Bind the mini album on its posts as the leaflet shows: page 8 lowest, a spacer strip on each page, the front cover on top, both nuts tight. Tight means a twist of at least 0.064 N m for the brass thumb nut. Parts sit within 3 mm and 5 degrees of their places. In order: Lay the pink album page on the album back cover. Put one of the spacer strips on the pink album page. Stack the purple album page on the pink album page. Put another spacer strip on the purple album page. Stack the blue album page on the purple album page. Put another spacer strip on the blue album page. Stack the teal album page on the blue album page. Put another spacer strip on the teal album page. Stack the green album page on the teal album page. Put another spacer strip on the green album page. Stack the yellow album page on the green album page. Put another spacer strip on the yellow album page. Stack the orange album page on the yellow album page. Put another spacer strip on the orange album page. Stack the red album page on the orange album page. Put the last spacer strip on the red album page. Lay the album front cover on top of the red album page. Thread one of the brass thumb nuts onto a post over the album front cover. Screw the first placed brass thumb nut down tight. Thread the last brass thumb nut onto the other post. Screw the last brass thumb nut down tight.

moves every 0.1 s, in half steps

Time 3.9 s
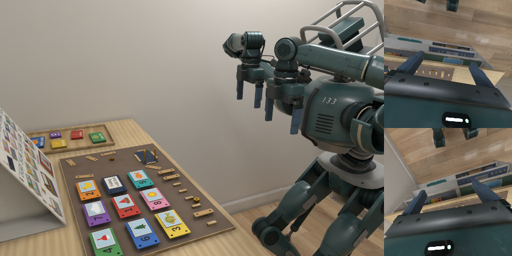C521 R551590541500600499536499407110e547548615 L564590476501600500537500407110e624548433

hold
R500496500 L500496500
R500486500e500486500 L500486500e500486500
R500472500e500470500 L500472500e500470500
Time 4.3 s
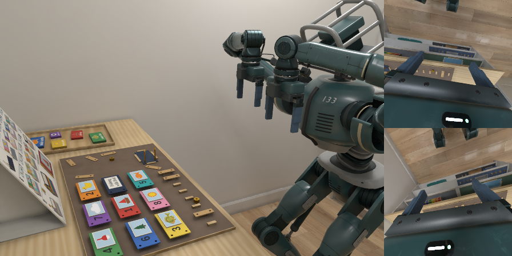C521 R551588541501600500536499407110e547547615 L564588476501600500537500407110e624547433

R500458500e500458500 L500458500e500458500
R500448500e501454498 L500448500e499454502
R500446500e503454499 L500446500e499454502
R500452500e501456498 L500452500e499456502
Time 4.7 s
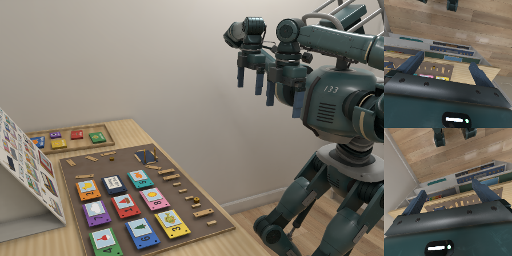C521 R551577542500600500536499407110e548538615 L564577476501600500537500407110e624538433

R500458500e500458500 L500458500e500458500
R500460500e500458500 L500460500e500458500
R500460500e500458500 L500460500e500458500
R500458500e500458500 L500458500e500458500
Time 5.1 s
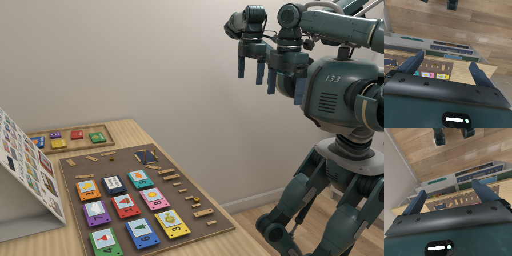C521 R551569542500600500536499407110e548529615 L564568476501600500537500407110e624529433

R500458500e500458500 L500458500e500458500
R500460500e500458500 L500462500e500460500
R500462500e500460500 L500462500e500460500
R500466500e498462499 L500466500e501462498
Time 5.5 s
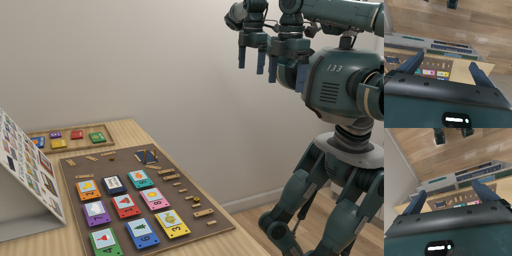C521 R551560542500600500536499407110e548520615 L564560476501600500537500407110e624520433

R500474500e497464501 L500474500e499464496
L500488500
R500498500
hold
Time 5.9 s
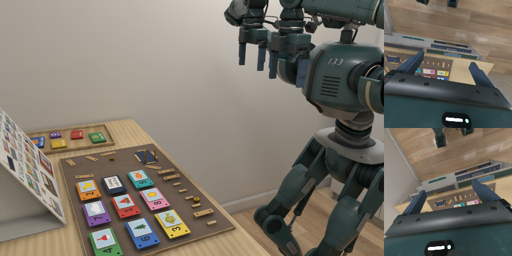C521 R551558542501600499536499407110e547515615 L564558476501600500537500407110e624516432

hold
hold
R500498500
B505500506
B515500518
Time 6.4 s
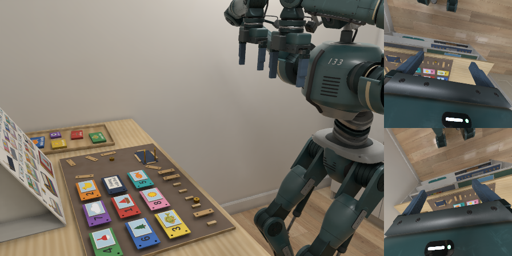C521 R551558541500600499537499407110e546515615 L564557475501600500538500407110e624516432

B528500532
B539500545
B549500556
B556501565
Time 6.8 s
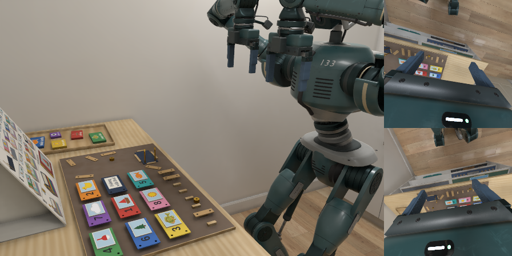C521 R539558524500600499548499412110e525515597 L560558461501600500549500413110e624516425

B562502572
B565502576
B566502577
B564502575
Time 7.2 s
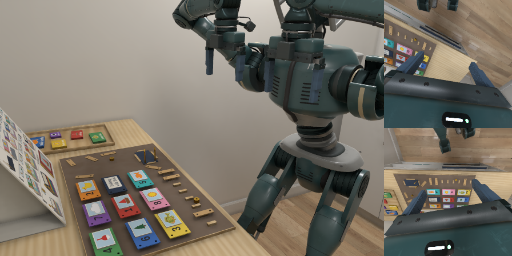C521 R521558491501600500566499425110e493515559 L556558433501600500567500425110e627516413

B560502570
B553502563
B545501553
B536500542
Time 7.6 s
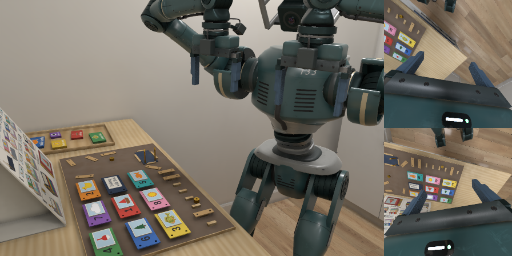C521 R513558460501600500579499439110e472515521 L558558409501600501579500439110e632516403

B525500529
B513500515
hold
hold
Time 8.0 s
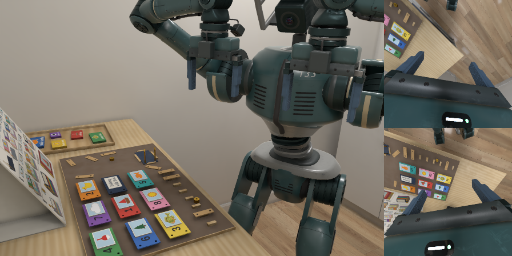C521 R512558450501600500582500443110e468515509 L559558402501600501583500444110e633516400

hold
hold
hold
E490504
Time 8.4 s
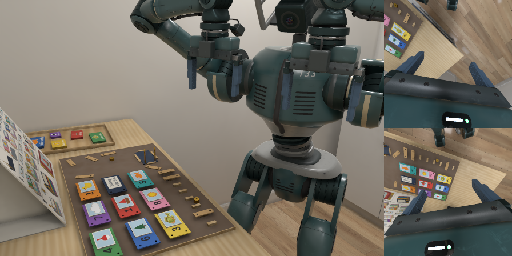C521 R512558451501600500582499443110e468515510 L560558403501600501583500444110e633516401

E465515
E431530
E399545
E379553
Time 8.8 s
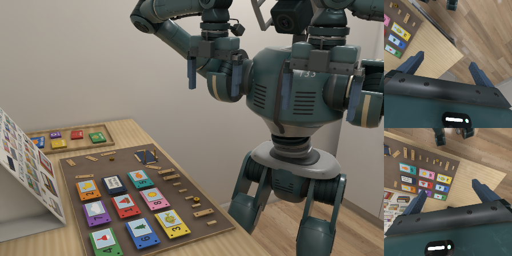C521 R512558451501600500582499443110e468515510 L559558403501600501583500444110e633516401

E376555
E391548
E422534
hold
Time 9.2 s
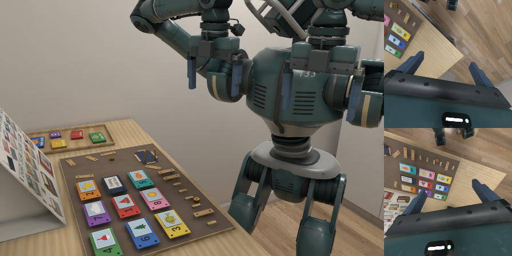C521 R512558451501600500582499443110e468515510 L559558403501600501583500444110e633516401

hold
hold
hold
hold
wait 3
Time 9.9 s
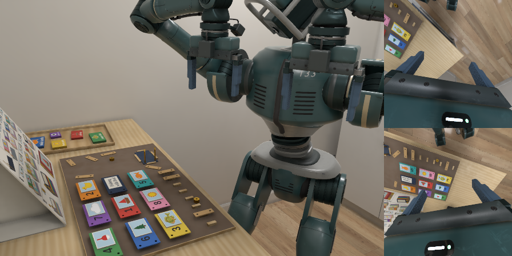C521 R512558451501600500582499443110e468515510 L559558403501600501583500444110e633516401

R492506499500506500500
R482514500498518500500
R468524500498532500500e480522513
R458534500498542498500e473532519
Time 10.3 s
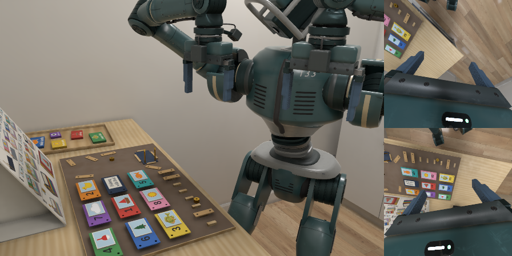C521 R507561451501600499572499430110e466517511 L560558403501600501583500444110e633516401

R447544501498554498500e470538524
R439554506498564498500e467544534
R432564511498572498500e466548540
R429572519498578498500e465556548
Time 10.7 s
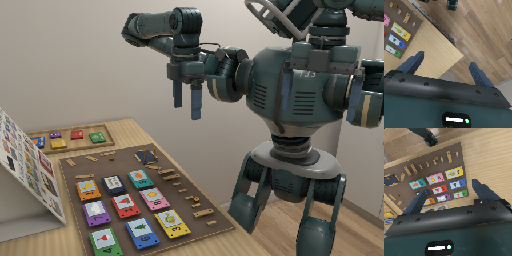C521 R494574452502600497531497405110e459527518 L559557403501600501583500444110e633516401

R430580525498582498500e469560550
R433584533500586498500e474560555
R438586538502586498500e480558556
R445586545502584500500e486556559
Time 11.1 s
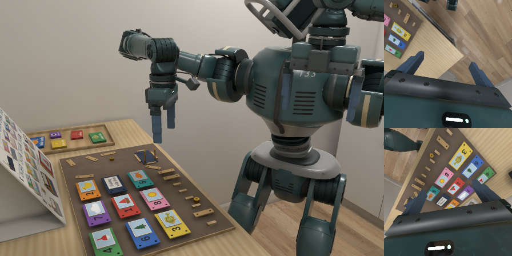C521 R480592459502600497469498405110e453539529 L559558403501600501583500444110e633516401

R453582548502580500500e492550559
R461576549502576500500e496548558
R469568548502570498500
R478560545504560501500
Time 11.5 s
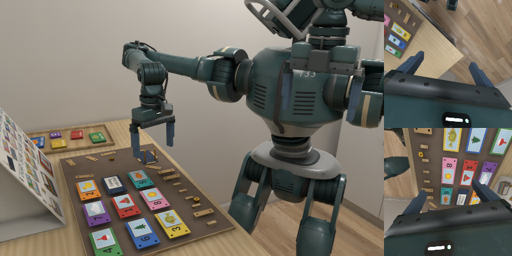C521 R473608470501600498425499434110e452550542 L559558403501600501583500444110e633516401

R484548540504550501500
R489538533502538500500
R493526523500528500500
R496514514500516500500
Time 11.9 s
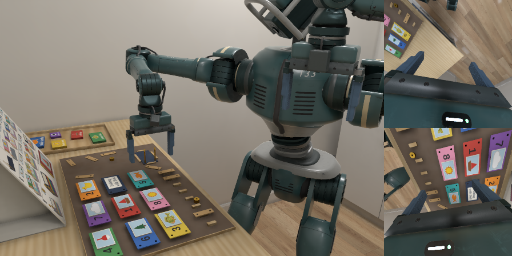C521 R471615476500600500410500456110e453554549 L559558403501600501583500444110e633516401

hold
R500502502
hold
R500500500
R501502496500500500460
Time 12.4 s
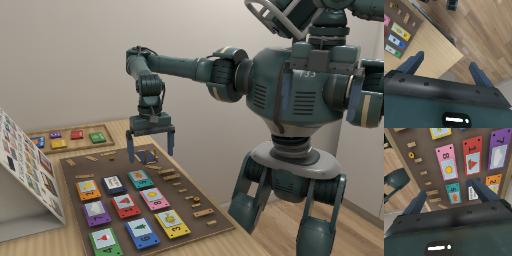C521 R470615477500600500410500457110e454555550 L559558403501600501583500444110e633516401

R504510486502500500460
R510524471502500502460
R519544448
R528560431
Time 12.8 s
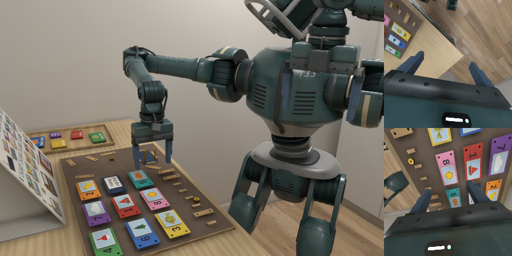C521 R473620471499600501410500457080e452554541 L559558403501600501583500444110e633516401

R530572425
R527576433
R516564456
R507546481
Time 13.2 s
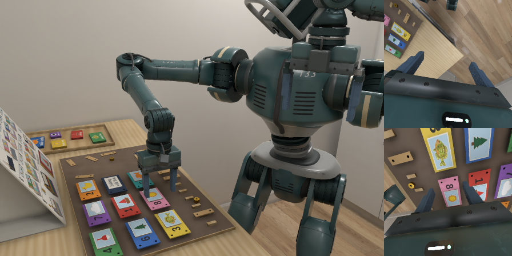C521 R478635457499600501410500457067e450557522 L559558403501600501583500444110e633516401

R501526496
R500510500
hold
hold
hold
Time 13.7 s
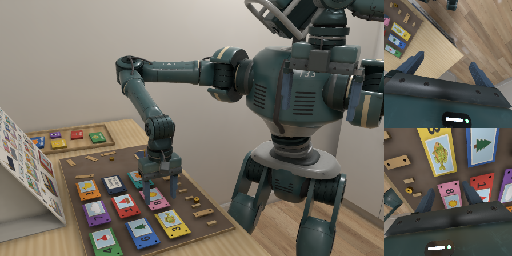C521 R478639457499600501410499457067e450559521 L559558403501600501583500444110e633516401

hold
hold
R502508500500502498500
R504518501
R504522501e501504492
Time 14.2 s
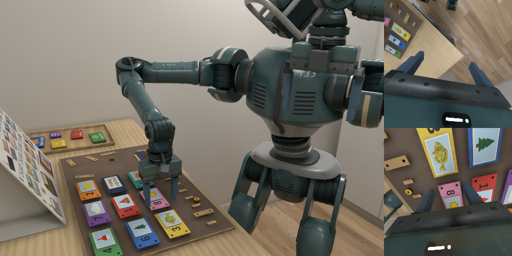C521 R478641457500600501409500458067e450560521 L559558403501600501583500444110e633516401

R502520500498500500500e501502494
R500510500
hold
hold
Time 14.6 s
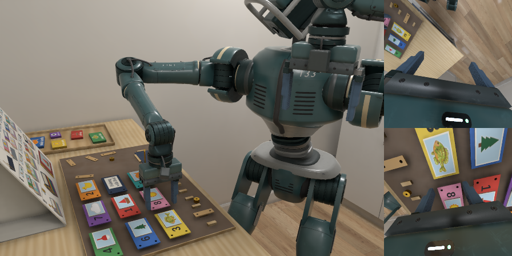C521 R478643457500600500409500458067e450560521 L559558403501600501583500444110e633516401

R500500500500500500492
hold
R500500500500500500492
hold
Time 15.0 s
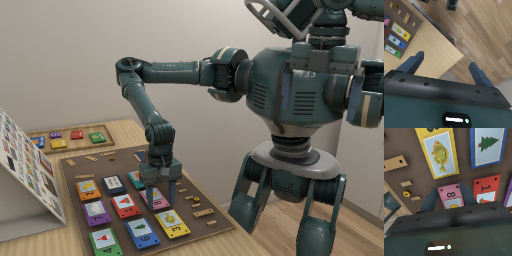C521 R478643457500600500409500458053e450560521 L559558403501600501583500444110e633516401

R500500500500500500492
hold
R500500500500500500492
hold
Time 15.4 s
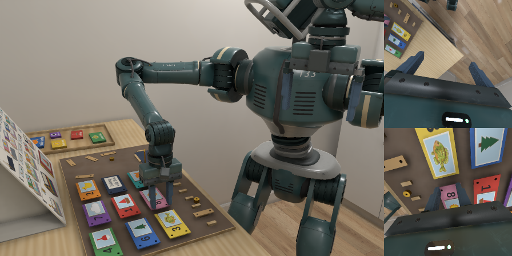C521 R478643457500600500409500458037e450560521 L559558403501600501583500444110e633516401

R500500500500500500492
hold
R500500500500500500492
hold
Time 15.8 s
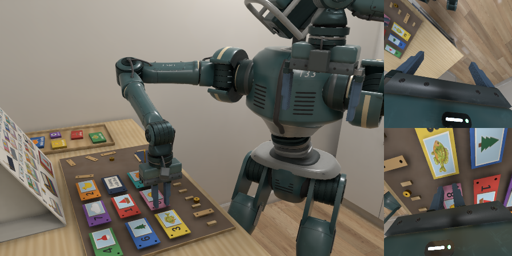C521 R478643457500600500409500458021e450560521 L559558403501600501583500444110e633516401

R500500500500500500492
hold
R500500500500500500494
hold
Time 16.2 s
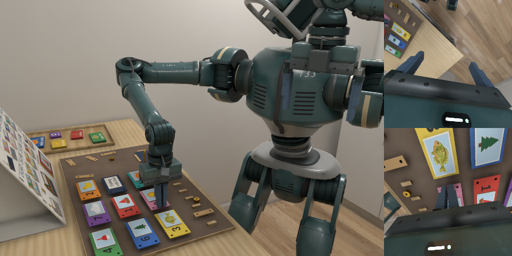C521 R478643457500600500409500458004e450560521 L559558403501600501583500444110e633516401

R500500500500500500497
hold
hold
hold
R500500500500500500540
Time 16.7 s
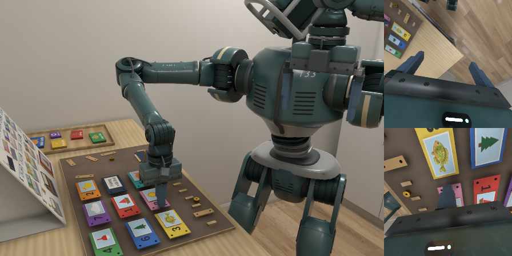C521 R478643457500600500409500458000e450560521 L559558403501600501583500444110e633516401

R500500500500500500540
R500500500500500500540
R500500500500500500540
R500500500500500500540
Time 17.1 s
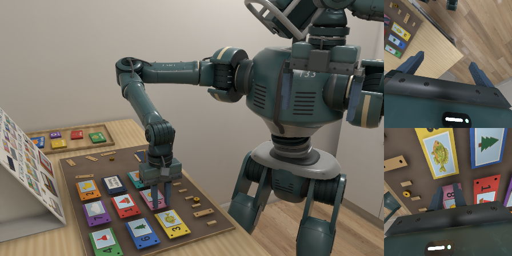C521 R478643457500600500409500458029e450560521 L559558403501600501583500444110e633516401

R500500500500500500538
hold
hold
hold
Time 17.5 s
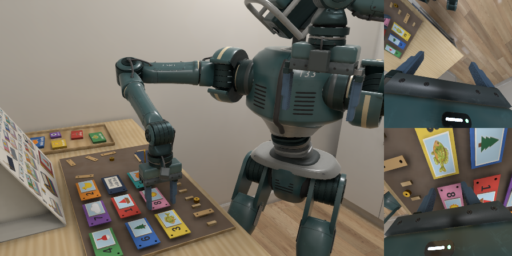C521 R478643457500600500409500458065e450560521 L559558403501600501583500444110e633516401

hold
R500490500
R500474500
R500462500
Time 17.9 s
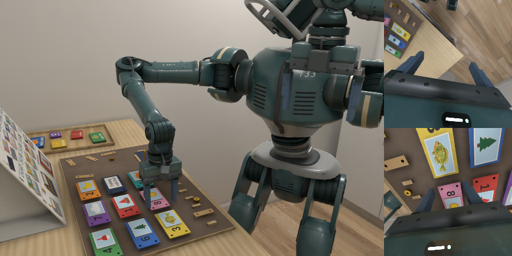C521 R478640457500600500409500458067e450559521 L559558403501600501583500444110e633516401

R500460500
R500468500
R500482500
hold
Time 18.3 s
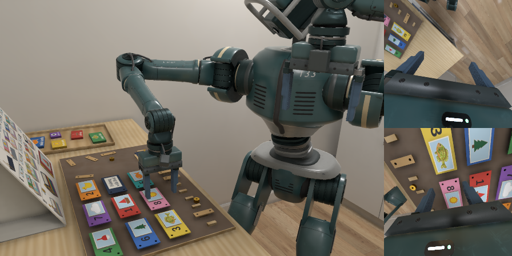C521 R478634457500600500409500458067e450557523 L559558403501600501583500444110e633516401

hold
hold
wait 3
R500506500
R500512500
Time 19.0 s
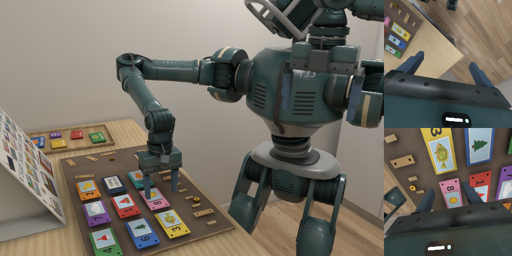C521 R478635457500600500409500458067e450557523 L559558403501600501583500444110e633516401

R500514500
R500512500
R500508500
R500504500
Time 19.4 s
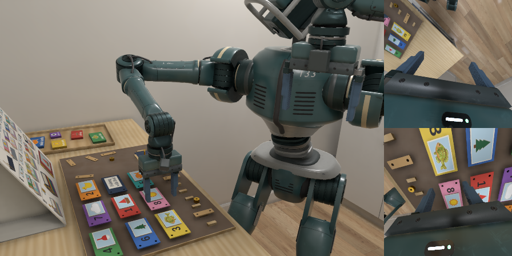C521 R478637457500600500409500458067e450558522 L559558403501600501583500444110e633516401

hold
hold
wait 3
R500514500
R500526500
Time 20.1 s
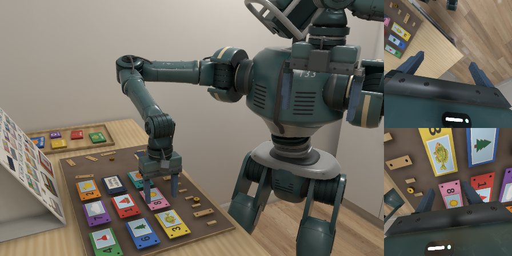C521 R478639457500600500409500458067e450558522 L559558403501600501583500444110e633516401

R502530500
R500524500
R500514500
hold
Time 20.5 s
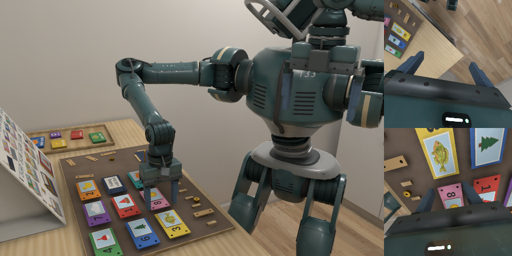C521 R479643457500600500409500458067e450561521 L559558403501600501583500444110e633516401

hold
R500500500500500500492
hold
R500500500500500500492
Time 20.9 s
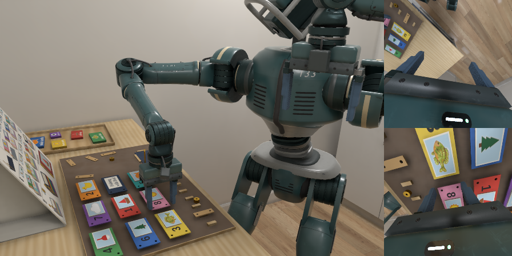C521 R479643457500600500409500458056e450561521 L559558403501600501583500444110e633516401

R500500500500500500492
R500500500500500500492
R500500500500500500492
R500500500500500500492
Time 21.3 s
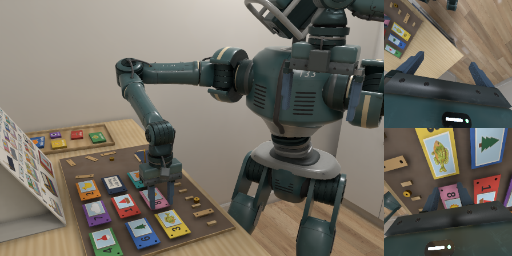C521 R479643457500600500409500458040e450561521 L559558403501600501583500444110e633516401

R500500500500500500492
R500500500500500500492
R500500500500500500492
R500500500500500500492
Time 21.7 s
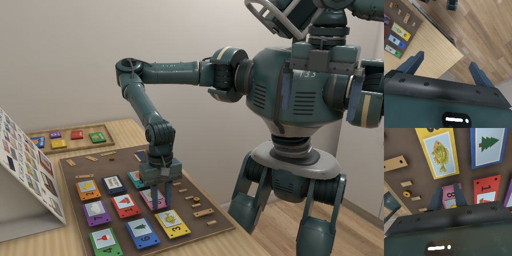C521 R479643457500600500409500458024e450561521 L559558403501600501583500444110e633516401

R500500500500500500492
R500500500500500500492
R500500500500500500492
R500500500500500500493
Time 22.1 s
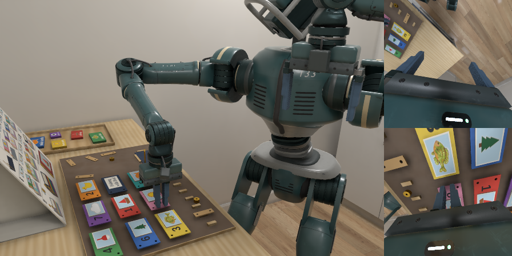C521 R479643457500600500409500458008e450561521 L559558403501600501583500444110e633516401

R500500500500500500495
hold
R500500500500500500497
hold
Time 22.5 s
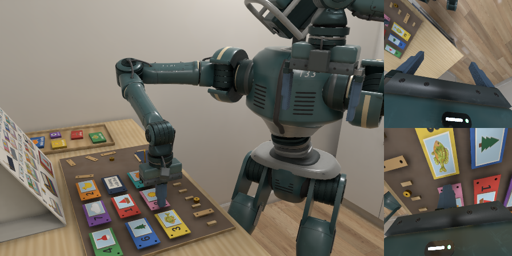C521 R479643457500600500409500458000e450561521 L559558403501600501583500444110e633516401

hold
R500500500500500500540
R500500500500500500540
R500500500500500500540
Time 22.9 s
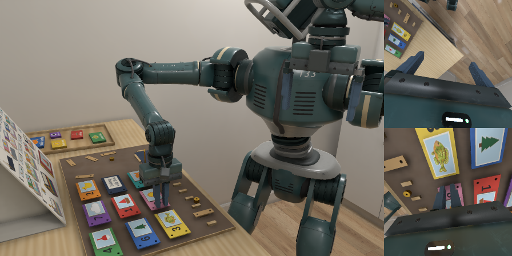C521 R479643457500600500409500458016e450561521 L559558403501600501583500444110e633516401

R500500500500500500540
R500500500500500500540
R500500500500500500537
hold
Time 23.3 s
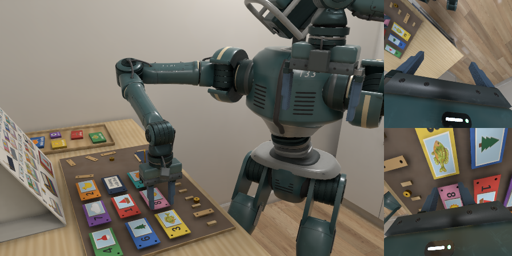C521 R479643457500600500409500458052e450561521 L559558403501600501583500444110e633516401

hold
hold
hold
R500494500
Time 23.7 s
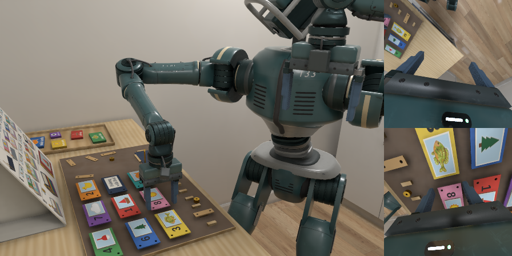C521 R479643457500600500409500458067e450561521 L559558403501600501583500444110e633516401

R500482500
R500474500
R500474500
R500480500e500486502
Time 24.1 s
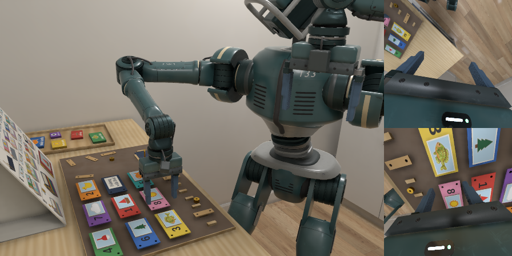C521 R479638457500600500409500458067e450559522 L559558403501600501583500444110e633516401

R500488500
hold
hold
hold
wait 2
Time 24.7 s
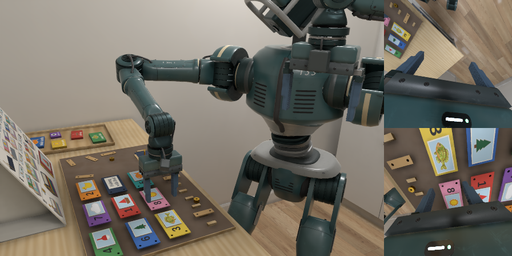C521 R479637457500600500409500458067e450558522 L559558403501600501583500444110e633515400

hold
R500514500
R500526502
R500530502
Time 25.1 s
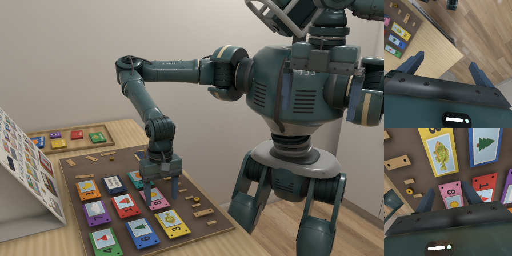C521 R479640457500600500409500458067e450559521 L559558403501600501583500444110e633515400

R500524500
R500514500
hold
hold
R500500500500500500492
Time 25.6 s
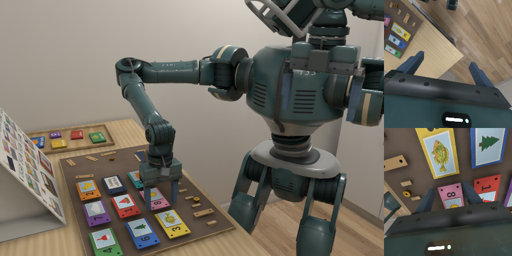C521 R479643457500600500409500458067e450560521 L559558403501600501583500444110e633515400

hold
R500500500500500500492
R500500500500500500492
R500500500500500500492
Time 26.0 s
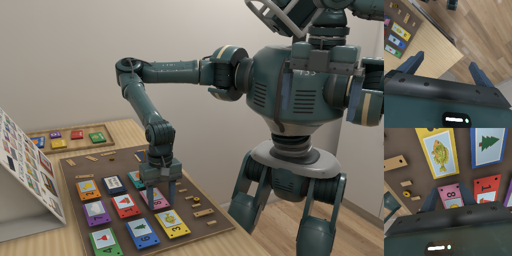C521 R478643457500600500409500458051e450560521 L559558403501600501583500444110e633515400

R500500500500500500492
R500500500500500500492
R500500500500500500492
R500500500500500500492
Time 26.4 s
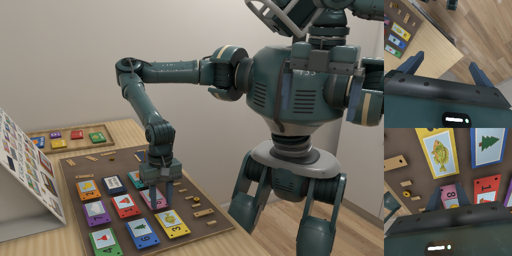C521 R478643457500600500409500458035e450560521 L559558403501600501583500444110e633515400

R500500500500500500492
R500500500500500500492
R500500500500500500492
R500500500500500500492
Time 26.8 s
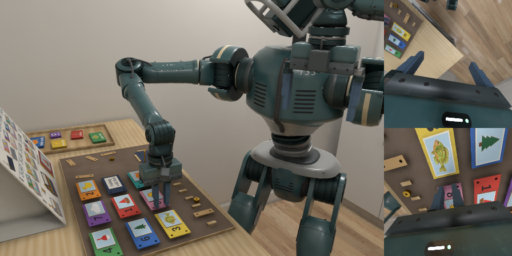C521 R478643457500600500409500458019e450560521 L559558403501600501583500444110e633515400

R500500500500500500492
R500500500500500500494
R500500500500500500496
R500500500500500500497
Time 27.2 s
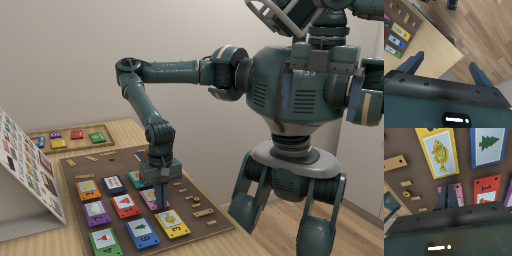C521 R478643457500600500409500458004e450560521 L559558403501600501583500444110e633515400

hold
hold
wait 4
R500500500500500500540
R500500500500500500540
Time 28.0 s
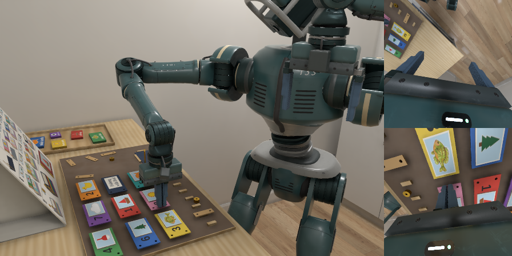C521 R478643457500600500409500458007e450560521 L559558403501600501583500444110e633515400

R500500500500500500540
R500500500500500500540
R500500500500500500540
R500500500500500500537
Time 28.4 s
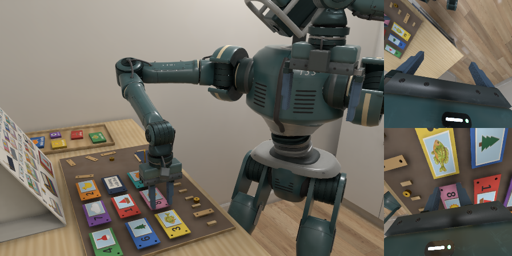C521 R478643457500600500409500458043e450560521 L559558403501600501583500444110e633515400

hold
hold
hold
hold
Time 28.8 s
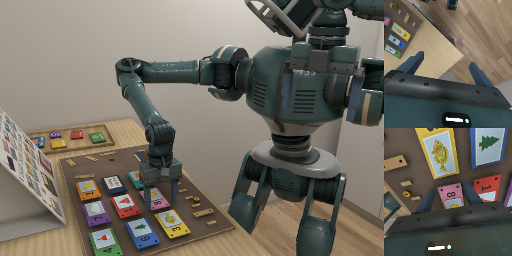C521 R478643457500600500409500458067e450560521 L559558403501600501583500444110e633515400

R500494500
R500482500
R500474498
R500472500
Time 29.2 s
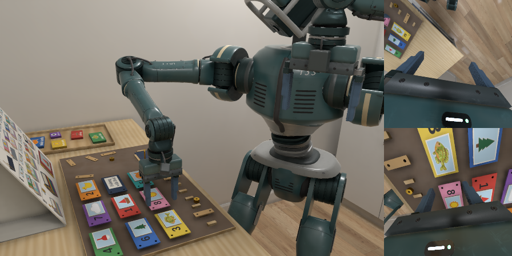C521 R479639457500600500409500458067e450559521 L559558403501600501583500444110e633515400

R500480500
R500490500
R500496500
hold
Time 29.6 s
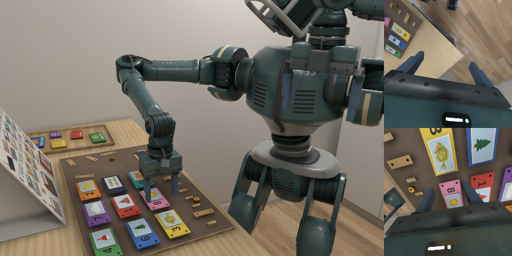C521 R479637457500600500409500458067e450558522 L559558403501600501583500444110e633515400

hold
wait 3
R498508502
R496518501
R494528501
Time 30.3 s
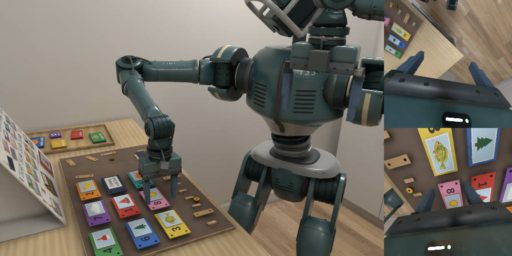C521 R478639457500600500409500458067e450559522 L559558403501600501583500444110e633515400

R496532501
R498528502
R498520502
R500510500
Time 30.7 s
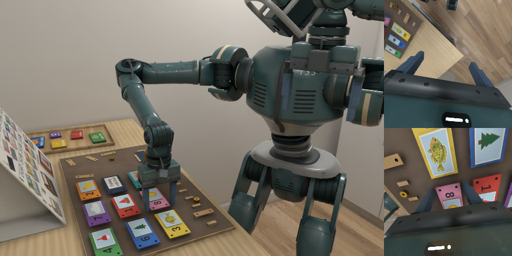C521 R477645458500600500409500458067e450561521 L559558403501600501583500444110e633515400

hold
hold
R500500500500500500492
hold
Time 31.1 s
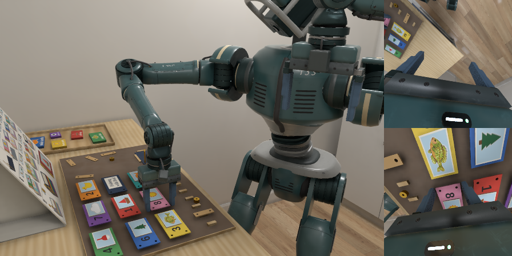C521 R477645458500600500409500458059e450561521 L559558403501600501583500444110e633515400

R500500500500500500492
R500500500500500500492
hold
hold
R500500500500500500492
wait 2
R500486500
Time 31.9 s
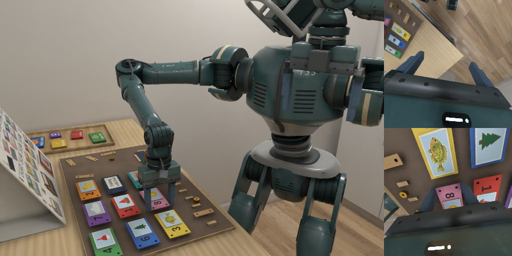C521 R477645458500600500409500458057e450562521 L559558403501600501583500444110e633515400

R500468502
R496444512e499472524 Le498500500
R494432529e501468540
R488442557
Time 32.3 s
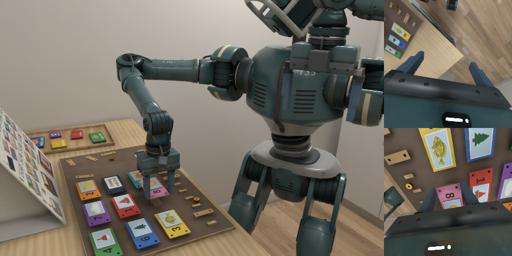C521 R477634460500600500409500458057e450557527 L559558403501600501583500444110e633515400

R483466582
R479486598
R478496602
R478500602
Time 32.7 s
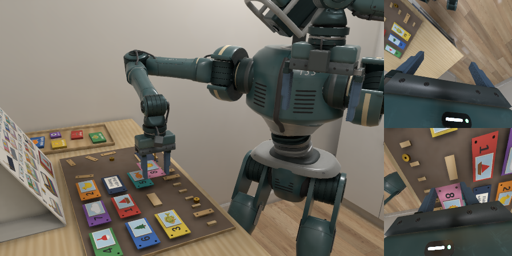C521 R473630480500600500409500458057e453558550 L559558403501600501583500444110e633515400

R478500602
R478500602
R478500602
R478500604e588528607
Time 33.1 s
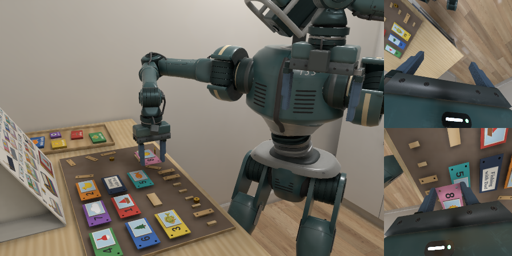C521 R468630501500600500409500458057e467563575 L559558403501600501583500444110e633515400

R478500604e598530596
R478500602
R478500602502498502500
R478500600
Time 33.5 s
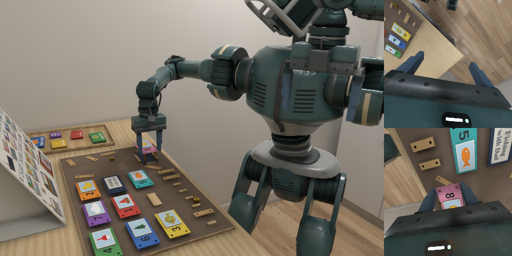C521 R464630523500600500410500457057e488568594 L559558403501600501583500444110e633515400

R479500594e589508542
R484500571
R490502545
R493502523
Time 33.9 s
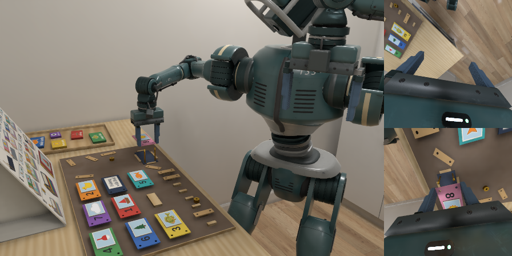C521 R461630539500600500410500457057e503569600 L559558403501600501583500444110e633515400

hold
hold
hold
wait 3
R502500498
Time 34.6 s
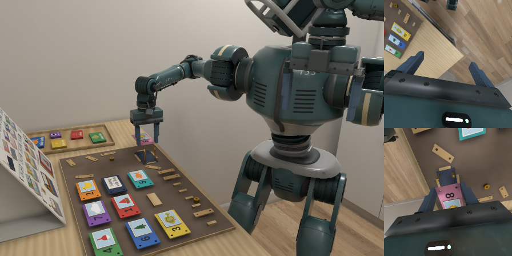C521 R460630540500600500410500457057e503569601 L559558403501600501583500444110e633515400

R505500495500502500500
R505502491
R505504491
R505504491
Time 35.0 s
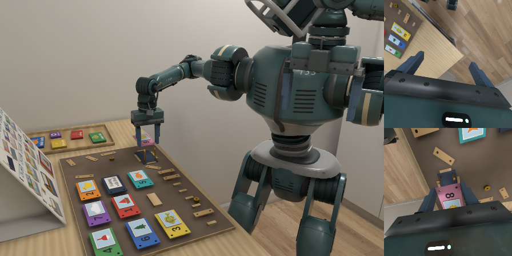C521 R461630538500600501409500458057e502569600 L559558403501600501583500444110e633515400

R505504491
R505504491
R505504491
R505506491
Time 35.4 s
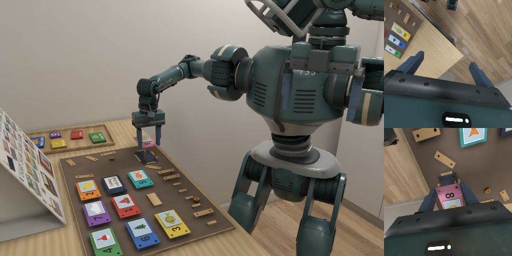C521 R462631536500600501409500458057e501568600 L559558403501600501583500444110e633515400

R503506492
R503508496
R500508500
R500508500
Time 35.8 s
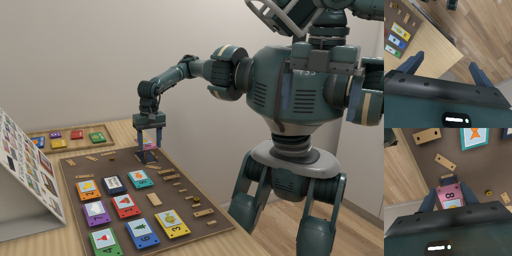C521 R463633535500600501409500458057e500568599 L559558403501600501583500444110e633515400

R500508500e502510500
R500510500e502510500
R500510500e500504500
R500508498e496496499
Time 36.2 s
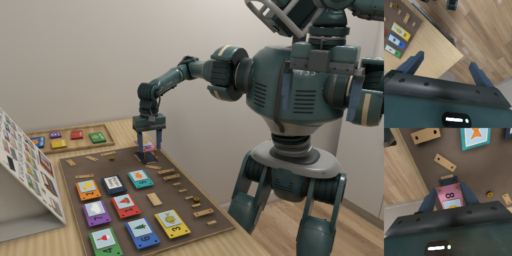C521 R463635535500600500409500458057e500570599 L559558403501600501583500444110e633515400

R499504496
R496500499
R497500504
R501500506
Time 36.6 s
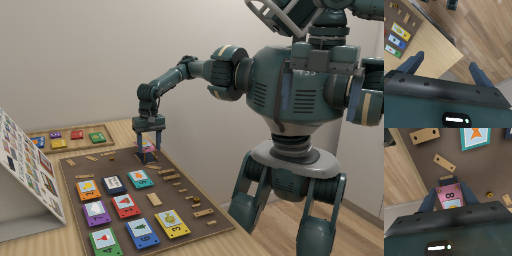C521 R463635535500600500409500458057e500569599 L559558403501600501583500444110e633515400

R503500505
R504500501
R505502497
R501502494
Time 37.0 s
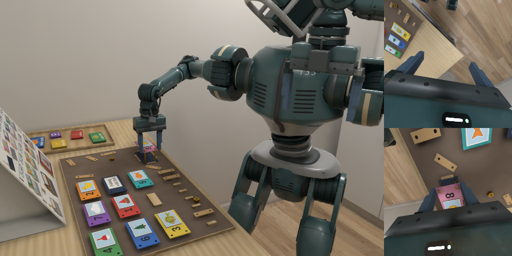C521 R463635535499600501409500458057e500569599 L559558403501600501583500444110e633515400

R497500495
R496500499
R497500504498500500500
hold
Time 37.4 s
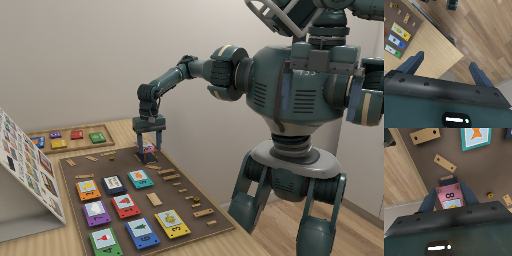C521 R463635535500600500409500458057e500569599 L559558403501600501583500444110e633515400

R500504500
R500508500
R500510500
R502510500
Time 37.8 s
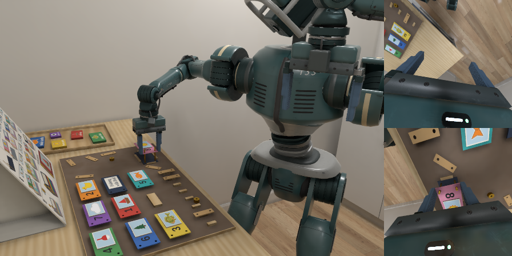C521 R463637535500600500409500458057e500569599 L559558403501600501583500444110e633515400

R502510500
R500510500
R498512500
R500512500e498506498
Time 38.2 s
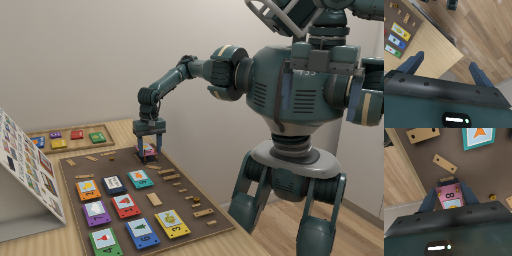C521 R463639535500600500409500458057e499569599 L559558403501600501583500444110e633515400

R500510500e498506498
R500510500e500504500
R500512500
R500510500
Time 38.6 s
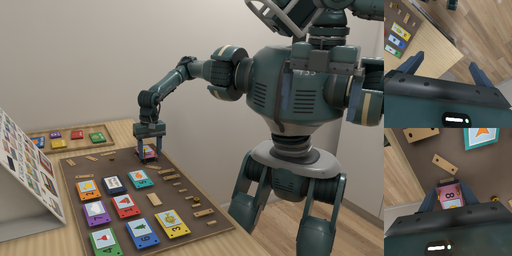C521 R463641535500600500409500458057e499569599 L559558403501600501583500444110e633515400

R500510500
R500510500
R500512500
R500512500
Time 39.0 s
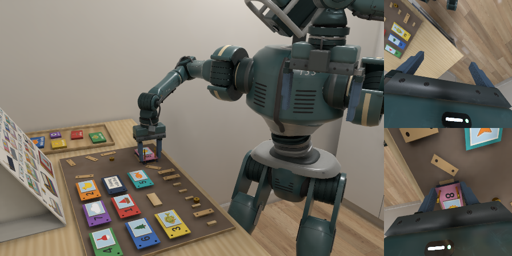C521 R463644535500600500409500458057e498569599 L559558403501600501583500444110e633515400

R500510500
R500510500
R500510500
hold
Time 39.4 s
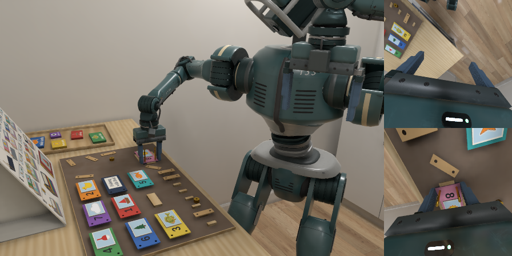C521 R463646535500600500409500458057e497569598 L559558403501600501583500444110e633515400

hold
R500502500500500500510
hold
hold
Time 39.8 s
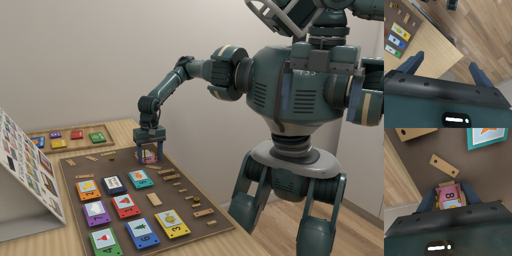C521 R463646535500600500409500458067e497569598 L559558403501600501583500444110e633515400

hold
R500496500
R500484500
R500466500e512504504
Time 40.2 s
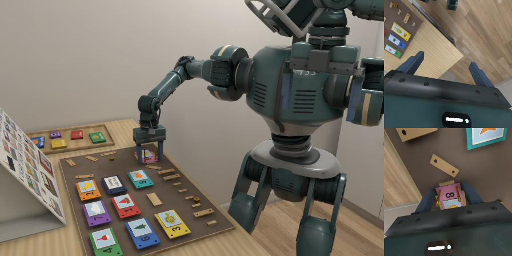C521 R463645535500600500409500458067e497569598 L559558403501600501583500444110e633515400

R500438498e517500508
R503420496500506500500e514502504
R506432489500526500500
R507458479500550500500
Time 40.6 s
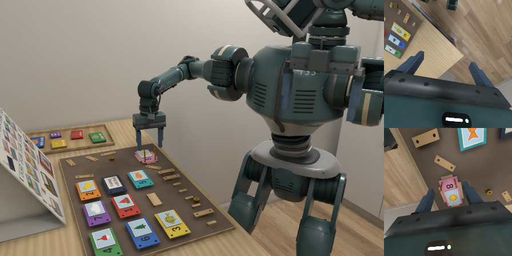C521 R463631534499600500406499465067e500570599 L560558403501600501583500444110e633515400

R510480469500568498500e472508486
R513492461500576498500e466510485
R513500463500574500500e466506483
R511508467500564500500e470504486
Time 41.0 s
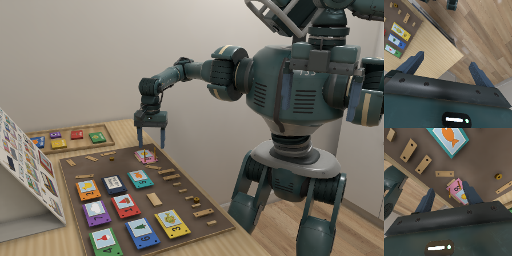C521 R466628527500600500401500516067e494571596 L559558403501600501583500444110e633515400

R509532477500540500500e476502487
R506554487e481500489
R503554494
R500540498
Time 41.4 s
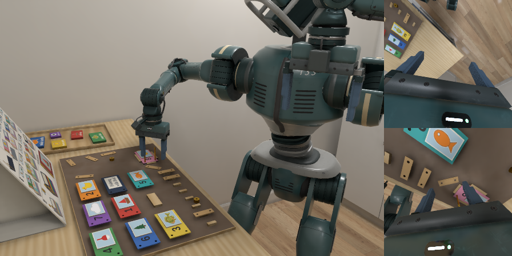C521 R467637524500600501406500533067e489571594 L559558403501600501583500444110e633515400

R500522500
R500510500
hold
hold
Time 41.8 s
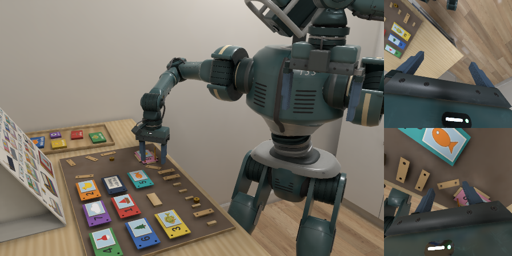C521 R467640524500600500405500533067e488570593 L559558403501600501583500444110e633515400

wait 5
R500500502
hold
hold
hold
R500502500
R500506500
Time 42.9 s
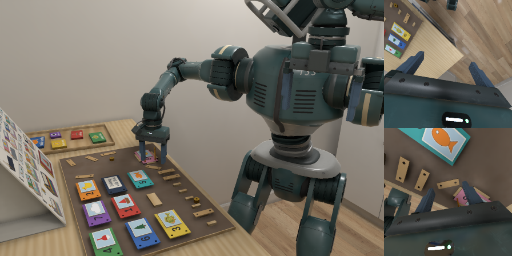C521 R467641524500600500405500533067e489570594 L559558403501600501583500444110e633515400

R500510502
R498512502
R498512500
R500512500
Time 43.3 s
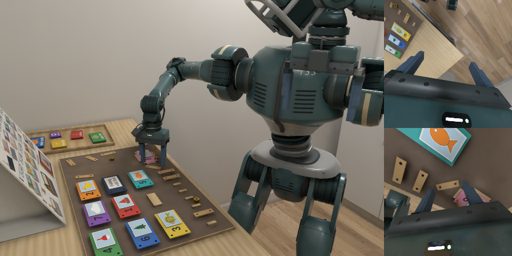C521 R467643524500600500405500533067e488570593 L559558403501600501583500444110e633515400

R500510500
R500510500
R500510500
R500510500
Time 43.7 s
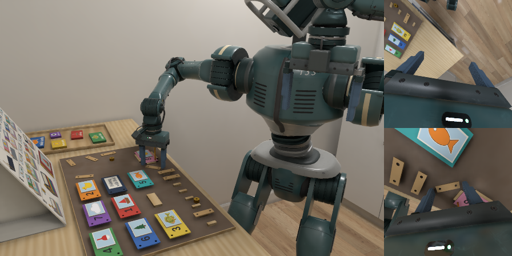C521 R467645524500600500405500533067e487570593 L559558403501600501583500444110e633515400

R500510500
R500510500e490486497
R500510500e490486497
Re493492495
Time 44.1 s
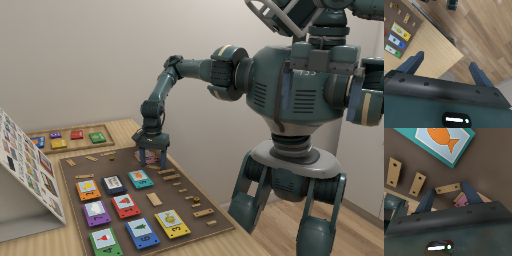C521 R467647524500600500405500533067e486568592 L560558403501600501583500444110e633515400

R500500500500500500492
hold
R500500500500500500492
hold
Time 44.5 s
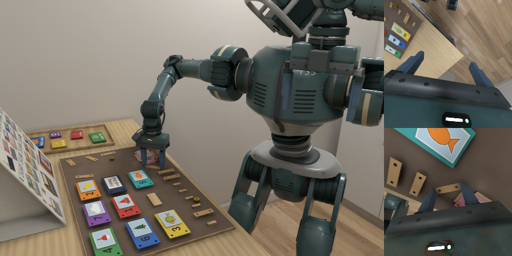C521 R467647524500600500405500533057e485567592 L559558403501600501583500444110e633515400

R498500500500500500492
hold
R500492500
R500478500e511508506
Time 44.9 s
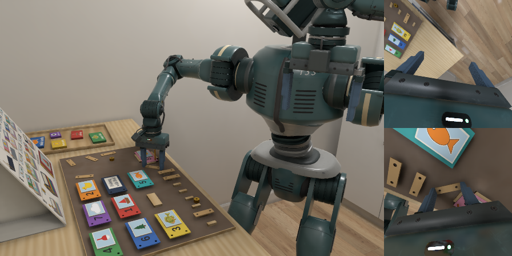C521 R466646524500600500405500532057e486567592 L559558403501600501583500444110e633515400

R502456500e519510511
R500430500e521508511
R499426504500498500500
R497446508500492500500
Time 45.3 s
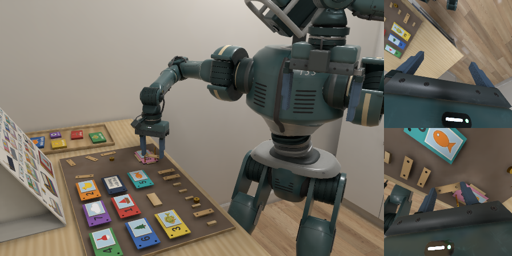C521 R466634524500600500405500532057e490569595 L559558403501600501583500444110e633515400

R496470514502484500500
R494488517502474500500
R493498519500466500500
R493500519500462500500e519502509
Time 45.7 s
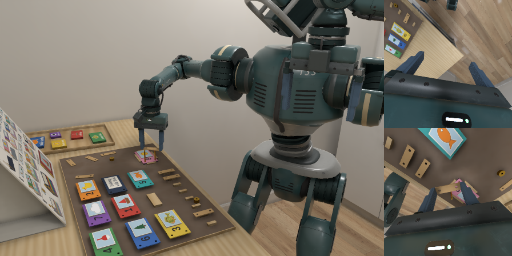C521 R465630528500600500401500515057e493568596 L559558403501600501583500444110e633515400

R493500519500462500500
R491500519500464500500
R491500519500464500500
R493500519500462500500
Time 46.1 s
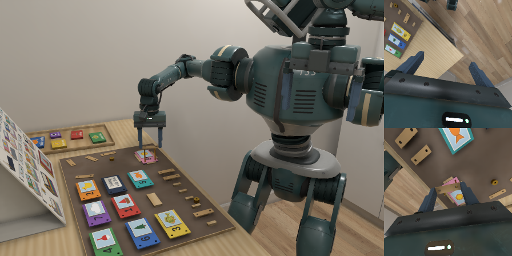C521 R464630532500600500401500488057e497568598 L559558403501600501583500444110e633515400

R493500519502462500500e515496508
R493500519502464500500e513498506
R491500519500470500500e515500506
R494500517500480500500
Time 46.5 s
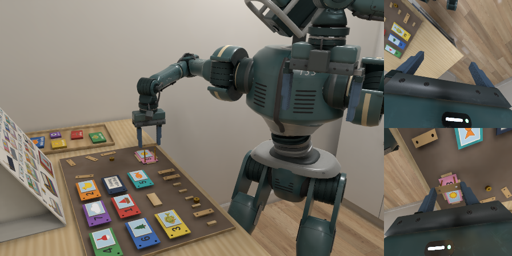C521 R462630536500600501407500463057e500567600 L559558403501600501583500444110e633515400

R494500513500490500500
R497500508500496500500
hold
hold
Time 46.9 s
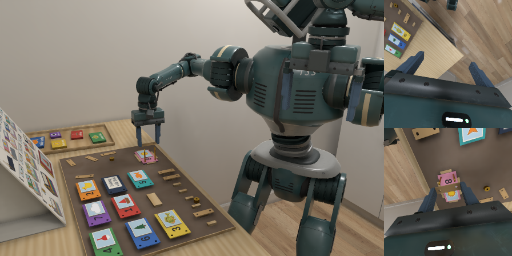C521 R462630538500600500409500458057e502567600 L559558403501600501583500444110e633515400

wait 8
R500502498
R503504494
R503506492
R503506492
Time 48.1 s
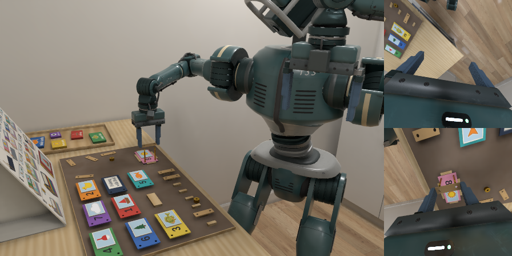C521 R462630537500600500409500458057e501567600 L559558403501600501583500444110e633515400

R503506492
R503508494
R502508498
R500508500
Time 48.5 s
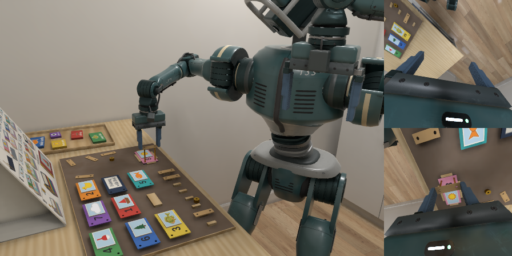C521 R462632536499600500409500458057e500566599 L559558403501600501583500444110e633515400

R500508500
R500508500
R500508500
R500510500
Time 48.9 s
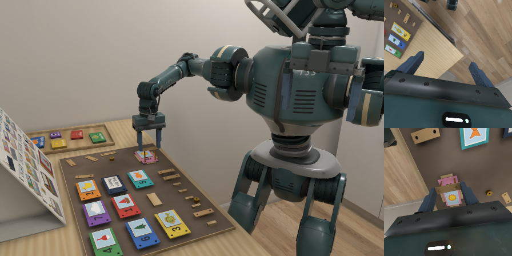C521 R463634536500600500409500458057e499566599 L559558403501600501583500444110e633515400

R500510498
R499506496
hold
R496502501
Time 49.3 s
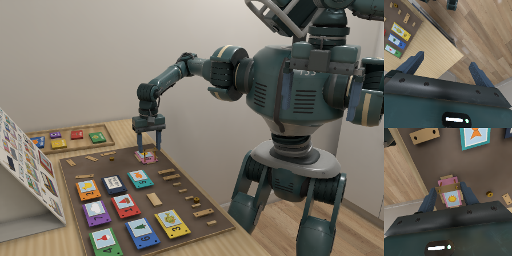C521 R463635535500600501409500458057e498566599 L560558403501600501583500444110e633515400

R495504505e508506503
R499504506e510508503
R503504505
R506502501
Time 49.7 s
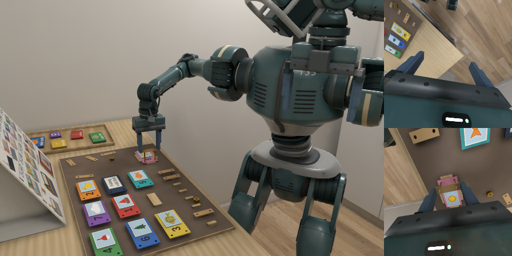C521 R462635536499600500409499458057e500567599 L560558403501600501583500444110e633515400

R505504497
R499502494
R494500497
R496500501
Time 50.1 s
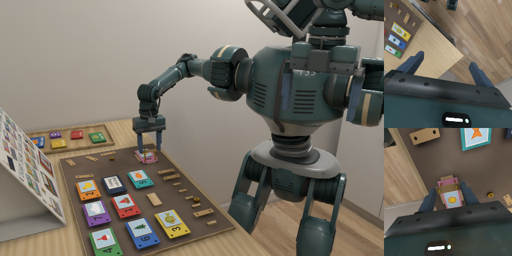C521 R463635535500600501409500458057e499567599 L559558403501600501583500444110e633515400

R497500504
R500502502
R502504500
R502508500
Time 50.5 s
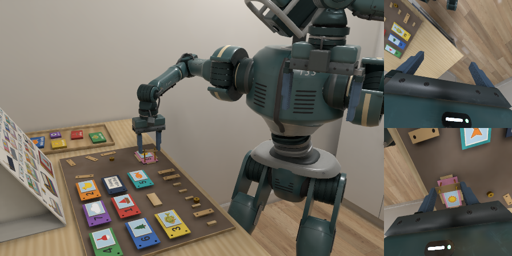C521 R462636536500600500409500458057e499567599 L559558403501600501583500444110e633515400

R500512500
R500512500
R500512500
R500512500
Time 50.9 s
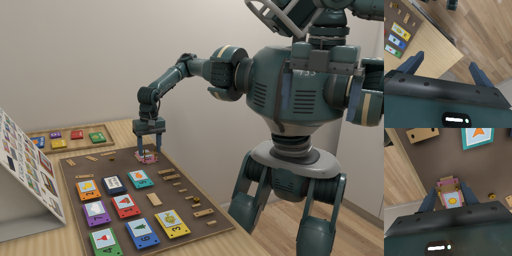C521 R463638536500600501409500458057e498566599 L559558403501600501583500444110e633515400

R500512500
R500510500
R500510500
R500512500
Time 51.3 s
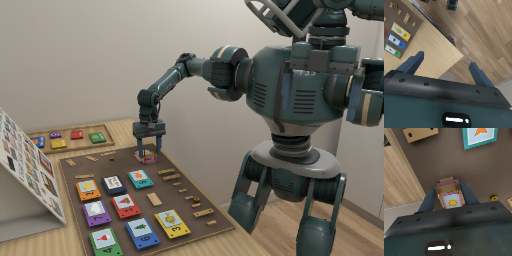C521 R463641536500600501409500458057e498566599 L559558403501600501583500444110e633515400

R500512500e500506500
R500512500e500506500
R500512500e498502500
R500512500e496504497
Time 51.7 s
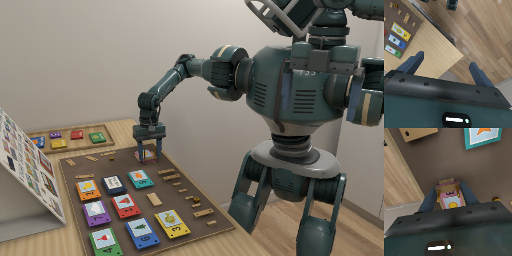C521 R463643536499600500409500458057e497567598 L559558403501600501583500444110e633515400

R500510500e496502497
R500510500
R500510500
hold
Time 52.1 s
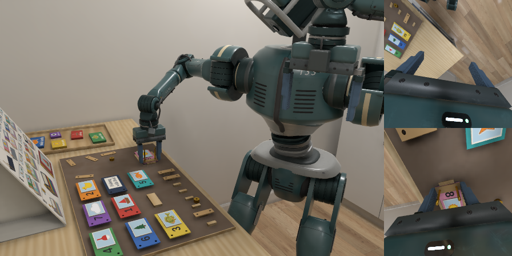C521 R463645536500600500409500458057e496567598 L559558403501600501583500444110e633515400

hold
R500502500500500500510
hold
hold
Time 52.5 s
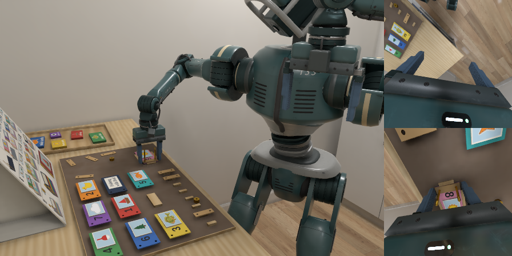C521 R463646536500600501409500458067e496567598 L559558403501600501583500444110e633515400

hold
R500498500
R500486500
R500468500
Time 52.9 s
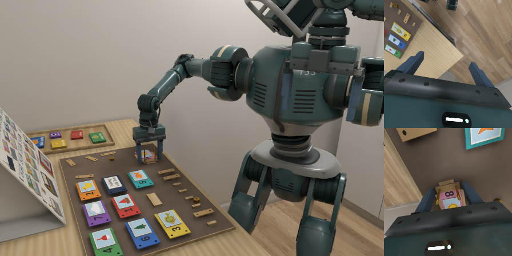C521 R462644536500600501409500458067e496567598 L559558403501600501583500444110e633515400

R500444498e515502506
R499424496e515504506
R493432475
R487456448
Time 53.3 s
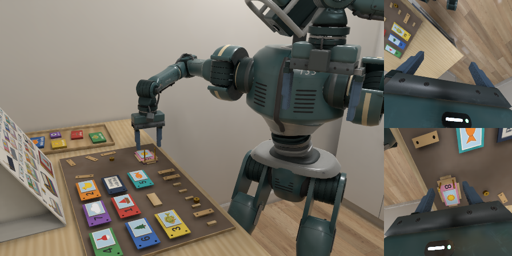C521 R462630532499600500409500458067e498567599 L560557403501600501583500444110e633515400

R481482419
R477494404
R474500396
R474500394
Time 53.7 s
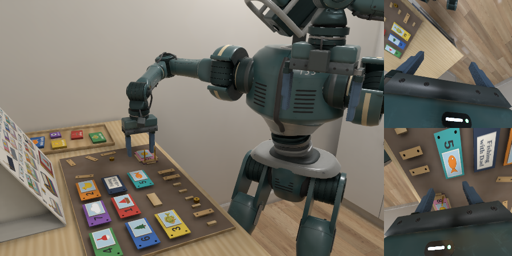C521 R456629512500600501409500458067e477565586 L559558403501600501583500444110e633515400

R476500394
R476500394
R474500396
R474500394
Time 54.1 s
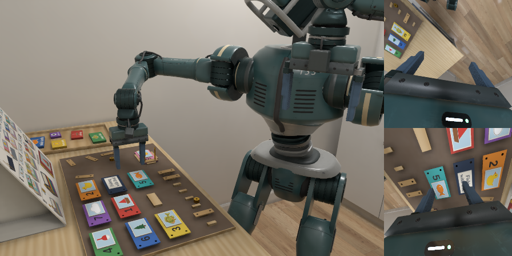C521 R451629489500600501409500458067e460561565 L559558403501600500583500444110e633515400

R474500394e456482393
R474500394e464482392
R474498396e474480396
R474500396
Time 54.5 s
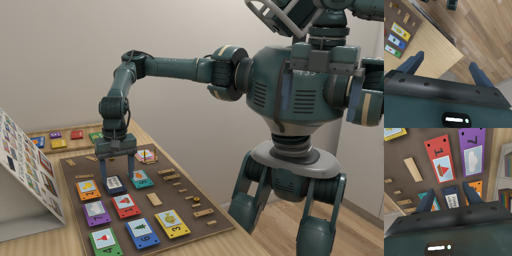C521 R445629467500600501409500458067e451557542 L559558403501600501583500444110e633515400

R474502394
R476508396
R475522402
R478538410
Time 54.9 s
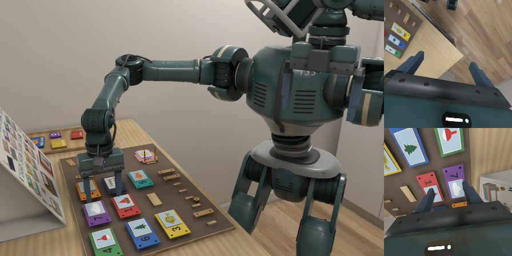C521 R440632445500600501409500458067e451557519 L559558403501600500583500444110e633515400

R484544439
R492540471
R495526493
R498512500
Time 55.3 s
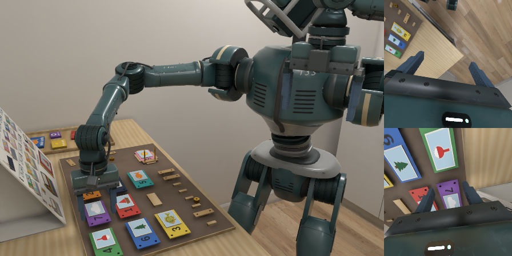C521 R438639439500600501409500458067e452562509 L559558403501600501583500444110e633515400

hold
hold
hold
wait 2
R500514500
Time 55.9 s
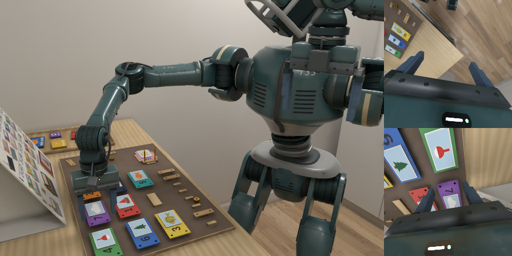C521 R439639439500600500409500458067e452562509 L559558403501600501583500444110e633515400

R502526502
R502530502
R500524500
R500514500
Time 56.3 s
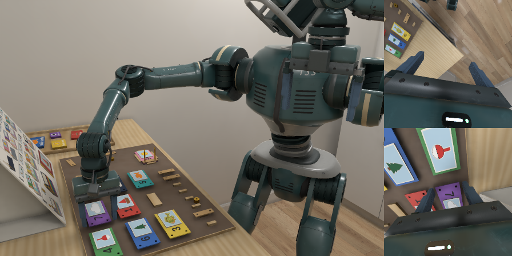C521 R439645439500600500409500458067e453564508 L559558403501600501583500444110e633515400

hold
hold
R500500500500500500492
hold
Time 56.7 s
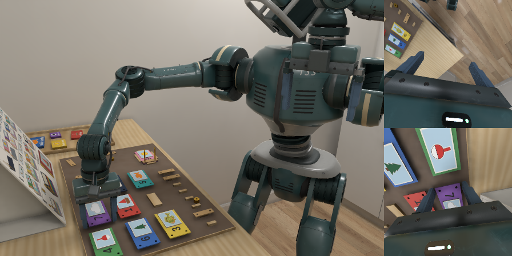C521 R439645439499600500409500458060e453565508 L559558403501600501583500444110e633515400

hold
R500500500500500500492
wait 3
R500500500500500500492
hold
hold
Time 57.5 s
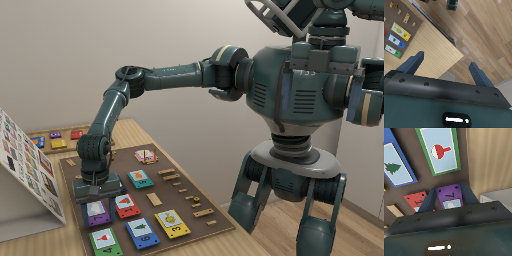C521 R439645439499600500409500458057e453565508 L559558403501600501583500444110e633515400

R500484500
R500466502
R504440515
R510430534
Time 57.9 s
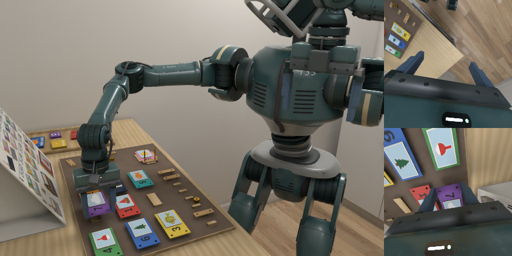C521 R439636441499600500409499458057e452562511 L559558403501600501583500444110e633515400

R513444564e490464575
R520470590
R524488604
R524496608
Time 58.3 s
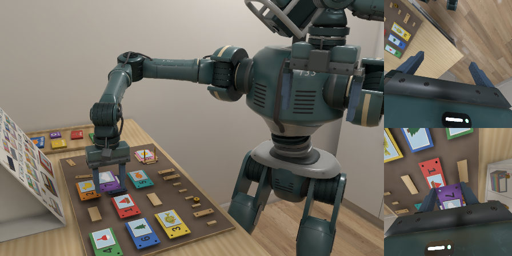C521 R444630460499600500409499458057e450557529 L559558403501600501583500444110e633515400

R525502610
R526502608
R526500608
R524500608
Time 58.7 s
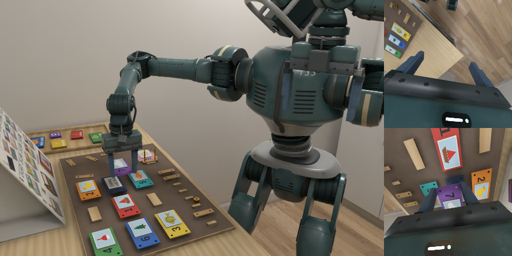C521 R449630483499600500409499458057e454559553 L559558403501600501583500444110e633515400

R524500606
R524502606
R526502608
R526500608
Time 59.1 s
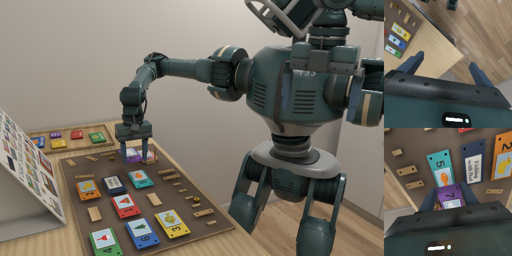C521 R454630506499600500409499458057e467563575 L559558403501600501583500444110e633515400

R524500606e592522593
R524500606e601522585
R524502604e609518575
R523502600
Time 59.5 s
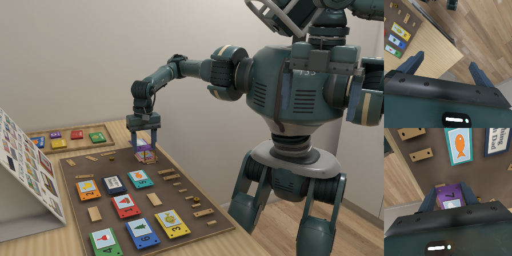C521 R460630528500600500409500458057e488567594 L559558403501600501583500444110e633515400

R518500575
R511500550
R505500525
hold
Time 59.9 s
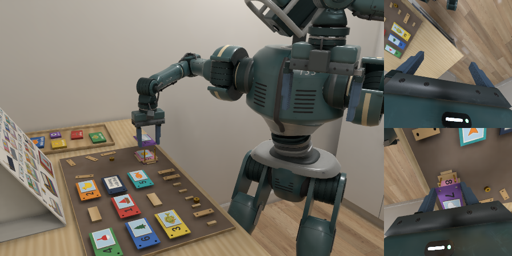C521 R462630537500600500409500458057e501567600 L559558403501600501583500444110e633515400

hold
hold
hold
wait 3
R503502496
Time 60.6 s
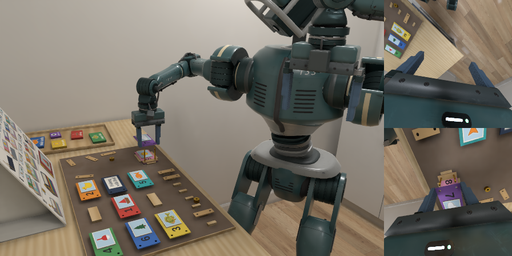C521 R462630537500600501409500458057e501566600 L559558403501600501583500444110e633515400

R503506492
R503508490500498500500
R503508492
R503506496
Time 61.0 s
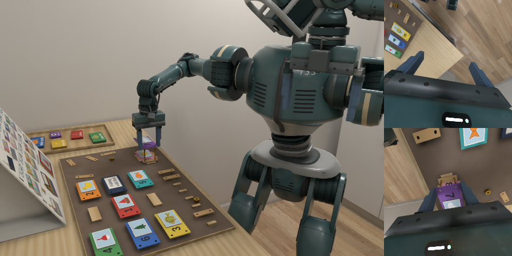C521 R463632536500600501410500457057e500566599 L559558403501600501583500444110e633515400

R502508498e500506500
R500508498e502508502
R500508500
R500508500
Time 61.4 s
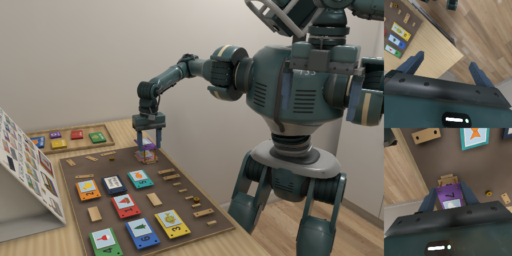C521 R463634535500600500410500457057e500567599 L559558403501600501583500444110e633515400

R500510500
R500510500
R500508498
R499504496
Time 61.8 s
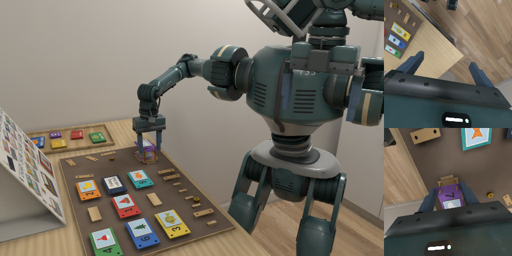C521 R463635535500600501410500457057e499567599 L559558403501600501583500444110e633515400

R496502497
R496502501
R497502506
R503500506
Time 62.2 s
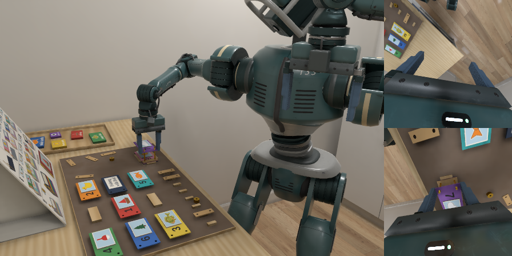C521 R462636536500600500410500457057e499567599 L559558403501600501583500444110e633515400

R506500503
R506500497
R503502494
R497500495
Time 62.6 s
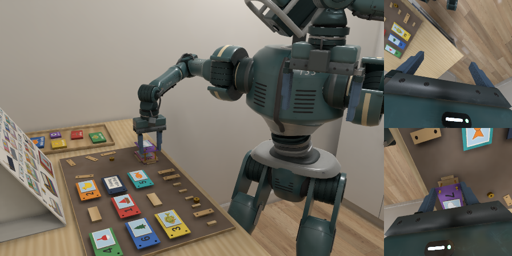C521 R463636535500600501410500457057e499567599 L559558403501600501583500444110e633515400

R494500497
R496500501
hold
R502502502
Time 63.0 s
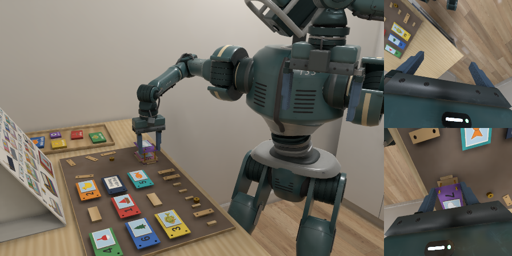C521 R462636535500600500410500457057e499567599 L559558403501600501583500444110e633515400

R502506500
R502508500
R500510500
R500510500
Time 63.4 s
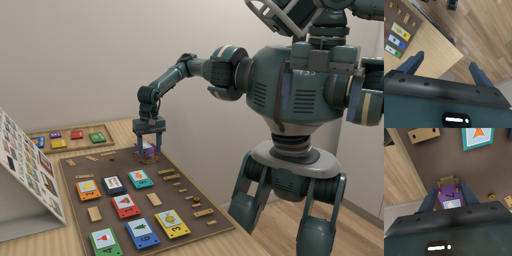C521 R463638535500600500410500457057e498567599 L559558403501600501583500444110e633515400

R500512500
R500512500e502506502
R500510500
R500510500
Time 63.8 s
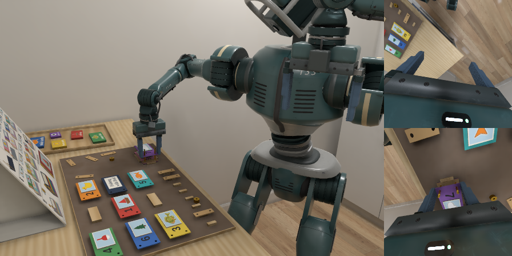C521 R463640535500600501410500457057e498567599 L559558403501600501583500444110e633515400

R500510500
R500510500
R500510500
R500510500
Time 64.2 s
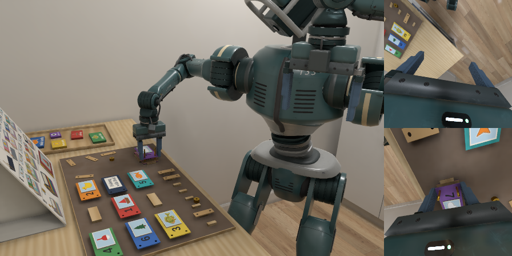C521 R463642535500600501410500457057e497567598 L559558403501600501583500444110e633515400

R500510500
R500510500
R500512500
R500512500
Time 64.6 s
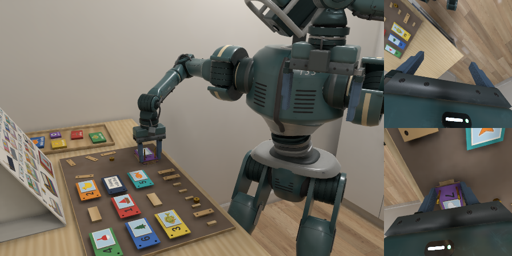C521 R463645535500600501410500457057e497567598 L559558403501600501583500444110e633515400

R500508500
R500504500
hold
hold
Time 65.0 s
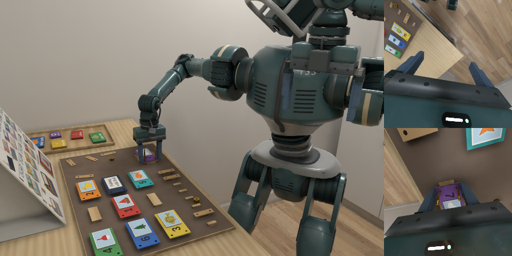C521 R463645535499600500410499457057e496567598 L560558403501600501583500444110e633515400

hold
R500500500500500500500
hold
hold
hold
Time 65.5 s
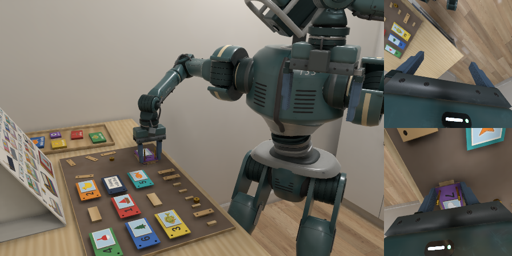C521 R463645535499600500410499457057e496567598 L559558403501600501583500444110e633515400

R500500500500500500510
hold
hold
hold
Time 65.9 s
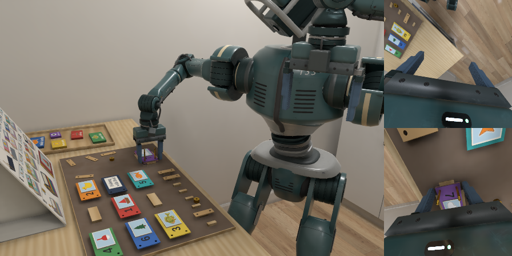C521 R463645535499600500410499457067e497567598 L559558403501600501583500444110e633515400

R500496500
R500482500
R500460500
R502434498e517500506
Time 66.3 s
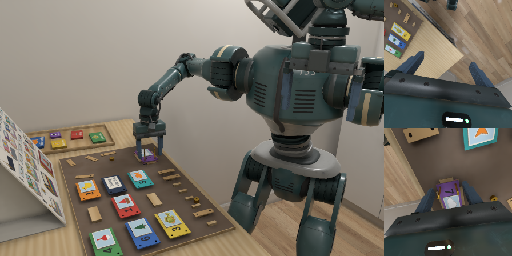C521 R463639535499600500410499457067e498566599 L559558403501600501583500444110e633515400

R508426489
R519446464
R529472437500500498500
R530490413e415504456
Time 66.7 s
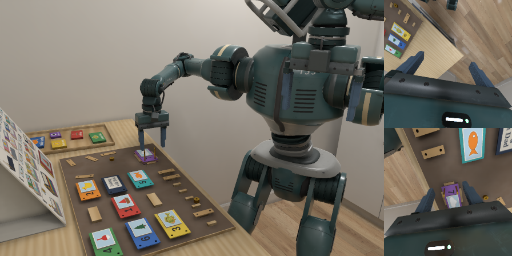C521 R467629526500600500409500458067e494566597 L560558403501600501583500444110e633515400

R530498401
R532500397
R538500398
R544500401
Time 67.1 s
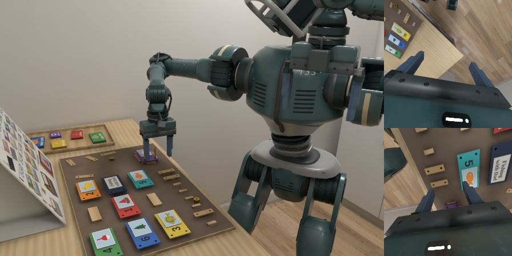C521 R474629504500600501410500457067e471564581 L559558403501600501583500444110e633515400

R549500406
R557500411
R562500414e440478367
R568500416e450474362
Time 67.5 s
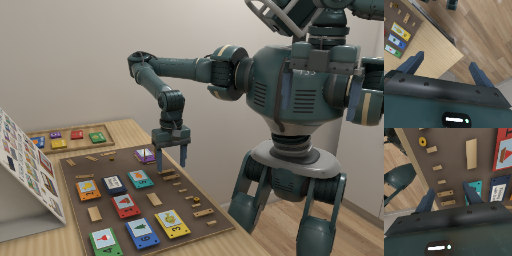C521 R486629485499600501410500457067e455560554 L559557403501600500583500444110e633515400

R570500419
R564500416
R557502409
R553506406
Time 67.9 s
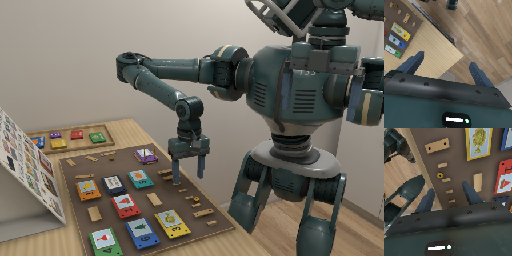C521 R499629467499600501409500458067e450556524 L559558403501600500583500444110e633515400

R551514408
R546530415e525510390
R537542432
R522542461
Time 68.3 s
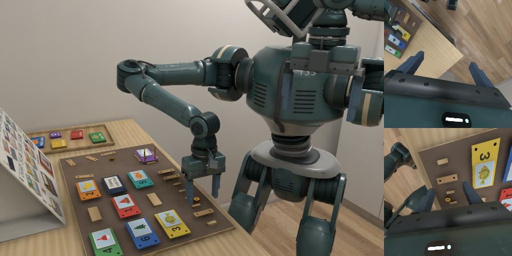C521 R508636451500600501409500458067e455559500 L560558403501600501583500444110e633515400

R508532483
R501518496
hold
hold
hold
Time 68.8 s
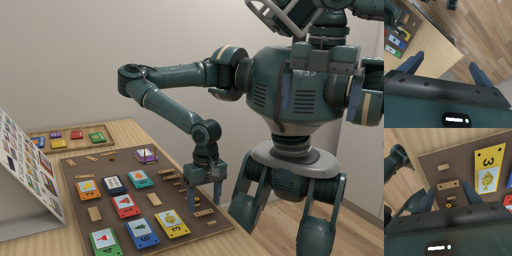C521 R509639449500600500409500458067e456561497 L559558403501600501583500444110e633515400

hold
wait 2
R500512500
R500526500
R500530502
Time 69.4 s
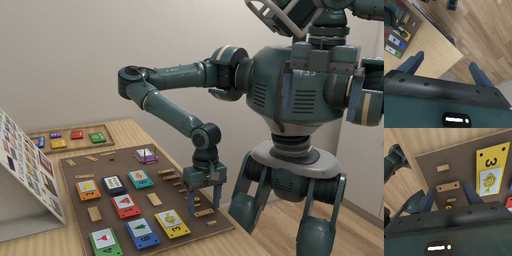C521 R509643450500600500409500458067e456563497 L559558403501600501583500444110e633515400

R500524500
R500512500
R500504500
hold
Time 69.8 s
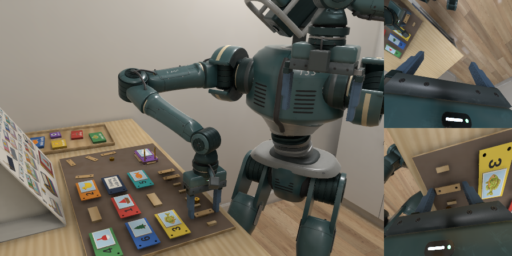C521 R509645450500600500410500457067e456565497 L559558403501600501583500444110e633515400

R500500500500500500492
hold
R500500500500500500492
hold
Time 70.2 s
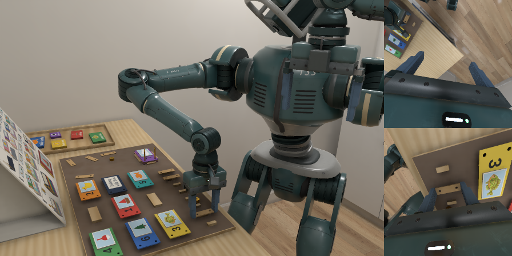C521 R509645450500600500409500457057e456565497 L559558403501600501583500444110e633515400

R500500500500500500492
hold
R500500500500500500492
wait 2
R500484500
R498466502
R492442513
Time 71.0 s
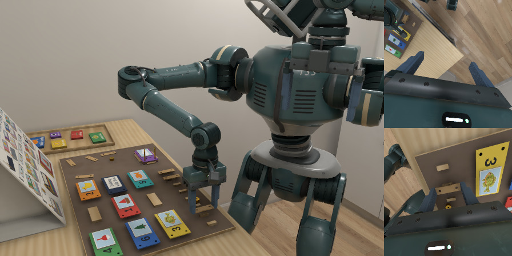C521 R508640450500600500410500457057e456563497 L559558403501600501583500444110e633515400

R484430530
R468446558
R457470581e474476601
R451490594
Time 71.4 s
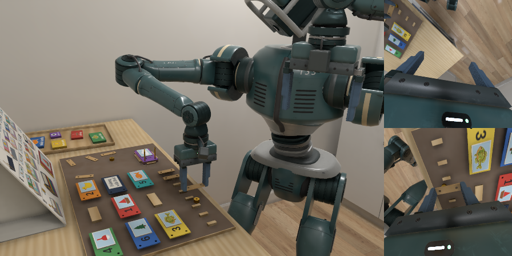C521 R501630463500600499410500457057e452557512 L559557403501600501583500444110e633515400

R449496596
R443502593
R435500588
R432500586
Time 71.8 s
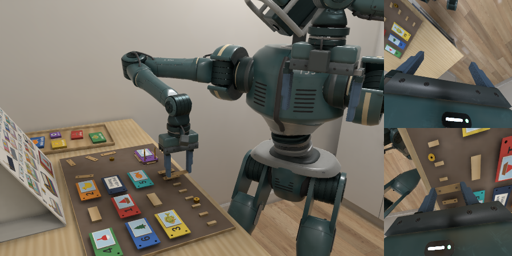C521 R489630483500600500410500457057e451558542 L559558403501600501583500444110e633515400

R430500583
R434500586
R441500591
R448500598e590528621
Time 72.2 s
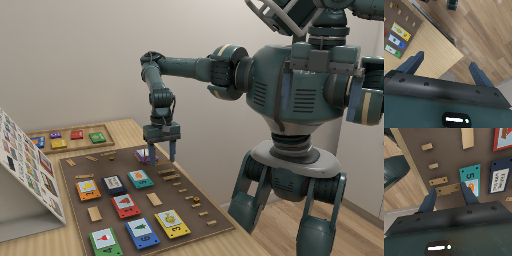C521 R475630502500600500410500457057e464562572 L559558403501600501583500444110e633515400

R454500601e602530613
R464500602e608524596
R470500603e610514580
R468500601e604508563
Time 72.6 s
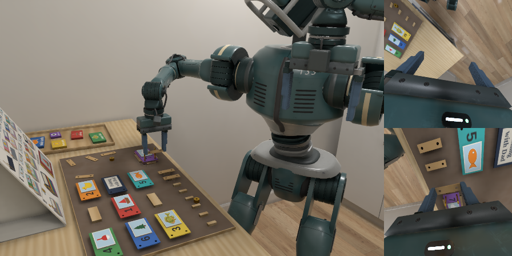C521 R468630524500600500409500458057e487567593 L559557403501600501583500444110e633515400

R463500594e591504547
R466500572
R476500545
R487500520
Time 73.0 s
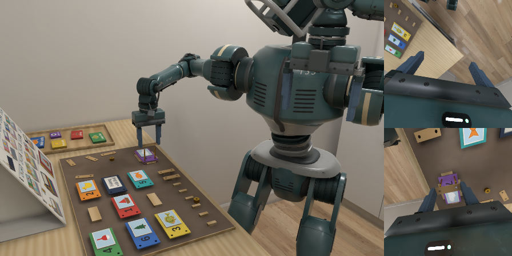C521 R462630537500600500409500458057e501567600 L559558403501600501583500444110e633515400

R495500507
hold
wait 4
R500502498
R503504494
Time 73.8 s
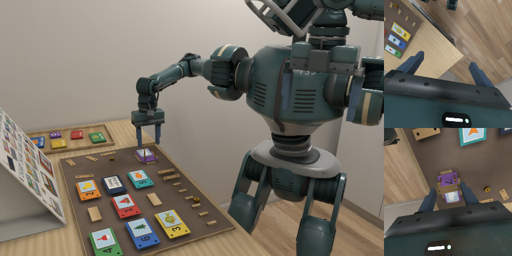C521 R462630537500600500409500457057e501567600 L559558403501600501583500444110e633515400

R503506492
R505506493
R505506493
R503508494
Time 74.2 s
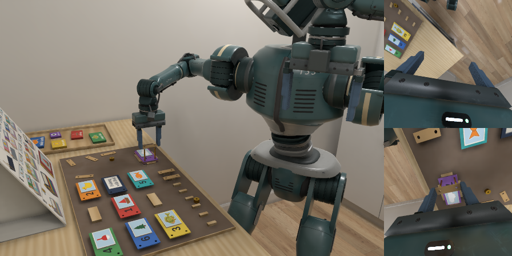C521 R463631536500600500409500458057e500567600 L559558403501600501583500444110e633515400

R501508496
R500508500
R500508500
R500508500
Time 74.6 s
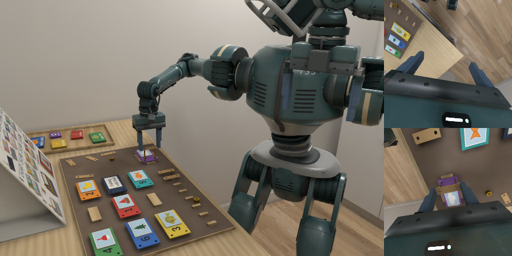C521 R463633535500600500409500457057e499567599 L559558403501600501583500444110e633515400

R500508500
R500510500
R500510500
R498506498
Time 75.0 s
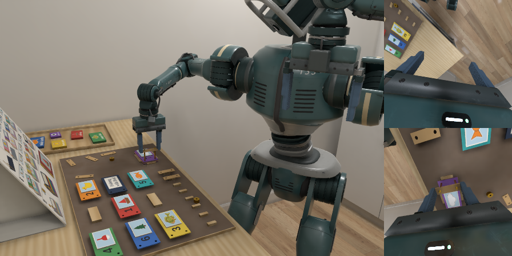C521 R463635535500600500410500457057e499566599 L559558403501600501583500444110e633515400

hold
R496500501
R497500504e506506503
R501502506e510508503
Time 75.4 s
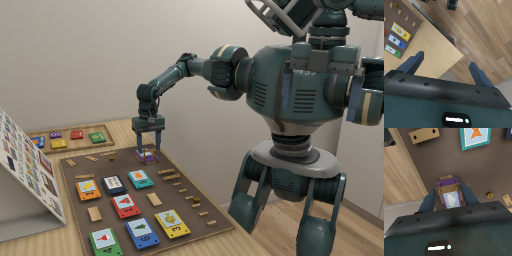C521 R462635535500600500409500457057e499567599 L560558403501600501583500444110e633515400

R506502503
R506500499
R503500496
R499500494
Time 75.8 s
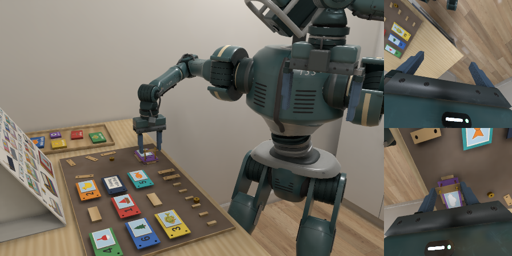C521 R463636535500600500409500457057e499567599 L559558403501600501583500444110e633515400

R497502495
R496502501
hold
R500502502
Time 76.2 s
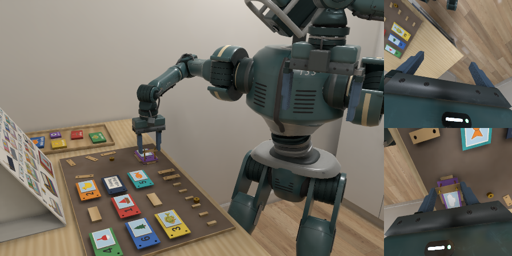C521 R463636535500600500410500457057e499567599 L559558403501600501583500444110e633515400

R502504500
R502508500
R500510500
R500512500
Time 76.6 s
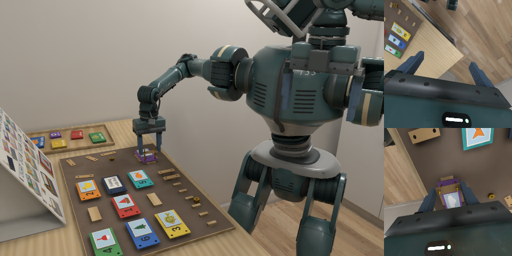C521 R463637535500600500410500457057e499567599 L559558403501600501583500444110e633515400

R500512500
R500512500
R500512500
R500512500
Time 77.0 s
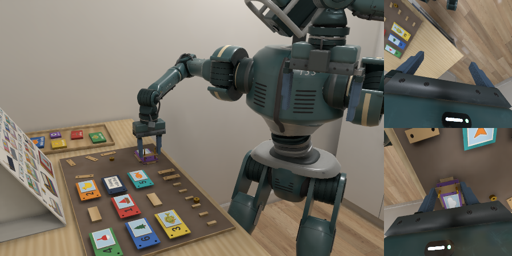C521 R463640535500600500409500458057e498567599 L559558403501600501583500444110e633515400

R500510500
R500510500
R500512500
R500512500e500506500
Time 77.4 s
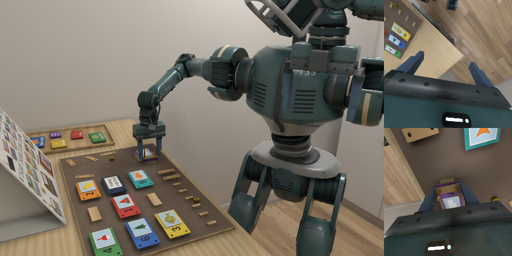C521 R463642535500600500409500457057e497567598 L559558403501600501583500444110e633515400

R500512500
R500510500
R500508500
R500504500
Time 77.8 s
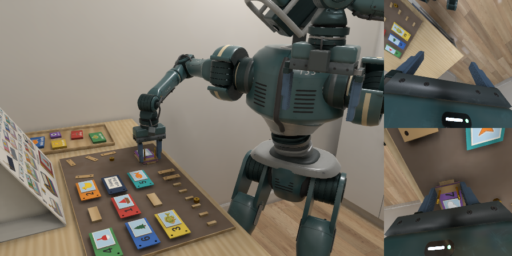C521 R463644535500600501410500457057e497567598 L560558403501600501583500444110e633515400

hold
hold
R500500500
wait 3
R500500500500500500510
hold
hold
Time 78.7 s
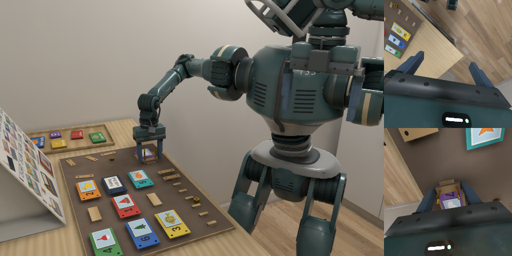C521 R463644535500600500409500457067e497567598 L559558403501600501583500444110e633515400

hold
R500496500
R500480500
R500460498
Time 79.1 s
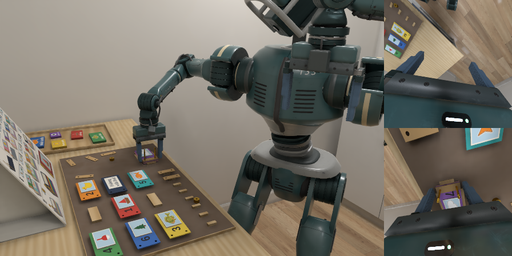C521 R463643535500600500409500457067e497567598 L559558403501600501583500444110e633515400

R501436496e513502506
R502428482
R505448452
R507474420
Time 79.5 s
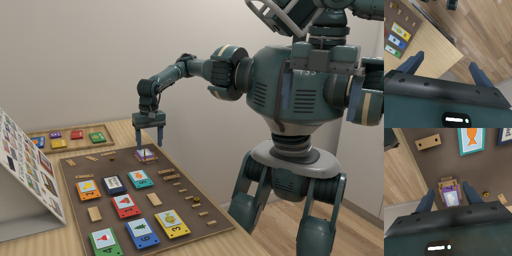C521 R463630531500600500409500457067e495567598 L560558403501600501583500444110e633515400

R508492400
R509500390
R510500386
R510500386
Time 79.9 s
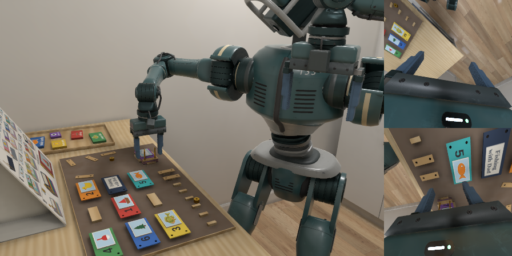C521 R465629508500600501410500457067e472564582 L559558403501600500583500444110e633515400

R509500388
R509500388
R509500386e440476377
R509500386e453474374
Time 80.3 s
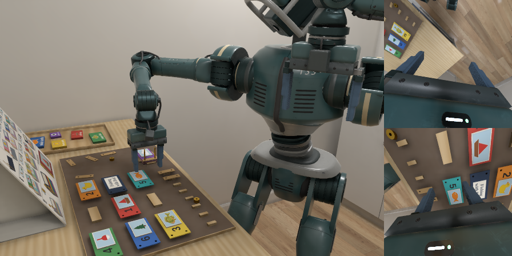C521 R467629484500600501409500458067e456559556 L559557403501600500583500444110e633515400

R508500386
R507498388
R509498386
R509500388
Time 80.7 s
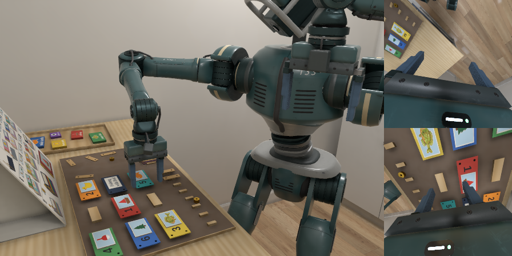C521 R468629460500600501409500458067e450556530 L559558403501600501583500444110e633515400

R509500386
R509502386e515496389
R509504386e523500394
R507510390e530508395
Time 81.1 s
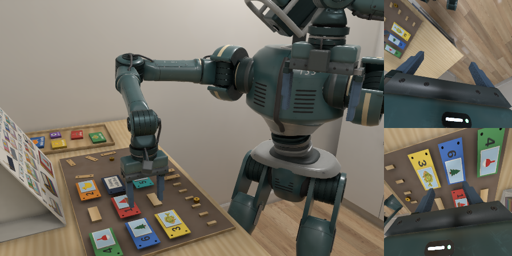C521 R470629436500600501409500458067e453556506 L559558403501600500583500444110e633515400

R506526396
R506540412
R503544446
R499536478
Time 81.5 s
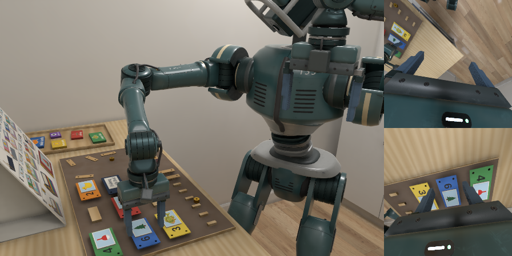C521 R472636418500600501409501458067e460561489 L559558403501600501583500444110e633515400

R497522495
R498510500
hold
hold
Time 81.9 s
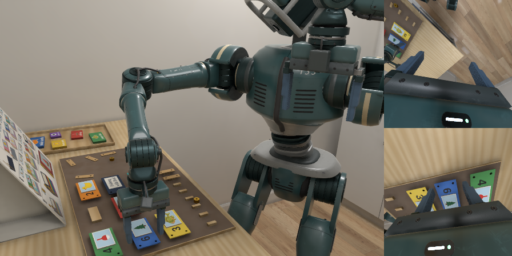C521 R471639417500600500409500457067e461562488 L559558403501600501583500444110e633515400

hold
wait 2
R506512501
R510524501
R510530503
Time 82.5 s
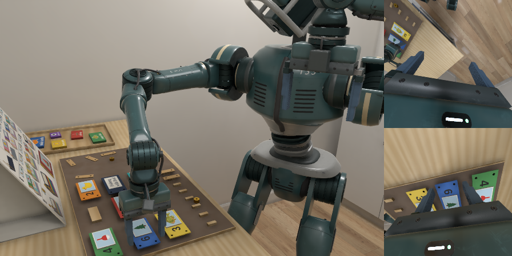C521 R473642417500600500410500457067e461563487 L559558403501600501583500444110e633515400

R504526503
R500516500
hold
R500500500
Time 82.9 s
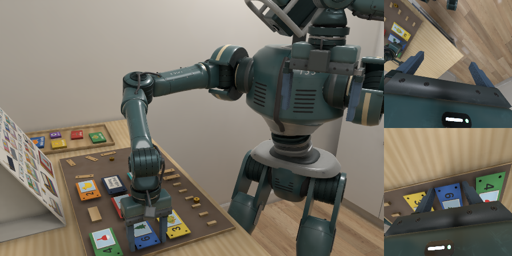C521 R473645418500600500409500457067e461565487 L559558403501600501583500444110e633515400

R502500500500500500492
hold
R500500500500500500492
R500500500500500500492
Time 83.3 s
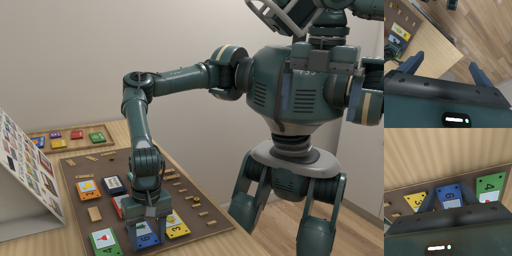C521 R473645418500600500409500457059e461565487 L559558403501600501583500444110e633515400

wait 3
R500500500500500500492
hold
hold
R500484500
R499466504
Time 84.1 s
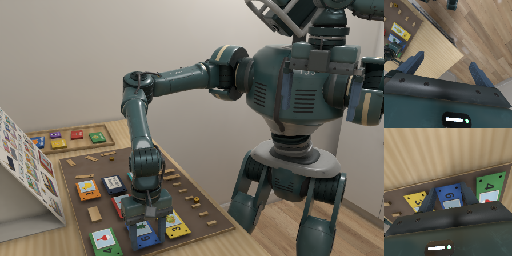C521 R473644418500600500410500457057e461565487 L559558403501600501583500444110e633515400

R498442514
R496432532
R494442560
R492468588
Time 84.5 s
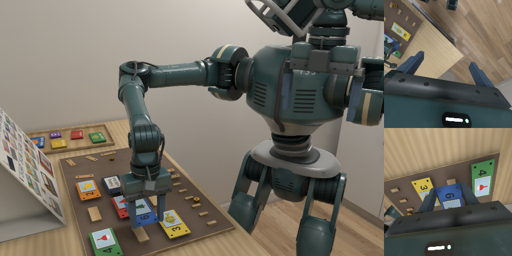C521 R472632424499600500409499458057e457558495 L560558403501600501583500444110e633515400

R490488604e467482594
R487498607e472488599
R489500608e481492598
R489502608
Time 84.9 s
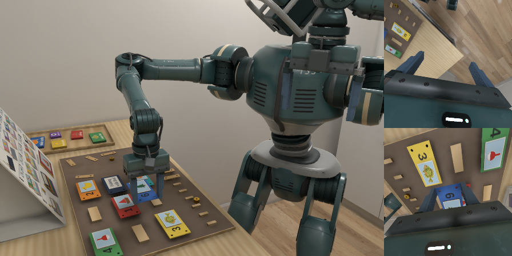C521 R470630446499600500409499457057e451555516 L559558403501600501583500444110e633515400

R489500608
R489500608
R489502608
R490500606
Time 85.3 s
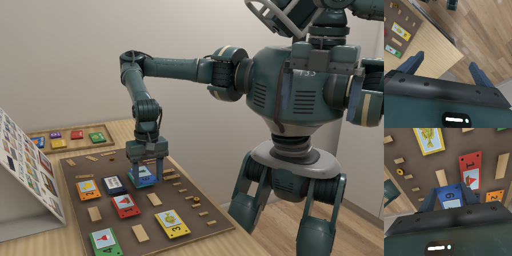C521 R468630469500600500409500457057e451557540 L559558403501600501583500444110e633515400

R490500606
R489500608
R489500608
R490500606
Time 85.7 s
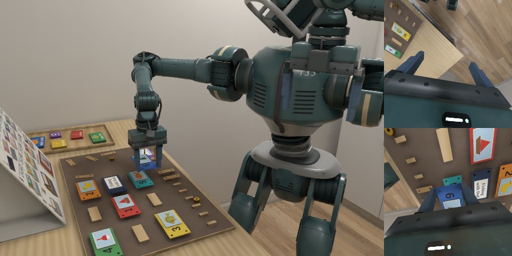C521 R466630492500600500410500457057e460562565 L559558403501600501583500444110e633515400

R488500605
R488500605
R490502606
R490502606e605516585
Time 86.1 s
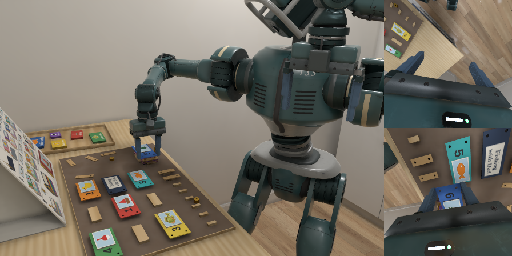C521 R464630514500600500410500457057e478566587 L559558403501600501583500444110e633515400

R490500604e606512569
R491500598e601508556
R492500576
R493500548
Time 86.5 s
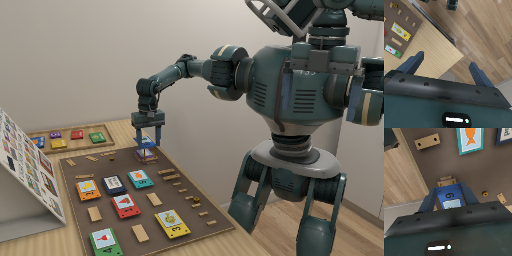C521 R462630534500600500409500458057e499568599 L560558403501600501583500444110e633515400

R497500524
hold
hold
hold
R500500500
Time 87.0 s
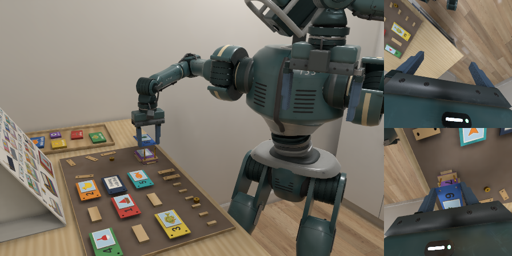C521 R462630537500600500410500457057e501567600 L559558403501600501583500444110e633515400

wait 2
R500502498
R503504494
R503504492
R503506492
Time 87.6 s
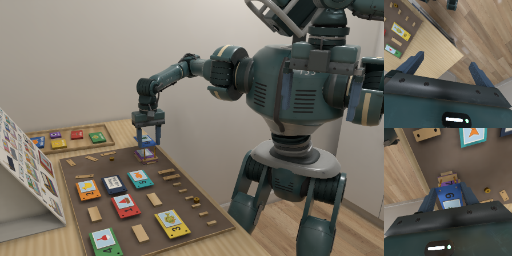C521 R462631536500600500410500457057e501567600 L559558403501600501583500444110e633515400

R503508492
R503508494
R503508496
R500508498
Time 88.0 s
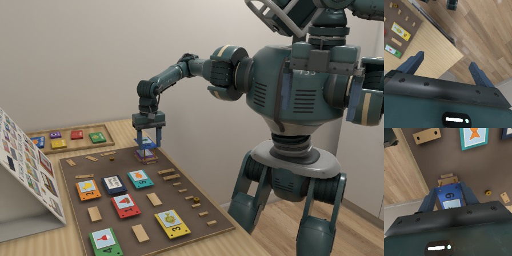C521 R463632535500600500409500457057e500567599 L559558403501600501583500444110e633515400

R500508500
R500508502
R500508500
R500510500
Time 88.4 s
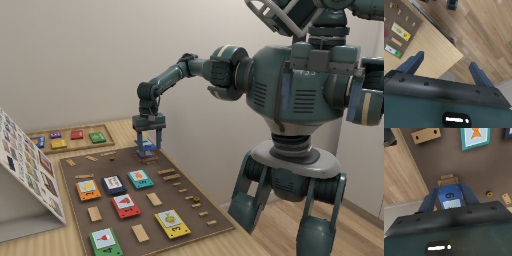C521 R463634535500600500410500457057e499567599 L559558403501600501583500444110e633515400

R500508498e500508500
R498506498
hold
R496500501
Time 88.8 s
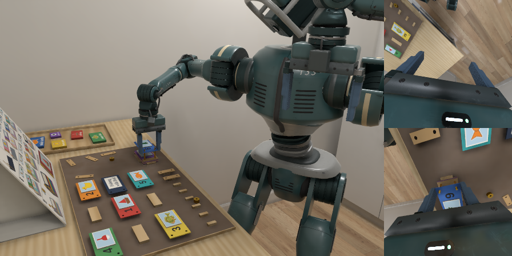C521 R463635535500600501410500457057e499568599 L559558403501600501583500444110e633515400

R497500504
R501502506
R506502503
R506500499500500500500
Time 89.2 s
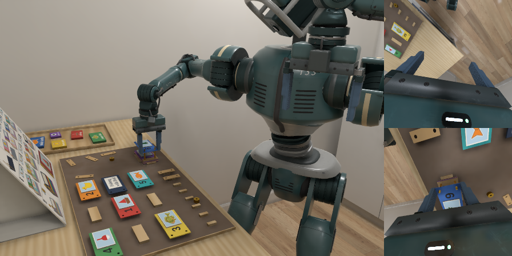C521 R463636536500600500410500457057e500568599 L559558403501600501583500444110e633515400

R503500494
R497500494
hold
R496500501
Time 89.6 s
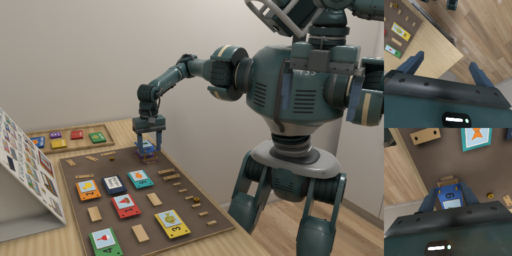C521 R463636535500600500410500457057e499567599 L559558403501600501583500444110e633515400

R497502504
hold
R502504500
R502508500
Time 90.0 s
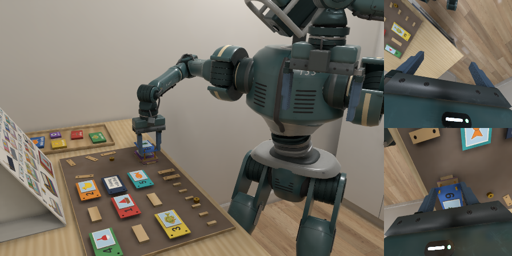C521 R463636535500600500409500457057e499567599 L559558403501600501583500444110e633515400

R500510500
R500510500
R500512500
R500512500
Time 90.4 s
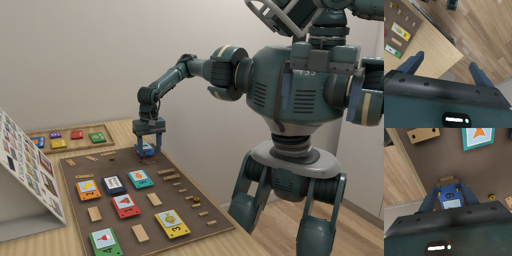C521 R463638535500600500410500457057e498567599 L559558403501600501583500444110e633515400

R500510500
R500510500
R500510500
R500510500e502504502
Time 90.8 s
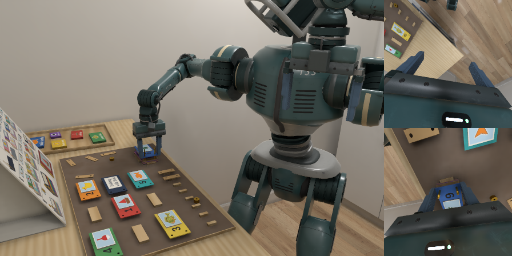C521 R463641535500600500409500457057e498567599 L559558403501600501583500444110e633515400

R500510500e502510500
R500510500e500506500
R500510500
R500510500
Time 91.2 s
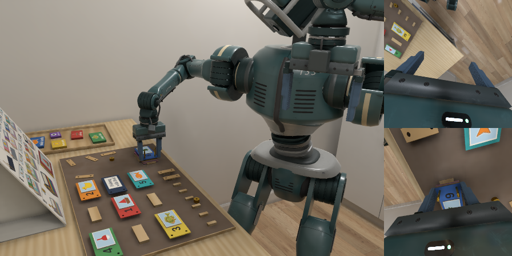C521 R463643535500600500410500457057e498568598 L559558403501600501583500444110e633515400

R500508500
R500504500
hold
hold
R500500500
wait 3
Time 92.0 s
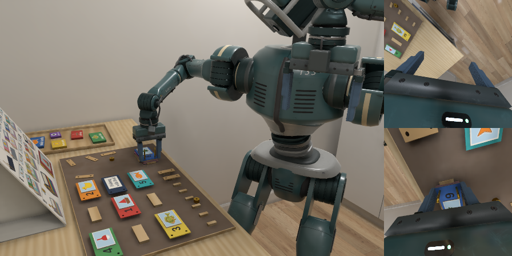C521 R463643535500600500410500457057e497568598 L559558403501600501583500444110e633515400

R500500500500500500510
hold
hold
hold
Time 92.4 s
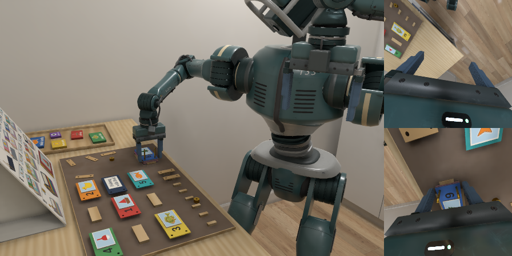C521 R463643535500600500409500457067e497568598 L559558403501600501583500444110e633515400

R500496500
R500484500
R500468500
R498444502
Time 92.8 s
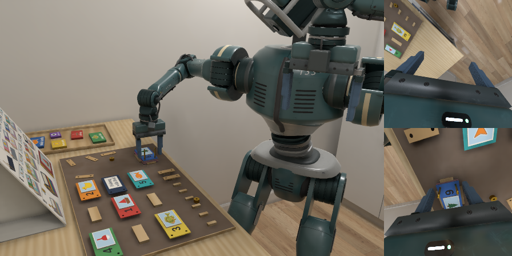C521 R463639535500600500410500457067e498567599 L559558403501600501583500444110e633515400

R491432505e513498506
R470446514500496500500e504502501
R444470523500492500500e492502497
R421488530500490500500e479502491
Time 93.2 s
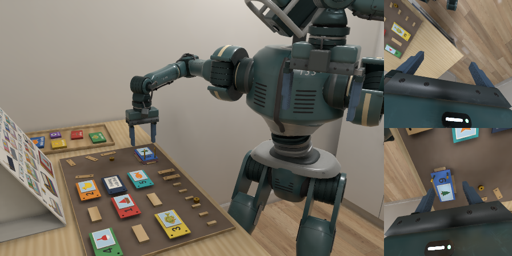C521 R455629539500600500411500454067e499567599 L559557403501600501583500444110e633515400

R411498534500490500500e471500488
R406500538500488500500e468502485
R406502540500488502500
R406510540502488502500
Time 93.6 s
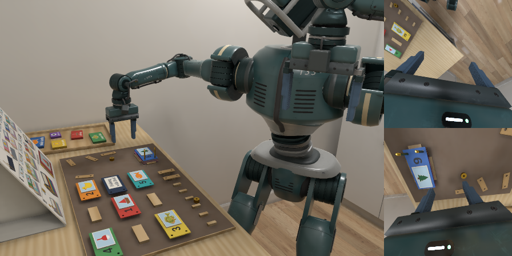C521 R435629547500600499415500447067e492567596 L559558403501600501583500444110e633515400

R410520536502488500500
R421538532502490500500e457500474
R438550526500492502500e467508477
R464548515500494502500
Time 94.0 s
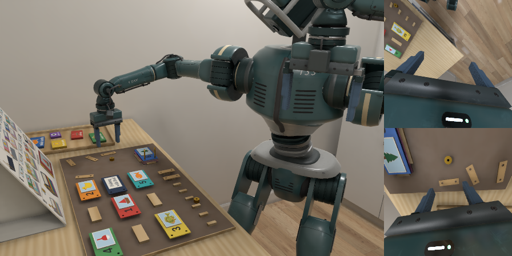C521 R420637553500600500419500441067e484567591 L559558403501600501583500444110e633515400

R485534506
R498518502
R500506500
hold
hold
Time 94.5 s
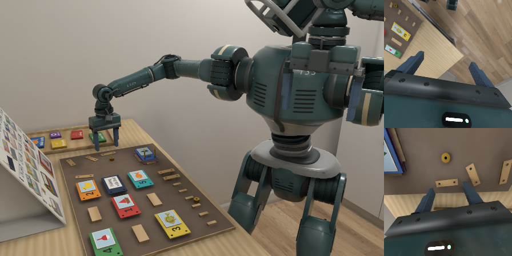C521 R419641554500600500420500440067e482567590 L559558403501600501583500444110e633515400

hold
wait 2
R502506498500504500500
R506512497500510500500
R506520497500514500500
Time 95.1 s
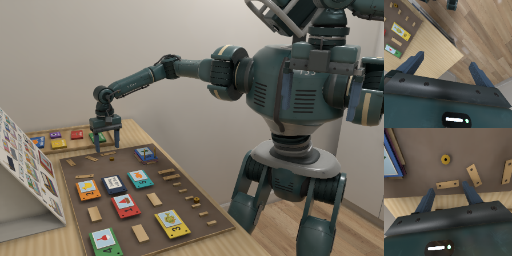C521 R420642553500600500417500444067e482567590 L559558403501600501583500444110e633515400

R504524499500516500500
R502524498
R500520500500504500500
hold
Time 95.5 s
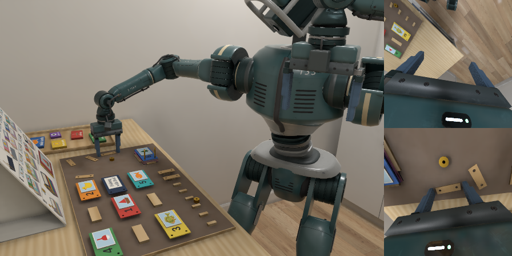C521 R420647553500600500414500450067e481567589 L559558403501600501583500444110e633515400

hold
hold
R500500500500500500492
hold
hold
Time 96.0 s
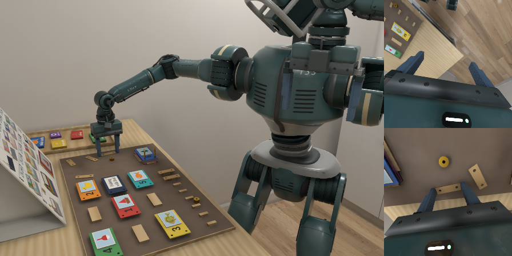C521 R420647553500600500414500450059e481567589 L559558403501600501583500444110e633515400

R500500500500500500492
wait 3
R500500500500500500492
hold
hold
R500498500
R500484500
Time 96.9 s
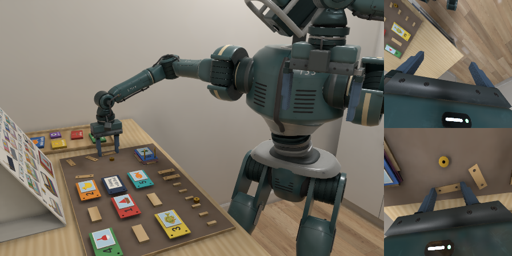C521 R420647553500600500414500450057e481567589 L559558403501600501583500444110e633515400

R502464498e515504510
R517438494500502500500e526506518
R534422488500504500500
R564436478500506500500
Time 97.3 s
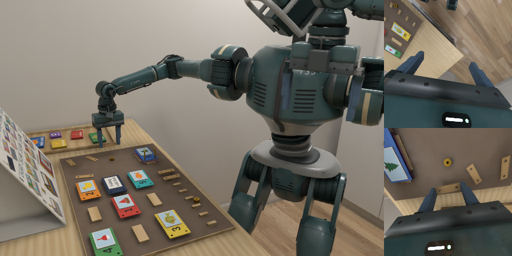C521 R424635552499600500413499451057e485567592 L559558403501600501583500444110e633515400

R589462468500506500500e549500529
R604484462500506498500e549502527
R608496460500506498500e544504520
R608500460500506498500e544502520
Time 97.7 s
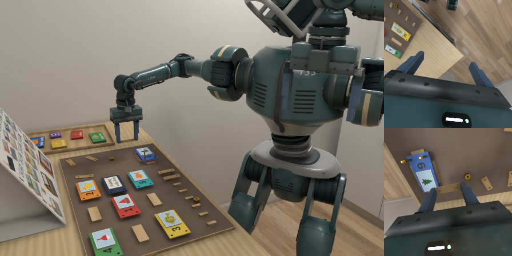C521 R444630544499600500411499455057e496567598 L559557403501600501583500444110e633515400

R602502461498506498500e536500515
R581502471e525498509
R553502481e515498506
R528500490e508500503
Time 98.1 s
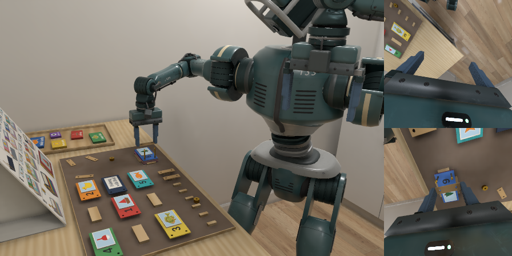C521 R460630538499600500410499457057e502567600 L560558403501600501583500444110e633515400

hold
hold
R500502500
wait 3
R500500498
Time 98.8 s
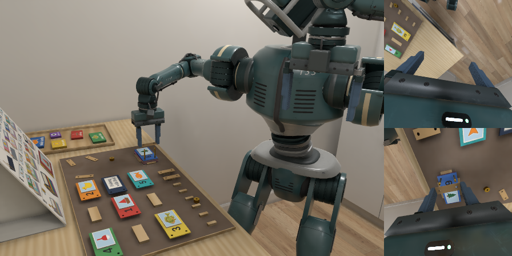C521 R462630537500600500410500457057e502567600 L559558403501600501583500444110e633515400

R503502494
R505504493
R505506491
R503508492
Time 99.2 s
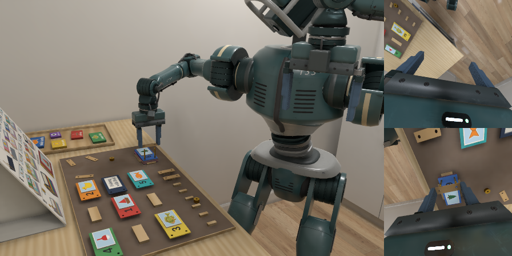C521 R463631536500600500410500457057e501567600 L559558403501600501583500444110e633515400

R501508494
R500508498
R500508500
R500508500
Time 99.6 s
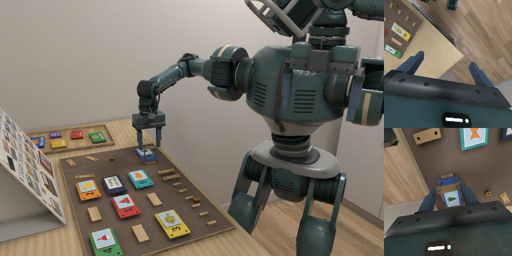C521 R463632535500600500410500457057e500567599 L559558403501600501583500444110e633515400

R500508500
R500508500
R500510500
R500510498
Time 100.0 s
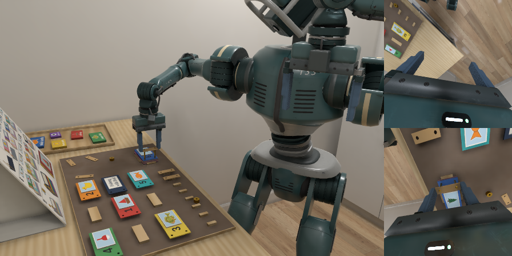C521 R463634535500600500410500457057e499567599 L559558403501600501583500444110e633515400

R499506496
R498502498
R496502501
R497504504
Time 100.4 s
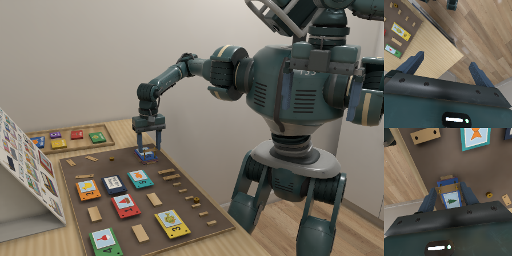C521 R462635535500600500410500457057e499566599 L560558403501600501583500444110e633515400

R501504506e510508503
R505504505
R506500499
R503500494
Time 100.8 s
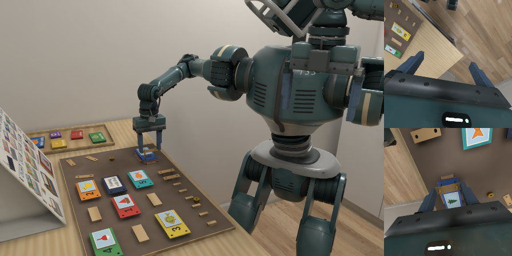C521 R463635536500600500410500457057e500567600 L559558403501600501583500444110e633515400

R497500494
hold
R496500501
hold
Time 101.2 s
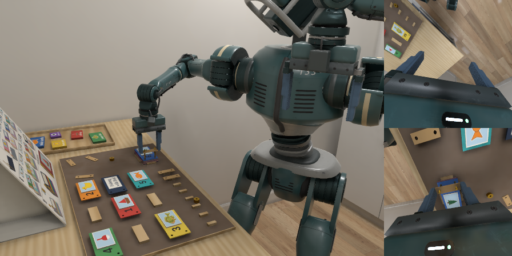C521 R463635535500600500410500457057e499567599 L559558403501600501583500444110e633515400

R500502502
R502504500
R502508500
R500512500
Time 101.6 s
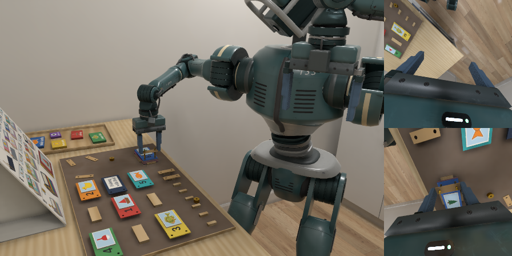C521 R463636535500600500410500457057e499567599 L559558403501600501583500444110e633515400

R500512500
R500512500
R500510500
R500510500
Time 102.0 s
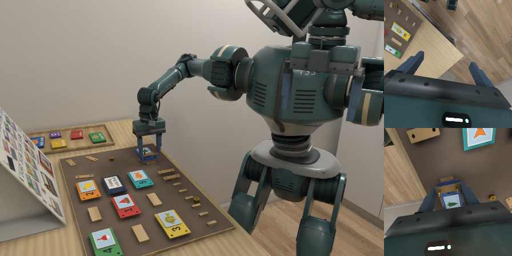C521 R463639535500600500410500457057e498567599 L559558403501600501583500444110e633515400

R500512500
R500512500
R500512500
R500510500
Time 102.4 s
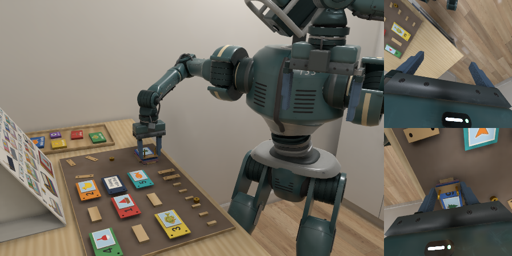C521 R463641535500600500410500457057e498567599 L559558403501600501583500444110e633515400

R500510500
R500510500e500506500
hold
hold
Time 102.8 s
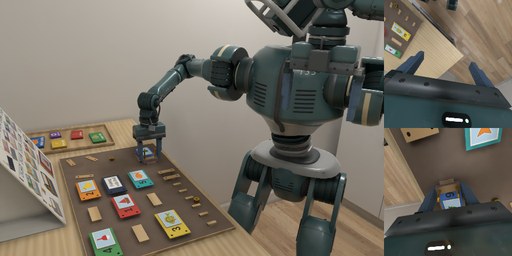C521 R463643535500600500410500457057e497568598 L560558403501600501583500444110e633515400

R500500500500500500510
hold
hold
hold
R500498500
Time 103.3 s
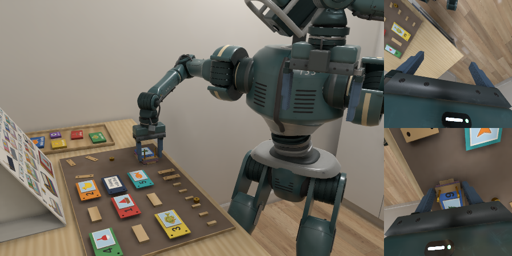C521 R463643535500600500410500457067e497568598 L559558403501600501583500444110e633515400

R500484500
R500466500
R501444494e508498503
R500432484e498502500
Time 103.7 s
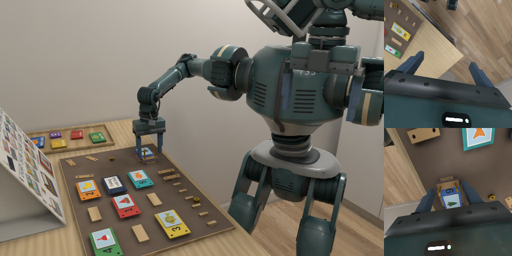C521 R463636535500600500410500457067e499567599 L559558403501600501583500444110e633515400

R500448454e460502482
R501474421e419502459
R500492399
R501498391
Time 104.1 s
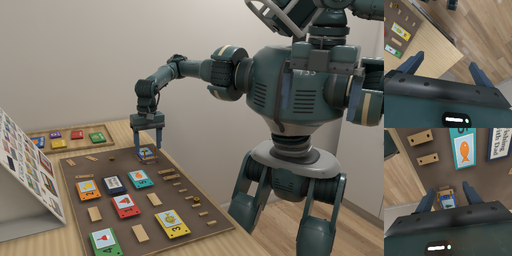C521 R463629520500600500410500457067e485567592 L559558403501600501583500444110e633515400

R503504387
R503508387
R500522395
R501536405
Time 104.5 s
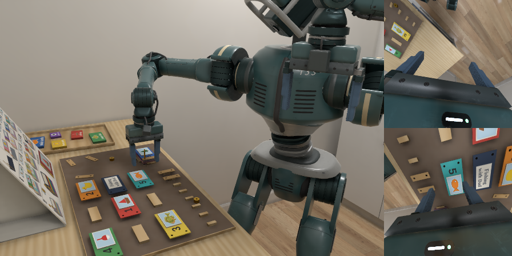C521 R463631497500600500410500457067e463562570 L559558403501600500583500444110e633515400

R501544436
R500540468
R499526492
hold
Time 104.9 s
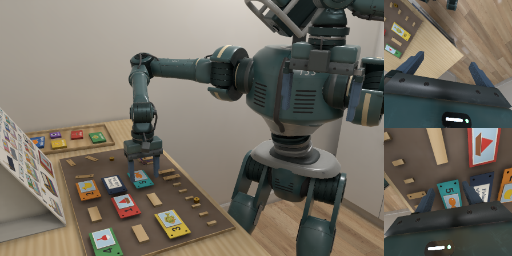C521 R463639488500600500410500457067e457561559 L559558403501600501583500444110e633515400

R498502500
hold
hold
hold
hold
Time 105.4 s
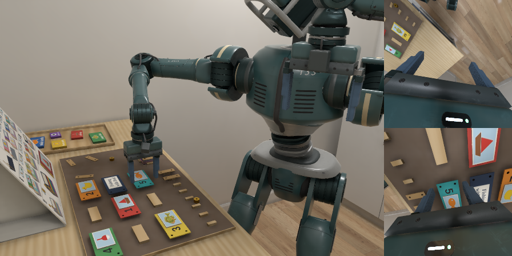C521 R463639488500600500410500457067e457561559 L559558403501600501583500444110e633515400

R500514502
R500526502
R500530502
R500524500500502500500
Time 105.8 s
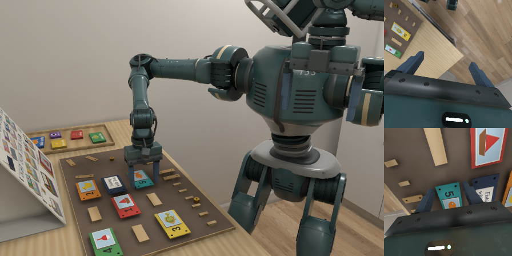C521 R463644488500600500410500457067e456562558 L559558403501600501583500444110e633515400

R500514500
R500504500500500500500
hold
R500500500500500500492
hold
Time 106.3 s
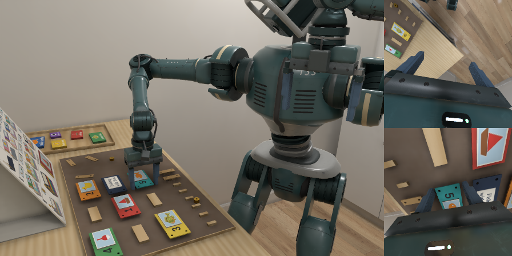C521 R463645488500600500409500458065e456562557 L559558403501600501583500444110e633515400

hold
R500500500500500500492
hold
hold
hold
R500500500500500500492
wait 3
R500498500
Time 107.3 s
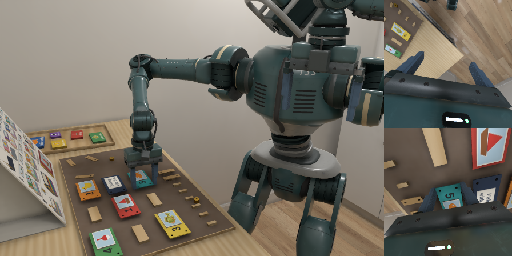C521 R463645488500600500409500458057e456562557 L559558403501600501583500444110e633515400

R500486500
R500470502
R500446512
R500432526
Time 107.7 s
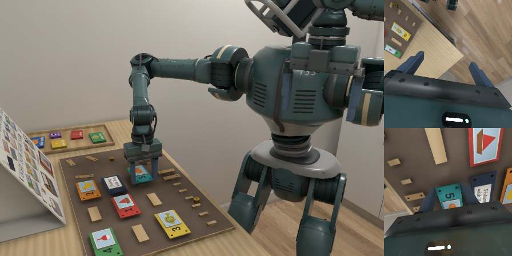C521 R463639489500600500409500458057e457562561 L559558403501600501583500444110e633515400

R499442554
R497464580
R497484596e576522597
R498496603e588530595
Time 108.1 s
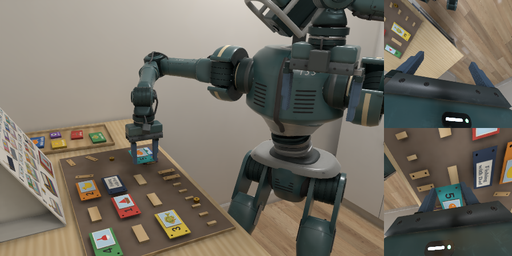C521 R462630504500600500409500458057e469564578 L559558403501600501583500444110e633515400

R498502603
R498502603502498500500
R498500601
R497500593e594504551
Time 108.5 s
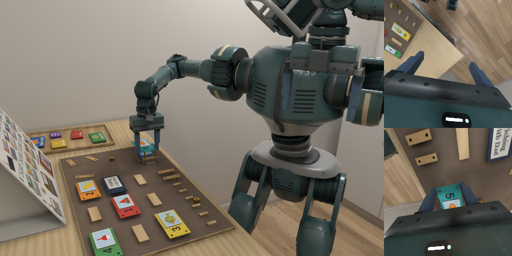C521 R462630526500600500410500457057e490567595 L559558403501600501583500444110e633515400

R498500570e572502534
R498500546e546504518
R497500522e521500509
R499500508
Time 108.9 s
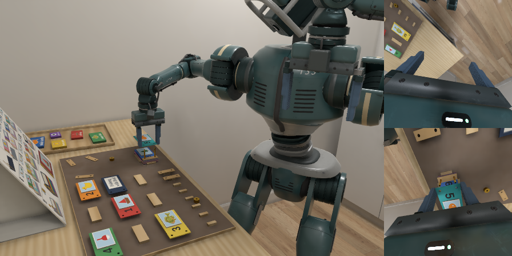C521 R462630537500600500410500457057e502568600 L559558403501600501583500444110e633515400

hold
R500500500
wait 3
R500502498
R503502494
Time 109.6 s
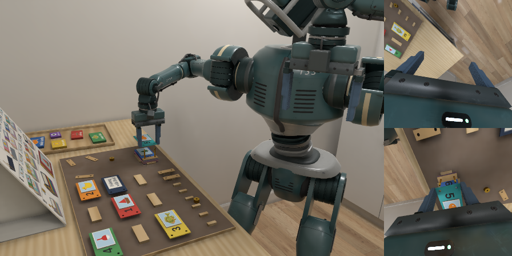C521 R462630537500600500410500457057e501568600 L559558403501600501583500444110e633515400

R503504492
R505506493
R505508493
R503508494
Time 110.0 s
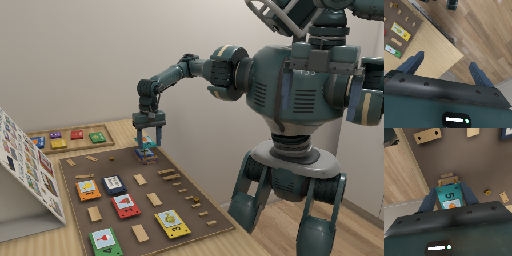C521 R463632535500600500410500457057e500567600 L559558403501600501583500444110e633515400

R500508498
R500508500
R500508500
R500508500
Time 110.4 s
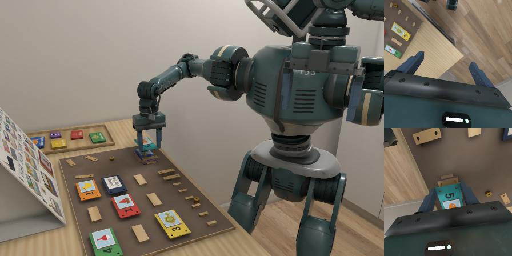C521 R463633535500600500410500457057e500567599 L559558403501600501583500444110e633515400

R500508500
R500510500
R500510498
R499506496
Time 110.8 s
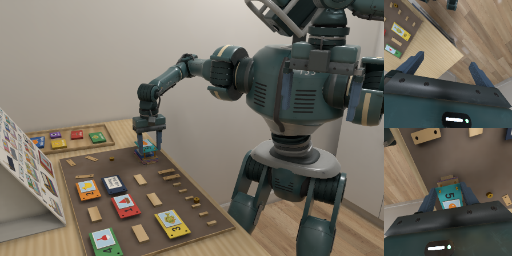C521 R463635535500600500410500457057e499567599 L559558403501600501583500444110e633515400

hold
R496502501
R495502503
R501502504
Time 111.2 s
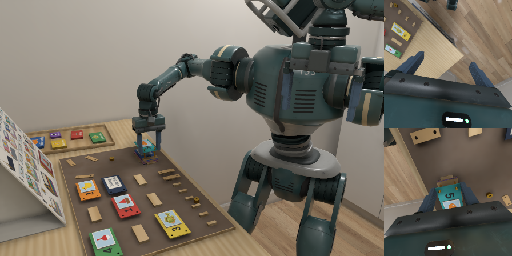C521 R463635535500600500410500457057e499567599 L560558403501600501583500444110e633515400

R504502503
R506502499e504510501
R503502494e496508497
R499500494
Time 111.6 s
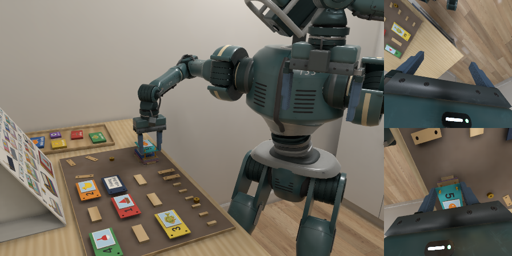C521 R463636535500600501410500457057e499568599 L559558403501600501583500444110e633515400

R494500497
R496500501
R497502504
hold
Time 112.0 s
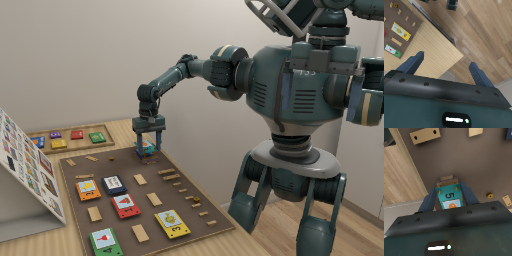C521 R463636535500600500410500457057e499568599 L559558403501600501583500444110e633515400

R502504500
R502508500
R500510500
R500510500
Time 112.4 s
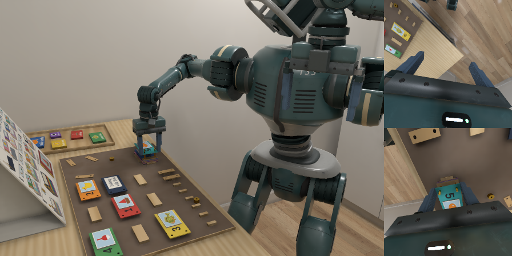C521 R463637535500600500410500457057e499568599 L559558403501600501583500444110e633515400

R500510500
R500510500
R500510500
R500510500
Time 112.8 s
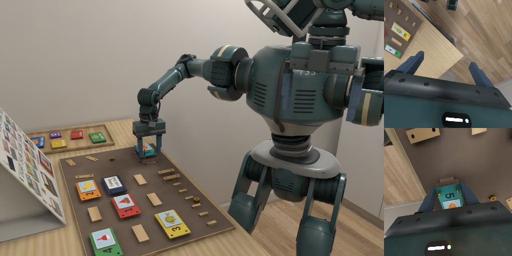C521 R463639535500600500410500457057e498567599 L559558403501600501583500444110e633515400

R500510500
R500510500
R500510500
R500510500
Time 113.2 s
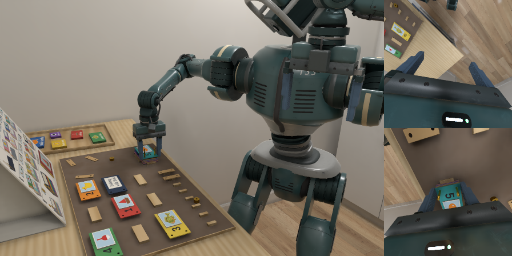C521 R463642535500600500410500457057e497567598 L559558403501600501583500444110e633515400

R500508500
hold
hold
R500502500500500500510
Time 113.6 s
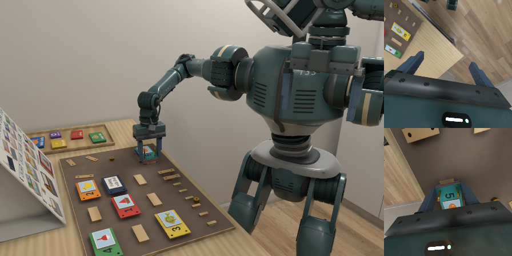C521 R463642535500600500410500457058e497567598 L560558403501600501583500444110e633515400

hold
hold
hold
R500492500e508508503
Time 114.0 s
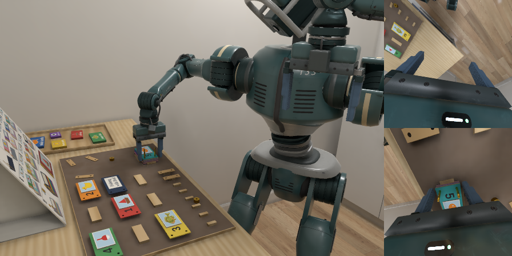C521 R463642535500600501410500457067e497567598 L559558403501600501583500444110e633515400

R500476500
R496456499498502500500
R492438501500504500500
R473438504500514500500
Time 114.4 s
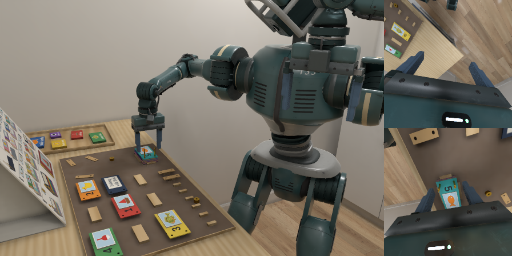C521 R461632535500600500409500459067e499567599 L559558403501600501583500444110e633515400

R440462508500532500500e477508489
R410486510500546500500e458512480
R396498510500552500500e444506470
R391500511500556500500e444498470
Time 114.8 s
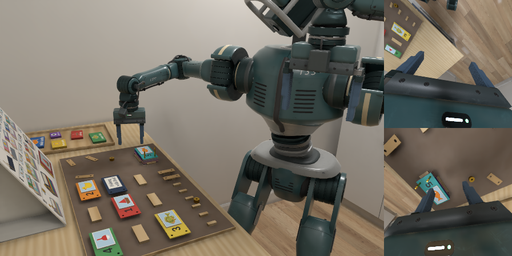C521 R443629537500600500400500491067e492569596 L559558403501600501583500444110e633515400

R389500513500556500500e442496466
R389502513500556500500e441492462
R389508513500556502500e441492458
R395522512502556502500e442490454
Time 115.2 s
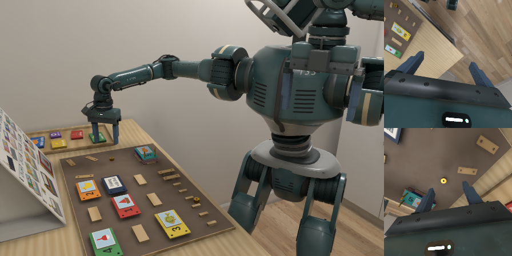C521 R420630540500600499405501532067e479567588 L559558403501600501583500444110e633515400

R406540511502556502500
R426550510502546502500
R457548506500528502500
R483536504500512502500
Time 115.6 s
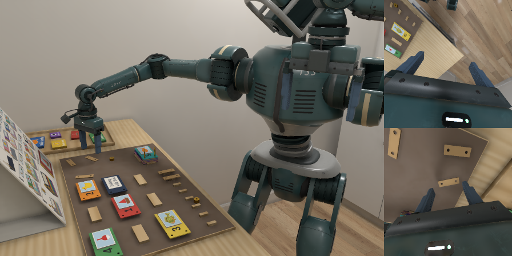C521 R407639542500600500418501557067e469565578 L559558403501600501583500444110e633515400

R498520502500504502500
hold
hold
hold
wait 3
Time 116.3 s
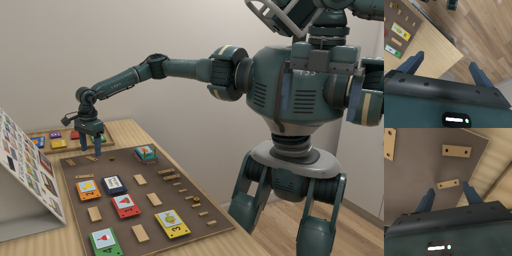C521 R407641542500600500418500558067e469565578 L559558403501600501583500444110e633515400

R498510500
R498518500
R500524500
R500524500
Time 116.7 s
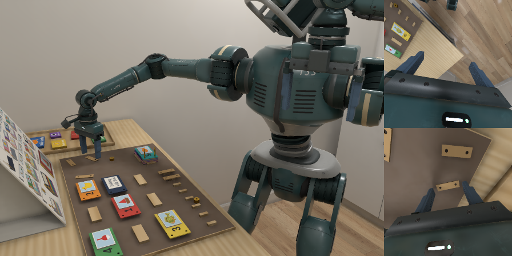C521 R407644542500600500418500558067e468564577 L559558403501600501583500444110e633515400

R500522500
R500514498
R500508500
hold
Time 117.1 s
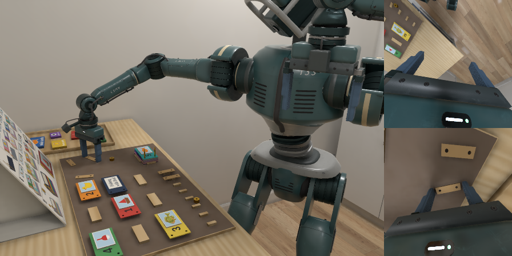C521 R407647542500600500418500558067e467564576 L560558403501600501583500444110e633515400

hold
R500502500500500500492
hold
R500502500500500500492
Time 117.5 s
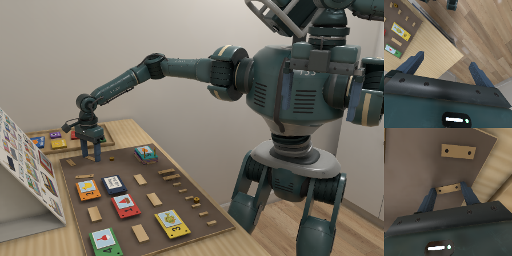C521 R407647542500600500418500558059e467564576 L560558403501600501583500444110e633515400

hold
R500502502500500500492
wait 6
R500488500
R500472500500498500500
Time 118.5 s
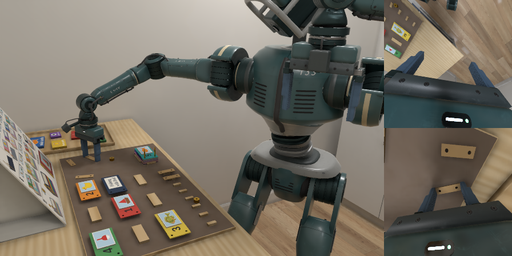C521 R407646542500600500418500558057e468564576 L559558403501600501583500444110e633515400

R504452499500488500500
R512440500502476500500
R526440500502468500500e526510528
R543450496500464500500e534516533
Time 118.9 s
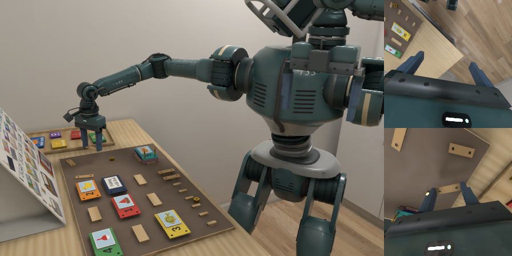C521 R409635542499600500411499545057e472565581 L559558403501600501583500444110e633515400

R557466494500464498500
R567480495500464498500
R571492496500464498500
R574498494500466500500
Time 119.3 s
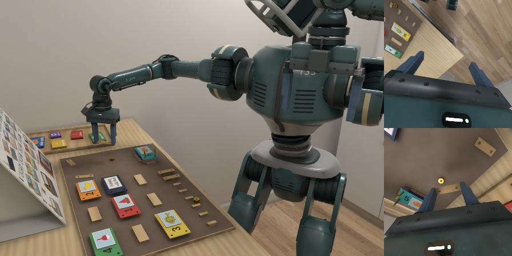C521 R423630540499600500402499519057e480567588 L559558403501600501583500444110e633515400

R574502494500466498500e542510530
R572502494500464498500e543512528
R572500494500464498500
R574500494500464500500
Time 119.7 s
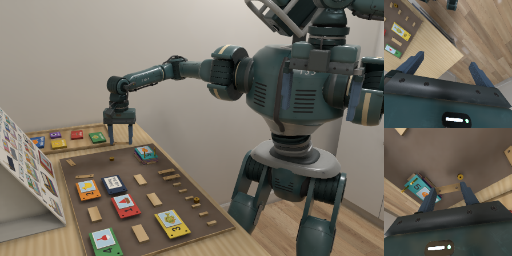C521 R438630539500600500400500494057e489569594 L559557403501600501583500444110e633515400

R574502494500464500500
R572500494498466498500e540502520
R570500493498466498500e538502517
R567500495500468498500e534500515
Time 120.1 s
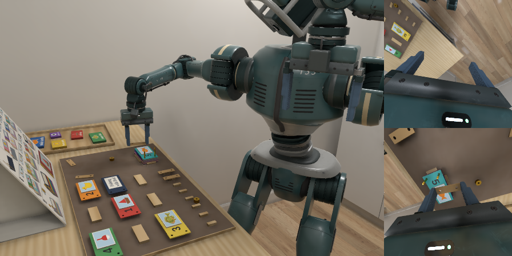C521 R453630538500600500405500468057e497568598 L559558403501600501583500444110e633515400

R553500497500476500500e527496510
R535500497500488500500e517496506
R518502498e510500503
R506502499500498498500
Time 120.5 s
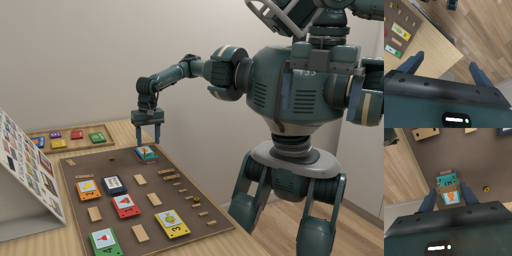C521 R462630537499600500409500458057e502568600 L559557403501600501583500444110e633515400

hold
R500500500
hold
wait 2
R500500498
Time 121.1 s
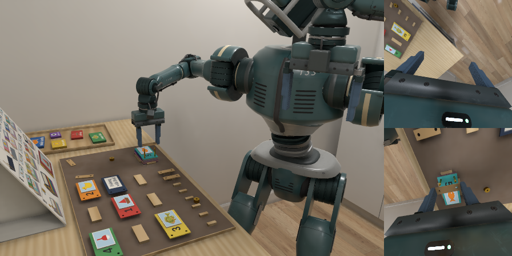C521 R462630537500600500410500457057e502568600 L559558403501600501583500444110e633515400

R503502494
R503504492
R503506492
R503508494
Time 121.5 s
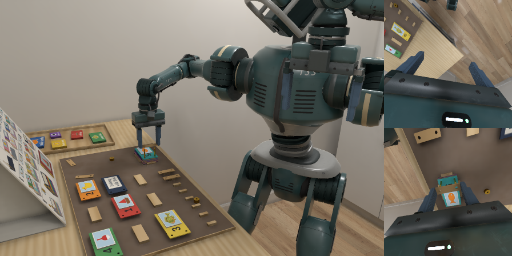C521 R462631536500600500410500457057e500568600 L559558403501600501583500444110e633515400

R503508496
R503508496
R502508498
R500508500
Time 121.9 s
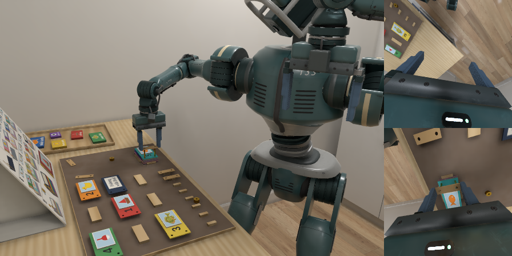C521 R463633535500600500410500457057e500568599 L559558403501600501583500444110e633515400

R500508500
R500508500
R500510500
R498510498
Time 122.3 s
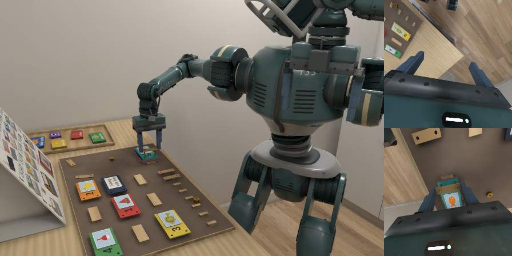C521 R463635535500600500410500457057e499568599 L559558403501600501583500444110e633515400

R499506496
R498502498
R496502501
R497502504
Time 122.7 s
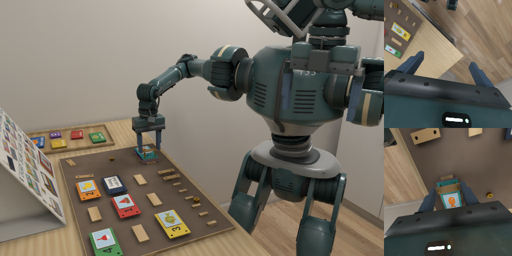C521 R463635535501600500410501457057e499567599 L560558403501600501583500444110e633515400

R501502504e510506503
R504502503e510510503
R506502499e502502500
R503500494e496500499
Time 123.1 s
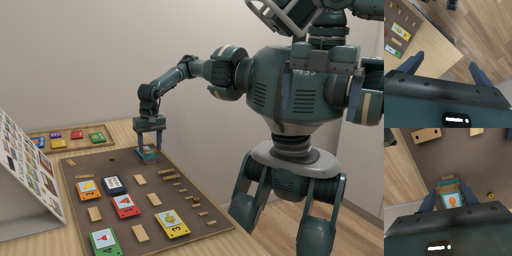C521 R463635535500600500410500457057e500568599 L559558403501600501583500444110e633515400

R499500494
R494500497
R496500501
R497502504
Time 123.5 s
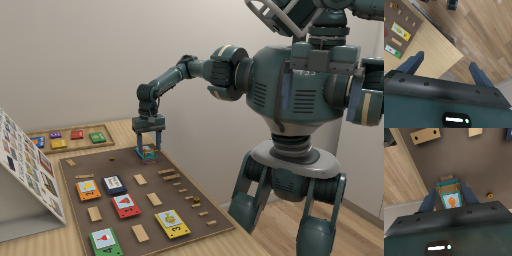C521 R463635535500600500410500457057e499568599 L559558403501600501583500444110e633515400

R502502502
R502504500
R500508500
R500510500
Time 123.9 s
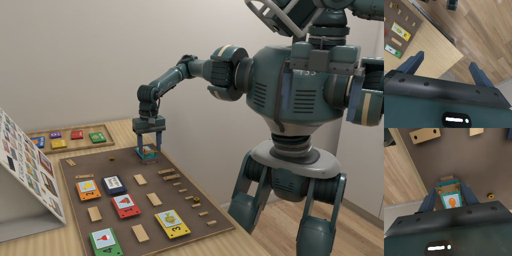C521 R463637535500600500410500457057e499568599 L559558403501600501583500444110e633515400

R500512500
R500512500
R500512500
R500510500
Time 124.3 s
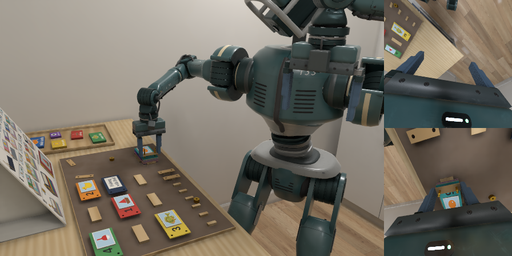C521 R463639535500600500410500457057e498568599 L559558403501600501583500444110e633515400

R502510500
R500510500
R500512500
R500510500
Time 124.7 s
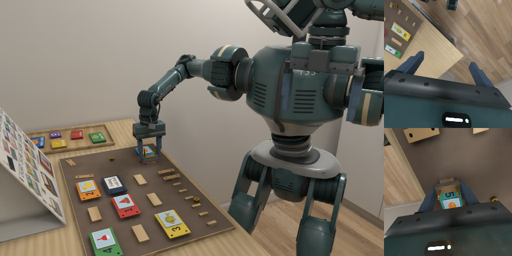C521 R463641535500600500410500457057e498568599 L559558403501600501583500444110e633515400

hold
hold
R500500500500500500510
hold
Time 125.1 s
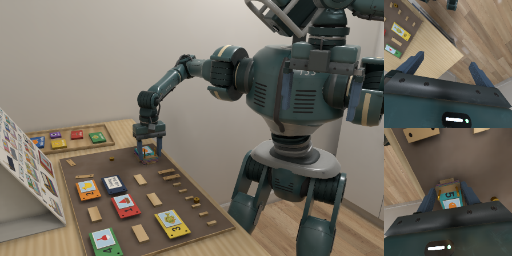C521 R463642535500600500410500457065e498568599 L559558403501600501583500444110e633515400

hold
hold
R500498500
R500484500e508506503
R500468498
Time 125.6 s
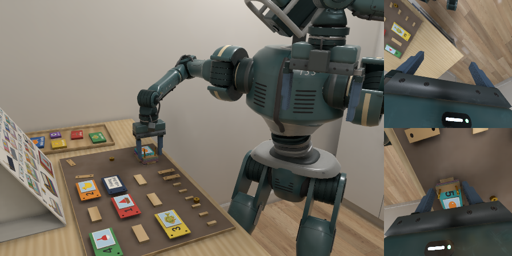C521 R463639535500600500410500457067e498568599 L559558403501600501583500444110e633515400

R499448492
R498438482
R496454453e456504480
R493478420
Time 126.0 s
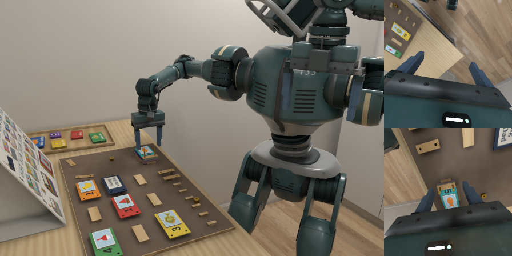C521 R462629528500600500410500457067e495568597 L560557403501600500583500444110e633515400

R489494400
R490500394
R493500392
R491500392
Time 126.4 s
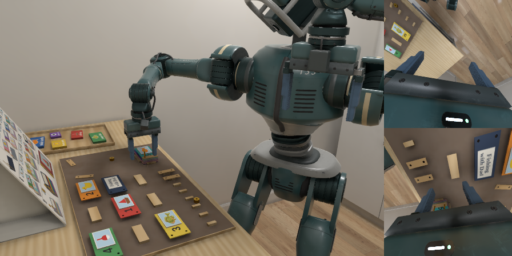C521 R460629506500600501410500457067e472564581 L559558403501600501583500444110e633515400

R491500392
R491500392
R491500390
R491500390
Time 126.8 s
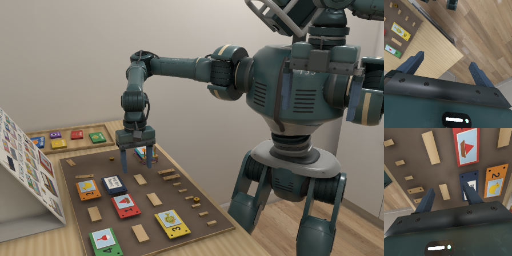C521 R458629482500600501410501457067e456559558 L559558403501600500583500444110e633515400

R491498390e465476388
R491498392
R489498391
R491500392
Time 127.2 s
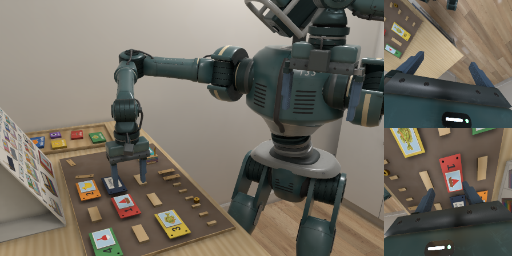C521 R456629459500600501410501457067e450555534 L559557403501600501583500444110e633515400

R491500392
R491500392
R491500390
R491500390e524500396
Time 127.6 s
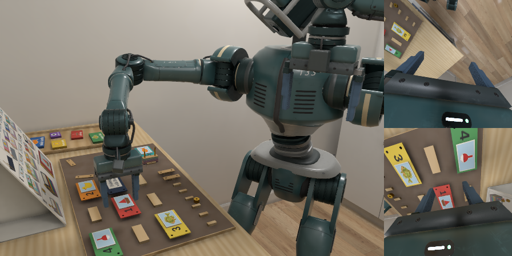C521 R454629436501600501410501457067e452556511 L559558403501600500583500444110e633515400

R491504392
R489508391
R489524400
R490538410
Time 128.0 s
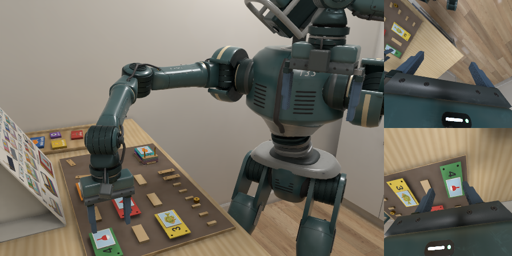C521 R452632414501600501410501457067e461559488 L559558403501600501583500444110e633516401

R492544440
R496538471
R495524493
R496512499
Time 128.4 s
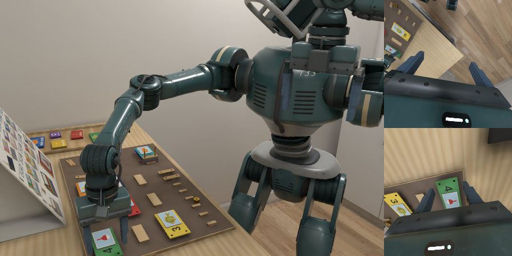C521 R451639408500600500410500457067e467566479 L559558403501600501583500444110e633516401

hold
hold
hold
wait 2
R505512497
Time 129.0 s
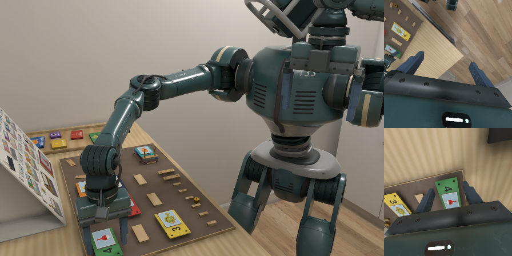C521 R451639408500600500410500457067e467566479 L559558403501600501583500444110e633516401

R509524493
R509530493500502500500
R503526496
R500516500
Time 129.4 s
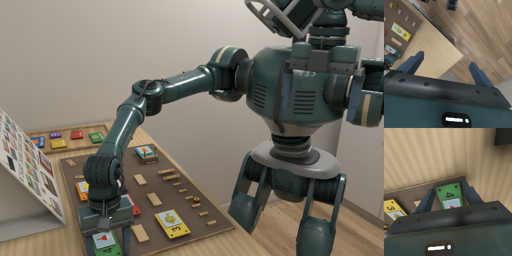C521 R452645407500600500409500458067e469569477 L559558403501600501583500444110e633516401

hold
hold
R500500500500500500492
hold
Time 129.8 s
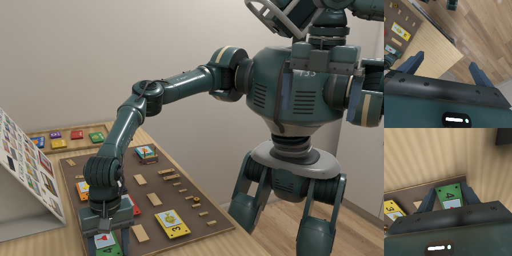C521 R452645407500600500409500458059e469569477 L559558403501600501583500444110e633516401

R500500500500500500492
hold
R500500500500500500492
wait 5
R500486500
R500468502
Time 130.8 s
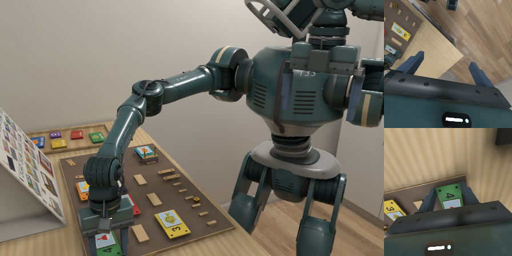C521 R452644407500600500409500458057e469569477 L559558403501600501583500444110e633516401

R500442514
R502428531
R504442561
R506466588
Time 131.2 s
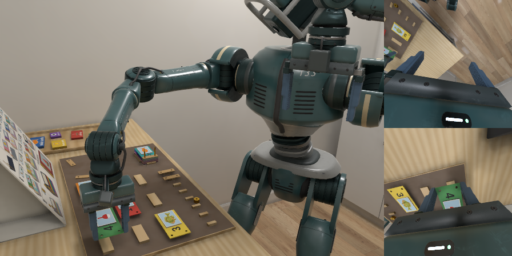C521 R453632413500600500409499458057e462560486 L560558403501600501583500444110e633516401

R506488604
R508496606e460476600
R507502608
R507502608
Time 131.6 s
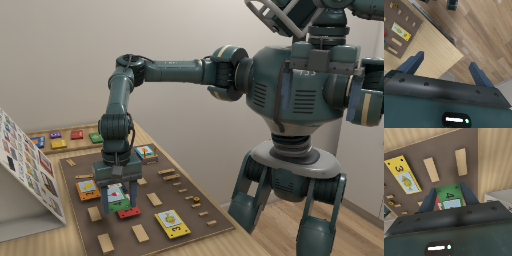C521 R454630435500600499409499458057e453555508 L559557403501600501583500444110e633515400

R507502608
R507500608
R507502608
R505502608
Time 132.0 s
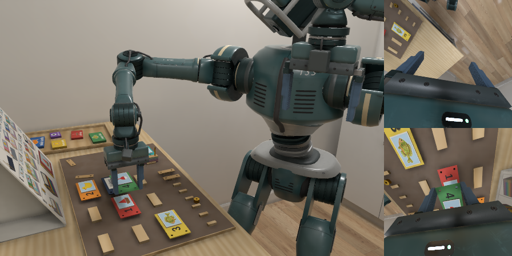C521 R456630458500600499409499458057e450556530 L559558403501600501583500444110e633515400

R505502608
R508500606
R508500606
R508500606
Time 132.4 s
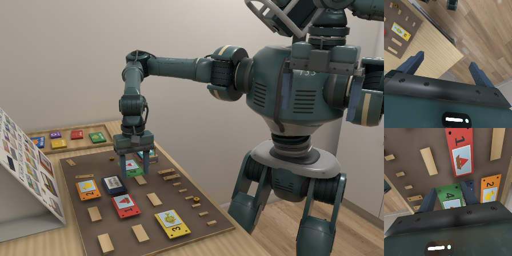C521 R458630481500600499409500458057e455559554 L559558403501600501583500444110e633515400

R506500606
R506500606
R508502606
R508502606e585526598
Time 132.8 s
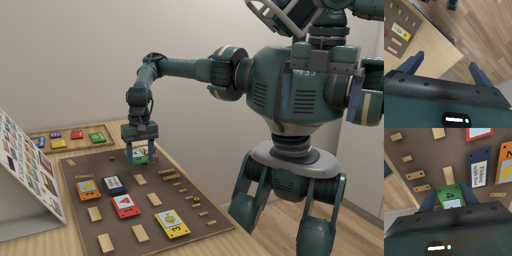C521 R459630503500600499409500458057e468564577 L559558403501600501583500444110e633515400

R508500606e596528592
R506500606e602526579
R506500604e606516569
R507500598e603510557
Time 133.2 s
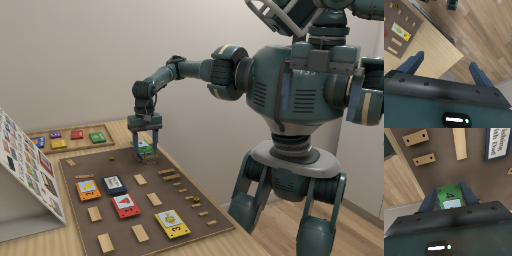C521 R461630526500600499409500458057e490569595 L559558403501600501583500444110e633515400

R504500575
R503502549
R501500522
R499500508
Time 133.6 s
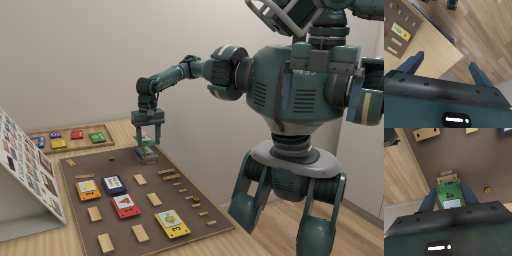C521 R462630537500600500409500458057e502569600 L559558403501600501583500444110e633515400

hold
hold
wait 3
R502502498
R503502494
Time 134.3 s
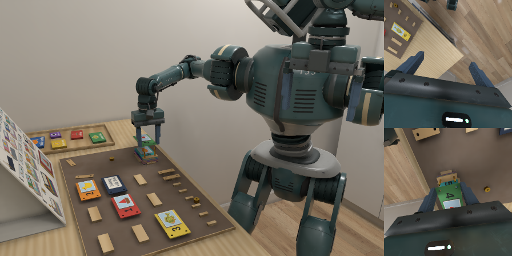C521 R462630537500600500409500458057e502569600 L559558403501600501583500444110e633515400

R503504492
R503506492
R505508493
R503508494
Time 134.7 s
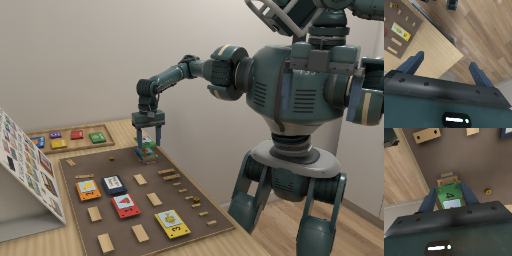C521 R463631536500600500409500458057e500569600 L559558403501600501583500444110e633515400

R503508496
R500508500
R500508500
R500508500
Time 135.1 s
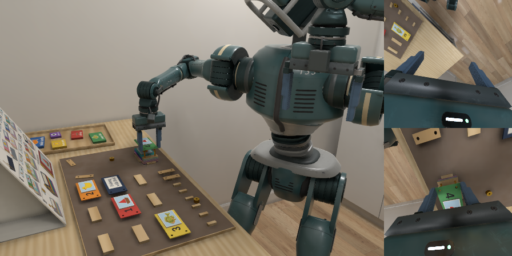C521 R463633535500600500409500458057e500568599 L559558403501600501583500444110e633515400

R500508500
R500510500
R500510500e500506500
R498506498
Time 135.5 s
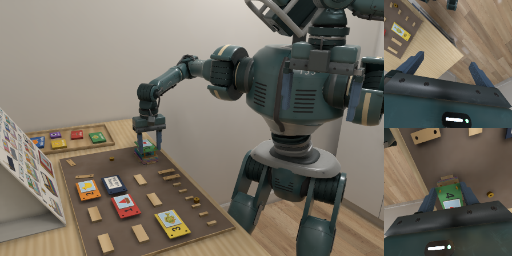C521 R463635535500600500409500458057e500569599 L559558403501600501583500444110e633515400

R496502497
R496502499
R497502504
R501500506
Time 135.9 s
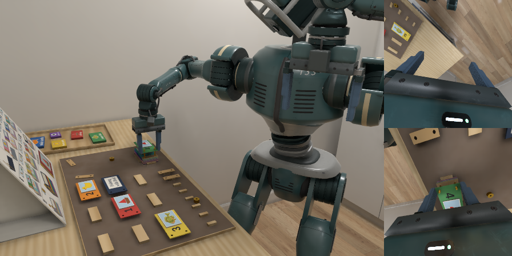C521 R462635535500600500409500458057e499569599 L559558403501600501583500444110e633515400

R506500503
R506500497
R503500494
R497500494500498500500
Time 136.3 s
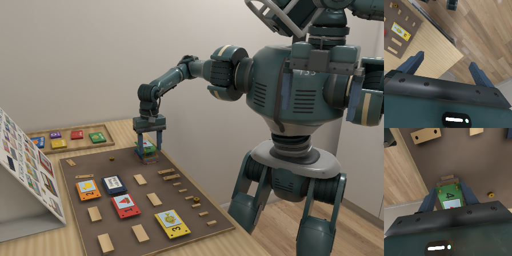C521 R463635535500600500409500458057e500569599 L559558403501600501583500444110e633515400

R494502497
R496502501
hold
R500502502
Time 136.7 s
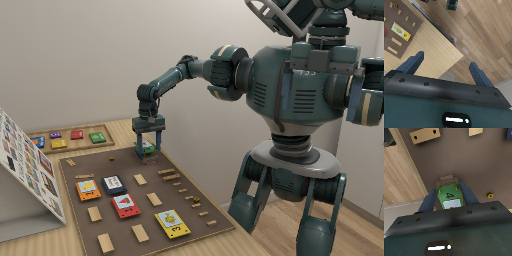C521 R463636535500600500410500457057e499569599 L559558403501600501583500444110e633515400

R502504500
R502508500
R500510500
R500510500
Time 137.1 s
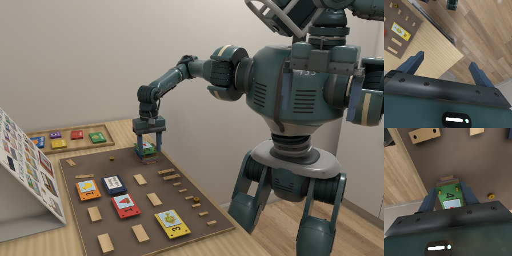C521 R463637535500600500410500457057e499568599 L559558403501600501583500444110e633515400

R500508500
R500508500
R500510500e502508500
R500510500
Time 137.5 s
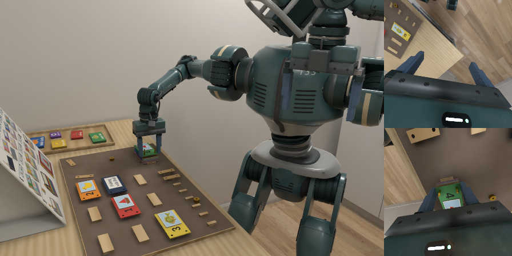C521 R463639535500600500410500457057e499569599 L559558403501600501583500444110e633515400

R500510500
R502510500
R500508500
hold
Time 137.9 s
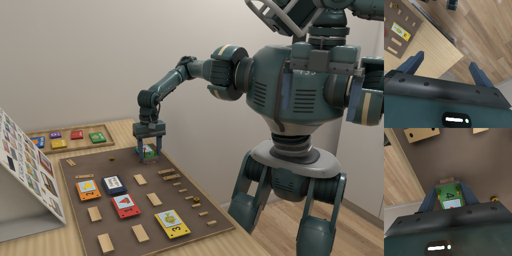C521 R463641535500600500410500457057e499569599 L559558403501600501583500444110e633515400

hold
hold
R500502500500500500510
hold
hold
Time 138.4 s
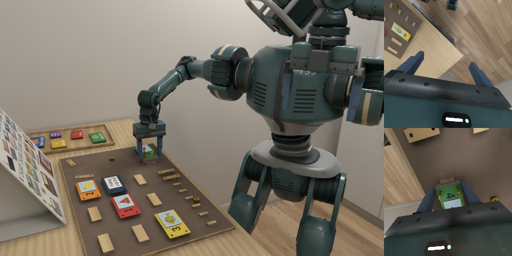C521 R463641535500600500410500457067e499569599 L560558403501600501583500444110e633515400

hold
R500492500
R500474500
R496456497
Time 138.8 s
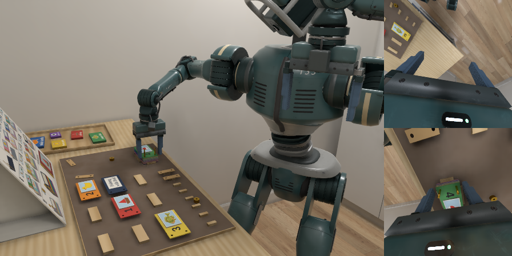C521 R463639535500600500410500457067e499569599 L559558403501600501583500444110e633515400

R487442492500502500500e496502499
R466446481500506500500e471504488
R436468465500508500500e436502469
R414490452500510500500e411492454
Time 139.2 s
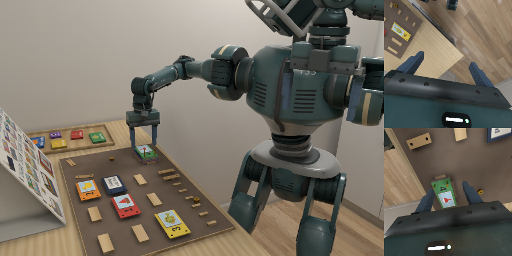C521 R456629531500600500408500460067e493569596 L560557403501600501583500444110e633515400

R402500446500512500500e407490443
R401500444500512500500e412484437
R401498444500512500500e418480432
R403502444500512500500e427482429
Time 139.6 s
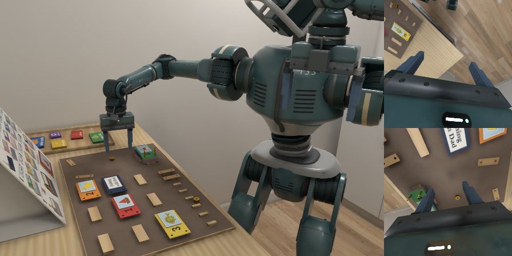C521 R435629520501600500405501468067e474566583 L559558403501600501583500444110e633515400

R400506446500514502500
R404520449500514502500
R414540452500512502500
R432552463500510502500
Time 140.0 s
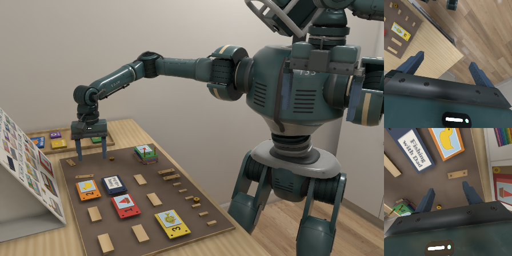C521 R415633509501600500402501478067e460561566 L559558403501600501583500444110e633515400

R462550481
R485536494
R496520499
hold
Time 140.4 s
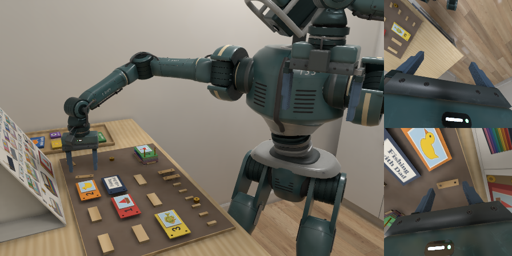C521 R410641506500600500402500480067e457561558 L559558403501600501583500444110e633515400

hold
hold
hold
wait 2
R502510500
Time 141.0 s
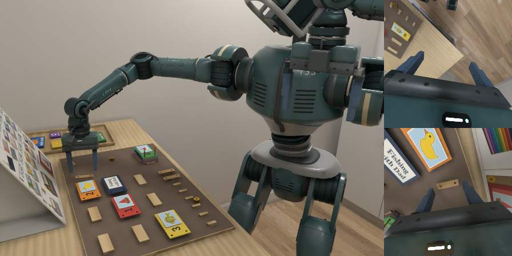C521 R410641506500600500402500480067e457561559 L559558403501600501583500444110e633515400

R502518500
R502524500
R500524500
R500520500
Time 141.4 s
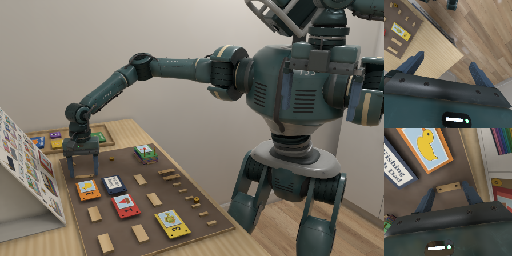C521 R410646506500600500402500480067e456561557 L559558403501600501583500444110e633515400

R500514500
R500508500
hold
hold
R500502500500500500492
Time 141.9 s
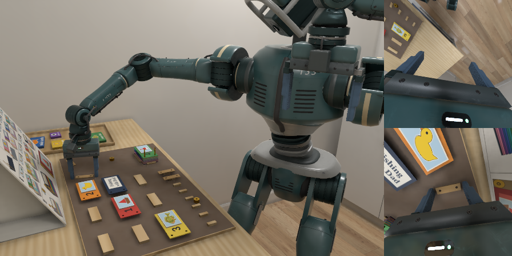C521 R410647506500600500402500480067e456561557 L560558403501600501583500444110e633515400

hold
hold
R500502500500500500492
hold
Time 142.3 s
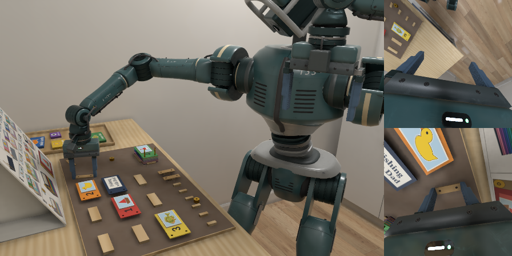C521 R410647506500600500402500480057e456561557 L560558403501600501583500444110e633515400

hold
hold
R500502500500500500492
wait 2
R500500500
R500488500
R500470502
R507442505500496500500
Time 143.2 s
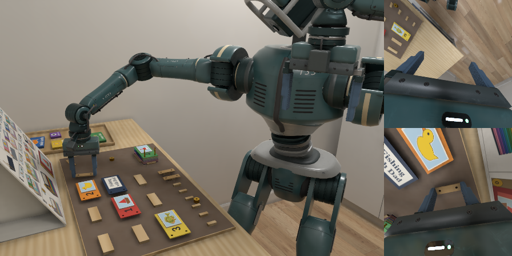C521 R410644506500600500402500480057e456561558 L559558403501600501583500444110e633515400

R520424513500492500500
R547432529500490500500
R569452544500490500500
R582476552500490500500
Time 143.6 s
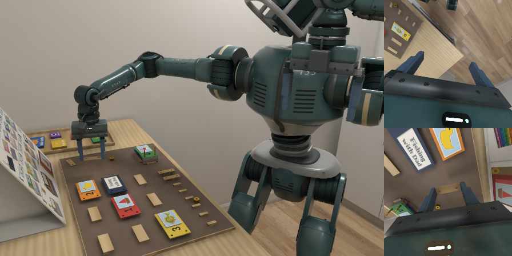C521 R419631511499600500404499474057e463562571 L559558403501600501583500444110e633515400

R589494555500490498500e561528573
R591502555500490498500
R591502555500488498500
R591502555500488498500
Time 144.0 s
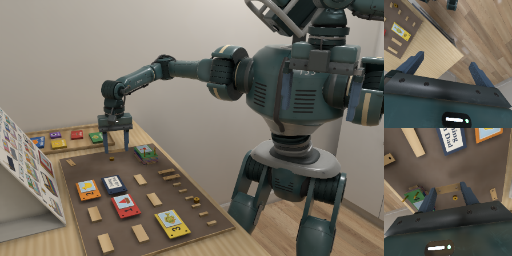C521 R438630523499600500406499466057e477567586 L559558403501600501583500444110e633515400

R591502555500488498500e583516558
R587502554500490498500e588516552
R582500550500490500500e587506544
R564500537e569502530
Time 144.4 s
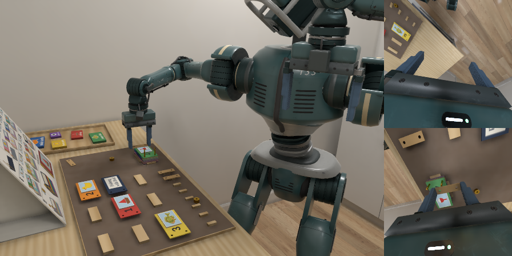C521 R456630534499600499409499459057e496570598 L559558403501600501583500444110e633515400

R541500524502496498500
R518502513
R507502505
hold
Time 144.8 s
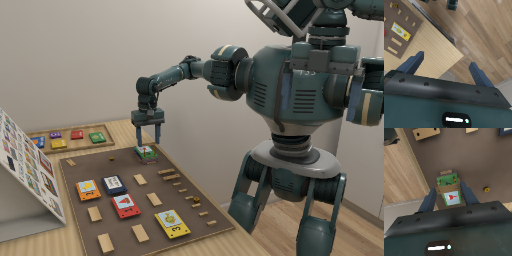C521 R462630537500600500410500457057e502569600 L559558403501600501583500444110e633515400

hold
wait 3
R500502498
R503502494
R503504492
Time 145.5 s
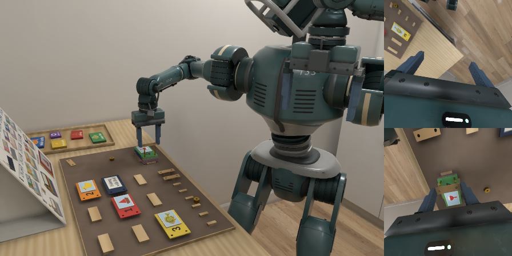C521 R462630536500600500410500457057e501569600 L559558403501600501583500444110e633515400

R505506493
R503508494
R503508496
R501508496
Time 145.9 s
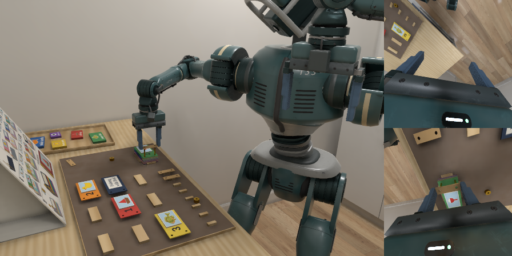C521 R463632535500600500410500457057e500569599 L559558403501600501583500444110e633515400

R500508498
R500508500
R500508500
R500508500
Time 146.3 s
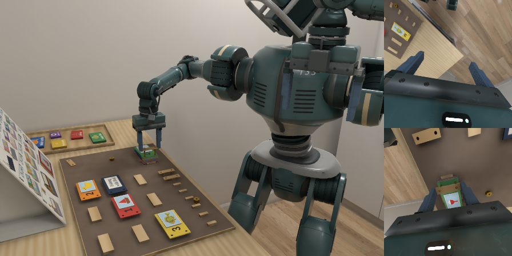C521 R463633535500600500410500457057e500569599 L559558403501600501583500444110e633515400

R500510500
R500510500
R498506498
hold
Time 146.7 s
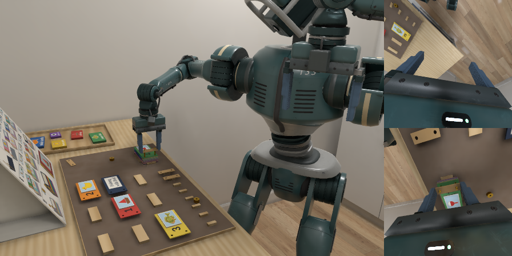C521 R463635535500600501410500457057e499569599 L560558403501600501583500444110e633515400

R496502501
R497502504e508508503
R501502506
R504502503
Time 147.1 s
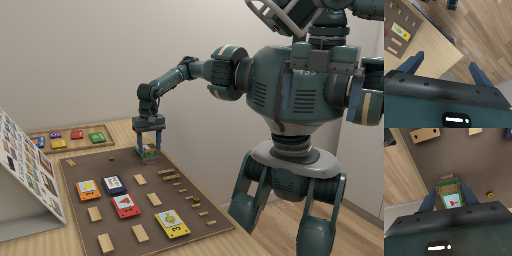C521 R463635536500600500410500457057e500570599 L559558403501600501583500444110e633515400

R506502497
R503500494
R499500494
R496500497
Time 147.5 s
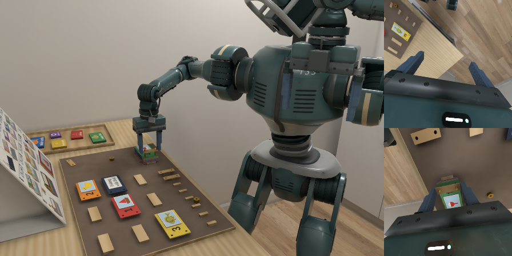C521 R463635535500600501410500457057e499570599 L559558403501600501583500444110e633515400

R496500501
hold
R500502502
R502506500
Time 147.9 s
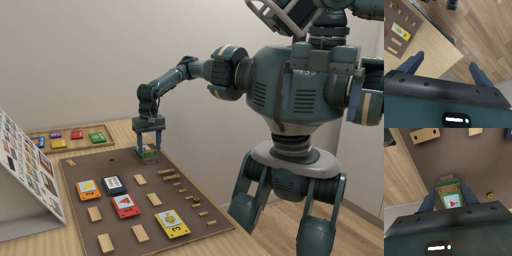C521 R463636535500600500410500457057e500569599 L559558403501600501583500444110e633515400

R502508500
R500510500
R500510500
R500510500
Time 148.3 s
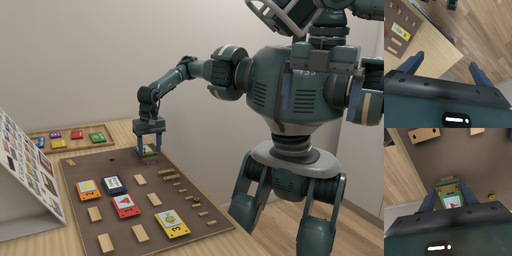C521 R463638535500600500410500457057e499569599 L559558403501600501583500444110e633515400

R500510500
R500512500
R500512500
R500508500
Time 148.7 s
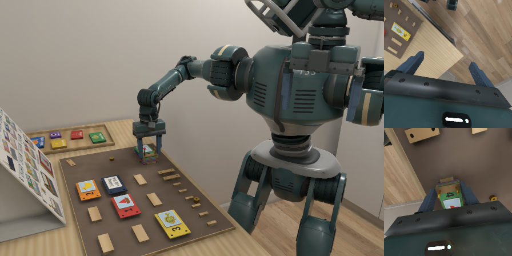C521 R463640535500600500410500457057e499569599 L559558403501600501583500444110e633515400

hold
hold
R500500500500500500510
hold
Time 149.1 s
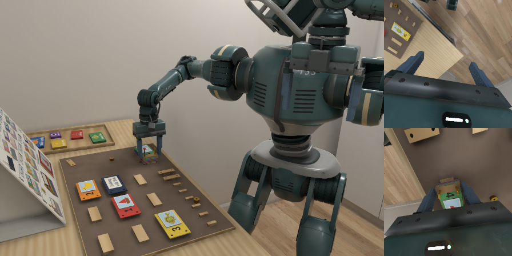C521 R463640535500600500410500457066e499569599 L559558403501600501583500444110e633515400

hold
hold
R500498500
R500484500e508508503
R502466498
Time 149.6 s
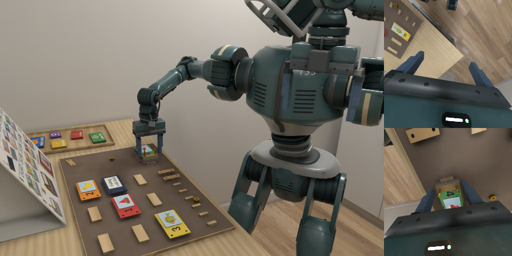C521 R463638535500600500410500457067e499570599 L559558403501600501583500444110e633515400

R504450486
R508444471
R516462440
R524486412e415496458
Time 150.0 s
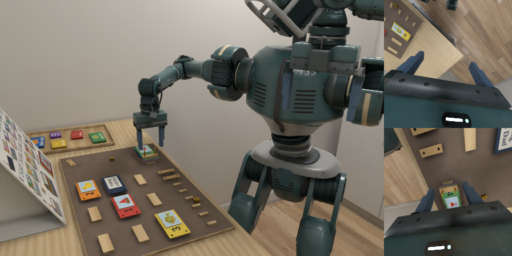C521 R465629526500600500410500457067e494569597 L560558403501600501583500444110e633515400

R528498395e394496437
R529500391
R531500391
R531500391
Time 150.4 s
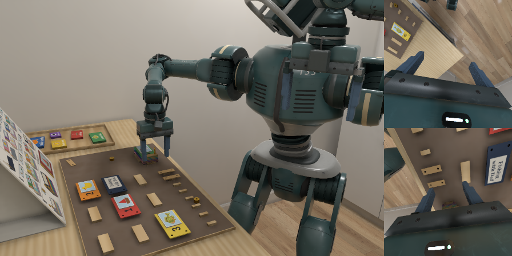C521 R472629503500600501410500457067e471565580 L559558403501600500583500444110e633515400

R529500389
R529500389
R531500389
R531500389e459470359
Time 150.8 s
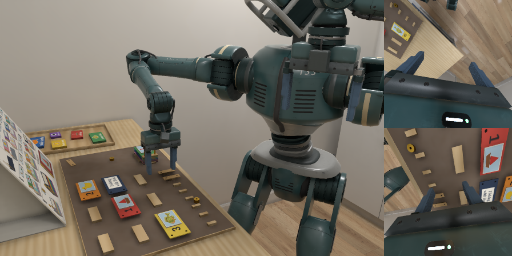C521 R478629480500600501410500457067e454558551 L559558403501600500583500444110e633515400

R529500389e472468365
R529498389
R531500389
R531502391
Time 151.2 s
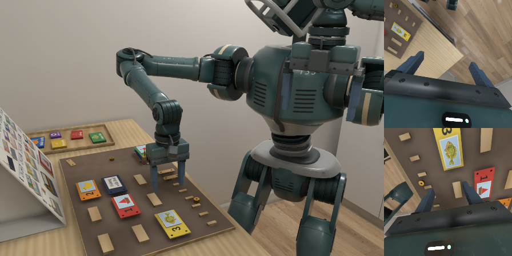C521 R484629456500600501410500457067e450553522 L559558403501600501583500444110e633515400

R529502389
R529506391
R528522397
R525538407498500500500e535520410
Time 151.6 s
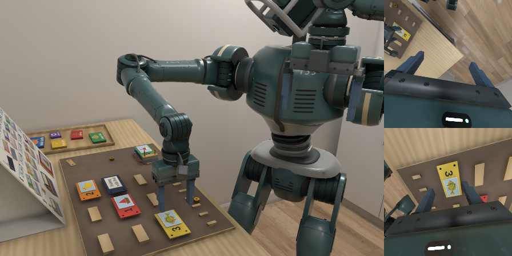C521 R490632434500600501410500457067e456554499 L559558403501600501583500444110e633515400

R517544436e527522439
R506540469e514522470
R499526492e506512489
R498512498
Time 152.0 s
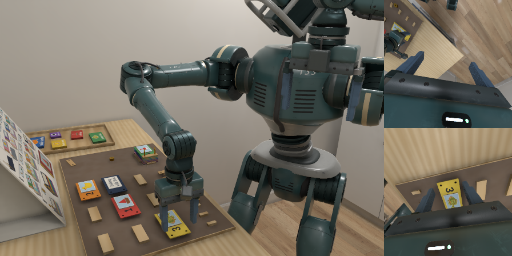C521 R492639427500600500409500457067e460558490 L559557403501600501583500444110e633515400

hold
hold
hold
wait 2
R500514500
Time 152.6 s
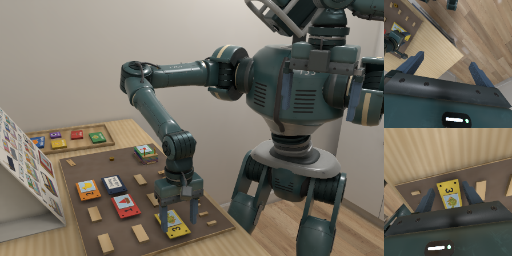C521 R492639427500600500410500457067e460558490 L559558403501600501583500444110e633515400

R500528500
R500532500
R500526500
R502514500
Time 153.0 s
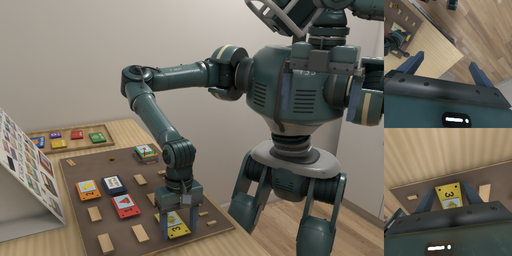C521 R492645427500600500410500457067e460561489 L559558403501600501583500444110e633515400

hold
hold
R500500502500500500492
hold
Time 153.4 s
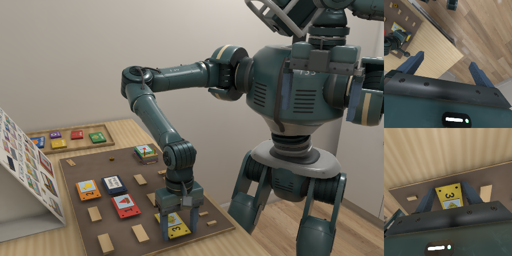C521 R492645427500600500410500457063e460562489 L559558403501600501583500444110e633515400

R500500500500500500492
R500500500500500500492
hold
R500500500
R500500500500500500492
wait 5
R500484500
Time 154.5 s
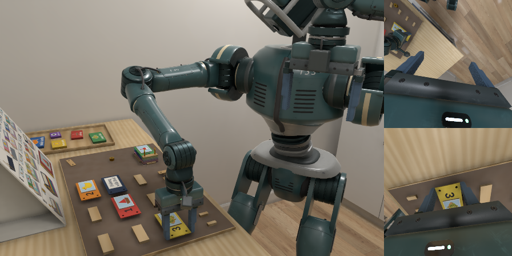C521 R492645427500600500410500457057e460562489 L559558403501600501583500444110e633515400

R500464502
R494440515
R489430535
R481444564
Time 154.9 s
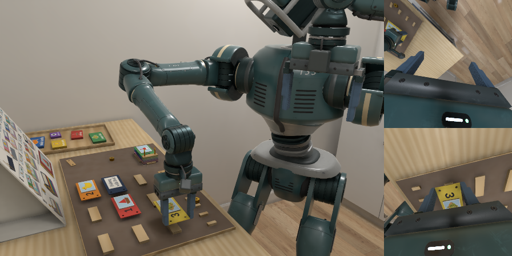C521 R491634431500600500410500457057e458556494 L559558403501600501583500444110e633515400

R476470590
R472490605
R471498609
R469500607e483498613
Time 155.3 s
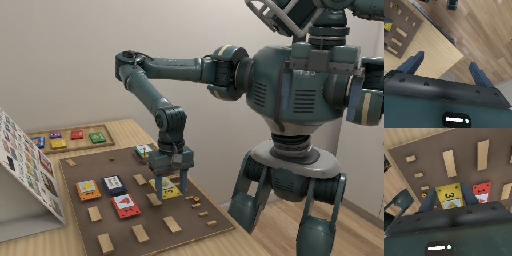C521 R485630451500600499409500457057e451554515 L559558403501600501583500444110e633515400

R469500607e492500616
R469500607e502508621
R469502609
R469500607
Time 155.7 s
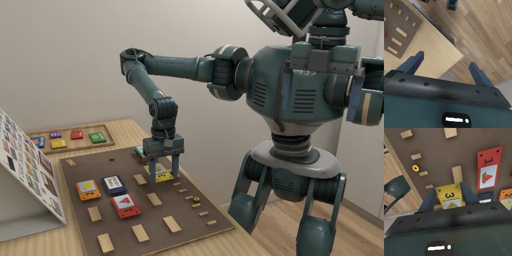C521 R479630474500600499410500457057e451555541 L559558403501600501583500444110e633515400

R471500607
R471500607
R469502607
R469500607
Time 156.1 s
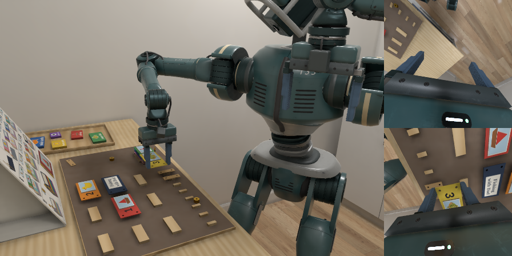C521 R473630497500600499410500457057e463562570 L559558403501600501583500444110e633515400

R469500607e600540613
R469500607e610540600
R469502607
R470500605
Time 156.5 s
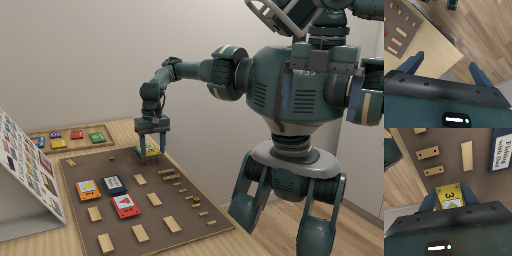C521 R467630520500600499410500457057e486570592 L559558403501600501583500444110e633515400

R470500601
R477500578e572506532
R485500550
R491500523
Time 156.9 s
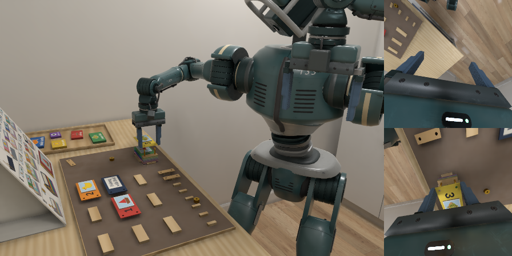C521 R462630536500600500410500457057e502571600 L559557403501600501583500444110e633515400

R497500508
hold
R500500500
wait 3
R500502498
R503504494
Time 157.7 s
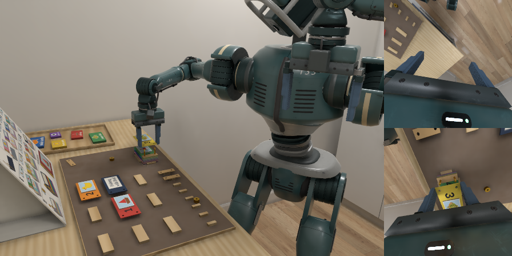C521 R462630537500600500410500457057e502571600 L559558403501600501583500444110e633515400

R503504492
R503506492
R503506494
R503508496
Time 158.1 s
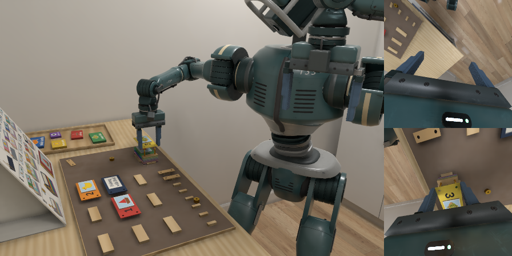C521 R462631536500600500410500457057e501570600 L559558403501600501583500444110e633515400

R503508496
R500508498
R500508500
R500508500
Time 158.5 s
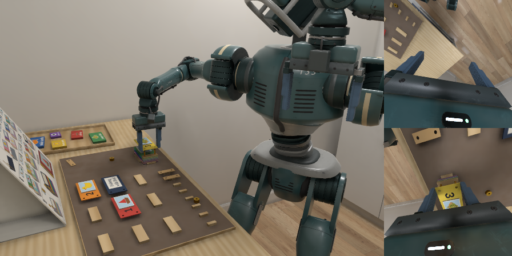C521 R463633536500600500410500457057e501570599 L559558403501600501583500444110e633515400

R500508500
R500510500
R500510500
R498506498
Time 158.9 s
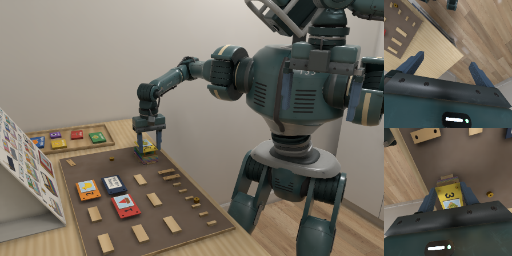C521 R463635535500600500410500457057e500570599 L559558403501600501583500444110e633515400

R496502497
R496502501
R497500504
R501500504
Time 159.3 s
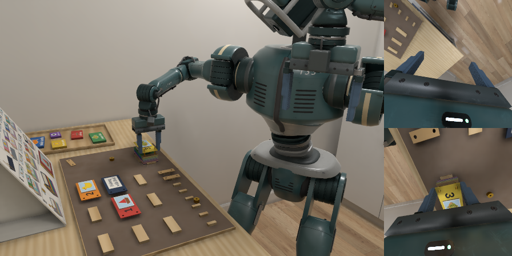C521 R462635536500600500410500457057e500570599 L559558403501600501583500444110e633515400

R506500503
R506500499
R503500494
R499502494e494508497
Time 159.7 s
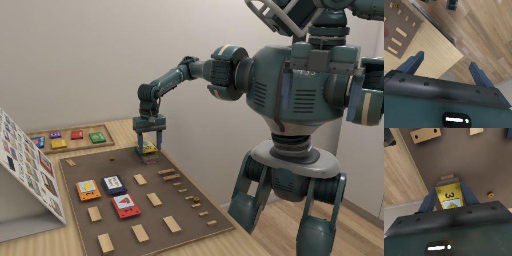C521 R463635535500600500410500457057e500570599 L559558403501600501583500444110e633515400

R496502497
R496500501
R498500502
R500502502
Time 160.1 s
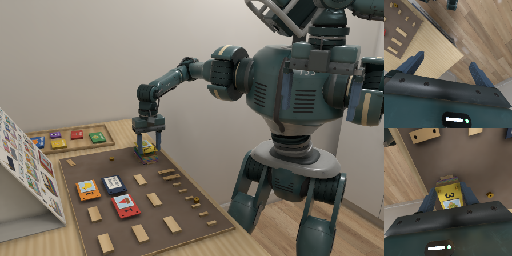C521 R462636535500600500410500457057e500571599 L559558403501600501583500444110e633515400

R502504500
R502508500
R500508500
R500508500
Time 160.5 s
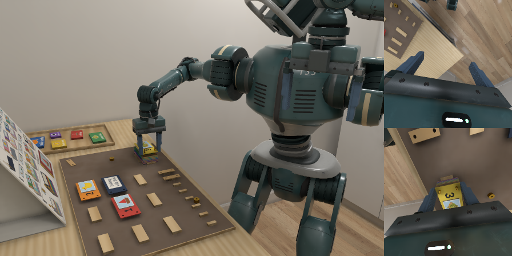C521 R463637535500600500410500457057e500571599 L559558403501600501583500444110e633515400

R500508500
R500510500
R500510500
R500508500
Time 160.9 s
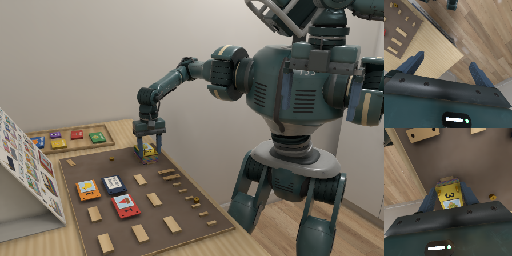C521 R463639535500600500410500457057e500570599 L559558403501600501583500444110e633515400

R500506500
hold
R500502500
hold
hold
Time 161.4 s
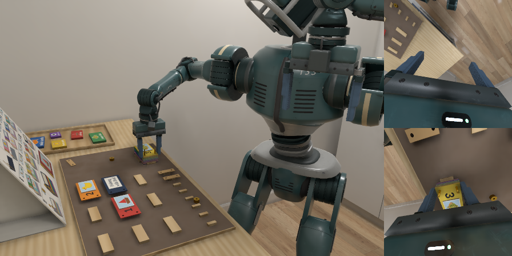C521 R463640535500600500410500457057e499570599 L560558403501600501583500444110e633515400

R500502500500500500510
hold
hold
hold
hold
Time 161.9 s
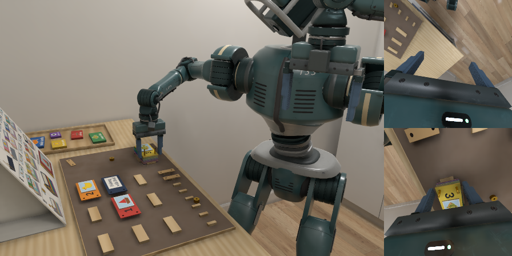C521 R463640536500600500410500457067e499570599 L559558403501600501583500444110e633515400

hold
hold
R500496500 L500496500
R500484500e504490501 L500486500e500486500
R500468500e504472501 L500468500e500468500
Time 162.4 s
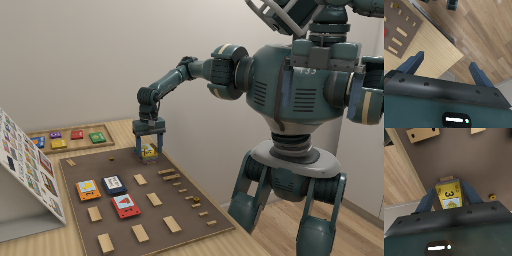C521 R463637535500600500410500457067e500570599 L559555403501600501583500444110e633514400

R500458500e502458500 L500456500e500456500
R500454500e502454500 L500454500e500454500
R500458500e500454500 L500458500e500456500
R500470500e500464500 L500470500e500466500
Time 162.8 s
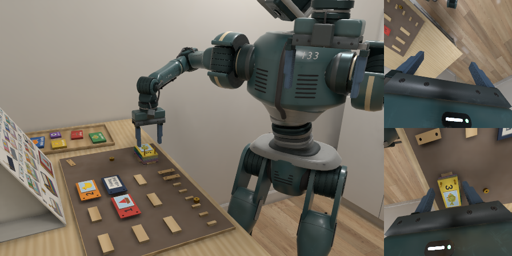C521 R463628535500600500410500457067e500561599 L559546403501600501583500444110e633505400

Re498482500
R500496500 L500498500
hold
hold
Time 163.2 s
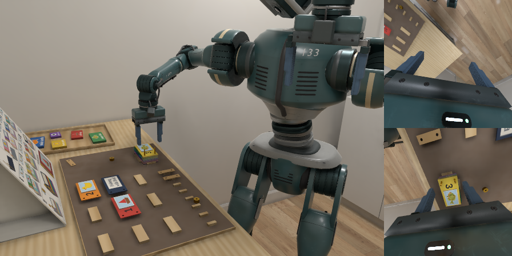C521 R463627536500600500410500457067e499558599 L560545403501600501583500444110e633503400

R500500500
R500502498
R505506495
R512510486498500500500
R527508461
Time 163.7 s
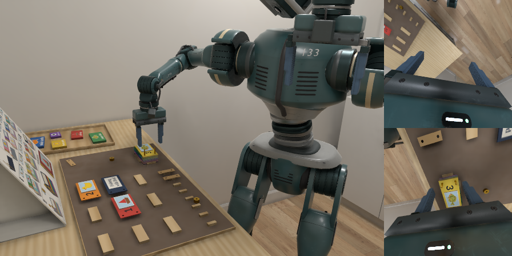C521 R464628534500600500409500457067e499558599 L559545403501600501583500444110e633503400

R543502437e453502477
R551502420e428502462
R552508418e405478445
R545526434500500500500e400458436
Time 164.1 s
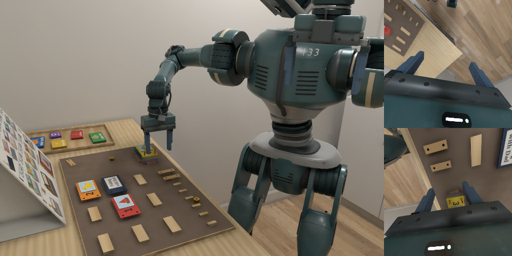C521 R473630519500600500410500457067e484557591 L560545403501600501583500444110e633502400

R536540455e418466436
R523542477e445478448
R511536491e468488467
R505522497e484492486
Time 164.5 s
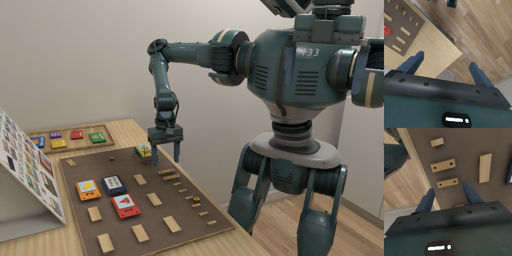C521 R479638513500600500410500457067e470551580 L559545403501600501583500444110e633502400

Re493494495
R500500500
hold
hold
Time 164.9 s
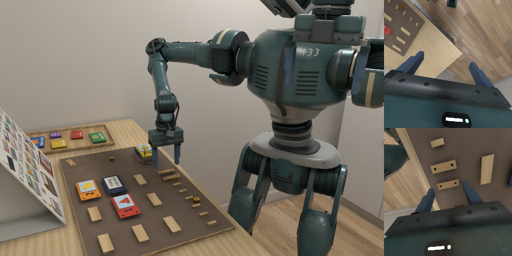C521 R479639512500600500410500457067e470550579 L559545403501600501583500444110e633502400

hold
hold
R500514500e489496490
R500526500e481494479
R500530500
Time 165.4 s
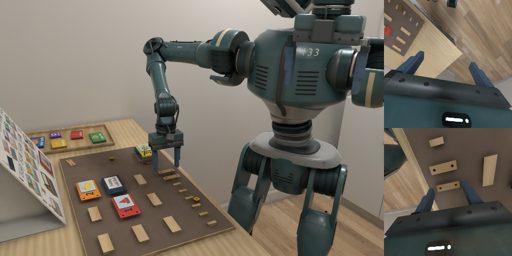C521 R479642512500600500410500457067e468550577 L559545403501600501583500444110e633502400

R500524500
R502514500
hold
hold
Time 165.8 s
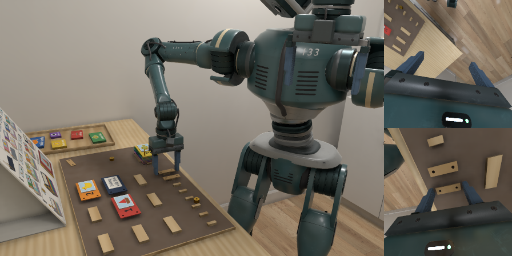C521 R479645512500600500410499457067e466550574 L559545403501600501583500444110e633502400

R500500500500500498492
hold
R498500500500500500492
R500500500500500500492
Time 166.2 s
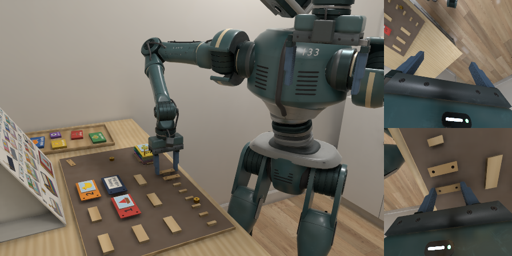C521 R479645512500600500410500457058e466550574 L559545403501600501583500444110e633502400

hold
hold
R500500500500500500492
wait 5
R500484500
R498466502
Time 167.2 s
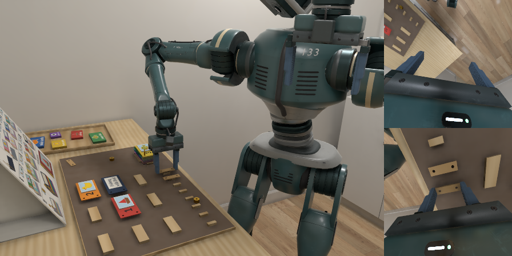C521 R479643512500600500410500457057e467550575 L559545403501600501583500444110e633502400

R490442511
R480430526
R465444550
R450470574
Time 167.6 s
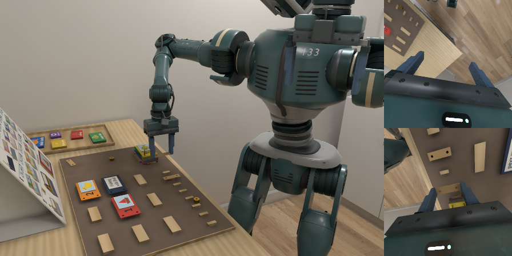C521 R474631520501600499410500457057e478547587 L560545403501600501583500444110e633502400

R442490587e583484558
R442498585e571486544
R455500564500500502500e547490525
R470500542e528494514
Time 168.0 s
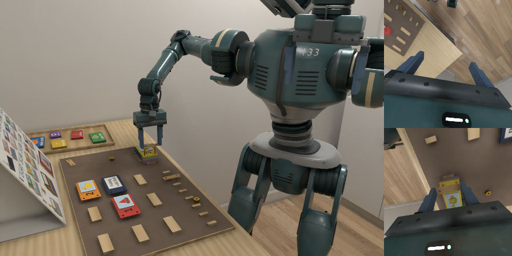C521 R463630536500600499410500457057e492543596 L559545403501600501583500444110e633502400

R485500520
R493500507
R498500502502500500500
hold
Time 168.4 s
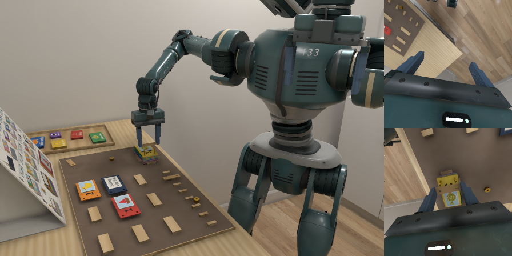C521 R462630537500600500410500457057e494543597 L559545403501600501583500444110e633502400

hold
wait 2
R502502498
R503504494
R503504492
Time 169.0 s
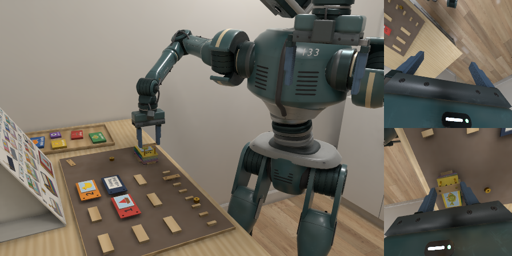C521 R462630537500600500409500457057e493543597 L559545403501600501583500444110e633502400

R503506492
R503508492
R501508494
R500508498
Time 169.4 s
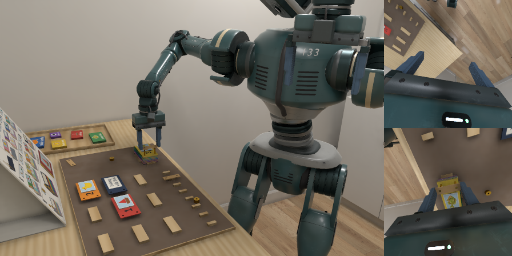C521 R462632535500600500410500457057e491544596 L559545403501600501583500444110e633502400

R500508500
R500508500
R500508500
R500508500
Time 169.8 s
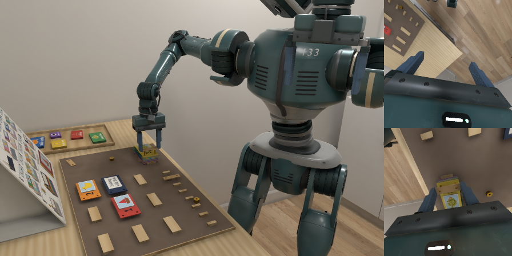C521 R463634535500600500410500457057e490544595 L559545403501600501583500444110e633502400

R500510500
R500510500
R498506498
hold
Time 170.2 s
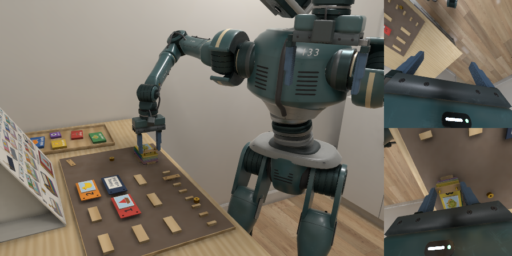C521 R462635535500600500410500457057e489544595 L559545403501600501583500444110e633502400

R496500501
R497500504
R501500504
R506502503
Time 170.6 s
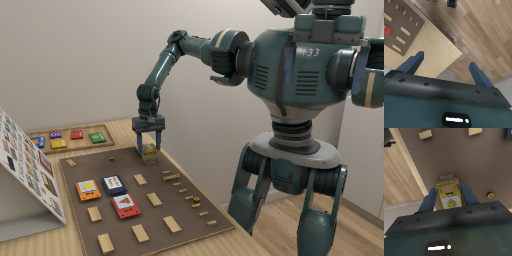C521 R462635536500600500410500457057e490544595 L559545403501600501583500444110e633502400

R506502499
R503500496500500500500
R499500496
R494500497
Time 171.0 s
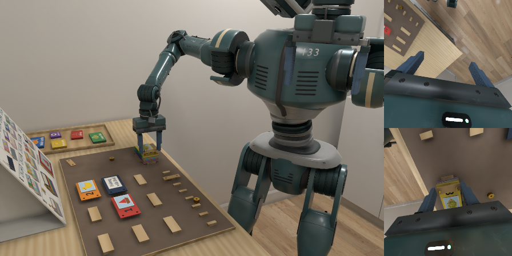C521 R463636535500600500410500457057e489544595 L559545403501600501583500444110e633502400

R496500499
R498500502
R500502502
R502506502
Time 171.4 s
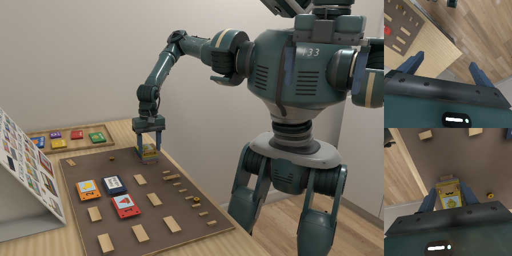C521 R462636535500600500410500457057e489544595 L560545403501600501583500444110e633502400

R502508500
R500510500
R500510500
R500510500
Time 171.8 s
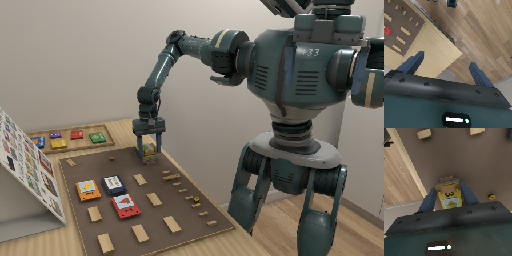C521 R462638535500600500410500457057e488544594 L559545403501600501583500444110e633502400

R500510500e500506502
R500508500
hold
hold
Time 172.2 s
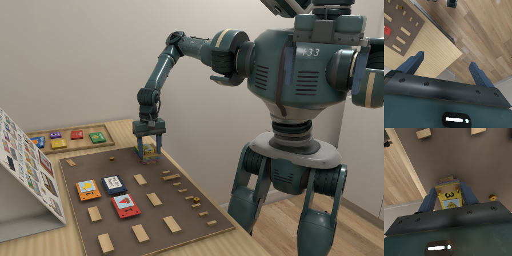C521 R463639535500600500410500457057e488545594 L560545403501600501583500444110e633502400

R500502500500500500510
hold
hold
hold
R500498500
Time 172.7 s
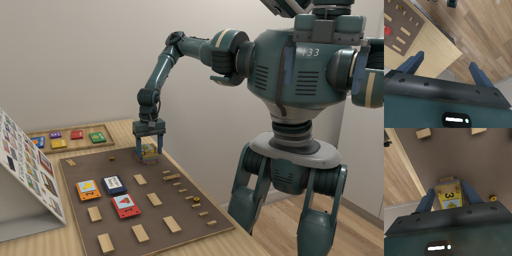C521 R463639535500600500410500457067e488545594 L559545403501600501583500444110e633502400

R500484500
R498466500
R492454487
R484452470
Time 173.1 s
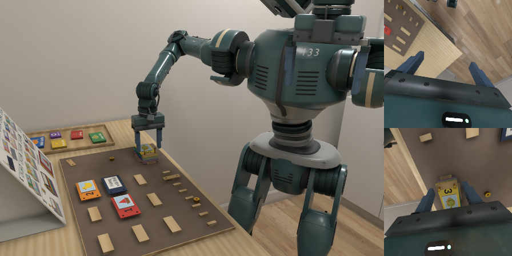C521 R461632534500600500410500457067e490544595 L560545403501600501583500444110e633502400

R468466441
R453486419e422524449
R444500406
R443500401
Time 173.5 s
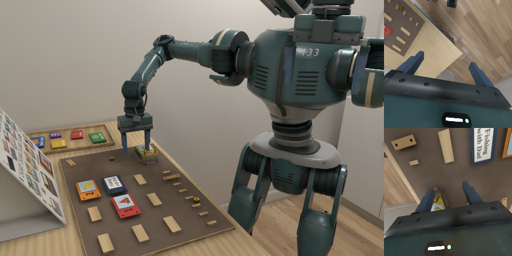C521 R451629517500600500410500457067e476547585 L559545403501600501583500444110e633502400

R445500402
R443500401
R443500403
R445500404
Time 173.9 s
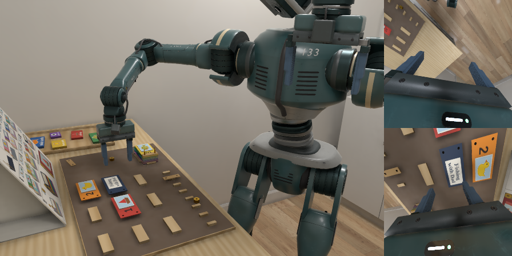C521 R439629496501600500409501458067e460550566 L559545403501600500583500444110e633502400

R445502404
R445506404e461504400
R446522408e470504397
R451536417
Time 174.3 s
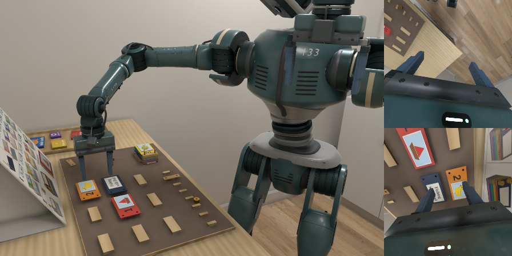C521 R428632476501600500410501457067e452551544 L559545403501600500583500444110e633502400

R469544445
R483540474
R493526493
R498512500
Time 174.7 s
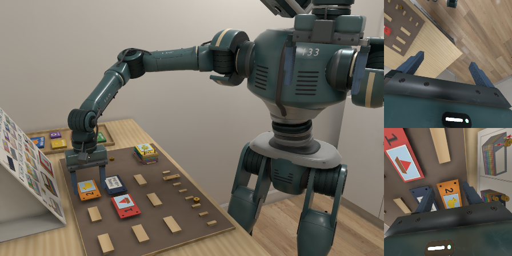C521 R424639470500600500410500457067e451554534 L559545403501600501583500444110e633502400

hold
hold
hold
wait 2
R502514500
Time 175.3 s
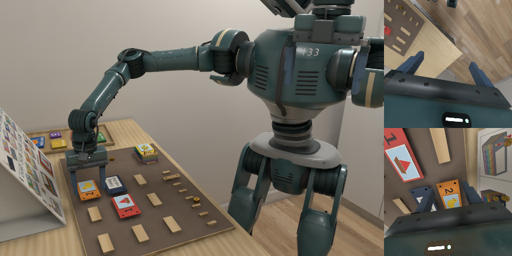C521 R424639470500600500410500457067e451554534 L559545403501600501583500444110e633502400

R502526502
R502530502
R502524500
R502514500
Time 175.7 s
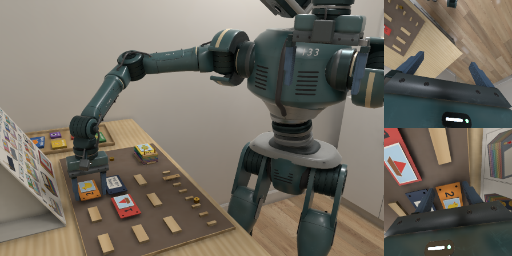C521 R425644471500600500410500457067e451556533 L559545403501600501583500444110e633502400

hold
hold
R500500500500500500492
hold
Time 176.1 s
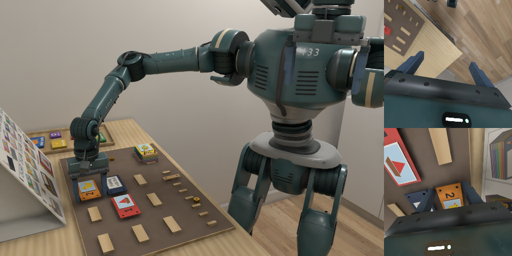C521 R425645471500600500410500457064e451557532 L559545403501600501583500444110e633502400

R500500500500500500492
R500500500500500500492
hold
hold
R500500500500500500492
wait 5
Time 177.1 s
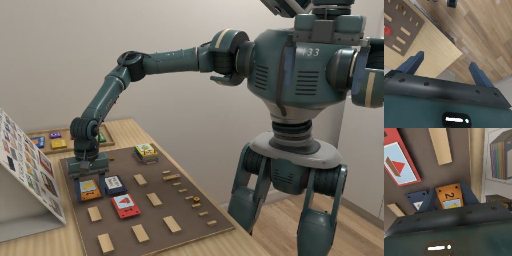C521 R425645471500600500410500457057e451557532 L559545403501600501583500444110e633502400

R500484500
R500466502
R506442513
R516430528
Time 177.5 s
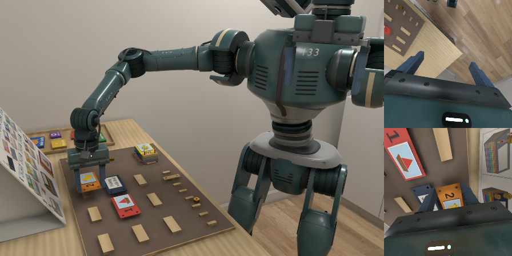C521 R426636472500600500410500457057e451554536 L559545403501600501583500444110e633502400

R531444557
R541468580
R550488592
R552496594
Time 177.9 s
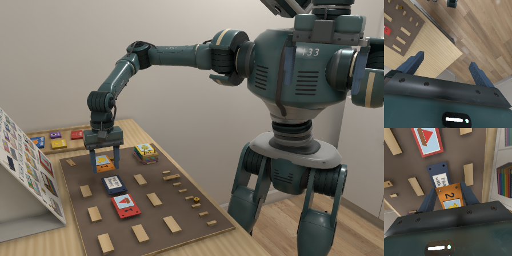C521 R435630489499600500410499457057e455551554 L559545403501600501583500444110e633502400

R553502596
R553502596
R551502596
R551500596e567494588 Le502500500
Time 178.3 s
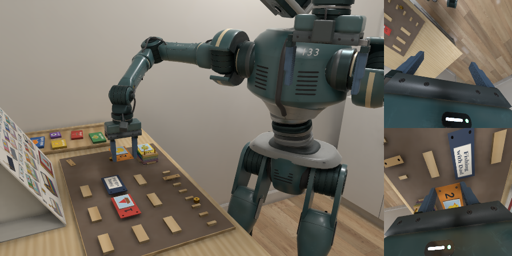C521 R446630509500600500410499457057e465548574 L559545403501600501583500444110e633502400

R551500596
R552500594
R552502594
R549502587e588482563
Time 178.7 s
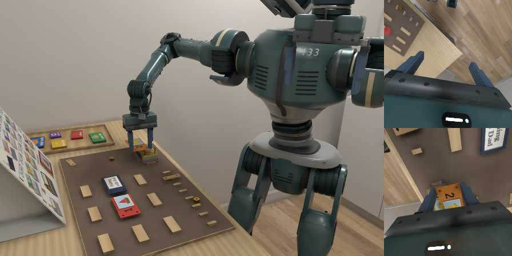C521 R457630529500600500410500457057e482546590 L559545403501600501583500444110e633502400

R537500568
R524500544
R511500522
hold
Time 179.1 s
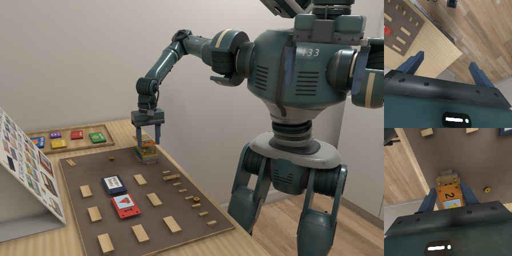C521 R462630537500600500410500457057e494543597 L559545403501600501583500444110e633503400

R500500502
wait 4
R500502498
R503502494
R503504492
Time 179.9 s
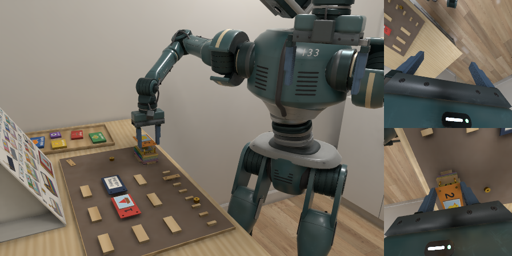C521 R462630537500600500410500457057e493543597 L559545403501600501583500444110e633503400

R505506491
R503508492
R503508494
R500508498
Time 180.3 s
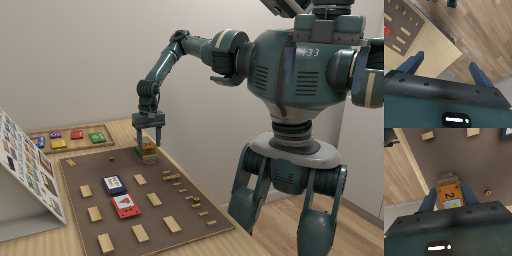C521 R462632536500600500410500457057e491543596 L559545403501600501583500444110e633503400

R500508500
R500508500
R500508500
R500510500
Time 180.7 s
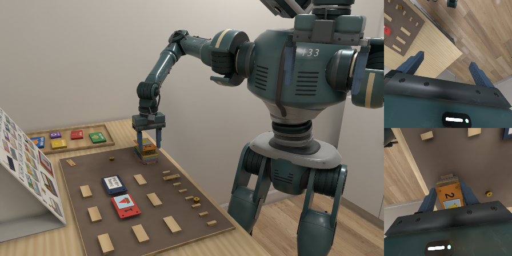C521 R462634535500600500410500457057e490544595 L559545403501600501583500444110e633503400

R500510500
R500508500
R498506498
hold
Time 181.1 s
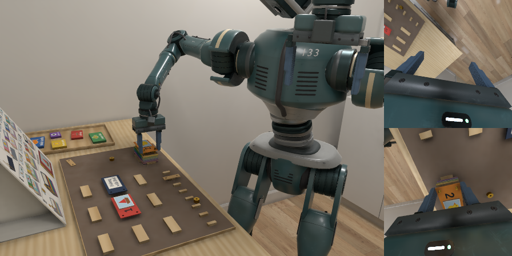C521 R462635535500600500410500457057e489544595 L559545403501600501583500444110e633503400

R498500502
R497500504
R501500506
R506502503
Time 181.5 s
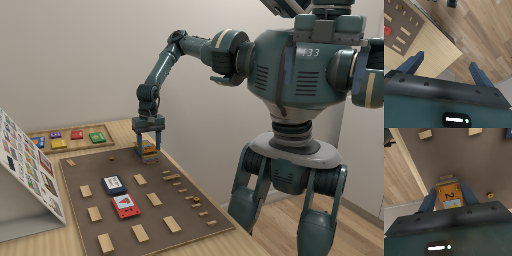C521 R462635536500600500410500457057e490544595 L560545403501600501583500444110e633503400

R506502499
R503500496500500500500
R499500496e500510500
R494500497e500510500
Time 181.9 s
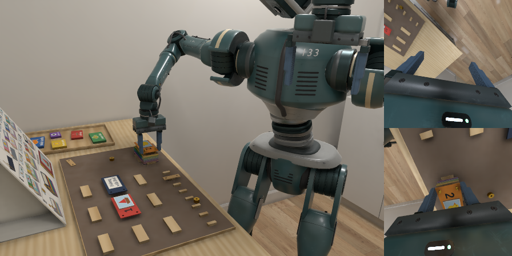C521 R463636535500600500410500457057e490544595 L559545403501600501583500444110e633503400

R494500499e500504500
R498500502
R500502502
R502506502
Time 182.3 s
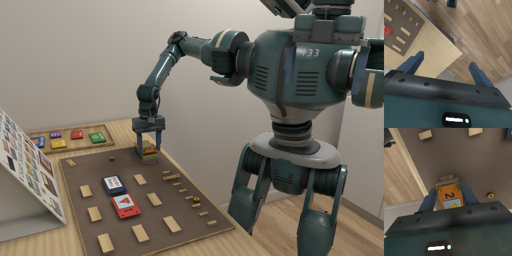C521 R462636535500600500410500457057e490545595 L560545403501600501583500444110e633503400

R502508500
R500510500
R500512500
R500510500
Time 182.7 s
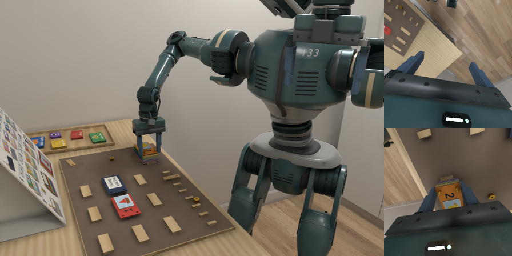C521 R462638536500600500410500457057e489545594 L559545403501600501583500444110e633503400

hold
R500502500
hold
hold
R500502500498500500510
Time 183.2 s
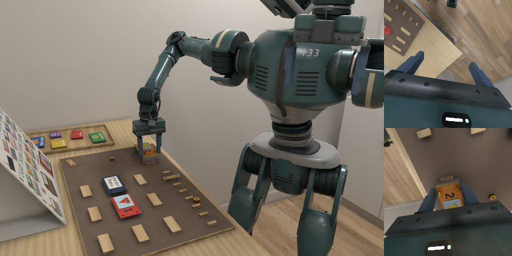C521 R463638536500600500410500457057e488545594 L560545403501600501583500444110e633503400

hold
hold
R500500500500500500500
R500494500
R500480500
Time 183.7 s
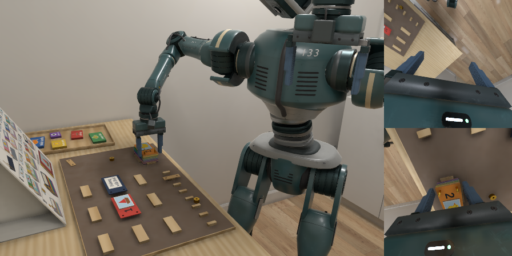C521 R463638536500600500409500457067e489545594 L559545403501600501583500444110e633503400

R503464494
R510454485
R523458467
R538476441e468514482
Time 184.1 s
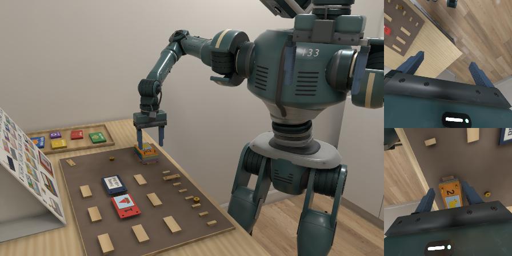C521 R465630532500600500409500458067e491543595 L560545403501600501583500444110e633503400

R547494422e440518466
R548502414e420520447
R548508414e411518429
R546514415e409516411
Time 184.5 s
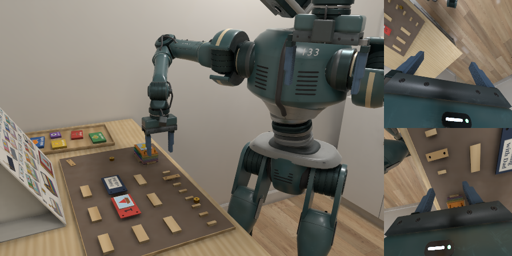C521 R475629515500600500409500457067e475548584 L559545403501600501583500444110e633502400

R544522427e421516413
R538530447
R530534470
R518532486
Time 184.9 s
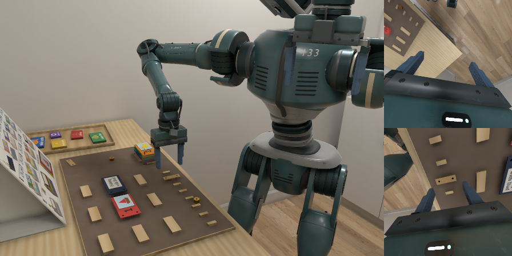C521 R483635503500600500410500457067e462551568 L559545403501600501583500444110e633503400

R509526495
R504514499
hold
R500500500
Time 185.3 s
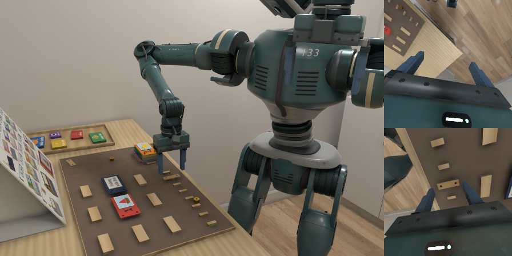C521 R484639502500600500409500457067e460552565 L559545403501600501583500444110e633503400

hold
hold
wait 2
R500514500
R500526500
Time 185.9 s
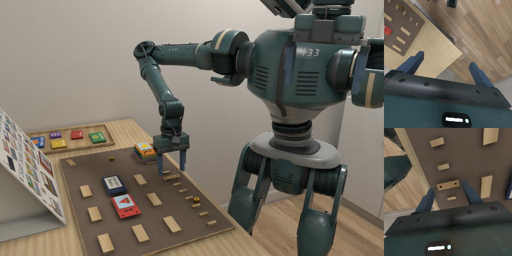C521 R484641502500600500410500457067e460552565 L560545403501600501583500444110e633503400

R500530500
R500526500
hold
R500504500
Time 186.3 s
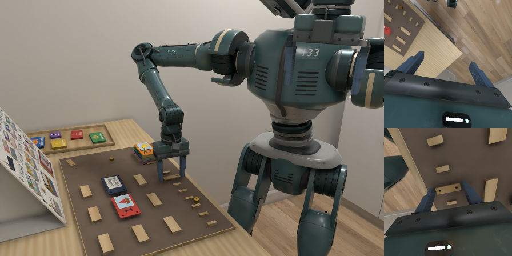C521 R484645502500600500410500457067e459553562 L559545403501600501583500444110e633503400

hold
R500500500500500500492
hold
hold
R500500500500500500492
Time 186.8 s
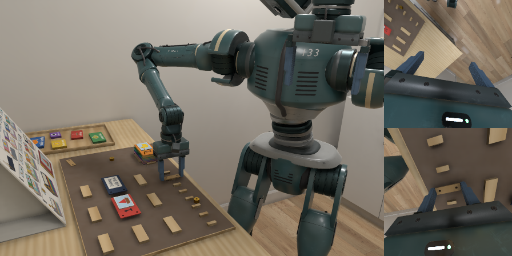C521 R484645502500600500410500457059e459553562 L559545403501600501583500444110e633503400

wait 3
R500500500500500500492
hold
hold
R500484500
R498464502
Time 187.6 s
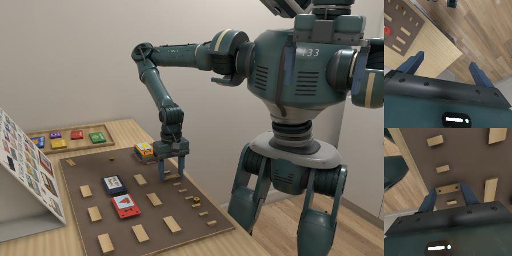C521 R484644502500600500410500457057e459553563 L559545403501600501583500444110e633503400

R489446507
R478440515
R464448543
R454464572e579482600
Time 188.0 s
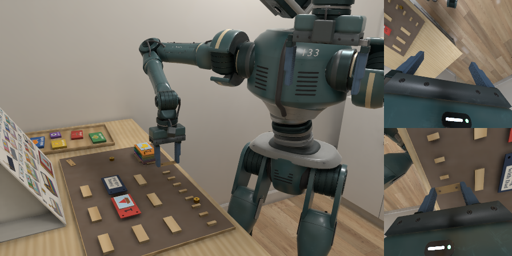C521 R479632506500600500410500457057e466549575 L559545403501600501583500444110e633503400

R449482592e597486602
R448494598e600486584
R444500597e590482565
R445502591e573480544
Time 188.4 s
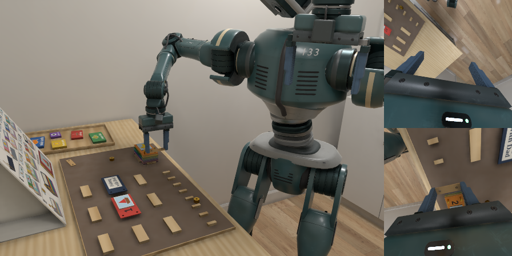C521 R468630526500600499409500458057e487546593 L559545403501600501583500444110e633502400

R456502571e549484527
R469500546e528492514
R485500522e513500506
R495500507
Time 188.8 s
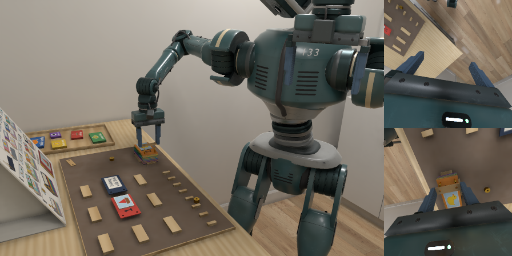C521 R462630537500600499409500457057e494544597 L559545403501600501583500444110e633503400

R500500502
hold
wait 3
R500502498
R503502494
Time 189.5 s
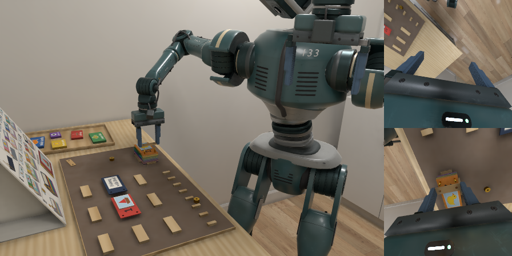C521 R462630538500600500409500457057e494544597 L559545403501600501583500444110e633503401

R503504492
R503506492
R503508494
R503508494500498500500
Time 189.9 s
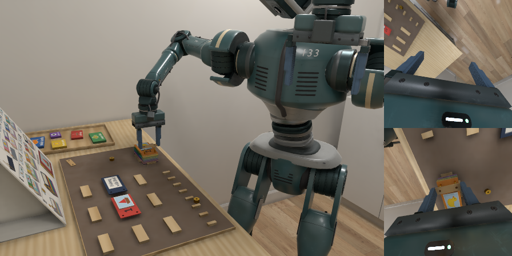C521 R462631536500600500409500457057e493544596 L559545403501600501583500444110e633503401

R503508496
R500508498
R500508500
R500508500
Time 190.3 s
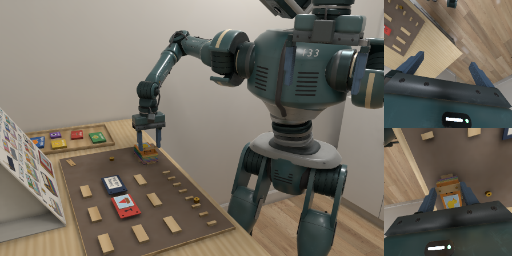C521 R462633536500600500410500457057e491544596 L559545403501600501583500444110e633503401

R500508500
R500510500
R500510500
R498506498
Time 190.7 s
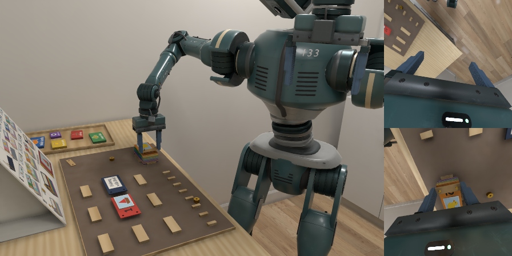C521 R463635536500600500410500457057e490544595 L559545403501600501583500444110e633503401

hold
R496500501
R497500504
R501500506
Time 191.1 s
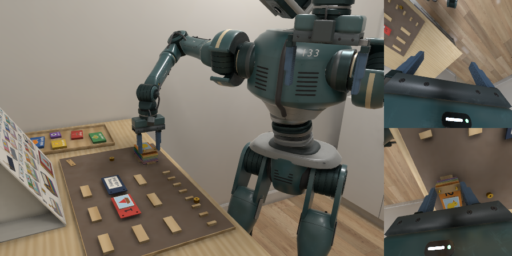C521 R462635536500600500410500457057e490544595 L560545403501600501583500444110e633503401

R506502503
R506502499
R503502496
R499500496
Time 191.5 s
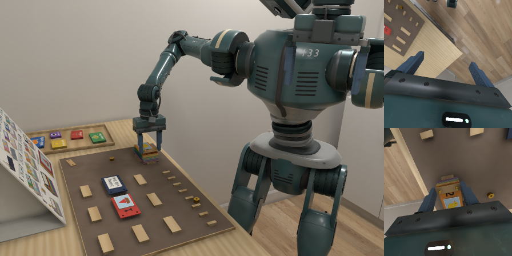C521 R463636536500600500410500457057e490544595 L559545403501600501583500444110e633503401

R494500497
R496500501
hold
R500502502
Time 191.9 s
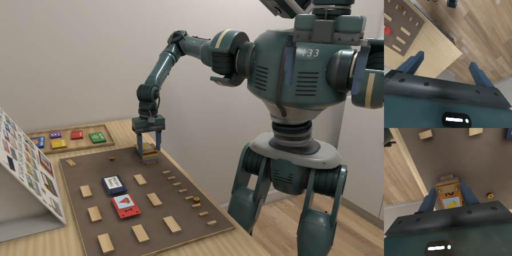C521 R462636535500600500410500457057e490544595 L560545403501600501583500444110e633503401

R502504500
R502508500
R500510500
R500508502
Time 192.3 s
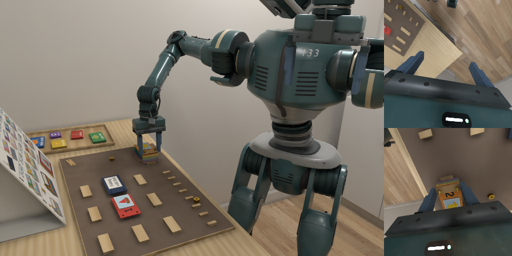C521 R462637536500600500410500457057e489544594 L559545403501600501583500444110e633503401

R500506500
hold
R500502500
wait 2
R500502500500500500510
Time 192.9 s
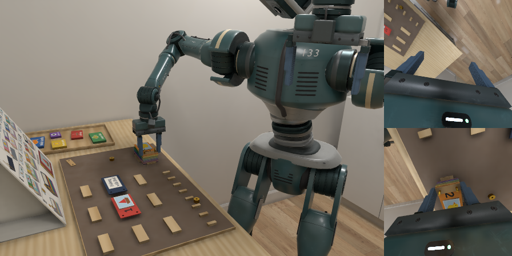C521 R462638536500600500410500457057e489544594 L560545403501600501583500444110e633503401

hold
hold
hold
R500492500
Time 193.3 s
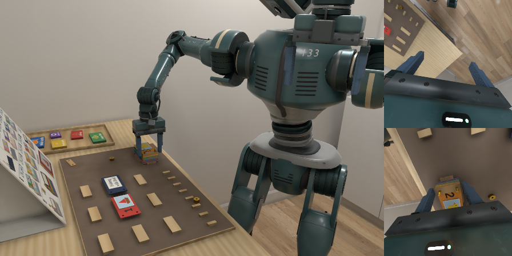C521 R462638536500600500410500457067e488544594 L559545403501600501583500444110e633503401

R500476500e517502510
R499462490
R498456469
R498466441
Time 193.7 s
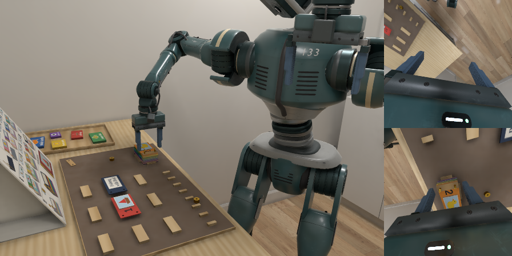C521 R462631533500600500410500457067e490544595 L560545403501600501583500444110e633502400

R494482412
R492496394
R491500388
R493500388
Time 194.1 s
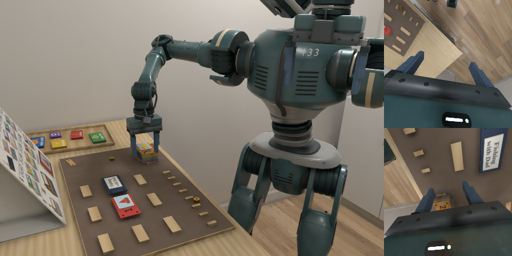C521 R461629512500600500410500457067e472548581 L559545403501600501583500444110e633502400

R493500390
R495500390
R493500388
R493500388e450504390
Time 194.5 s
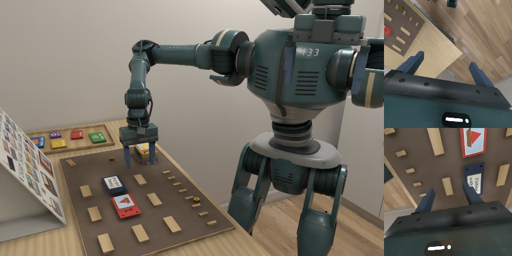C521 R459629489500600500410500457067e457551560 L559545403501600500583500444110e633502400

R493500388e461500386
R493500388e471500385
R493504390
R493514392
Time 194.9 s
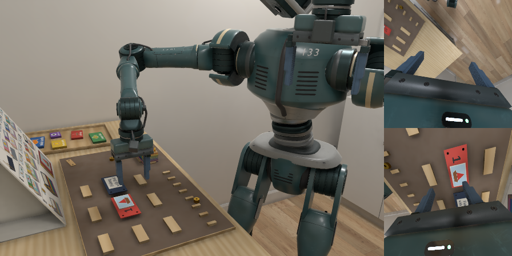C521 R458629465500600500410500457067e450551535 L559545403501600500583500444110e633502400

R493530400
R497542421
R498542453
R498534482
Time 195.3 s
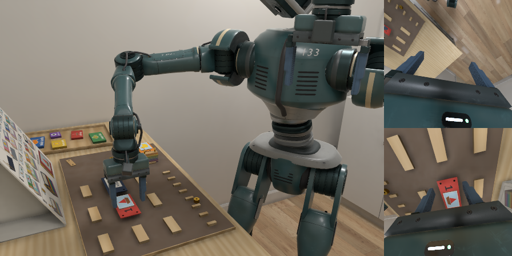C521 R457637448500600500410500457067e451555518 L559545403501600501583500444110e633502400

R498518498
R498506502
hold
hold
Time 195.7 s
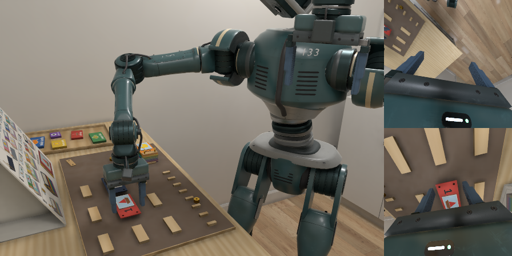C521 R457639448500600500410500457067e451556517 L559545403501600501583500444110e633502400

hold
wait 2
R504514503
R505526505500502500500
R505530505
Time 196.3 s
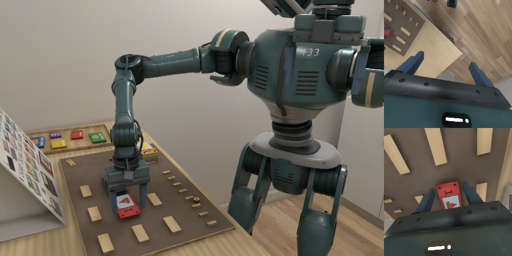C521 R457642448500600500410500457067e451558517 L559545403501600501583500444110e633502400

R502526502
hold
R502506500
hold
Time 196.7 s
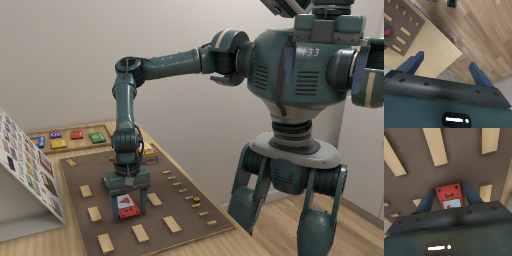C521 R457645449500600500409500458067e452559516 L559545403501600501583500444110e633502400

R500500500500500500492
hold
hold
R500500500500500500492
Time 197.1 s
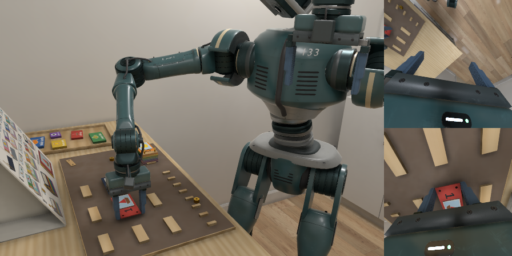C521 R457645449500600500409500458059e452559516 L559545403501600501583500444110e633502400

hold
hold
hold
R500500500500500500492
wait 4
R500484500
R500466502
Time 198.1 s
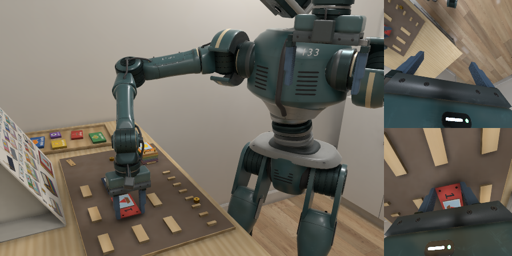C521 R457644449500600500409500458057e451559517 L559545403501600501583500444110e633502400

R500442516e493466525
R501428534
R503442567
R504468591
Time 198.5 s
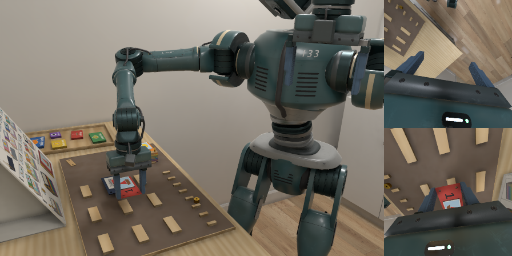C521 R458631456500600499409499458057e450552527 L560545403501600501583500444110e633503401

R503490607
R505498610
R505502610
R505502610
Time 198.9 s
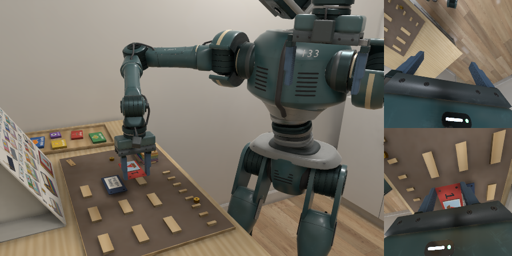C521 R459630479500600499409499458057e453551550 L559545403501600501583500444110e633503401

R503500609
R503500609
R505500610
R505500610
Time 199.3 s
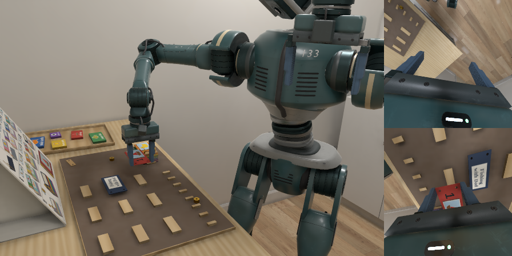C521 R460630502500600499409500458057e465550573 L559545403501600501583500444110e633503401

R505502610
R503502609
R503500607e591484573
R504500602e592486563
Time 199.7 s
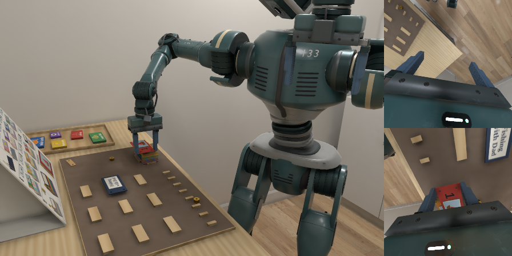C521 R461630525500600500409500458057e483546591 L559545403501600501583500444110e633503401

R504500577
R503500551
R501500524
hold
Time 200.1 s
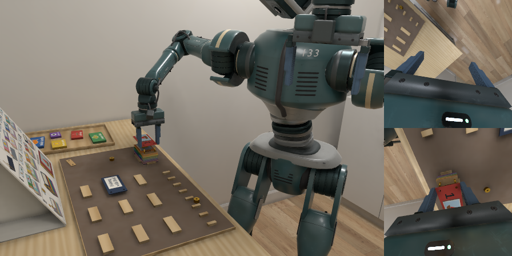C521 R462630537500600500409500458057e494544597 L560545403501600501583500444110e633503400

hold
R498500500
hold
R500500500
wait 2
R500500498
R503502494
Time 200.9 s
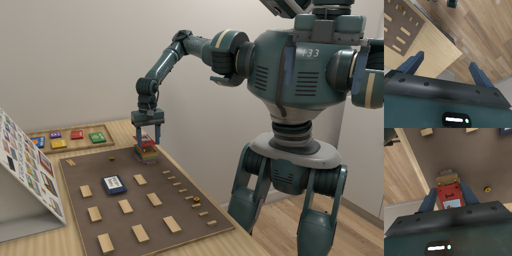C521 R462630538500600500409500458057e494544597 L559545403501600501583500444110e633503401

R503504492
R503506492
R503508492
R503508494
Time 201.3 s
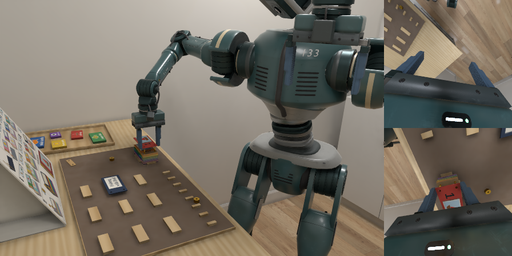C521 R462631536500600500409500458057e492544596 L559545403501600501583500444110e633503401

R502508498
R500508500
R500508500
R500508500
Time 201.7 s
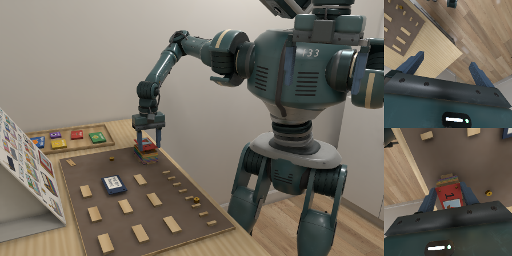C521 R462633536500600500409500458057e491544596 L559545403501600501583500444110e633503401

R500510500
R500510500
R500508498
R499506496
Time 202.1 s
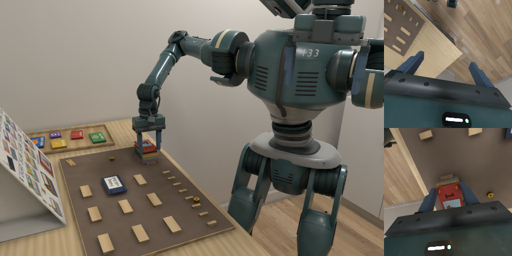C521 R462635535500600500409500458057e490544595 L559545403501600501583500444110e633503401

R498502498
R496500501
R497500506
R501502506
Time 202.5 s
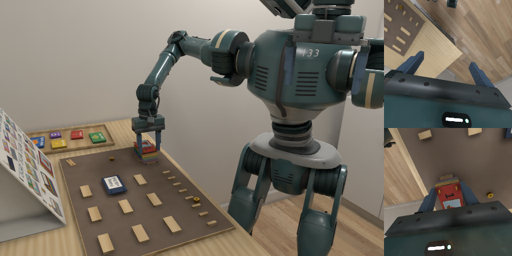C521 R462635536500600500409500458057e490544595 L560545403501600501583500444110e633503401

R506502503
R506500499
R503500496
R499500496
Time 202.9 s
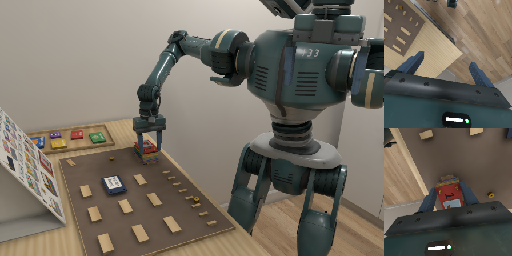C521 R463636536500600500409500458057e490544595 L559545403501600501583500444110e633503401

R494500497
R496500501
R497502504
R500504502
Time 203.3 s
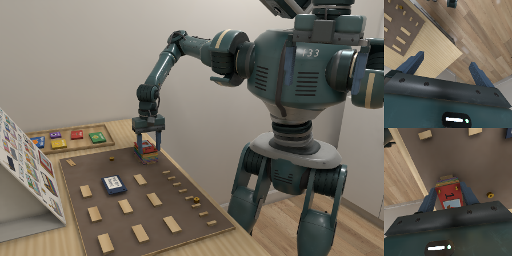C521 R462636535500600500409500458057e490544595 L560545403501600501583500444110e633503401

R502506500
R502508500e500510500
R500506500e500510500
R500504500e500504500
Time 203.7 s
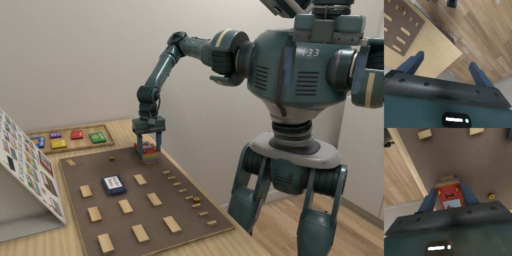C521 R462637536500600500409500458057e490545595 L559545403501600501583500444110e633502400

Re496496497
R500502500
hold
R500502500500500500510
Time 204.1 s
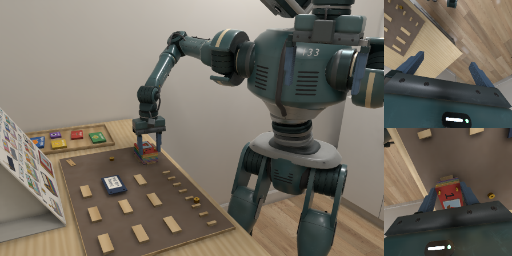C521 R462637536500600500409500458057e489545595 L560545403501600501583500444110e633502400

hold
hold
hold
R500494500
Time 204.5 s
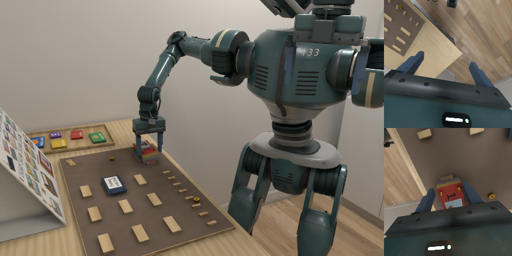C521 R462637536499600500409499458067e489545595 L560545403501600501583500444110e633502400

R500478500
R490464501500504498500
R468460500500516500500
R440470496500530500500e489516494
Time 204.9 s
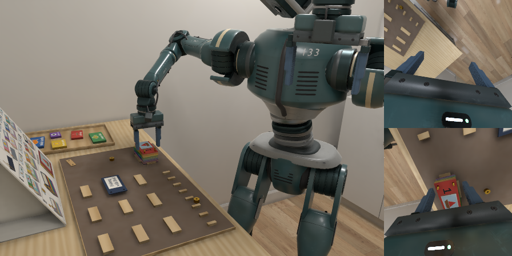C521 R460631536500600500407500462067e491544596 L560545403501600501583500444110e633502400

R414486494500544500500
R396496494500552500500
R392500495500556500500
R392500495500556500500
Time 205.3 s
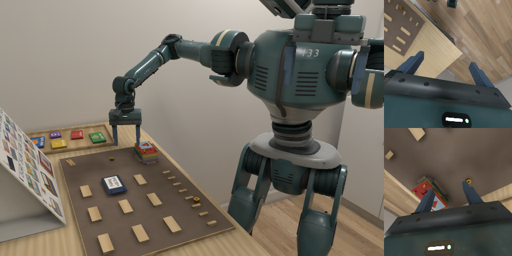C521 R439629535500600500400500497067e482547590 L559545403501600501583500444110e633503401

R391500497500556500500
R390500495500556502500
R390500495502556502500
R392502495502556502500
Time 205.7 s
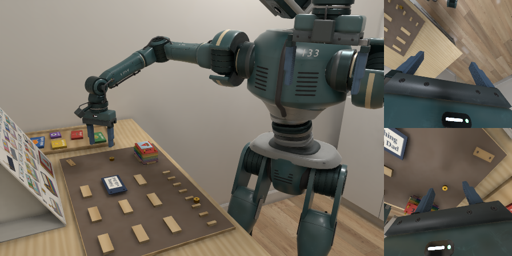C521 R416629534500600500407501538067e470549579 L559545403501600501583500444110e633503401

R393508498500556500500
R398522496500554500500
R407544497502554502500e446512408
R430554498502544502500e458514411
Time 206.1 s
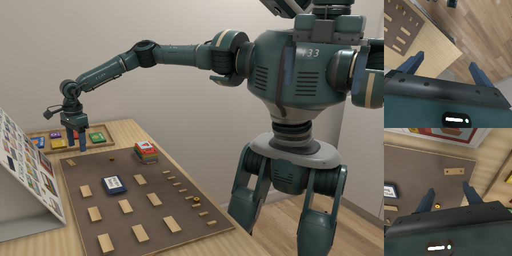C521 R395633533501600500430501571067e458551562 L559545403501600501583500444110e633503401

R460548501502528502500
R486536502502512502500
hold
R500506502
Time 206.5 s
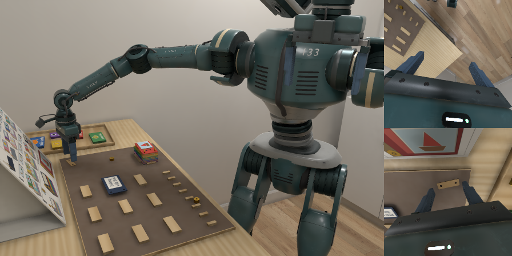C521 R390641533500600500440500580067e455554553 L559545403501600501583500444110e633502400

R500502500500500500500
hold
hold
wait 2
R500508500
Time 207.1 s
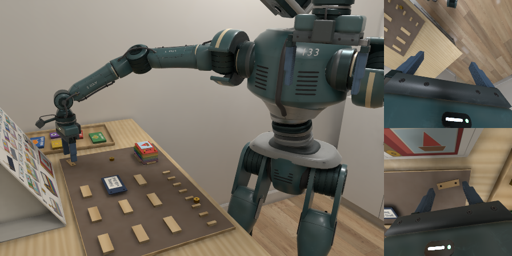C521 R390641533500600500440500580067e454554553 L559545403501600501583500444110e633502400

R500518500
R500524500
R498524500
R498518500
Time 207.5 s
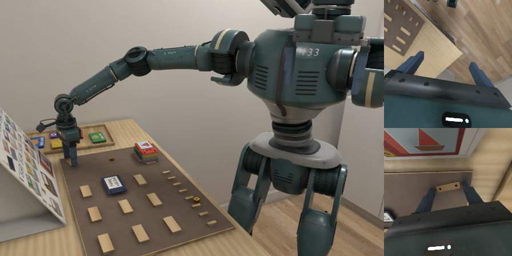C521 R390645533500600500440500580067e454556550 L559545403501600501583500444110e633502400

R500512500
R500506500
hold
hold
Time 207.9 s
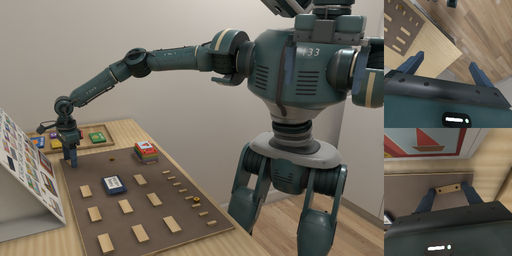C521 R390646533500600500440500580067e454557549 L560545403501600501583500444110e633502400

R500504500500500500492
hold
R500504500500500500492
R500504500500500500492
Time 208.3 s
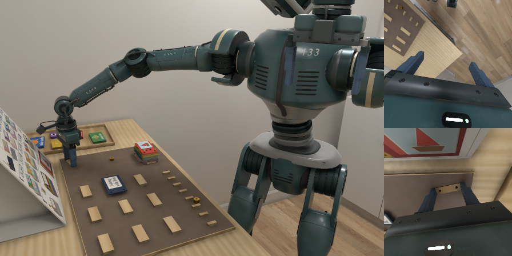C521 R390646533500600500440500580057e454557549 L560545403501600501583500444110e633502400

hold
hold
R502504500500500500492
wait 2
R500488500
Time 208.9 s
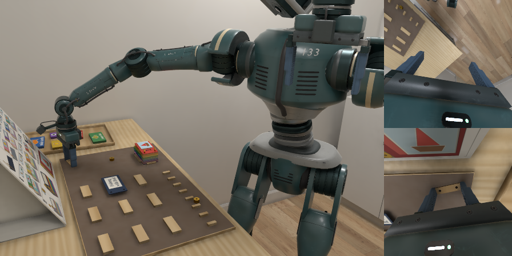C521 R390646533500600500440500580057e454556550 L560545403501600501583500444110e633502400

R502470500500498500500
R506450501500486500500
R514440502500474500500
R528442502500466500500
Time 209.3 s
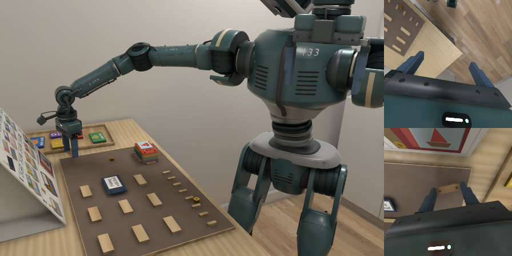C521 R392636533499600500430499572057e456552556 L559545403501600501583500444110e633502400

R544450504500464500500
R560466504500464498500
R568482505500464498500
R572494506500464498500
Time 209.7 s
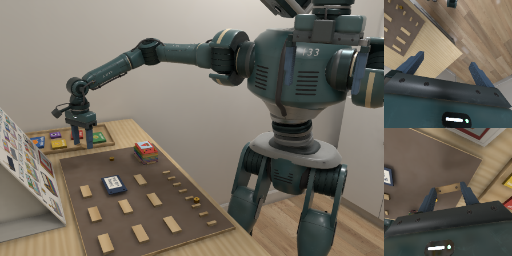C521 R405630534499600501414499551057e463549570 L559545403501600501583500444110e633502400

R572498506498464500500
R574500506498462500500
R574500504500462498500e541502542
R572500504500464498500e541504542
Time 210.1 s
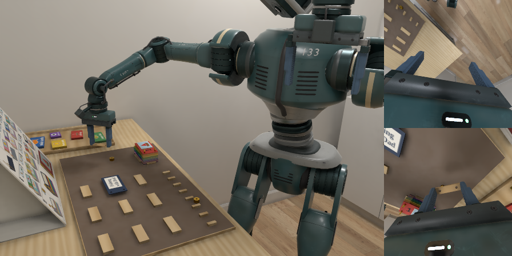C521 R420630535500600500403500525057e471549581 L560545403501600501583500444110e633502400

R572502504500464498500
R574502506500464500500
R574500506500464500500
R574500506500464498500
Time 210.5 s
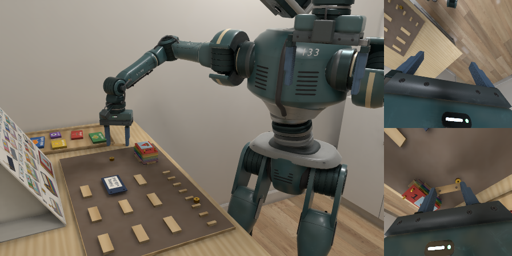C521 R436630536499600500400499499057e480548589 L560545403501600501583500444110e633502400

R572500504500464498500
R572502506500464498500e539494527
R572500506500464500500e541496526
R572500506500464500500e539490524
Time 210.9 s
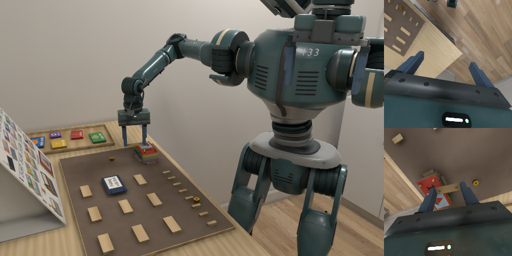C521 R451630537499600500404499472057e488547594 L559545403501600501583500444110e633502400

R568500505500466500500e536488519
R554502503500476498500e528492516
R538500501500488498500
R520500501
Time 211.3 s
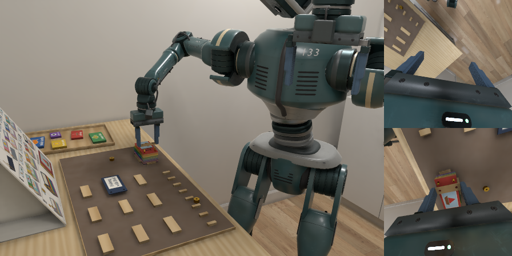C521 R461630537500600500409500458057e494545597 L559545403501600501583500444110e633502400

R506500501500498500500
hold
R500500500
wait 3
R500502498
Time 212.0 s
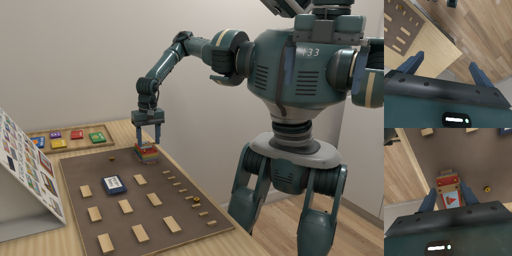C521 R462630538500600500410500457057e495545598 L559545403501600501583500444110e633502400

R503502494
R503504492
R503506492
R503508492
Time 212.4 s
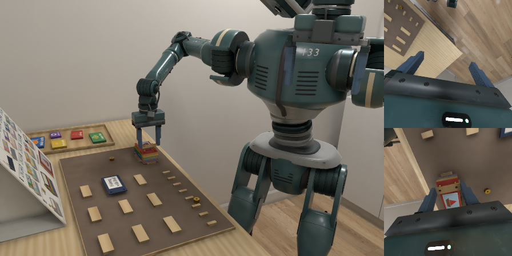C521 R462631536500600500410500457057e493545597 L559545403501600501583500444110e633502400

R503508494
R502508498
R500508500
R500508500
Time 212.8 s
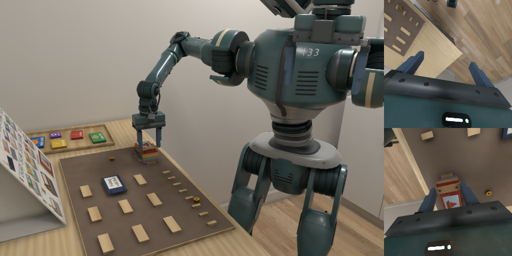C521 R462633536500600500410500457057e492545596 L559545403501600501583500444110e633502400

R500508500
R500510500
R500510500
R500510498
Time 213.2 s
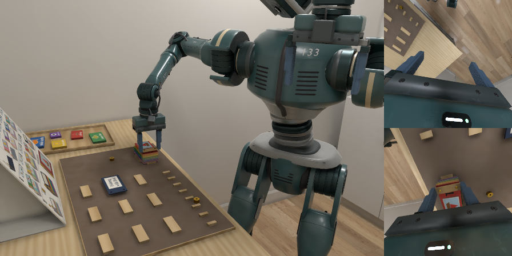C521 R463635536500600500410500457057e491545596 L559545403501600501583500444110e633502400

R499506496
R496502497
R496500501
R497500506
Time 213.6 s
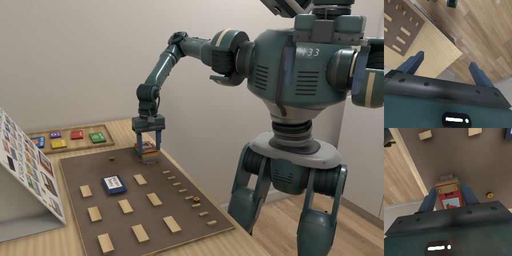C521 R462635535500600500410500457057e490545595 L560545403501600501583500444110e633502400

R501500506
R506502503
R506502499
R503500496
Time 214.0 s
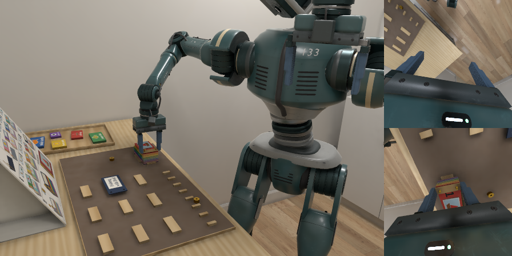C521 R463635536499600500410500457057e491545595 L559545403501600501583500444110e633502400

R499500494
R496500497
R496500501
R497502504
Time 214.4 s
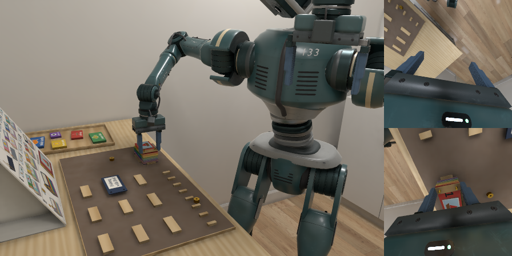C521 R462635535500600500410500457057e490545595 L559545403501600501583500444110e633502400

hold
R502504502
R502504500
R500504500
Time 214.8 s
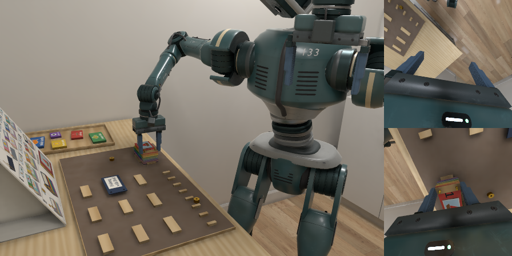C521 R463636536500600500410500457057e490545595 L559545403501600501583500444110e633502400

hold
hold
hold
R500500500500500500510
hold
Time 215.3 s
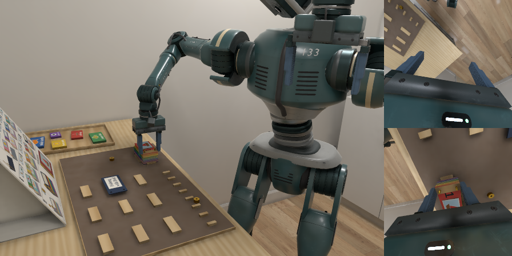C521 R462636536500600500410500457061e490545595 L559545403501600501583500444110e633502400

hold
hold
R500498500
R500486500e509502505
R499472496e513502508
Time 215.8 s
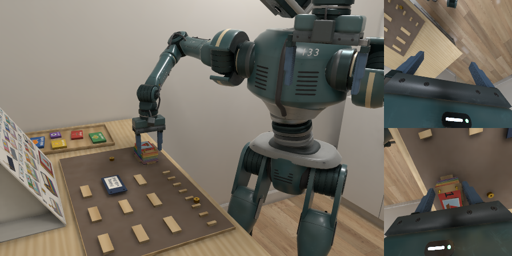C521 R462635536500600500410500457067e490545595 L559545403501600501583500444110e633502400

R493464477e495508495
R484468453
R474482428
R468494411
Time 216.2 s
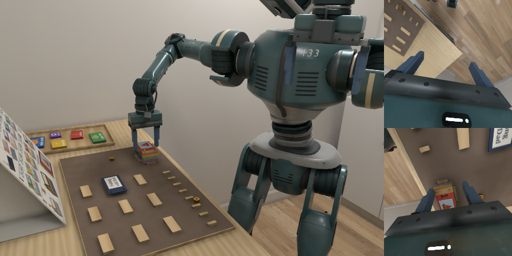C521 R459629527500600500410500457067e484547592 L560545403501600501583500444110e633503401

R465498400
R467500401
R467500401
R465500402
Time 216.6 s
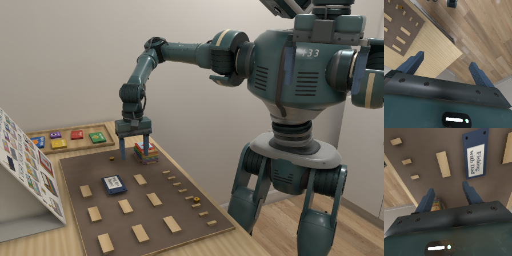C521 R452629506500600500410500457067e466549575 L559545403501600501583500444110e633503401

R465504402
R467512405e447502404
R470528411e456498405
R472538422e468504411
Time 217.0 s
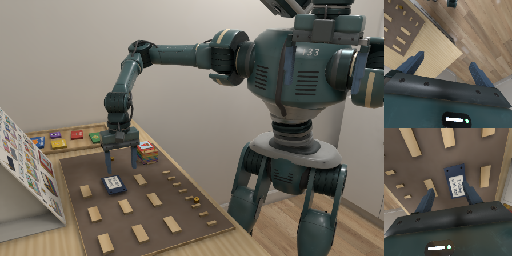C521 R445632485500600500410500457067e455550554 L559545403501600500583500444110e633502400

R482542451
R493536479
R499522496
hold
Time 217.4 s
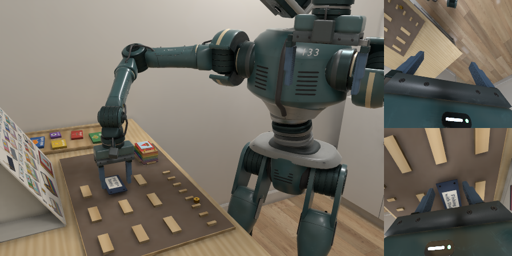C521 R442639479500600500409500457067e452552545 L559545403501600501583500444110e633502400

hold
R500500500
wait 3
R502514500
R504526503
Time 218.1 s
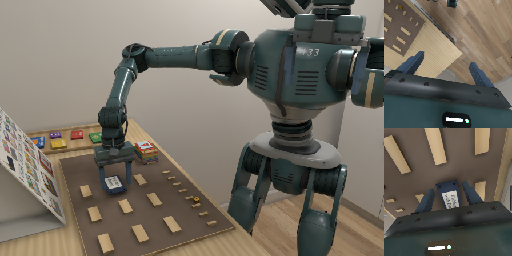C521 R442640479500600500410500457067e452552545 L560545403501600501583500444110e633502400

R504530503
R502524500
R500514500
hold
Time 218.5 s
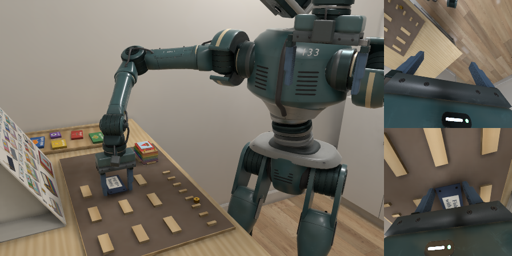C521 R443645479500600500409500457067e452554544 L559545403501600501583500444110e633502400

R500500500
R500500500500500500492
hold
R500500500500500500492
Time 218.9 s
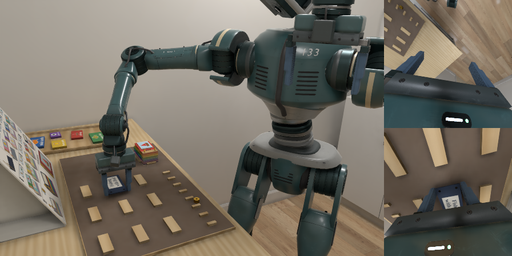C521 R443645479500600500409500457059e452554544 L559545403501600501583500444110e633502400

R500500500500500500492
hold
hold
hold
R500500500500500500492
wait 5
R500486500
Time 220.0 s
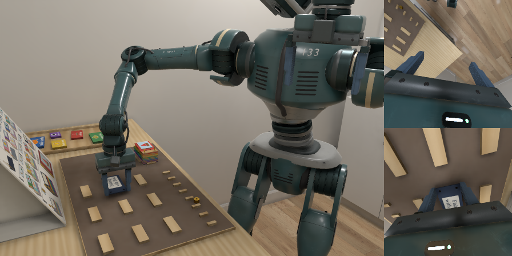C521 R443645479500600500409500458057e452554544 L559545403501600501583500444110e633502400

R502468502
R504444513
R508432527
R517442555
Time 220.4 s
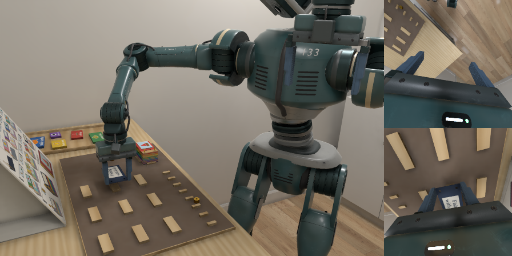C521 R444635482500600500409500458057e454551550 L559545403501600501583500444110e633502400

R525464580
R529486597
R531498599
R531502599
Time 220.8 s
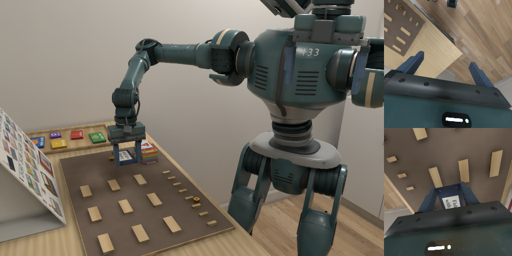C521 R450630500499600500410499457057e463549570 L559545403501600501583500444110e633502400

R531500599e569494586
R531500601e577494585
R533500599e584492580
R531502597e589488573
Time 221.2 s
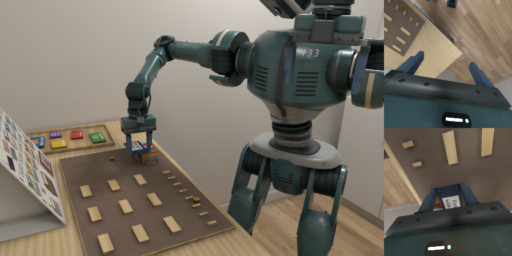C521 R456630522500600500409500457057e479548588 L559545403501600501583500444110e633503401

R528500591500498500500e587486556
R521500569
R514500544
R505500521
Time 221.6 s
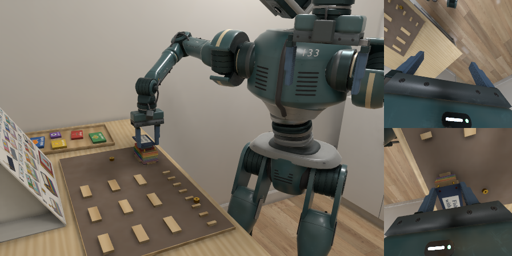C521 R461630536499600500410499457057e494545597 L560545403501600501583500444110e633503401

R501502508
R500500502
hold
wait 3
R500502498
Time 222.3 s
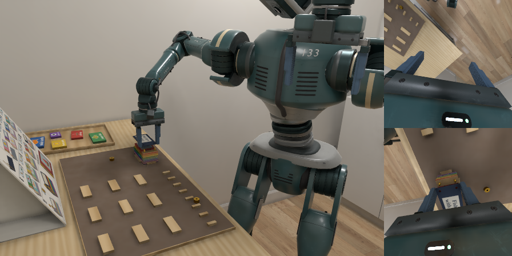C521 R462630538500600500410500457057e494544597 L559545403501600501583500444110e633503400

R503504494
R505504493
R505506493
R503506492
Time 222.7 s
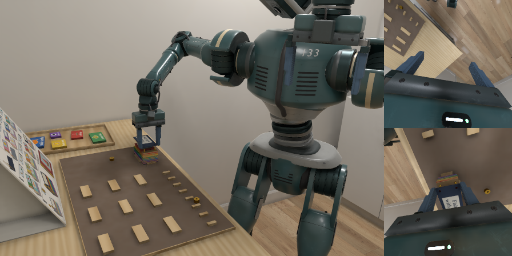C521 R462631536500600500410500457057e493545597 L559545403501600501583500444110e633503400

R503508494
R500508498
R500508500
R500508500
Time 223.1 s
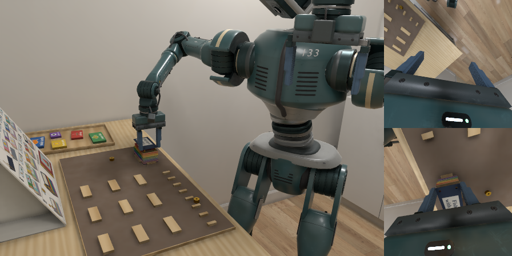C521 R463633536500600500410500457057e492545596 L559545403501600501583500444110e633503400

R500508500
R500508500
R500510500
R500510498
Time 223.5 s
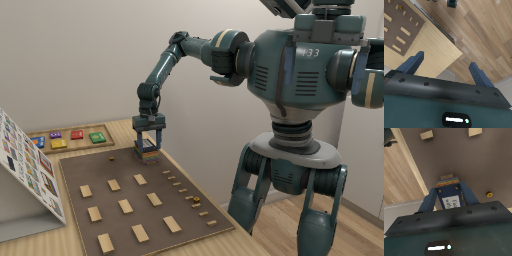C521 R463635535500600500410500457057e491545596 L559545403501600501583500444110e633503400

R499506496
R498502498
R496500501
R497500506e509508505
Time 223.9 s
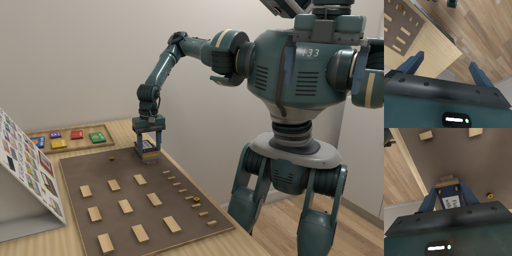C521 R462635535500600500410500457057e490545595 L560545403501600501583500444110e633503400

R501502506e511506508
R504502503500500500500e504500503
R506502501
R503502496
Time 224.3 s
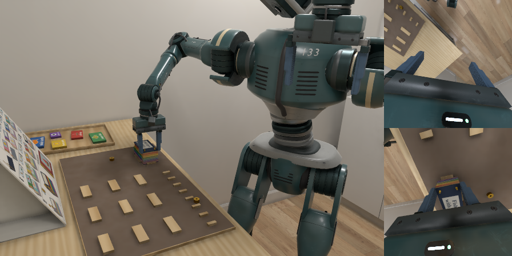C521 R463635536500600500410500457057e491546596 L559545403501600501583500444110e633502400

R499502494
R497502495
R496502499
R498502502
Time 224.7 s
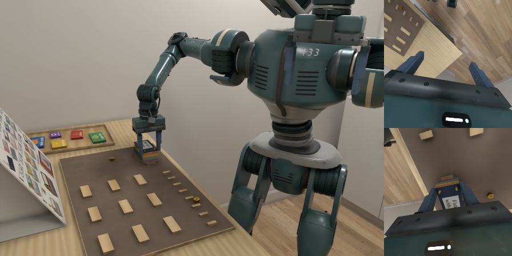C521 R463636535500600501410500457057e490546595 L560545403501600501583500444110e633502400

hold
R500504502
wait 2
R500500500
hold
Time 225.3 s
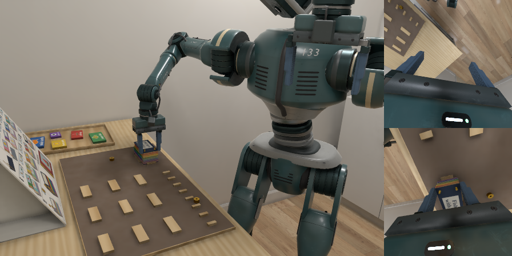C521 R463635535500600500410500457057e490546595 L559545403501600501583500444110e633502400

hold
hold
R500500500500500500510
hold
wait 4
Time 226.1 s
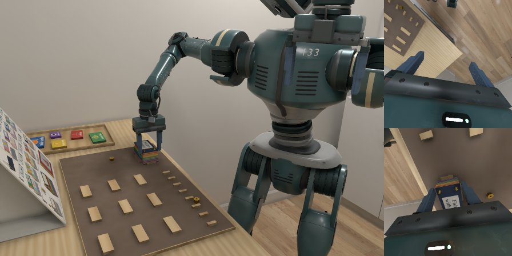C521 R463635535500600500410500457067e490546595 L559545403501600501583500444110e633502400

hold
hold
R500498500
R498486502
R492474503500496500492
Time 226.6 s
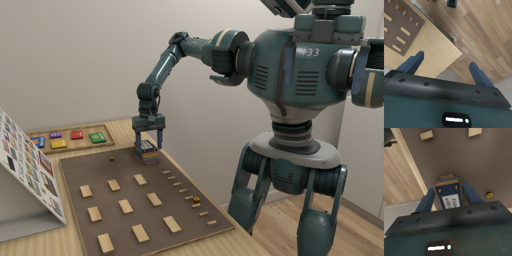C521 R462634536500600500410500456067e491545596 L559545403501600501583500444110e633502400

R473468504500480500500
R449472505500460500500
R422484508500440500492e476504487
R406498509500426500500e463510479
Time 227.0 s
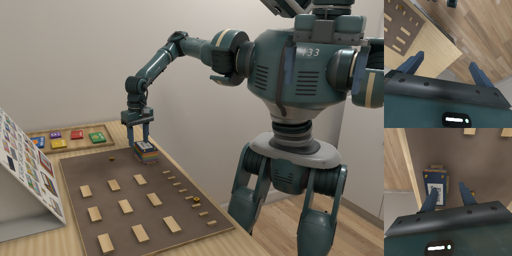C521 R450629537500600500429500429051e489545595 L560545403501600501583500444110e633502400

R398504510500422500492e457510474
R402514511500422502500
R412530510500422502492
R428542506500432502500
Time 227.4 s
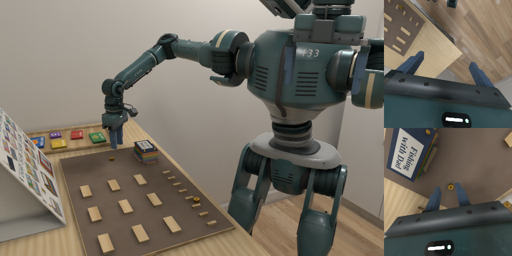C521 R430633539500600499478499403035e479546588 L559545403501600501583500444110e633503401

R459544504502458500492
R484534502502480500500
R496518501
hold
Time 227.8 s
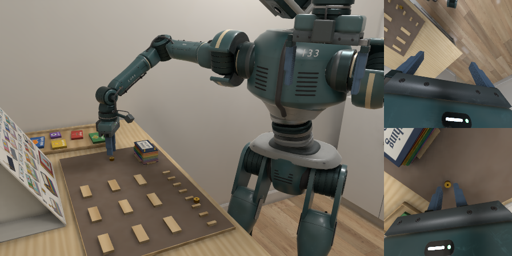C521 R426639539501600500492500400027e474547583 L559545403501600501583500444110e633503401

hold
hold
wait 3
R500510500
R500522502
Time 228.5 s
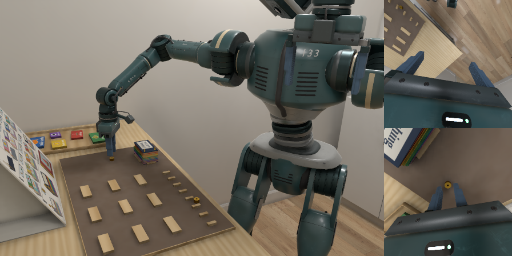C521 R426640540500600500491500400027e474547583 L560545403501600501583500444110e633503401

R500532502
R498534502
R500526500
R500516500
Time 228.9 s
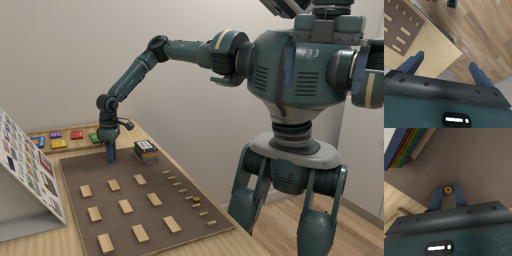C521 R426646540500600500491500400027e471548581 L559545403501600501583500444110e633503401

R500508500
hold
hold
R500504500500500500492
hold
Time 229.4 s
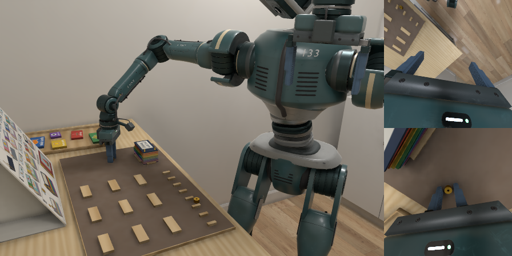C521 R426647540500600500491500400023e471548580 L560545403501600501583500444110e633503401

R500504500498500500492
R500504500498500500492
R500504502500500500500
hold
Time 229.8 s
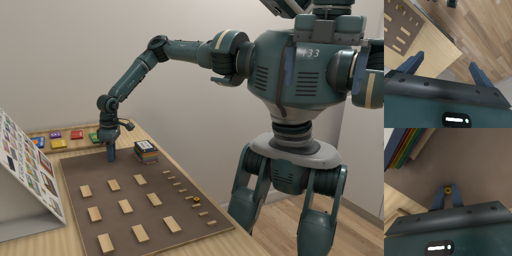C521 R426647540500600500491500400017e471548580 L560545403501600501583500444110e633503401

R500504500500500500492
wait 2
R500488500
R502468500500496500500
R508436499500482500500e528498532
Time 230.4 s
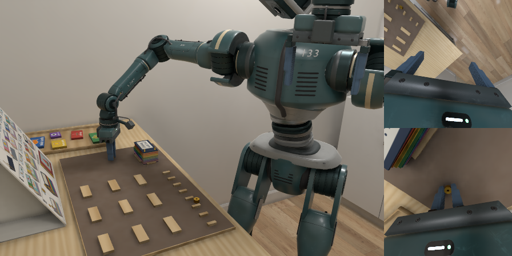C521 R426644540500600500492500400017e472547582 L559545403501600501583500444110e633503401

R523418493500466500500e542498536
R553434485500456500500
R584464479500452500500
R601486471500452500500
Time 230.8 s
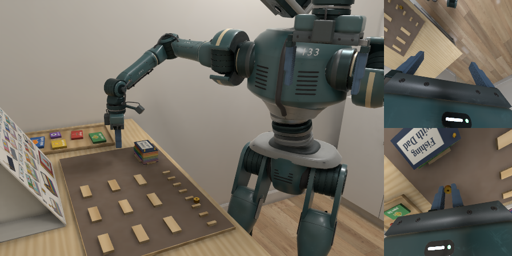C521 R437631537499600500521500402017e481546589 L559545403501600501583500444110e633502400

R603496472500454498500e528490520
R582500477500466498500e518496513
R553500485500480498500e511500508
R525500493e504500503
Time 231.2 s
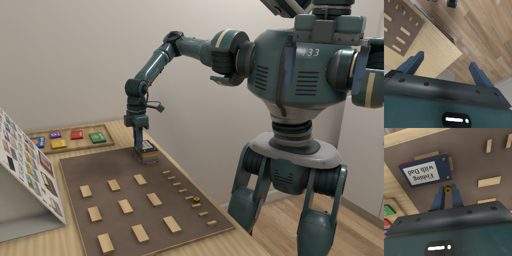C521 R454630532500600500545500411017e485544592 L560545403501600501583500444110e633503400

R508500499
hold
hold
hold
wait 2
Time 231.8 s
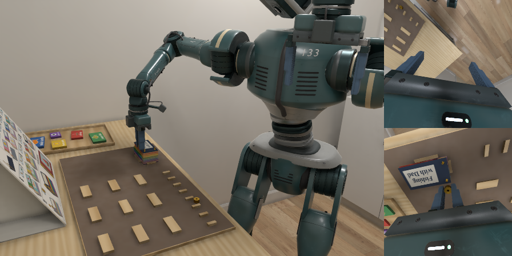C521 R455630532500600500546500411017e486544592 L559545403501600501583500444110e633503400

R506502501
R510502503
R513504508
R513504508
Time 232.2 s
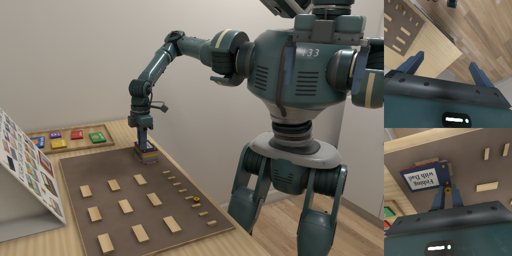C521 R457631533500600500546500411017e487544593 L559545403501600501583500444110e633503400

R509506505
R508506503
R504508503
R502508502
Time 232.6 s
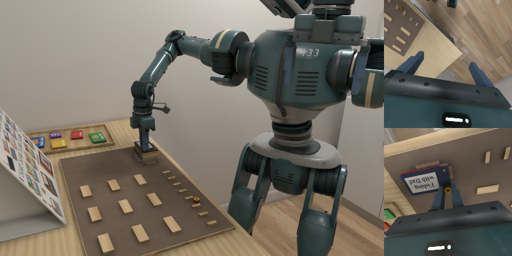C521 R458632534500600500546500411017e487544593 L559545403501600501583500444110e633503400

R500508500
R500506498
R500506500
R500506500
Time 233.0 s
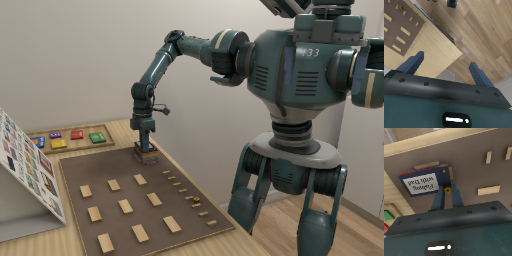C521 R458634534500600500545500411017e487544593 L560545403501600501583500444110e633503400

hold
R500504500
hold
hold
R500500500
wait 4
R500502500500546500504
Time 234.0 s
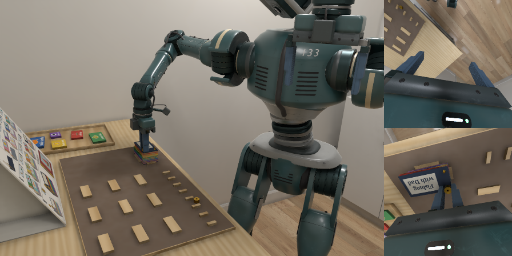C521 R458634533500600500543500410017e486544593 L559545403501600501583500444110e633503400

R500504500500592500500e504512503
R500504500500614500500
R500504500500616500500
R500502500500616500500e505514505
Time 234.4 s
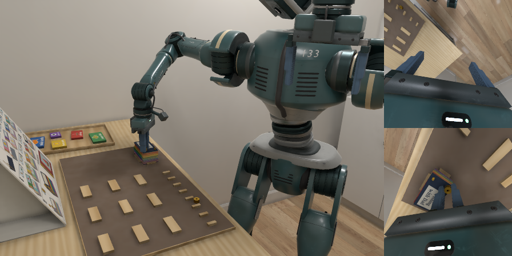C521 R458634533500600500464500407017e487545593 L560545403501600501583500444110e633503401

R500502500500616500500
R498502500498616500500e505516505
R498502500498614500500
R500502502500616500500e510518503
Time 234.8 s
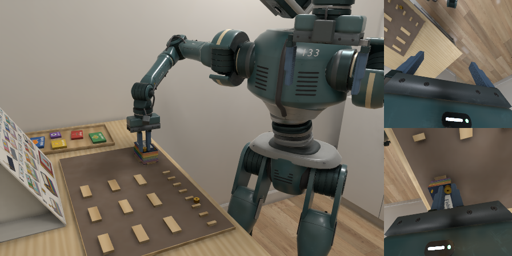C521 R458634533500600500406500465017e488548594 L560545403501600501583500444110e633503400

R500502502500616500500
R500500500500616500500e508518503
R500500500500614500500
R500500500500614500500e508518503
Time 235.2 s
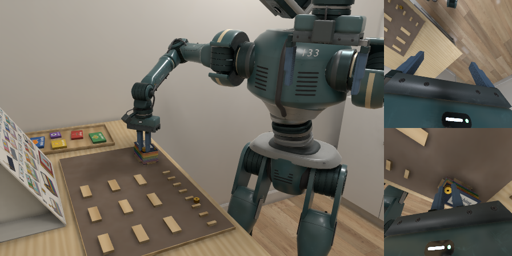C521 R458634533500600500411500546017e490551595 L559545403501600501583500444110e633503400

R500500500500610500500
R500500500500584500500
R500500500500556500500e506510503
R500500500498542500500
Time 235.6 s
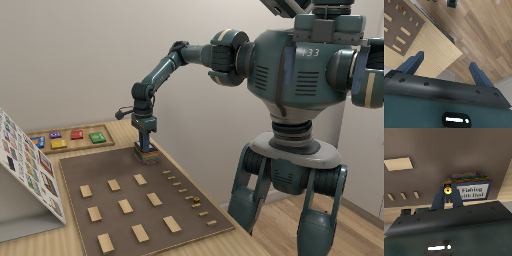C521 R458634533500600500449500586017e491554596 L559545403501600501583500444110e633503400

R500500500498538500500
R500500500500538498500
R500500500500542498500
R498500500500568500500e509516505
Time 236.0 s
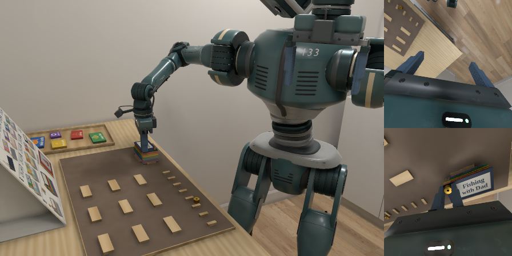C521 R458634533500600500478500598017e492555596 L559545403501600501583500444110e633502400

R500500500500598500500
R500498502500612500500e512522504
R500500500500614500500
R500500500500614500500e512526502
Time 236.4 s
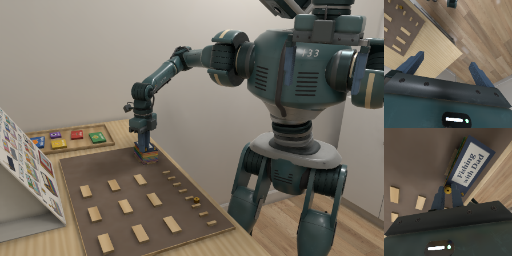C521 R458634533500600500555500583017e494559596 L559545403501600501583500444110e633503401

R500498500500616500500
R500498500498616500500e514528500
R500500500498608500500
R500500500500568500500e508520499
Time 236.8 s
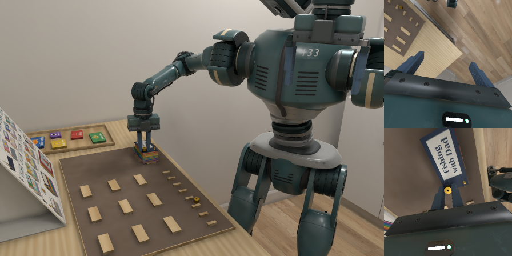C521 R458634533500600500598500519017e496565596 L560545403501600501583500444110e633503400

R498500500500526500500
hold
hold
R500500500500450500510
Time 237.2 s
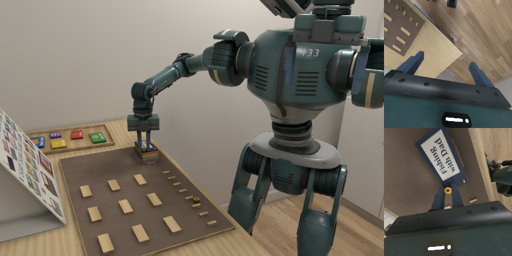C521 R458634533500600500598500518018e497566596 L560545403501600501583500444110e633503400

R500500500500400500508e490472503
R500500500500378500500e488472500
R500500500500378500500e490480499
R500500500500378502500
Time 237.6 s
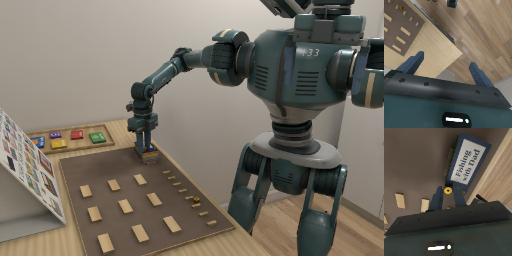C521 R458634533500600500550500587025e494561596 L559545403501600501583500444110e633503400

R502500500500376502500e492476499
R502500500500376500500
R500500498500378500500e490478499
R500500500500378500500e490480497
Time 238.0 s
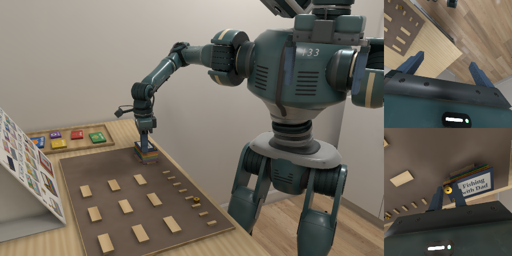C521 R458634533500600500463500593025e492555596 L559545403501600501583500444110e633502400

R500500500500378500500e492486497
R500500500500376500500
R500500500500376502500e492480497
R500500500500376500500e492484497
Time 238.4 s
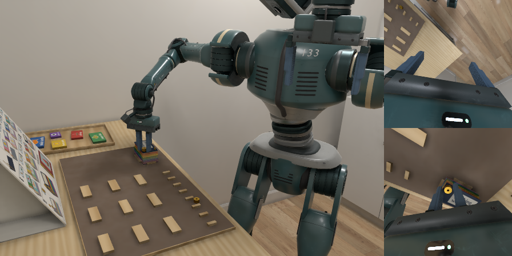C521 R458634534500600500404500529025e490551595 L559545403501600501583500444110e633503400

R500500500500378500500
R500500500500378500500e494486497
R502500500500378500500
R500500500500376500500e494488497
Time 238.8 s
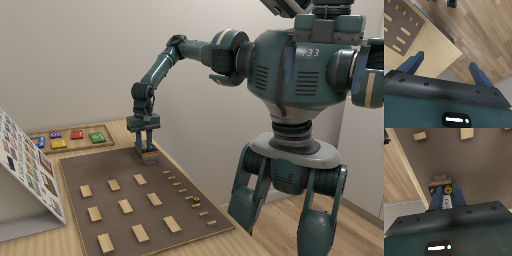C521 R458634534500600500418500443025e488548594 L559545403501600501583500444110e633503401

R500502500500376500500
R500502500500378500500e494488497
R500500500500378500500
R500498500500376500500e496490497
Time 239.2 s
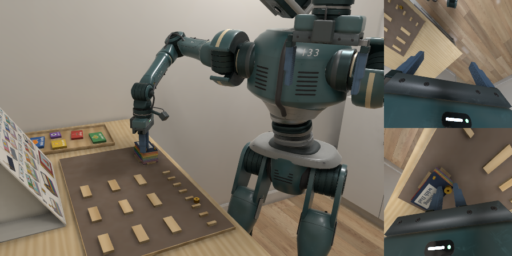C521 R458634533500600500493500400025e487545593 L559545403501600501583500444110e633503400

R500500500500376500500
R500500500498378502500e498488498
R500500500500394500487
R500500500500476500500e498502498
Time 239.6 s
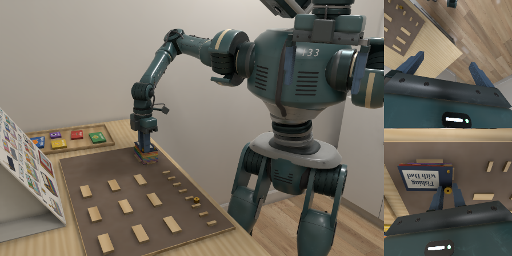C521 R458634534500600500565500424018e486542593 L559545403501600501583500444110e633503400

R500500498500566500500
R500500500500614500500e507516505
R500500500500618500500
R500500500500590500494
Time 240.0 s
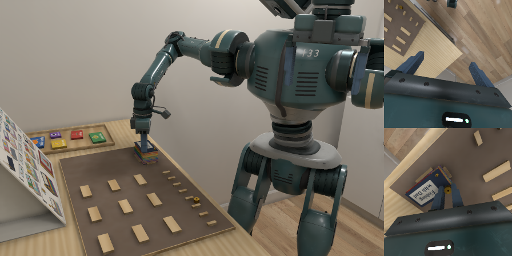C521 R458634533500600500495500400017e487545593 L559545403501600501583500444110e633503401

R500500500500560500500
R500500500500544500500e504510503
R500500500500542500500
R500500500500540500500
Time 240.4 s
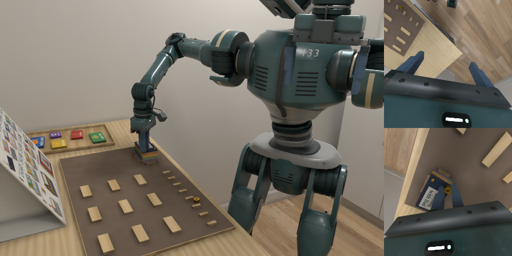C521 R458634533500600500462500407017e488546594 L559545403501600501583500444110e633503401

R500500500500546500500
R500500500500574498500e502508502
R500500500500604498500
R500500500500618500500e507516507
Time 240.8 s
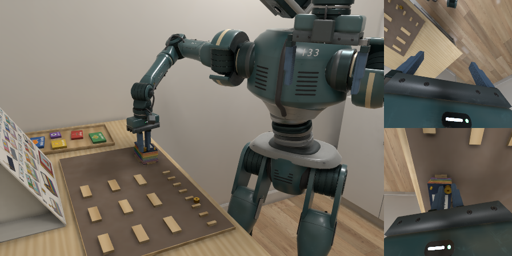C521 R458634533500600500417500445017e488547594 L559545403501600501583500444110e633503400

R500500502500622500500
R500500502500624500500e511516506
R500500500500624500500
R500500500500622500500e509516505
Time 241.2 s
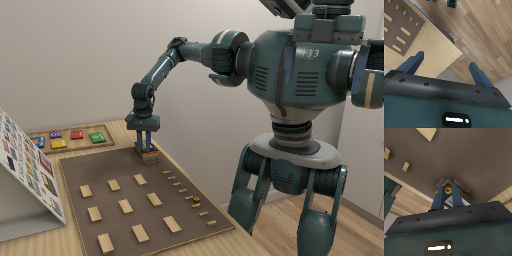C521 R458634533500600500405500531017e489550595 L559545403501600501583500444110e633503401

R500500500500622500500e513522508
R500500500498624500500
R500500500498624500500e512522504
R500500500500622498500
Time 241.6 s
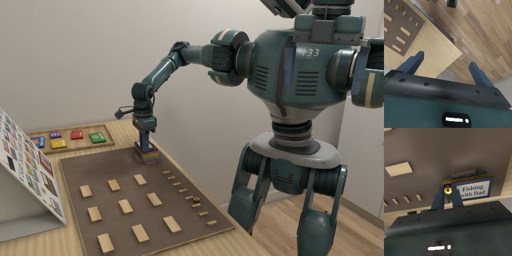C521 R458634534500600500465500594017e492554596 L559545403501600501583500444110e633503400

R500500500500622498500e508524501
R500500500500624500500
R500500500500624500500e512522504
R500500500500622500500e512526502
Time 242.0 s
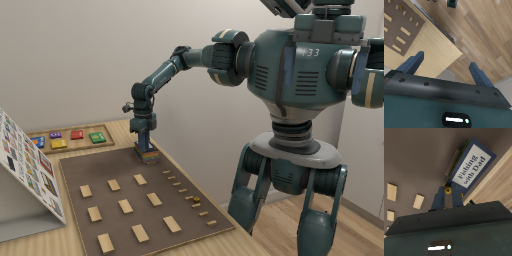C521 R458634534500600500551500586017e493559596 L559545403501600501583500444110e633503400

R500498500500622500500
R498498500498624500500e512526500
R498498500498616500500e512530498
R500500500500574500500
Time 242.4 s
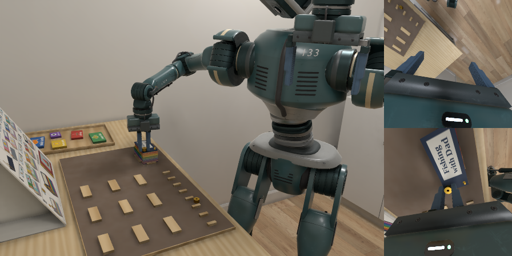C521 R458634534500600500598500519017e496565596 L560545403501600501583500444110e633503400

hold
hold
hold
hold
R500498500500450500510e496488501
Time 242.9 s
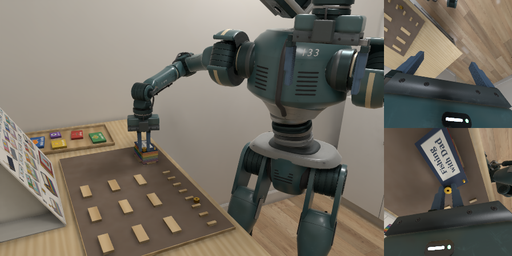C521 R458634534500600500598500518017e496565596 L559545403501600501583500444110e633503400

R500500500500400500508e490478501
R500500498500380500500
R500500498500378500500e488472500
R500500500500376500500e490478499
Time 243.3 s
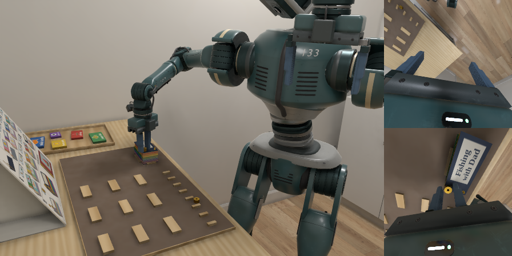C521 R458634533500600500549500587025e494560596 L559545403501600501583500444110e633503401

R500500500500376500500
R500500500500378500500e492476501
R500500500500378500500
R500500500500378502500e494486497
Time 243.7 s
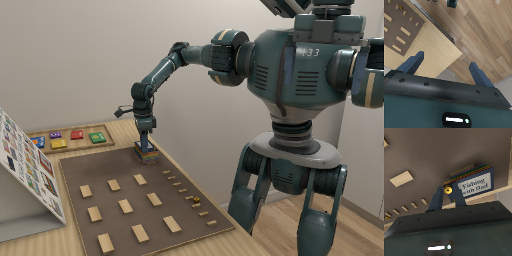C521 R458634533500600500463500593025e491555596 L559545403501600501583500444110e633503400

R500500500500376500500
R500500500500376500500e492484497
R500500500500378500500
R502500500498378500500e496486497
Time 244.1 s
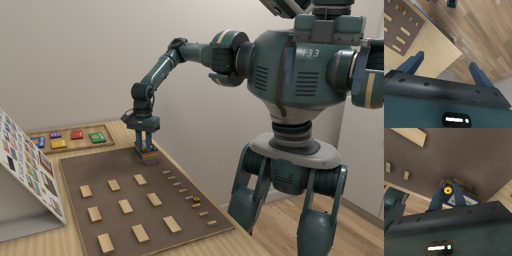C521 R458634533500600500404500529025e490551595 L559545403501600501583500444110e633503401

R502500500500378500500
R500500500500378500500e494484499
R500500500500376500500
R500500500500376500500e494488497
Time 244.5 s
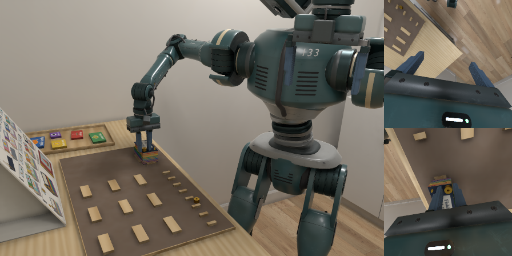C521 R458634534500600500418500443025e488547594 L559545403501600501583500444110e633503400

R500502500500376500500
R500502500500378500500e494488497
R500500500500378500500
R500498500500378500500e496490497
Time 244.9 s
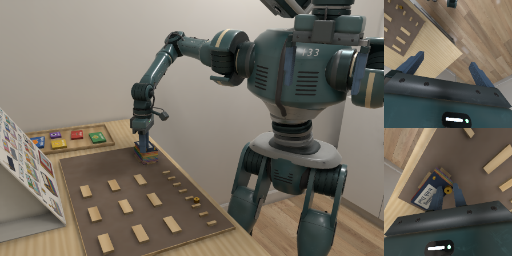C521 R458634534500600500493500400025e487545593 L559545403501600501583500444110e633503400

R500500500500376500500
R500500498498376500500e496490497
R500500500500394500487
R500500500500478500500
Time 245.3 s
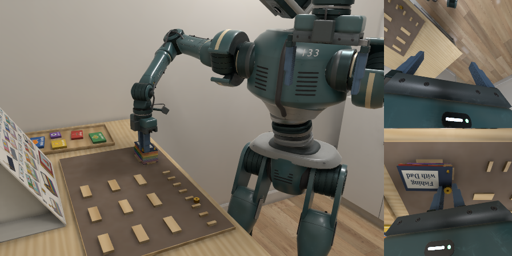C521 R458634534500600500565500424018e486542592 L559545403501600501583500444110e633503400

R500500500500566500500e505510505
R500500500500612500500
R500500500500622500500e507516505
R500500500500624500494
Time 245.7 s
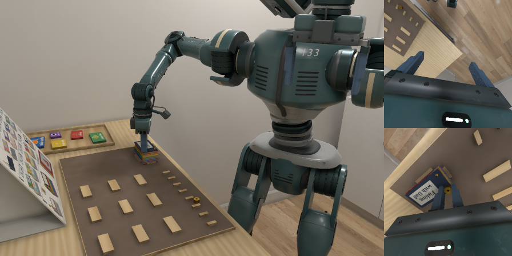C521 R458634533500600500492500400017e487544593 L560545403501600501583500444110e633503400

R500500500500624500500e507516505
R500500500500624500500
R500500500500624500500e505514505
R500500500500624500500
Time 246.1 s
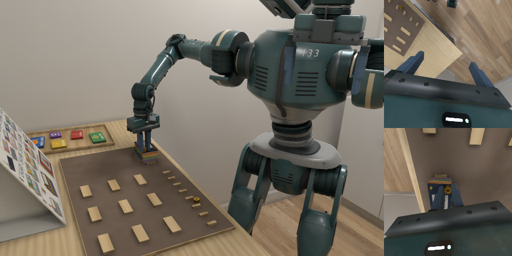C521 R458634533500600500416500445017e488547594 L559545403501600501583500444110e633503401

R500500500500622500500e510516503
R500500500500622500500
R500500500498622500500e510518503
R500500502498624500500
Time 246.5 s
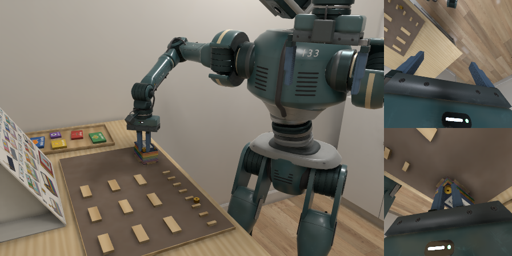C521 R458634533500600500405500530017e489550595 L559545403501600501583500444110e633503401

R500500502500624500500e510522503
R500500500500622498500
R500500500500622498500e508520503
R500500500500624500500
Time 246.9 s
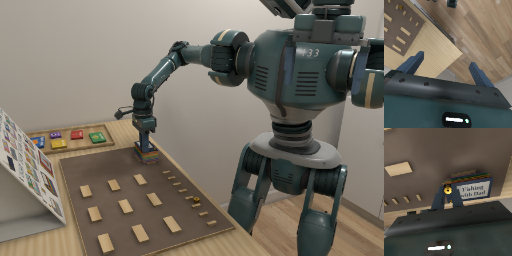C521 R458634533500600500464500593017e491554596 L559545403501600501583500444110e633503401

R500500500500624500500e512524504
R500498500500622500500
R500498500500622500500e512522504
R500500500500624500500e512526502
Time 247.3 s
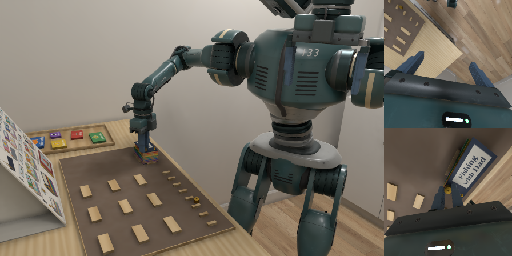C521 R458634534500600500551500586017e493559596 L559545403501600501583500444110e633503400

R500500500500624500500
R500498500500622500500e510526499
R500498500498614500500
R500498500498574500500e510520499
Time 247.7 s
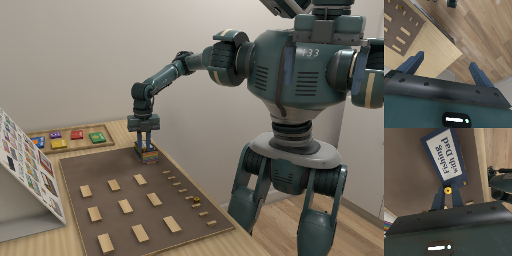C521 R458634534500600500598500520017e496564596 L559545403501600501583500444110e633503400

R500500500500528500500
hold
R498500500500500500500
hold
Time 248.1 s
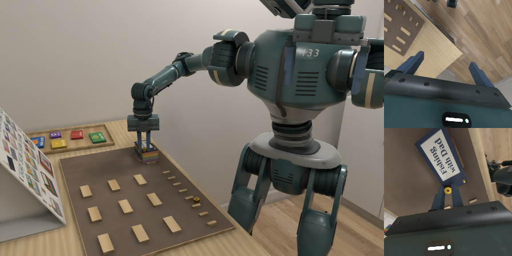C521 R458634534500600500599500515017e496565596 L559545403501600501583500444110e633503400

R500498500500492500510
R500500500500450502508e496488499
R500500498500404502500e492478501
R500500498500382500500e488474500
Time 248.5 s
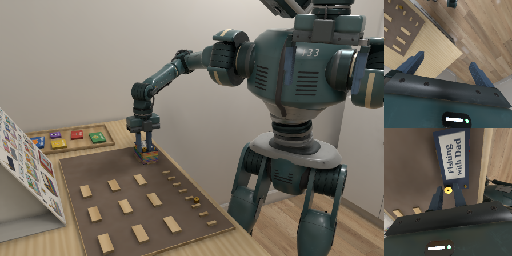C521 R458634533500600500582500557025e495563596 L559545403501600501583500444110e633503400

R500500500500378500500
R500500500500376500500e490478499
R502500500500376500500
R500500500500378500500e492482499
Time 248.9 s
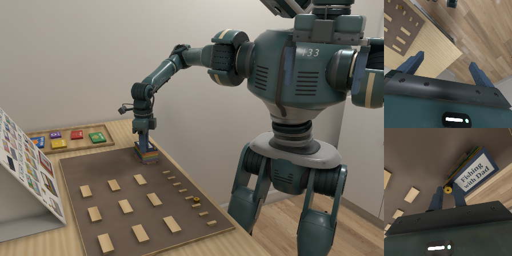C521 R458634533500600500507500600025e493557596 L559545403501600501583500444110e633503400

R500500500500378500500
R500500500500378502500e494480499
R500500500500376502500
R500500500500376500500e490480497
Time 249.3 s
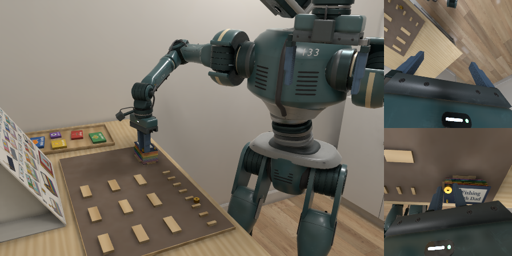C521 R458634533500600500426500567025e491553595 L559545403501600501583500444110e633502400

R500500500500378500500e492484497
R500500500500378500500e494488497
R500500500500376500500
R500502500500376500500e492486497
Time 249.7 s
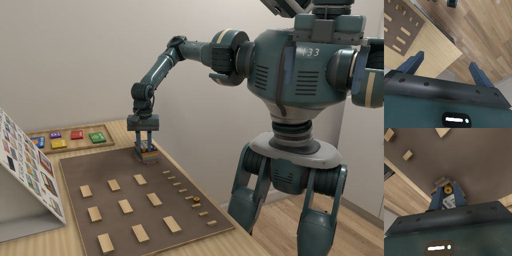C521 R458634534500600500401500484025e489549595 L559545403501600501583500444110e633502400

R500502500500378500500
R500500500500378502500e496488497
R502500500500378500500
R502500500500378500500e496490497
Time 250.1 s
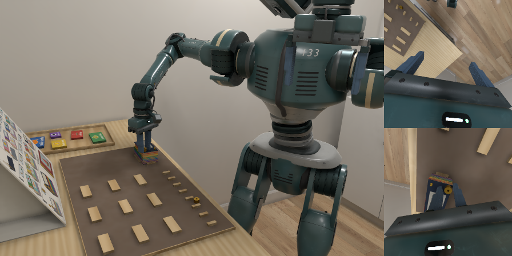C521 R458634533500600500450500413025e488546594 L560545403501600501583500444110e633503400

R500500500500376500500
R500500500500376500500e496488499
R500500500500378500500
R498500500500378502500e495490495
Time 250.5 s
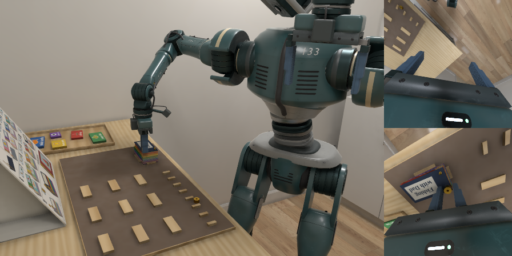C521 R458634534500600500537500407025e486543593 L559545403501600501583500444110e633502400

R500500500500394500487
R500498500500476500500
R500500500500566500500e504510503
R500500500500614500500
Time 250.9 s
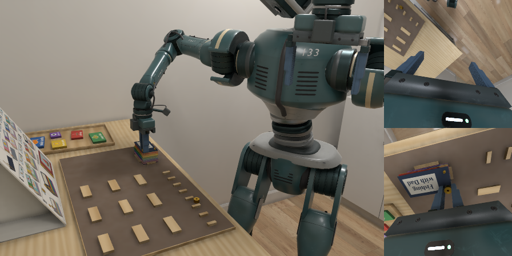C521 R458634533500600500535500406017e486543593 L559545403501600501583500444110e633502400

R500500500500622500500e506516503
R500500500500622500494
R500500500500624500500e507510507
R500500500500624500500
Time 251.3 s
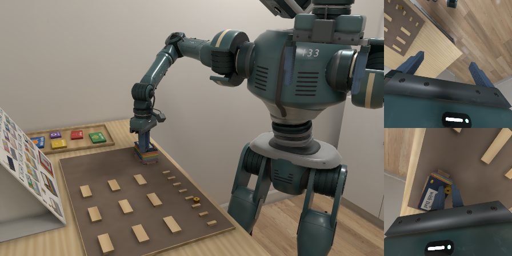C521 R458634533500600500449500414017e487546594 L559545403501600501583500444110e633503401

R500500500500624498500e505516507
R500500500500622498500
R500500500500622500500e509514505
R500500502500624500500
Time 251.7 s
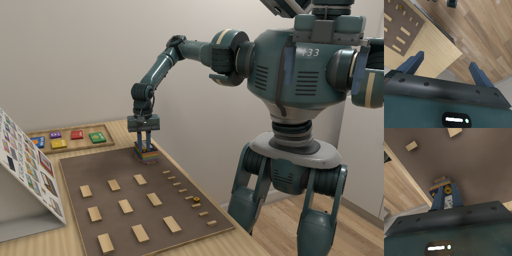C521 R458634533500600500401500486017e488548594 L559545403501600501583500444110e633503400

R500500502500624500500e511520506
R500500500500622500500
R500500500500622500500e508518503
R500500500500624500500e510522503
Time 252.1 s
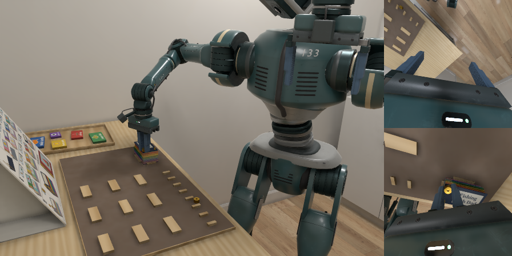C521 R458634533500600500427500569017e490552595 L559545403501600501583500444110e633503401

R500498500500624500500
R500498500498622500500e510520501
R500500500500622500500
R500500500500624500500e510520503
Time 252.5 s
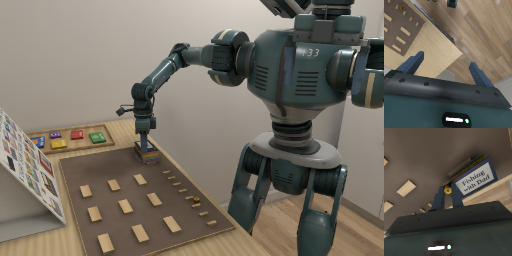C521 R458634533500600500508500600017e492556596 L559545403501600501583500444110e633503400

R500500500500624500500e510524501
R500498500498622500500e514526502
R500498500498622500500e512526500
R500500500500624500500e512530500
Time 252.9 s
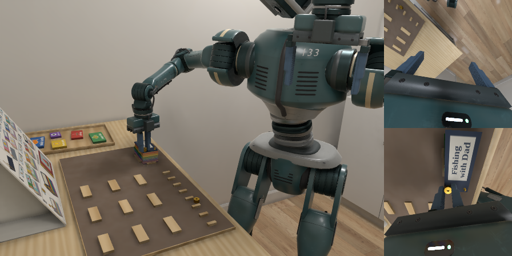C521 R458634534500600500583500556017e495561596 L559545403501600501583500444110e633503400

R498500500500616500500
R498498500500574500500
hold
R500500500500504500500
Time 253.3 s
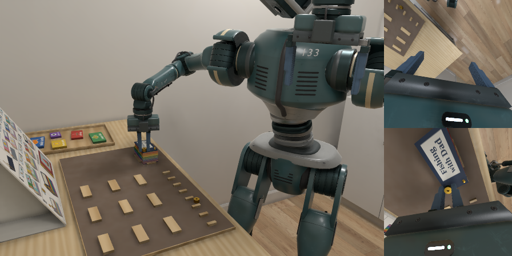C521 R458634534500600500599500515017e496564596 L559545403501600501583500444110e633503400

hold
hold
R500500500500450500510e498496500
R500500500500400500508
R500500500500378500500e490476501
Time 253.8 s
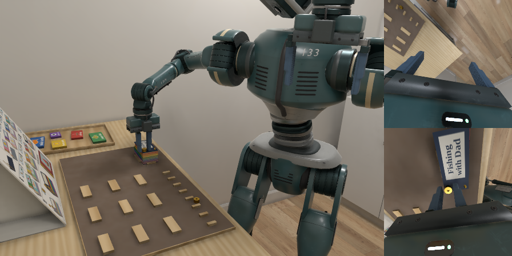C521 R458634534500600500582500557025e495562596 L559545403501600501583500444110e633503400

R500500500500378500500
R500500498500376500500e488476498
R502500500500376500500
R500500500500378500500e492480499
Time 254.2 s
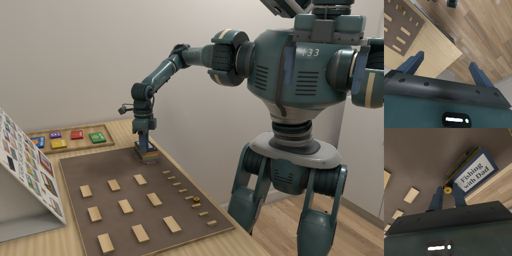C521 R458634534500600500507500600025e492557596 L559545403501600501583500444110e633503400

R500500500500378500500
R500500500500376500500e492480499
R500500500500376500500
R500500498498378500500e492482497
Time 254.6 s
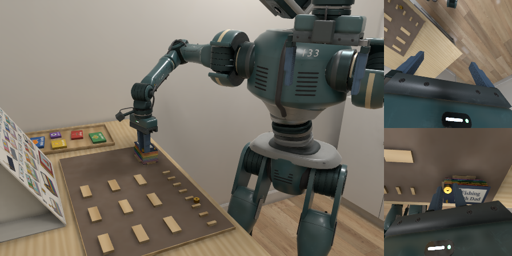C521 R458634533500600500426500567025e490552595 L559545403501600501583500444110e633503400

R500500498498378500500e494486497
R500500500500378502500
R500500502500376502500e494484497
R502500500500376500500
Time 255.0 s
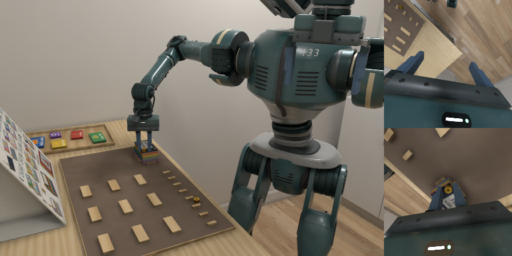C521 R458634534500600500401500484025e489549595 L559545403501600501583500444110e633503400

R500500500500378500500e494490497
R500500500500378500500
R500500500500376500500e494488497
R500500500500376500500
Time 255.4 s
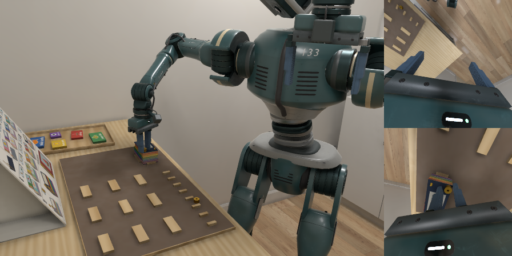C521 R458634533500600500451500413025e487546594 L559545403501600501583500444110e633502400

R500500500500378502500e495488495
R500500500500378502500
R500500500500376500500e496494497
R500500500500376500500
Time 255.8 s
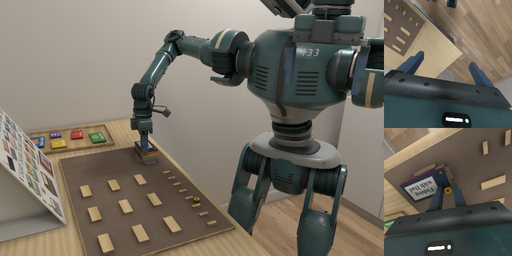C521 R458634533500600500537500407025e486543593 L560545403501600501583500444110e633503400

R500502500500394500487
R502502500500476500500e498500498
R500500500500566500500
R500500500500614500500e507510507
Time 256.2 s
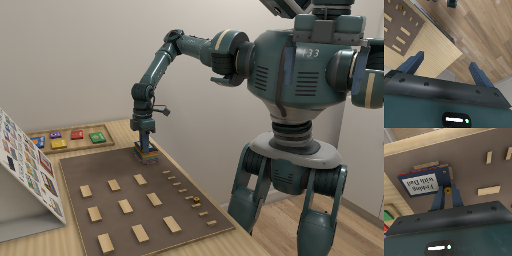C521 R458634533500600500536500407017e486543593 L559545403501600501583500444110e633503401

R500500500500624500500
R500500500500624498494e505512505
R500500500500624498500
R500498500500624500500e509516507
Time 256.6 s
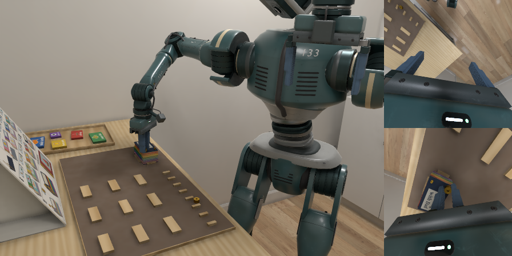C521 R458634533500600500449500414017e487545593 L559545403501600501583500444110e633503400

R500498500500622500500
R500498500500622500500e507516507
R500500500500624498500
R500500500500624500500e510520503
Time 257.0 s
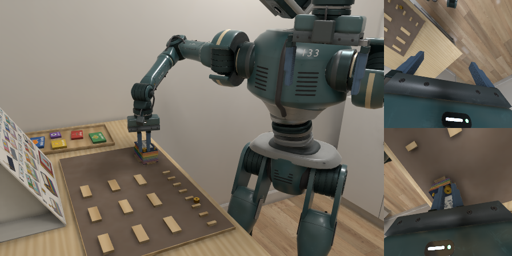C521 R458634533500600500401500487017e488548594 L559545403501600501583500444110e633503400

R500500500500622500500
R500498500500622500500e509516505
R500498500500624498500
R500500500500624500500e511522506
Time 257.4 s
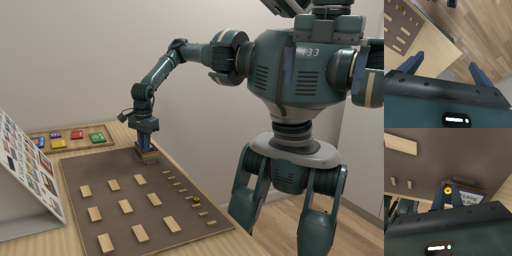C521 R458634533500600500428500569017e490552595 L559545403501600501583500444110e633502400

R500500500500622500500
R500500500500622500500e511520506
R500500500500622500500
R500498500500624500500e513522506
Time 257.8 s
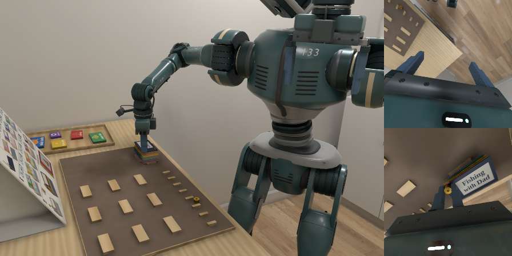C521 R458634533500600500508500600017e492556596 L559545403501600501583500444110e633502400

R500498500500624500500
R500498500500622500500e512528502
R498498500500618500500
R500500500498590500500
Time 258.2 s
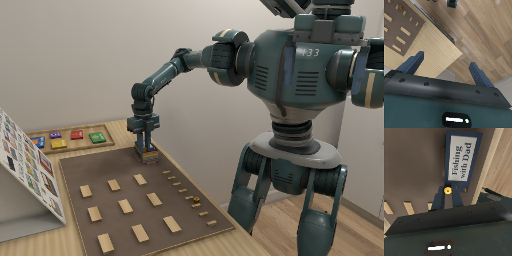C521 R458634534500600500581500559017e494561596 L559545403501600501583500444110e633503400

R500500500500560500500e506512501
R500498500500544500500
R498498500500540500500
R500498500500540500500e506512501
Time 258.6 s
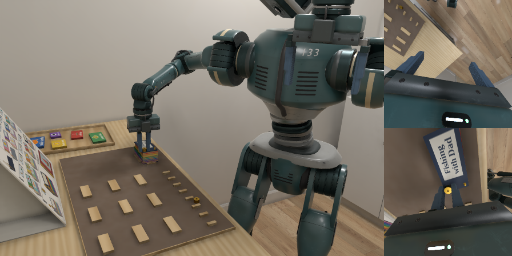C521 R458634534500600500596500529017e495563596 L559545403501600501583500444110e633503400

R500500500500538500500
R500500498500524500500
hold
hold
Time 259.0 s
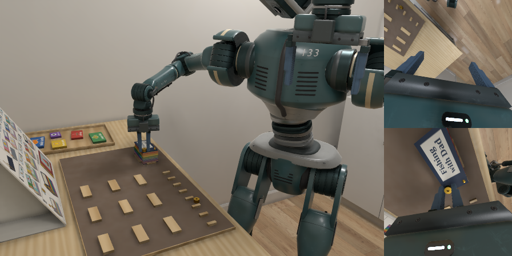C521 R458634533500600501599500515017e496564596 L559545403501600501583500444110e633503400

hold
hold
R500498500498450500510e500490502
R500498500498400500508
R500500500500378500500e490476501
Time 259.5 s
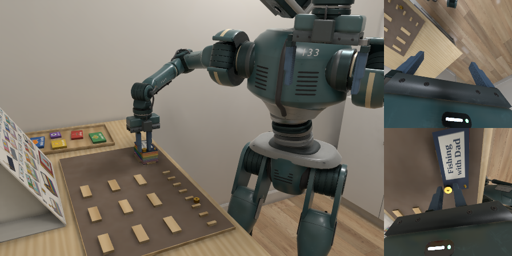C521 R458634533500600500582500557025e495562596 L559545403501600501583500444110e633502400

R500502500500378502500
R500500500500378502500e490476499
R500500500500378500500e488474498
R500500500500376500500e490482497
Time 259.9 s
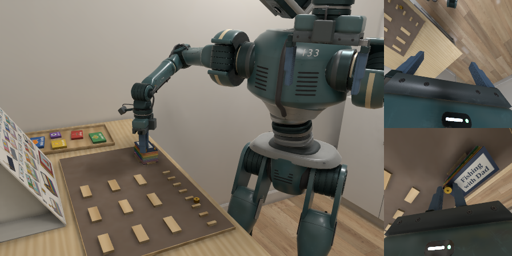C521 R458634533500600500507500600025e492557596 L560545403501600501583500444110e633503400

R500500500500376500500
R500500500500378502500e492482497
R502500500500378502500
R500500500500376500500e492486497
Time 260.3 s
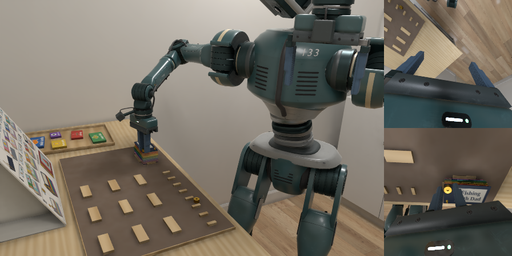C521 R458634533500600500426500568025e491552595 L559545403501600501583500444110e633503400

R500500500500382500500
R500500500500410500500
R500500500500440500500
R500500500500456500500e498500498
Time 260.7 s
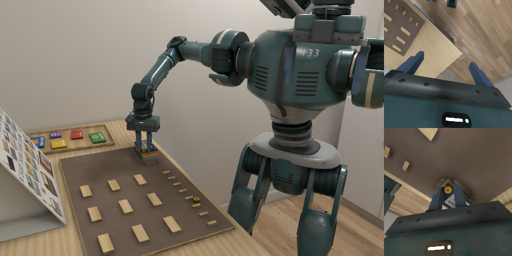C521 R458634533500600500401500514025e489549595 L559545403501600501583500444110e633503400

R500500500500460500500
R500500500500460500500
R500500500500454500500
R500500500500428502500e498492498
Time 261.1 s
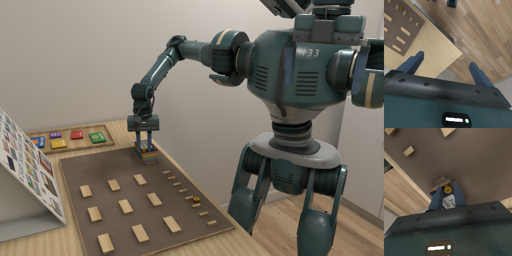C521 R458634533500600500402500481025e488549594 L559545403501600501583500444110e633503401

R500500500500398502500
R502500500500380500500e494486497
R500500500500376500500
R500500500500378500500e495492495
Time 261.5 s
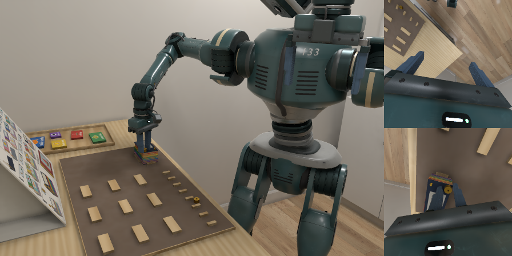C521 R458634534500600500451500413025e487546594 L559545403501600501583500444110e633502400

R500500500500378500500
R500500498500376500500e494488497
R500500500500376500500
R500500500500378500500e494488497
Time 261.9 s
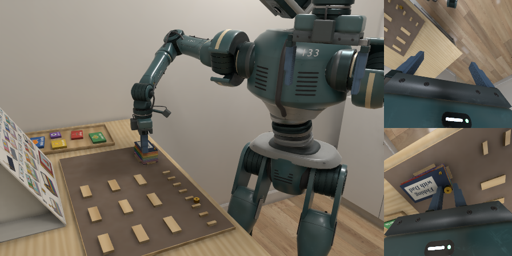C521 R458634533500600500537500407025e486543593 L559545403501600501583500444110e633503400

R500500500500394500487
R500500500500476502500e502504500
R500502502500566500500
R500500500500614500500
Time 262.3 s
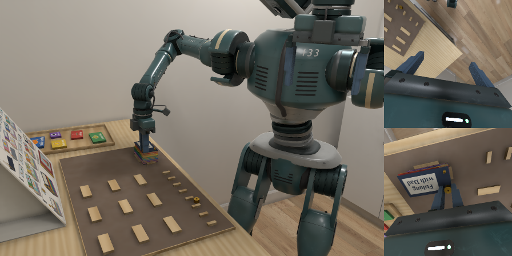C521 R458634533500600500536500407017e486543593 L560545403501600501583500444110e633503400

R500500500500624498500e505514505
R500500500500624498494
R500500500500624500500e507516505
R500500500500624500500
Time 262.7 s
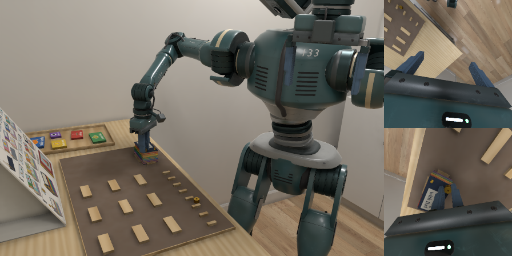C521 R458634533500600500449500414017e487545593 L560545403501600501583500444110e633503400

R500500500500618500500e507514505 Le500502498
R500500500500590500500
R500500500500560500500
R500500500500544500500
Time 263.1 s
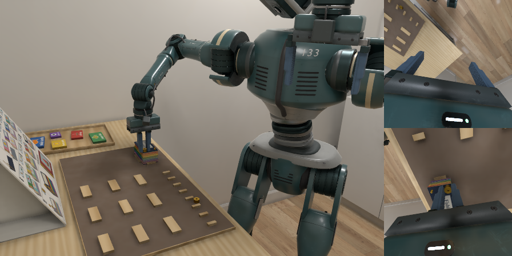C521 R458634533500600500409500458017e488547594 L559545403501600501583500444110e633503400

R500500500500540500500
R500500500500540500500e504508503
R500500500500546500500
R500500500500574500500e510514503
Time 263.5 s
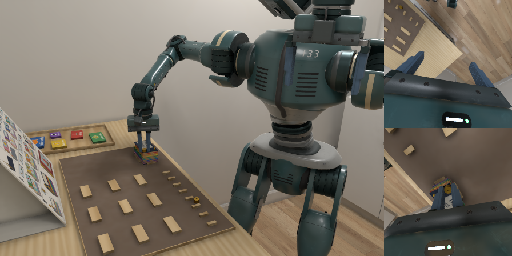C521 R458634533500600500400500490017e488549594 L559545403501600501583500444110e633503400

R500500500500602500500
R500500500498618500500e508514503
R500500500500622500500e509518505
R500500500500624498500
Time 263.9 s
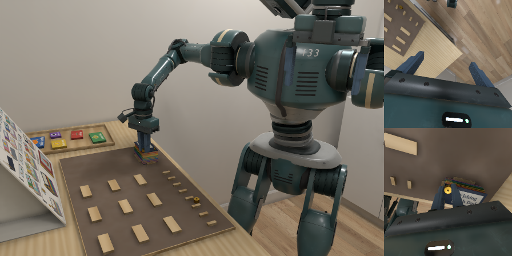C521 R458634533500600500427500569017e490552595 L559545403501600501583500444110e633503400

R500500500500624498500e509520505
R500500502500624500500
R500500502500622500500e512522504
R500500500500622500500
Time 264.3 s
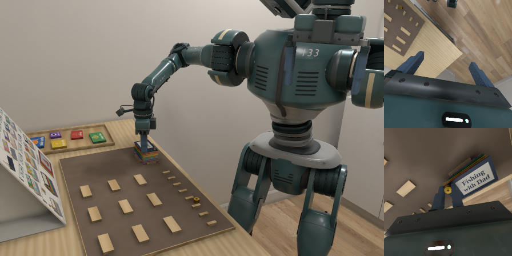C521 R458634533500600500508500600017e492556596 L559545403501600501583500444110e633503400

R498500500500624500500e510526501
R500498500500624500500
R500498500500622500500e514524504
R500500500500622500500e514528502
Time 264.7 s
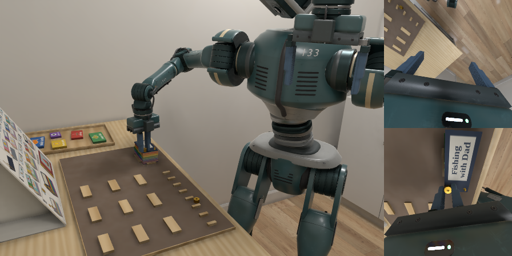C521 R458634533500600500583500556017e494561596 L559545403501600501583500444110e633503400

R500500500500616500500
R500500500498574500500
R500500500498528500500
R498500500500504500500
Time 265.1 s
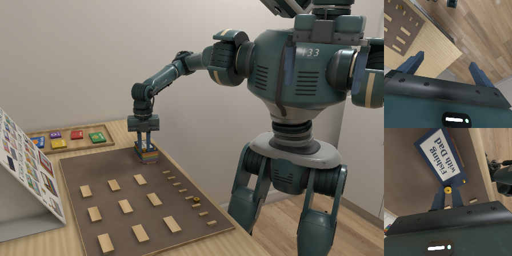C521 R458634533500600500599500514017e496564596 L559545403501600501583500444110e633503400

hold
hold
R500498500500454502510e500496500
R500498500500410502508
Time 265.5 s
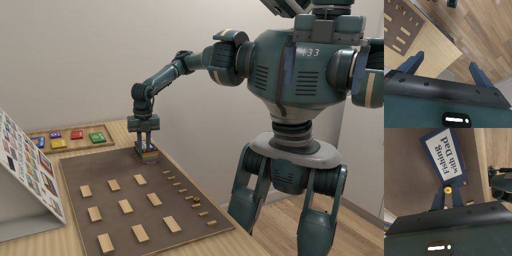C521 R458634533500600500593500536022e495563596 L559545403501600501583500444110e633503400

R500500500500390500500e490476501
R500500500500388500500
R500500500500388500500e490480499
R502500500500390500500
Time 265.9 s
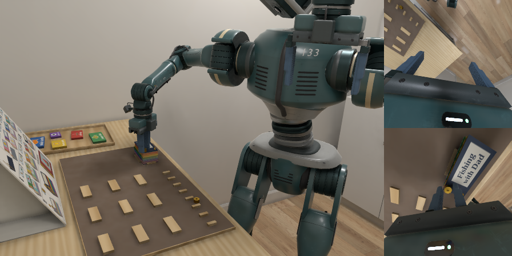C521 R458634534500600500539500592025e493558596 L559545403501600501583500444110e633503400

R500500500500390502500e492484497
R500500498500388502500
R500500500500388500500e492486497
R500500500500388500500
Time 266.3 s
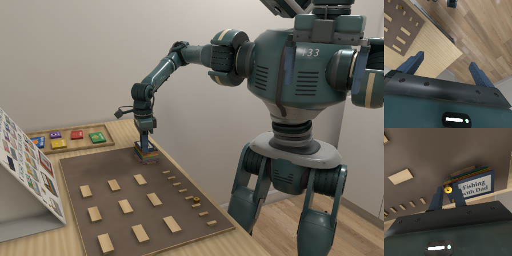C521 R458634533500600500460500591025e491554596 L559545403501600501583500444110e633503400

R500500500500390500500e492486497
R502500500500390500500
R500500500500388500500e492484497
R500500500500388502500
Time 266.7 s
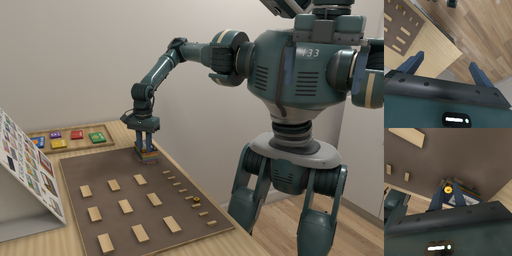C521 R458634533500600500406500533025e490551595 L559545403501600501583500444110e633503400

R500500500500390502500e495490495
R500500500500390500500
R500500500500388500500e494488497
R500502500500388500500
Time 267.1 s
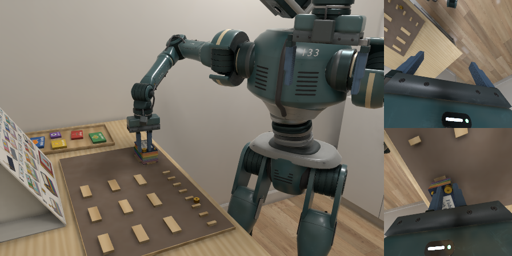C521 R458634533500600500411500455025e488548594 L559545403501600501583500444110e633503400

R500500500500388500500e494486497
R500500500500404500486
R500500500500480500500e500502500
R500500500500560500500
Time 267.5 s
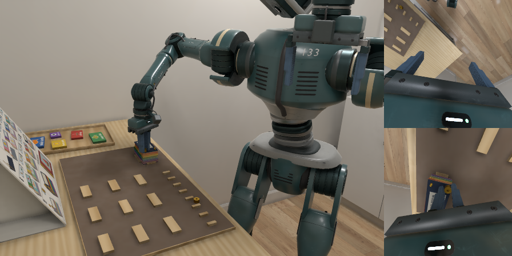C521 R458634533500600500434500425017e487546594 L559545403501600501583500444110e633503400

R500500500500602500500e507514507
R500500500500612500500
R500500500500612500493e509512505
R500500500500612500504
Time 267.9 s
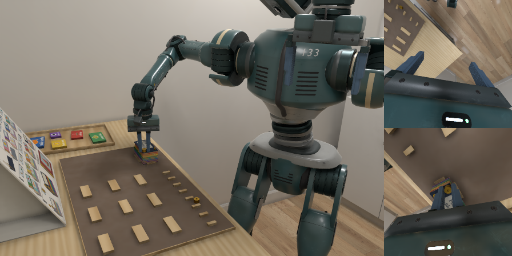C521 R458634533500600500400500495017e488548594 L559545403501600501583500444110e633503400

R500500500500612500500e509518505
R500500500500612498500
R500500500498612500500e511518506
R500500500498610500500
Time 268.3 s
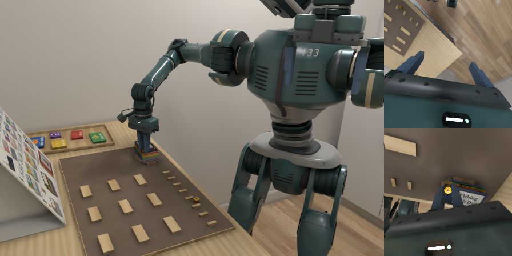C521 R458634533500600500428500570017e490552595 L559545403501600501583500444110e633503400

R500500500500610500500e509516505
R502500500500612498500
R500498500500612498500e508518503
R500498500500612500500
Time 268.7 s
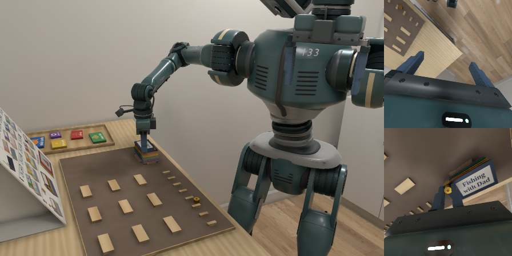C521 R458634533500600500501500600017e492555596 L559545403501600501583500444110e633503400

R500498500500612500500e512522504
R500500500500610500500
R500500500500610500500e510524501
R500500500500612500500
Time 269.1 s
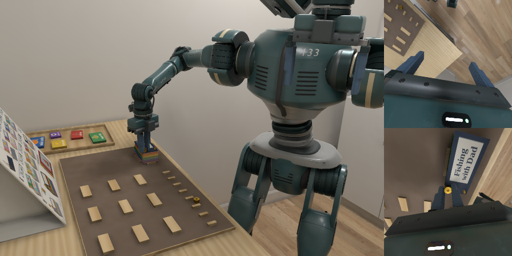C521 R458634533500600500573500568017e494559596 L559545403501600501583500444110e633503400

R500498500498612500500e516528502
R500498500498604500500
R500498500500566500500
hold
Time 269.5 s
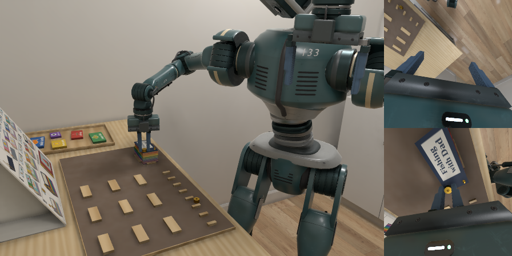C521 R458634534500600500599500515017e496564596 L559545403501600501583500444110e633503400

R500500498500504500500
hold
hold
R498498500500516500500e506512501
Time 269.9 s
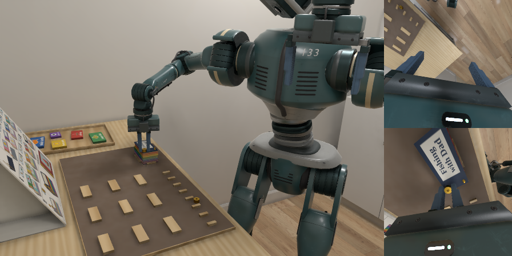C521 R458634533500600500599500514017e495563596 L559545403501600501583500444110e633503400

R498498500500532500500
R498498500498540500500
R500500500500538500500
R500500500500524500500
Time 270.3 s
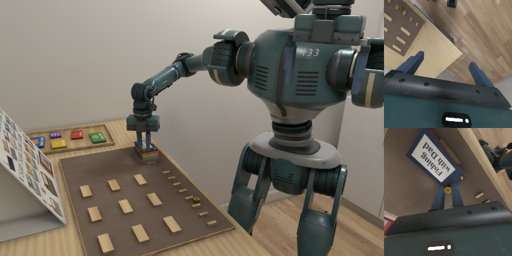C521 R458634533500600500599500488017e496566596 L560545403501600501583500444110e633503400

hold
hold
R500500500500502500510
hold
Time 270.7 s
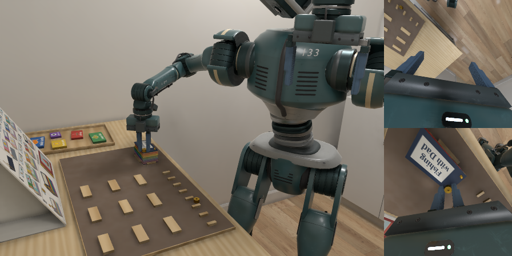C521 R458634533500600500599500486023e496566596 L559545403501600501583500444110e633503400

hold
hold
R500496500
R500484500500496500500
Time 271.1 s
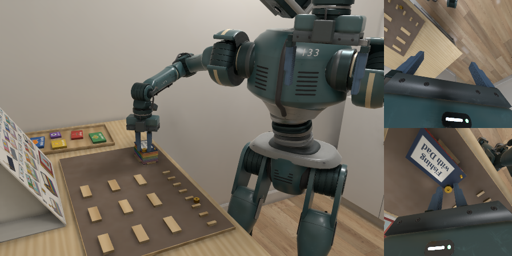C521 R458634533500600500599500486027e496566596 L559545403501600501583500444110e633503400

R503472496500490500500
R515474480500466500500e492498497
R527482463500438500500e477492491
R535492452500422500500e463482487
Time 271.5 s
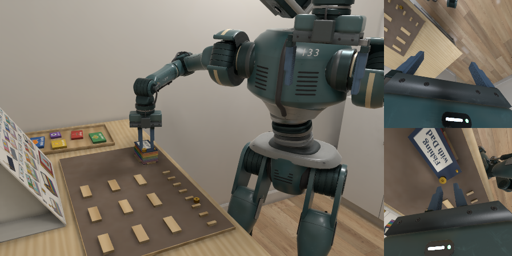C521 R462629528500600500598500517027e495565595 L560545403501600501583500444110e633503400

R537498449500416500500e454480480
R538500447500416500500e447472477
R538500447500416500500e434456465
R540500447500418500500e429450456
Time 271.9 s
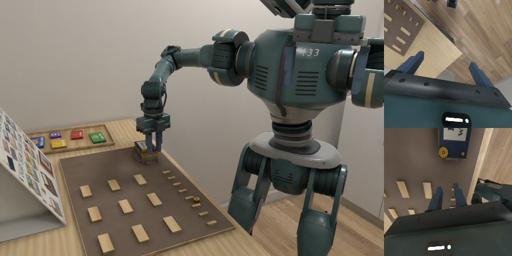C521 R469629517500600500570500571027e483558590 L559545403501600501583500444110e633503400

R540500447500418500500
R538500447500418500500
R536498446498416500500
R536500446498416500500
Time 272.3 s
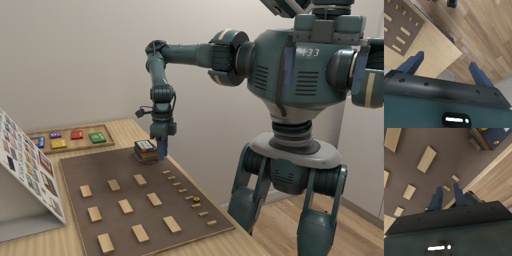C521 R477629505500600500516500599027e469552578 L559545403501600501583500444110e633503400

R536500444500418500500
R536500444500418500500
R536500446500418500500
R537500449500418500500
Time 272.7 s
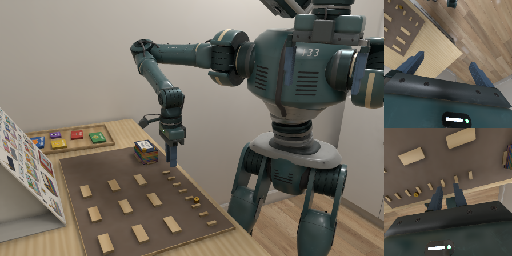C521 R485629494499600500456500590027e458550561 L559545403501600501583500444110e633503400

R539500449500418500500
R539500449500416498500
R539500451500416498500
R539502451498418500500e484492407
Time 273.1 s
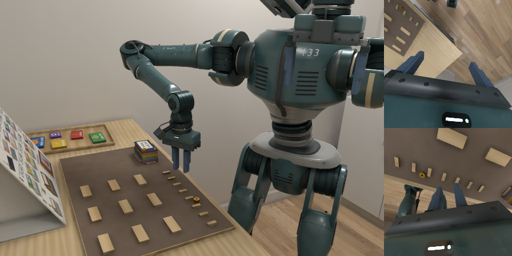C521 R493629483500600501412500548027e451549542 L559545403501600501583500444110e633503400

R539504449498418500500
R535510448500418500500
R535516450500418500500
R533526454500418500500e506502414
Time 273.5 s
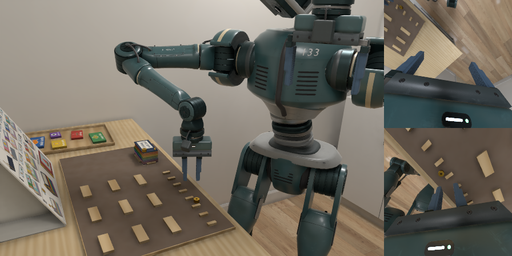C521 R501632472500600500401500490027e450548522 L559545403501600501583500444110e633503400

R527534461498424500500e512504427
R517536476498448500500
R510530489500474500500
R503520496500490500500
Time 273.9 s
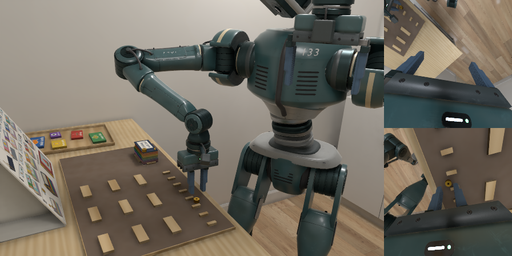C521 R504639468499600500409500458027e452550510 L559545403501600501583500444110e633503400

hold
hold
hold
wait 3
R500510502
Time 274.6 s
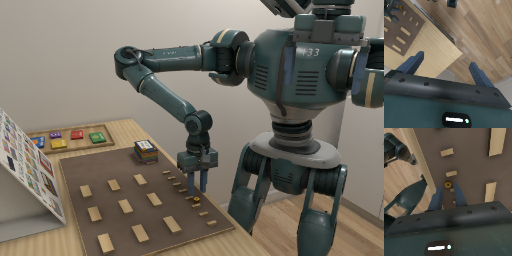C521 R504639467500600500409500458027e452551509 L559545403501600501583500444110e633503400

R500522502
R500532500
R500532500
R500526500
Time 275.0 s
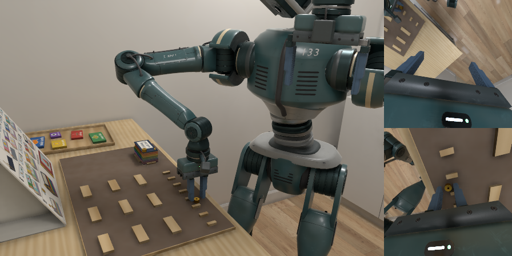C521 R504645468500600500409500458027e453554508 L559545403501600501583500444110e633503400

R500518500
hold
hold
R500502500500500498492
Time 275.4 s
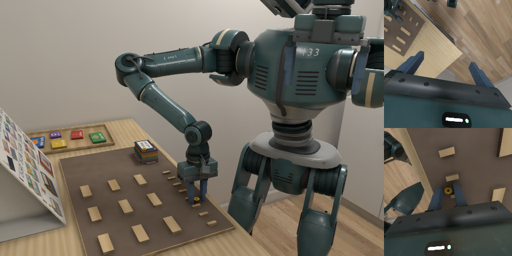C521 R504647468500600500409500458027e453555508 L559545403501600501583500444110e633503400

hold
R500502502500500500492
R502502502500500500492
hold
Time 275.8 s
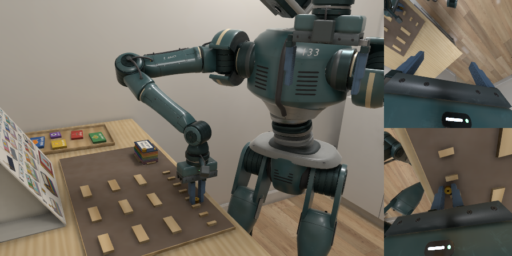C521 R504647468500600500409500458017e453555508 L559545403501600501583500444110e633503400

hold
R502502502500500500492
hold
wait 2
R500486502
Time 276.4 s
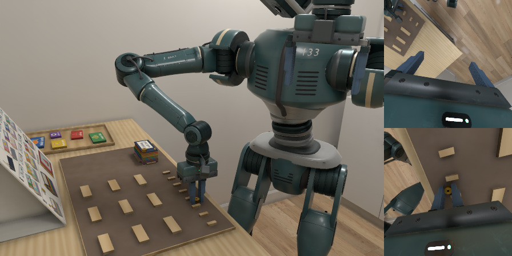C521 R504647468500600499409500458017e453555508 L559545403501600501583500444110e633503400

R499466504502496500500
R492436513500476500500
R482422530500454500500e489440551 Le500502500
R464436556500444500500e486460599
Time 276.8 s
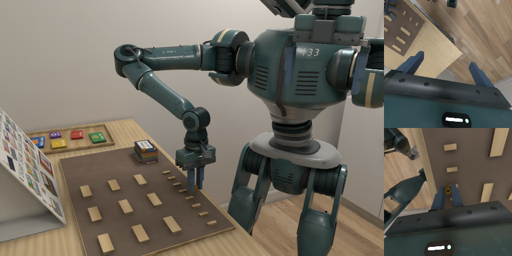C521 R502635471500600499418500443017e451547515 L559545403501600501583500444110e633503400

R451462578500440500500e492496644
R439484589500438500500e507516669
R431496590502438500500e529520670
R431502590502438502500
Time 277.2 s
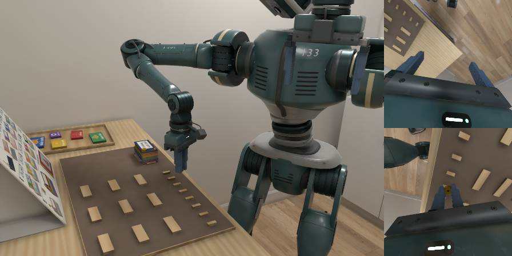C521 R490630488501600499450500413017e453549548 L559545403501600501583500444110e633503400

R435500592502438502500
R440500597500440502500
R446500600500440500500
R452502602502438500500
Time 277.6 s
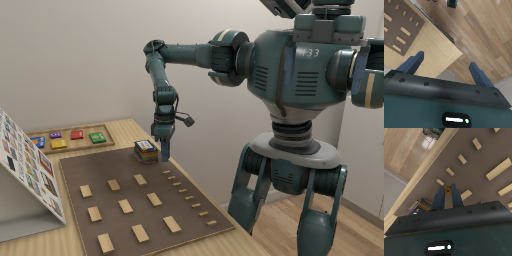C521 R478630509501600499492499400017e471552580 L559545403501600501583500444110e633503400

R454502603502438502500
R452500600500438502500
R449500592500442502500e584482552
R458500571502456500500e554488532
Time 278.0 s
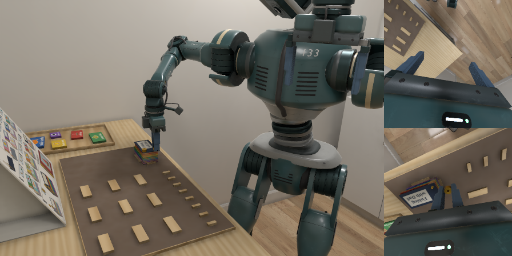C521 R468630530500600499535499406017e491549596 L560545403501600501583500444110e633503400

R471500547502474500500
R485500522502488500500
hold
hold
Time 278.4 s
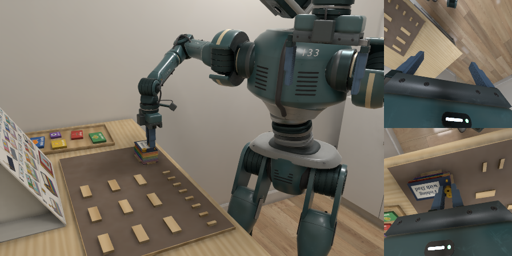C521 R464630536500600500546500411017e495548598 L559545403501600501583500444110e633503400

hold
hold
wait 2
R506502503
R511502506
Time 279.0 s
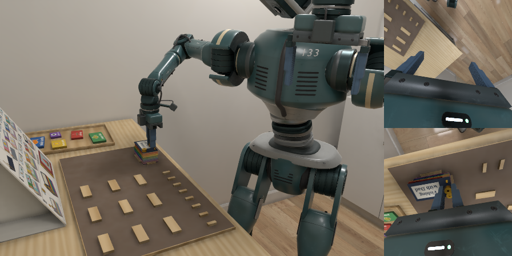C521 R465630536500600500546500411017e495547598 L559545403501600501583500444110e633503400

R513504508
R513504508
R511506506
R508506503
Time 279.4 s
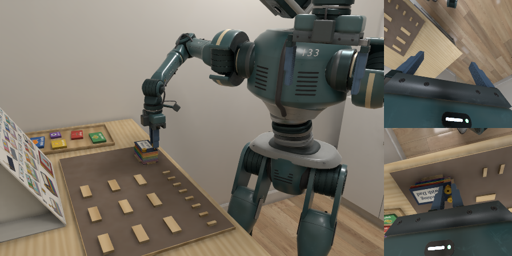C521 R467631538500600500546500411017e498547599 L559545403501600501583500444110e633503400

R504508503
R502508500
R500508500
R498506500
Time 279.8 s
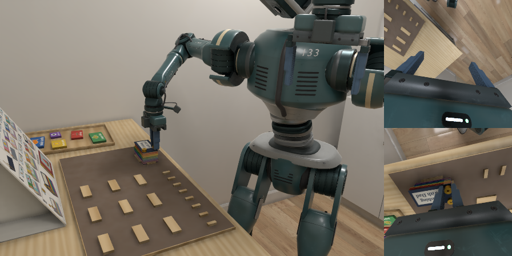C521 R467633538500600500546500411017e497547599 L559545403501600501583500444110e633503400

R500508500
R500506500
R500504500
R500504500498500500500
hold
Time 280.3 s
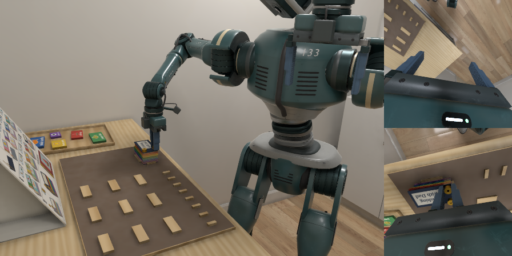C521 R467634538500600500546500411017e497547598 L560545403501600501583500444110e633503400

hold
R500500500
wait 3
R500502500500546500504
R500504500500594500500e511520506 Le498500500
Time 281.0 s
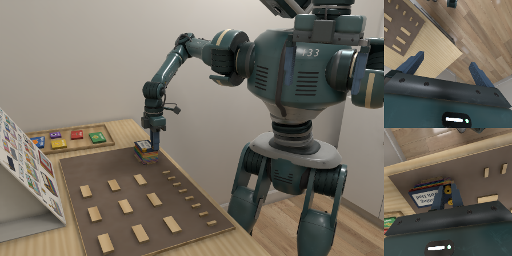C521 R467634538500600500535500406017e497547599 L560545403501600501583500444110e633503400

R500504502500614500500
R500502502500616500500e516530504
R500502502500616498500e517530506
R500502502498616500500e522534505
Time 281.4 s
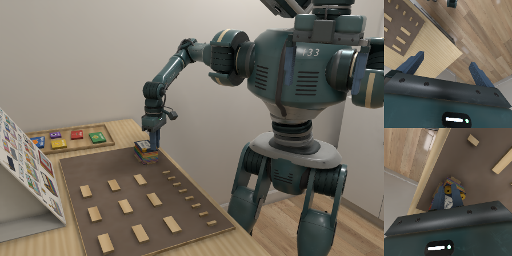C521 R467634538500600500454500411017e500553600 L559545403501600501583500444110e633503400

R500502502500616500500e518530504
R500502502500616498500e520534505
R499500504500616498500e518534500
R499500504500616500500e508514499
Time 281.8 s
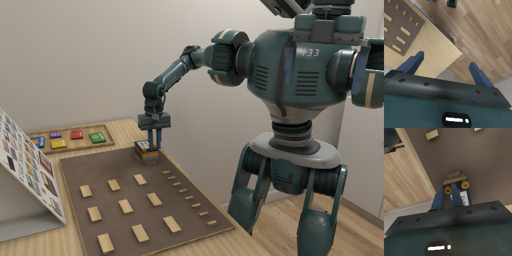C521 R467634538500600500403500475017e504560600 L559545403501600501583500444110e633503400

R500500502500616500500
R500500502500616498500e496498497
R500500502500616498500
R502500500500616498500e496494499
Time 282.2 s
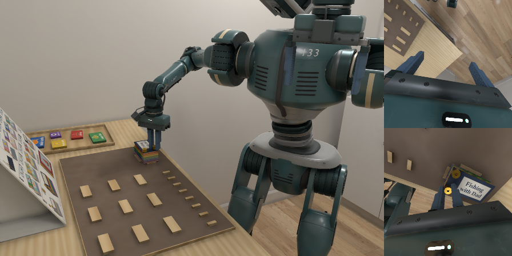C521 R467634538500600499417500556017e504560600 L559545403501600501583500444110e633503400

R502500500500616498500
R502500500500616498500e496496499
R502500500500616498500
R502500500500614498500e500502500
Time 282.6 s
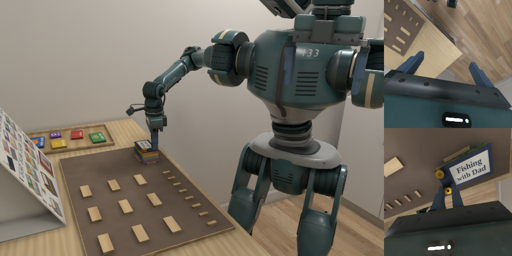C521 R467634538500600500487500599017e504560600 L559545403501600501583500444110e633503400

R502500500500614500500
R502500500500616500500e498498498
R500500500500616498500
R500500498500616498500e496496501
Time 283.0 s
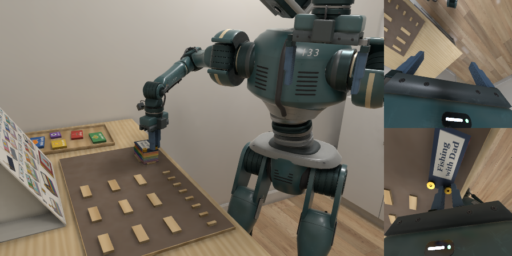C521 R467634538500600500565500576017e504561600 L559545403501600501583500444110e633503400

R500500498500616500500
R500498498500608500500
R500498500498568500500
R500500500498526500500
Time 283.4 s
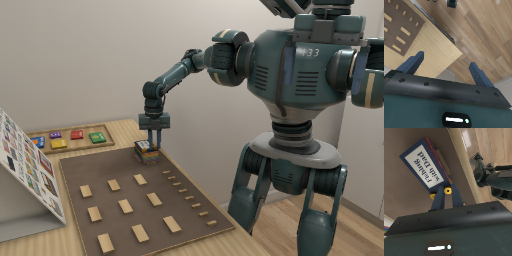C521 R467634538500600500599500515017e505562600 L559545403501600501583500444110e633503400

hold
hold
R500498498500450500510
R500500498500400500508e480466499
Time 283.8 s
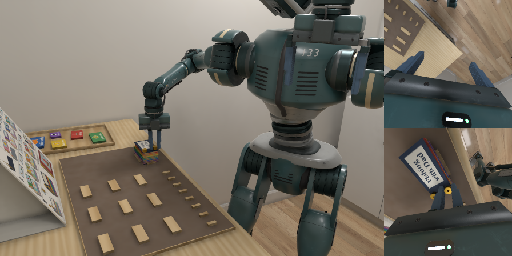C521 R467634538500600500597500526017e505561600 L559545403501600501583500444110e633503400

R500500498500378500500
R500500500500378502500e486466500
R500500502500376502500
R500500500500376502500e488472498
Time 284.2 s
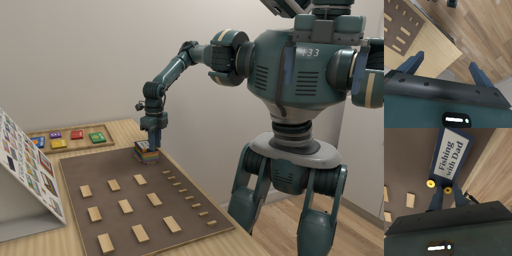C521 R467634538500600500541500591025e501553600 L559545403501600501583500444110e633503400

R500500500500378500500
R500500500500378500500e485476494
R502500500500378500500
R500500500500376502500e489478494
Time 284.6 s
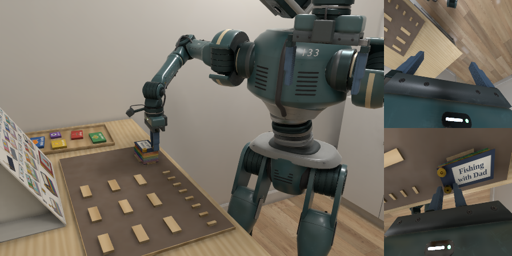C521 R467634538500600500454500589025e497547599 L559545403501600501583500444110e633503400

R500500500500376502500
R500500500500378500500e489480494
R502500500500378500500
R500500500500378500500
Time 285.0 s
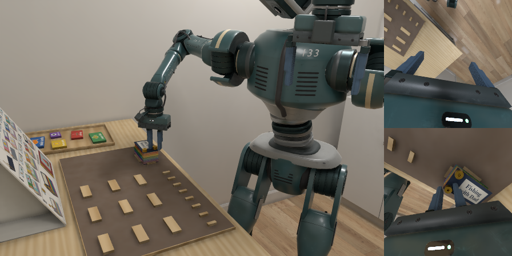C521 R467634538500600500402500520025e495542597 L559545403501600501583500444110e633503400

R500500500500376500500e487478492
R500500500500376500500
R500500500498378502500e491484491
R502502500500378500500
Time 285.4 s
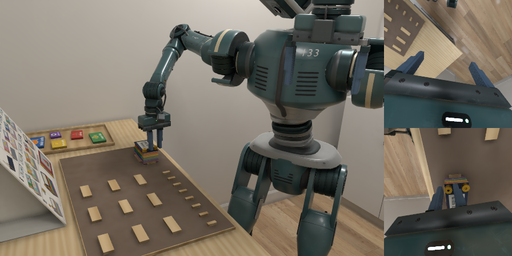C521 R467634538500600500424500435025e492538595 L559545403501600501583500444110e633503400

R500500500500378500500e489482492
R500500500500376500500
R500500500498378502500e495486493
R500500500500378502500
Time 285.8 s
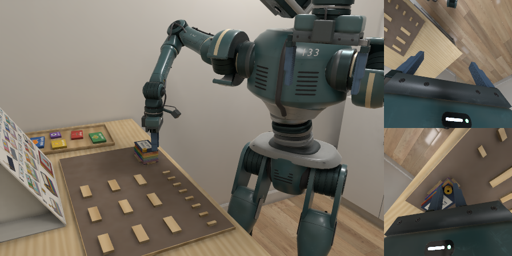C521 R467634538500600500503500400025e490534594 L559545403501600501583500444110e633503400

R500500500500378502500e491486491
R500500500500392500487
R500500500500476500500
R500500500500566498500e507514507
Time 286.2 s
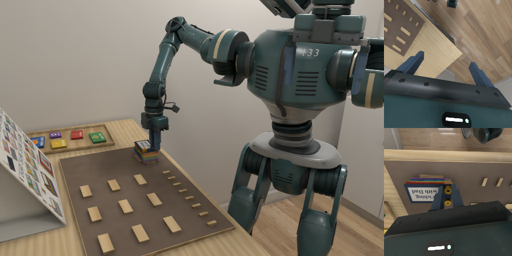C521 R467634538500600500560500420017e488531592 L559545403501600501583500444110e633503400

R500500500500614498500
R500500500500624500500e511518510
R500500500500624500494
R500500500500622498500e511520510
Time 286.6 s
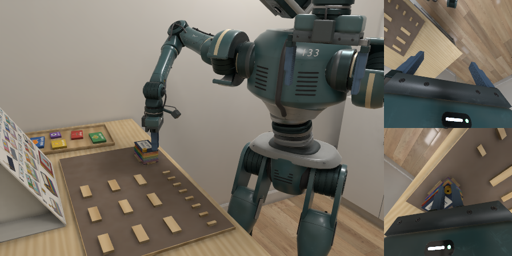C521 R467634538500600500479500402017e490535594 L559545403501600501583500444110e633503400

R500500500500622498500
R500500500500624500500e513520510
R500500502500624500500
R500500502500622498500e515524510
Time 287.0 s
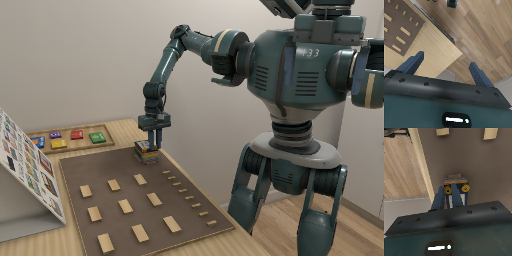C521 R467634538500600499410499456017e493539596 L559545403501600501583500444110e633503400

R500500502500622498500
R502500502502618498500e511518510
R502500502502590498500
R502500502500560498500
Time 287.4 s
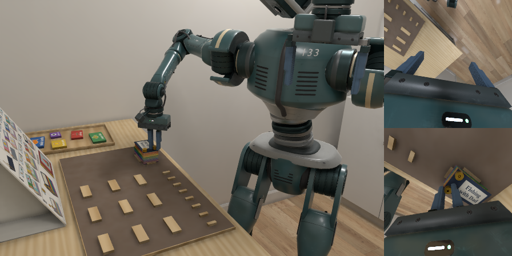C521 R467634538500600500406500534017e495543597 L559545403501600501583500444110e633503400

R502500502500544500500e509510505
R502500500500542500500
R502500500500540498500
R502500500500546498500
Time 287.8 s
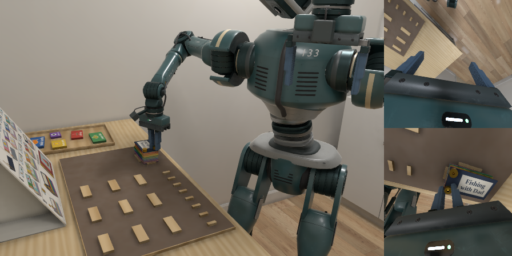C521 R467634538500600500421500561017e496545598 L559545403501600501583500444110e633503400

R502500500500574498500e509518505
R502500500500604498500
R502498500500618498500e515526506
R500498500500622498500
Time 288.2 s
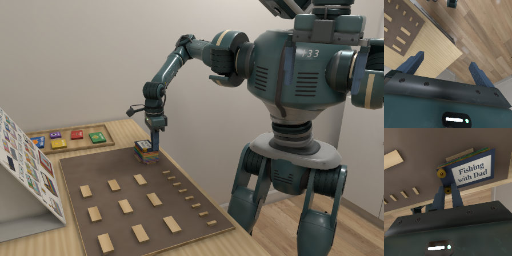C521 R467634538500600500477500597017e498549599 L559545403501600501583500444110e633504400

R500498500500622500500e514530502
R500500500500622500500e518532504
R500500500500624500500e518532504
R500498500500624498500e518536502
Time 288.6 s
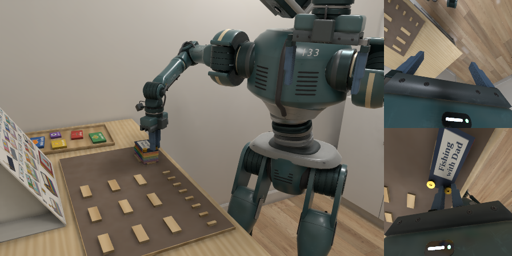C521 R467634538500600500561500579017e502555600 L559545403501600501583500444110e633503400

R500498500500622498500
R500498500500614500500e518534500
R500498500500574500500
R500498500500528500500
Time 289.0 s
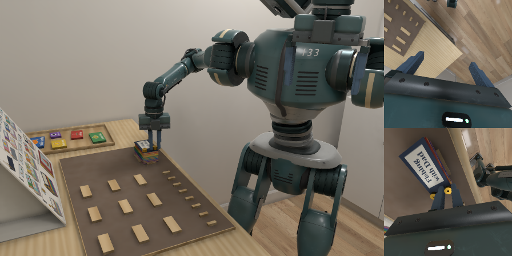C521 R467634538500600500599500515017e505562600 L559545403501600501583500444110e633503400

hold
hold
hold
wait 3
R500498498500450500510e492486501
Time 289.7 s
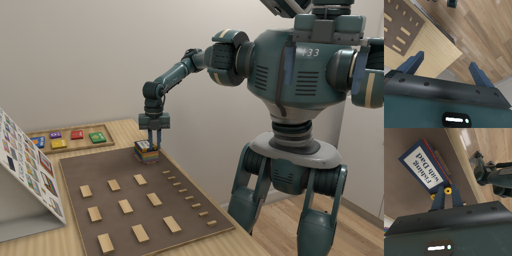C521 R467634538500600500599500517018e505562600 L559545403501600501583500444110e633503400

R500498498500400502508
R502500500500380502500e482462498
R500500500500378500500e484466500
R500500500500376500500
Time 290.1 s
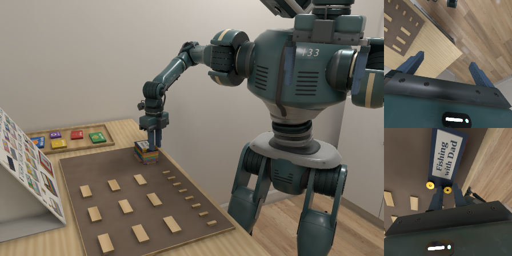C521 R467634538500600500551500586025e502555600 L559545403501600501583500444110e633503400

R500500500500376502500e484468496
R502500500500378502500e487474494
R500500500500378500500e484476496
R500500500500378500500
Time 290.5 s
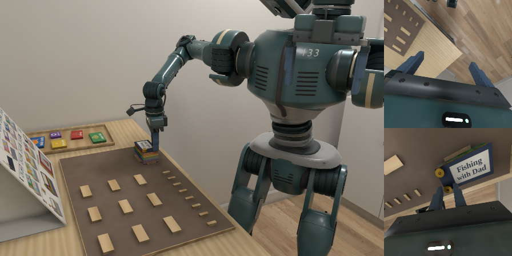C521 R467634538500600500464500593025e498549599 L559545403501600501583500444110e633503400

R500500500500378502500e489476494
R502500500500376502500
R500500500500376500500e487476494
R500500500500378500500
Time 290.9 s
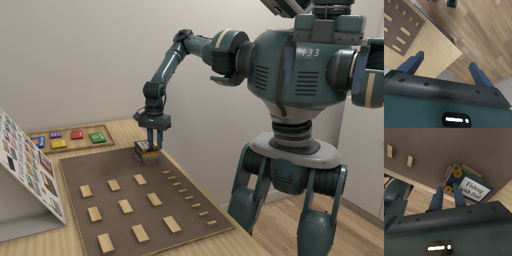C521 R467634538500600500405500530025e495543598 L559545403501600501583500444110e633503400

R500500500500378500500e489484492
R500500500500376500500
R500500500500382500500e491484495
R500500500500410500500
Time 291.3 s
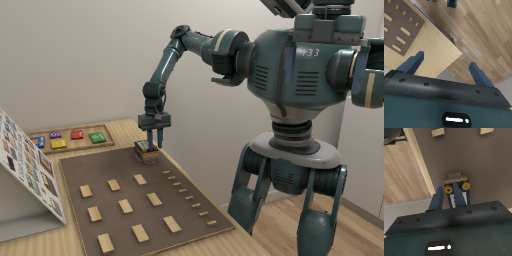C521 R467634538500600500415500448025e493539596 L559545403501600501583500444110e633503400

R500500500500440500500
R500500500500456500500
R500500500500460500500
R500500500498460502500
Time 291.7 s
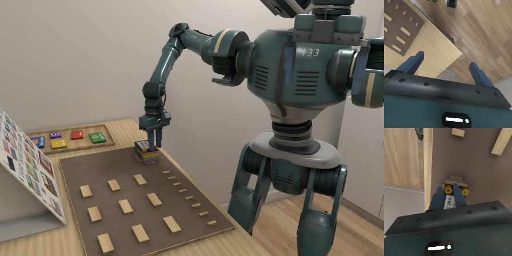C521 R467634538500600500437500422025e491537595 L559545403501600501583500444110e633503400

R500500500500454500500e500498500
R500500500500428500500
R500500498500398500500
R502500500500382500500e489484490
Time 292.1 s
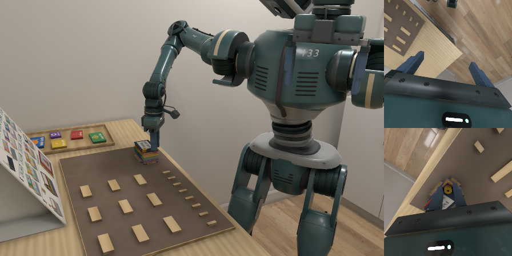C521 R467634538500600500491500400025e490535594 L559545403501600501583500444110e633503400

R502502500500378500500
R500500500498376502500e493486491
R500500500500392502487
R500500500500476500500
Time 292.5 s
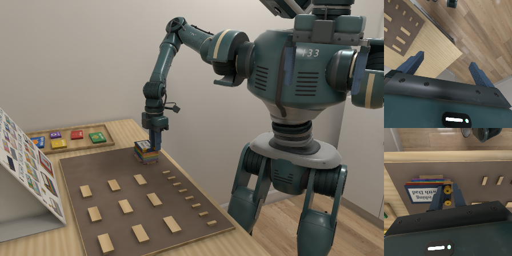C521 R467634538500600500564500423019e488532592 L559545403501600501583500444110e633503400

R500500500500566498500e505510507
R500500500500614498500
R500500500500624500500e513520512
R500500500500624500494
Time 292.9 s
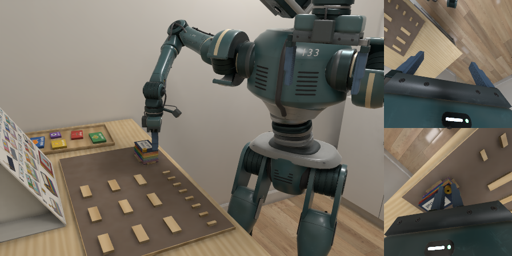C521 R467634538500600500490500401017e490534594 L559545403501600501583500444110e633503400

R500500500500624500500e511516510
R500500500500622498500
R500500502500618498500e511522508
R500500502500590500500
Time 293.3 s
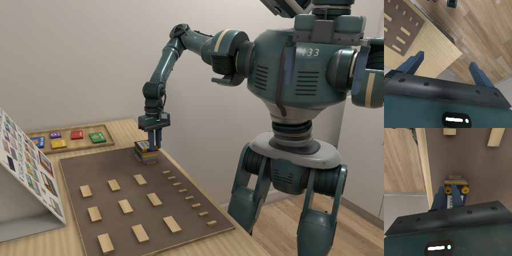C521 R467634538500600500418500443017e492538595 L559545403501600501583500444110e633503400

R500500502500560500500
R502500500500544500500
R502500500502540498500
R502500502500540498500e506510503
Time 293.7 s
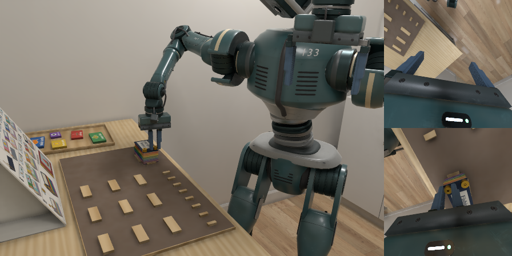C521 R467634538500600500404500473017e493539596 L559545403501600501583500444110e633503400

R502500502500546498500
R502500502500574498500
R502500502500604498500e509518505
R502500502500620498500e517526510
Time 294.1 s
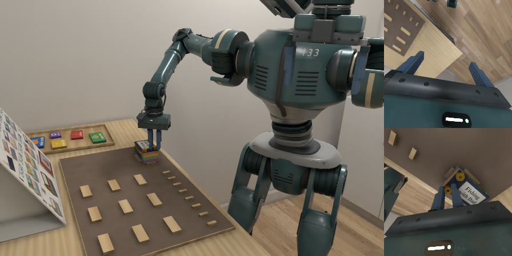C521 R467634538500600499405500532017e495542597 L559545403501600501583500444110e633503400

R502500500500616498500
R502500500502590498500e505516505
R502500500500560498500
R502500500500544498500
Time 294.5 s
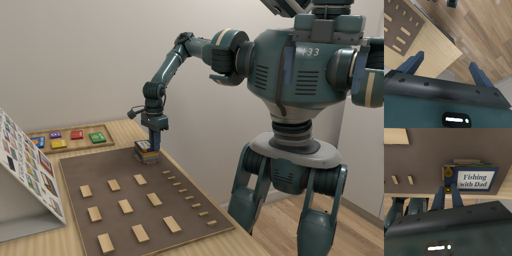C521 R467634538500600500440500580017e496546598 L559545403501600501583500444110e633503400

R502500500500540500500e508514503
R502500500500540500500
R502500500500546498500
R500500500500574498500e508516503
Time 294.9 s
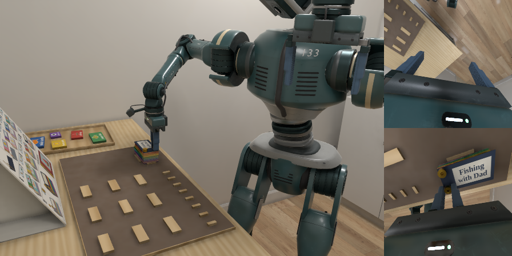C521 R467634538500600500470500595017e498548599 L559545403501600501583500444110e633503400

R500498500500602498500
R500498500500618500500e517528506
R500500500500622500500
R500500500500624500500e518536502
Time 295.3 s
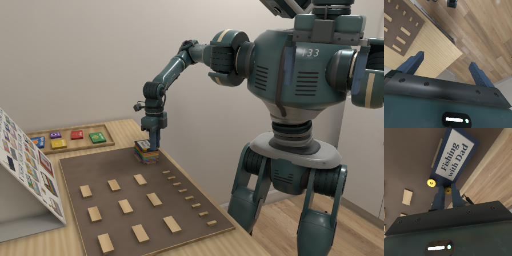C521 R467634538500600499552501586017e501553600 L559545403501600501583500444110e633503400

R500498500500618498500
R500498500500590498500
R500498500500560500500e508518499
R500500500502544500500
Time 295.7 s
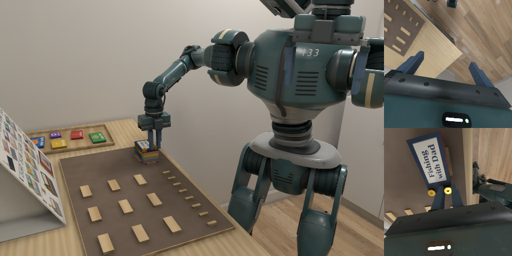C521 R467634538500600500591500541017e504559600 L559545403501600501583500444110e633503400

R500498500500540500500
R500498500500540500500
R500498500500538500500e508516499
R500500500500524500500
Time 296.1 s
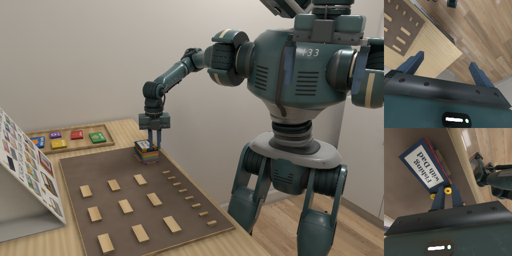C521 R467634538500600500599500515017e505561600 L559545403501600501583500444110e633503400

hold
hold
hold
R500498500502450500510
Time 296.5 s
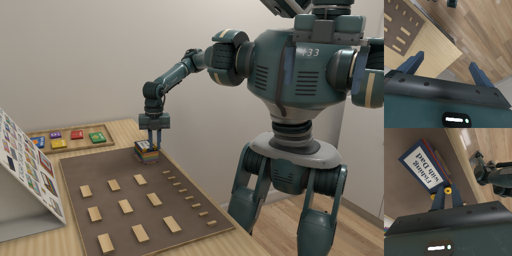C521 R467634538500600500599500516017e505562600 L559545403501600501583500444110e633503400

R500498498502400502508e484468502
R502500498500378500500
R500500500500378500500e484470498
R500500500500378500500
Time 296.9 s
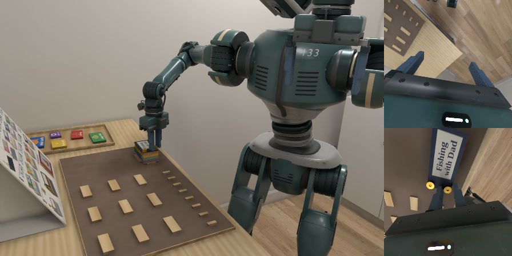C521 R467634538500600500551500586025e501555600 L559545403501600501583500444110e633503400

R500500500500376500500e486472498
R502500500500376500500
R500500500500378502500e486472496
R500500500500378500500
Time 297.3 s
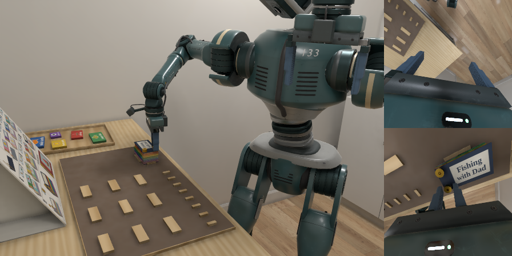C521 R467634538500600500464500593025e498548599 L559545403501600501583500444110e633503400

R500500500500378500500e487476494
R500500500500376500500
R500500500498376502500e493478495
R500500500500378500500
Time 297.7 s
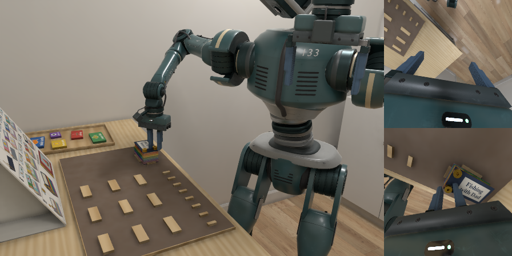C521 R467634538500600500405500530025e495543598 L559545403501600501583500444110e633503400

R500500500500378500500e489484492
R500500500500378500500
R500500500500378500500e491482495
R502500500500376500500
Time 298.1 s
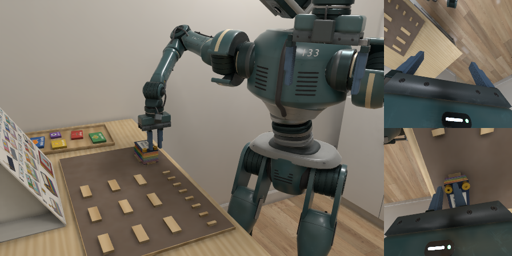C521 R467634538500600500417500445025e492539596 L559545403501600501583500444110e633503400

R500502500498376500500e491484493
R500502500498378500500
R500500500500378502500
R502500500500376502500e489480490
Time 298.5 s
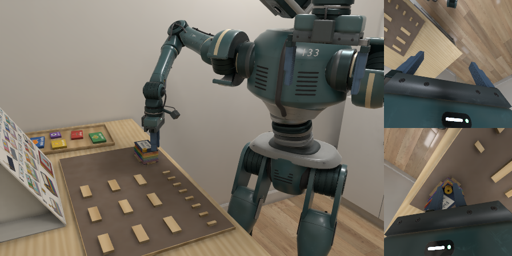C521 R467634538500600500492500400025e490535594 L559545403501600501583500444110e633503400

R500500500500376500500
R500500500500378500500e491486493
R500500500500394500487
R500500500500476500500
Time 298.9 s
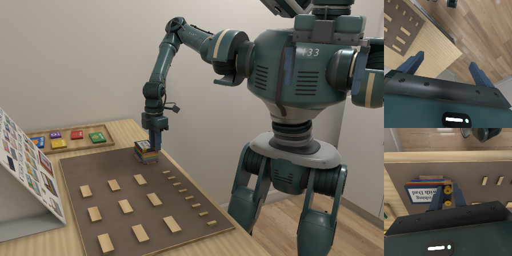C521 R467634538500600500564500423025e488531592 L559545403501600501583500444110e633503400

R500500500500566500500e507510507
R500500500500614500500
R500500500500622500500e514522512
R500500500500622498500
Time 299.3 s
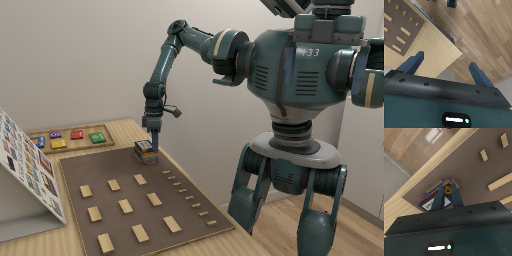C521 R467634538500600500490500400017e490534594 L560545403501600501583500444110e633503400

R500500500500624498500
R500500500500624500500e511516510
R500500502500622500500
R500500502500622498500e513522510
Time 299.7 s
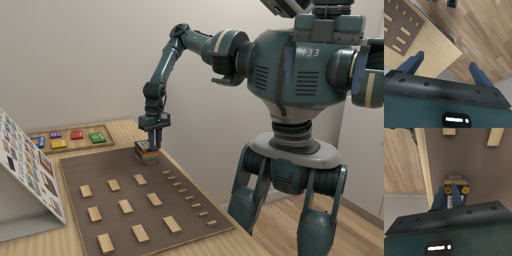C521 R467634538500600499416499446017e492538595 L559545403501600501583500444110e633503400

R500500502500624498500
R502500502500624498500e511522506
R502500502500624498500e513522508
R502500502500624498500e513528506
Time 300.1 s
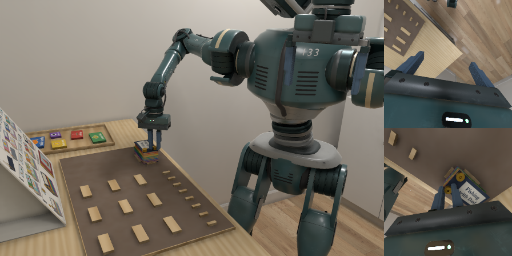C521 R467634538500600499405500532017e495542597 L559545403501600501583500444110e633503400

R502500502500618498500
R502500502500590498500
R502500500500558498500e506514503
R502500500500544498500
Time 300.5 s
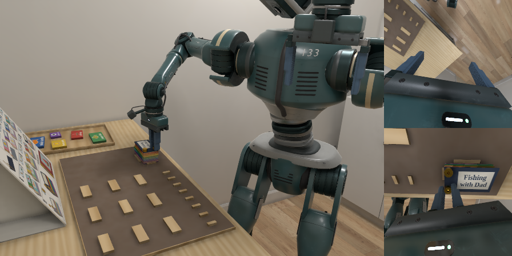C521 R467634538500600500439500579017e497546598 L559545403501600501583500444110e633503400

R502500500500540498500
R502500500500540498500
R502500500500546498500e504510503
R502498500500574500500e510518501
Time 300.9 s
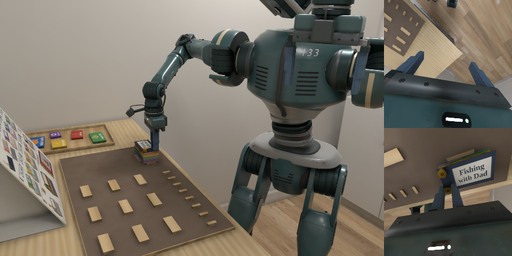C521 R467634538500600499470501595017e498547599 L559545403501600501583500444110e633503400

R502498500500604500500e516526504
R500498500500618498500
R500500500500622498500e514530504
R500500500500624498500e518536504
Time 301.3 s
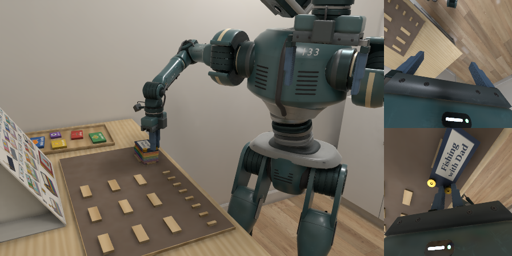C521 R467634538500600500552500585017e501553600 L559545403501600501583500444110e633503400

R500498500500624500500
R500498500500622500500e514534498
R500498500500614498500e516538498
R500498500500574498500
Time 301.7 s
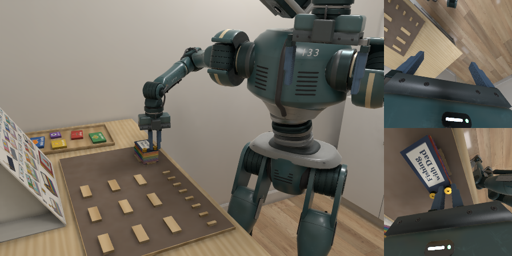C521 R467634538500600500598500518017e504561600 L559545403501600501583500444110e633503400

R500500500500528500500
hold
hold
R500498498500450500510e490482501
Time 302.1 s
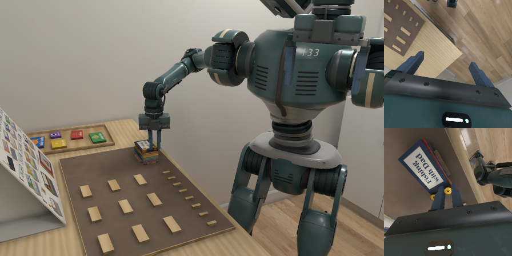C521 R467634538500600500599500516017e505562600 L559545403501600501583500444110e633503400

R500498498500400500508e484472500
R500498500500378502500
R500500500500378502500e482468496
R502500500500378500500
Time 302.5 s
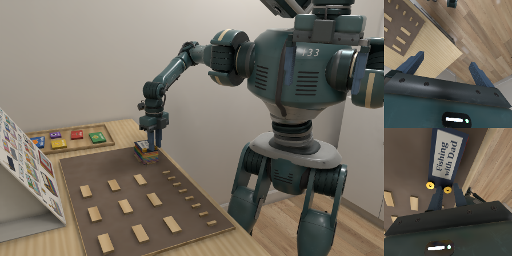C521 R467634538500600500551500586026e502555600 L560545403501600501583500444110e633503400

R500500500500376500500e482470496
R500500500500376502500
R500500500500378502500e485474494
R502500500500378500500
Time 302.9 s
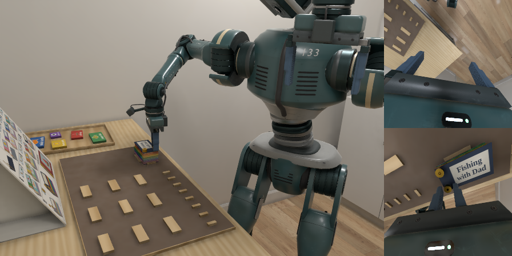C521 R467634538500600500464500593025e498548599 L559545403501600501583500444110e633503400

R500500500500378500500e485478492
R500502500500376502500
R500500500500376502500e489480492
R500500500500378500500
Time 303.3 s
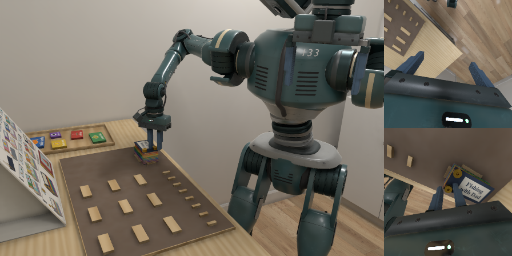C521 R467634538500600500405500530025e495543597 L560545403501600501583500444110e633503400

R500500500500378500500e489484492
R500500500500378500500
R500500500500376500500e489482492
R500500500500376500500
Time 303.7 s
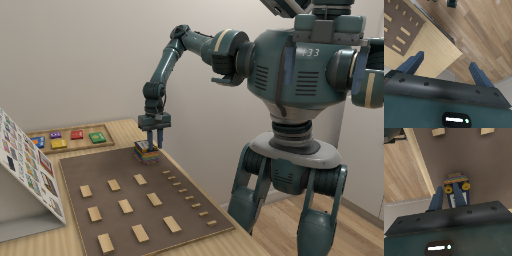C521 R467634538500600500417500444025e492539596 L560545403501600501583500444110e633503400

R500500500498378500500
R502500500498378500500e493484493
R500500500500378502500
R500500500500376502500
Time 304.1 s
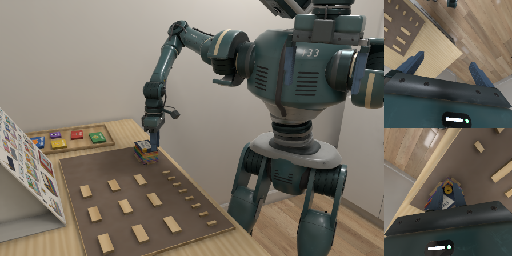C521 R467634538500600500491500400025e490535594 L559545403501600501583500444110e633503400

R500500500500376500500e489484490
R500500500500378500500
R500500500500394500487
R500500500500476500500e498502498
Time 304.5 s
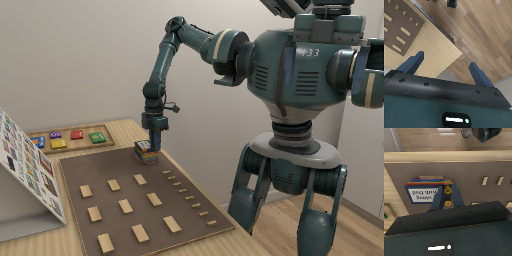C521 R467634538500600500564500423017e488531592 L559545403501600501583500444110e633503400

R500500500500566500500
R500500498500614500500e509516509
R500500498500624500500
R500500500500624500494e514522512
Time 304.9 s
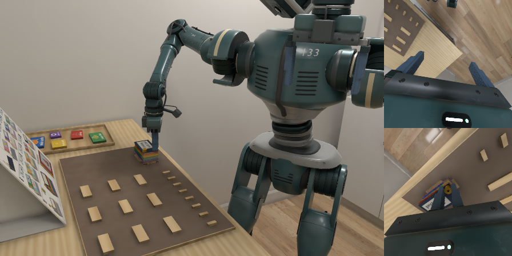C521 R467634538500600500490500401017e489534593 L559545403501600501583500444110e633503400

R500500500500622498500
R500500502500622498500
R500500502500624500500e513516510
R500500502502624500500
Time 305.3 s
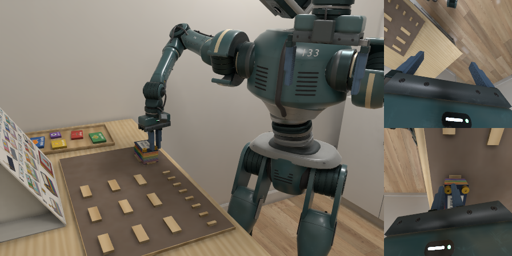C521 R467634538499600500416499446017e492538595 L559545403501600501583500444110e633503400

R500500500500622498500e511520510
R500500502500622498500e513526508
R502500502500624498500
R502500502500624498500e511522506
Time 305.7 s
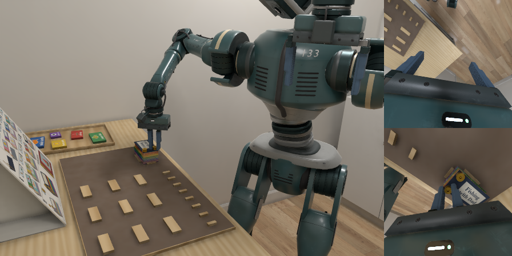C521 R467634538500600500405500532017e494542597 L559545403501600501583500444110e633503400

R502500502500624498500
R502500500500622498500e511526506
R502500500500618498500
R502500500500590498500e509520505
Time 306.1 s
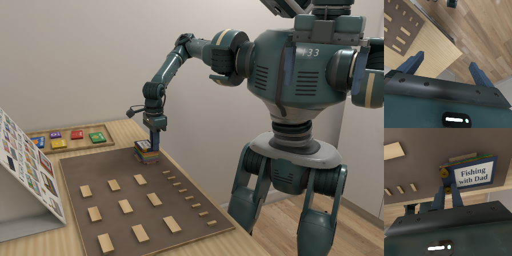C521 R467634538500600500462500593017e497547599 L559545403501600501583500444110e633503400

R502500500500560500500
R502500500500544500500
R502500500500540500500e508510503
R502500500500540498500
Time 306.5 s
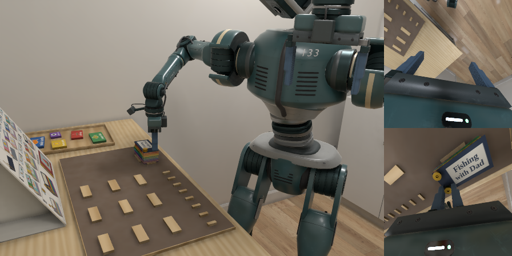C521 R467634538499600500495500600017e499549599 L559545403501600501583500444110e633503400

R502500500500546498500
R502500500500574498500e508520501
R500500500500604498500
R500498500500618498500e518534504
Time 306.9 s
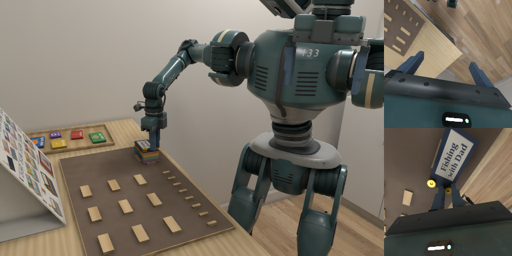C521 R467634538500600500552500585017e500553600 L559545403501600501583500444110e633503400

R500498500500616500500
R500498498500590500500e512524502
R500500498500560500500
R500500498500544500500e508516501
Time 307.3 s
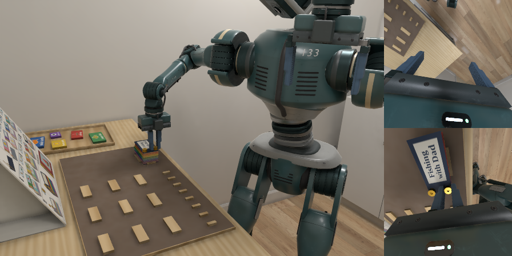C521 R467634538500600500591500542017e503558600 L559545403501600501583500444110e633503400

R500498500500542500500
R500500500500492500500
hold
hold
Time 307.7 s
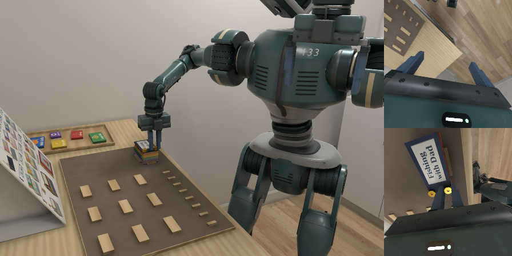C521 R467634538500600500591500541017e503558600 L559545403501600501583500444110e633503400

hold
hold
R500500500500514500500
R500500500500530500500
R500500500500540500500e510518501
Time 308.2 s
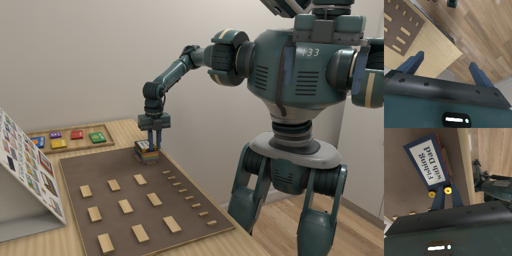C521 R467634538500600500595500532017e503559600 L559545403501600501583500444110e633503400

R502500500500542500500
R502500498500540500500
R500500498500540500500
R500500500500540500500
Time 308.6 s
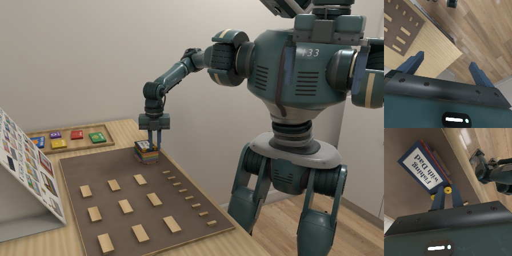C521 R467634538500600500600500503017e504562600 L559545403501600501583500444110e633503400

R500500500500540500500e510516501
R500500500500540500500
R500500500498538500500
R500500500498524500500
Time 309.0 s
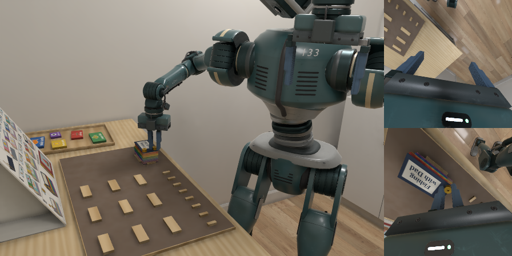C521 R467634538500600500597500475017e506564600 L559545403501600501583500444110e633503400

R500500500500508500500
hold
hold
R502500500500452500510e494486501
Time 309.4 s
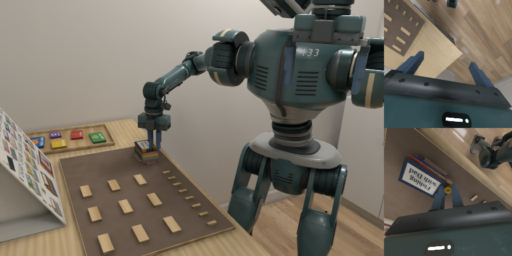C521 R467634538500600500596500471017e506565600 L559545403501600501583500444110e633503400

R502500500500404500508
R500500500502382500500e480464501
R498500500502380500500
R500500500500380500500e482466498
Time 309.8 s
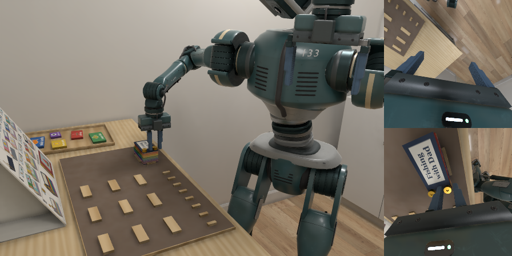C521 R467634538500600500589500546025e502558600 L559545403501600501583500444110e633503400

R500500500500382500500
R500500500500382500500e486472498
R500500500500380500500
R500500500500380502500e488474496
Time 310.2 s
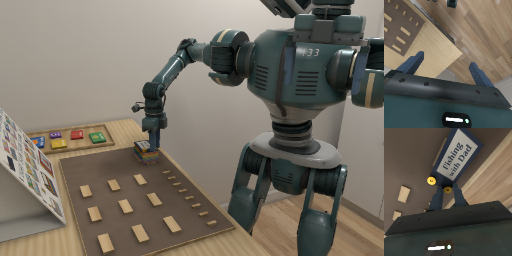C521 R467634538500600500522500598025e499551599 L559545403501600501583500444110e633503400

R502500500500382502500
R500500500500382500500e487476494
R500500498500380500500
R500500500500380500500e489478494
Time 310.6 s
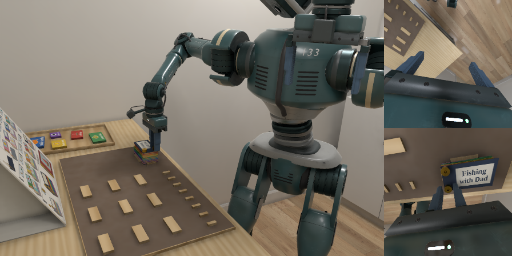C521 R467634538500600500440500580025e496545598 L559545403501600501583500444110e633503400

R502500500500382500500
R500500500500382500500e489478494
R500500500500380500500
R500500500500380500500e491482495
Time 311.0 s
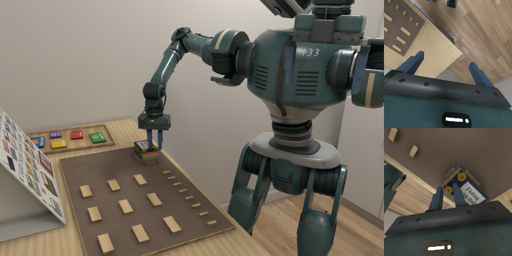C521 R467634538500600500400500505025e493540596 L559545403501600501583500444110e633503400

R500500500500382500500
R500500500500382500500e491486493
R500500500500380502500
R500500500500380502500
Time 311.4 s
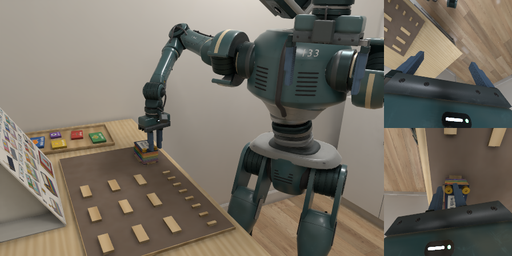C521 R467634538500600500431500427025e491537595 L559545403501600501583500444110e633503400

R500500500500382500500e489484490
R500500500500382500500
R500500500500398500487
R502500500500478500500e498500498
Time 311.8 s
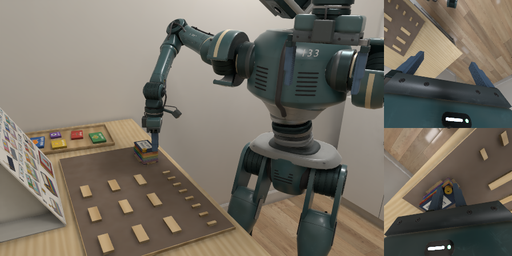C521 R467634538500600500507500400023e489533593 L559545403501600501583500444110e633503400

R500500500500566500500
R498500500500612500500e511522510
R500500500500486500500 L500500500
R502500500500436500494
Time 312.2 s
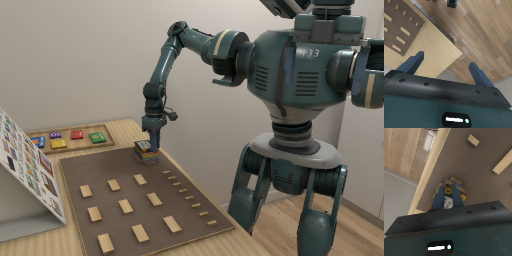C521 R467634538500600500476500403017e490535594 L559545403501600501583500444110e633503400

hold
hold
hold
R500500498500514500492
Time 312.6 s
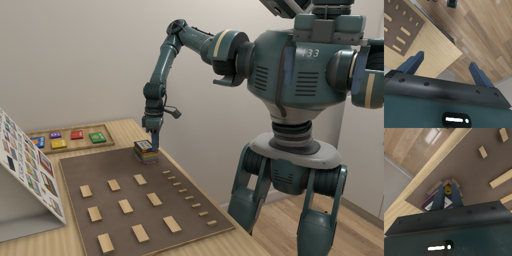C521 R468634538500600500493500400017e489534593 L559545403501600501583500444110e633503400

R500500498500528500500
R498500500500534500500
R498500500498534500500
R498500500498534500500
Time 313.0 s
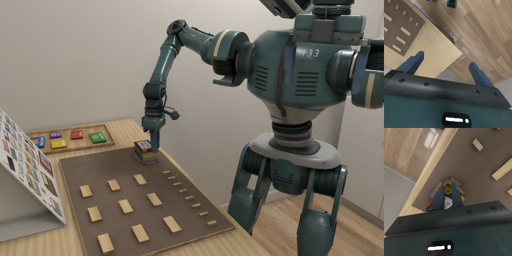C521 R467634538500600500472500404016e489534593 L559545403501600501583500444110e633503400

R500500500500536500500e505510505
R500500502500536500500
R500500502500536500500
R500500502500536500500
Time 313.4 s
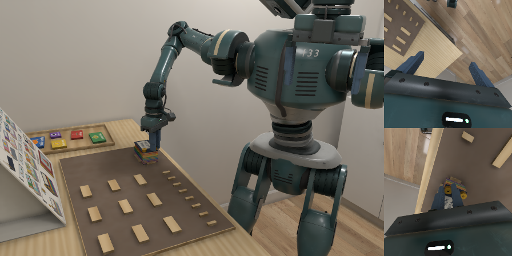C521 R467634537499600500449499414017e490535594 L559545403501600501583500444110e633503400

R500500502500536500500
R500500502500534500500
R500500502500532500500e505508505
R502500500500520500500
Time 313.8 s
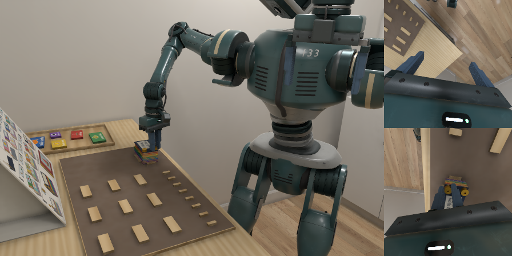C521 R467634538499600500430499429017e491536595 L559545403501600501583500444110e633503400

hold
R502500500500502498500
hold
hold
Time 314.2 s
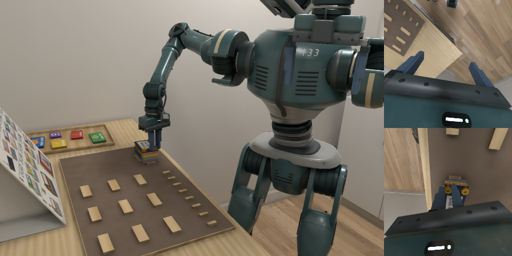C521 R467634538499600500427499431016e491537595 L559545403501600501583500444110e633503400

R502500500500500498510
R502498500
R502484500
R498462500500502500500
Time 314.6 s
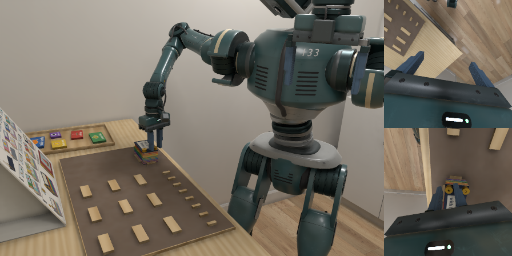C521 R467633538500600500427500431026e492536595 L559545403501600501583500444110e633503400

R492434501500512500500
R483412504500524500524e546490518
R467404506500532500500e538498515
R456410508500536500500e523498509
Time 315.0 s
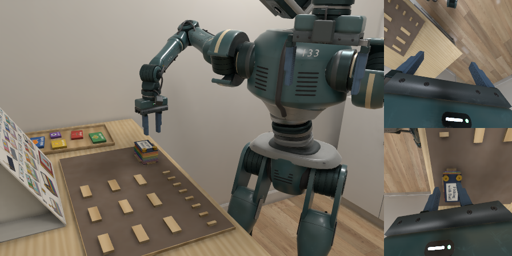C521 R464616538500600500418500443044e500534598 L560545403501600501583500444110e633503400

R459432506500530498500e504502503
R471456504500520498500e496504499
R484480502500510500500e498500500
R494494501
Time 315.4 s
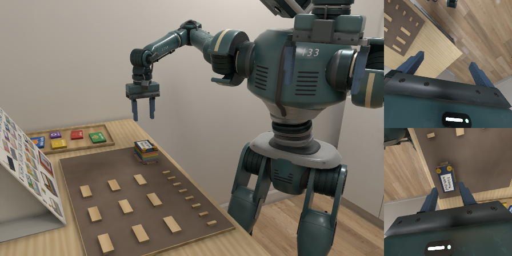C521 R458606539500600499410500457050e500534599 L559545403501600501583500444110e633503400

hold
hold
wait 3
R500502500
hold
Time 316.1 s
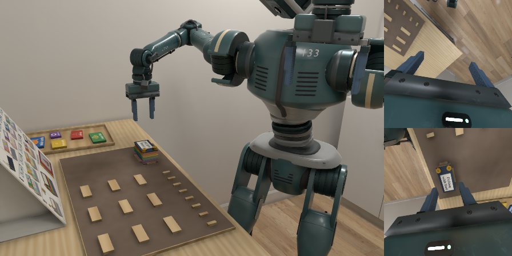C521 R458606540500600499410500457050e501534599 L559545403501600501583500444110e633503400

hold
hold
hold
hold
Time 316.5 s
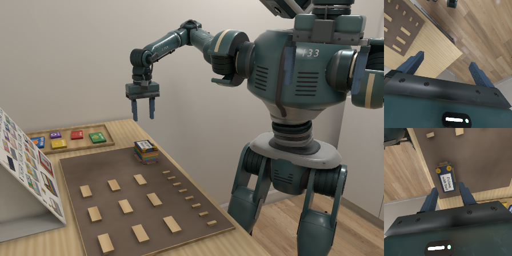C521 R458606540500600499410500457050e500534599 L559545403501600501583500444110e633503400

hold
hold
hold
hold
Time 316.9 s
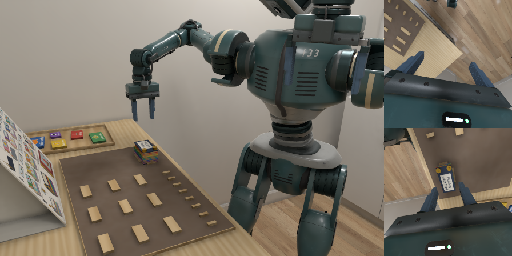C521 R458606540500600499410500457050e500534599 L559545403501600501583500444110e633503400

done
